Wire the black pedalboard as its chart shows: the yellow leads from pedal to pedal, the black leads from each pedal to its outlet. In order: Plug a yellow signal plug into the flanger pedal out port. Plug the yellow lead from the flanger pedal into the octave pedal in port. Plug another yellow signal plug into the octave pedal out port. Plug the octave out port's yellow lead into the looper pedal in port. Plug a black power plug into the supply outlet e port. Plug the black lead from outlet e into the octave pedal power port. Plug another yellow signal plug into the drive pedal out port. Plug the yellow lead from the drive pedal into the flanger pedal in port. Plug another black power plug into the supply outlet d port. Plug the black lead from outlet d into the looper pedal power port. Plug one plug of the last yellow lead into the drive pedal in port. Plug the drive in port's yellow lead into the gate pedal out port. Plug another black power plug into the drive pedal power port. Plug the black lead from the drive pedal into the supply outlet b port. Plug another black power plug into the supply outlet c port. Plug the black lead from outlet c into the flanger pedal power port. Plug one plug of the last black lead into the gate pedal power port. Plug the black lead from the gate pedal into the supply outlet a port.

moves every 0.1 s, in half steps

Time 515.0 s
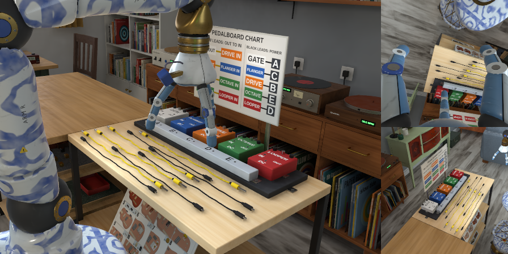C521 R503568426501600499454501589142t500418647i571541647m429541647e434514384

hold
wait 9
R501500504t500506500i495497500m505497500
R501502506t500512500i490494500m510494500
R501502506t500511500i490494500m510494500
Rt500509499i491495499m509495499
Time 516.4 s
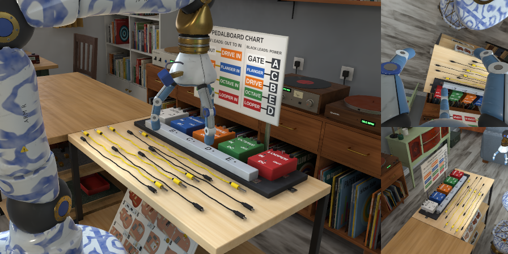C521 R503568427501600499454501589123t500430647i560535647m440535647e434514385

Rt500506500i491495500m509495500
Rt500505500i490495500m510495500
Rt500506500i490494500m510494500
R500496498t500507500i490494500m510494500
R500482500t500508500i490494500m510494500e500482500
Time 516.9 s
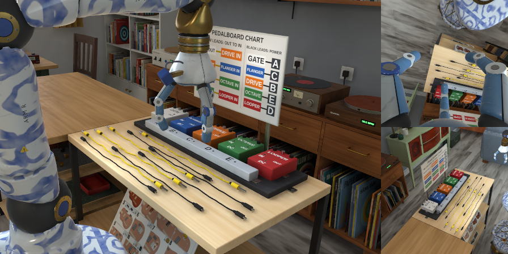C521 R503567427501600499454501589093t500441647i545526647m455526647e434514385

R500464500t500508500i490494498m510494498e500464500
R500454500t500508500i490494494m510494494e500456500
R500452500t500508500i490494490m510494490e500458500
R500454500t500508500i489494488m511494488e500458502
R500464500t500511495i490494492m510494492e500460500
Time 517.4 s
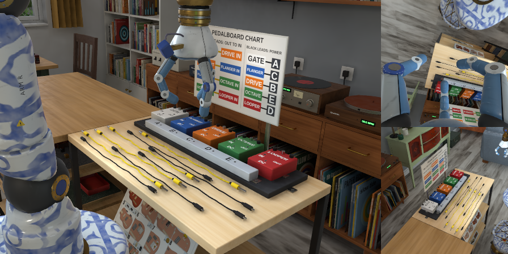C521 R503555427501600500454501589058t500454647i528516635m472516635e434503385

R500480500t500512490i491495496m509495496e500468498
Rt500511488i492495499m508495499
Rt500512491i495497499m505497499
Rt500509496i495497500m505497500
Rt500507498
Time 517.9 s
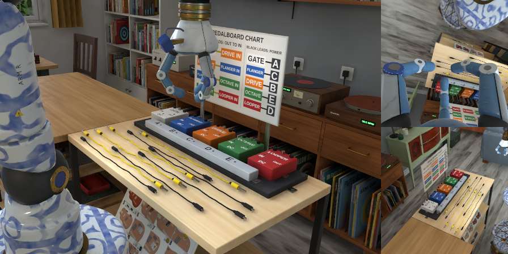C521 R503553427501600499454501589030t500472633i518510633m482510633e434499385

Rt500505499
Rt500505500
R500500502500502500500t500506500
R499502508500510500500t500503499i497498498m503498498
R499504516502520502500t500501500i500500499m500500499
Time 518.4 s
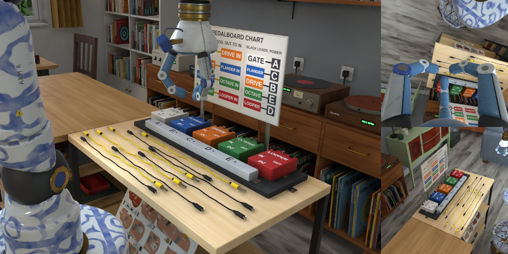C521 R503554429501600500459500591021t500480632i516509632m484509632e434499386

R498508527505530503500t500501500
R497512535505542505500i501501501m499501501
R499516543505554507500
R500520551506562509500
R499526557506570513500e509498545
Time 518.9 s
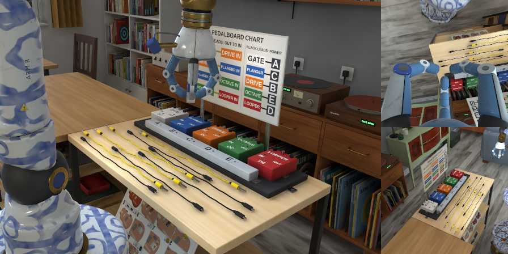C521 R503558440495600505506495600022t500480632i517510633m483510633e436498393

R499532561506578515500e514500548
R502536564505586519500
R504540566504590524500
R506544566502594528500
R508546564501596532500
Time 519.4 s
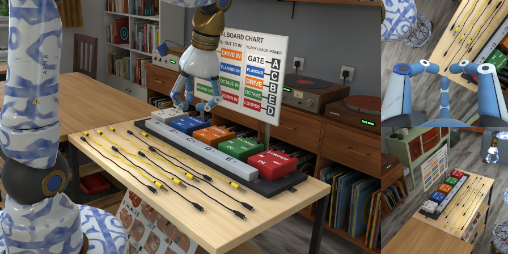C521 R503569458483597517580504560022t500481632i516510633m483510633e442499406

R510546561501598534500e540508532
R511544559500596536500e542510524
R512542553498592541500e544512521
R512540549496588541500e542512520
R513536543494582541500e541512514
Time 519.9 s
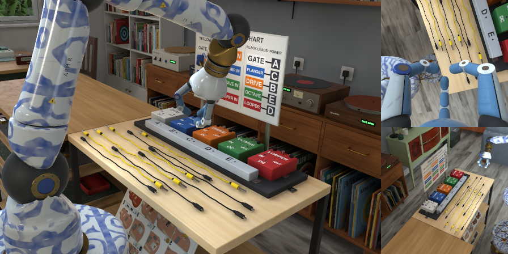C521 R506581474471589534590538478022t500481632i516510633m484510633e454502414

R514530536496572539500e538512510
R513524530496562537500e533512507
R510520525497552531500e527510504
R509516519498542525500e520508501
R508510513497530521500e516506499
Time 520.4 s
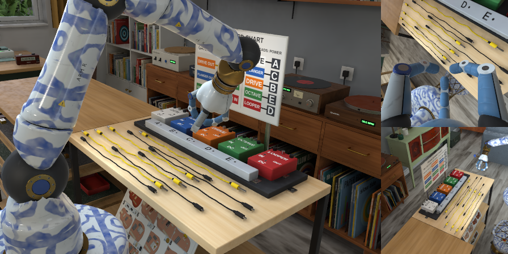C521 R509587481465581547552559438022t500481632i516510633m484510633e463505416

R506506509498518512500e510504500
R503502504501508504500
hold
hold
R500500500500500500500
hold
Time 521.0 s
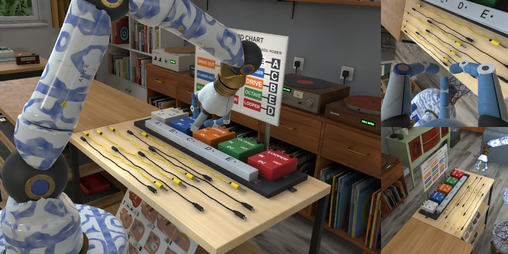C521 R509588482465580549546560435022t500481632i516510633m484510633e464506416

B500503501
B500509504
B501517507
B502525510
B502532513
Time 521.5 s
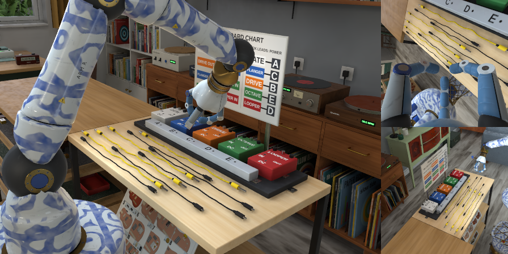C521 R504588491464580549548560436022t500481632i516510633m484510633e461506424

B501538516
B501544518
B502548519
B502550520
B502552521
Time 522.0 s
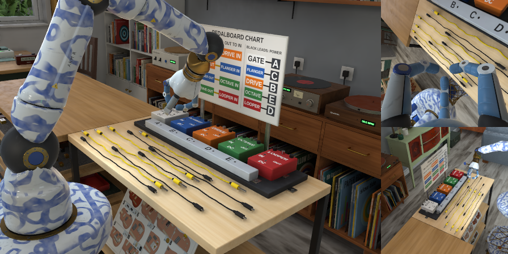C521 R487588518461580546552560440022t500481632i516510633m484510633e448506449

B502551521
B502550521
B502549520
B502544518
B501539516
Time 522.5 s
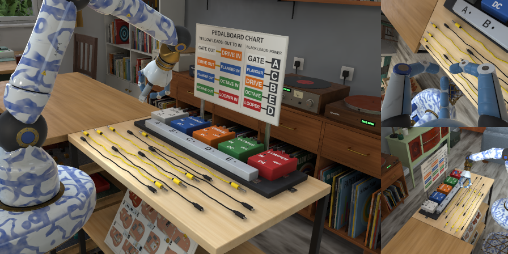C521 R464588547457580543557560444022t500481632i516510633m484510633e432506475

B501532513
B501525510
B501518507
B501510504
hold
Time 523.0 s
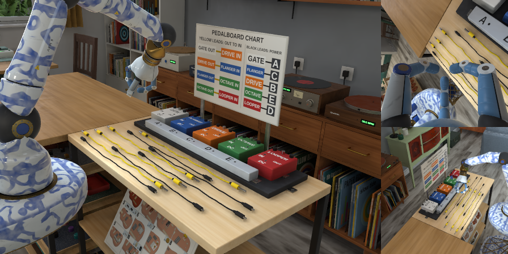C521 R454588560456580541559560446022t500481632i516510633m484510633e423506486

hold
hold
hold
hold
hold
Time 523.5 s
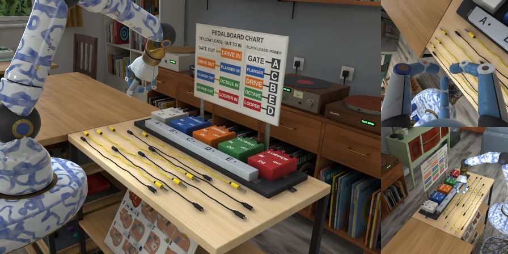C521 R454588560456580541558560446022t500481632i516510633m484510633e423506486

R497488505
R492478513
R477480532
R464494552
R456526566
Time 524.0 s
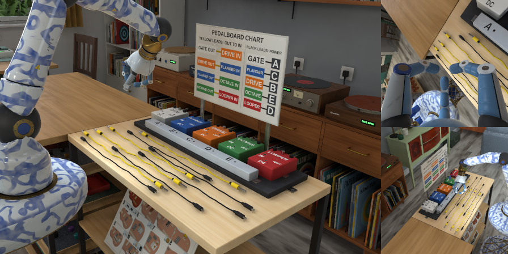C521 R449585567456580541558560446022t500481632i516510633m484510633e422506488

R456558570
R458574567
R457580563
R460586557
R466590552
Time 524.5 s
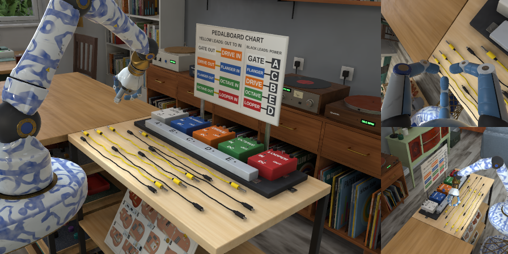C521 R437605585455580541559560446022t500481632i516510633m484510633e426513501

R473594545
R477594536
R484584525
R490572516
R493550509
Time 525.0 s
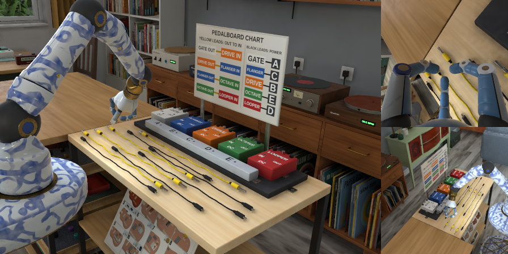C521 R431628594455580541559560446022t500481632i516510633m484510633e432524513

R497530505500502500500
hold
R500504500
R500500500
hold
hold
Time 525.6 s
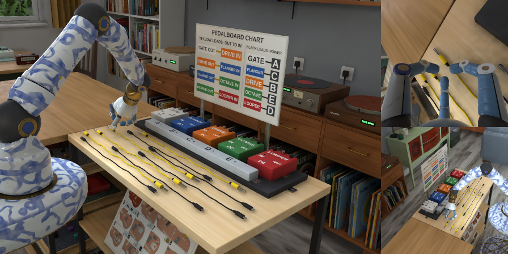C521 R431632594456580541558560445022t500481632i516510633m484510633e433526515

hold
R491510506
R482520513500498500500
R478524516500496498500
R482522513
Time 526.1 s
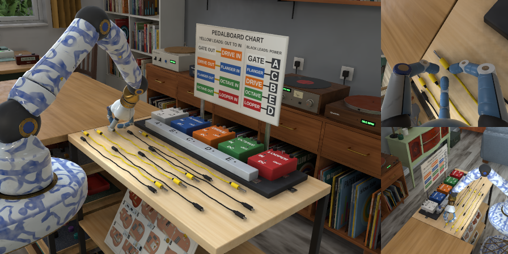C521 R427636597456580540560560446022t500481632i516510633m484510633e433528517

R489520506
R496516503
R500512500
R500508500
R500504500
hold
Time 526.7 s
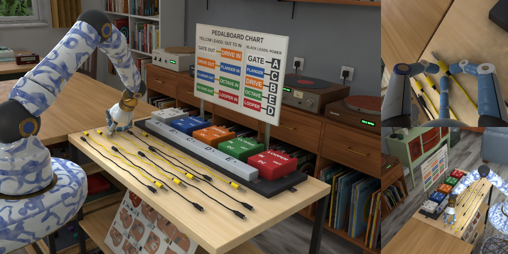C521 R427640598456580540560560446022t500481632i516509633m483509633e434531519

hold
R498504500t500505500i496498500m505498500
R498506500
Rt500505500i495498500
R500504500t500504500i495499500m505498500
Rt500499500i500501500
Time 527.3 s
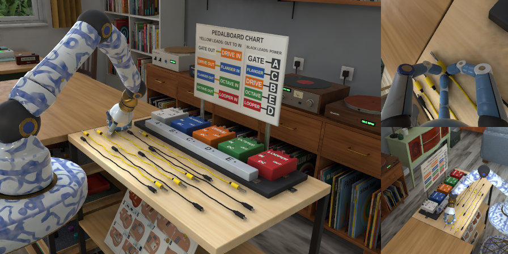C521 R427640598456580540560560446012t500485633i513506633m488506633e434531519

Rm505498500
Rm505498500
R498502500t500502499i497500499m502500498
R498500500t500504498i494498497m504498496
R498496500t500505497i493497496m504498495
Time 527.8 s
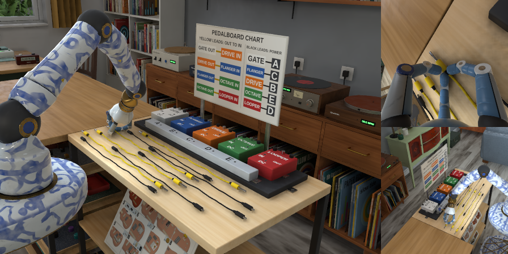C521 R426640598456580540560560446009t500486632i513506632m492504632e434531519

R500490500m505497496
R500486500t500503499i493498496m506497495
R500480498t500503499i493497496
R500476498
R500472500i493497496m507497495
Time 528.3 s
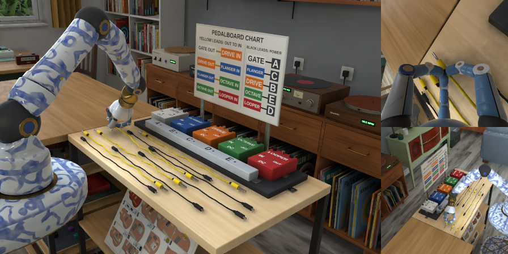C521 R426636597456580540560560446006t500489630i511505631m492504632e432528518

R500472500t500503499
R500472500
R500476500i492497496
R500486500m508497495
hold
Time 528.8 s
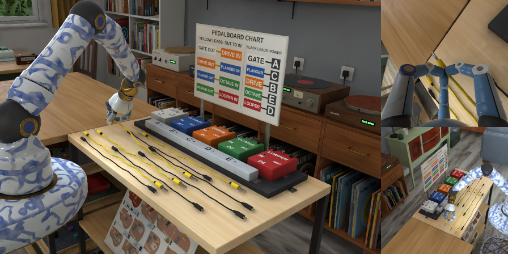C521 R426629598456580540560560446003t500491629i510504632m491503632e430525516

Rt500502500
Ri492497495m509497495
R502498498
R504486497
R509470494500496498500t500502499i491497495m509497494
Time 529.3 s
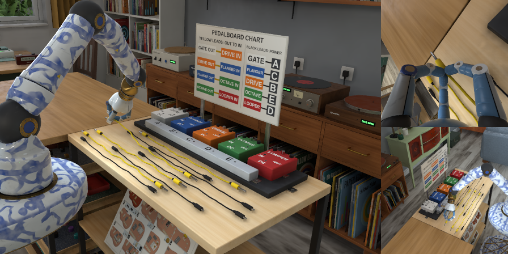C521 R427628597456580540560560446002t500492630i510503632m492502633e430524515

R519444491493486493500
R528424487485474484500
R549420476481462473500
R568426467478454465500
R579444463477448459500
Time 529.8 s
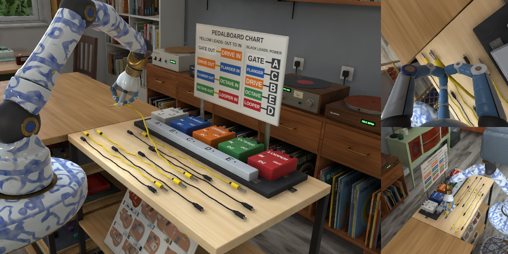C521 R438610591464592518582540460002t500492630i510503633m492502633e424520514

R583462463481446456500
R583476461485448454500
R581484461489448453500
R583488463494448452500
R588490466498446452500
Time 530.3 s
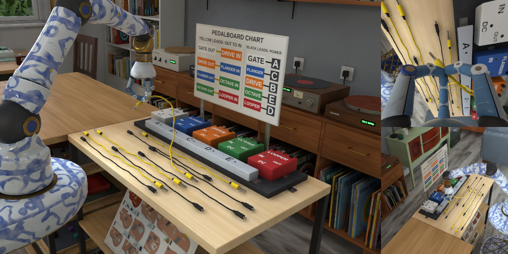C521 R462603580503600499600497504002t500492630i510503633m492502633e421518513

R593494473504448451500
R603498484509448452500
R611502501512452458500
R614506516512458464500
R611510533510472474500
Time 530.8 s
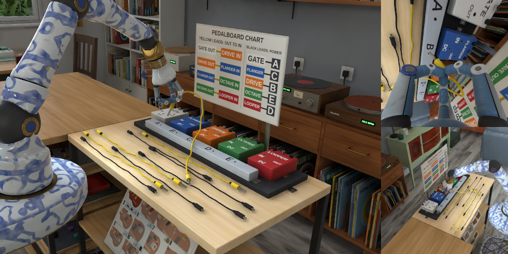C521 R492603579538591516580459544002t500492630i510503633m492502633e423515508

R604514540506488487500
R589522539
R567526530
R539526518
R515524508
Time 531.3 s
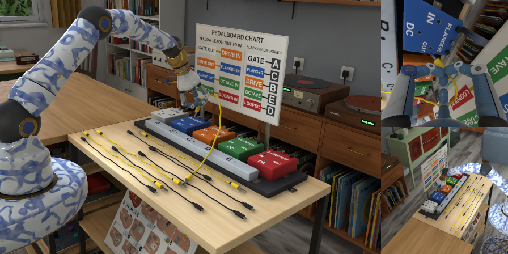C521 R512609588542589520575454547002t500492630i510503633m492502633e435528516

R502514502
R500506500
hold
hold
hold
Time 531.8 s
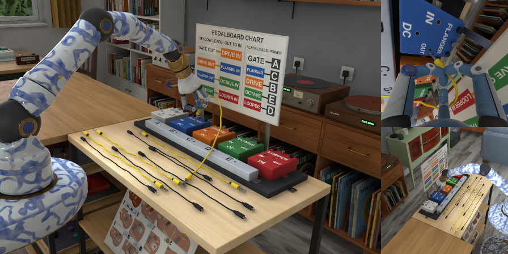C521 R513611588542588520575453547002t500492630i510503633m492502633e436529516

R499502504
R497506507
R499508504
R504508499
R506508497
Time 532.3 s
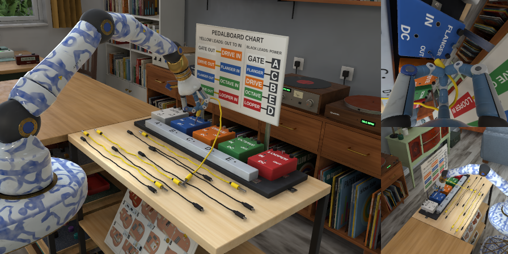C521 R513613589542588520575453547002t500492630i510503633m492502633e436530517

R504508499
R500504498
R497502496
R493502495
R489502494
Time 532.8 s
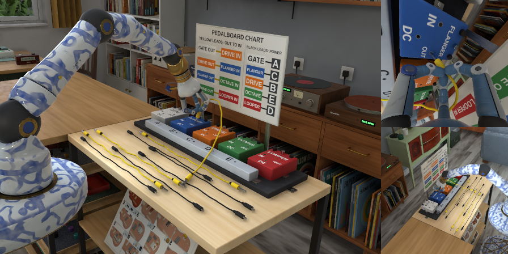C521 R512614588542588520575453547002t500492630i510503633m492502633e436530517

R489500494
R489500496t500503499
R489500496m510497494
R489502494
R489502494i491497494
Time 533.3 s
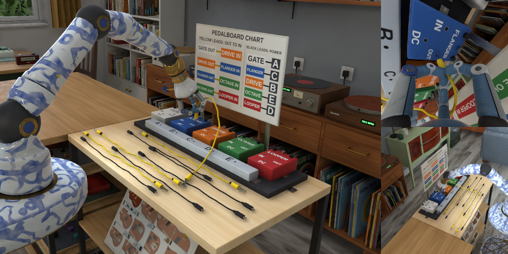C521 R509614586543588521575453547002t500492630i510503633m492503633e434528516

R491500497
R496500499
hold
hold
hold
Rt500504498i489496493m512495492
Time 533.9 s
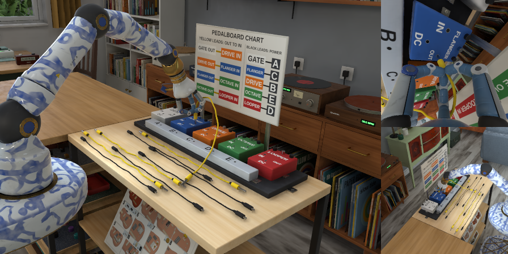C521 R508614586542588520575453547002t500492631i510503633m492503633e433527516

R500504498t500508494i484493487m517492486
R500508498t500510493i481492484m520491483
R500512500
R500514500i481491484
R500514500
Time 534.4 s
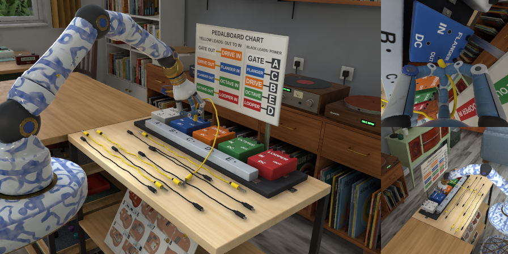C521 R508616586543588521575453547001t500493630i510503633m492503633e433527516

R500512500
R500514498
R500518498
R500520500
R500524500
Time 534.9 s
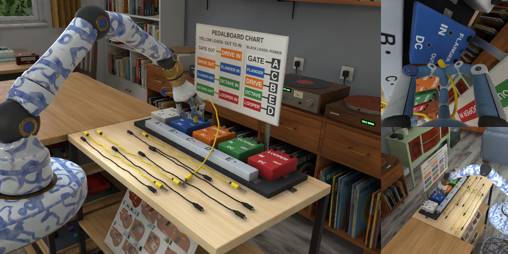C521 R508618586543588521575452547001t500494630i510504633m492503633e433528517

R500524500
R500520498
R500520498
R500520500
R500520500
hold
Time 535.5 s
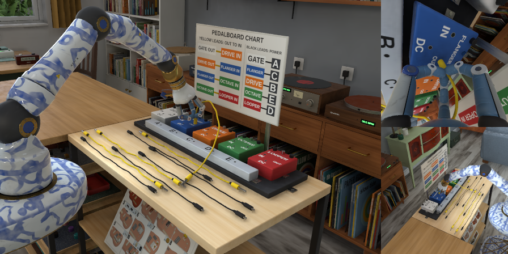C521 R508620586543588521574452547001t500494630i510504633m491504633e434529517

hold
R502508500t500507495i483492486m518491485
R502498500t500497499i493497493m507497492
R500496500t500487503i506505498m493505498
R498496498t500484503i510508500m489509500
R493494495i511509501m487510501
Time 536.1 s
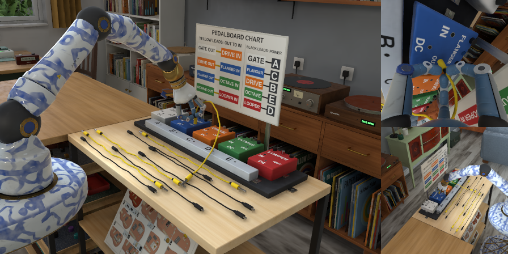C521 R508619586542588521575453547016t500483632i514507631m487507631e434529517

R491494493i507505501m492505501
R487486492m497501500
R480478489
R473462484i500499500
R470444478m501500500
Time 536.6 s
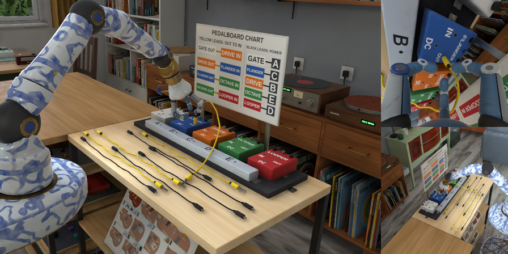C521 R504614583543588521575453547031t500477633i521512632m479511632e430523514

R471430458495500509500
R478426435491500518500
R495446414486500527500
R508470399481500533500
R520492396480502538500
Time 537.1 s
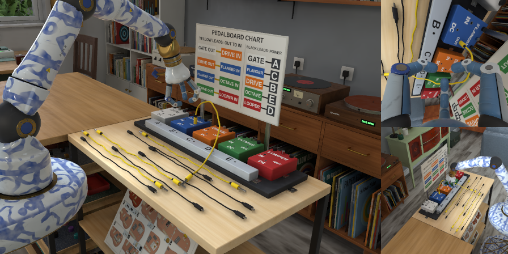C521 R500599564527596512581471550030t500477633i520511632m480512632e429514500

R522504393478502542500t500503499i498499500m502499500
R521514391477502544500t500502499i498500499m502499499
R523522391475502544500t500506497i493496496m507496496
R524528393475502546500t500502500i497499500m502499500
R522536395475502546500t500503499i495497498m505497498
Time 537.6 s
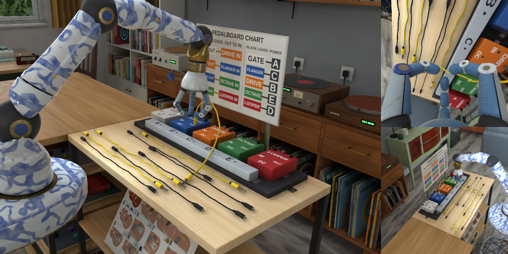C521 R504603534487599491585516550020t500482631i516509630m485509630e445522496

R521550400477502544500t500499501i501501502m499500502
R520566410478502542500t500502499i498499499m503498499
R516580425480502538500t500499501i502501502m498501502
R512588437481502531500
R507582456485502523500
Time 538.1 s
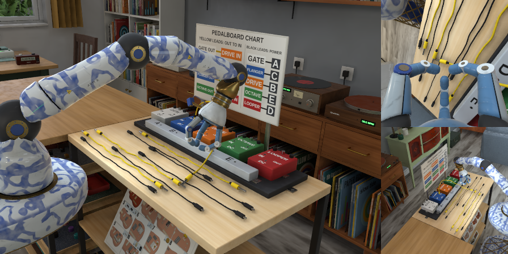C521 R508621510453584473573554541020t500482632i516509632m485509632e465546496

R504570471490502516500
R501550484
R500530490
R501512494
hold
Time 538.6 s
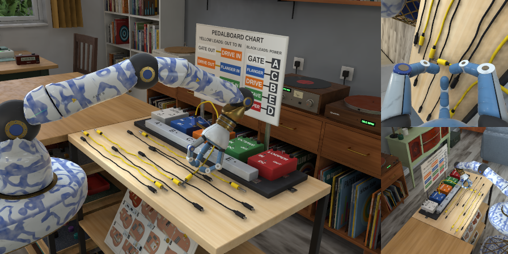C521 R508633505447579470569561538021t500481632i516509632m484509632e470556496

R500500500
hold
R498500500500498500500
R496500501500496500500
R490502500502492498500
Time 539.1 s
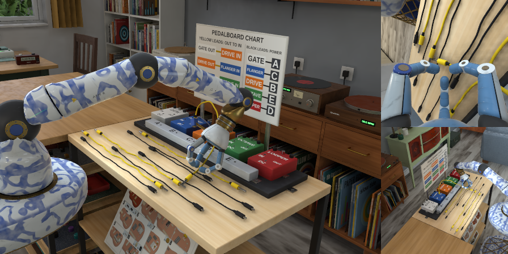C521 R508633505447579469569561539021t500481632i516509632m484509632e470555496

R485504496505488493500
R483504497505482493500
R483506497505478493500
R485510494507480491500
R489514492505486493500
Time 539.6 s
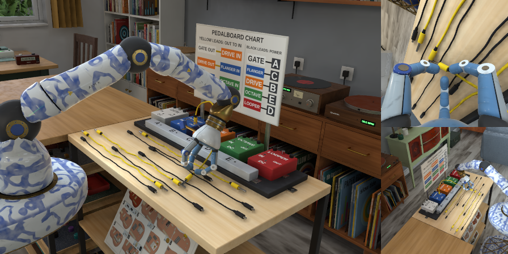C521 R504635504458584466565554553021t500481632i516509632m484509632e464544496

R493518493504490497500
R495518497
R498516498
R500512500500500498500
R502508500
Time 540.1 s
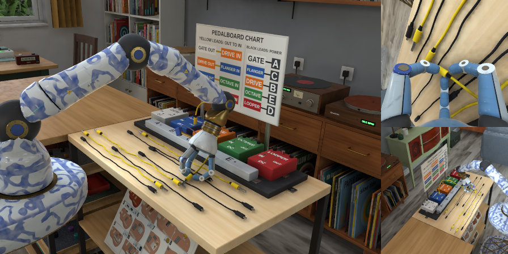C521 R503640503461585465563552557021t500481632i516509632m484509632e464544497

R500504500
hold
hold
Rt500503501i498499501m502499501
R500504500t500505500i496498500m504498500
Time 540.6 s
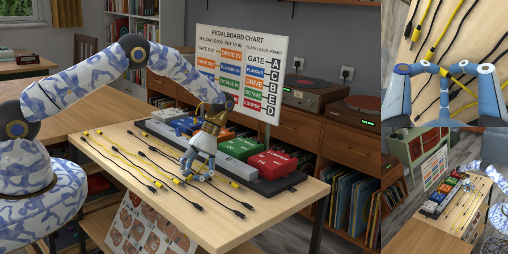C521 R503640503462585465563552557020t500482632i516509632m484508632e464544497

Rt500500501m504498500
Rt500499500i496498500m500501500
Ri496498500
R498504498i496498500
Rt500501500i499499499m503499499
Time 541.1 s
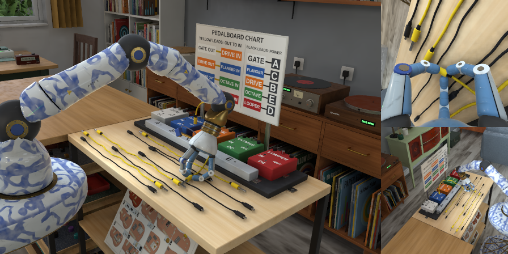C521 R503640503462585465563552557016t500482632i511506633m485507632e464544497

Rt500504498i496498496m506498497
R500500498
R500498500i496498497
R500492500m506498497
R500486500t500502499i495498497
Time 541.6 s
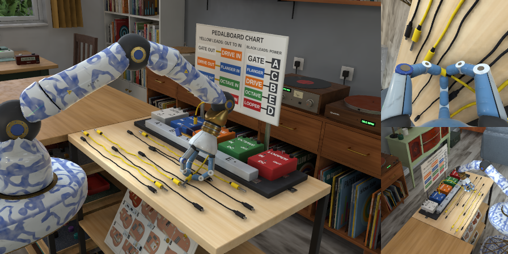C521 R503640503461585465563552557013t500485631i512505632m487507632e464543497

R500480500t500502499i494498496m507497496
R500476500t500502499i493497496
R500472500i492497495
R500472498m508498496
R500472500t500503500m508497496
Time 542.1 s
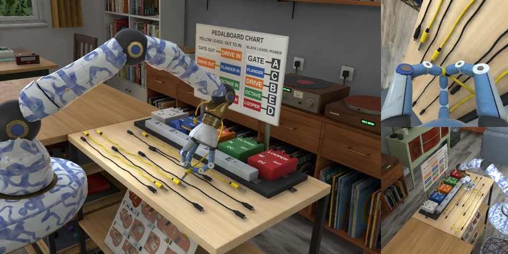C521 R503633503461585465563552557011t500486630i511505632m487506632e462540496

R500476500
R498486500
Ri491497495m509497495
hold
Rt500503499
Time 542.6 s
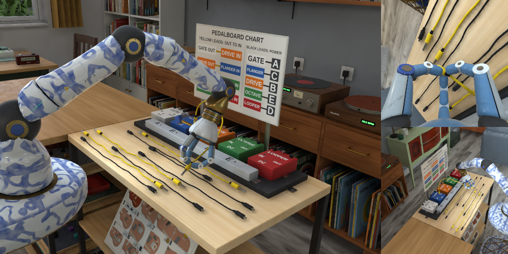C521 R503630503461585465563552557010t500487630i512505633m487506633e461538495

hold
hold
Ri490496494m510496494
hold
hold
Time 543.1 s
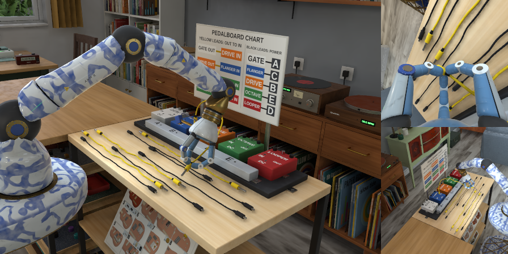C521 R503630503461585465563552557009t500488630i511504633m487505633e461538495

R494500503
R487502508
R475504518
R463506524
R460512527
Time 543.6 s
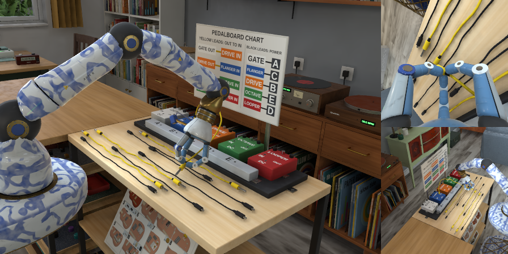C521 R498631507461585465563552557009t500488630i511504633m487505633e459536497

R462518528
R473528520
R485534510
R494530503
R498520500
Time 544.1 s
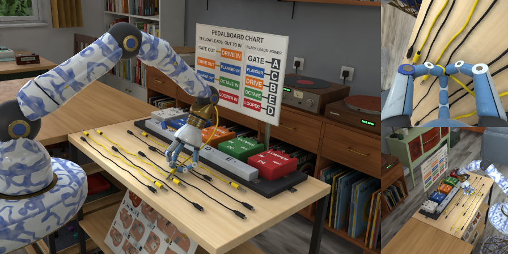C521 R491638511461585465563552557009t500489630i511504633m487505633e458537500

R500512500t500501500i493498495m508498495
R500506500t500496502i500503498m501501498
Rt500492503i506506499m496504499
R500500498t500491504i507506500m495505500
Rt500492503
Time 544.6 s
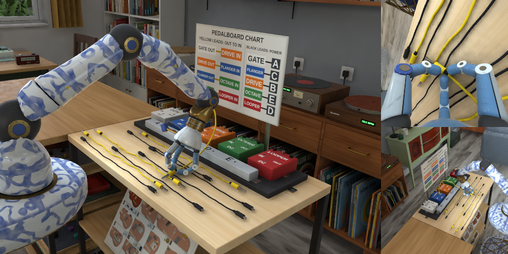C521 R491640511461585465563552557018t500482631i515508632m485508632e458538500

R500498500t500496503i502501501m498501501
R500490500500498502500
R502480502498496502500t500501500
R507478509495490505500t500502499
R513478516491482507500t500502499
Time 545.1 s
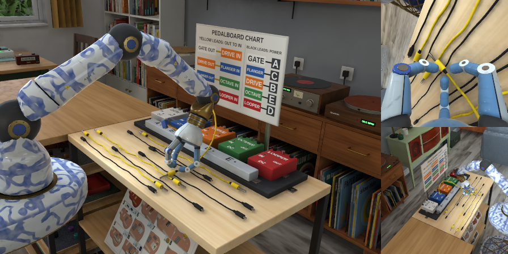C521 R492636512461584462560554559023t500480633i517509633m483509633e458538501

R515484518491480507500m500500499
R513490516493484507500
R507494509495490505500
R503498504
hold
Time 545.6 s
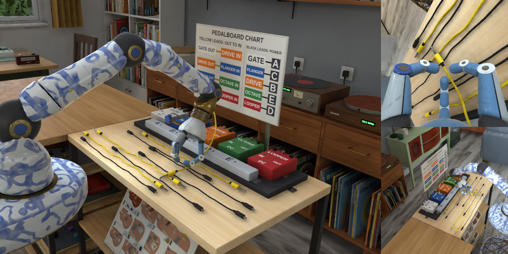C521 R495633515462580453550561562022t500481633i517509633m483509632e459544505

hold
R494506487503510495500
R486514474507520493500
R485516470507522495500
R488516476505516495500
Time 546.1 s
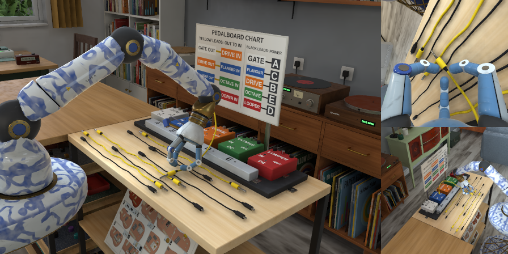C521 R493636511460582460559557558022t500481633i517509633m483509632e459540501

R492516487504510497500
R497516494
R500514500
R500508500
hold
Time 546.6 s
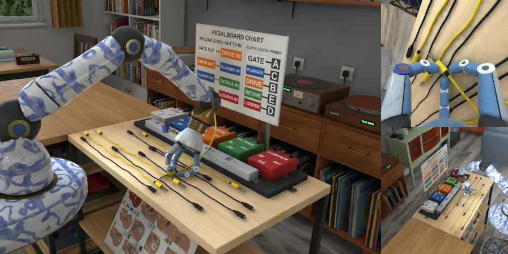C521 R492640509459584463562555556022t500481633i517509633m483509632e459539500

R500502500
hold
Rt500501500m500501501
hold
Rt500501500i498499500m502500501
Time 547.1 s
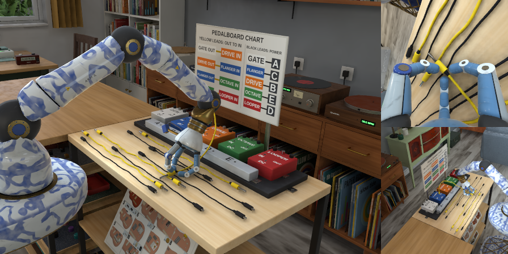C521 R492640509459584463562555556022t500481633i517509633m483509632e459539500

R500502500t500500499i495498500m504498500
R500504500t500500499m505498500
Rt500499500i495498500m505498500
Ri496497500m505498500
Ri496497500m505498500
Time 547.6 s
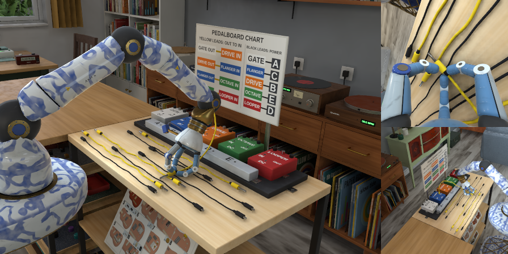C521 R492640509459584463562555556014t500480632i511506633m489506633e459540500

Ri500500499m505498500
Rt500502500i498499499m502500499
Rt500505498i494497496m504498496
R498500500m505498496
R498498500t500505498
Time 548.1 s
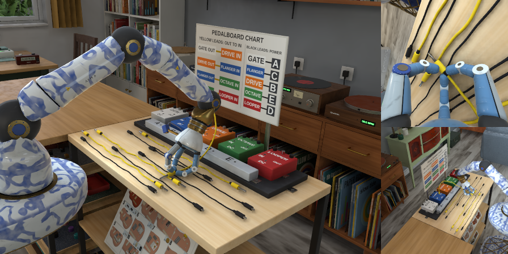C521 R492640509459584463562555556012t500481632i510506633m491505632e459540500

R500492500i493496495
R500486498t500504498i492496495m507497495
R500482498t500504499m508496495
R500476500t500504498i491495494
R500472502t500504499
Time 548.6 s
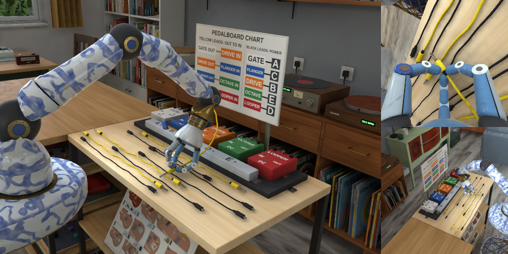C521 R492636509459584463562555556009t500484631i510505633m491504633e458537499

R500472500t500502500i493496495m507498496
R500474500
R500474500i492496495
R498484500m507497496
hold
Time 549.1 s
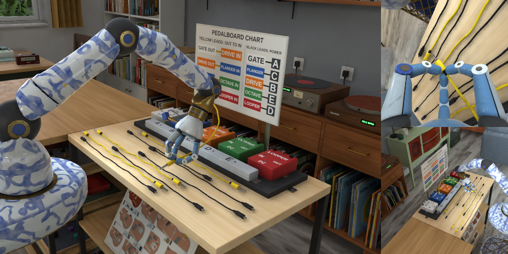C521 R491629509459584463562555556009t500484631i510505634m491504633e456534498

hold
hold
Rt500503499
R502496500
R502482500500500498500
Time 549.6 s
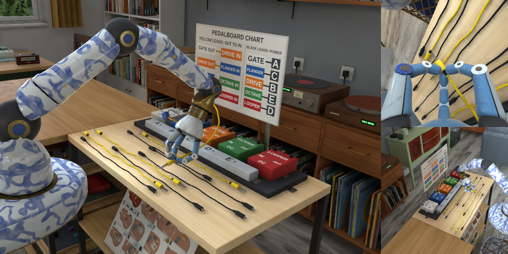C521 R492629509459584463562555556009t500484631i510505634m491504634e456534498

R502464502503498495500
R505438505510496488500
R514418510519492479500
R532408521527488467500
R550414535536486460500
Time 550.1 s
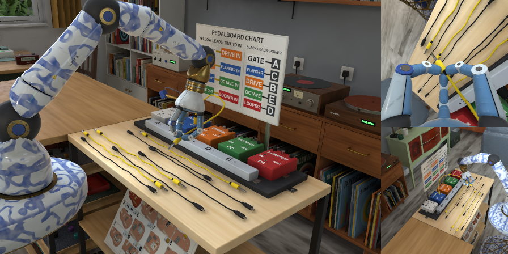C521 R498609514480595477566530569008t500485631i510505634m491504634e446520492

R566438546542486457500
R580462556545486454500t500503499i491495494m508497495
R589480563545486454500t500504499i490495493m509496494
R590492567546486456500t500504498i489495492m510496493
R590500567544488461500t500504498
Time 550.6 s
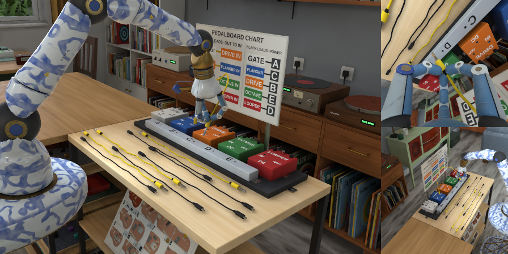C521 R521602532520596518557474578008t500486631i510505634m491504634e441513484

R590506567537490468500i489494492
R590514567527492478500
R583520566516496487500
R570524556
R551528541504500497500
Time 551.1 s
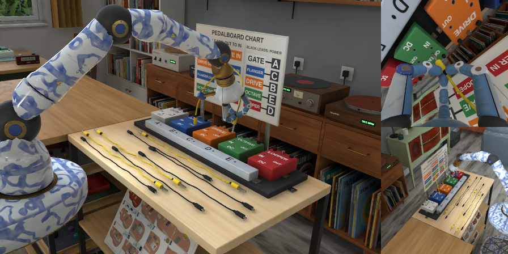C521 R543606549531589534548455575008t500486631i510505635m491504634e454526488

R528530522
R509526507
hold
R500506500
hold
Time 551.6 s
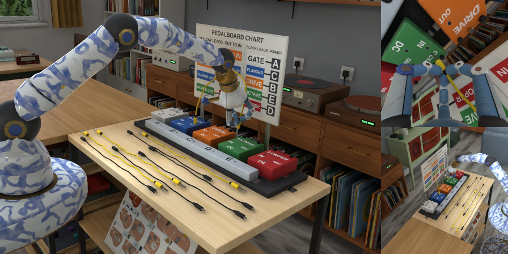C521 R545610550532588535548454574008t500486631i510505635m491504634e458531490

hold
R498500498
R495502497
R493504495
R493506495
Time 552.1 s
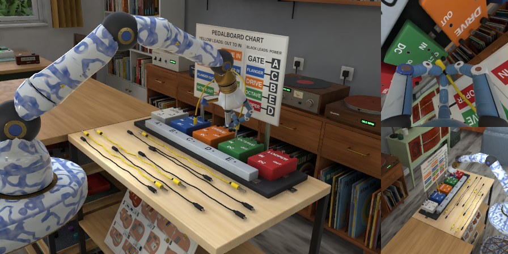C521 R544611550532588535548454574008t500486631i510505635m491504634e457530489

R491506495
R491506495
R495506497
R502508498
R504508499
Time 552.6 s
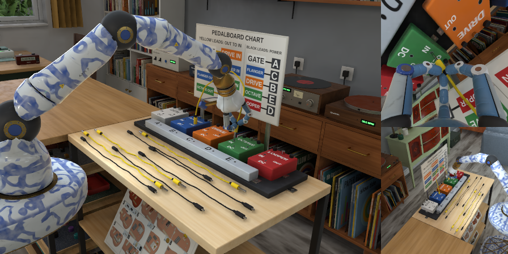C521 R544613549532588535548454574008t500486631i510505635m491504634e457529489

R504506501
R502506500
R499504496
R497502494
R495502493
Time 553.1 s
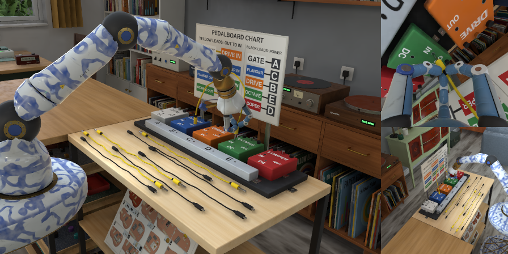C521 R544614548532588535548454574007t500486631i510505635m491503634e457530488

R493502491
R493502491
R493502491
R493502491
R495500493
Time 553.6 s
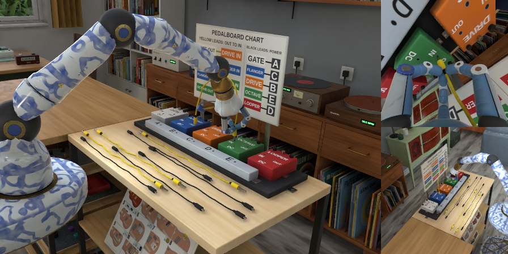C521 R541615546532588535548453574006t500487630i510505635m492501632e456528487

R497500496
R500500498t500502500i488495492m510499495
hold
hold
R500502500t500505498i484492488m514496491
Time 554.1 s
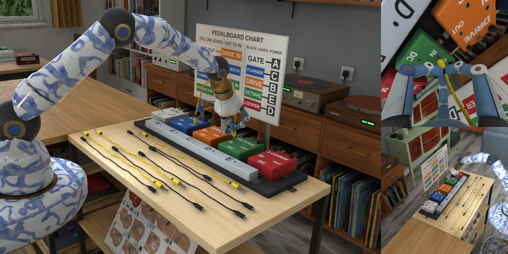C521 R541615545532588535548453574004t500489630i510504635m492501633e456527486

R500506500t500509494i479489481m519493485
R500510498t500510494i478489481m520493484
R500514498i478488480
R502518500
R502522500i477488480
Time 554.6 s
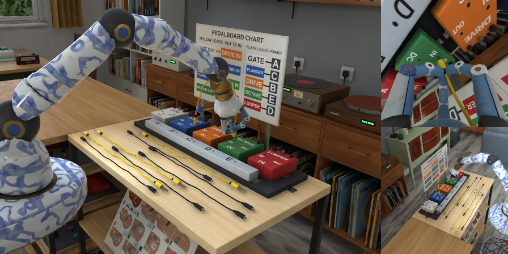C521 R541615545532588535548453574004t500490630i510505635m492502633e456527486

R500526500
R500526500
R500526498
R498524498
R498528498
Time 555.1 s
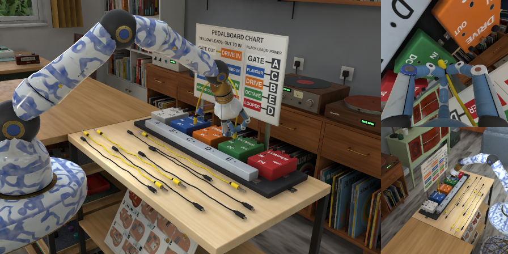C521 R542617546533588535548452574003t500492629i510506636m492503633e457528487

R500532498
R502500502500500500500
hold
Ri477487478m521491483
hold
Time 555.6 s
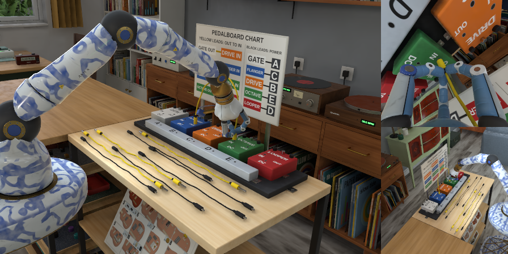C521 R542618546532588535548452574003t500491630i510505636m492501633e457529487

hold
Rt500509494i476487478m521491482
R500498498
R500500498
R500504498
R500508498
R500512498
R500514498
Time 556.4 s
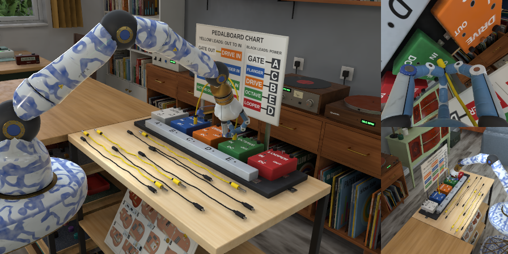C521 R542618546533587536548452574003t500491630i510505637m492501634e457529486

R500518498
R500518498
R500516498
hold
hold
hold
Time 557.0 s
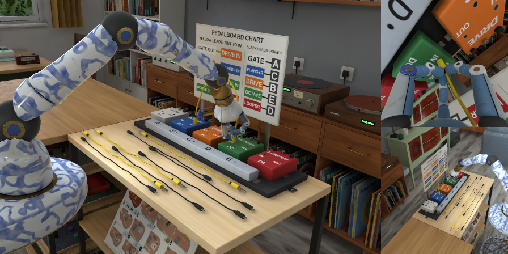C521 R542620546533587536548452574003t500491630i510505637m492501634e458529486

R502502500t500508495i479489480m519492484
R502494500t500499499i491495488m507499492
R500492500t500490503i505504495m493507498
R497492496t500486504i510507496m488510499
R495492493t500489502i511508498m487511500
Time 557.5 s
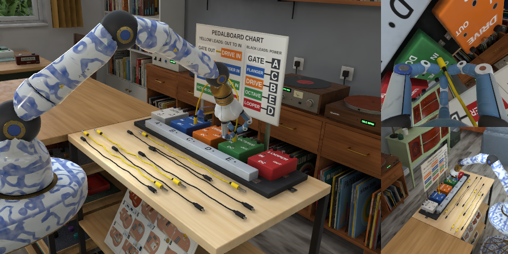C521 R542618545533588535548452574021t500479633i515509632m485508632e457529486

R493494491i508505501m492506501
R490488487i503502500
R487478482i500500501
R480460475m501500500
R470442474
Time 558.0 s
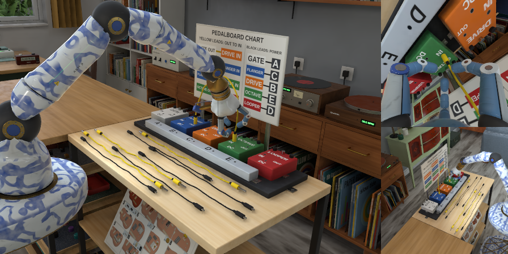C521 R538611541533587535548452574030t500477632i520512633m480512632e453523483

R445432484497506505500
R419432499493514507500
R398450522488524512500
R393472539482534517500
R390486548481544521500
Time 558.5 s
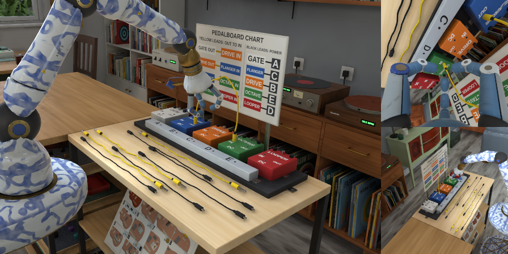C521 R513598545530593520567464565030t500477632i520511633m480512632e434510487

R388494550482548525500
R389502552482552529500
R391508552483556533500t500503500i497498500m502498500
R395510551486558537500t500502499i498499498m502499499
R398512546489558536500t500506497i492495495m507495496
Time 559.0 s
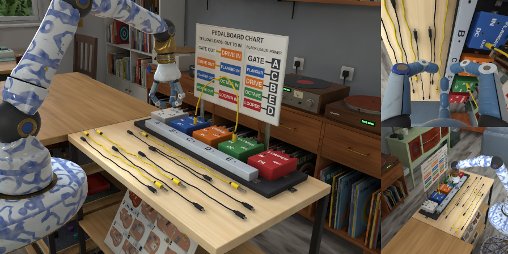C521 R483599557506600498597495524025t500479632i517510632m482511632e426512500

R398514546496556537500t500500501i499500500m500499500
R398516546500556536500t500503499i495497498m505497498
R399516542502558538500t500500501i502501502m499501502
R397516543506558538500t500502499i498499499m502499499
R398520544512558535500t500499501i503502502m498501502
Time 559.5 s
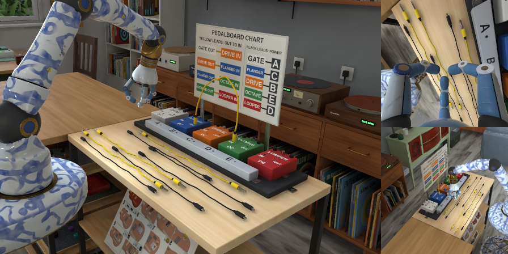C521 R454604570473596506592527472018t500482631i514508631m485508631e425515505

R395528543515558534500i502501502
R397542541517554532500t500499501
R403558540519550527500
R413574536518546522500
R427582528517540518500
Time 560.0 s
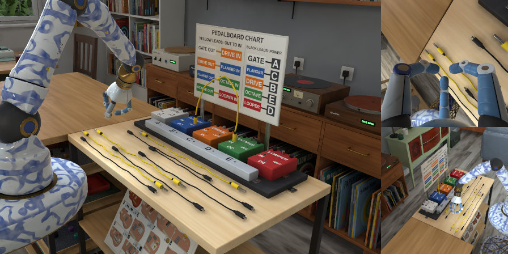C521 R428619581460584536561554442022t500481632i516509633m484509632e422512503

R445580521514530512500
R462568514509520507500
R475548508505510503500
R485530504
R492516501
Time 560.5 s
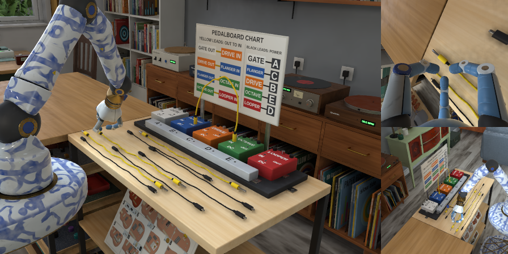C521 R419633584462580545551560438022t500481632i516509633m484509632e427517508

hold
hold
hold
R492508511
R485516521502498500500
R485520521502496500500
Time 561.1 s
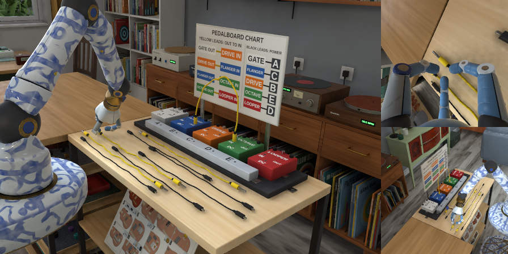C521 R417635586461580546551560438022t500481632i516509633m484509632e428519510

R488518516502496500500
R493518509
R496516503
R500512500
R500508500
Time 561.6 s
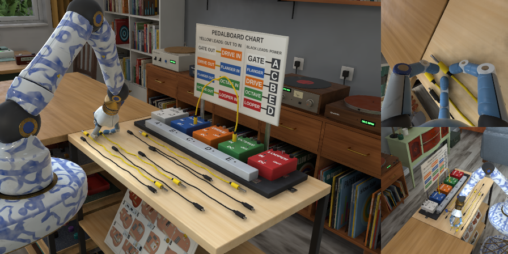C521 R416639589461580546552560440022t500481632i516509633m484509632e430523514

R500504500
Rm500501500
hold
Ri500501500
Rt500503500i497500500m502500500
Rt500505500i496498500m504499500
R500504500t500505500i496498500
Rt500504500i496498500m504498500
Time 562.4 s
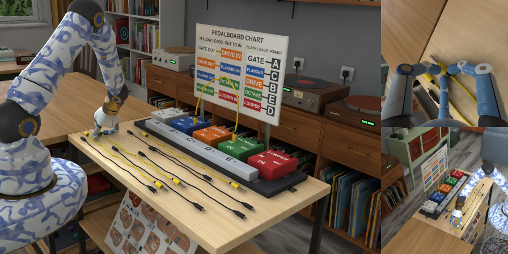C521 R416640588461580546553560440014t500485632i513507632m486507632e430523514

Rt500504500i495499500m504499500
Rt500499500i500501500m504499500
Rt500499500i499500499m501500500
Rt500502498i496498497m503499497
Rt500504498i494498497m504498497
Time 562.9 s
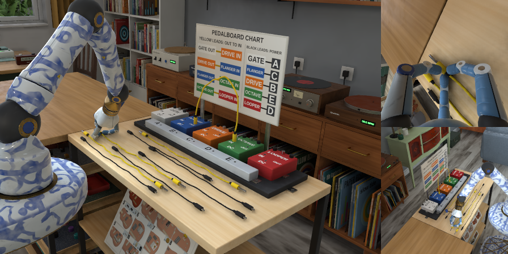C521 R416640588461580546553560440011t500486632i512506632m489506632e430523514

R500500502t500504498i493498497m505498497
R500496500t500502499i495498497m504499498
R500490500t500502500i496498498m504499498
R500486500m505498497
R500482500i496498498
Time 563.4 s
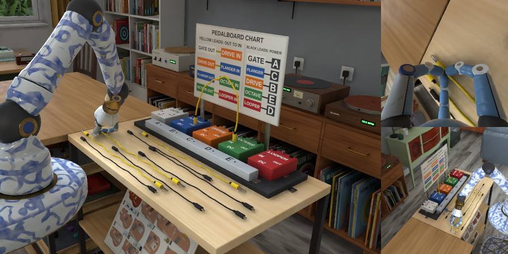C521 R416638589461580546552560440006t500489631i510505632m490505631e429522513

R500476500t500502499i495498497
R500472500
R500472498
R500472498t500502499
R500476500
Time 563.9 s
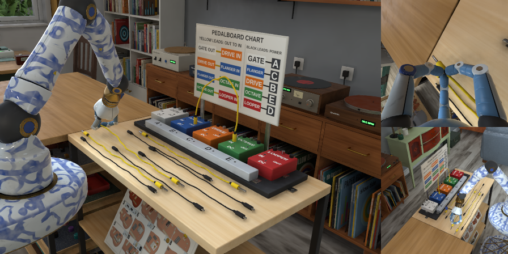C521 R416631588461580546552560440006t500489631i510504632m490505631e425518510

R500486500
hold
hold
R502486498
R507468495
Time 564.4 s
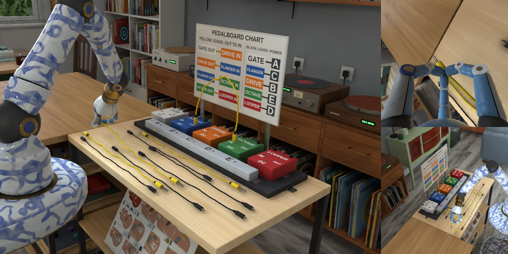C521 R416628588461580546552560440005t500490631i510505632m490505631e424516508

R517444489495496497500
R528426483493490493500
R546420469490484489500t500502499i494498497m506497497
R565426451486478486500t500503499i493497496
R578444441483474482500m507497495
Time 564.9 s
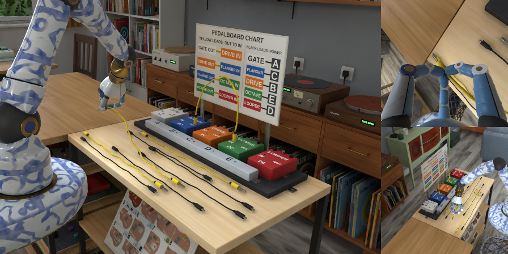C521 R426610581463585536563552443004t500491630i509504632m490504632e418509500

R587464434480472479500t500503499i492497495m507497495
R590480427480470477500m508497495
R591490425482468475500
R589494425483466470500
R589494425485464468500
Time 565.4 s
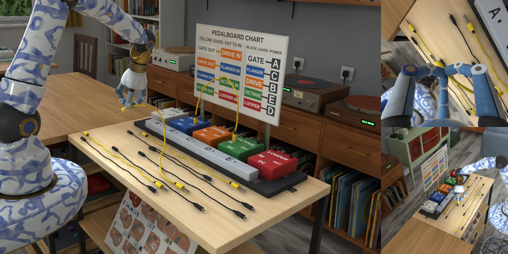C521 R451604561477596513587526458002t500492630i509503632m490504632e419508496

R589492425486464466500
R589494425488464465500t500502500i492497495
R589494423492464465500
R591494421494462464500
R589494421496464464500t500502499i491497494
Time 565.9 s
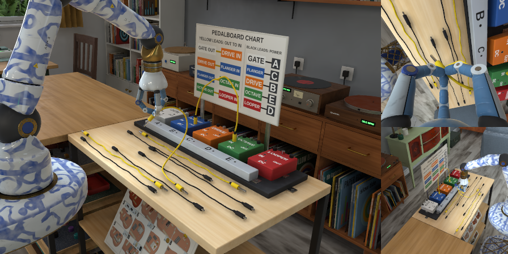C521 R476602540506600502599494490002t500493630i509503633m490504632e418505489

R589494423499466466500m509497495
R589494425501468467500
R594496427503468467500
R600498440504470471500
R609498457506474475500
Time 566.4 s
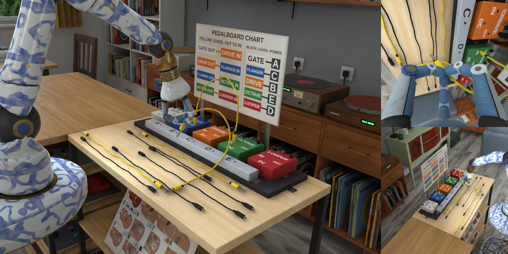C521 R502601521532594510592466519002t500493630i509503633m491504633e419503481

R617502482506478477500
R618504506505480479500
R614506529504488487500
R610508543
R605512550
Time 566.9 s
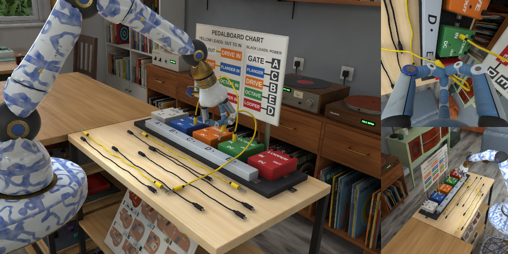C521 R533602524542589518584455529002t500493630i509503633m491504633e438512485

R601516551
R586520545
R564524536
R538524520
R517524507
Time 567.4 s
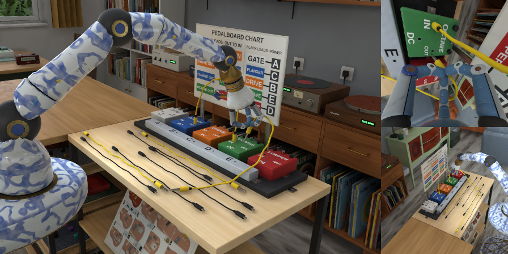C521 R553608534542589518584455529002t500493630i509504633m491504633e454529493

R504514501t500502500i492497495m508497495
Rt500501500i493498496m506498496
hold
Rm507498496
R500500500500500498500
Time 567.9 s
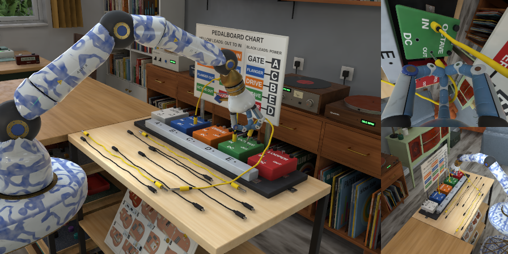C521 R554610534542589519584454529002t500493630i509504633m491504633e455529493

R502502502
R504504501
R504508501
R506508501
R506508499
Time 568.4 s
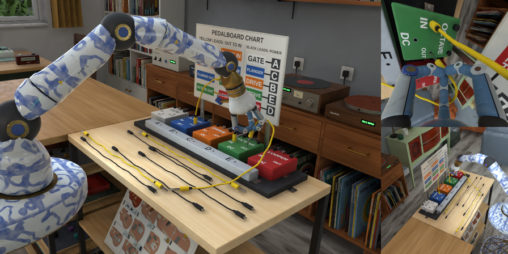C521 R555611535543588518583453529002t500493630i509504633m491504633e456530494

R506510499
R506510499
R506508497
R504506497
R498504498
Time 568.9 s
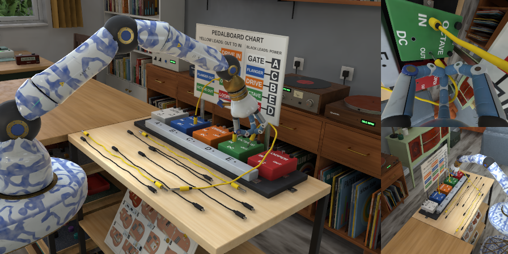C521 R556614534543588518583453529002t500493630i509504633m491504633e457532494

R494502499
R491502497
R489502498
R488502500
R488502500t500502499i492497495m508497495
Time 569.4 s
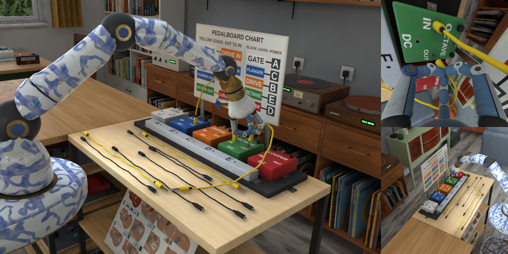C521 R554614534543588519583453529002t500493631i509504633m491504633e456530494

R488502498t500501500i493497496m507498496
R488502500t500502499i492497495m508497495
R488502500t500500501i494498497m505499497
Rt500501500i494498496m506498496
Ri493498496m507498496
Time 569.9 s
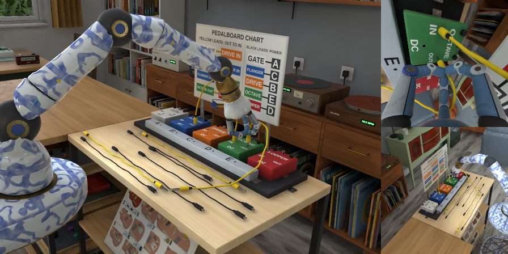C521 R551615534543588519583453529002t500493631i509503633m491504633e454528493

Rt500502499i492497495m508497495
Rm507498496
Rt500501499i493498496
Rt500502499
R500500500t500503498i491497494m509497494
R500504500t500505496i488494491m512495491
R500508500t500507495i485493489m515493489
R500512500i484493488m516493488
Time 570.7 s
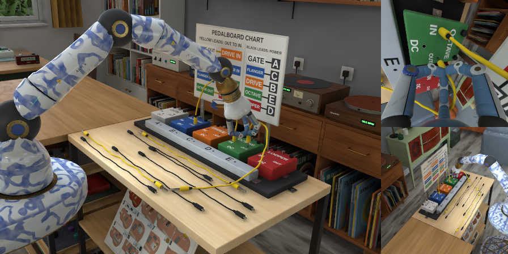C521 R551615534543588519583453529001t500494631i509504633m491504633e454528493

R500514500t500508494i483492486m517492486
R500514500t500510493i481491484m519491484
R500512500i480490483m519490483
R500514500
R500518500
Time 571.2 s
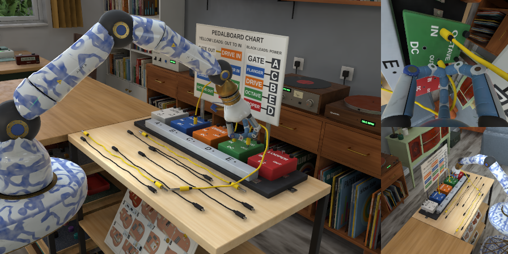C521 R551617534544588519583452529001t500495630i509504633m491504633e455529494

R500520500
R500524500
R500526500
R500522500
R500520500
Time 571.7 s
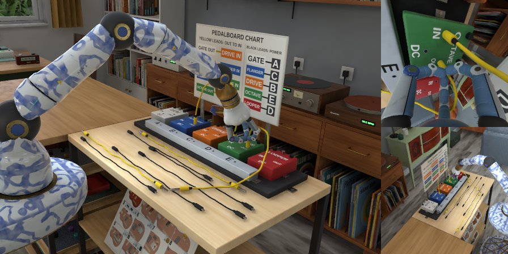C521 R551620534544588519583452529001t500495630i509504634m491504633e455530494

R500520500
R500522500
hold
hold
R502508500
R502500500t500504496i486492488m514493488
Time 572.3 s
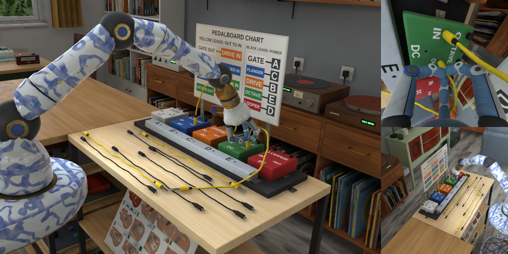C521 R551620534544588519583453529001t500495630i509504634m491504633e455530494

R502498500t500492500i499500495m501500495
R498496498t500484504i509506499m491506499
R493494497t500483504i511509500m489508500
R489490496t500490502i511508502m490507502
R485486494i505503501
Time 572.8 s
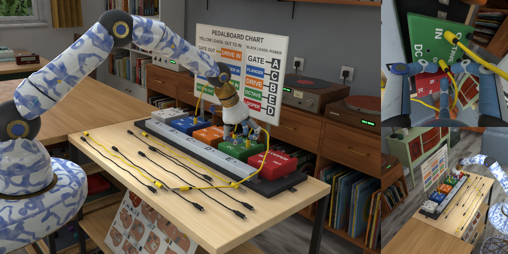C521 R550618533543588519583453529029t500477633i520512633m481511632e454529494

R479478493m499501500
R470460489
R461440482498500502500
R450426467495502517500
R440424451489504532500
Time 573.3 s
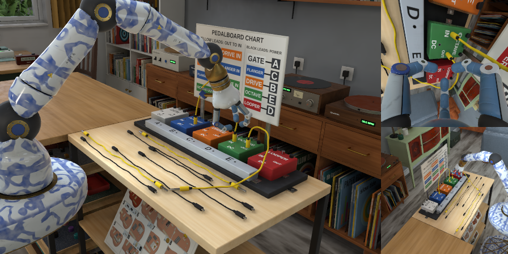C521 R539604527537592516587460530030t500477633i520512633m480512632e445518489

R435450431483506545500
R432482416480508554500t500504500i497499500m502499501
R435510409479508560500t500502499i498499499m502499499
R435530407480508566500t500506497i492495496m507496496
R438550413480508568500t500500499i499499499m501499499
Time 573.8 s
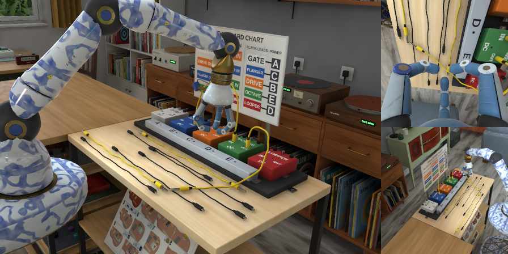C521 R519604503487599498596514525020t500482631i515509631m484509630e449520485

R445566422482508564500t500503498i495497497m505497497
R453586433483506559500t500499501i501501502m499500502
R463596447486506553500t500501500i498499500m501499500
R476590465490504540500t500499502i502501503m498501503
R484578478494504527500i502501501
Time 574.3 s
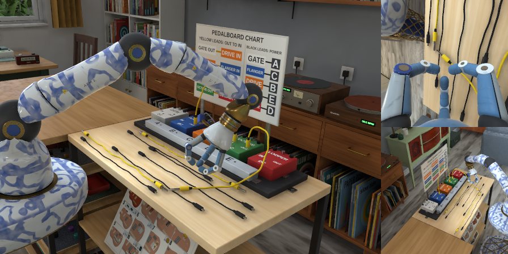C521 R507626488443582488580558516020t500481632i515509632m484509632e467541484

R490556487498502514500i502501501m499501501
R495534493
R497516496
hold
hold
hold
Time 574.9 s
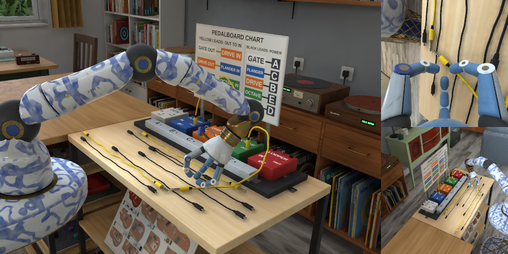C521 R506633487440579488578561515022t500481633i516509633m484509632e471548483

R492500499t500499500i501501500m499501500
R479502497500502500500
R467506493500504498500
R460512490500506498500
R465518493
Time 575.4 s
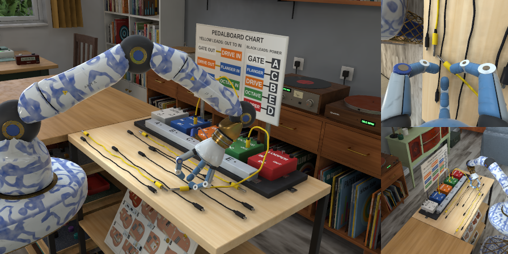C521 R500635486441580490579560513024t500480633i517510633m483510632e468542483

R477522496500502500500
R490520500
R498516500
R508510501
R519504503
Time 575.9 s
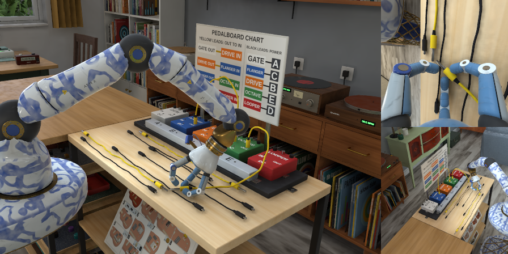C521 R497639485440580490579560513024t500480633i517510632m483510632e468542483

R523502504
R523502502
R514502502
hold
R500502500
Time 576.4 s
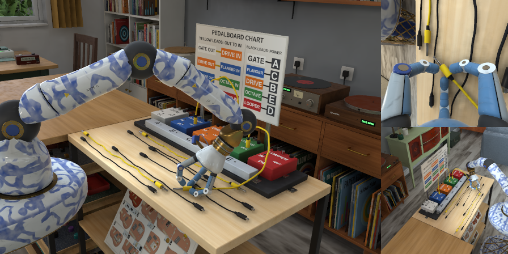C521 R502639486440580490579560513023t500480633i517509632m483510632e470546483

hold
Ri500502501m500501501
R506500499
R512498498
R512500496i499503501
R508502497
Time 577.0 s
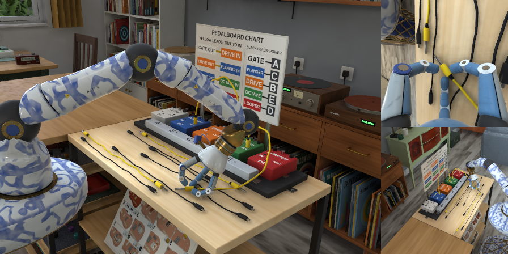C521 R503639486440580490579560513024t500480633i518510633m483510633e471548483

R506502499i499502500
hold
R500502500
Rm500500499
hold
R506500499
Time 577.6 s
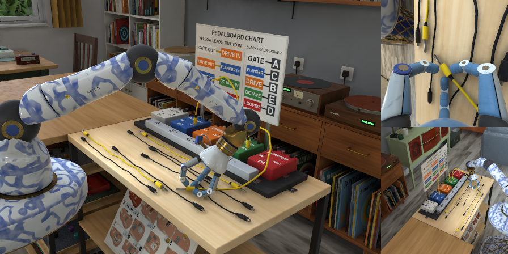C521 R504639486441580491579560513023t500480633i517510633m483510632e471548483

R510500498
R510502498i500502500
R508502499
Rm500500501
R502502498
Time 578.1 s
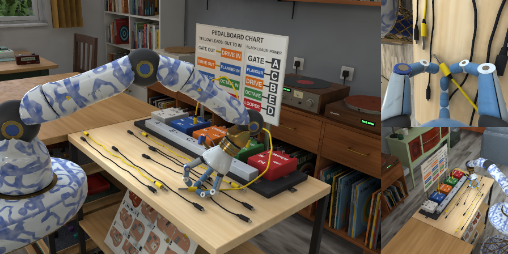C521 R506639485441580491579560513023t500480633i517509632m483509632e472550482

Ri500503500
Ri500503500m499501500
Rt500503500i498500500m502499500
R500502500t500505500i496498500m504498500
R500504500t500505500
Rt500504500i495498500m504498500
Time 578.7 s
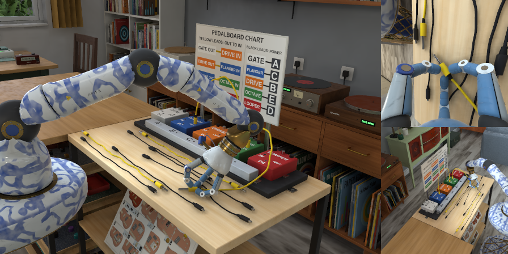C521 R506640485441580491579560513016t500485633i515508632m486507633e472551482

Rt500504500i495498500m504498500
Rt500499500i498500500m500501500
Rt500502499i496499498m504499498
Rt500504497i494498496m506497496
Rt500504498
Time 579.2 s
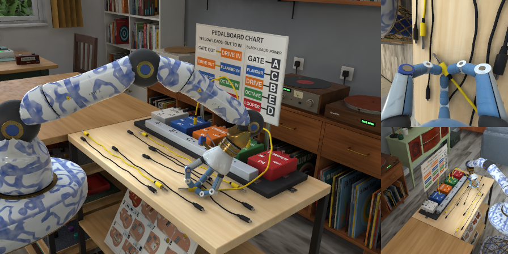C521 R506640485441580490579560513012t500487632i513507633m488506632e472551482

R498500500
R498496500t500503499i494497496m506498497
R500492500t500503499i493497496m507497496
R500486500i492496495
R500480498t500503499m508497495
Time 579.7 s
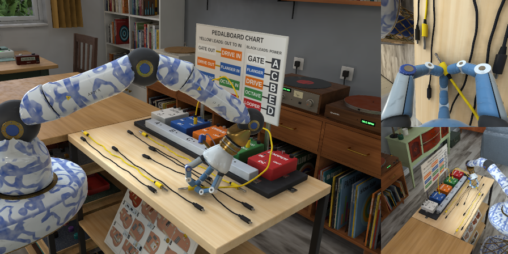C521 R506638485440580490579560513010t500489631i513507633m488505632e472550482

R498476498
R500472500
R500470502t500502499
R500472500i491496494
R498476500
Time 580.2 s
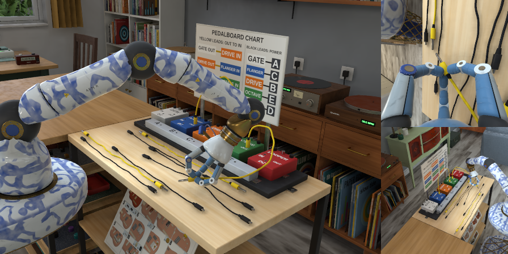C521 R506631485441580490579560513009t500490631i513507633m488505632e470546482

R500486500
hold
hold
hold
R495502495500502500500
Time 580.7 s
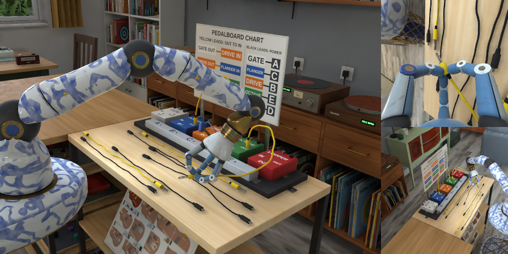C521 R506629485440580491579560512009t500490630i513507633m488505632e470545482

R488508490
R483520482500504500500
R483530480500508500500
R488536486500508500500
R495536493500506500500
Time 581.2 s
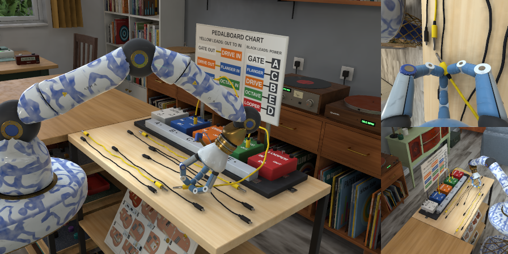C521 R502636481440580494579561508009t500490630i513507633m488505632e470544480

R498526498500504498500
R500516500500502498500t500501499i493497495m506498496
R500508500t500501500i498499499m502499499
Rt500499501i501500500m499500500
Rt500498501i501501500m499501500
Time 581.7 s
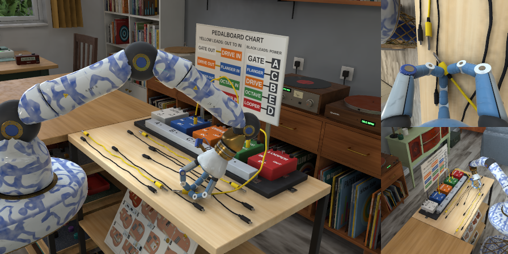C521 R503640481440580495580560507010t500490630i514507633m487505633e471546480

Rt500497501i502501500m498501500
R500498500t500496501i502502500m498502500
Rt500494501i504503500m496503500
Rt500494501i502502500m497503500
Rt500495501m498503500
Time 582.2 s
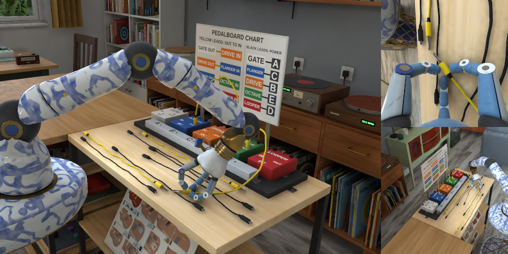C521 R503639481440580495580560507021t500483632i517510633m483508633e471546480

hold
hold
hold
R502500498500512500500i499500500m501500500
R504500497500524500500
R506500497500526502500
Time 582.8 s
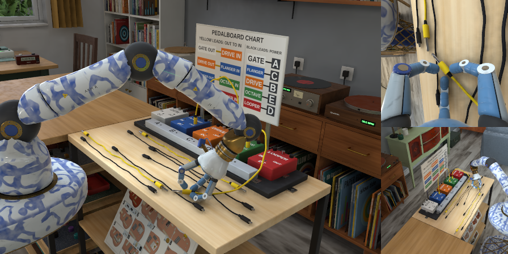C521 R503639481440580501580560498022t500481632i517510633m484509633e471546478

R506500497500524502500
R504502497500516500500i500500499
R502506498m499500500
hold
R498504500
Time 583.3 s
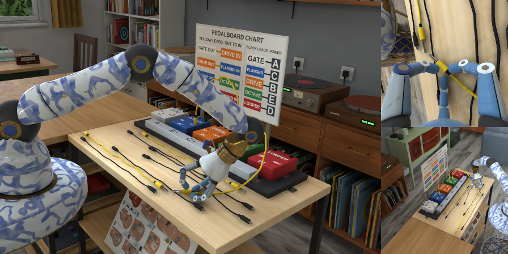C521 R504640481440580507579560490021t500481632i516508632m485508632e472547476

Ri500502501m498502501
hold
Rt500502500i498501501m501501501
Rt500505501i496499501m504499501
R498506500
Rt500504500i495498500m504498500
Rt500505500i495498500m505499500
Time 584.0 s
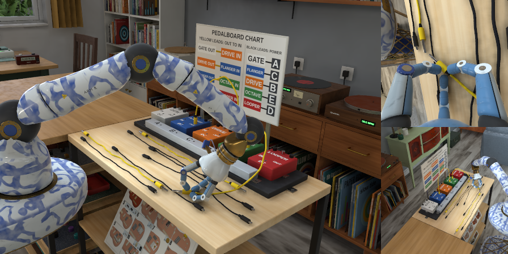C521 R504640481440580507579560490013t500485633i514506633m487506633e472546476

Rt500500499i499501500m505499500
Rt500499500m505498500
Rt500501499i498500498m500500499
R498502500t500503498i494499497m502499497
R498500500t500505497i492498496m504498496
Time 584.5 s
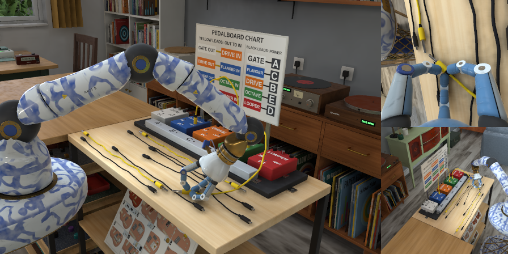C521 R504640481440580507579560490010t500486632i513506633m491505632e472547476

R498498500t500504498i494498497
R500492500t500502500i496498498
R500486500t500502500i495498497m505498497
R500480500i494497497m506498497
R500476500t500503499i493497496m507497496
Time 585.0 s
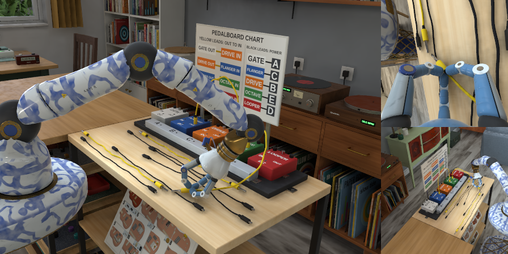C521 R504637481440580507579560490006t500489631i511505632m491504632e471545476

R500472500t500503498i492497495
R500472498i492497495m508497495
R500472498t500502499i492497495m508497495
R500476500
R500486500
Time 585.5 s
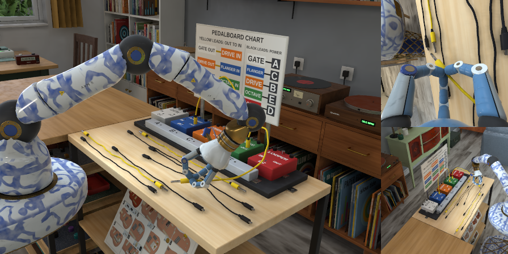C521 R504630481440580507579560490002t500492629i510503632m491503632e469541476

hold
hold
hold
hold
R500486502
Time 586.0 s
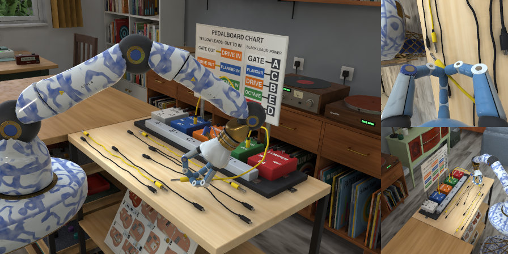C521 R504629481440580507579560490002t500492629i510503632m491503632e469541476

R503466504499496496500
R507440505500488486500
R514420510500478474500
R532412521500466462500
R550418533503458453500
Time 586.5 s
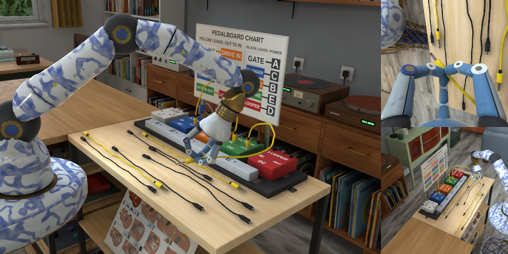C521 R508613483456590498590544504002t500492629i510503632m491503632e460528478

R561438541506454450500
R568458544510454450500
R572474547517454451500
R574486547521454452500
R577492549527454453500
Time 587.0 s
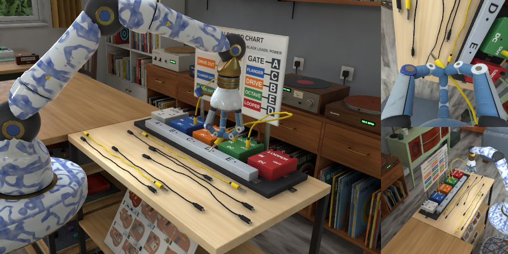C521 R529602495501600501588498547002t500492629i510503632m491503632e450519479

R581494552531454455500i492498495
R586502557532458459500
R591508563533462464500
R593512566526472474500
R589516563516484485500
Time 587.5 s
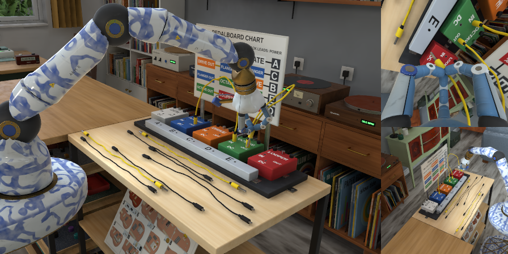C521 R553602513528590532558457569002t500492629i510503632m491503632e459526473

R576524557
R560528545
R534530525
R514528510
R502514502502500498500
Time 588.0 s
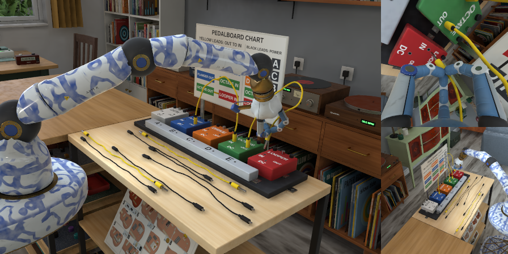C521 R566609523529589536555454569002t500492629i510503632m491503632e470544479

R500506500
hold
R500500500
hold
hold
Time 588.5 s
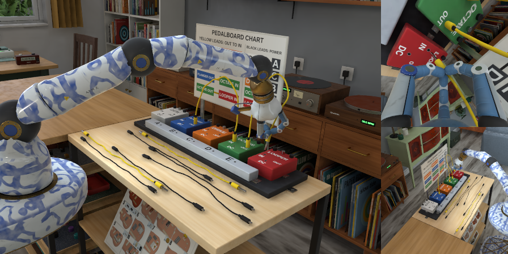C521 R566609523529588536555453569002t500492629i510503632m491503632e470543479

R500504500
R502508498
R502512498
R502512498
R502510498
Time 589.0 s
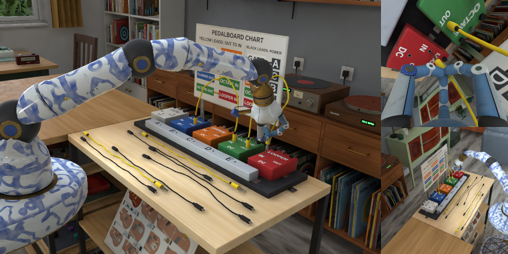C521 R567612523529589536555453569002t500492629i510503632m491503632e470544478

R504508499
R504508501
R504508501
R502506500
R499504496
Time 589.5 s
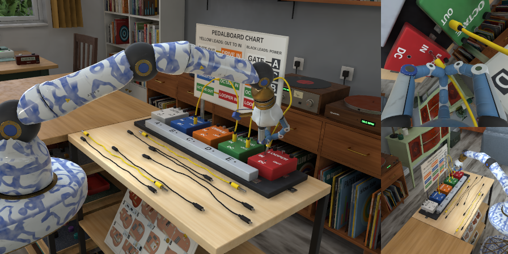C521 R567614523529589536555454569002t500492629i510503632m491503632e471546479

R495502495
R491500493t500502500
R491500493
R491502493
R491502493500500500500m509497495
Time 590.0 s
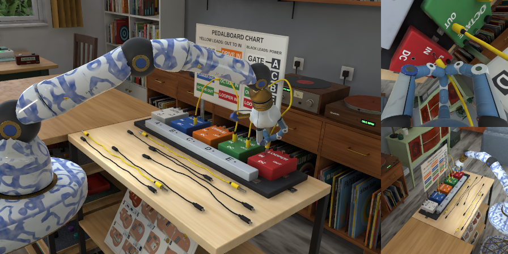C521 R565614521529588536555453569002t500492630i510504632m491503632e470543477

R491502493i491497495
R491502493
R489502494t500502499
R493502495
hold
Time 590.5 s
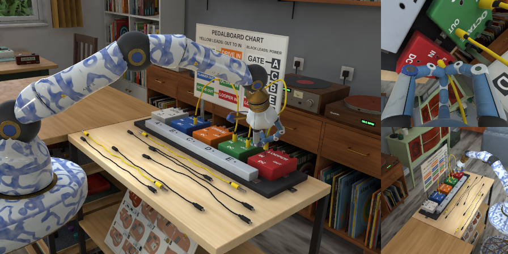C521 R563615519530588537555453569002t500492630i510503633m491503633e468539475

Rt500502499
hold
hold
hold
R500502500t500506496i486494489m514494489
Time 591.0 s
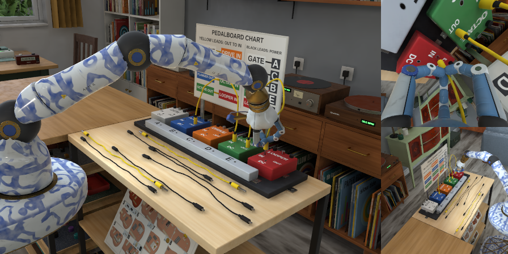C521 R563615519529588537555453569002t500493630i510503633m491503633e468540476

R500506500t500509494i482492485m518491485
R500510500t500509493i481491484m519491484
R500514500t500509493
R498516500
R500514500
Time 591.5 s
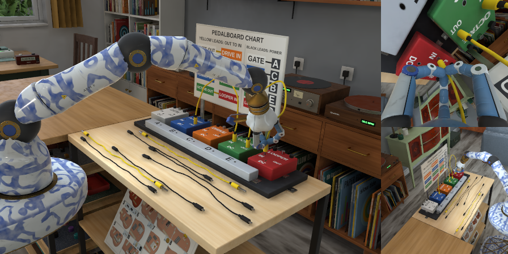C521 R563617519530588537555453569001t500493630i510504633m491503633e469540475

R500514500
R500518500
R500520500
R500522500
R500524500
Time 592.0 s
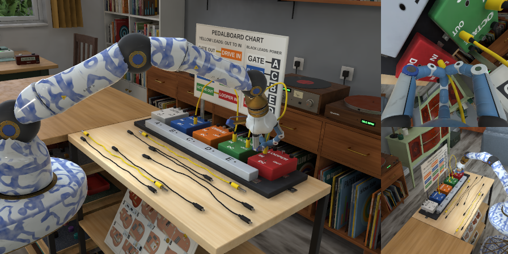C521 R563619519530588537555453569001t500494630i510504633m491504633e469541475

R500520500
R500520500
R500520500
R500522500
hold
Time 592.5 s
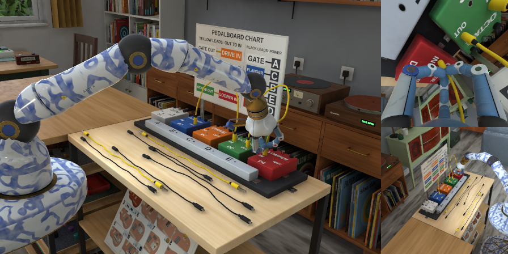C521 R563620519530588537554452569001t500494629i510504633m491504633e469541475

hold
hold
Rt500508495
R502510502t500505496i484492487m516491487
R502500502t500496501i495498494m505498494
R500496500t500486503i507505499m493505499
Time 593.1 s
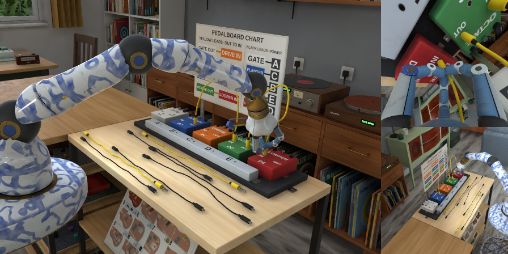C521 R563620520529588536555453569003t500492630i510504632m491503632e469541475

Rt500484504i510508500m489508500
R495492495t500488502i511509501m487509501
R494492491i506504501m493505501
R490486487m498501501
R485478482
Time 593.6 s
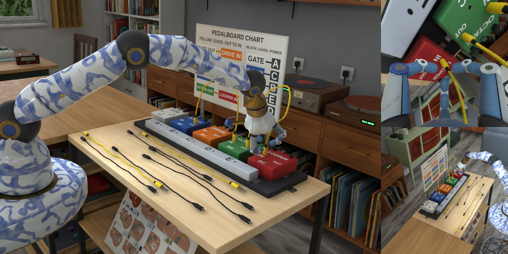C521 R561618517529588536555453569030t500477632i520512632m480512633e468539474

R480458475
R470440474500502502500
R445426484493512507500
R419426503486526512500
R401446530481540521500
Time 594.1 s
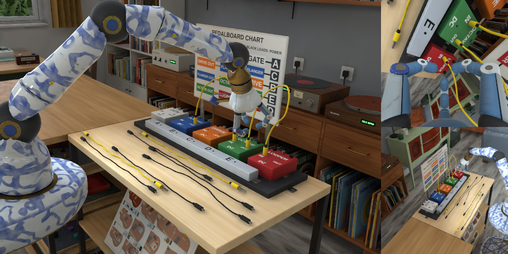C521 R546601514529592527567461563030t500477632i520512632m480511633e455522474

R394472549478550528500
R399492554479554532500
R403502554479556536500t500504500i498499500m503499500
R409508551484558539500t500503499i498499499m503499498
R414514548486558539500t500506497i493496496m508495495
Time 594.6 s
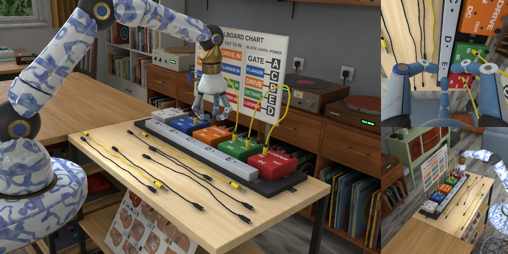C521 R519600527506600502597494523025t500480632i519511632m483510632e444518491

R414516546490560540500t500499500i499500500m500499500
R414518546496560541500t500502499i496498498m504497498
R416520544502558540500t500499502i501500502m498501502
R416528544507558541500t500501500i498498500m502499500
R414540544510560541500t500500501i501500502m498502502
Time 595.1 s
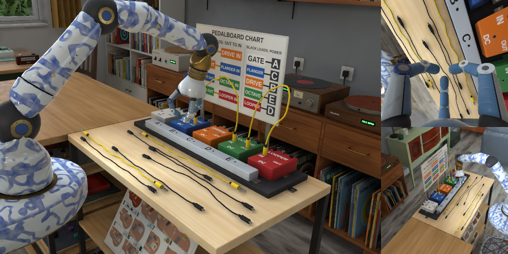C521 R495606540471595509590530469019t500481632i515509631m485508631e444521497

R415554542514558536500
R423572536517556532500i501501501
R434586531519550527500
R451586522518540522500
R466574514512528514500
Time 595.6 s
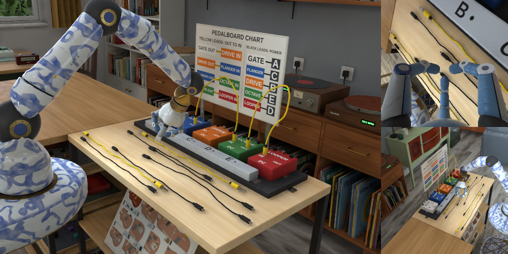C521 R477626549459583538559556441021t500481632i516509632m484510632e446522496

R479554507
R487534506502504502500
R492516503
hold
hold
hold
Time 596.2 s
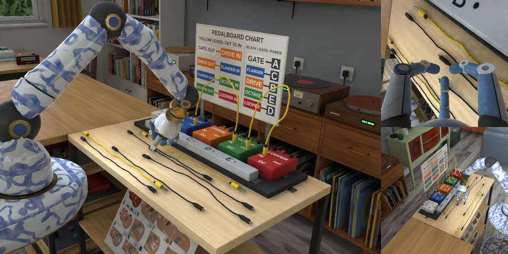C521 R474632550459581541556558440021t500481632i516509632m484510632e448524496

R493510507500498498500
R486520512502496498500
R484522513502496498500
R487520510500498498500
R493520507
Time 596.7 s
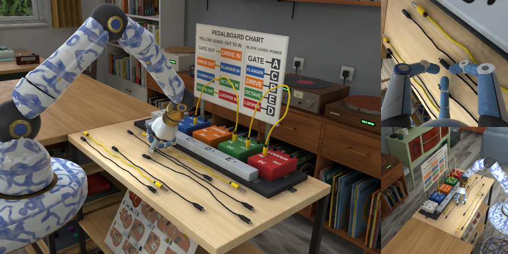C521 R471637552459582540558557442021t500481632i516509632m484510632e449526498

R496518503
R500512500
R500508500
hold
hold
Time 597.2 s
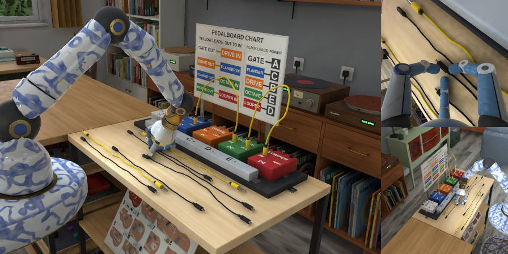C521 R471640553460582540558557442021t500481632i516509632m484509632e450527499

hold
R500504500t500505501i496499501m504498501
hold
Rt500505500i496499500m504498500
R498504500t500505499i495498500m505498499
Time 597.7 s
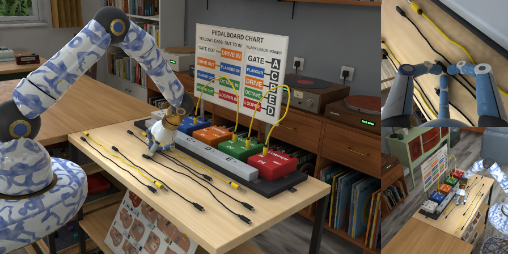C521 R471640553460582540558557442012t500487633i513506632m487506633e450527499

Rt500505500m505498500
Rt500499500i500501500
Rm504498500
R498502500t500500499i499500500m501500500
Rt500503499i496499499m503499498
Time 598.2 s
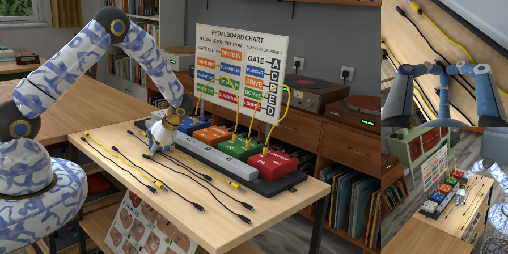C521 R471640553460582541558557442008t500487632i512506632m492504633e450527499

R498496500t500505498i494498497m505498496
R498490500m504498496
R498486500i494498497m505497496
R500482500t500502499i493497496m506497496
R500476500t500503499m507497495
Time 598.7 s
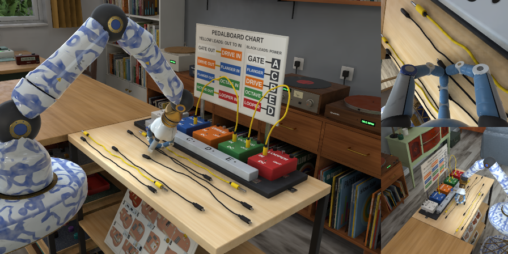C521 R471637553460582540558557442004t500491631i511505632m491504633e449526498

R500472500t500503498i493497495
R500472500m508497494
R500472500i492497495
R500476500t500502500
R500486498
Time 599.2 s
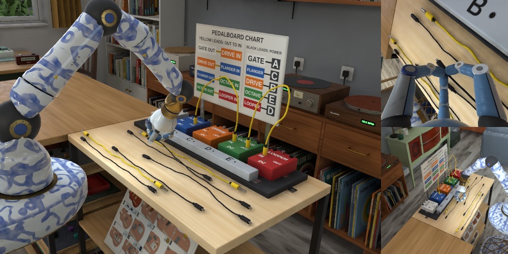C521 R471630553460582541558557442003t500493630i510504632m491503632e445522497

Ri492497495
Rt500502499
hold
R500498500m509497494
R504488497
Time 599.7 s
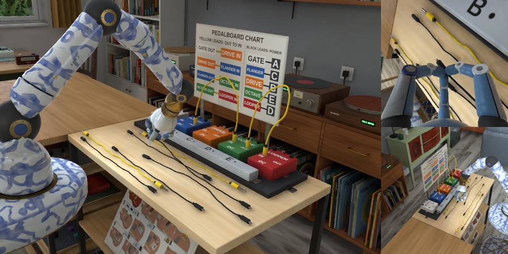C521 R471629552460582540558557442002t500493630i510505632m491504633e445522496

R507472493500498498500
R514450484493488491500
R522434472485478484500
R540432457480468477500
R554440443477460469500
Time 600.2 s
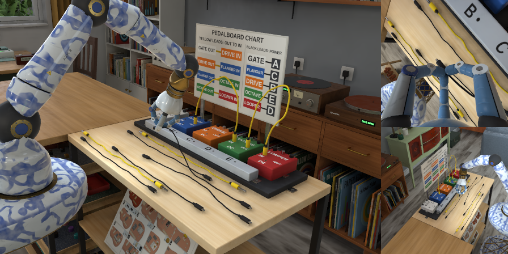C521 R479614544466591524576541449002t500493630i510504632m492504633e439516494

R561458438476456463500
R561472436477454459500
R559482436481452456500
R559488436485452454500
R561490436489454453500
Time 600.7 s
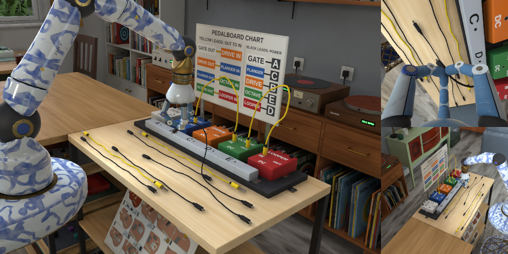C521 R496608526501600500599499485002t500493630i510504632m492504633e432511491

R563490435491454453500
R569492435496454452500
R575496436501456453500
R587502446504460459500
R598510464507464465500
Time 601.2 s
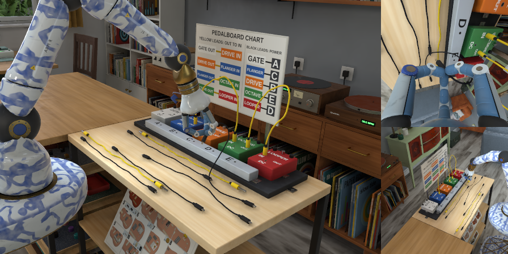C521 R518607510538592509589461523002t500493630i510504632m492504633e428506482

R603520488504476475500
R601528508502490488500
R582536519
R559538517
R532532509
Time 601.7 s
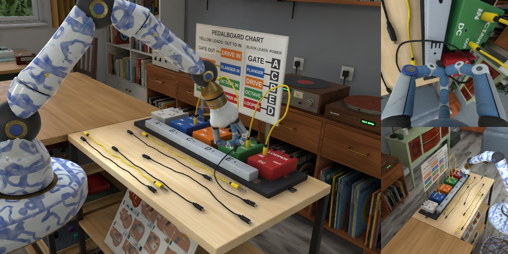C521 R540615513544589513584454529002t500493630i510504632m492504633e445516484

R513526504
R502514502
hold
R498500500500500498500
hold
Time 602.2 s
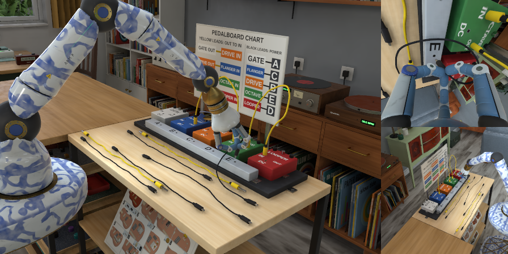C521 R541618513545588513583453529002t500493630i510504632m492504633e447518485

hold
hold
hold
R500504500
R500508500
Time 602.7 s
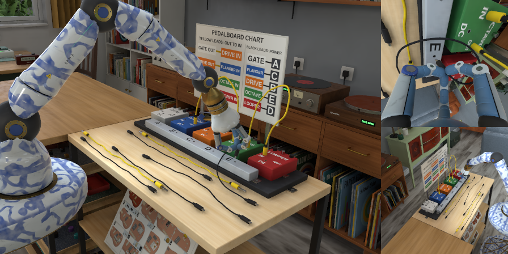C521 R541619513545588513583453529002t500493630i510504632m492504633e447518485

R498510500
R498510500
R500510500
R504510499
R506508497
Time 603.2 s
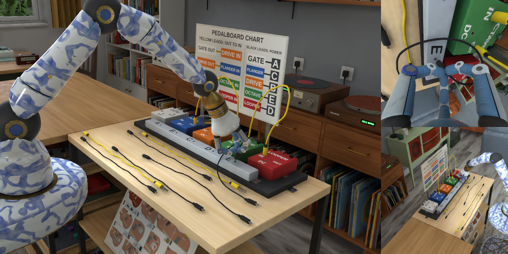C521 R541622513545588513583453529002t500493630i510504632m492504633e448519485

R504506497
R498504498
R493504497
R489504496
R489504496
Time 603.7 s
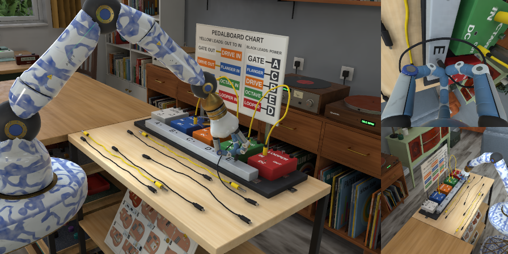C521 R540622512546588513583452529002t500493630i510505632m492504633e448519485

R489504498
R491504497t500502499
R494504499
hold
hold
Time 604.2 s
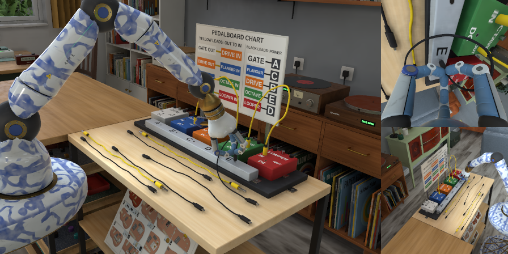C521 R539622512546588513583452529002t500493630i510505632m492504633e447518484

hold
Ri491496495m509496494
R500506500t500506496i486493490m514493489
R500510500t500509494i482491486m518491485
R500512500i482491485m518491484
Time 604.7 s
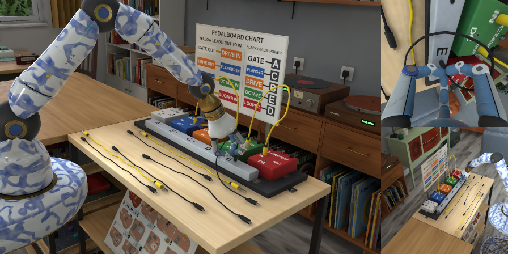C521 R539623512546588513583452529002t500494630i510505632m492504633e447518484

R498512500m518490484
R498514500
R498516500
R498518500
R500514500
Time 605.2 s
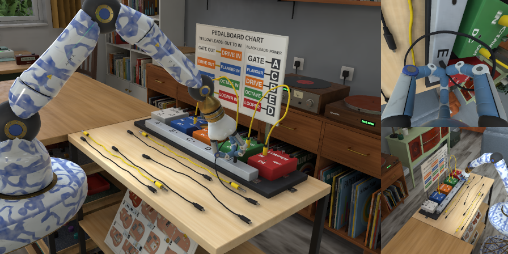C521 R539624512546588513583452529002t500494630i510505632m492504633e448519485

R500514498
hold
hold
R500506500i483490486m517490485
R502498500t500501498i490495492m509495491
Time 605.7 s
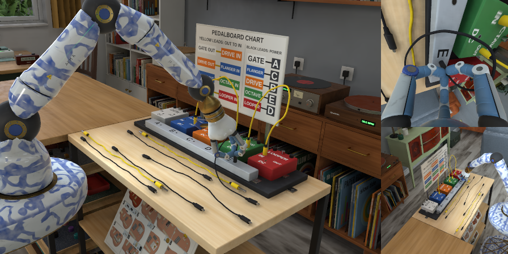C521 R539624512546588513583452529002t500494630i510505632m492504633e448519485

R500496500t500490502i502502498m496503498
R498496498t500484504i509506500m489507500
R493494497t500485503i511508501m488509501
R489492496t500492501
R483486495i503502501m496502501
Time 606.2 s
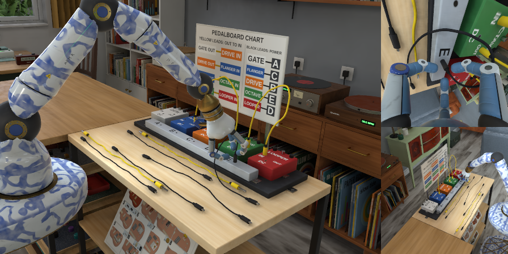C521 R537622511546588513583453529030t500477633i520512632m480512632e447518484

R479478493m499500500
R470460491500496502500
R465440485499490506500
R470428478494470515500
R480426473488448524500
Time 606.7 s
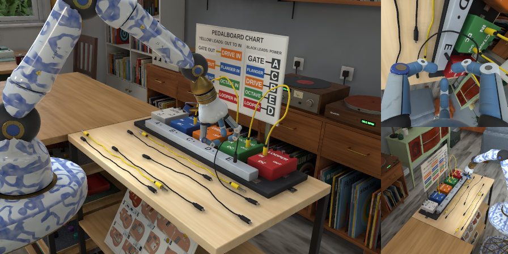C521 R529608507537591517580460544030t500477633i520511633m480511632e438510477

R498436464484438527500
R514452459482436527500
R523480456480438525500
R527502453477438522500t500503500i497498500m502499500
R525516456474438516500t500502499i498499499m502499499
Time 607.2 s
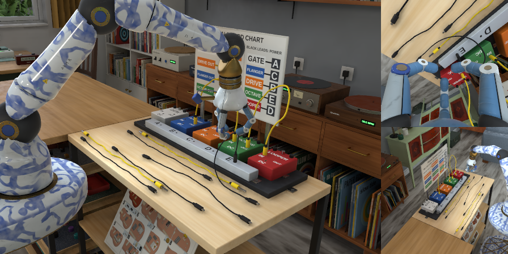C521 R533601495506599510546488588028t500478633i519511633m480511632e450517470

R524524458474440512500t500506497i492496495m508496496
R520528462471440511500t500499500i499500500m501500500
R519532465469438507500t500503499i495497498m505498498
R517536467468438501500t500500501i502501502m499500502
R515540469467440497500t500502499i498498499m502498499
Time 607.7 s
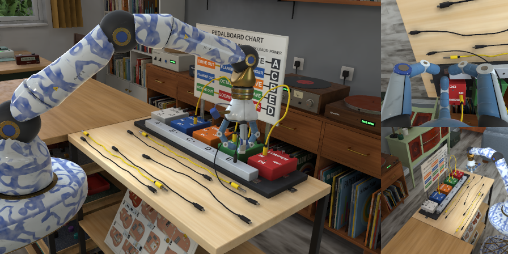C521 R538610484501599483489517598019t500481631i515509631m485509631e460528473

R512546472468440493500t500500501i502501502m498501502
R510552474470438491500
R508556476472440486500
R507562479473442484500
R504560485477450483500
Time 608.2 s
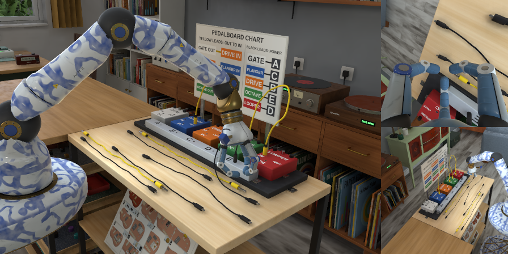C521 R541625477526590465444544570021t500481632i516509633m483510632e458526477

R502558489484460486500
R499546494493476491500
R499532494497490494500
R500516498
R500504500
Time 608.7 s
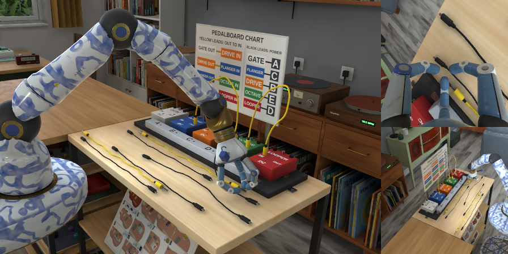C521 R541634476537586465436551558021t500481632i516509633m483510632e458527480

hold
hold
R510502496500498498500
R519506495497496496500
R521516493497496494500
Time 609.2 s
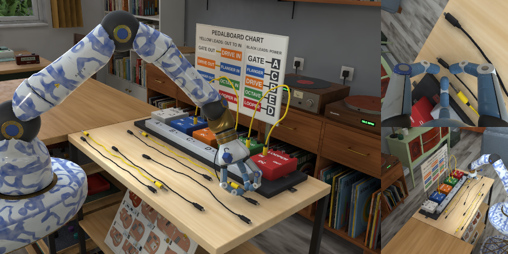C521 R544635475539585464436553556021t500481632i516509633m483510632e459528480

R517524491497498494500
R511524494
R504518497500498498500
R500512500
R498508500
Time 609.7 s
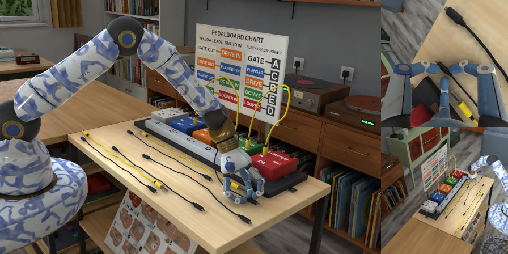C521 R546640474541584464437555555021t500481632i516509633m483509632e462532482

hold
R500504500
Ri501501500
hold
Rt500503500i498500500m502500500
Rt500505501i496499501m504499501
R500504500
Rt500504500i496499500m504498500
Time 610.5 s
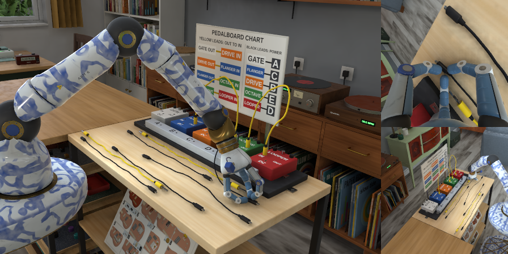C521 R546640474541584464437555555014t500485633i513507633m486507633e462532482

Rt500500499i495498500m505498500
Rt500499500i499500500m505498500
R502504500m505498500
Rm505497500
Rt500501500i497500499m501499499
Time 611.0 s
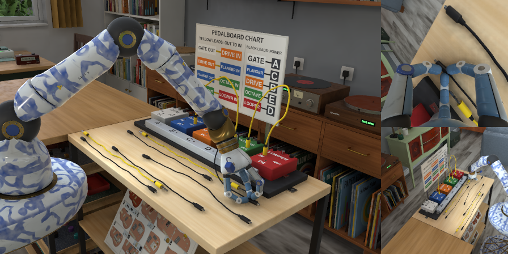C521 R546640474541584464437555555010t500485633i513506633m492505634e462532482

R500500498t500504498i494498497m503498497
R500498498m503498496
R502492500i495497497m504498496
R500486500t500502499i495497497m506498496
R500480500i494498497
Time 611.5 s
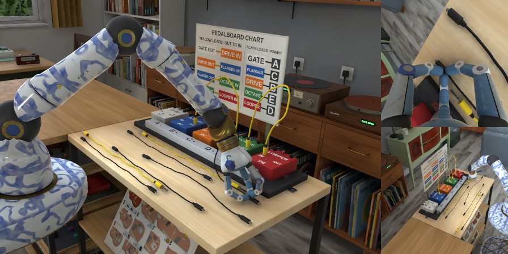C521 R546638474541584464437555555006t500488631i511505632m492504632e461531482

R500476500
R500472500
R500472500m507499496
R500472500
R500476500
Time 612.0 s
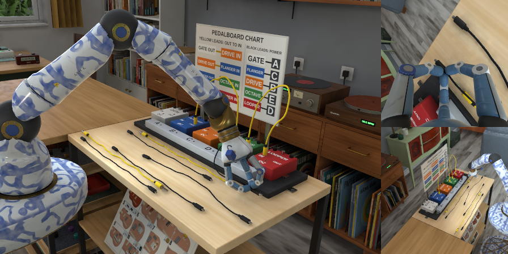C521 R546631474541584464437555555005t500489631i510504632m492504633e459528480

R500486500
hold
Rm507499495
Rt500500501i494499496
R498496500
R496486501500502502500t500502499i494498496m506498496
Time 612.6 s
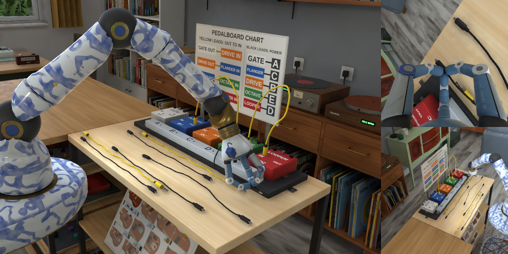C521 R546629474541584464437555555005t500489631i510504632m492504632e458527480

R490470504503506504500t500502499
R485448510509522509500
R479432520519538515500
R473436533525550520500t500502499i493498496m507497495
R469444545532556523500i492497495
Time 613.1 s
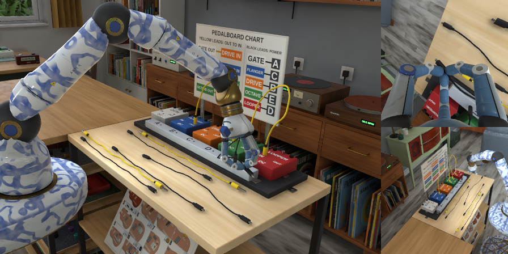C521 R541616478524591467450541576005t500489631i510504632m492504633e456524476

R468458554536558521500t500503499m508496495
R470470555537560514500m509496494
R472478555538560510500i491497495
R472484555540560508500
R475488557539560502500t500502499i491497494
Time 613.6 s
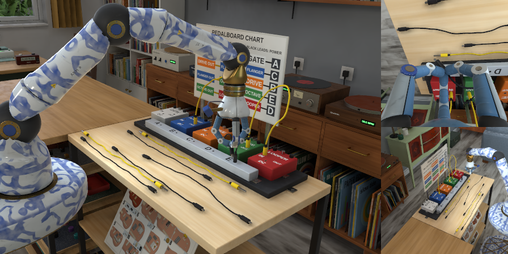C521 R532608494501600495498505600002t500491630i510503633m492503633e456524473

R477490560540560498500
R482492564540560494500
R490496566539560488500t500502500i491497494
R504500574536560484500
R517502580533558481500
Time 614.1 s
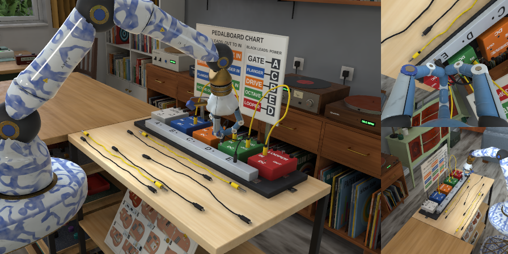C521 R529606513516595526549470582002t500492630i510503633m492503633e448516472

R538510589525548482500
R554516589518534485500
R555524578511518490500
R542528560
R526530534502502498500
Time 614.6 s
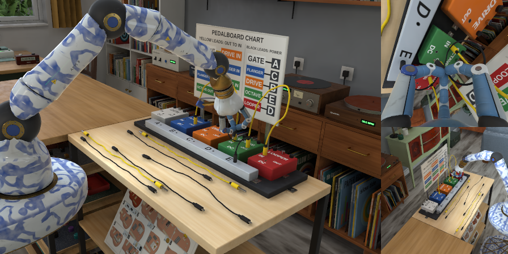C521 R542611534533589532564454561002t500492630i510503633m492503633e453523482

R510526513
R503514504t500501500i492498495m509497495
Rt500500501i493498496m507497496
hold
Rt500501500m508497495
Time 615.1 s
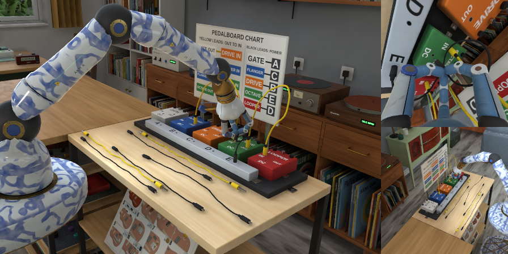C521 R543615536534588532564453561002t500492630i510503633m492503634e455525484

hold
hold
R498504500
R496508501
R496510503
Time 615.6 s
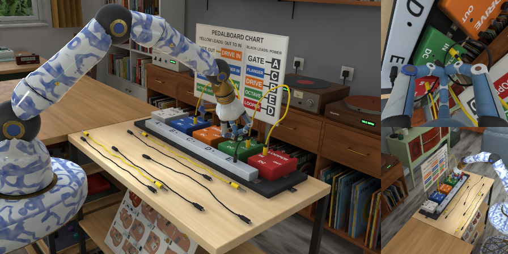C521 R543616536534588533564453561002t500492630i510503633m492503634e455525484

R496510503
R500510500
R504508499
R506508501
R504508499
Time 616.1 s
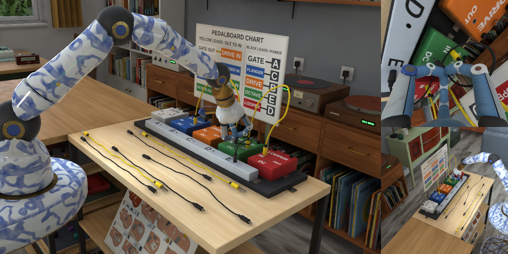C521 R543618537534588533564453561002t500492630i510503633m492503634e456526484

R499504496
R495502493i492498495
R491502493t500502499i491497494m509496493
R491502491i490496494m510496493
R491502491t500503499
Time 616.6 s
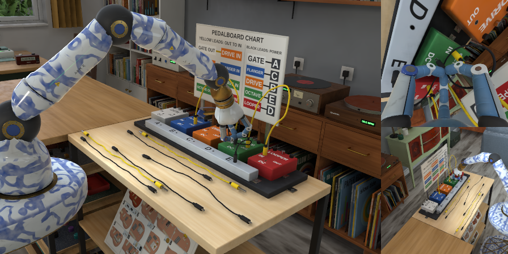C521 R542618535534588533564453560002t500492630i510504633m492503634e455525483

R491504491
R491504491
hold
R497504496i489496493m511495493
hold
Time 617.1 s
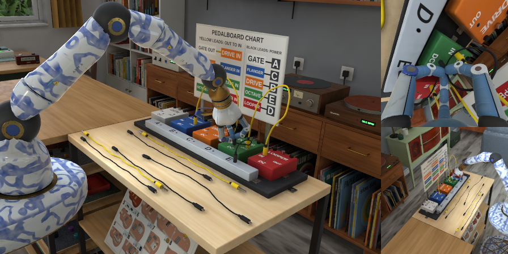C521 R540618534534588533564453560002t500493631i510504634m492503634e454524482

hold
R500506498t500505496i486494489m515493489
R500508498t500510493i480491484m520490483
R500512498i480491483m520490482
R500512500
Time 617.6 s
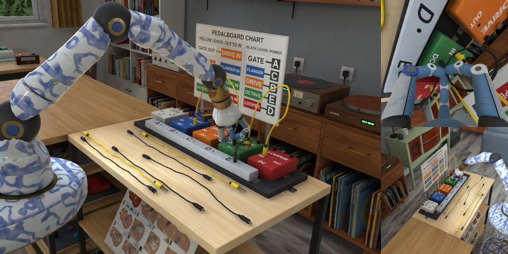C521 R540619534534588533564452560001t500494630i510504634m492504634e455524482

R498514500t500509493
R498516498
R500518498i479490483
R500516500
R500514498
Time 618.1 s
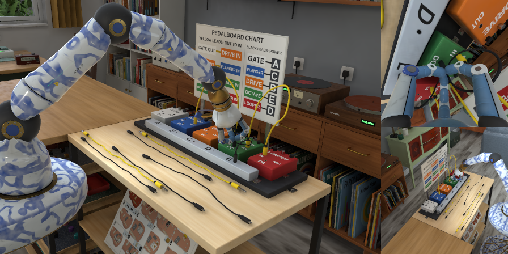C521 R540620534535588533564452560001t500494630i510504634m492504634e455524482

R500514498
hold
hold
R500506498t500507494i481491484m519490483
R502498500t500499498i491497491m508496491
R500496498t500488503i504504497m494504497
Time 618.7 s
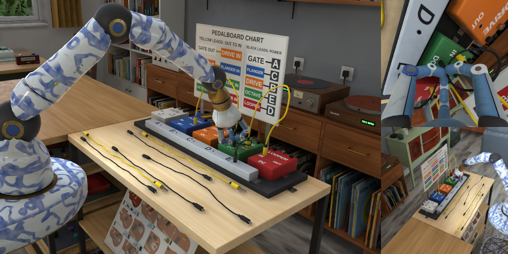C521 R540620534534588533564453561002t500493630i510503633m492503634e455524482

R497496496t500484503i510508499m488508499
R495492493i511509501m487509501
R493492493m492506501
R488486490i503502501m497502501
R483478484
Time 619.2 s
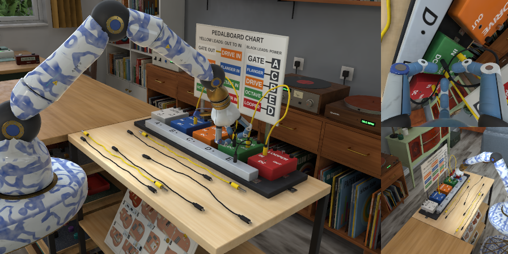C521 R539618532534588533564453561031t500477633i521512633m480512632e453522481

R476458477498500502500
R469438470495500505500t500498500i501500500m499501500
R463422459486502514500t500492500i506503500m494504500
R459424446476504526500t500489503i511506505m489506505
R457478432467506536500t500487508i514508511m487507510
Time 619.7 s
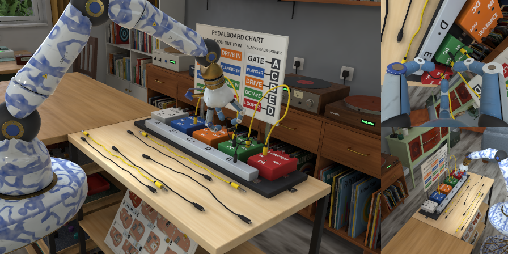C521 R529601522525594523569466564044t500470634i526515634m474515634e443513478

R460544425463506538500t500483512i515509512m485508512
R468586438464506540500t500482509i515509508m484509508
R476600453467506536500t500486505i511506504m489507504
R485594472474504528500i506504501
R492578485481502519500
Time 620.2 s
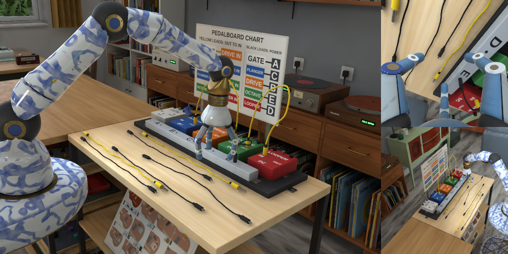C521 R521622506494600494577509564090t500447647i546526647m454526647e454525485

R496556490489502510500
R497536494
R497516496498500500500
hold
R500500502500500500500
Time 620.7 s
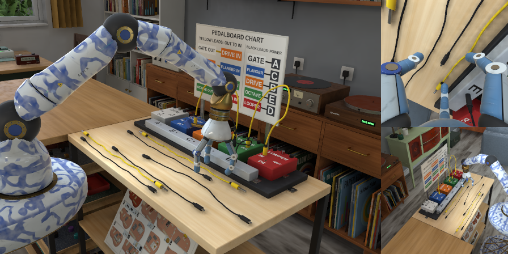C521 R520630505489599488577516562091t500446647i547527647m454527647e458530488

R500500500
R502502500
R513512504
R522524509502500498500
R517526507
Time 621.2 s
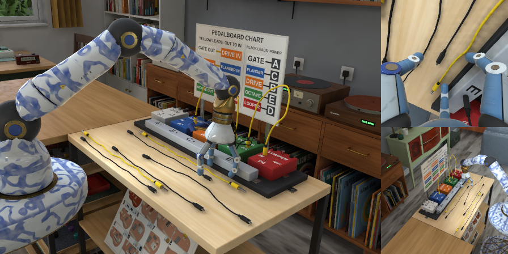C521 R523634506489599489577515562091t500446647i547527647m454527647e461533488

R505520503
R500510502
hold
Rm499500500
Ri500503500
Rm499501500
R502502500i500504500
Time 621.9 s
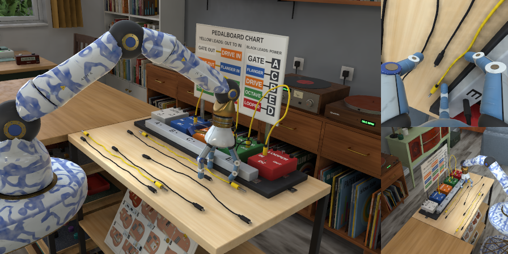C521 R523636506490599490577514563091t500446647i547525647m453526647e461535489

R500504500
R493506495
R486504490i500504500
R477500479i500502500
R467502473498500502500i500499500
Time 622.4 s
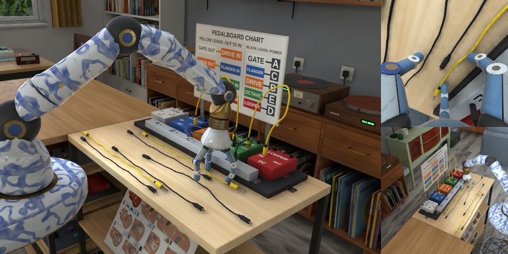C521 R519637503490599490577514562094t500446647i547531646m453527647e460532487

R463500471i500497500
R465498471
R472498476i500496500
R481498485
R491500493
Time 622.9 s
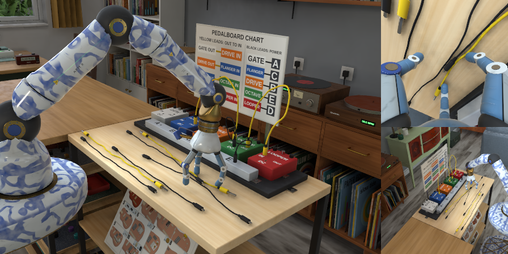C521 R511636497489599489577515563093t500446647i547527646m453527647e455526484

hold
hold
Ri499500500
hold
R500498500t500504500i495498500m504497500
R500492500t500510500i490495500m509495500
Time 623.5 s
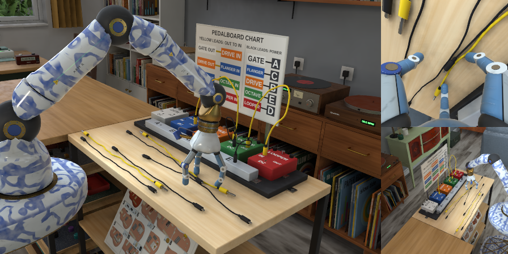C521 R511636497489599489577515562091t500447647i546527646m453527647e455526484

R502486500t500511497i489494496m510494497
R502478498500496500500t500511493i490494492m510494493
R504476497498488502500t500511490i490494488m510494489
R508478497495474505500t500512489i490494490m511494489
R509484494491462507500t500510493i490494494m510494493
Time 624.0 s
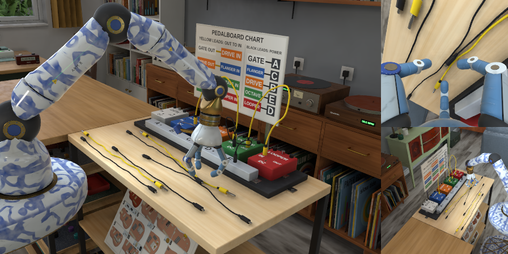C521 R513631496489598486569518570051t500466636i528517635m471517636e454524484

R511490494491460507500i490494498m509495497
R511492494491460507500t500503499
R511494494489460508500t500503500m505497500
R511494494489460506500t500505500i496498500m505497500
R511496494488460504500t500507500
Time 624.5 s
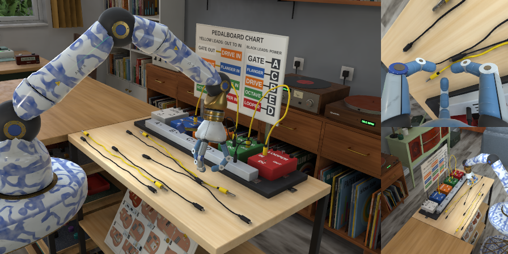C521 R516629494490596473536529589029t500475633i518511633m481511633e456527486

R509498494488460502500
R509498494488460502500t500504500
R509498494488460502500t500501498i497498498m503498498
R509498494488460500500t500501500i500499500m501500500
R509498494488460500500i501500500
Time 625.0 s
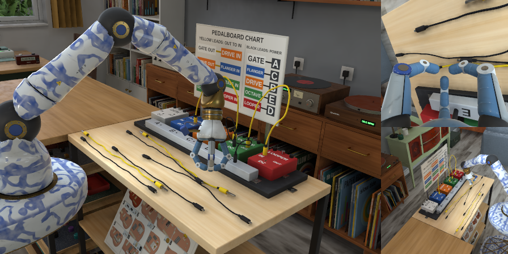C521 R519628492501592460500540592020t500480632i515509632m485509632e455527489

R509500493488460500500m499501501
R509500493489462498500m499500500
R509500493489462496500
R509502493489460496500
R509504493489460496500
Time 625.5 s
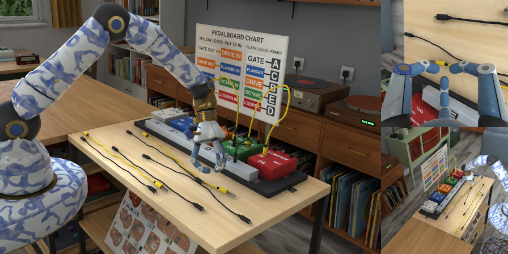C521 R522628490519587455467549581022t500481633i517509632m484509633e452524490

R509506493489460494500
R509508493489460494500
R507512493489460492500
R505516493491462491500
R502518498495472493500
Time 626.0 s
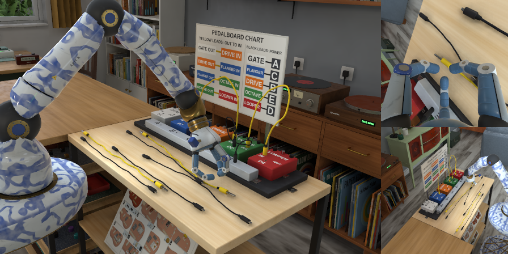C521 R525631489541581458444559558022t500481633i517509632m484509633e447521492

R500514500497486496500
R500510500
hold
hold
hold
R504506497
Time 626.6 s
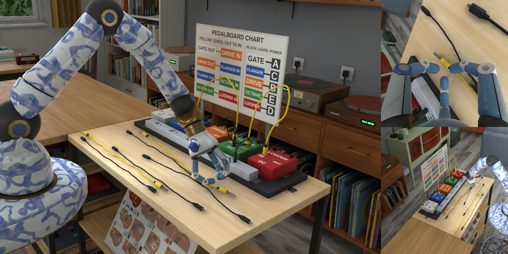C521 R525633489545580459441561554022t500481633i517509632m484509633e447522493

R509514494
R511518494
R507518495
R503516495
R502516498
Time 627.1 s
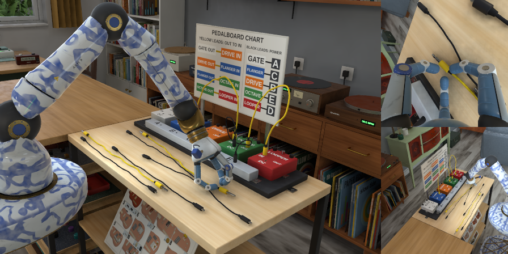C521 R527638487545580459441561554022t500481633i517509632m484509633e450525494

R500514500
R500508502502500500500
hold
R500504500
Ri499502501m500502500
Ri499503502m500502501
Rt500503500i498502502m502500501
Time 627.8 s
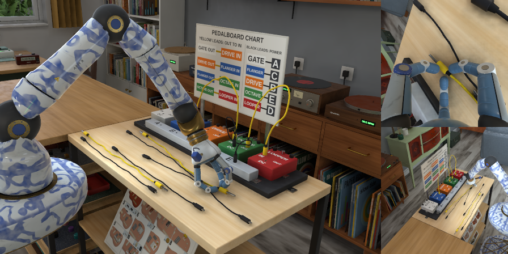C521 R527640487545580460441560554021t500481633i517508632m484508632e451526495

Rt500505500i495500501m504499501
R502506500t500505500i495499500m505498500
Rt500505500i494499500m505498500
R502504500t500500499i495499500m505498500
Rt500499500i499501500m505498500
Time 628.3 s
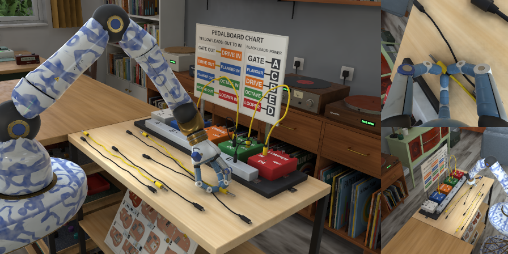C521 R527640487545580460441560554011t500485633i513506633m490506633e451526495

Rm505497499
Rt500502499i496500498m503499498
Rt500505498i493498497m504498496
R500500500
R500496500
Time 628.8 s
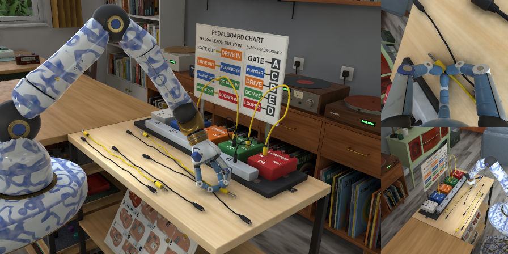C521 R527640487545580460441560554007t500487631i511505632m491505632e451526495

R502492500m505498497
R502486500t500503499i494498497m506497496
R500480500i493498496m507497496
R498476498t500503498i492497495m507497495
R500474498t500504498m508496494
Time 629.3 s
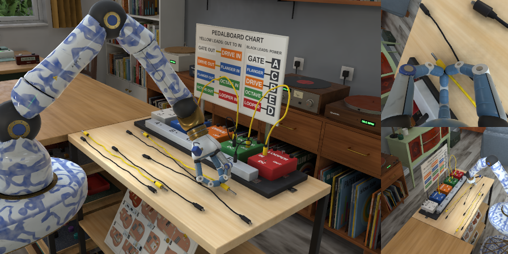C521 R527635487545580460441560554005t500490630i510504633m491504633e449523493

R500472500
R500472500
R500476500i491497495m509497495
R500486500
hold
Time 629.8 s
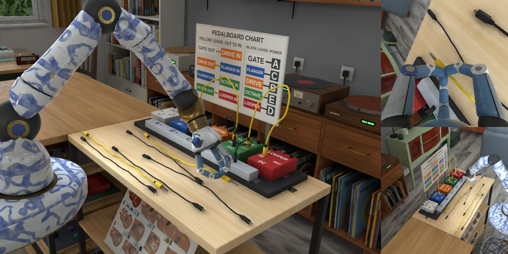C521 R527629487545580460441560554002t500492630i510503633m491503633e446520491

Rt500502500m509497494
hold
R500500498
R500500486t500502499i491497494
R499498470m510497494
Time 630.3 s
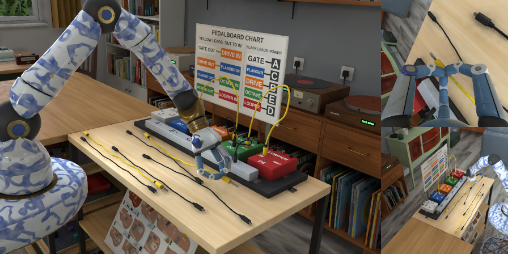C521 R527629485545580460441560554002t500492630i510503633m491503633e446520490

R498496446
R498496425
R496498413i490497494
R496498410
R496496410
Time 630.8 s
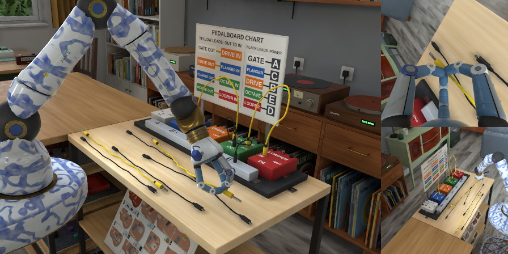C521 R526628463545580460441560554002t500492630i510503633m492503633e445516483

R498496409t500503499
R498496409
R496496408
R496496410m510496493
R496496412
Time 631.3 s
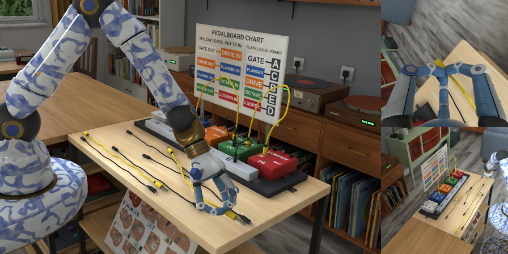C521 R525628438545580460441560554002t500493630i510503633m492503634e446515474

R497496419
R499496429
R498496448
R499496470
R498486490
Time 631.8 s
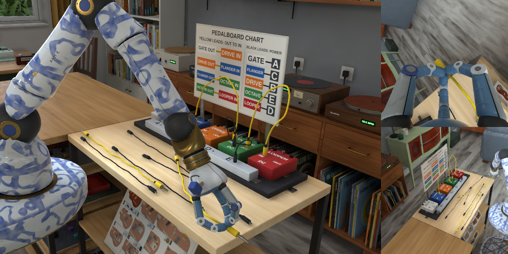C521 R525627424544580460441560554002t500492630i510503633m492503634e447515468

R497470507500502500500
R495446519503508504500
R491428536507514509500
R485426561512522512500
R481434586517530516500
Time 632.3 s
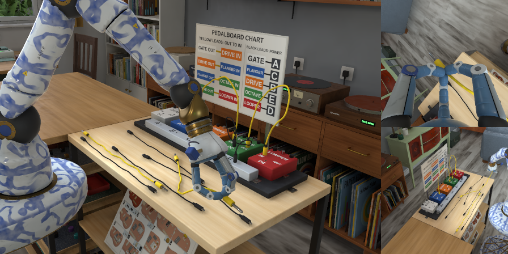C521 R522610434534585460446553565002t500492630i510503633m492503634e436508462

R478452603523536519500
R477470611527540518500
R477482613529544516500
R476488615533546515500
R475492613536548512500
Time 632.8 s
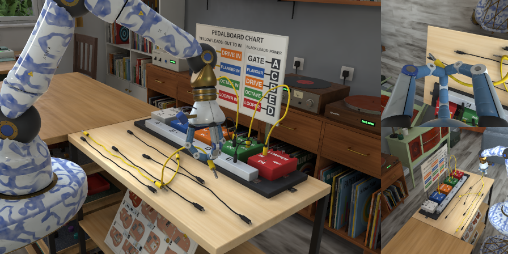C521 R515604464509597476473526593002t500493630i510503633m492503634e436508466

R473492614538550510500
R473492614539550506500
R473494612539550502500
R473494610538550498500
R473492612538550496500
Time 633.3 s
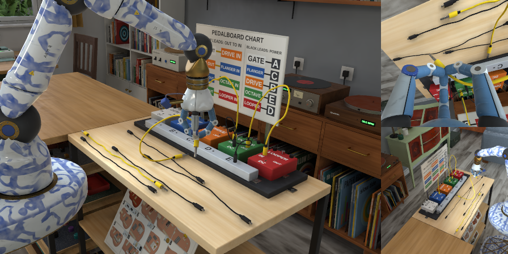C521 R507602496504600508518491598002t500493630i510503633m492503634e434507469

R475494613537548492500
R486496614533546489500
R500498615530544487500
R514500615528540485500
R533502608522536486500
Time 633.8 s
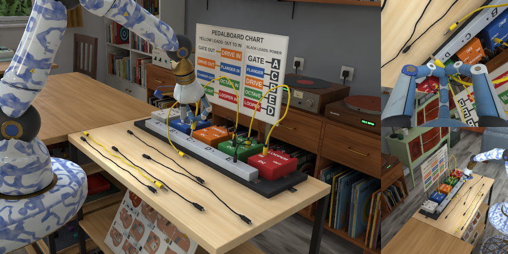C521 R508601527523593530552463577001t500493630i510503633m492503634e429505473

R548506602518530487500
R562508600513518490500
R572510594507510495500
R575512589
R570514584
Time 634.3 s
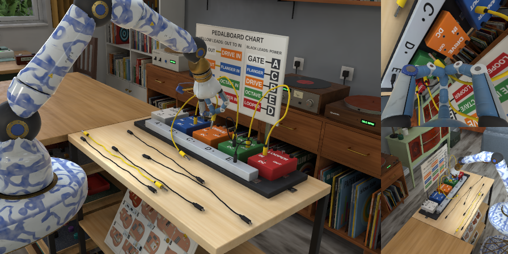C521 R526603553531589533559455567002t500493630i510503634m492503634e442516488

R558520574
R545526556
R527526532
R510522513
R503514504
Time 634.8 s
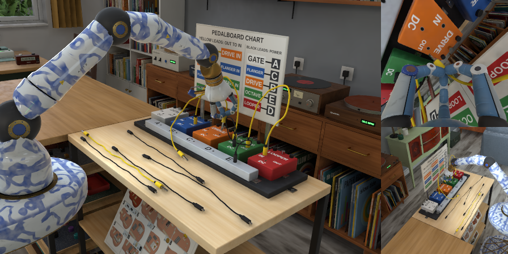C521 R534609563532589533558454567002t500493630i510503634m492503634e451528497

R500504500502500498500
R500500500
hold
hold
hold
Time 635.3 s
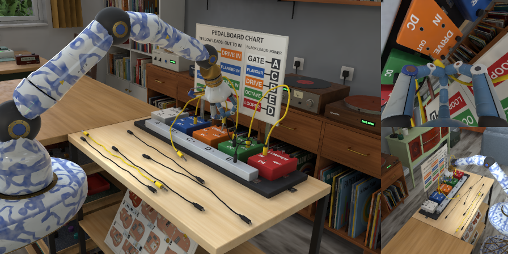C521 R534610563532589533558454567002t500493630i510503634m492503634e451528497

R498502500
R496506501
R494508503
R492508503
R492510501
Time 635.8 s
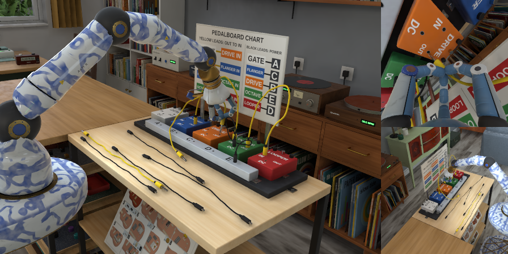C521 R533612564532589533558454567002t500493630i510503634m492503634e451527498

R496508501
R502508502
R506508501
R506508499
R502506498
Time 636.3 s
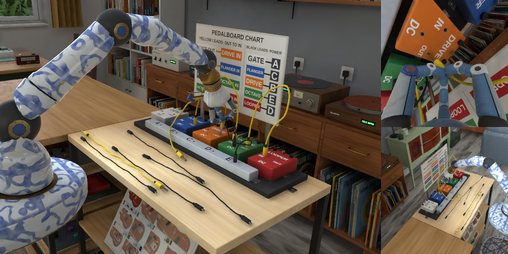C521 R534614564532589533558454567001t500493630i510503634m492503634e452529498

R499504494
R497502492
R493500491
R493500491
R493502491
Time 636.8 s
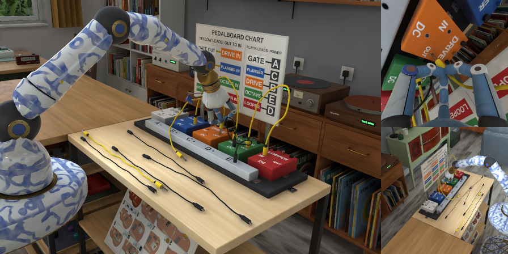C521 R532614562533588534558453567001t500493631i509503633m492503634e451527497

R493502491
R493502491
R493502491
R493502491
R495502493
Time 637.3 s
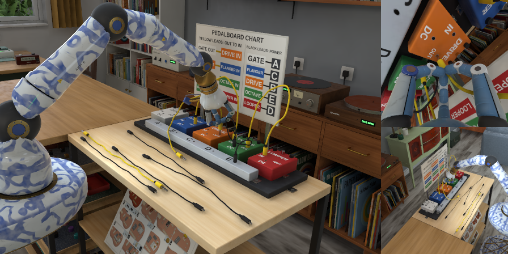C521 R530614560533588534558453567002t500493631i510503633m491503634e450525495

hold
hold
hold
R500502500t500506496i485494489m515493489
R500506500t500510493i481491484m520491483
R500510500i480491483
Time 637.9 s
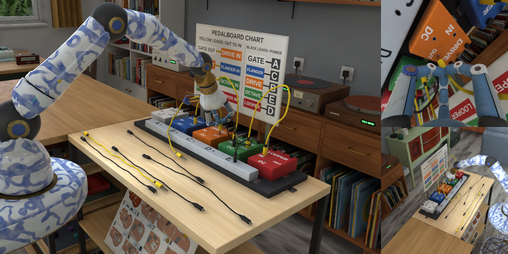C521 R530615560533588534558453567001t500493631i510503633m491503634e450525495

R498514498
R500516498
R500514500t500510493
R500514498
R500518498
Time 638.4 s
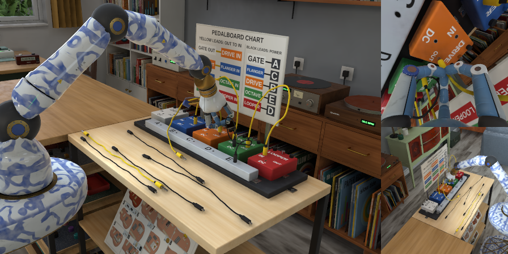C521 R530617559533588534558453567001t500494630i510504634m491504634e450525495

R500520500
R500524500
R502526500
R502520498
R500518498
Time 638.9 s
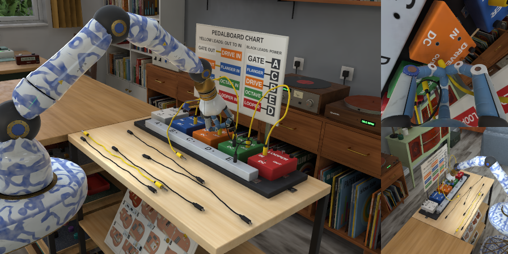C521 R530620560533588534558453567001t500494630i510504634m491504634e451527495

R500520498
R500522498
hold
hold
R502510500t500508494
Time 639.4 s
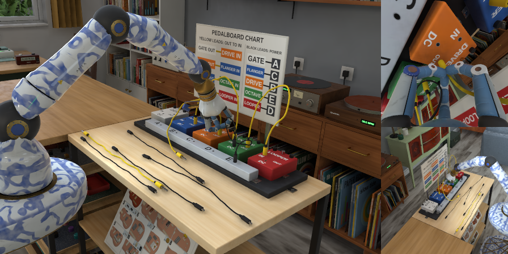C521 R530620559533588534557452567001t500495630i510505634m491505634e451526495

R502500502t500501497i488493489m512493489
R502498500t500490502i501501496m498501496
R500498498t500484503i510507499m489507499
R495494493t500485503i511509500m488509500
R493490491
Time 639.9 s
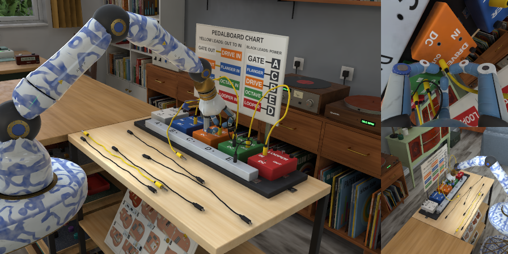C521 R529619559532588533558453567026t500479633i518510632m482510632e451526495

R490486487i504503501m496503501
R485478484i501500500
R480460477
R474442474496502503500t500498500i501501500m499501500
R461426470489504510500t500493500i506504500m494503500
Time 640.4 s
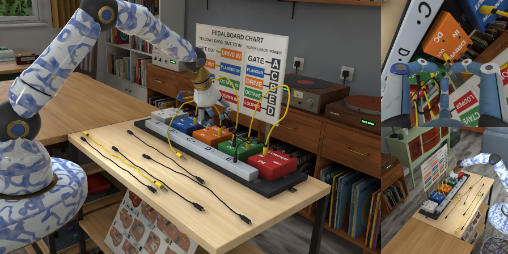C521 R524608553532589532559455567032t500476633i521512633m479512633e445519491

R445424470483506519500t500489503i511506505m489506505
R421454476476508526500t500487508i514508511m487507510
R406496482470510529500t500484513i515508513m485508512
R405534489467510532500t500483510i515509509m484509509
R413560489469512533500t500487505i511506504m488507504
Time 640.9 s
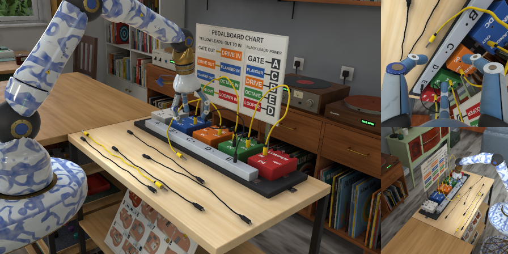C521 R501605547510599507572488568081t500452646i543524647m457524646e435513493

R432580493471512533500
R448590494474510528500
R467586497481506521500t500498499
R479572497486504516500t500498500
R488550498493502509500
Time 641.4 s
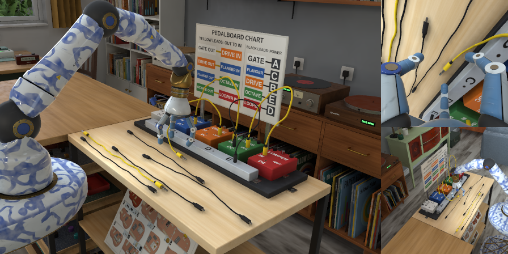C521 R489627545489599488577516562091t500446647i547527647m453527647e442524504

R494530499
R496514499
R500504500500500500500
hold
R500498500
hold
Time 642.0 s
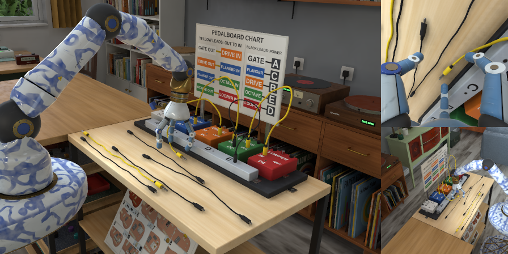C521 R489630545489599488577516562092t500446647i547527647m453527647e443526505

hold
hold
R512512498
R522524497502500498500
R516530498
R504524499
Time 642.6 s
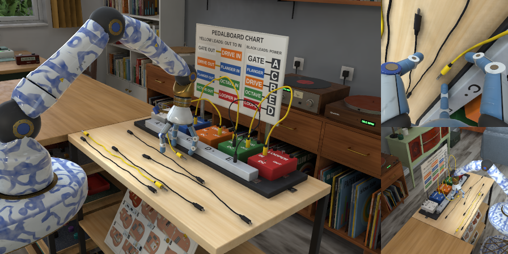C521 R492634544490599489577515562092t500446647i547526647m453527647e446528506

R500514500i500501499
R500506500
Ri500502499
Ri500503500
hold
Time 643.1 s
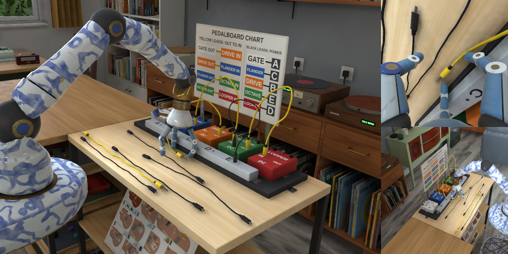C521 R492636544490599489577514563091t500446647i546525646m453527647e446529506

hold
R502502500i500503500
R497504496498502502500
R488504490i500504500
R477502481
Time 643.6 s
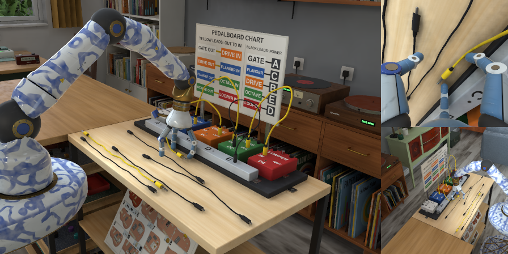C521 R491637543489599489577515562092t500446647i546529646m453527647e446528506

R468500475500500500500i501500500
R465500473i501498500
R472502476
R481502485i500498500
R491502493
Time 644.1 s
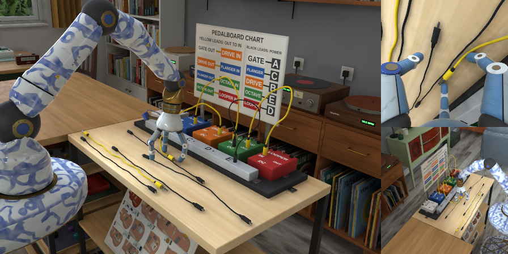C521 R483637537490599489577515562093t500446647i547529646m453527647e442523502

Ri500498500
Ri500497501
hold
Rt500502500i498497501m502499500
R500498498t500507500i493495500m507496500
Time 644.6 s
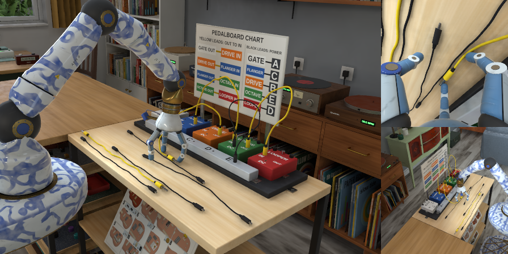C521 R483637537489599490577515562092t500446647i547528647m453527647e442522502

R500492498498498500500t500511498i490494498m511494497
R500484500496490503500t500511496i490494496m511494495
R500478502495480505500t500511492i490494491m510494491
R503480504493472507500t500511489i488493488m511494489
R501484504491464507500t500512490i490494490m510494491
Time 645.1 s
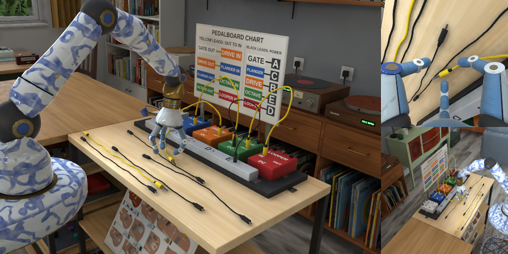C521 R483632537488598484567520572054t500464638i530517638m470517637e442523502

R501488504491460507500i491495495m509495495
R501490506489458508500t500505498i492495499m508495499
R501490506487458508500i495498500m504497500
R499492506487458506500t500503500i495498500m504498500
R499492508488460504500t500506500i496498500m504498500
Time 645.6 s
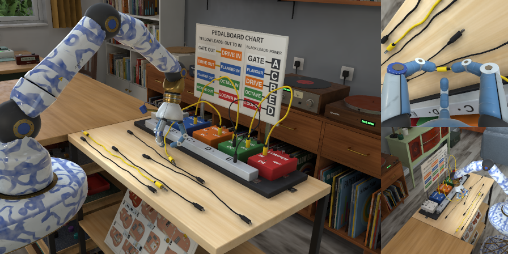C521 R483630538490595469532532589032t500473633i520512633m480511633e443526506

R502494510486460504500t500506500
R502496510486458502500t500505500
R502496510486458502500t500500499i498499499m502499499
R500498510486460500500t500502498i495497497m505497497
R500502510486460498500t500499500i499499500m500500499
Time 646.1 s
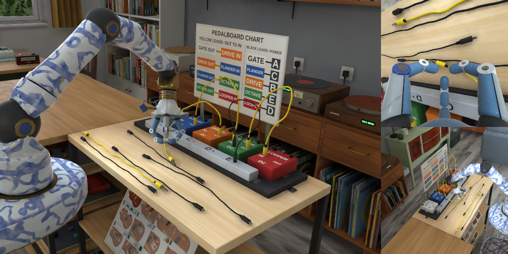C521 R484628540503590456496544590021t500479632i515509632m485509632e441529512

R500504510488460498500t500502500i498498499m502499499
R499508508488458498500t500501501i502501501m497502502
R499510504487458496500
R496512503487460494500m498501501
R498514502489460494500
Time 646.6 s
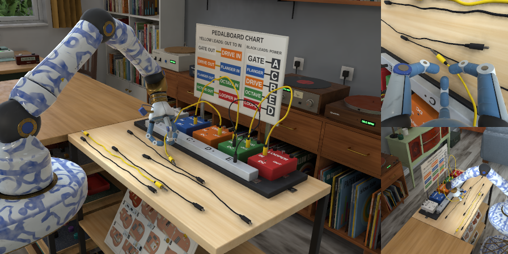C521 R484630542524583450464555575021t500481633i516509632m484509633e436530516

R498514500489462494500
R498512498493476495500
R498510500498488498500
R500508500
R500502500
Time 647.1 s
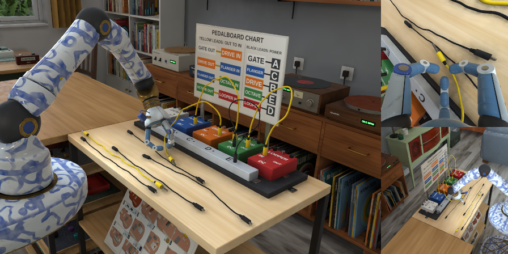C521 R484634542536580452451560563022t500481633i516509632m484509633e433529518

hold
hold
R505500495500504500500
R510500488502510500500
R516504483504518501500
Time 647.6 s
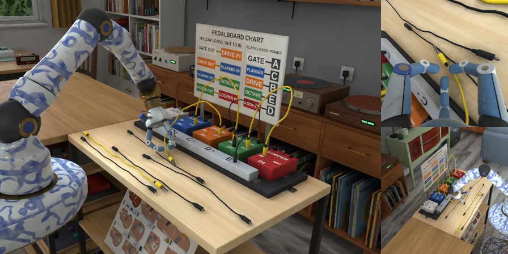C521 R485634541533580451455559567022t500481633i516509632m484509633e434530518

R517508481504522501500
R515516481502518502500
R512520486502512502500
R507520491
R501518496
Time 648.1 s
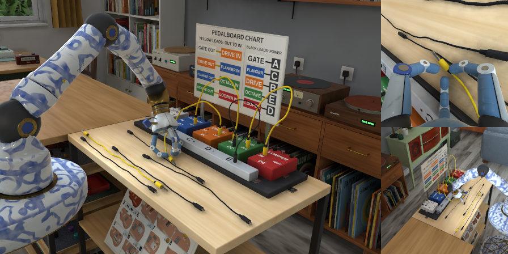C521 R488639537526582449463558573022t500481633i516509632m484509633e439533517

R498514500
R498508500
R500504500
Ri501502501
Ri501503502
Rm500502501
Rt500503500i499501502m502500501
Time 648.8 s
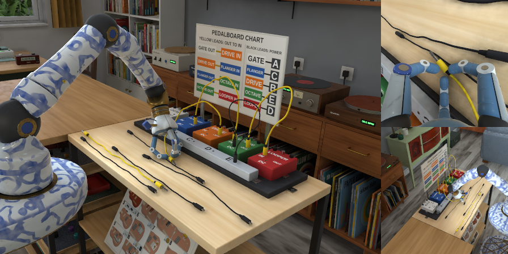C521 R488640537526582449462557573021t500481633i516508632m484509632e439533518

R500504500t500505500i496499501m504499500
R500506500t500505500m505498500
Rt500505500i495499501m505498500
Rt500499500i500502500m504498500
Rm505498500
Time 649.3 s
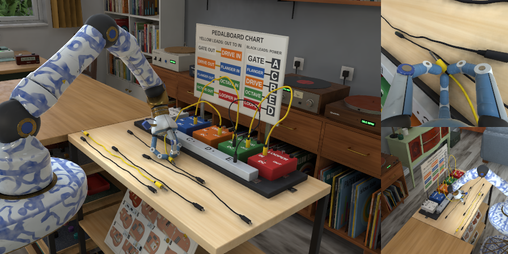C521 R488640537526582449462557573012t500485632i514506632m490506633e439534518

Rm505498500
R502502498i500502501m504498500
Ri500502501m505497500
R502500500t500501499i499501500m502499498
R502496500t500504498i495499498m504498496
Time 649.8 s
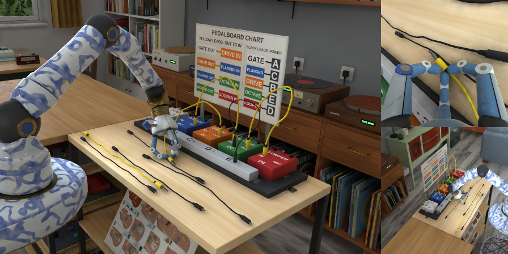C521 R488640537526582449462557573009t500484632i514507631m494503632e439534518

R500492500t500504498m504498496
R500486500t500504499i495498498
R500480500t500503499i494498498m506497496
R500476498t500503499i494498497m507497495
R500472498t500503499i493497496m508496494
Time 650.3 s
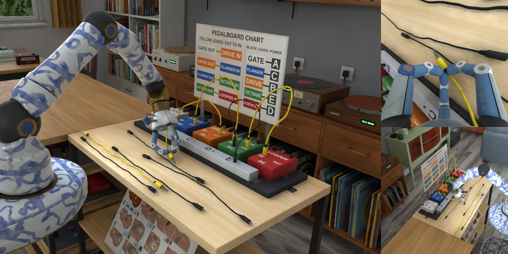C521 R488635537526582449462557573005t500488630i512506632m494502633e438531516

R500472500t500503499
R500474500i493497496
R500476500m509496494
R500484500t500503499i492497496
hold
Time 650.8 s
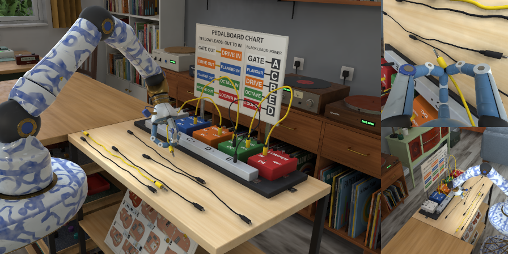C521 R488629537527582449462557573004t500490630i512505632m494501633e436528514

hold
Rt500503499m510497493
hold
R500492500t500501500i494498497m508498495
R499480504502502500500
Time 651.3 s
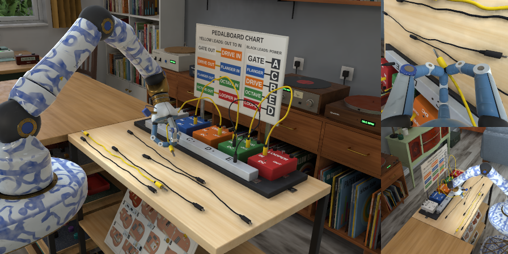C521 R488628537526582449463557573003t500490631i512505632m494502634e436528514

R499458508509512503500
R500432514517528507500
R498420523528542510500t500502499i493498496
R493422533536550509500i492497496m509497494
R490432542539556506500t500503498i492497495m510496493
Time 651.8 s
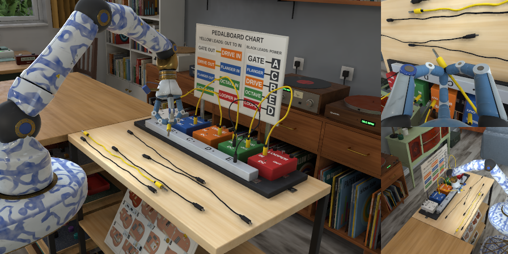C521 R487610544507593465489536593003t500490631i512505633m494502634e436522507

R487448549541556502500i491497495
R486462555540556498500
R483472559540558494500
R483480561539558488500
R488486565538558484500
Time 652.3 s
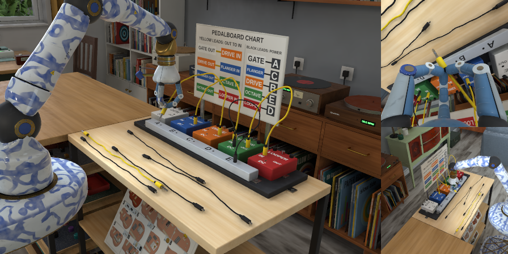C521 R482602561504600499541499591003t500490631i512505633m494501634e432515500

R496492567537558478500
R507496570534558474500
R521498572530558471500
R536504575525558468500
R550508583522550470500
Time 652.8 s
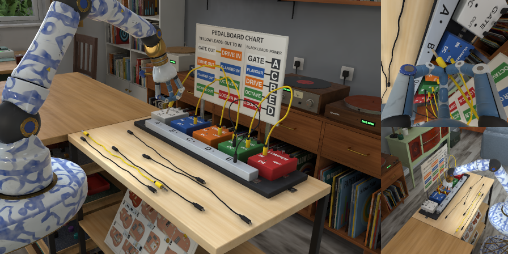C521 R489601581534593516576463553003t500490631i512505633m494501634e424515506

R562512587515536477500
R565518579510520484500
R557526564505508491500
R539526542
R520528521
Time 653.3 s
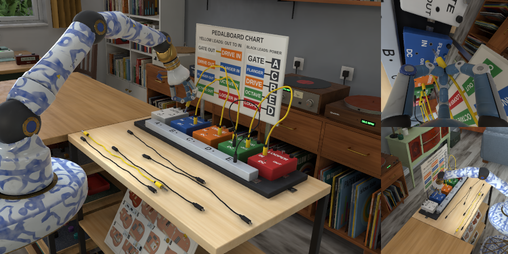C521 R503607598544589516579454540003t500490631i512505633m494501634e429532523

R505520507t500503499i492498496m509497494
R500508502t500502499i493498496
Rm508497494
hold
hold
R498502500
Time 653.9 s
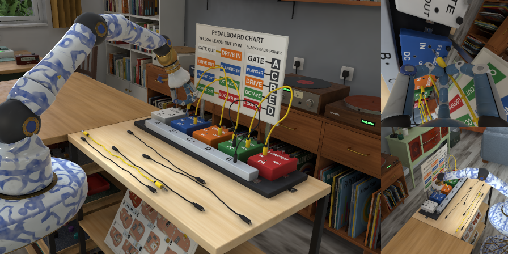C521 R503609599544588516579453540003t500490631i512505633m494501634e430533524

R498506498
R497510496
R495510497
R495510497
R500510498
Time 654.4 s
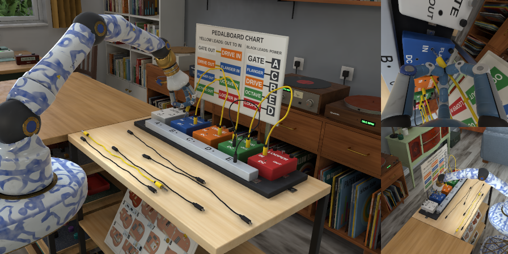C521 R502611598544588516579453540003t500490631i512505633m494501634e429533524

R504510497
R506508497
R506506497
R500504498
R494502499
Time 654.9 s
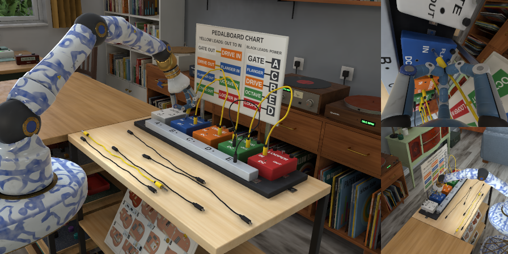C521 R503613598544588516579453540003t500490631i512505633m494501634e430534524

R492502499
R490500500t500501499i494499497m507498495
R490500500t500502499m508497494
R488502500t500503499i493498496m509497494
Rt500503498i492498495m510497493
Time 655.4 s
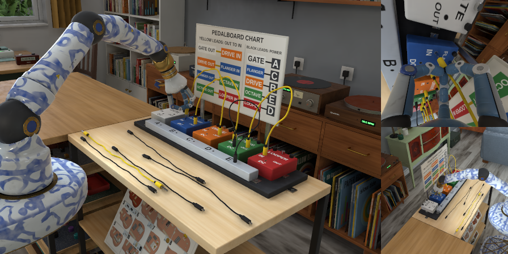C521 R500614598545588516578453540003t500490631i512504633m494502634e428532524

Rt500504498i491497495m510496493
Ri490497494m511496492
hold
R496500499m511495492
R490500500
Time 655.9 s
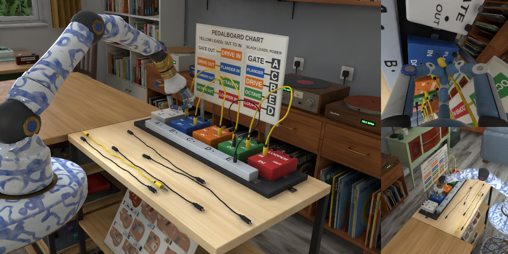C521 R500614597545588516579453540003t500491632i512504633m494502634e427532524

R488500500
R492500499
hold
hold
hold
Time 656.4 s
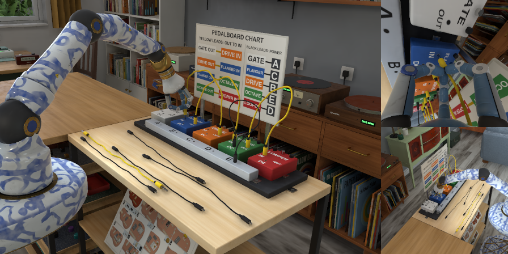C521 R498614597545588516579453540002t500491632i512504633m494502634e426531524

Rt500506496i488496492m514494489
R498504498t500510493i483493488m519491484
R498508498t500511492i481492485m521490481
R500512500
R500516500t500511491
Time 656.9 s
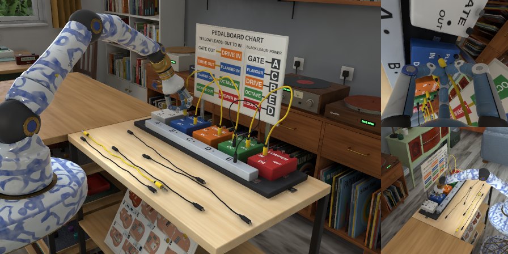C521 R498615597545588517578452540002t500492632i512503632m494502634e426531524

R500518500i480492485
R500520500
R500518498
R498520498
R500524500
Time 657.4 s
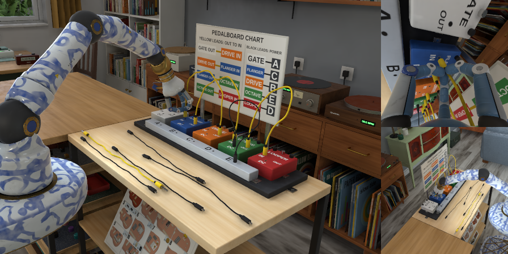C521 R498617598545588517578452540002t500492632i512504632m494503634e426532525

R500526500498500500500
R500526498m522488481
R500526498
R500522498500500500500
R500520498500500498500
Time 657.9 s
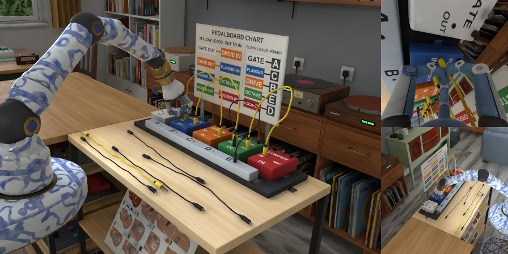C521 R499620598546587518578451539002t500492631i512504633m494503634e426533525

R500518500
hold
hold
R500508500t500510492i481492485m521489481
R502498500t500503496i488495491m512493488
R500496500t500493500i500503497m497502496
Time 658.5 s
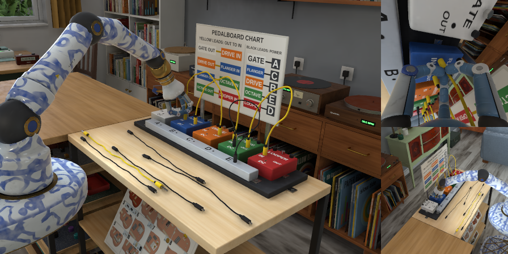C521 R499619598546587517578451540002t500491631i512503632m494502634e426533525

R498496498t500486502i508508500m487509498
R493494497t500486503i509509500m486510499
R491492495t500492501i509507502
R485488492i504502501m495503501
R478478489i501500501m499501501
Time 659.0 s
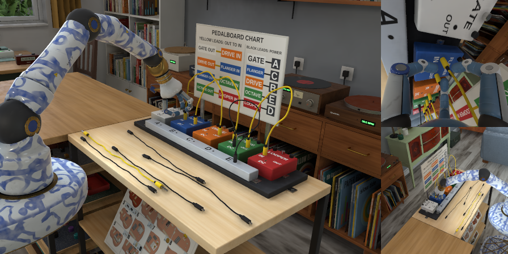C521 R496617596546587517578451540030t500477633i521512633m480512632e424531524

R472460486
R465442481498504502500i499500500
R449428470496516511500
R436428455492528524500
R430448442489538534500
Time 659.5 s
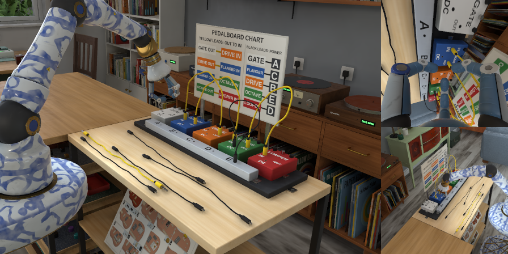C521 R482600587538592508588462529030t500477633i520512633m480512633e417520517

R427474435490546540500t500503500i497498500m503498500
R431494434495550543500t500502499i497498499m503498499
R435506435497552545500t500506497i492495495m508495495
R440514439501552544500t500500499i499499499m501499499
R440518439505552544500t500503498i495497497m505497497
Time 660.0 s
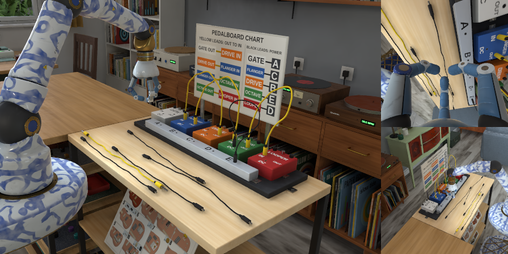C521 R463601569500600498599500484019t500481631i515508630m485508630e417514508

R442524438509550543500t500499502i502501503m498501503
R444530440515552542500t500501500i499499500m501499500
R446542442519552542500t500499501i503502502m497502502
R447556444522552539500t500499501m498501501
R452576451524550535500
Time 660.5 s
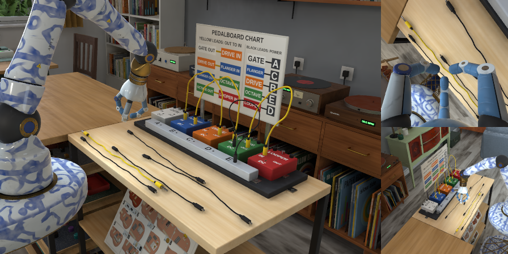C521 R447613554468592523574539445021t500481632i516509632m484509632e419507495

R461586458525546530500
R474584466522538523500
R484572476514528514500
R490552485507514507500
R493532491
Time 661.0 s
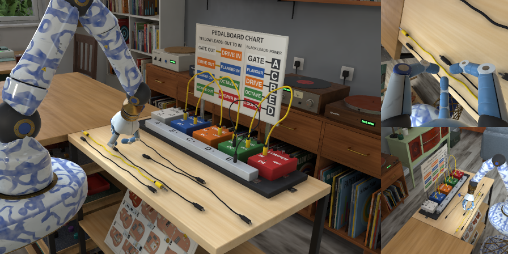C521 R440632548463582544551557436022t500481633i517510632m483509632e428510494

R497514496
hold
R500500500
hold
R500502500
R495510507500500498500
R490518516499498496500
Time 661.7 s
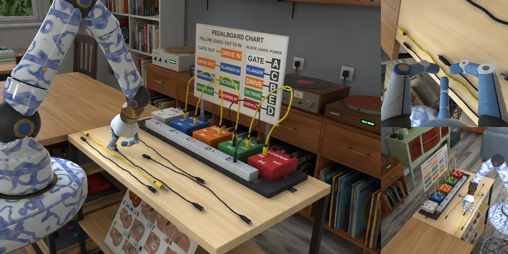C521 R440634548464582544551557436022t500481633i517510632m483509632e430511495

R488520516497498496500
R490520514
R495520509500500498500
R498516502
R500512500
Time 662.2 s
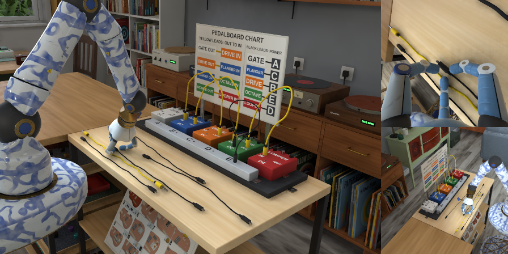C521 R438639551465584542553555436022t500481633i517510632m484509632e432514499

R500508500
R500506500
Rm500502502
Rm500503502
Ri500501501m499504503
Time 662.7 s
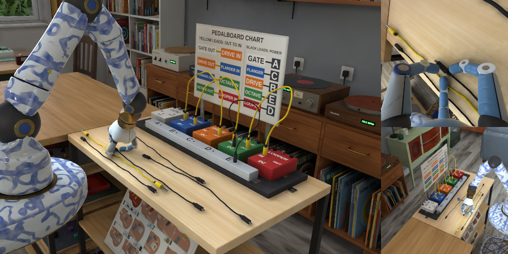C521 R438640551465584542553555435021t500481633i517509632m484507631e432515499

hold
Rt500505500i496499501m503500502
Ri496498500m504500501
Rt500505500i495498500m504499501
Rt500504500i495498500m505499501
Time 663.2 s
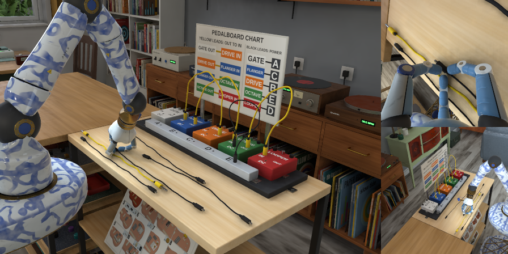C521 R438640551465584542553554435012t500486633i513507633m487505632e432515499

Rt500504500i495498500
R500502502t500499500i499500500m505499501
Ri500500499m505499500
R498502502m503500500
R498500502t500503499i496498498m503500498
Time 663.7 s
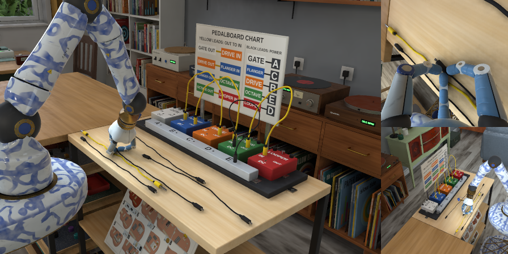C521 R438640551465584542553555435009t500486633i512506633m491503633e432515499

R500496502t500506497i493496496m505499496
R500492500t500506497i492496495m506498495
R500490500t500505498i491496495m507498495
R500484500
R500478500
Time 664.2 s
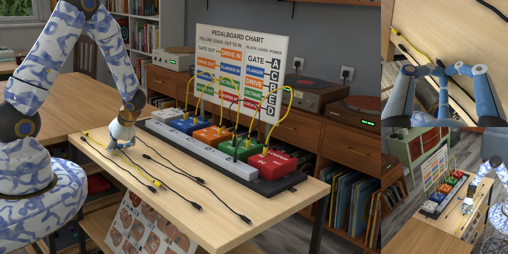C521 R438637551465584542553555436002t500492630i509504632m491503632e431513498

R500474500i492496495m509497495
R500472500t500502500
R500472500t500502499
R500474498i491497494m509497494
R500480500t500503499
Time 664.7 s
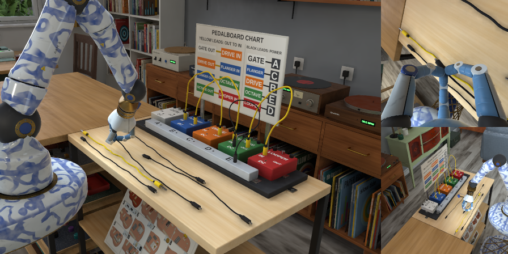C521 R438630551466584543553555435002t500492630i510504633m491503633e426509494

hold
hold
hold
R504486497
R509470494498498498500
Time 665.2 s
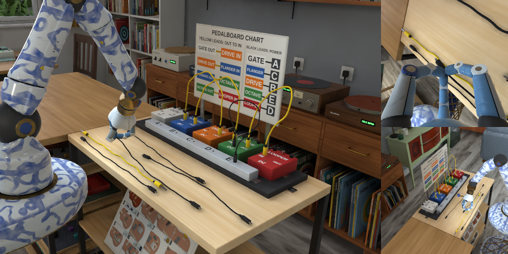C521 R439627551466584542554555436002t500493630i510504633m491503633e425509493

R522448488493488493500
R538434482486476486500
R561434474478464479500
R580444469473454472500
R590460468472450466500
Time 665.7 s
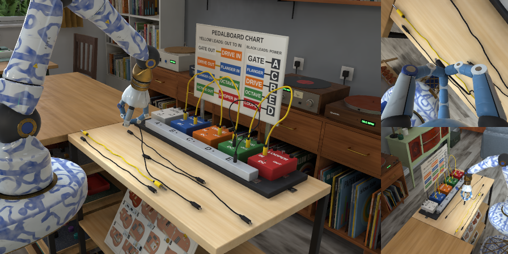C521 R454612544474595518580532449002t500493630i509504633m491503633e419505489

R590474466476450461500
R584484467479448459500
R586488466483448456500
R586492466489448455500
R586492466493448455500
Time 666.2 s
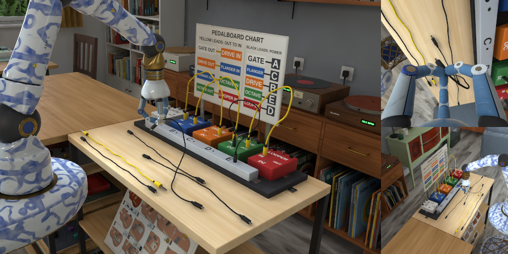C521 R479608534509600499599491492002t500493630i509504633m491503633e418505490

R594492465496450452500
R600496468501452453500
R605502475506454459500
R611508487507460465500
R612518503504474475500
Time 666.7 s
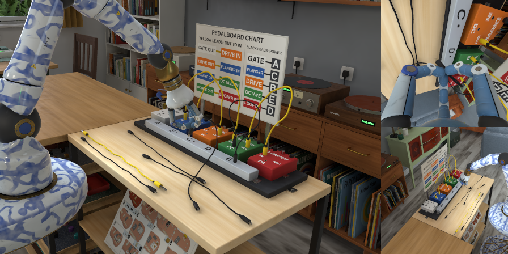C521 R508608529542590512585456529002t500493630i509504633m491503633e422505487

R604528516502488488500
R586534521
R563536516
R536534511
R513528504
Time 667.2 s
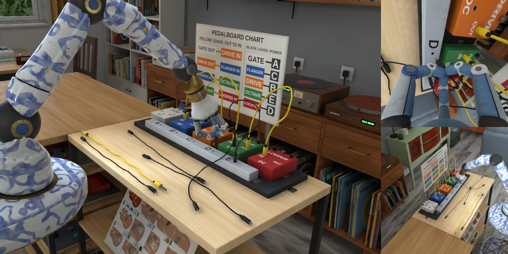C521 R526617533544589514583454532002t500493630i509504633m491503633e437515493

R502516500
hold
R500500500
hold
hold
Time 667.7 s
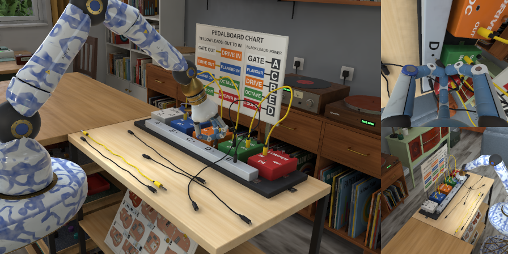C521 R526618533545588514583453532002t500493630i509504633m491503633e438515494

hold
R498504500
R496508501
R496510501
R496510499
R500510498
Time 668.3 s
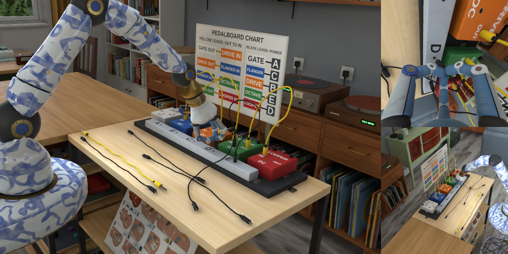C521 R525620533545588514583453532002t500493630i509504633m491503633e438516494

R504510497
R506508497
R504506497
R498504498
R491504497
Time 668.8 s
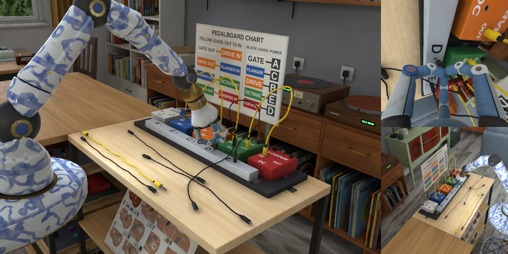C521 R526622532545588514583453532002t500493630i509505633m491503633e439517495

R488502498
R488502498
R489504498
R489504496i491495494m510496493
R491506497
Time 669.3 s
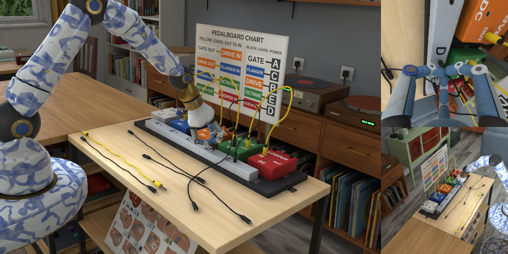C521 R523622532545588514582453532002t500493630i509505633m491504633e437515494

hold
hold
hold
Rt500504498i489495493m512495492
R498506500t500508494i484492487m517492486
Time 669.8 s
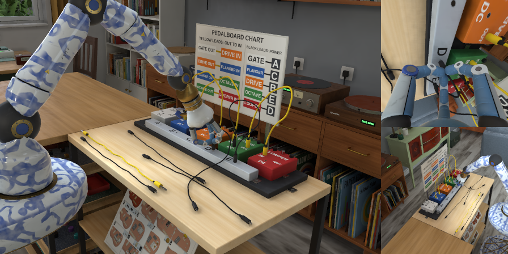C521 R522622532545588514582453532002t500493631i510504633m491504633e437515494

R498510498t500510493i481490484m519490483
R500512498
R500514500
R500514500
R498516500
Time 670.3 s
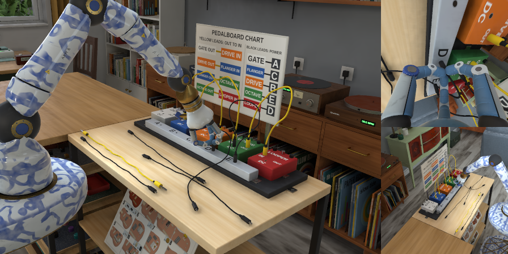C521 R522623532545588514582453532001t500494630i510505633m491504633e438516495

R500516500
R498514498
hold
hold
R500506500t500506495i483490485m517491485
R502498500t500497500i493496493m506497493
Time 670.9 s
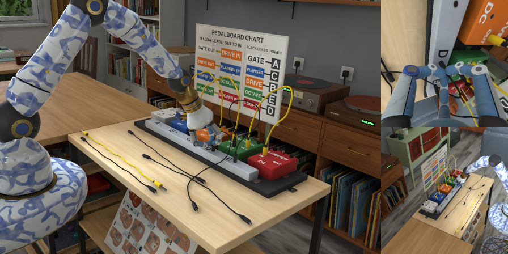C521 R522624532545588514582453532001t500494630i510505633m491504633e438516495

R500496498t500486504i506504498m494504498
R496496499t500483503i510507499m489508499
R493494497i512508501m488509501
R491494495i507505501m492505501
R485488494t500499500i502502501m497502501
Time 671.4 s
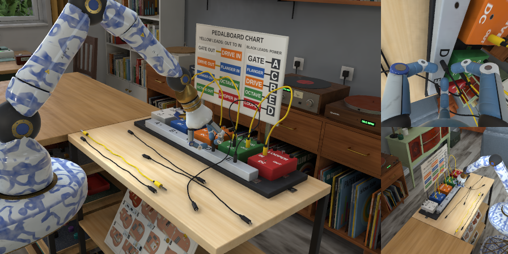C521 R521623531545588514583453532030t500477633i520511632m480512632e437515494

R479478493
R470460489
R465440483500498502500
R462422465494482513500m501499500
R465416447488462526500
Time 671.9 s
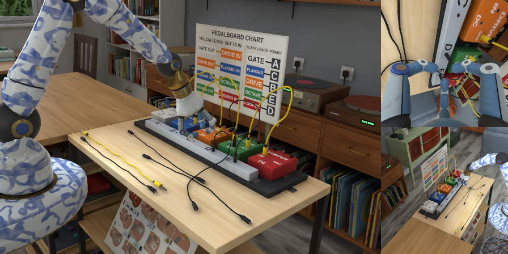C521 R513609526541590515582457537030t500477633i520512633m480512633e427507485

R479434428483452533500
R487458419479446534500t500503500i498498500m502499500
R493484418477444532500t500502499i498498499m502499499
R495502420472446531500t500506497i492495496m508496496
R496514422468446527500t500500499i499499500m501499500
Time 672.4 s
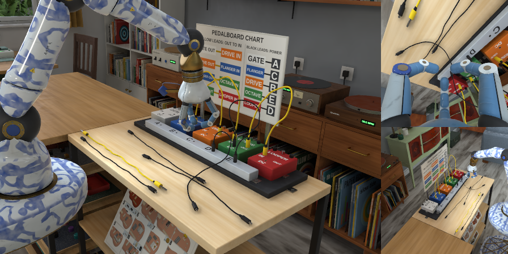C521 R508600505508599507561490579023t500480631i517510631m483510631e432507475

R494520424465446524500t500504498i494497497m505497497
R492526426463446520500t500499502i502501502m498501502
R493534430460446516500t500501500i498499499m502499499
R494546434459446510500t500499502i503501502m498501502
R492558438459446507500
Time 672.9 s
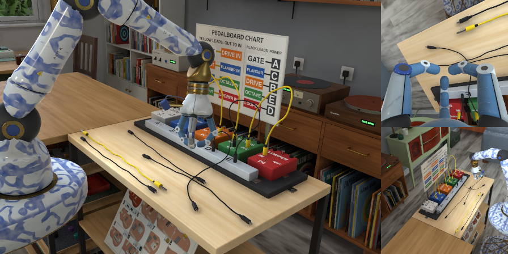C521 R506608484496596472514528595018t500482632i515508631m485508631e439511477

R491572445460446502500t500499501
R493584453461450498500i501501501
R492584465467458495500
R495574479477468496500
R496552486488482498500
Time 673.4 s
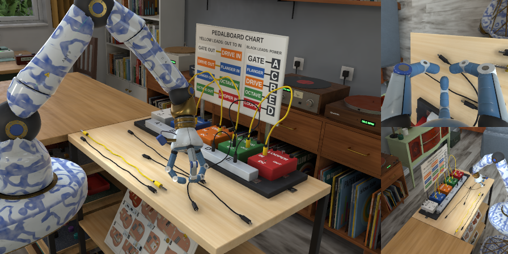C521 R504629472514583446477555580022t500481633i517509633m484509632e444516485

R499534492
R499516496
R500504498500500498500
R500500500
hold
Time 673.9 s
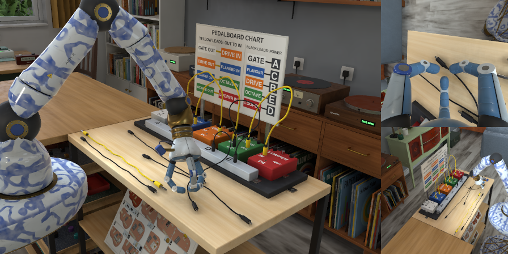C521 R504633471516582445475557578022t500481633i517509633m484509632e446518487

R502502498
R508508489
R515516481500502498500
R517520479502504498500
R513520482
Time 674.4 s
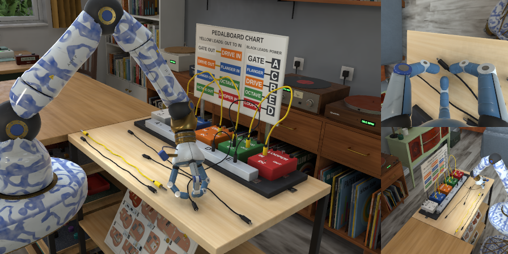C521 R507636468516582445477557579022t500481633i517509633m484509632e449520487

R508518489
R504516497
R500512500
R498508500
hold
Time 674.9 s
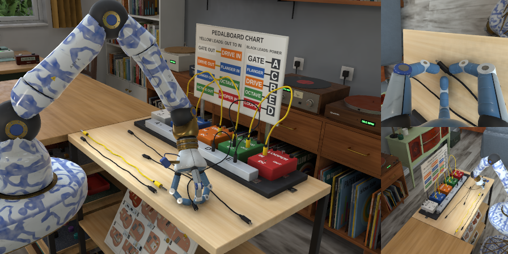C521 R508640466516582445477557579021t500481633i516508632m483508632e451522488

R500504500
Rm500502501
Ri500502501
Rt500503500i498500501m502501501
R500506498t500505500i496499500m504499500
Rt500505500i495499500m505499500
Rt500504500i495499500m505499500
Rt500504500i495499500m505499500
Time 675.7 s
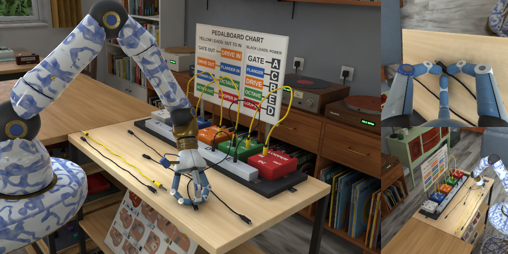C521 R508640466516582445477557579012t500486633i513506632m487506632e451522488

Rt500499500i500501500m505499500
R502504500m505498500
Rm504498500
Rt500501499i497500499m501499499
R500500498t500504498i494499498m503499497
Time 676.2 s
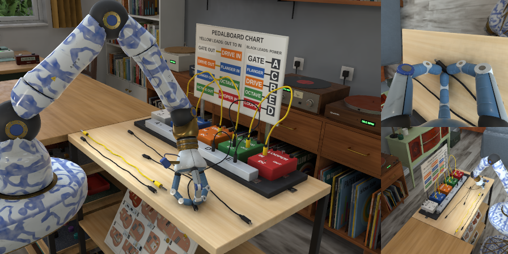C521 R508640467516582445477557579009t500485632i513506632m492504633e451523488

R500496498
R500492498t500503499i495499498m504498497
R500486500i494498497m505498496
R500480500t500502499i494498496m506498496
R500476500t500502499i493498496m507497495
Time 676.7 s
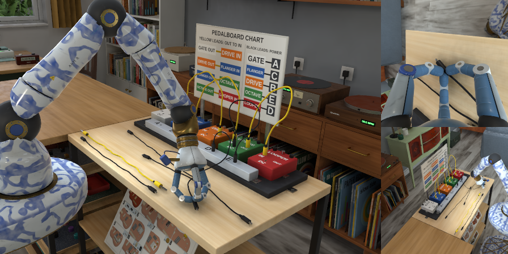C521 R508637466516582445477557579005t500489631i511505632m492504632e449521487

R500474500t500502499
R500472500
R500472500
R500476500
R500486500
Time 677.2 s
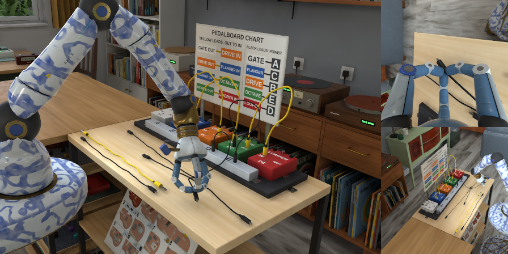C521 R508630466516582445477557579005t500490630i511505632m492503632e446517485

Rm508498495
hold
hold
hold
hold
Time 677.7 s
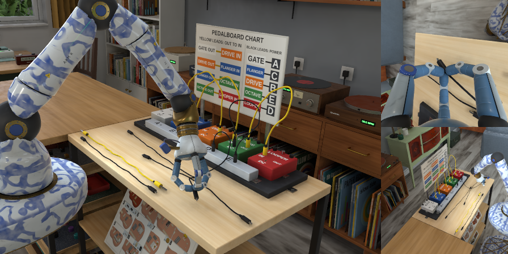C521 R508629466516582445477557579004t500490630i511505632m492503632e445517485

R502484502500502500500
R505466503504504501500
R514444510515516504500
R527428516527532506500m508499494
R545430527539542504500
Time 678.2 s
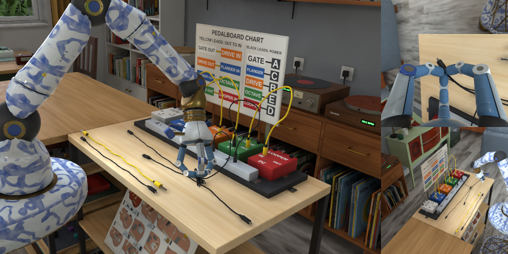C521 R511618469507588453487548587004t500490630i511505632m492503632e443514479

R559444537545548501500
R565460540546552497500i493498495
R565474542547552491500
R563482543546552487500t500503499i492497495m507496494
R561486543546552483500
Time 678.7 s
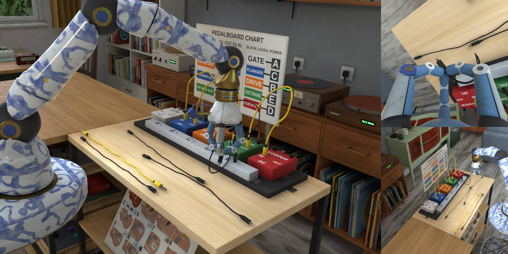C521 R527608481499600492533508594004t500490630i511505632m492504632e451519472

R564490545545554477500
R566494546540554471500
R569496552537554468500
R576500559533552466500m508497495
R581508564524540472500
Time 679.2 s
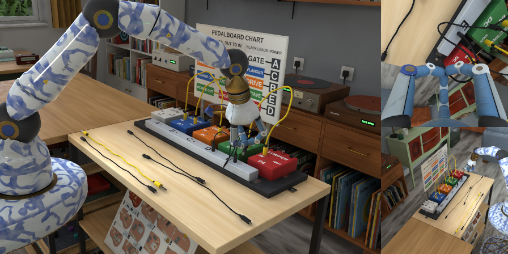C521 R546607495528594521570465563003t500492630i510504632m492503632e453520470

R586516567517528477500
R574526559508514487500
R558530546
R532530525
R512526510
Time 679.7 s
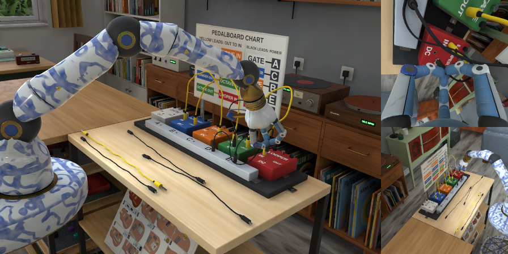C521 R564613509540589523573454551003t500492630i511504632m492503632e463532477

R502514502
hold
R500502500
hold
hold
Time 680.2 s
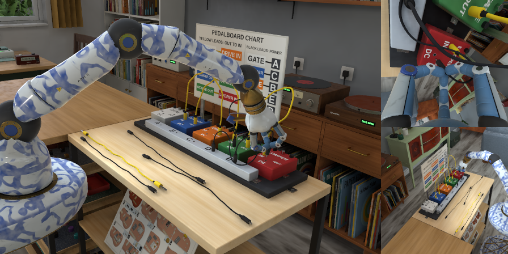C521 R564615509541588523573453551003t500492630i511504632m492503632e463533477

hold
R498502500
R496508503
R496510503
R498510502
R500510502
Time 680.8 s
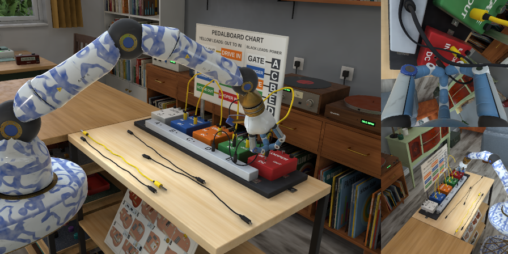C521 R564617510541588523573453551003t500492630i511504632m492503632e463533478

R504510499
R506508499
hold
R498504498
R493504495
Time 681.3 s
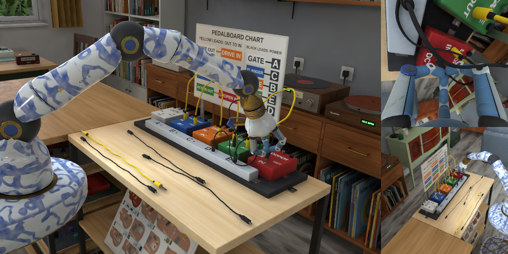C521 R564619510541588523573453551003t500492629i510504632m492503632e464534478

R491504493
R491504493
R491504495
R491504495t500502499m509497494
hold
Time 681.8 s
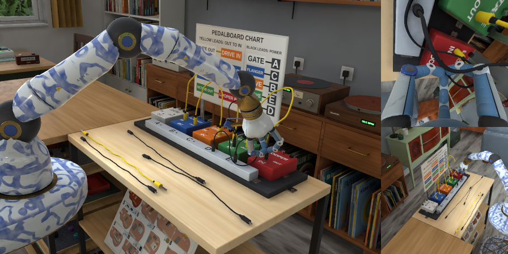C521 R562619508541588523572453550003t500492630i510504632m492503632e463532477

R498504498
hold
hold
Rt500503499i490496494m510495493
R500508500t500507495i485493489m515493487
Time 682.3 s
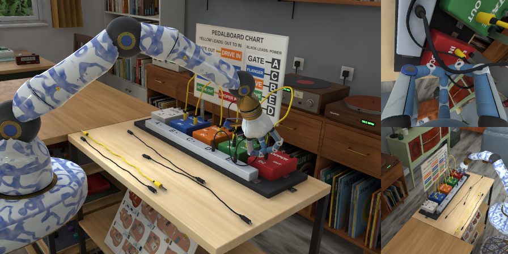C521 R562619508541588523572453551002t500492630i510504632m492503632e463532476

R500510500t500509494i483492487m518491485
R500512500i482491486
R498514500m518491484
R498516500t500509494
R498516500m519490484
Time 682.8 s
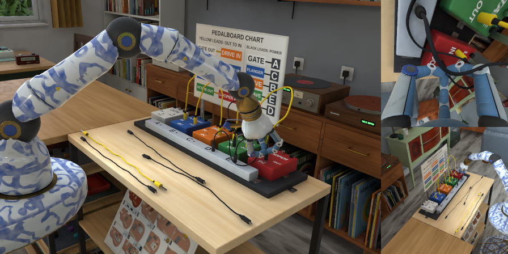C521 R562620508541588523572453550002t500493630i510505632m492504633e463532476

R500518500
R500516500
hold
hold
R502506500t500506495i484491487m516491486
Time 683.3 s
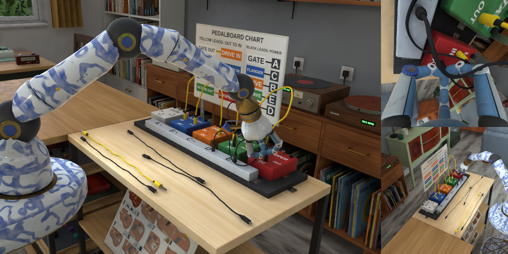C521 R562620508541588523572453550002t500494630i510505632m492504633e463532476

R502498500t500497499i494497494m506497493
R500498500t500487503i505504499m493505498
R498496498t500484503i509507501m488508500
R493492495i511508502m487509502
R491492493i507505502m492505502
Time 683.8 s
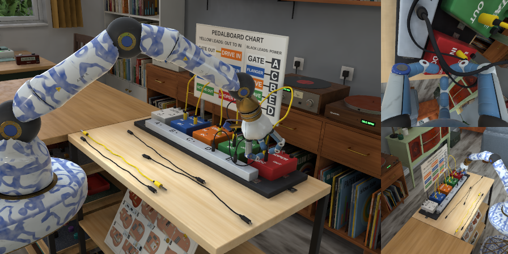C521 R561620508541588523573453551026t500478633i518510632m482510632e463532476

R487488492t500499500i502502500m498502500
R480480489
R473460482i500499500m501500500
R464442475500498502500
R446432464495486509500
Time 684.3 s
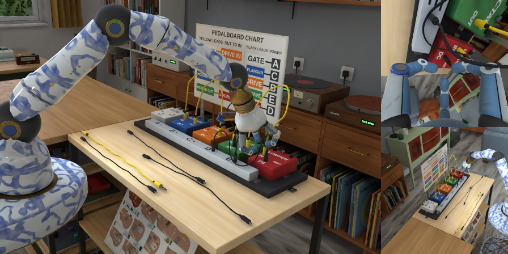C521 R555611503541588524572453551030t500477633i520512633m480512632e456523473

R428434455488472516500
R415448449481460523500
R409466448476450526500
R408482458472446527500
R409492472470444525500t500502500i497499500m502498500
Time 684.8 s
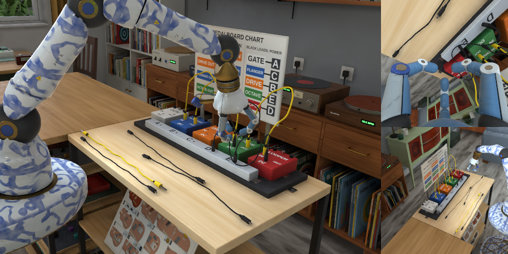C521 R531599490515597517553477582030t500477633i520511633m480512632e445513467

R409502490465444522500t500501499i498499499m502499499
R409508502462444518500t500506497i492496495m507495495
R411512514462444514500t500501500i499500500m501500500
R412516520461444510500t500503499i495497498m505497498
R413524524460446504500t500499502i501501503m499501503
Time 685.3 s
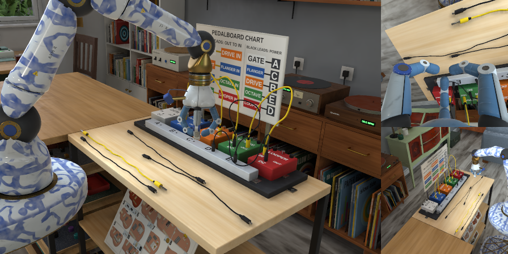C521 R506601490501599487505513599020t500481631i515509631m485509631e435508472

R413532526460446500500t500502500i498498500m502499500
R415544526461444496500t500500501i502501502m498501502
R417558523462444492500
R424574516464448488500t500499501
R435588510467452485500
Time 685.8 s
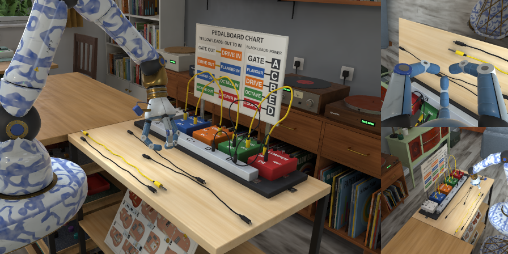C521 R484615496522588457460548578021t500481632i516509633m484509632e426505482

R452584506478464487500
R466570503487476492500
R480550499493488495500
R488530500
R494514499
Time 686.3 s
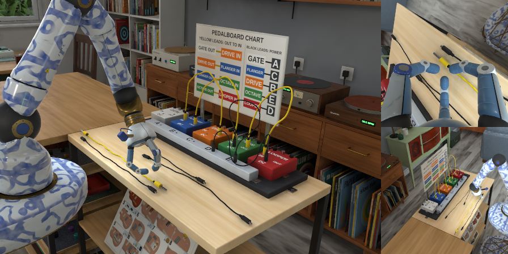C521 R476632496537580453450560562021t500481633i516509633m484509632e430510493

hold
hold
hold
R509510494502498502500
R517518489505496503500
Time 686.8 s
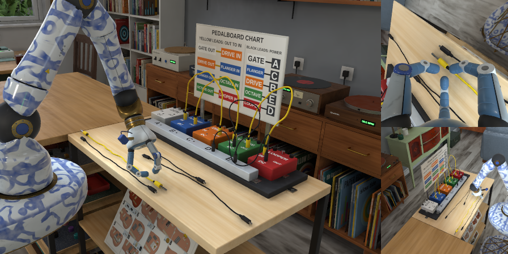C521 R477634495537581454449559562021t500481633i516509633m484509632e430511493

R519522489
R517520489502498502500
R511518494
R502516498502498500500
R500512500
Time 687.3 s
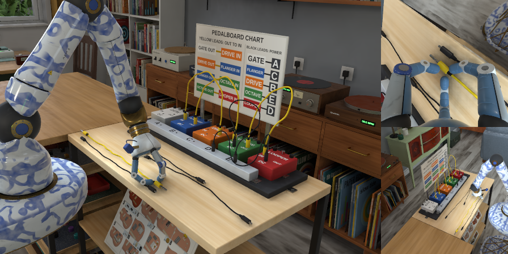C521 R480639494537582456447557563021t500481633i516508632m484509632e434514494

R500508500
hold
Ri501502501
Ri501503501
Rm499501500
Rt500503500i498501501m502500500
R500504500t500505500i496500501m504498501
R502506500t500505500i496499501
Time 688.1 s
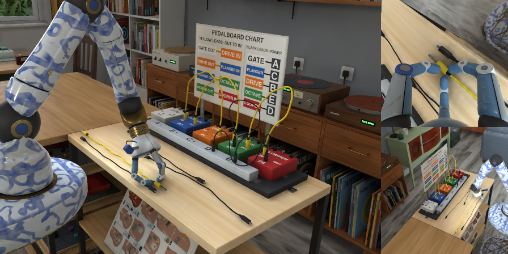C521 R479640494536582457446557563017t500484633i515507632m485508632e435514495

Rt500502500i495499500m505498500
R502504498t500499500i495499500m505498500
Ri499501500m505498500
Rm505497500
Rt500502499i496500498m503499498
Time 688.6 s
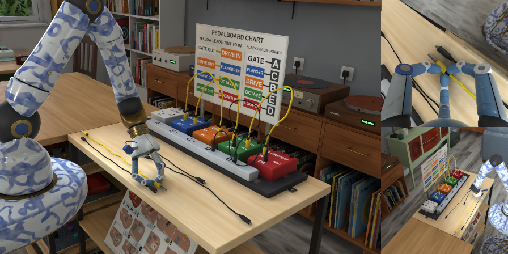C521 R479640494536582457446557563012t500483633i513506633m491505634e435514495

Rt500505498i493498497m504498496
R502500500m505497495
R504496499m504498496
R504492499m504498497
R500488498t500503499i493498496m505497496
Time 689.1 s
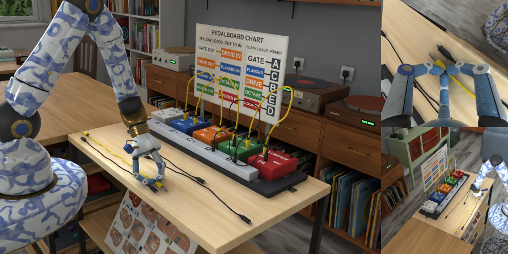C521 R480639494537582457447557563007t500487631i511505632m492504632e434513494

R498480498t500503499i493498496m506497496
R500476500t500503498i492497495m507497495
R500474500t500503498m508497495
R500472502i492497495
R500472500
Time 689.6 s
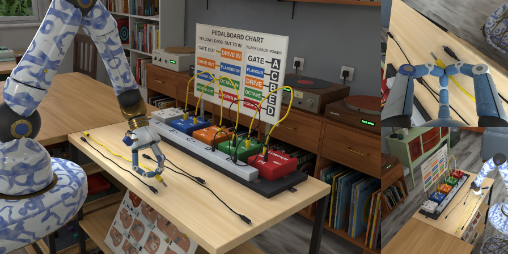C521 R480632494537582457447557563004t500490629i510504632m492503632e430510490

R500476500m508497495
R500486500
Rt500501500i492498495
hold
hold
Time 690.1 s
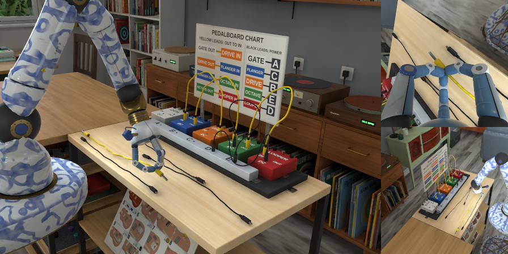C521 R480629494537582457447557563003t500491629i510503632m492502632e428508488

R505488493i491498495
R512474486500502502500
R523452476507510505500t500501500
R534432472514520510500t500501501i492498496
R543416493520532513500t500500501i494499496m507499496
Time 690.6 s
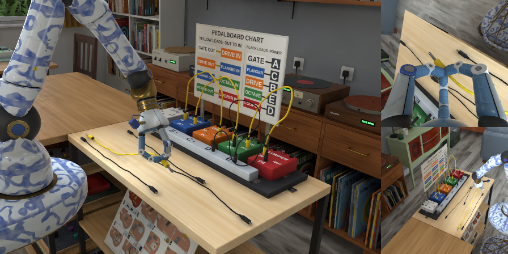C521 R485617489528587459452549572003t500491630i510503633m492502633e424504480

R546414525529542516500t500501501i493498496m508498496
R540434562535548517500t500501500i492498495m509497495
R530458590539550514500t500502500i491497495m509497494
R522478602542552510500t500502499i490497494m510497493
R516488601543552505500
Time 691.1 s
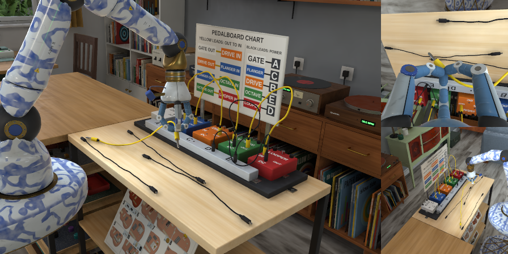C521 R494603510504599485488515598002t500491630i510503633m492502633e429506478

R514490601545552501500t500502499
R514492601544552497500
R516494603543554493500
R520496604543554487500
R529498605540550484500
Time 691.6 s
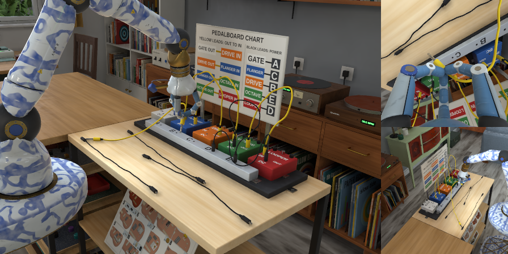C521 R499601539512597522536475590002t500492630i510503633m492502633e431507481

R537502608536548482500
R551506603530540483500
R562510598522530484500
R569514590513518490500
R570518584
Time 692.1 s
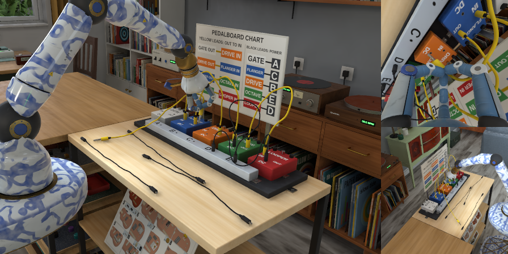C521 R516603566531589533554455571002t500492630i510503633m492502633e438515493

R564524571504502497500
R549530553
R527530530
R508526513
R501516504t500502500i491498495m509497495
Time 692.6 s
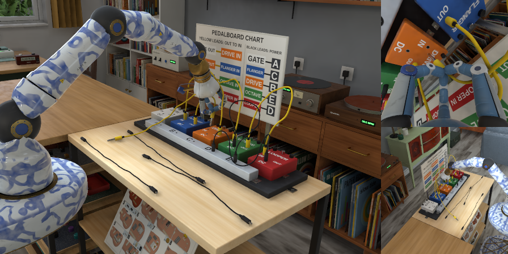C521 R525609576531588534554454570002t500492630i510503633m492502633e447527502

Rt500501500i492499495m508498495
hold
hold
hold
hold
R498500500
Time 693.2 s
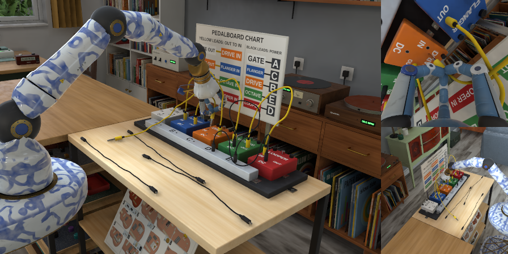C521 R525610576532588535554453570002t500492631i510503633m492502634e447527503

R494504501
R492506501
R492506503
R490506504
R490506502
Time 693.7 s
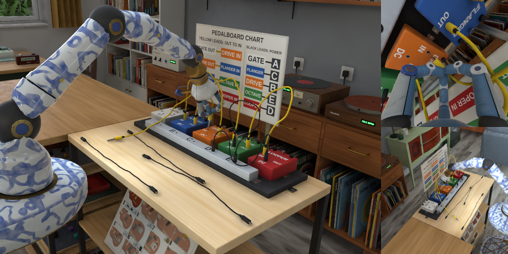C521 R523612576532588535554453570002t500492631i510503633m492502634e446527503

R496506501
R502508502
R504508501
R506506499
R504504497
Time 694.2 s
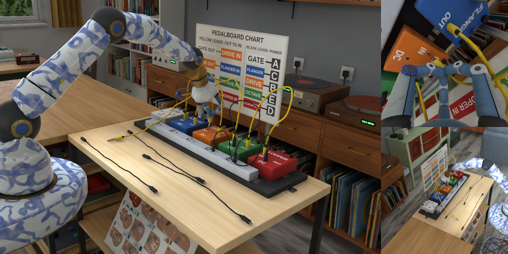C521 R523614576532588535554453570002t500492630i510503633m492502634e447528504

R499504494
R494502491
R494500491i492498495
R494500491
R493500491
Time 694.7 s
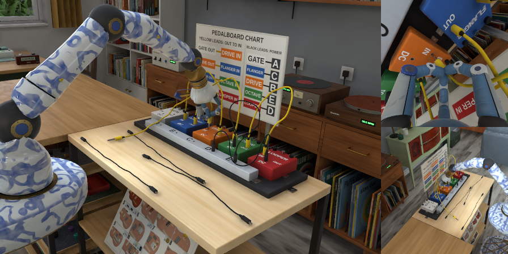C521 R522614574532588535554453570002t500492631i510503633m492502634e446526502

R492502489t500502499m509497494
R494502489i491497494m510497494
R497500492t500503499i490497494m511496493
Ri490497493
Rt500503498i489497493
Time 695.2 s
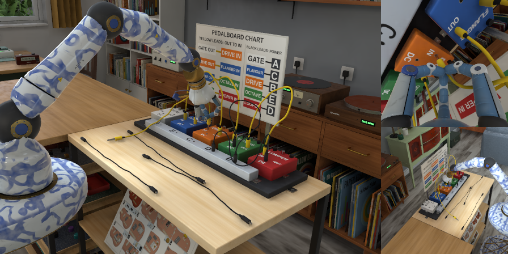C521 R521614572532588535554453570002t500492631i510503634m492502634e446525501

Rt500503498
R498500498
R495500495
R495500493
hold
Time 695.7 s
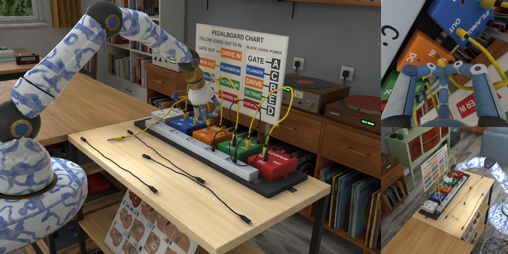C521 R520614572532588535554453570002t500492631i510503634m492502634e445524500

hold
hold
hold
R500502498t500505497i487495491m513494490
R500504498t500509493i482492485m519492484
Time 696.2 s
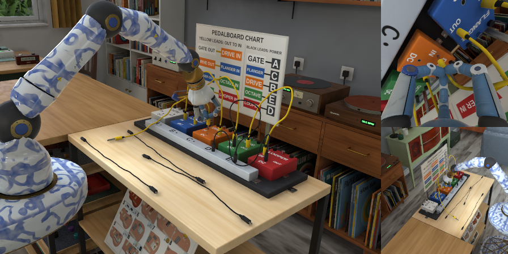C521 R520614571532588535554453570001t500493631i510503634m492502634e445524500

R500508500t500510492i480491483m521490482
R500512500
R500514498
R500516498
R500516500
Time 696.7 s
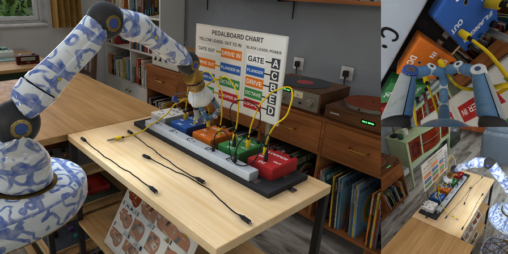C521 R520616572532588535554453570001t500493631i510503633m492503634e446525501

R500516500i479491483
R500518498
R500522498500500500500
R500524500502500500500
R502526500
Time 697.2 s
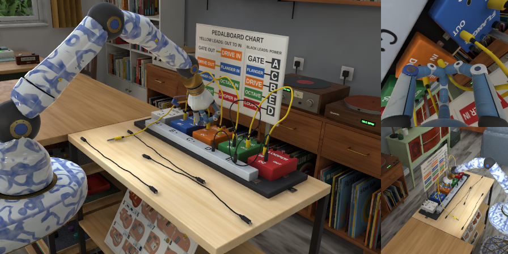C521 R520619572533587536553451569001t500493630i510503634m492503634e446525501

R500522500
R500520500
R500520500
R500520500
hold
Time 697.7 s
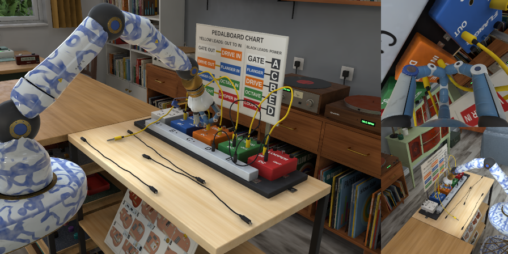C521 R520620572533587537553451569001t500494630i510504634m492503634e447526501

R500520500
hold
R502502502500500500500
hold
hold
hold
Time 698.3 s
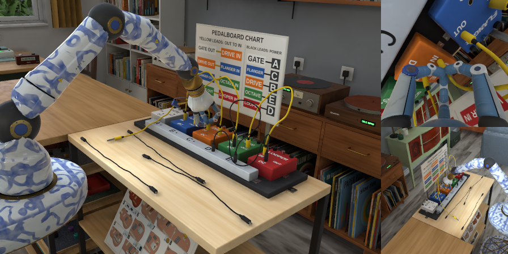C521 R520619572533587537553450569001t500493630i510503634m492503634e447525501

hold
hold
R502502502t500507494i483492485m518492484
R502500502t500497500i494499493m506499493
Rt500487502i506506498m492506498
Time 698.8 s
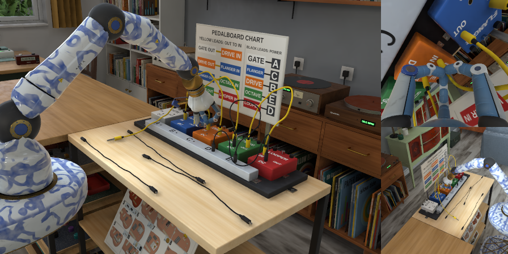C521 R521620572533587537553451569003t500491630i510503632m492502633e447526501

R500498498t500485503i510509499m488509499
R495494495t500488502i511510501m487510501
R493492493i507505501m493505501
R490488487i502501501
R485480480
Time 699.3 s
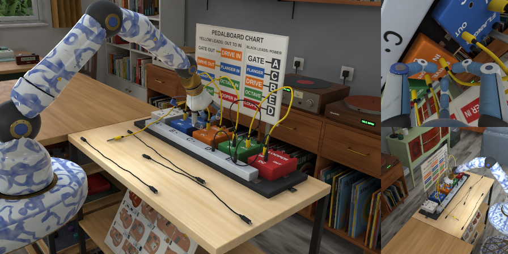C521 R519617570533587537553450569031t500477633i520512633m480512632e445523499

R480460475
R471442468498500502500
R451434457493502507500
R429436448486506512500
R411450447477510520500
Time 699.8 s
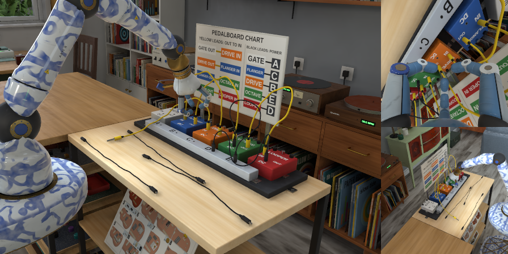C521 R505602558529591530558458570030t500477633i520511633m480512632e433511491

R400470455472512527500
R393486476468514531500
R387498504465516536500t500504500i497498500m502499500
R392510533464518540500t500503499i497499498m502499499
R400520556464518542500t500506497i492496495m507496496
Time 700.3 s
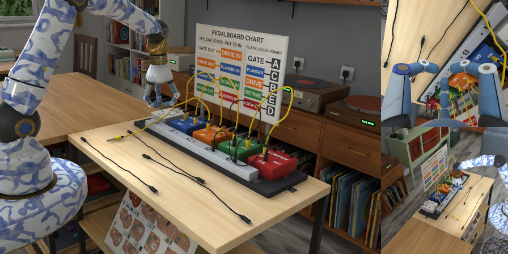C521 R475600557501600499575499566025t500480632i517510632m481511632e425510495

R406526572466516542500t500499500i499500500m501499500
R413532577468516543500t500503499i496497498m504497498
R416548572470518543500t500500501i502501502m499500502
R423566563474516541500t500502499i498498499m502499499
R431582551477514536500t500499501i502501502m499501502
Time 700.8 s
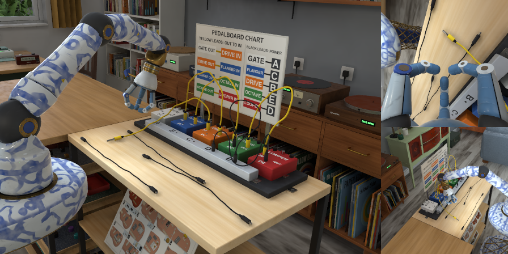C521 R451613575463590475575544548018t500482631i514508631m485509631e435533520

R443592537483512531500
R459588523488510524500
R473574510493508517500
R481554505
R488534504499502504500
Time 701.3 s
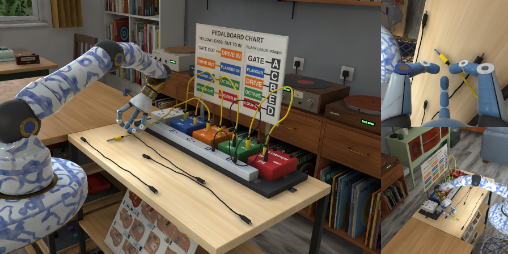C521 R442632580447580470570560539021t500481632i516509632m484509632e439553530

R494514501
hold
R500500500
hold
R500502498502500498500
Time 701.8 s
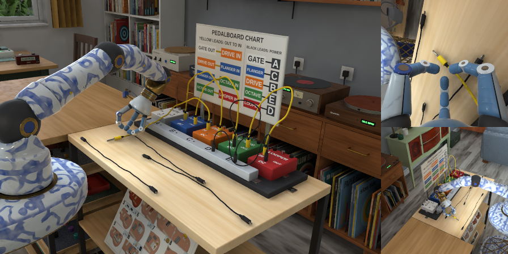C521 R441634580447579470570561538021t500481632i516509632m484509632e440554531

R491506493503500495500
R482514487505502491500
R480516487505502491500
R482516489505500493500
R491518493503500495500
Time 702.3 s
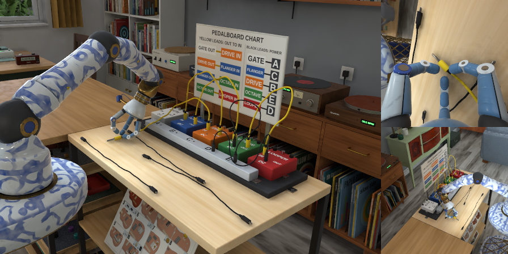C521 R437638577452584474573555540021t500481632i516509632m484509632e437546528

R497516496
R500512500
R500508500
R500504500
hold
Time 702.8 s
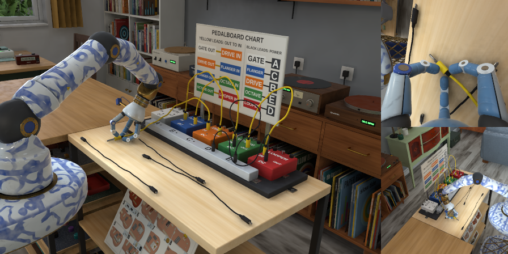C521 R437640577452584474574554540021t500481632i516509632m484509632e437547529

hold
R500502500t500505500i496498500m504498500
R500504500
Rt500505500i496498500m504498500
Rt500499500i500501500m504498500
Ri500500499m504498500
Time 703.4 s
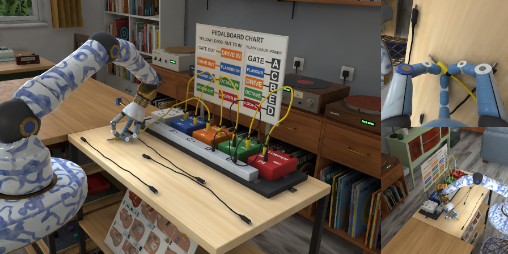C521 R437640577452584474574554540014t500484632i513508633m488506632e437547529

Rm504498500
Rm504498500
Rt500501499i498499499m502499498
R500500498t500504499i495498498m503498497
R500496498
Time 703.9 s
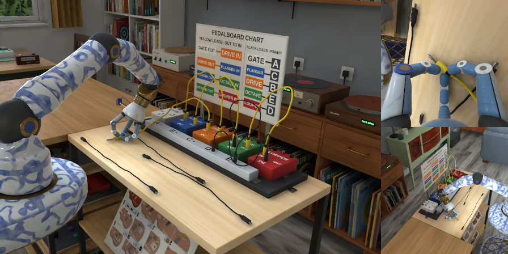C521 R437640577452584474574554540012t500484631i514507632m491505632e437547529

R500492500m504499497
R498486500i495498497m505499497
R498480500t500503499i495497497m506498497
R500476500i495497497m506497497
R500472500t500503499i494497497m507497496
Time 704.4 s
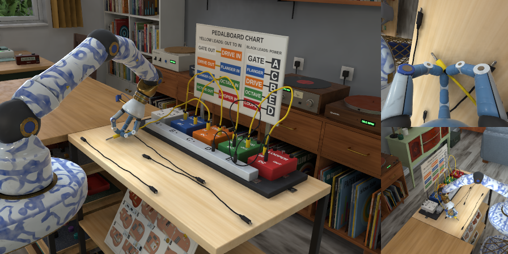C521 R437636577452584474574554540006t500487631i511505631m492504632e436545528

R500472500t500503498i493497496
R500472500t500503499i492497496m507497495
R500474500t500503499
Rm508497495
R500496498
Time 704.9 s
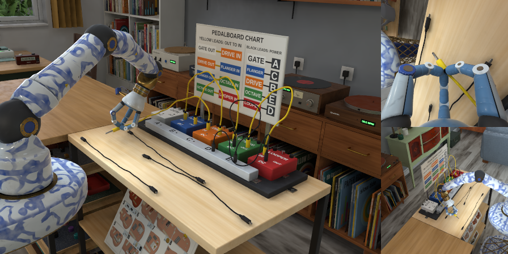C521 R437630577452584475574554540005t500489630i511505632m492503632e435541526

hold
Rt500502500i492497495m509497495
R500498500
R502486502
R502470502502500498500t500502499i491497495m509497494
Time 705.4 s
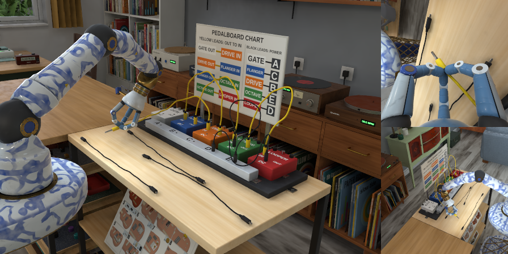C521 R437628577452584474574554540003t500491630i511504632m492502633e435541526

R506444501506502487500
R511420504510502476500
R526408512516502463500
R546410525521504454500
R564428536524506448500
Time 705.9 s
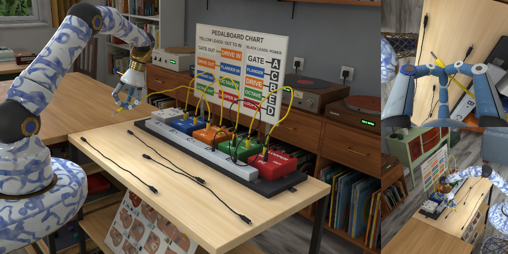C521 R444608580476596487586527544003t500491630i511503633m492502633e426525518

R580452546525506441500
R590476555525506439500
R593488560525506439500
R591500563522504446500
R589508565519504452500
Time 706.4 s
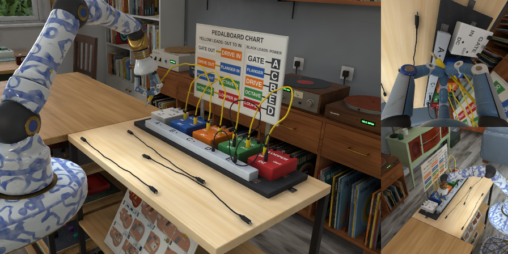C521 R470601596528596509587471539003t500491630i510503633m492502633e418522519

R588514567513504466500
R583518566509502478500
R572524556
R557528542
R532530523
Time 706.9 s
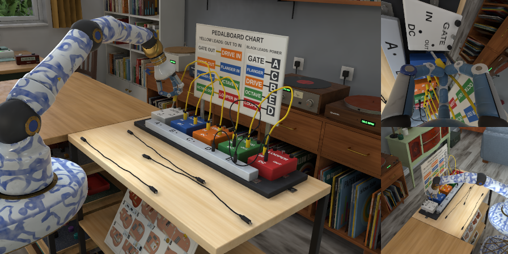C521 R490606612544589514582454535003t500491630i510503633m492502633e425541531

R514528510
R503514504
hold
hold
R500500498500500498500
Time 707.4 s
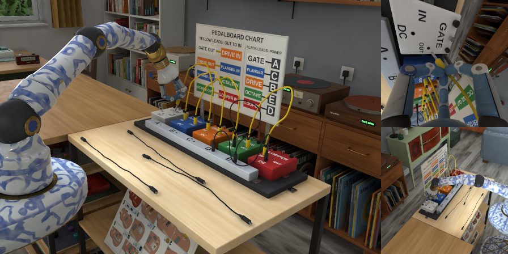C521 R492609613544589515581454535003t500491630i510503633m492502633e426544533

hold
hold
R500502500
R498504500
R494508501
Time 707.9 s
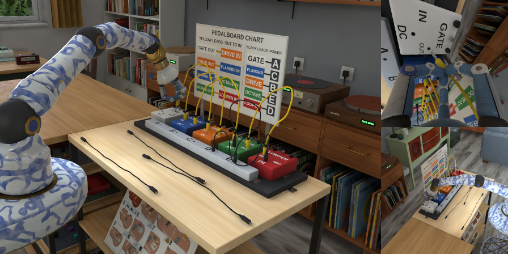C521 R492610613545588514581453535003t500491630i510503633m492502633e426544533

R494510501
R496508499
R498508498
R500508498
R504510497
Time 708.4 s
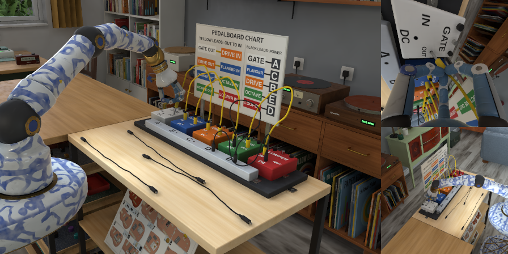C521 R491613613545588514581453535003t500491630i510503633m492502633e425544533

R506508497
R504506497
R500504498
R495502497
R491502497
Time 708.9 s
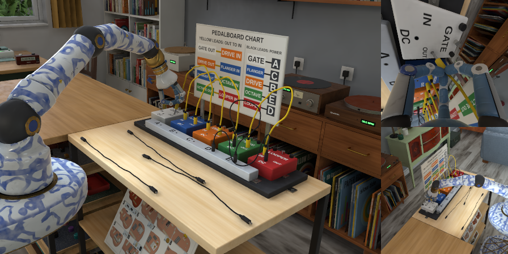C521 R491614613545588514581453535003t500491630i510503632m492502633e425543533

R489502498
R488504498
R488504498
R488504498
R488504498
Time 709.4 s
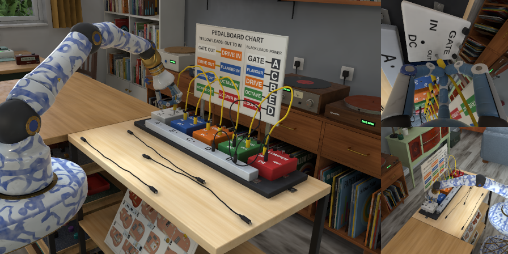C521 R488615612545588514581453535002t500491630i511503632m492502633e423541532

Rt500502499m510497494
hold
hold
R500500500i491498495
Rt500505497i488496492m513495491
R500504500t500509494i483493486m518492485
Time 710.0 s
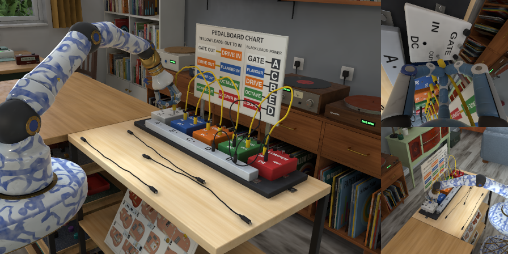C521 R487615612545588514581453535002t500492630i511503633m492502633e422541532

R500510500t500510493i481492485m519491483
R500512500
R500514500
R500514500m520491483
R500514498
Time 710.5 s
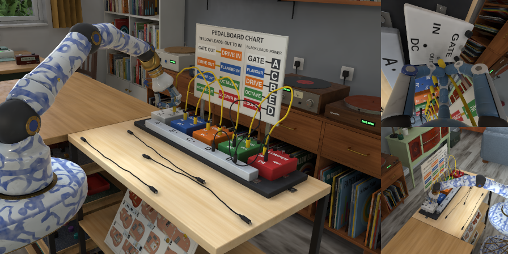C521 R487617612545588515581453535002t500492630i511503633m492503633e422541533

R500516498
R500520500
R500522500
R500526500
R500522500
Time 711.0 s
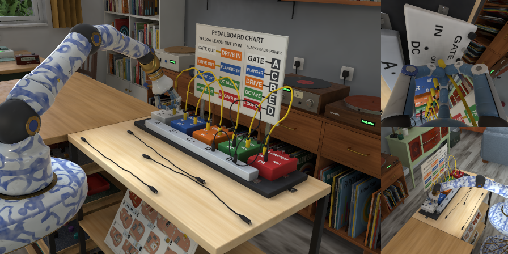C521 R487620612545588515581453535002t500493630i511504633m492503633e422542533

R500520500
R500520500
R500522500
hold
R502522500
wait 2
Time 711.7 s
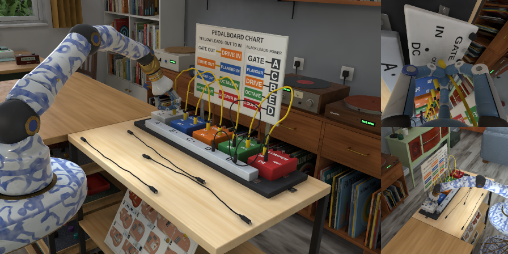C521 R487620612546588515581452535002t500493630i511504633m492504633e422542533

R502510500t500508494m519490484
R504500501t500501498i489496491m510495490
R502498500t500490501i502503497m496503497
R498496498500500500500t500485504i509508500m488508500
R493492497t500486503i510509501m487510501
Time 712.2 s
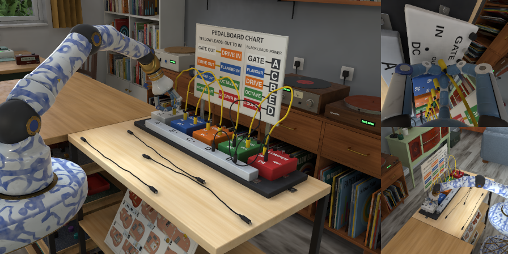C521 R487619612545588515581453535018t500481632i515508631m486507632e422542533

R491490495i509507502
R485488494i503502501m496503501
R478480491
R470460487m501499500
R464442477
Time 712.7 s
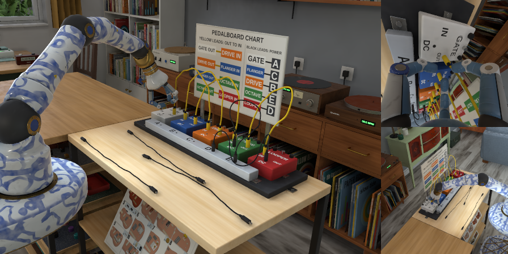C521 R481612609545588515581453535031t500476632i520512633m480512633e419535530

R457436448
R457438418498496502500
R461452397495486509500
R470470385492480513500
R475482380490474516500
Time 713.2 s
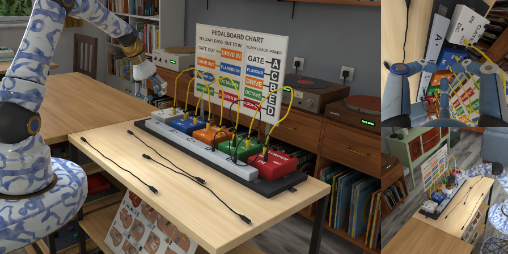C521 R471600584538591518579458546030t500476632i520512633m480511633e411513509

R479486378489470518500
R487490377487466520500
R497492379485462521500
R514496380481460521500
R528502382479460522500t500503500i497498500m503499500
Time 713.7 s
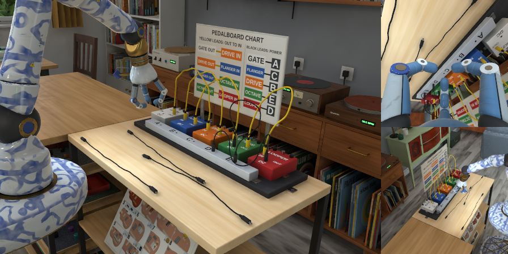C521 R470598550516598514563479575030t500477632i520512633m480511633e412502485

R545508390477458520500t500502500i498498499m502499499
R560510393476456518500t500506497i492495495m508495495
R569512398474454516500t500501500i499500500m501500500
R573514399472454513500t500503499i495497498m505497498
R574516403471454509500t500499501i502501502m498501502
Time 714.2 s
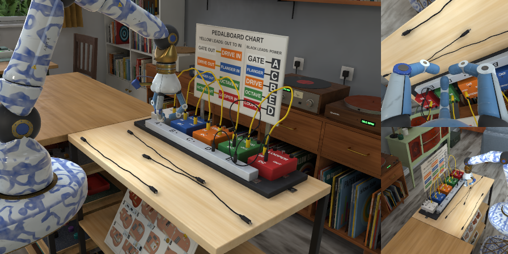C521 R486601521500600494527506596018t500481631i514508631m486508631e422505484

R574516403471454507500t500501500i498499500m502499500
R574516401470454505500t500500501i502502502m497501502
R572516402470456503500t500500501i502501501
R572516404471456498500i502501501m498501501
R572518402473458496500
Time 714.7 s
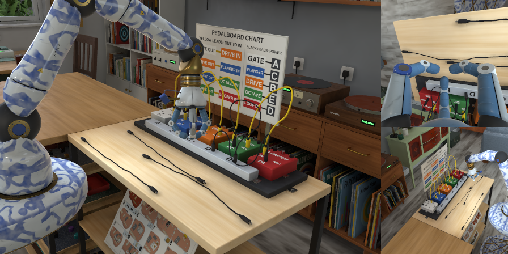C521 R506605494505595469485531594021t500481632i516509632m484509632e434510485

R571520400475460494500
R572524402474460492500
R568536406476464490500
R565550411480466489500
R562564419482470491500
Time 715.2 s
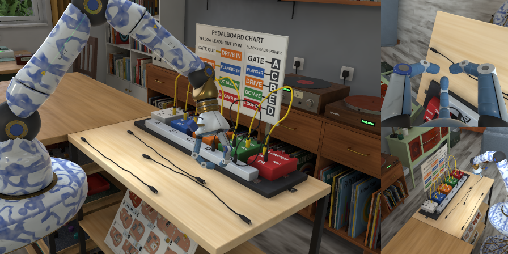C521 R525615468523586455458551575022t500481633i516509632m484509632e442514483

R556574428484474490500
R544572444489480492500
R532564459495488495500
R520546473497494496500
R514528484
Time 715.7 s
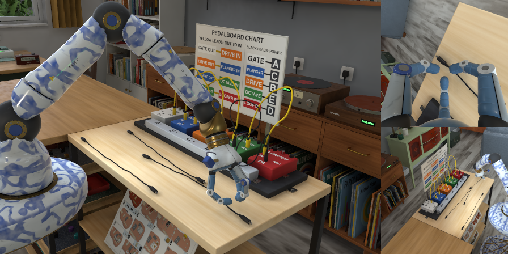C521 R534631456532582453451557566022t500481633i516509632m484509632e453524484

R507512493
hold
hold
R500500500
R502502498
R509510494
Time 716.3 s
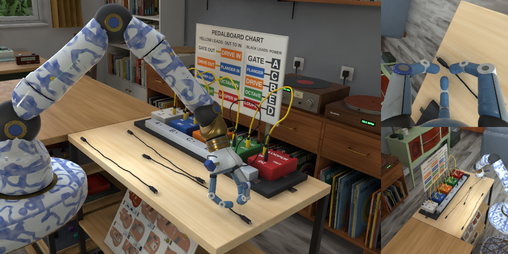C521 R535632455533582453452558566022t500481633i516509632m484509632e455525484

R519518489502498498500
R520522487
R516522487
R509520494
R502518498
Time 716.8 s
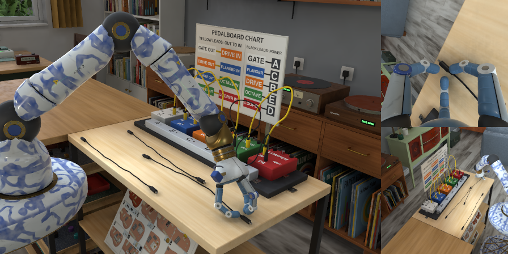C521 R539638453534582454452557566022t500481633i516509632m484509632e459530484

R500512500
R500508500
hold
hold
R500506500t500503500i498500501m502500501
Rt500505500i496499500m504499500
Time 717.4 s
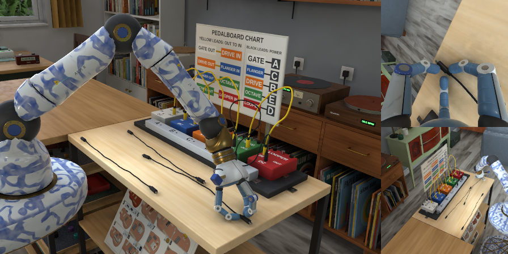C521 R539640453534582454452557566019t500483633i516508632m484508632e460531484

Rt500505500m504499500
Rt500504500i495499500m505499500
R502504498t500504500i496499500m504499500
Rt500499500i500502500m504499500
Rm504498500
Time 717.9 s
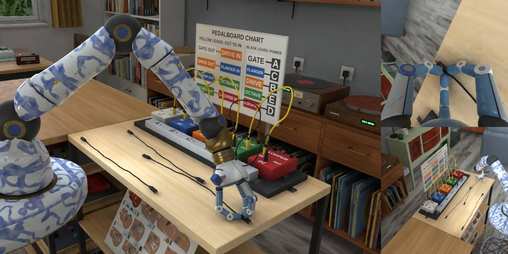C521 R539640453534582454452557566010t500487632i513506632m490506632e460531484

Rm504498500
R500500500m504498500
R500498500m502499500
R500492500t500502499i498500499m502499498
R500486500t500504498i495498498m504498496
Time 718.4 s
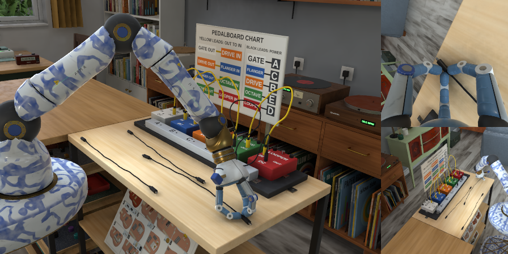C521 R539639453534582454452558566008t500487632i513507632m493504632e460530484

R500480498t500506497i493496496m506497494
R500476498m506497495
R500472500t500502499
R500472500m507498495
R500472500
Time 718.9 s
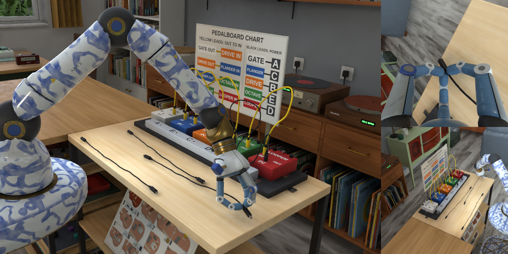C521 R539632453534582454452558566005t500490630i512506631m493502632e457527482

R500476500
R500486500i494498496
hold
hold
R499486504
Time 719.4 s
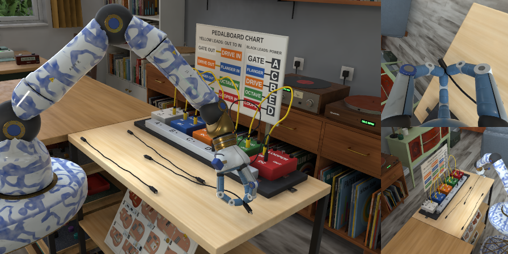C521 R539629453534582454452558566005t500490630i512506631m493502632e456525481

R496470511502502500500
R490450524507508503500i493499496m508499494
R486434537511516508500
R473432559520524511500
R462442579527532514500
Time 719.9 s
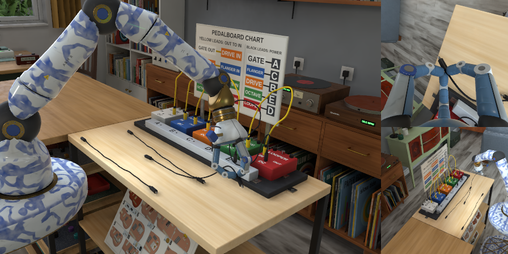C521 R534614464523588459459547578005t500490630i512506631m493502632e450519478

R453458588530538513500
R448472593536544512500
R446482594540546510500
R444488594542548508500
R442490594543550503500m508500494
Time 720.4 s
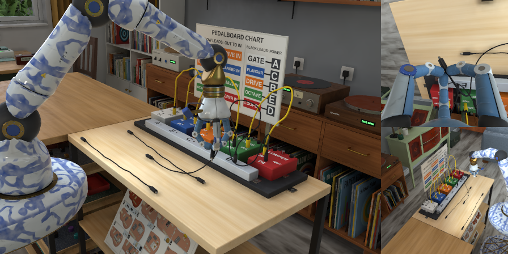C521 R519608490505599487496513599005t500490630i512506631m493502632e444514478

R442490594544550497500
R442490594543550493500
R442490596543550489500t500502499i493497496m508497495
R447492599540548486500
R457494602534546485500
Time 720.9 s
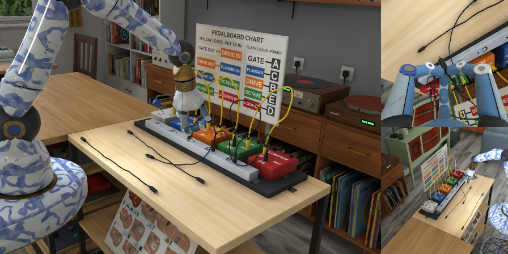C521 R504606517518596520539474588004t500490630i512506631m493502632e429506476

R478498607530542483500
R499502609526536484500
R523504606520528487500t500503499
R544508602515520490500
R558512596i493497496
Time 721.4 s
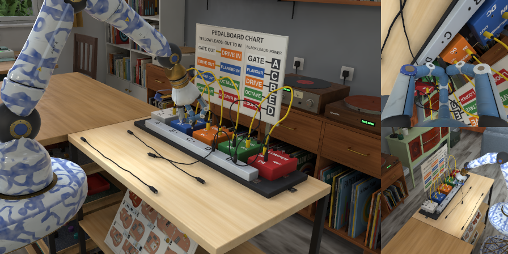C521 R510607546535589530556454569003t500491630i511505631m493502632e429508486

R562516587503504495500m508497495
R554520572
R541524556502500498500
R525524532
R510522511
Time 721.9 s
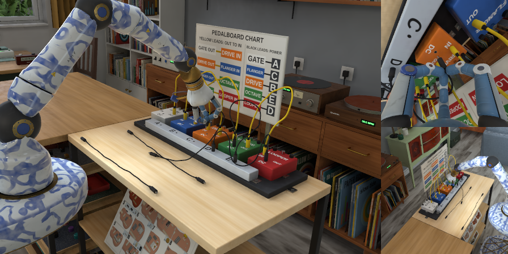C521 R520613561536588530556454568003t500491631i511505631m493502632e439519499

R502514502
hold
hold
hold
hold
hold
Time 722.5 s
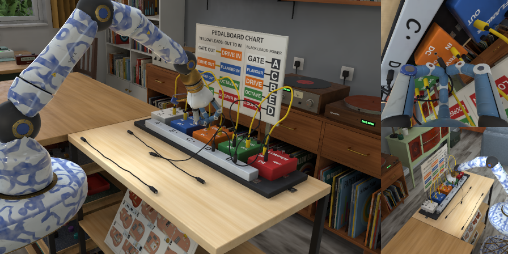C521 R521614561537588531556453568003t500491631i511505631m493502632e440520499

R500504500
R500508498
R502510498
R502510498
R504510499
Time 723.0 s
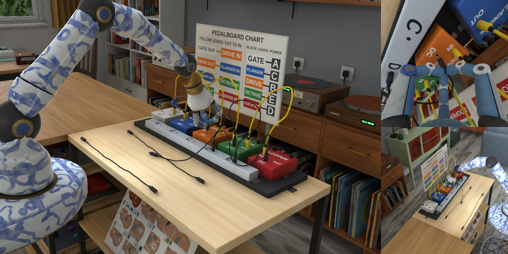C521 R521616561537588531556453568003t500491631i511505631m493502632e441520500

R506508499
R506508499
R502506500
R498504498
R493504497
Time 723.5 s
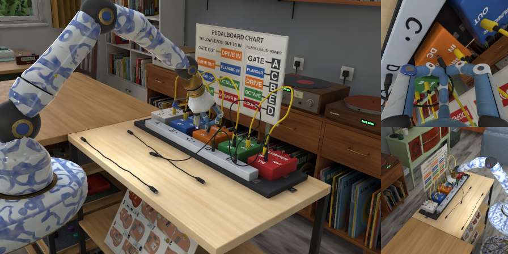C521 R522618561537588531556453568003t500491630i511505631m493502632e442521500

R491504497
R489504496m509497494
R489504496
R491504497
hold
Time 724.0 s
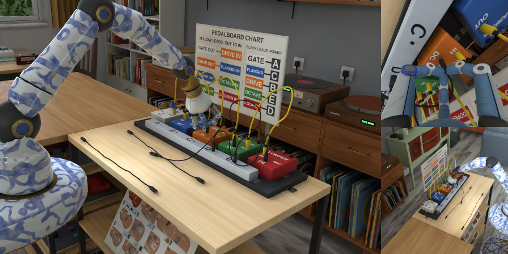C521 R519618560537588531556452568003t500491631i511505631m493502632e441520499

hold
hold
hold
R500500500500500500500
hold
hold
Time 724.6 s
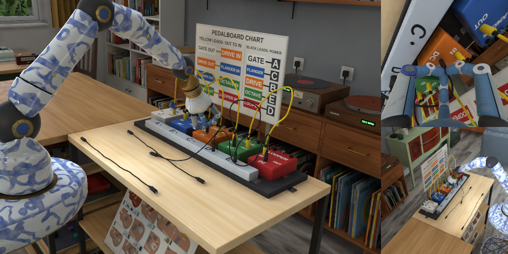C521 R519618560537588531556452568003t500491631i512505631m493502632e440520499

hold
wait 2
R500504500
R500506500
R498506498498500502500
hold
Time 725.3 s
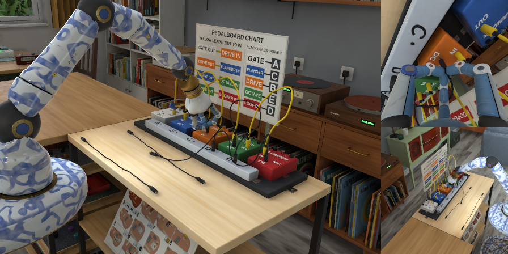C521 R519618560537588531556453568003t500491631i511505631m493502632e440520499

R500506500
hold
Rt500503498i492497496m509496494
R500506500t500507495i487494491m514493488
R500508500t500510493i483492488m518491485
R500512500m518491484
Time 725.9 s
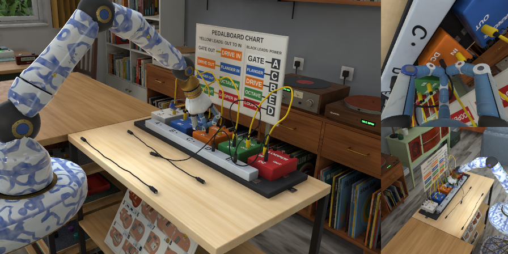C521 R519619560537588531556453568003t500492630i511505631m493503632e441520500

R500514500i483492487
R500516500t500510493
R500518500
R500516500
R500514500
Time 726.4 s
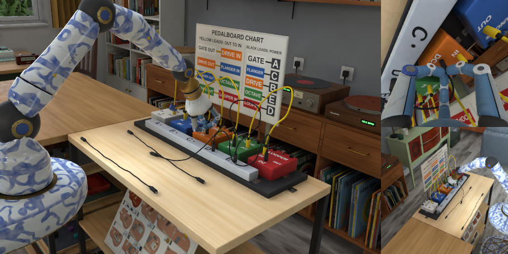C521 R519620560537588531556453568002t500492630i511506631m493503632e441521500

R500516500
hold
hold
R500506500t500508494i484491488m517491485
R502500502t500500498i491496494m508496492
R500498500t500490501i503502499m494504498
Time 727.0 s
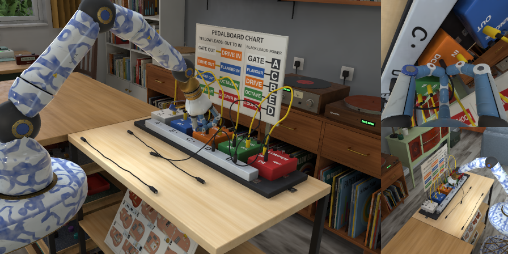C521 R519620560536588530556453568003t500492631i511505631m493503632e441521500

R497498496t500485503i508506501m487509500
R497494494t500487502i510507502m486510501
R495492493t500493501i507505502m490506502
R490486487t500498500i503502501m496502501
R485478482t500499500
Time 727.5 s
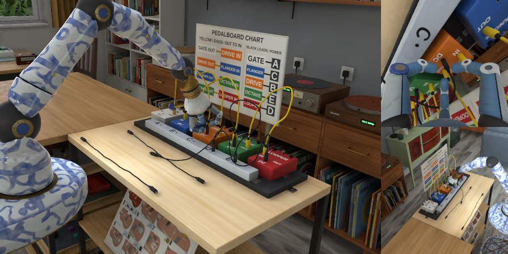C521 R518618558537588530556453568031t500477633i520512633m479512632e440519498

R478462477t500494501i505503500m495503500
R474446476498502500500t500491501i507504500m493504500
R465430471493514509500t500493500
R455424469485530519500i504502500
R447442474480544527500
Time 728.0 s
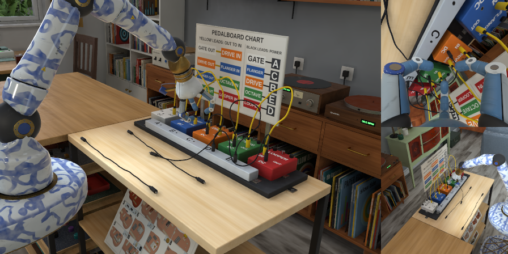C521 R509603551534592522566460564046t500468633i527515633m473515633e428510494

R444466478479552534500t500502500i497498500m503499500
R445496482480554538500t500507500i492495500m508496500
R447518486484554539500t500511500i490494500m510494500
R451530487488556540500t500506500i495498500m504497500
R457536486492556542500t500504500i496498500m504497500
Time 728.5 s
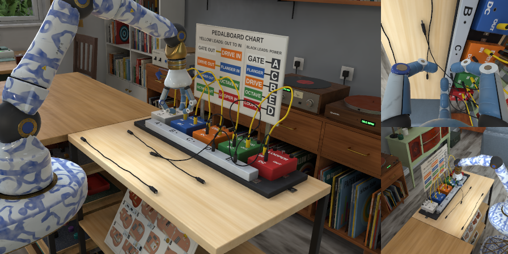C521 R494602545505600497597496525028t500478633i519511633m481511633e428513501

R461540486497554543500t500503500
R464544488501554542500i498499500
R468550487505556542500t500500499i498499499m502499499
R470554487510556539500t500502498i494497497m506497497
R473562486514554538500t500500499i498499499m502499499
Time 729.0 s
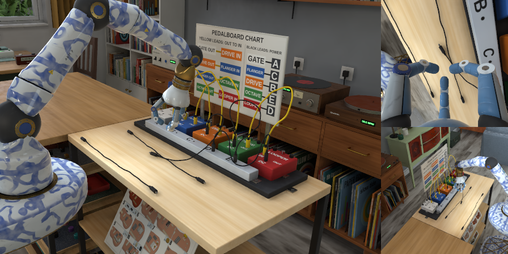C521 R483615541468594507591533475021t500480632i515509632m484509632e438520502

R478568487516552536500t500503499i497498498m503498498
R484568490517546530500t500500501i503501501m497502501
R489562494516536522500
R491548495510522513500
R493530497i501501501
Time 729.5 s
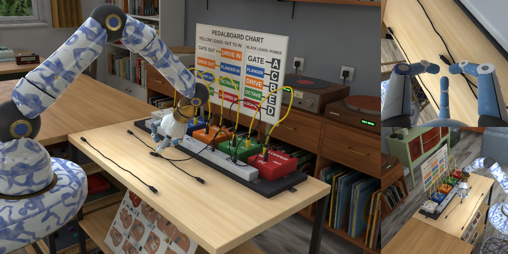C521 R478631540454582533566557451021t500481632i516509632m484509632e449526498

R496514499m500500501
R500504498
hold
hold
R490508504500502500500
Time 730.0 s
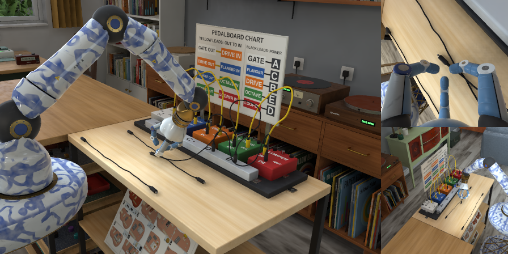C521 R477633539454582534566557451022t500481632i516509632m484510633e449527498

R483516507
R481520509500502500500
R483520507502502498500
R488518504
R496514503
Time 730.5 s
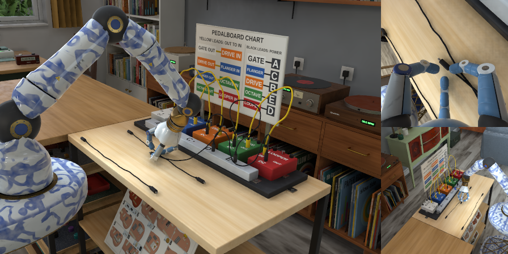C521 R473638541455582535565557450022t500481632i516509632m484510633e449527499

R500512500
R502508500
R500506500
hold
Ri500503501
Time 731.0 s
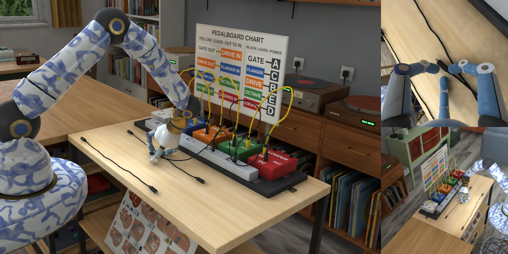C521 R473640541455582535566557450021t500481632i516508631m483509633e450528500

Ri501503502m500501500
hold
Rt500502500i499502502m502500500
Rt500505500i496500501m504499500
R498506500
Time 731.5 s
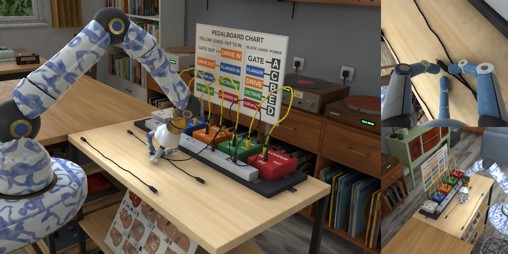C521 R473640541455582535566557450018t500483632i515507632m485508632e450528500

R498504500t500504500i496499500m504498500
Rt500504500i496499500m504499500
Rt500504500i496499500m504499500
Rt500499501i496499501m504499501
R500502500t500499500i500501500m504498500
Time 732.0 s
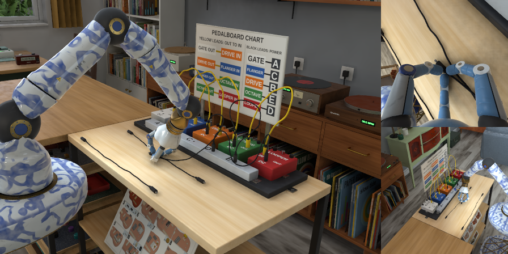C521 R473640541455582535566557450008t500488633i511506633m490506632e450528500

Ri501501500m504498500
R498498500t500502499i498499499m502499498
R500496500t500504498i494498497m504498496
R500492500t500505497i492497496m505497495
R500486500t500505497i492496495m507497495
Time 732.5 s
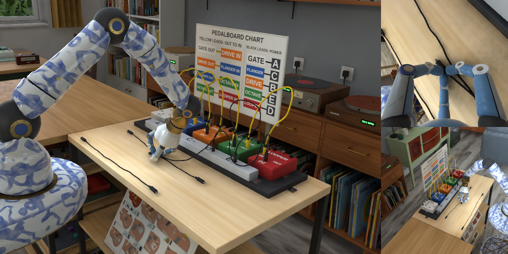C521 R473639541455582535565557450005t500489631i510505632m491504632e450528499

R500480498
R500476498
R500474500t500502500i492497495m508498495
R500472500
R500472500m508497495
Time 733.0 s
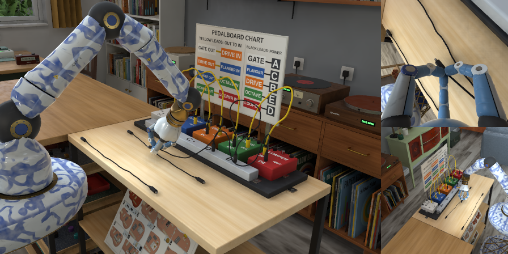C521 R473633541455582535565557450002t500492630i509504632m491503632e447524498

R498474500
R500484500
Rt500502499
hold
R500500500
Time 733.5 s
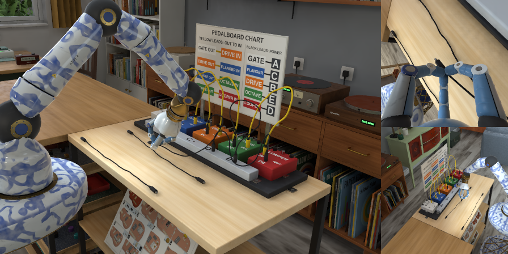C521 R473629541455582535565557450002t500492630i509504632m491503633e445522497

R500498500
R500488502498498500500
R501476504495494497500
R501460508492482487500
R502446512486470476500
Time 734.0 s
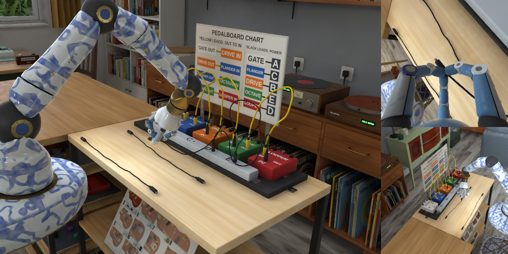C521 R474624542456585529571553453002t500492630i509504632m491503633e442520498

R502442516481460469500
R501446520482454464500
R502450524484452460500
R502458528488452459500
R504466536491452457500
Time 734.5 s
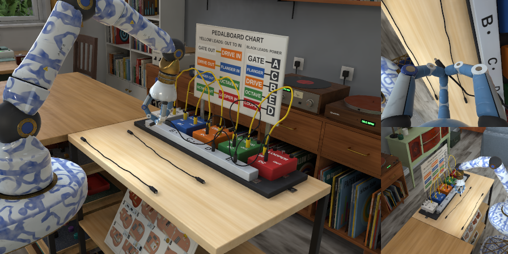C521 R475610547482598503597518484002t500492630i509504632m491503633e428513501

R504476540495452456500
R510486541499452456500
R519496542503454457500
R525504541508452458500
R531510540512454458500
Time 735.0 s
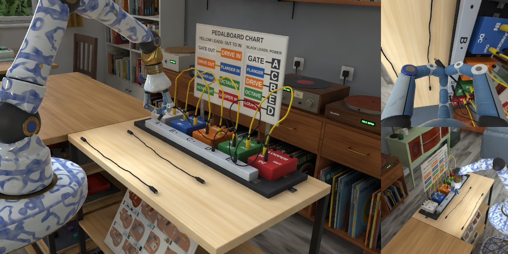C521 R481607559522597504593478528002t500492630i509504632m491503633e418510501

R541516542514456461500
R548524547515460465500
R548534545511474478500
R540536536
R526534524
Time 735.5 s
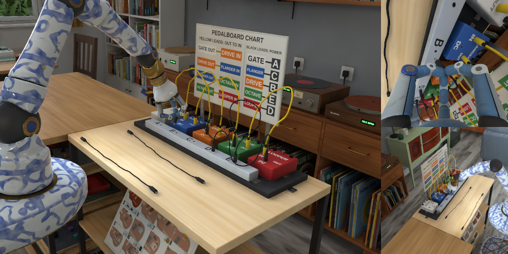C521 R493614571540589522574454549002t500492630i509504632m491503633e421514507

R511528508
R502516500
R500506498
hold
hold
hold
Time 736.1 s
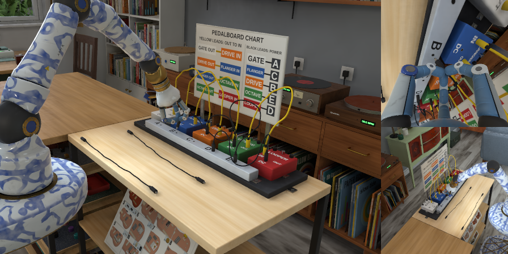C521 R494618572541589522574454549002t500492630i509504632m491503633e422516509

R500504500
R498508500
R498510500
R500510498
R502510498
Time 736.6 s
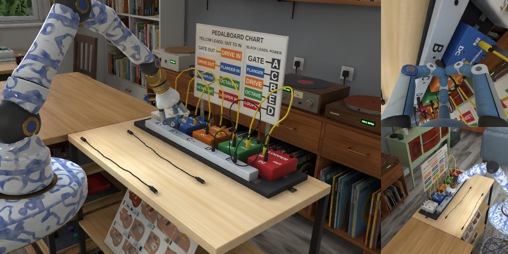C521 R494620572541589522574454549002t500492630i509504632m491503633e423517510

R504510499
R506508499
R506508499
R500506498
R493502495
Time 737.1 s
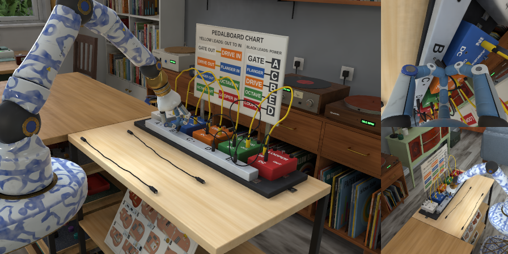C521 R494622572541589523574454548002t500493629i509504632m491503633e424518511

R489500494
R489502494
R489502494i492496495m509497494
R487502494500500500500
R487504496
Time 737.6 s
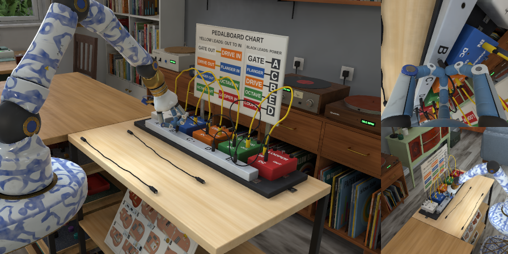C521 R492622570541588523574453548002t500493630i509504632m491503633e421516510

R489504496
R491504497
hold
hold
R500504498
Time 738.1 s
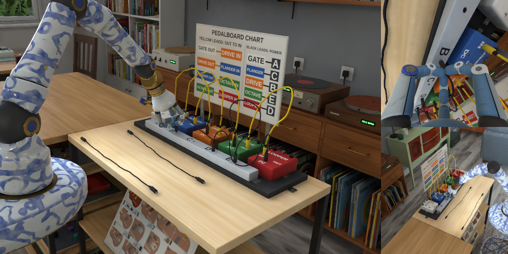C521 R490622570541588523574453548002t500493630i510504632m491503633e420515509

R500506498t500503499i490496493m510496493
R500508498t500507496i485493489m515493488
R500510498t500509494i482491485m518491485
R500512498m519491484
R500514498t500509494
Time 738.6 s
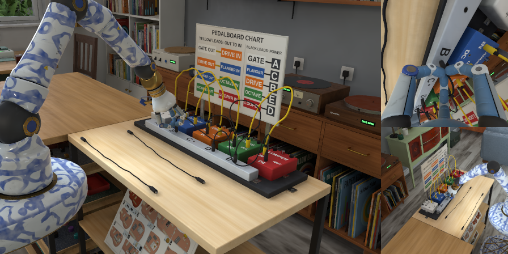C521 R490622570541588523574453548002t500494630i510505632m491504633e421516510

R500514498
R500516498i481490485
R500516500
R498514498
hold
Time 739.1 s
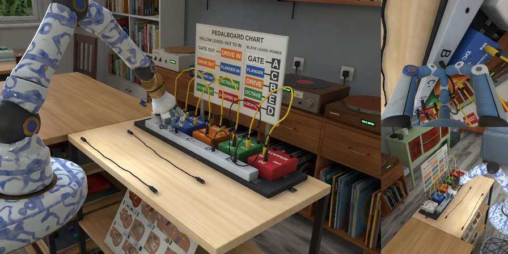C521 R490623570541588523574453548002t500494630i510505633m491505633e421516510

hold
R500506498t500507495i483490486m517491485
R502498498t500498499i492496492m508496492
R500496498t500487503i505503498m495504498
R497496496t500484503i510507500m489508500
R493494495i511508501m488509501
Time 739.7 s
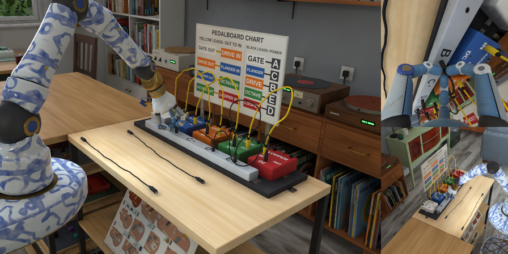C521 R490623570541588523574453548015t500483632i513507631m487507631e421516510

R491492493
R487488492t500498500i503502501m497502501
R480480489
R473462484
R467442483498506502500
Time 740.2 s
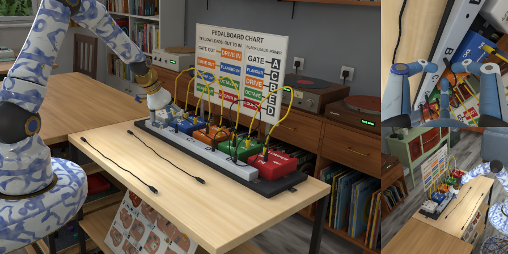C521 R486617567541588523574453548031t500477633i520512633m480512633e416512505

R460426488492522515500
R453420499486540528500
R450436518485550535500
R449460536488552538500t500504500i497498500m503498500
R448486545492552540500t500503499i498498498m503498498
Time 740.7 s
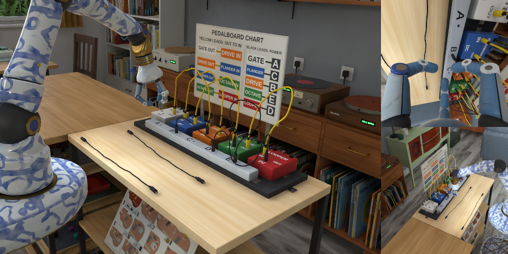C521 R473600568522597503595477520029t500478633i520512633m480512633e413511505

R452508542496550539500t500506497i493496495m508495495
R456520539500552538500t500500499i499499500m501499500
R459528537504552540500t500502499i495498498m504497498
R461534533508552539500t500499502i501501502m498501502
R462540530512552539500t500501500i498499499m502499499
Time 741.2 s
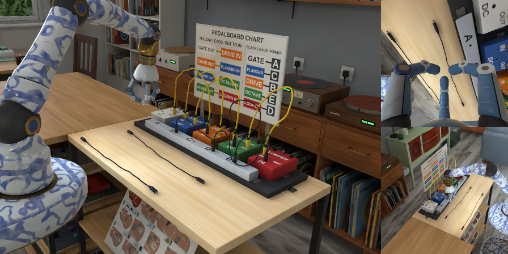C521 R459606579487599502595513473018t500482631i515509630m485508631e420520515

R464548530518554536500t500499501i502501502m498501502
R470556525519554533500
R471564521523552533500
R476570518527548528500
R484570513524542523500
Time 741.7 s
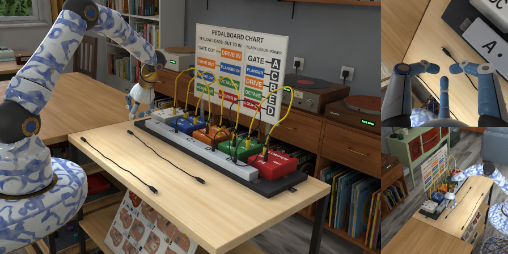C521 R450622586466588532564547439022t500481632i516510632m484509632e427522514

R489566508519534515500
R492552503511522508500
R496532501
R498516500502502502500
hold
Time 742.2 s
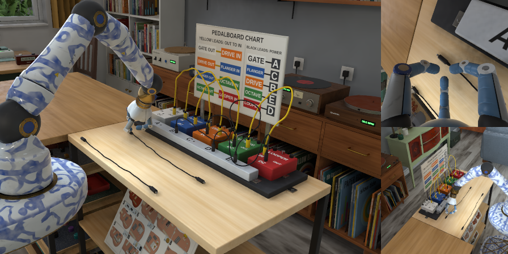C521 R448633588465582545549557434022t500481632i516510632m484509633e432525514

hold
hold
R495506509498498498500
R489514518497496494500
R487518520497496494500
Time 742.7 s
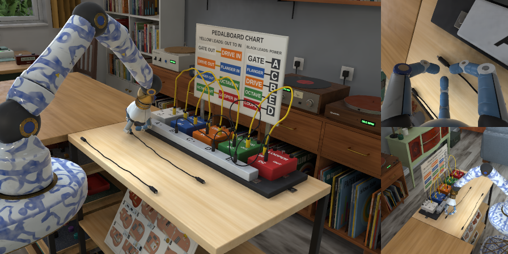C521 R447635589466583544551555434022t500481632i516510632m484509633e432526516

R488518516497496496500
R493518509
R498516502
R502512500
R502508500
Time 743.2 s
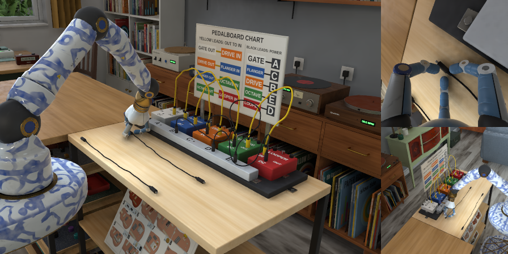C521 R445640592466584542553554434022t500481632i516510632m484509633e432529519

R500504500
hold
Rm500501500
hold
Rt500503500i498499500m502499500
Rt500505500i496498500m504498500
R500504500
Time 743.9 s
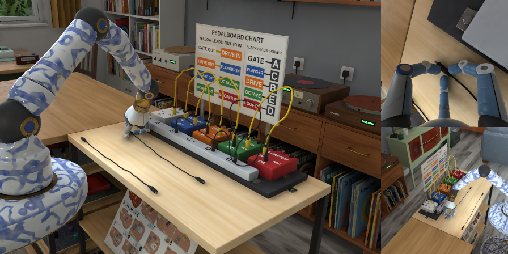C521 R445640592467584542553554434016t500485632i514508632m486507632e432529519

Rt500504500i496498500m504498500
Rt500504500i496498500m504498500
Rt500499500i496498500m504498500
Ri500501500m504498500
Rt500500499i499500500m501500500
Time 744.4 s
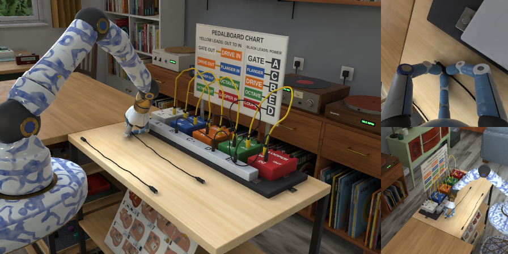C521 R445640592467584542553554434010t500485632i512506633m490505633e432529519

Rt500503499i496499498m503499498
R498498500t500504498i495498497m504498496
R498496500t500503499
R500492500t500503499i495498497m504498497
R500486500m505498497
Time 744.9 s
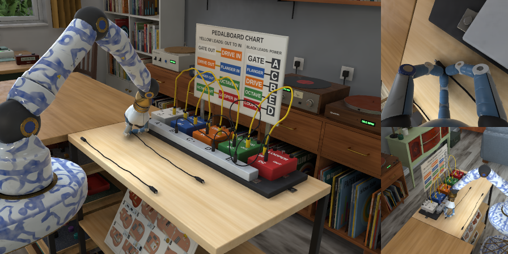C521 R445639592467584542553554434006t500489631i510505632m491504632e432529519

R500480500
R500476500
R500472500i495499497
R500470500
R500472498
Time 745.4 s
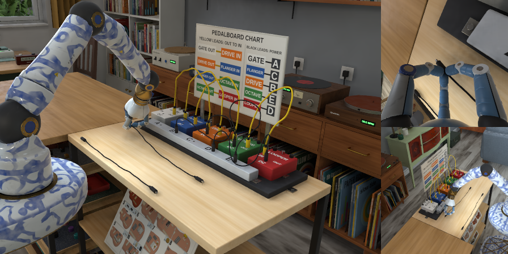C521 R445632592467584542553554434005t500489630i510505632m491504632e429525517

R500476500m505499496
R500486500
hold
hold
Rm506499497
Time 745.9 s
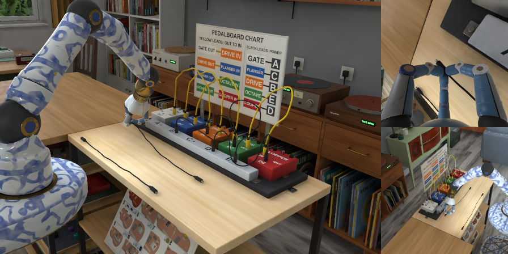C521 R445630592467584542553554434005t500490630i510505632m491504632e428524515

R500498498
R499488492
R499474482498498498500i494499497
R498454464491486493500
R502440447484472486500m506499496
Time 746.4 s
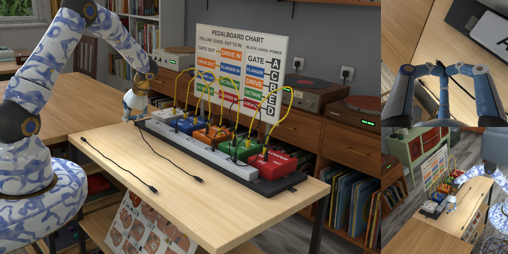C521 R445622586467587536560549436005t500490630i510505632m491504632e426520512

R517436430478460477500i494499496
R534442422475452470500i493499496m507498495
R544454422474446466500i492498495m508498494
R551468427476444463500t500501500
R556480428482444460500t500503499i493496495m507496495
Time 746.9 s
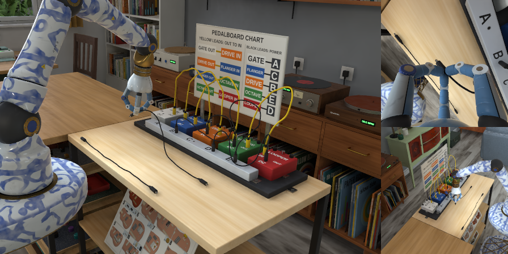C521 R456610565486599506593515467005t500490630i510505632m491504632e418512505

R558486430485446458500
R558486432489446455500
R560488432495446454500i492496495
R569492435499446456500m508497495
R582496441503446457500t500503499
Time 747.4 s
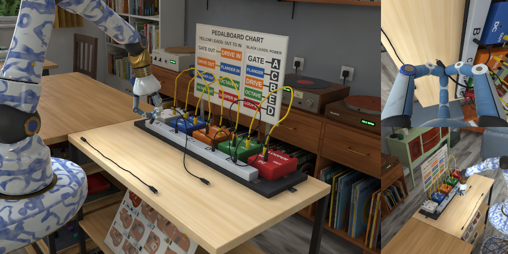C521 R475607546525597505595474516004t500490630i510505632m491504633e412505493

R597504462508448460500
R609510487509454464500
R608520515506472477500t500502500i492497495m508497495
R599528537504486487500
R583532540m509497494
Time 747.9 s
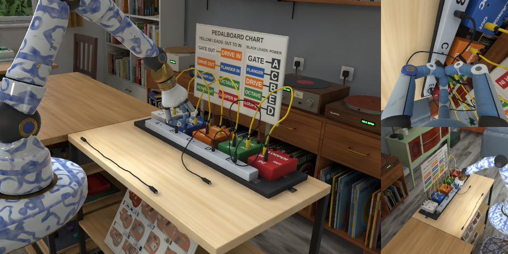C521 R503612549542589519579454540002t500492630i510504633m491503633e422508495

R562534531t500502499i491497494
R535532517
R513526508
R505514503t500501500i492497495m508497495
Ri493498496m507498496
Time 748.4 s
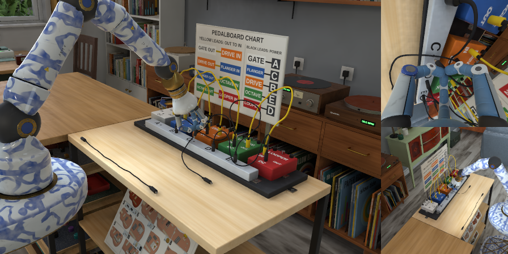C521 R509618552542588520579453540002t500492630i509504633m491503633e430514501

hold
hold
R505498493
R509500491
R507506493
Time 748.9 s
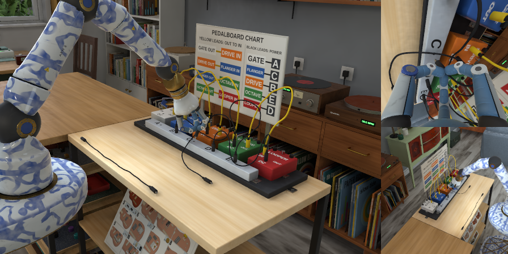C521 R511618551542588520579453540002t500492630i509504633m491503633e430514500

R502512498
R500512500
R500508500
R497504505
R492502511
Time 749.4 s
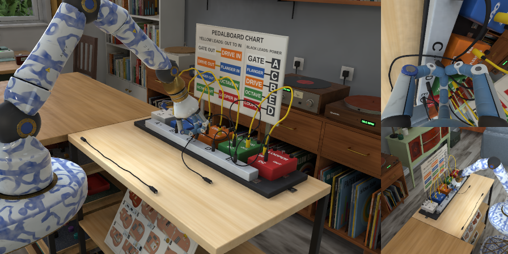C521 R510621552542588520579453540002t500492630i509504633m491503633e431515501

R490500514
R490500512
R490500512
R488500514
R488498512
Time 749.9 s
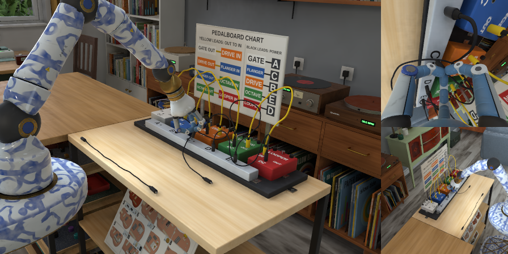C521 R507621555542588520579453540002t500492630i509504633m491503633e429516504

R491498509
R497496505
R502492500502500502500
R505488493504500501500
R508486489504498501500
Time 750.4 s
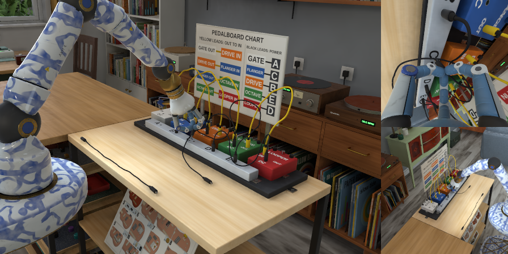C521 R507619555542588522579453539002t500492630i509504633m491503633e429515503

R510488486504498501500
R512494484504498501500
R508498487
R507498491
hold
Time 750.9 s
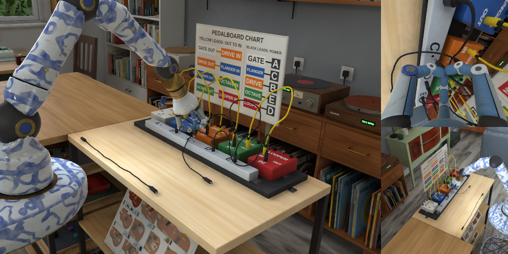C521 R509618552541588524579453539002t500492630i509504633m491503633e431514498

hold
hold
hold
R500504500
R498508500
R496510501
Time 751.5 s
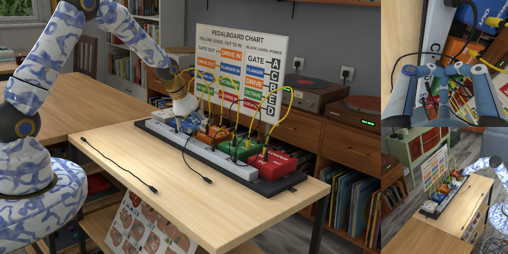C521 R509619552541588524579453539002t500492630i509504633m491503633e431514498

R496510501
R500510500
R504510497
R506508497
R504506499
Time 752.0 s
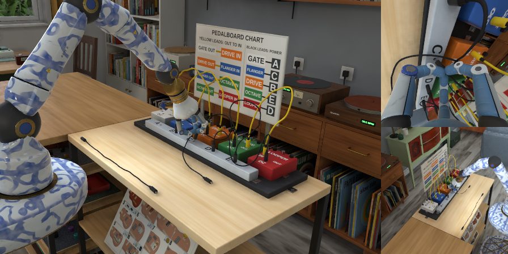C521 R510622552541588524579453539002t500493630i509504633m491503633e433515499

R500504498
R493502497
R489502496i493497495m508497495
R489502496t500502499i492497494m509496494
R489502496i491496494
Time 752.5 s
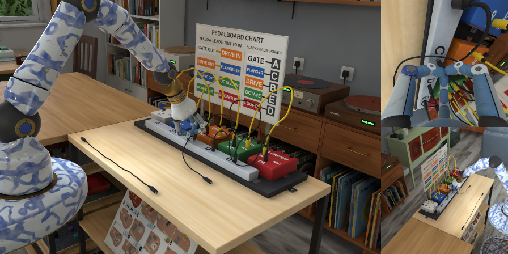C521 R508622551541588524579452539002t500493630i509504633m491504633e432514499

R489504496
R489504496
Rt500502499
hold
hold
R500504500t500505497i487495491m513494490
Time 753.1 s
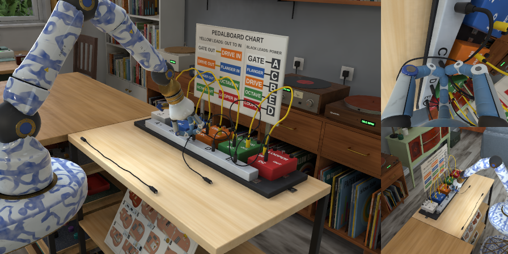C521 R506622551541588524579452539002t500493630i510504633m491504633e430513499

R500508500t500509494i482492486m518491485
R500510500t500510493i481491484m519490483
R498512500
R498514500
R500514500
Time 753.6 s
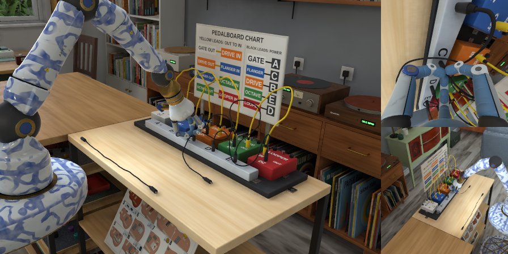C521 R507622551541588525579452539002t500494630i510504633m491504633e431514499

R500516500
R498518500
R498514498
hold
hold
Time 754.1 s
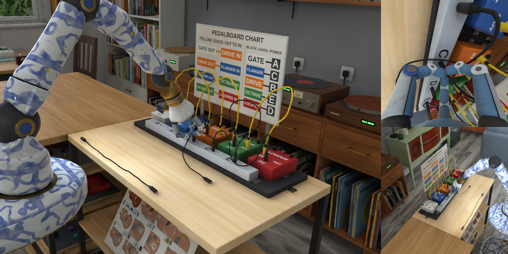C521 R507624551542588525578452539001t500494630i510505633m491505633e431514499

R500504500t500507495i482490485m518490485
R500498500t500499498i491496491m509495491
R500496498t500488503i504503497m496503497
R497496496t500484503i510508499m489508499
R493494497t500486503i511509501m488509501
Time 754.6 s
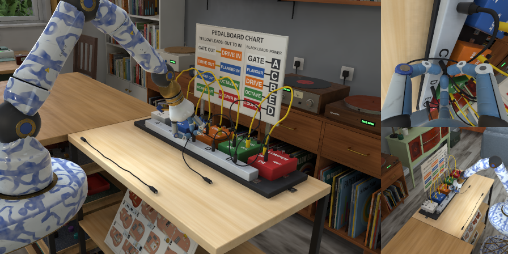C521 R506623550541588524579453539019t500481632i515509631m485508631e431514499

R491492495
R485486492t500498500i503502501m497502501
R480478489
R473462486
R469444481498496502500
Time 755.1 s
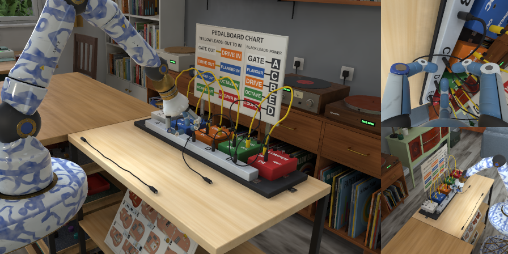C521 R501616548541588524579453540030t500477633i520512633m480512633e426510495

R466434465492478513500
R470434450483458523500
R478448441480448527500
R486468437478444528500
R501488439473444524500
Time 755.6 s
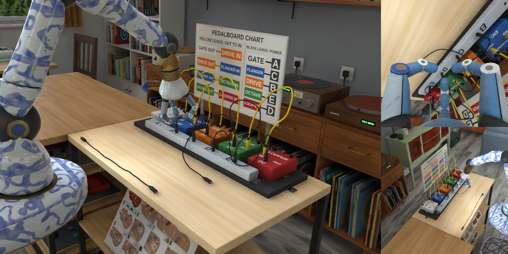C521 R494603533513597520561477575030t500477633i520512633m480512633e424504480

R513502443471446521500t500504500i498498500m502498500
R520510446469446519500t500503499i498499499m502498499
R525516452468446515500t500506497i493496496m507496496
R529522455467446509500t500499500i499500500m501500500
R530526457466446505500t500502499i496497498m505498498
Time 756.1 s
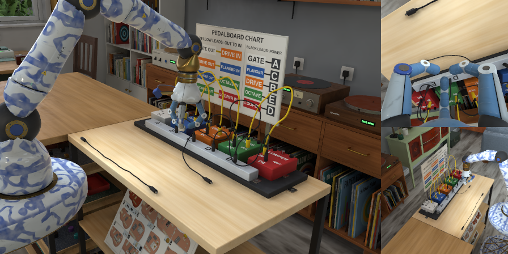C521 R500607518497600492517509598021t500481631i516510631m484509631e437511483

R530530461466446503500t500499502i501500502m499501502
R533532462464446500500t500501499i498499499m502498499
R533538462465446495500t500499501i501501502m498501502
R531544465466446491500
R529554467468446487500
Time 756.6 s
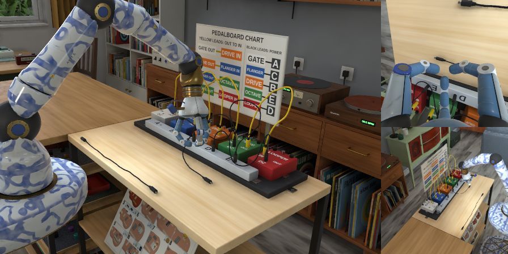C521 R509617507512592462469540586021t500481632i516509632m484509633e443517490

R524562474470448487500
R516564487475456486500
R512564496482466487500
R506548501489480492500
R504532501
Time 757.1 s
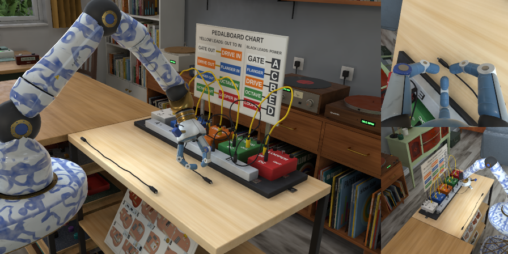C521 R513632504533582454450557565022t500481632i516510633m484510633e444522499

R502516502500496498500
hold
hold
R500500500
R502502498
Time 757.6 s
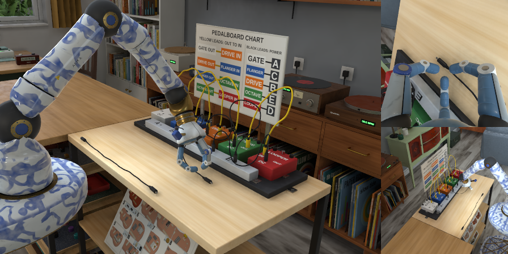C521 R513633504534582454449557565022t500481632i516510633m484510633e445523500

R509508494500500498500
R515516492
R517520489500498498500
R515520490
R509518494
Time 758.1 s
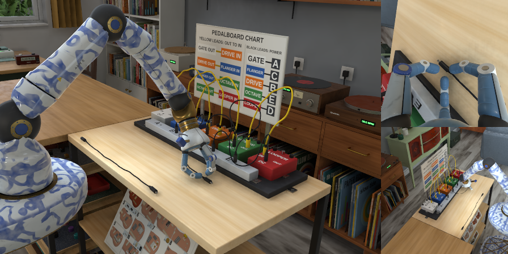C521 R517638502535582454449558564022t500481632i516510633m484510633e447526500

R504516497
R500512498
R500508500
hold
Rm500501500
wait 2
Rt500505500i496499500m504499500
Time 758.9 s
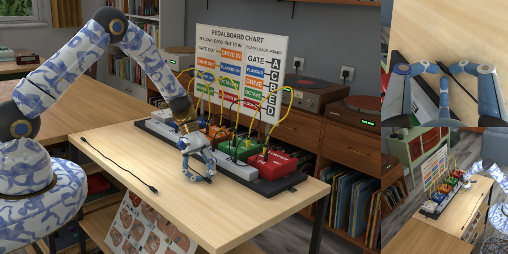C521 R517640502535582455449558564021t500481632i517508632m484508632e449528501

R500506498
Rt500505500i495499500
R500504498t500504500i496499500m504499500
Rt500504500i496499500m504499500
Rt500499500i500501500m504499501
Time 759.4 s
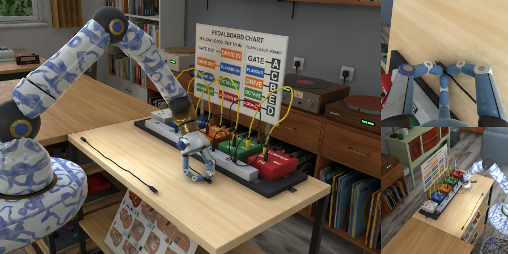C521 R517640502535582454449558564010t500487633i512506633m489506632e449528501

R502502500m504498501
Rt500501500i499500500m501500500
R502500498t500503498i495498498m502499497
R500496498t500505498i493497497m503498496
R500492500t500503498i495498497m503498497
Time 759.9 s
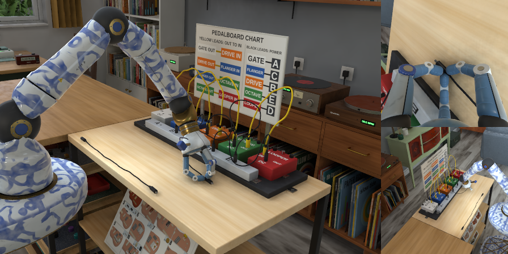C521 R517640502535582454449558564007t500489631i511505632m491505632e448528501

R500486500i495498497m505498497
R500480500t500502500i495498497m506498496
R500476500i494498496m507498495
R500474500t500502499i493498495
R500472500m507497495
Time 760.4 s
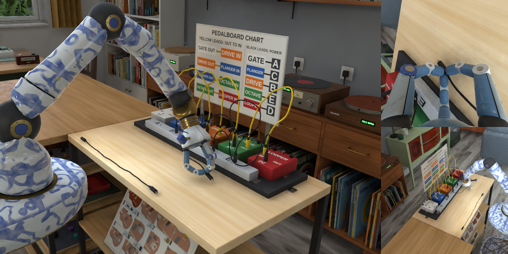C521 R517634502536582454450558564005t500490631i510505632m491504632e447525499

R498472500
R498474500
R500486500t500501500m508498495
hold
Ri492499495
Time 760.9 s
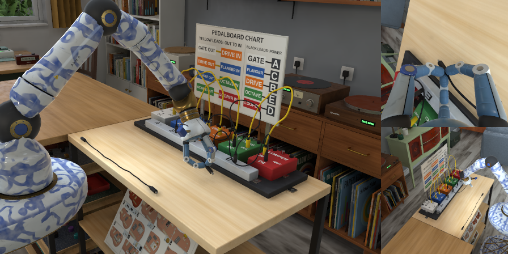C521 R517629502536582454450558564005t500491631i510505632m491504632e445522498

hold
R498498500
R492488501
R480474503502500500500
R463454508507508505500
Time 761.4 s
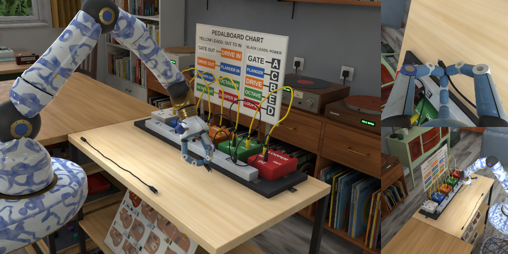C521 R515626502536582455450558564005t500491631i510505632m491504632e442520497

R448438514514518510500
R432436533523530515500t500503498i493496495m507497495
R424442555529538518500
R422454573535546517500i493496496
R424470583539550516500t500503499
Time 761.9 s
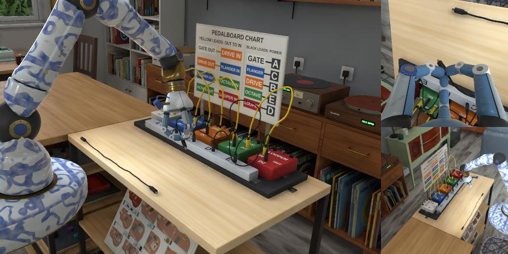C521 R496612514515594468467535587003t500492630i510504631m491504632e433511489

R427480588543552514500
R429484590546552509500
R429488588547552505500m508497495
R429488590549554500500t500502499i493497495
R436488597548554494500
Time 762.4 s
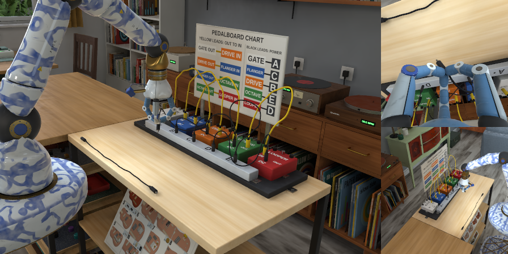C521 R476608540503600506513493599003t500492630i510504632m491504632e424505485

R449490599545552489500
R478494605540548486500
R513498609534544486500
R550504601528536487500i492497495
R575508587522526486500
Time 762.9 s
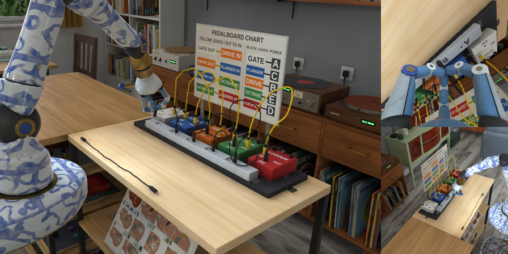C521 R475606569523591533548459578002t500492630i510504632m491504632e420506491

R589512577515514492500
R592514571
R582520558
R561524543
R536524525502502498500
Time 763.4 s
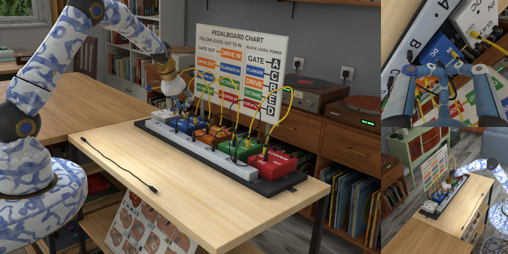C521 R496611586528589537552454572002t500492630i510504632m491504632e434519505

R518522509
R505514503
hold
hold
hold
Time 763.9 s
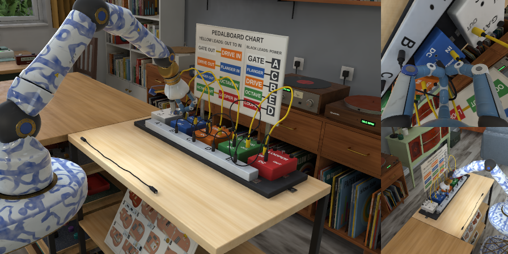C521 R498614587529588537552453572002t500492630i510504632m491504632e435521507

R500502500
R500506502
R501510504
R501510504
R500510502
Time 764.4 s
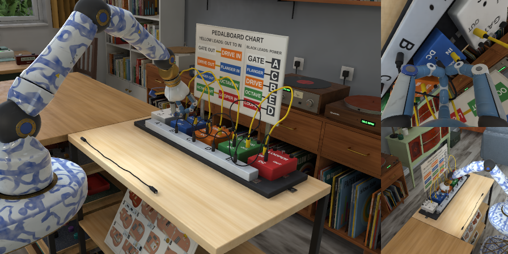C521 R498616588529588537552453572002t500492630i510504632m491504632e436522508

R502510502
R505510503
R504508501
R504506499
R502504498
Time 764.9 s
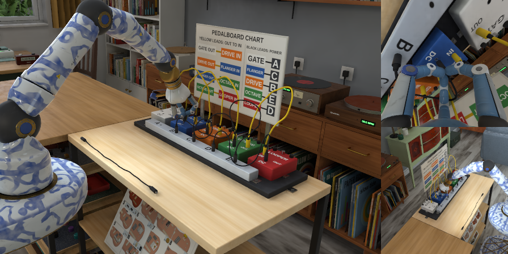C521 R499619588529588537552453571002t500493629i510504632m491504632e437523509

R497504496
R495504493
R494504491
R495506493
R495506495
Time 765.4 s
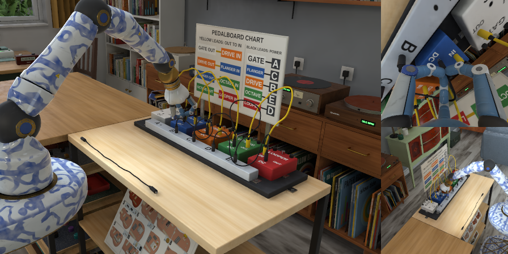C521 R498619587529588537552453571002t500493630i509505632m491504632e436522508

hold
R497506496
hold
hold
hold
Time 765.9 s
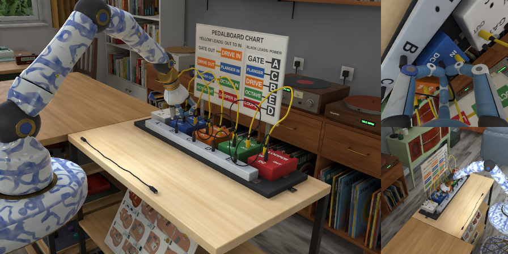C521 R498619587530588537552453571002t500493630i509505632m491504632e436522508

Rt500503499i492496494m509496494
R500506500t500507496i487493489m514493489
R500510500t500509494i483491486m518491485
R500512498t500509494
R498514498
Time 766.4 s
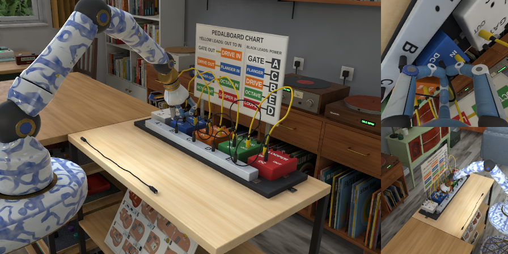C521 R498619587530588537551452571002t500494629i509506632m491505633e436522508

R498516498
R498518498
R500518498i482490485
R500514500
hold
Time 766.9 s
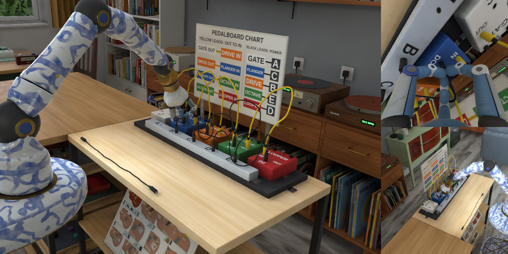C521 R497620587530588538551452571002t500495629i509506632m491505633e436523508

hold
R502506500t500507495i484490486m517491485
R502498500t500499499i492495492m509496492
R502496500t500488502i504502498m496503498
R499496496t500483505i510506500m490507500
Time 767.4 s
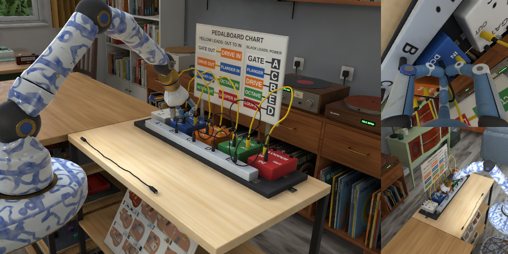C521 R498620587529588537552453571008t500487630i511505630m490505631e436523508

R495494493t500486503i511508501m488509501
R493492491t500493501m491506502
R490486487i503502501m496502501
R487478482
R480460475
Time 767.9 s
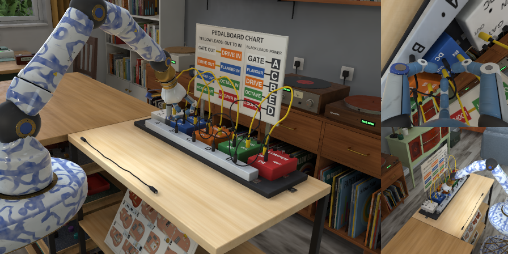C521 R495616583529588537552453571031t500477632i520512633m480511633e434519505

R471440468498502500500m501500500
R446426464493516507500
R420426468486532514500
R401448477479546522500
R393470487476556528500
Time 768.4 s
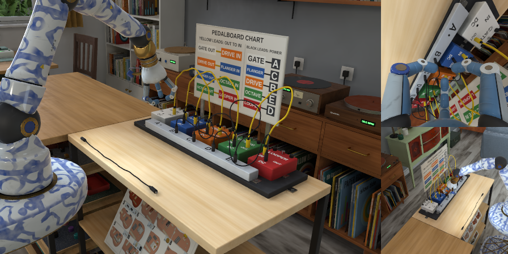C521 R475599574526595520574467558030t500477632i520512633m480512633e418509499

R395488490477560532500
R401502491481560533500t500503500i498499500m502498500
R408510492485560535500t500501500i498499499m502499499
R412512494488560536500t500505497i492495495m508495495
R412516492494560539500t500499500i499500500m501500500
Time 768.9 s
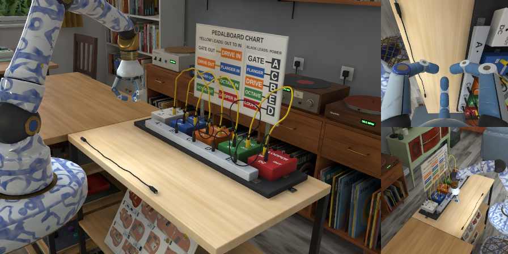C521 R448601572499600499600501509020t500480631i515509630m485509630e413510504

R414518491498562541500t500504499i495497498m505497498
R413522489502562540500t500500502i501501503m498501503
R415528489508560537500t500502499i498499499m502498499
R415538487512560537500t500500501i502501502m498501502
R415552487515560534500m498501501
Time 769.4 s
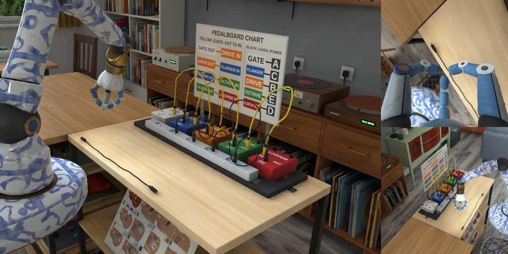C521 R423609569468593516583536456019t500482632i515509632m485508632e411507499

R420572490519560531500t500499501
R432584491522556527500
R450584490520544521500
R468576491512532512500
R483556495507516505500
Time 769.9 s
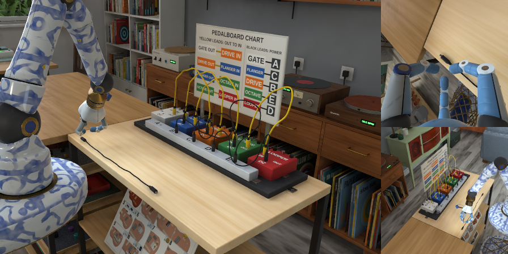C521 R408630567464582543552557436022t500481633i516509633m483509632e416508499

R489534496502506502500
R493516497
hold
hold
hold
R495508509502498500500
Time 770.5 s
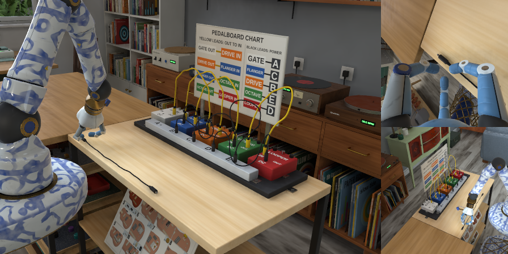C521 R407633567464582544551557435022t500481633i516509633m483509632e418510501

R489518518502496500500
R489520520500496498500
R490520516
R493518507502498500500
R498516502
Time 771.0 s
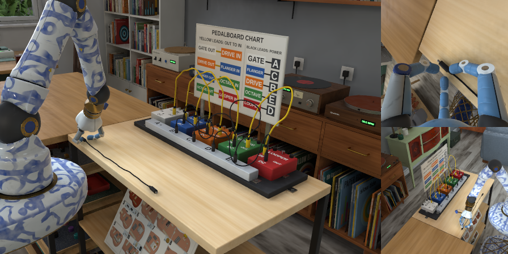C521 R405638571463582544553557437022t500481633i516509633m483509632e421514507

R500512500
R500508500
hold
hold
hold
Rt500505500i496499500m504499500
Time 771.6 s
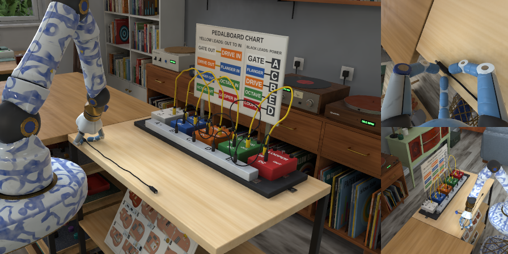C521 R405640571464582544553557438021t500481633i516508632m484509632e422515508

R500504502
Rt500505500i496499500m504498500
Rt500504500i496499501m504498501
Rt500504500i496499501m504498501
R498502498t500499500i496499500m504498500
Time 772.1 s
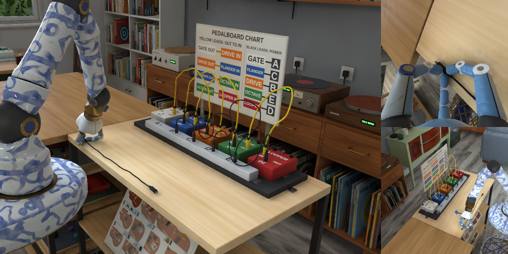C521 R405640571463582544553557438009t500487633i511506633m489506633e422515508

Ri499501500
R498502500t500502498i496499497m503499497
R498500500t500504498i494498496m505498496
R498496500t500504498
R500490500
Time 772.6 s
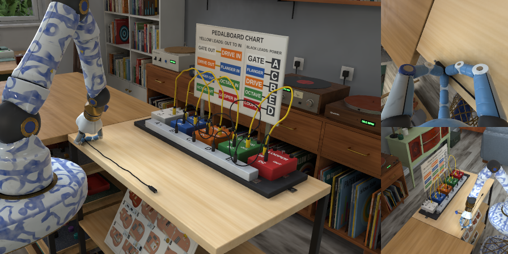C521 R405640571463582544553557438006t500489631i510505632m491505632e422515508

R500486500i494498496m505497496
R500480500t500502500i494498496m506497496
R500476500i493497495m507497495
R500474500t500502499m508497495
R500472500
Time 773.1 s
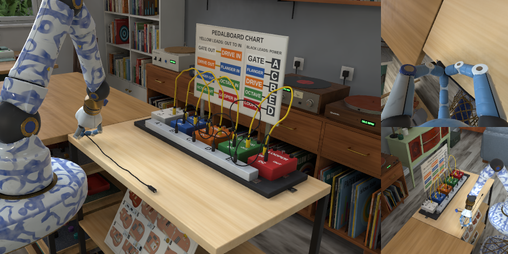C521 R405634571463582544553558438005t500490631i510504632m491504632e419512504

R500472500m508498495
R500476498
R500486500i492498495
R500496500
Rt500501500
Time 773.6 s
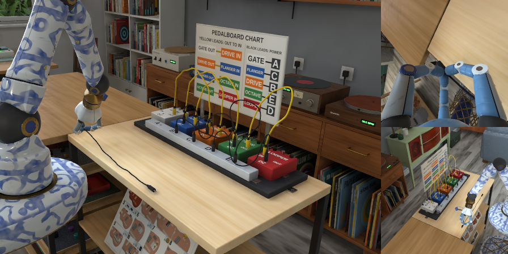C521 R405629571463582544553558438004t500490630i510504632m491504632e416509501

hold
R500498500
R502486500
R504470501498496498500
R513448508491484493500
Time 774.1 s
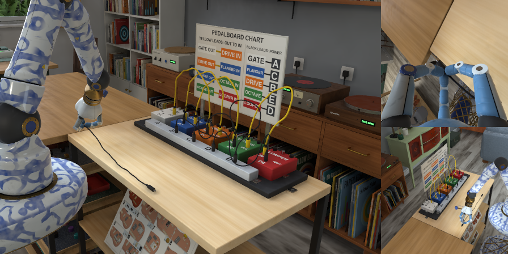C521 R405625571463583542555556439004t500490630i510504632m491504632e414508499

R525430514486470486500
R544432523480458479500t500503499i492497495m507497495
R562444533477450471500
R569464540479448467500
R569476540482446464500m508496495
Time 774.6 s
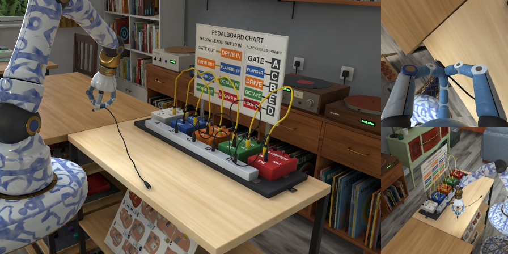C521 R420610579473596512588529462002t500492630i509504632m491504632e411509503

R565484538486446464500t500502500i492497495
R561488539490446463500
R561492537494446462500
R560494535498446462500m509497494
R560494535504448461500t500502499
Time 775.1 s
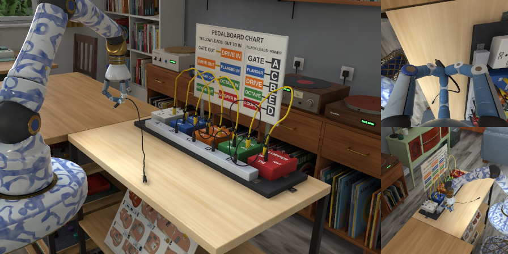C521 R438607589505600500599495510002t500493630i509504633m491504633e410517515

R562494537508446460500m509496494
R567496538510446462500
R572498543512446464500
R580502548517448465500
R587506553520452471500
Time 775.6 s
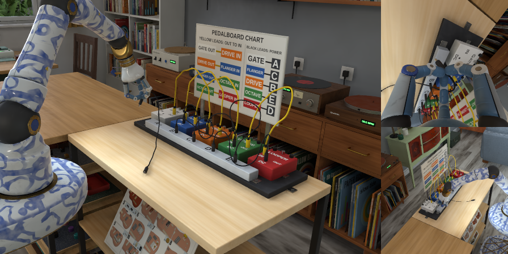C521 R459607601533592521576461552002t500493630i509504633m491504633e411518517

R590512555515466479500
R586520555509484491500
R573526549
R555532538
R529530520
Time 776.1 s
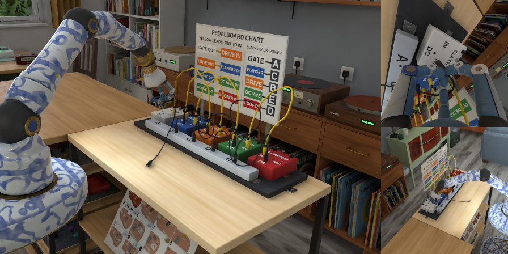C521 R478613614535589529567454558002t500493630i509504633m491504633e422530525

R511526508
R504514501
hold
hold
hold
R498502500
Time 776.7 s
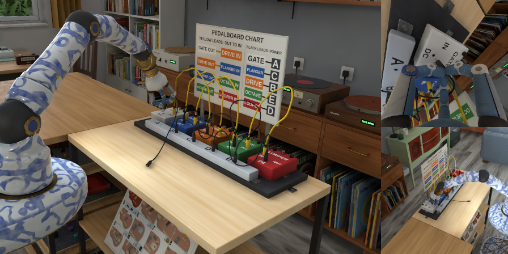C521 R479615615536589530567453558002t500493630i509504633m491504633e423532526

R494506501
R492508499
R494508499
R500508500
R504508499
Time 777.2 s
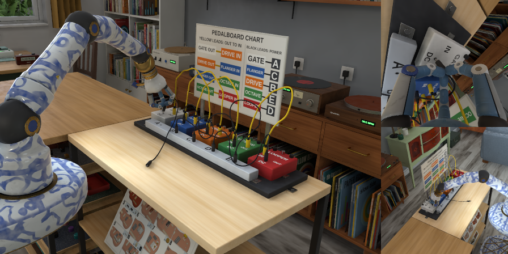C521 R478618615536589530567453558002t500493630i509504633m491504633e423533527

R504508499
R504508499
R500506498
R493504495
R489502494
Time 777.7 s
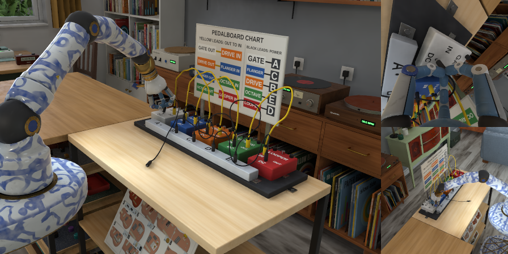C521 R478619614536588530567453558002t500493630i509504633m491504633e423533527

R489504492
R491504493i491496494
R491506493
Rt500502499
hold
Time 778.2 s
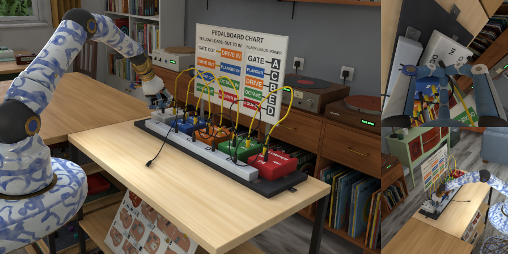C521 R476619613536588530567453558002t500493630i509504633m491504633e421531526

hold
Rt500504498i488494492m512495492
R498508500t500508495i483491487m517492486
R500510500t500509493i482491484m518491484
R500512498t500509493i481490484m519491484
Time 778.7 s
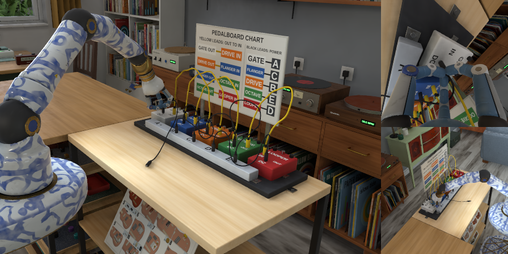C521 R476619613536588531567453558002t500494629i509505633m491504633e421531526

R500514498498500500500
R500516498t500509494
R500518500
R500518500
R500514498
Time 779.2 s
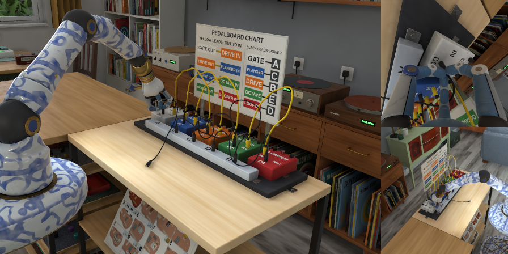C521 R475620613536588530567453558002t500495629i510505633m491505633e421532526

hold
hold
R502506500t500507495i482490485m518490485
R502498500t500500499i490495491m510495491
R502498498t500489502i503502497m497503497
R499496496t500483504i510507499m490507499
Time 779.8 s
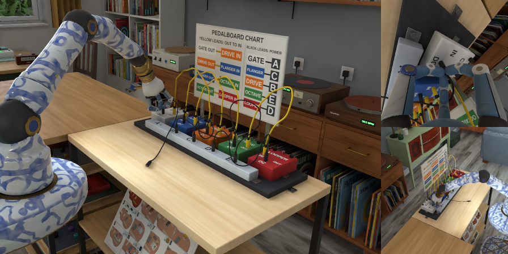C521 R476620613536589530567454558007t500488630i511505631m490505631e421532526

R495494495t500485503i511508501m488509501
R493492493m491506502
R488488490t500498500i503502501m496502501
R481478485m499500500
R474458478
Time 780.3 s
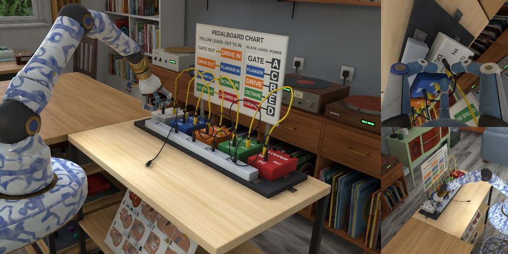C521 R472616610536588530567453558030t500477633i520512633m480511633e419528524

R471438468
R473424444491494509500
R479424418483488519500
R494446398476482526500
R504474384468478531500t500503500i498499500m502499500
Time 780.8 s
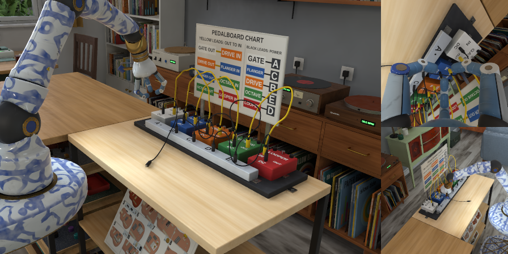C521 R467599589521596521565471570030t500477633i520512633m480511632e419514508

R511498379461474535500t500502499i498499499m502499499
R513512378457472535500t500506497i492495496m508496496
R513522378455472535500t500499500i500499500m501500500
R514530382452472532500t500503499i495497498m505497498
R513546389450472528500t500499502i501501502m499501502
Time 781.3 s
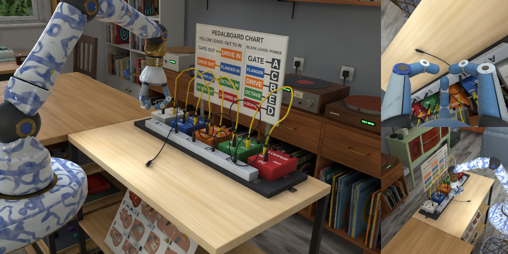C521 R469605555491598482546520586019t500481631i515508631m485509631e429515502

R512562395451474526500t500501499i497499499m502499499
R508580410455476521500t500499501i502501502m498501502
R507592426460478516500t500500501
R504590451469484511500
R503578467479490505500
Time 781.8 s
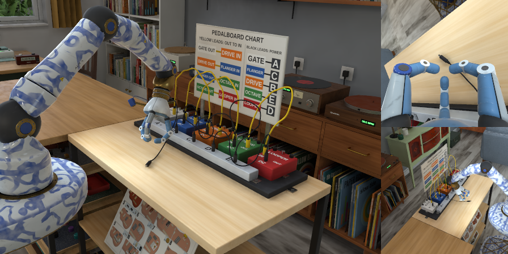C521 R471627534483583447525555580021t500481633i516509633m484509632e440528511

R501554480488494502500
R500532488
R501516494
hold
hold
hold
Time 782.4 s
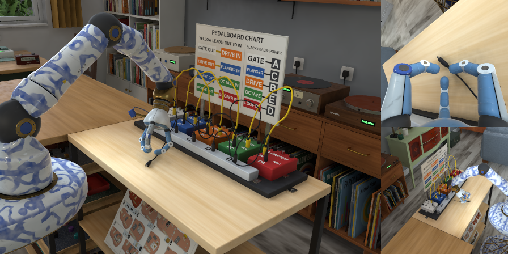C521 R471633531484582444523558578022t500481633i516509633m484509633e442532514

R499506492500498500500
R497516482
R499520480502498500500
R499518484502498500500
R498518490
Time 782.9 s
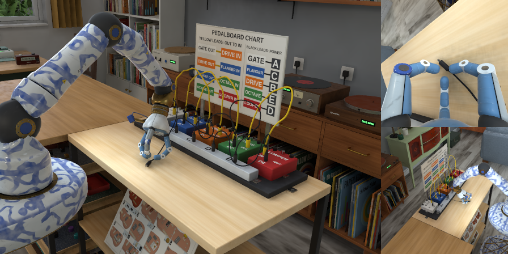C521 R471637528485582445521557579022t500481633i516509633m484509633e442532514

R499516496
R500512498
R500508500
R500504500
hold
Ri500501500
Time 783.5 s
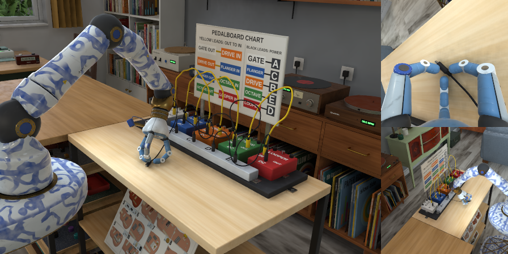C521 R471640527485582445521557579021t500481633i516509632m484509632e443533514

hold
Rt500503500i497499500m502500501
Rt500505500i496498500m504499500
R500504500t500505500i495498500m504498500
Rt500505500i495498500m505498500
Rt500504500i495498500m505499500
Rt500499500i499501500m505499500
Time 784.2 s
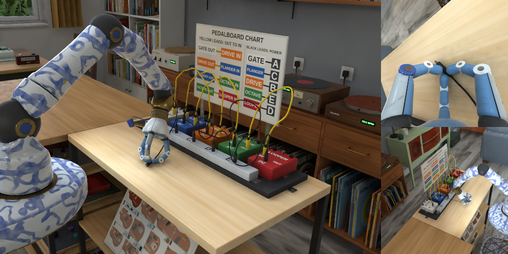C521 R471640527485582445521557579010t500487633i511506633m489506633e443533514

Rm505498500
Rt500501499i497499498m502499499
R500502498t500504498i494497497m504498497
R500500498t500505498i493497496m505498496
R500496498t500503499i494497497m504499497
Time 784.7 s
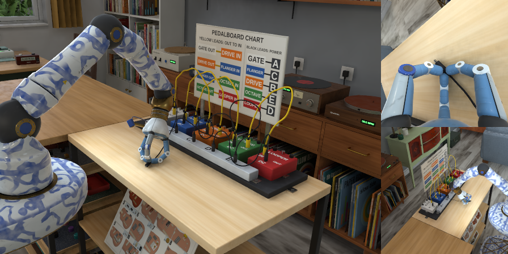C521 R471640527485582445521557579007t500488631i511505633m491505633e443533514

R500490498
R500486500i494498496m505498496
R500482500t500502499m506498495
R500476500i493498495
R500472500t500502499i492498495m507498495
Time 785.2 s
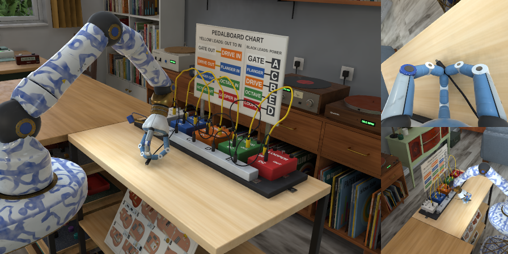C521 R471636527485582445521557579005t500490631i510504632m491504632e442531513

R500472500
R500472500i492498494m508498494
R500476500
R500486500
Ri491498494
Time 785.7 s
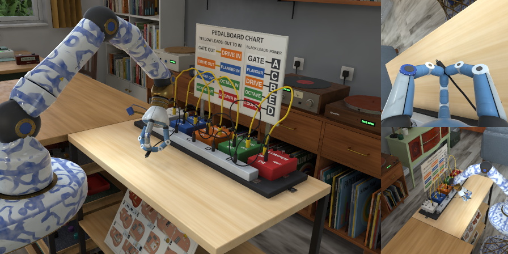C521 R471629527485582445521557579005t500490631i510505632m491504632e440528511

hold
hold
R500486502
R499470508504500499500
R495448519514504496500
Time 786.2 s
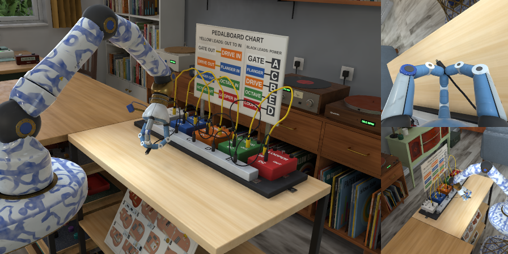C521 R471626528485583446522556580005t500490631i510505632m491504632e439526510

R493432532525508492500
R488428553541514488500
R483438574552516484500t500501500
R481452584555518479500i490499494
R481468588557520477500t500504498i492496495m507497495
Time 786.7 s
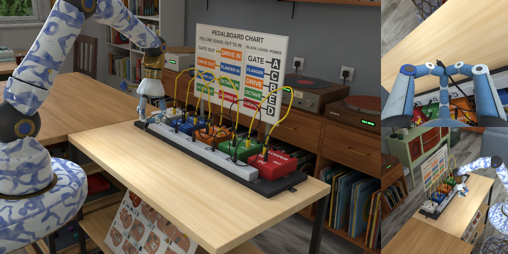C521 R467610546493598483538518591005t500490631i510505632m491504632e428512497

R484482594557518475500
R491490597556518473500m508497495
R502498601554518471500
R514506601546516472500i492497495m508497495
R530518599535512480500
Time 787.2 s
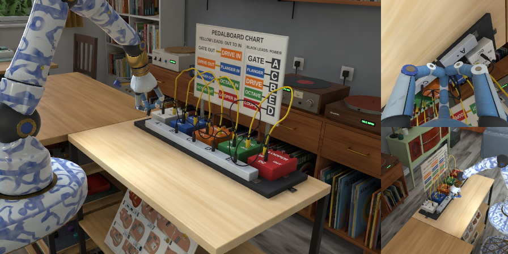C521 R467608574519593530550464579002t500493629i509504632m491504632e420507494

R542528588522506488500
R544536572511502492500
R534540551
R520536527
R507528509502500500500
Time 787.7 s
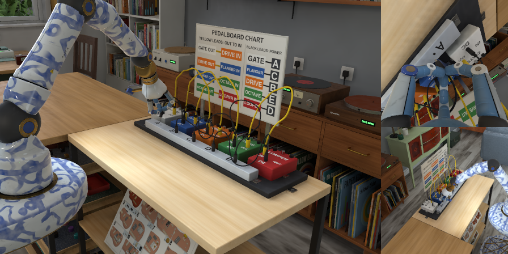C521 R476616591525589538549454574002t500493630i509504633m491504632e426516507

R500514502
hold
hold
hold
R500502498
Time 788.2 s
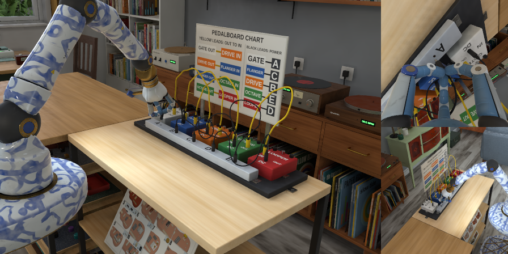C521 R476618591525589539549454574002t500493630i509504633m491504632e427517508

R500506500
R498508502
R496510503
R498510500
R502510502
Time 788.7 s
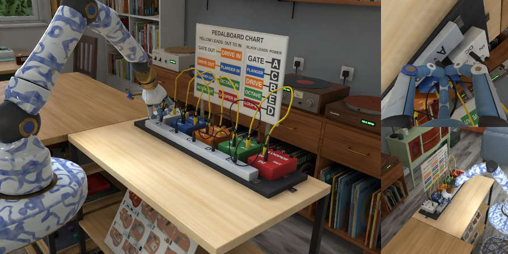C521 R476621592525589539549454574002t500493630i509504633m491504632e427518509

R504508501
R504508501
R504506499
R499506496
R495504493
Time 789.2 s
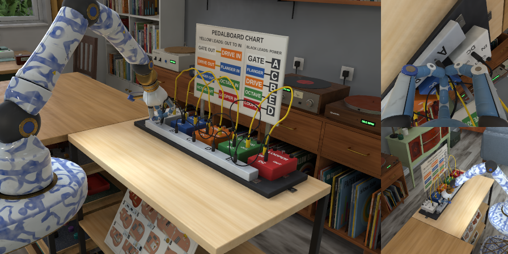C521 R477622592525588539549453573002t500493629i509504633m491504633e428519510

R494504491t500502500
R494506489500500500500
R493506491
R493506493i491495494m509496494
hold
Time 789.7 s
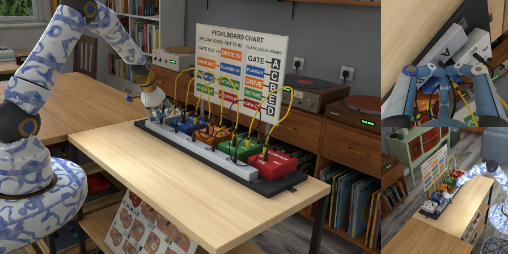C521 R475622590525588540549453573002t500493630i509505633m490504633e427518508

Rt500502499
R500504498
hold
Rt500503498i489494493m511495493
R500508498t500507495i484492488m516492488
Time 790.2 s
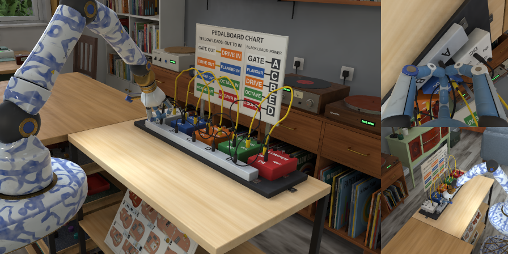C521 R475622589525588540549453573002t500493630i509505633m490504633e427517508

R500510498t500509494i482490485m518491485
R500512500i482490484m519491484
R498514500t500509494
R498516498m519490484
R500518498
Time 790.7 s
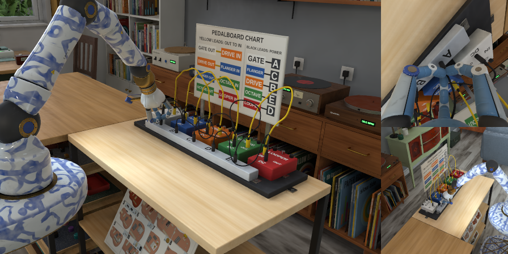C521 R475624589526588540549453573001t500495629i509505633m490504633e427518509

R500516500i481489484
R500516498
hold
hold
R502508500t500506496i484490486m517491486
R502500502t500496500i494496493m507497493
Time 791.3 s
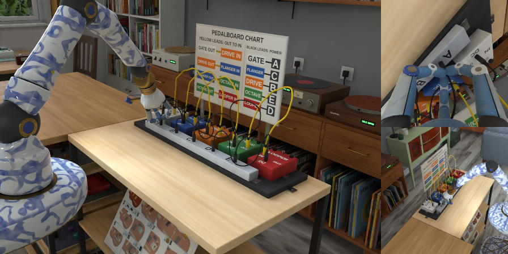C521 R475624590525588540549453573002t500495629i509505633m490504633e427518509

R502498500t500486504i506503498m495504498
R499498496t500483504i511507500m490508500
R497494494t500487502i512508501m488509501
R495492493t500494500i508505501m493505501
R490488485i503502501
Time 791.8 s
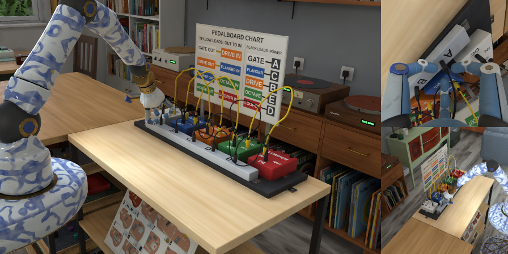C521 R474623588525588539549453573031t500477632i521512632m480512632e426517508

R487480480i500500501m500500501
R484462476
R477450469t500498500i502501500m498501500
R461442458498506500500t500492500i507504500m493504500
R445440448496512501500t500489504i511507505m488506505
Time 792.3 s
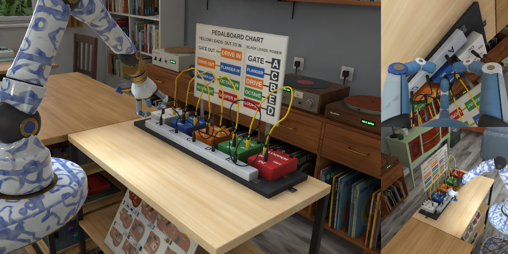C521 R467610579527588538551453572040t500472633i524514633m476514633e419509498

R432450442496518503500t500486510i512507510m488506510
R425462437494524503500t500489511i509505510m491505510
R422472439492526503500i506504507m494504507
R422480443494524503500
R433486450494520503500t500497502
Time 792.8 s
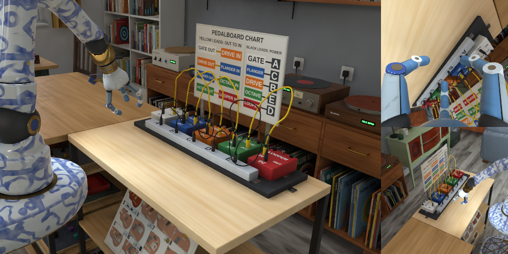C521 R446601563532590530566457561068t500459645i537522645m463521645e402500482

R447488458496516503500t500499500
R461492472496510501500t500499500
R477496483
R491500493498502502500
R498500498
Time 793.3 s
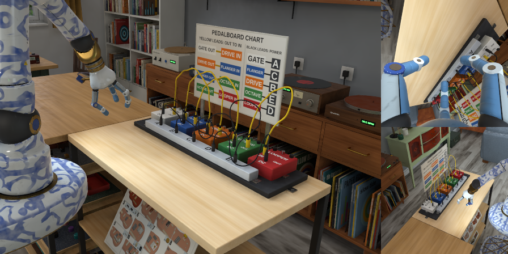C521 R439600557532591526571458557070t500457645i537522645m463522645e399499475

hold
hold
hold
hold
hold
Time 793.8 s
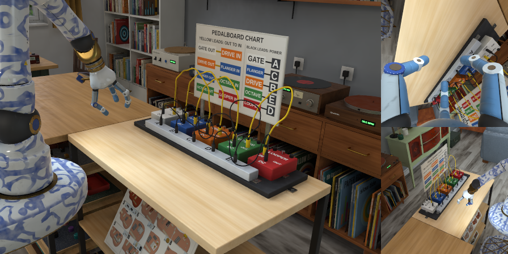C521 R439600557532591526571459557070t500457645i537522645m463522645e399499475

hold
hold
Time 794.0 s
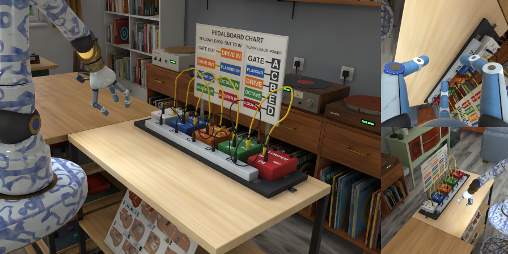C521 R439600557532591526571459557070t500457645i537522645m463522645e399499475

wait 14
R500498500
done
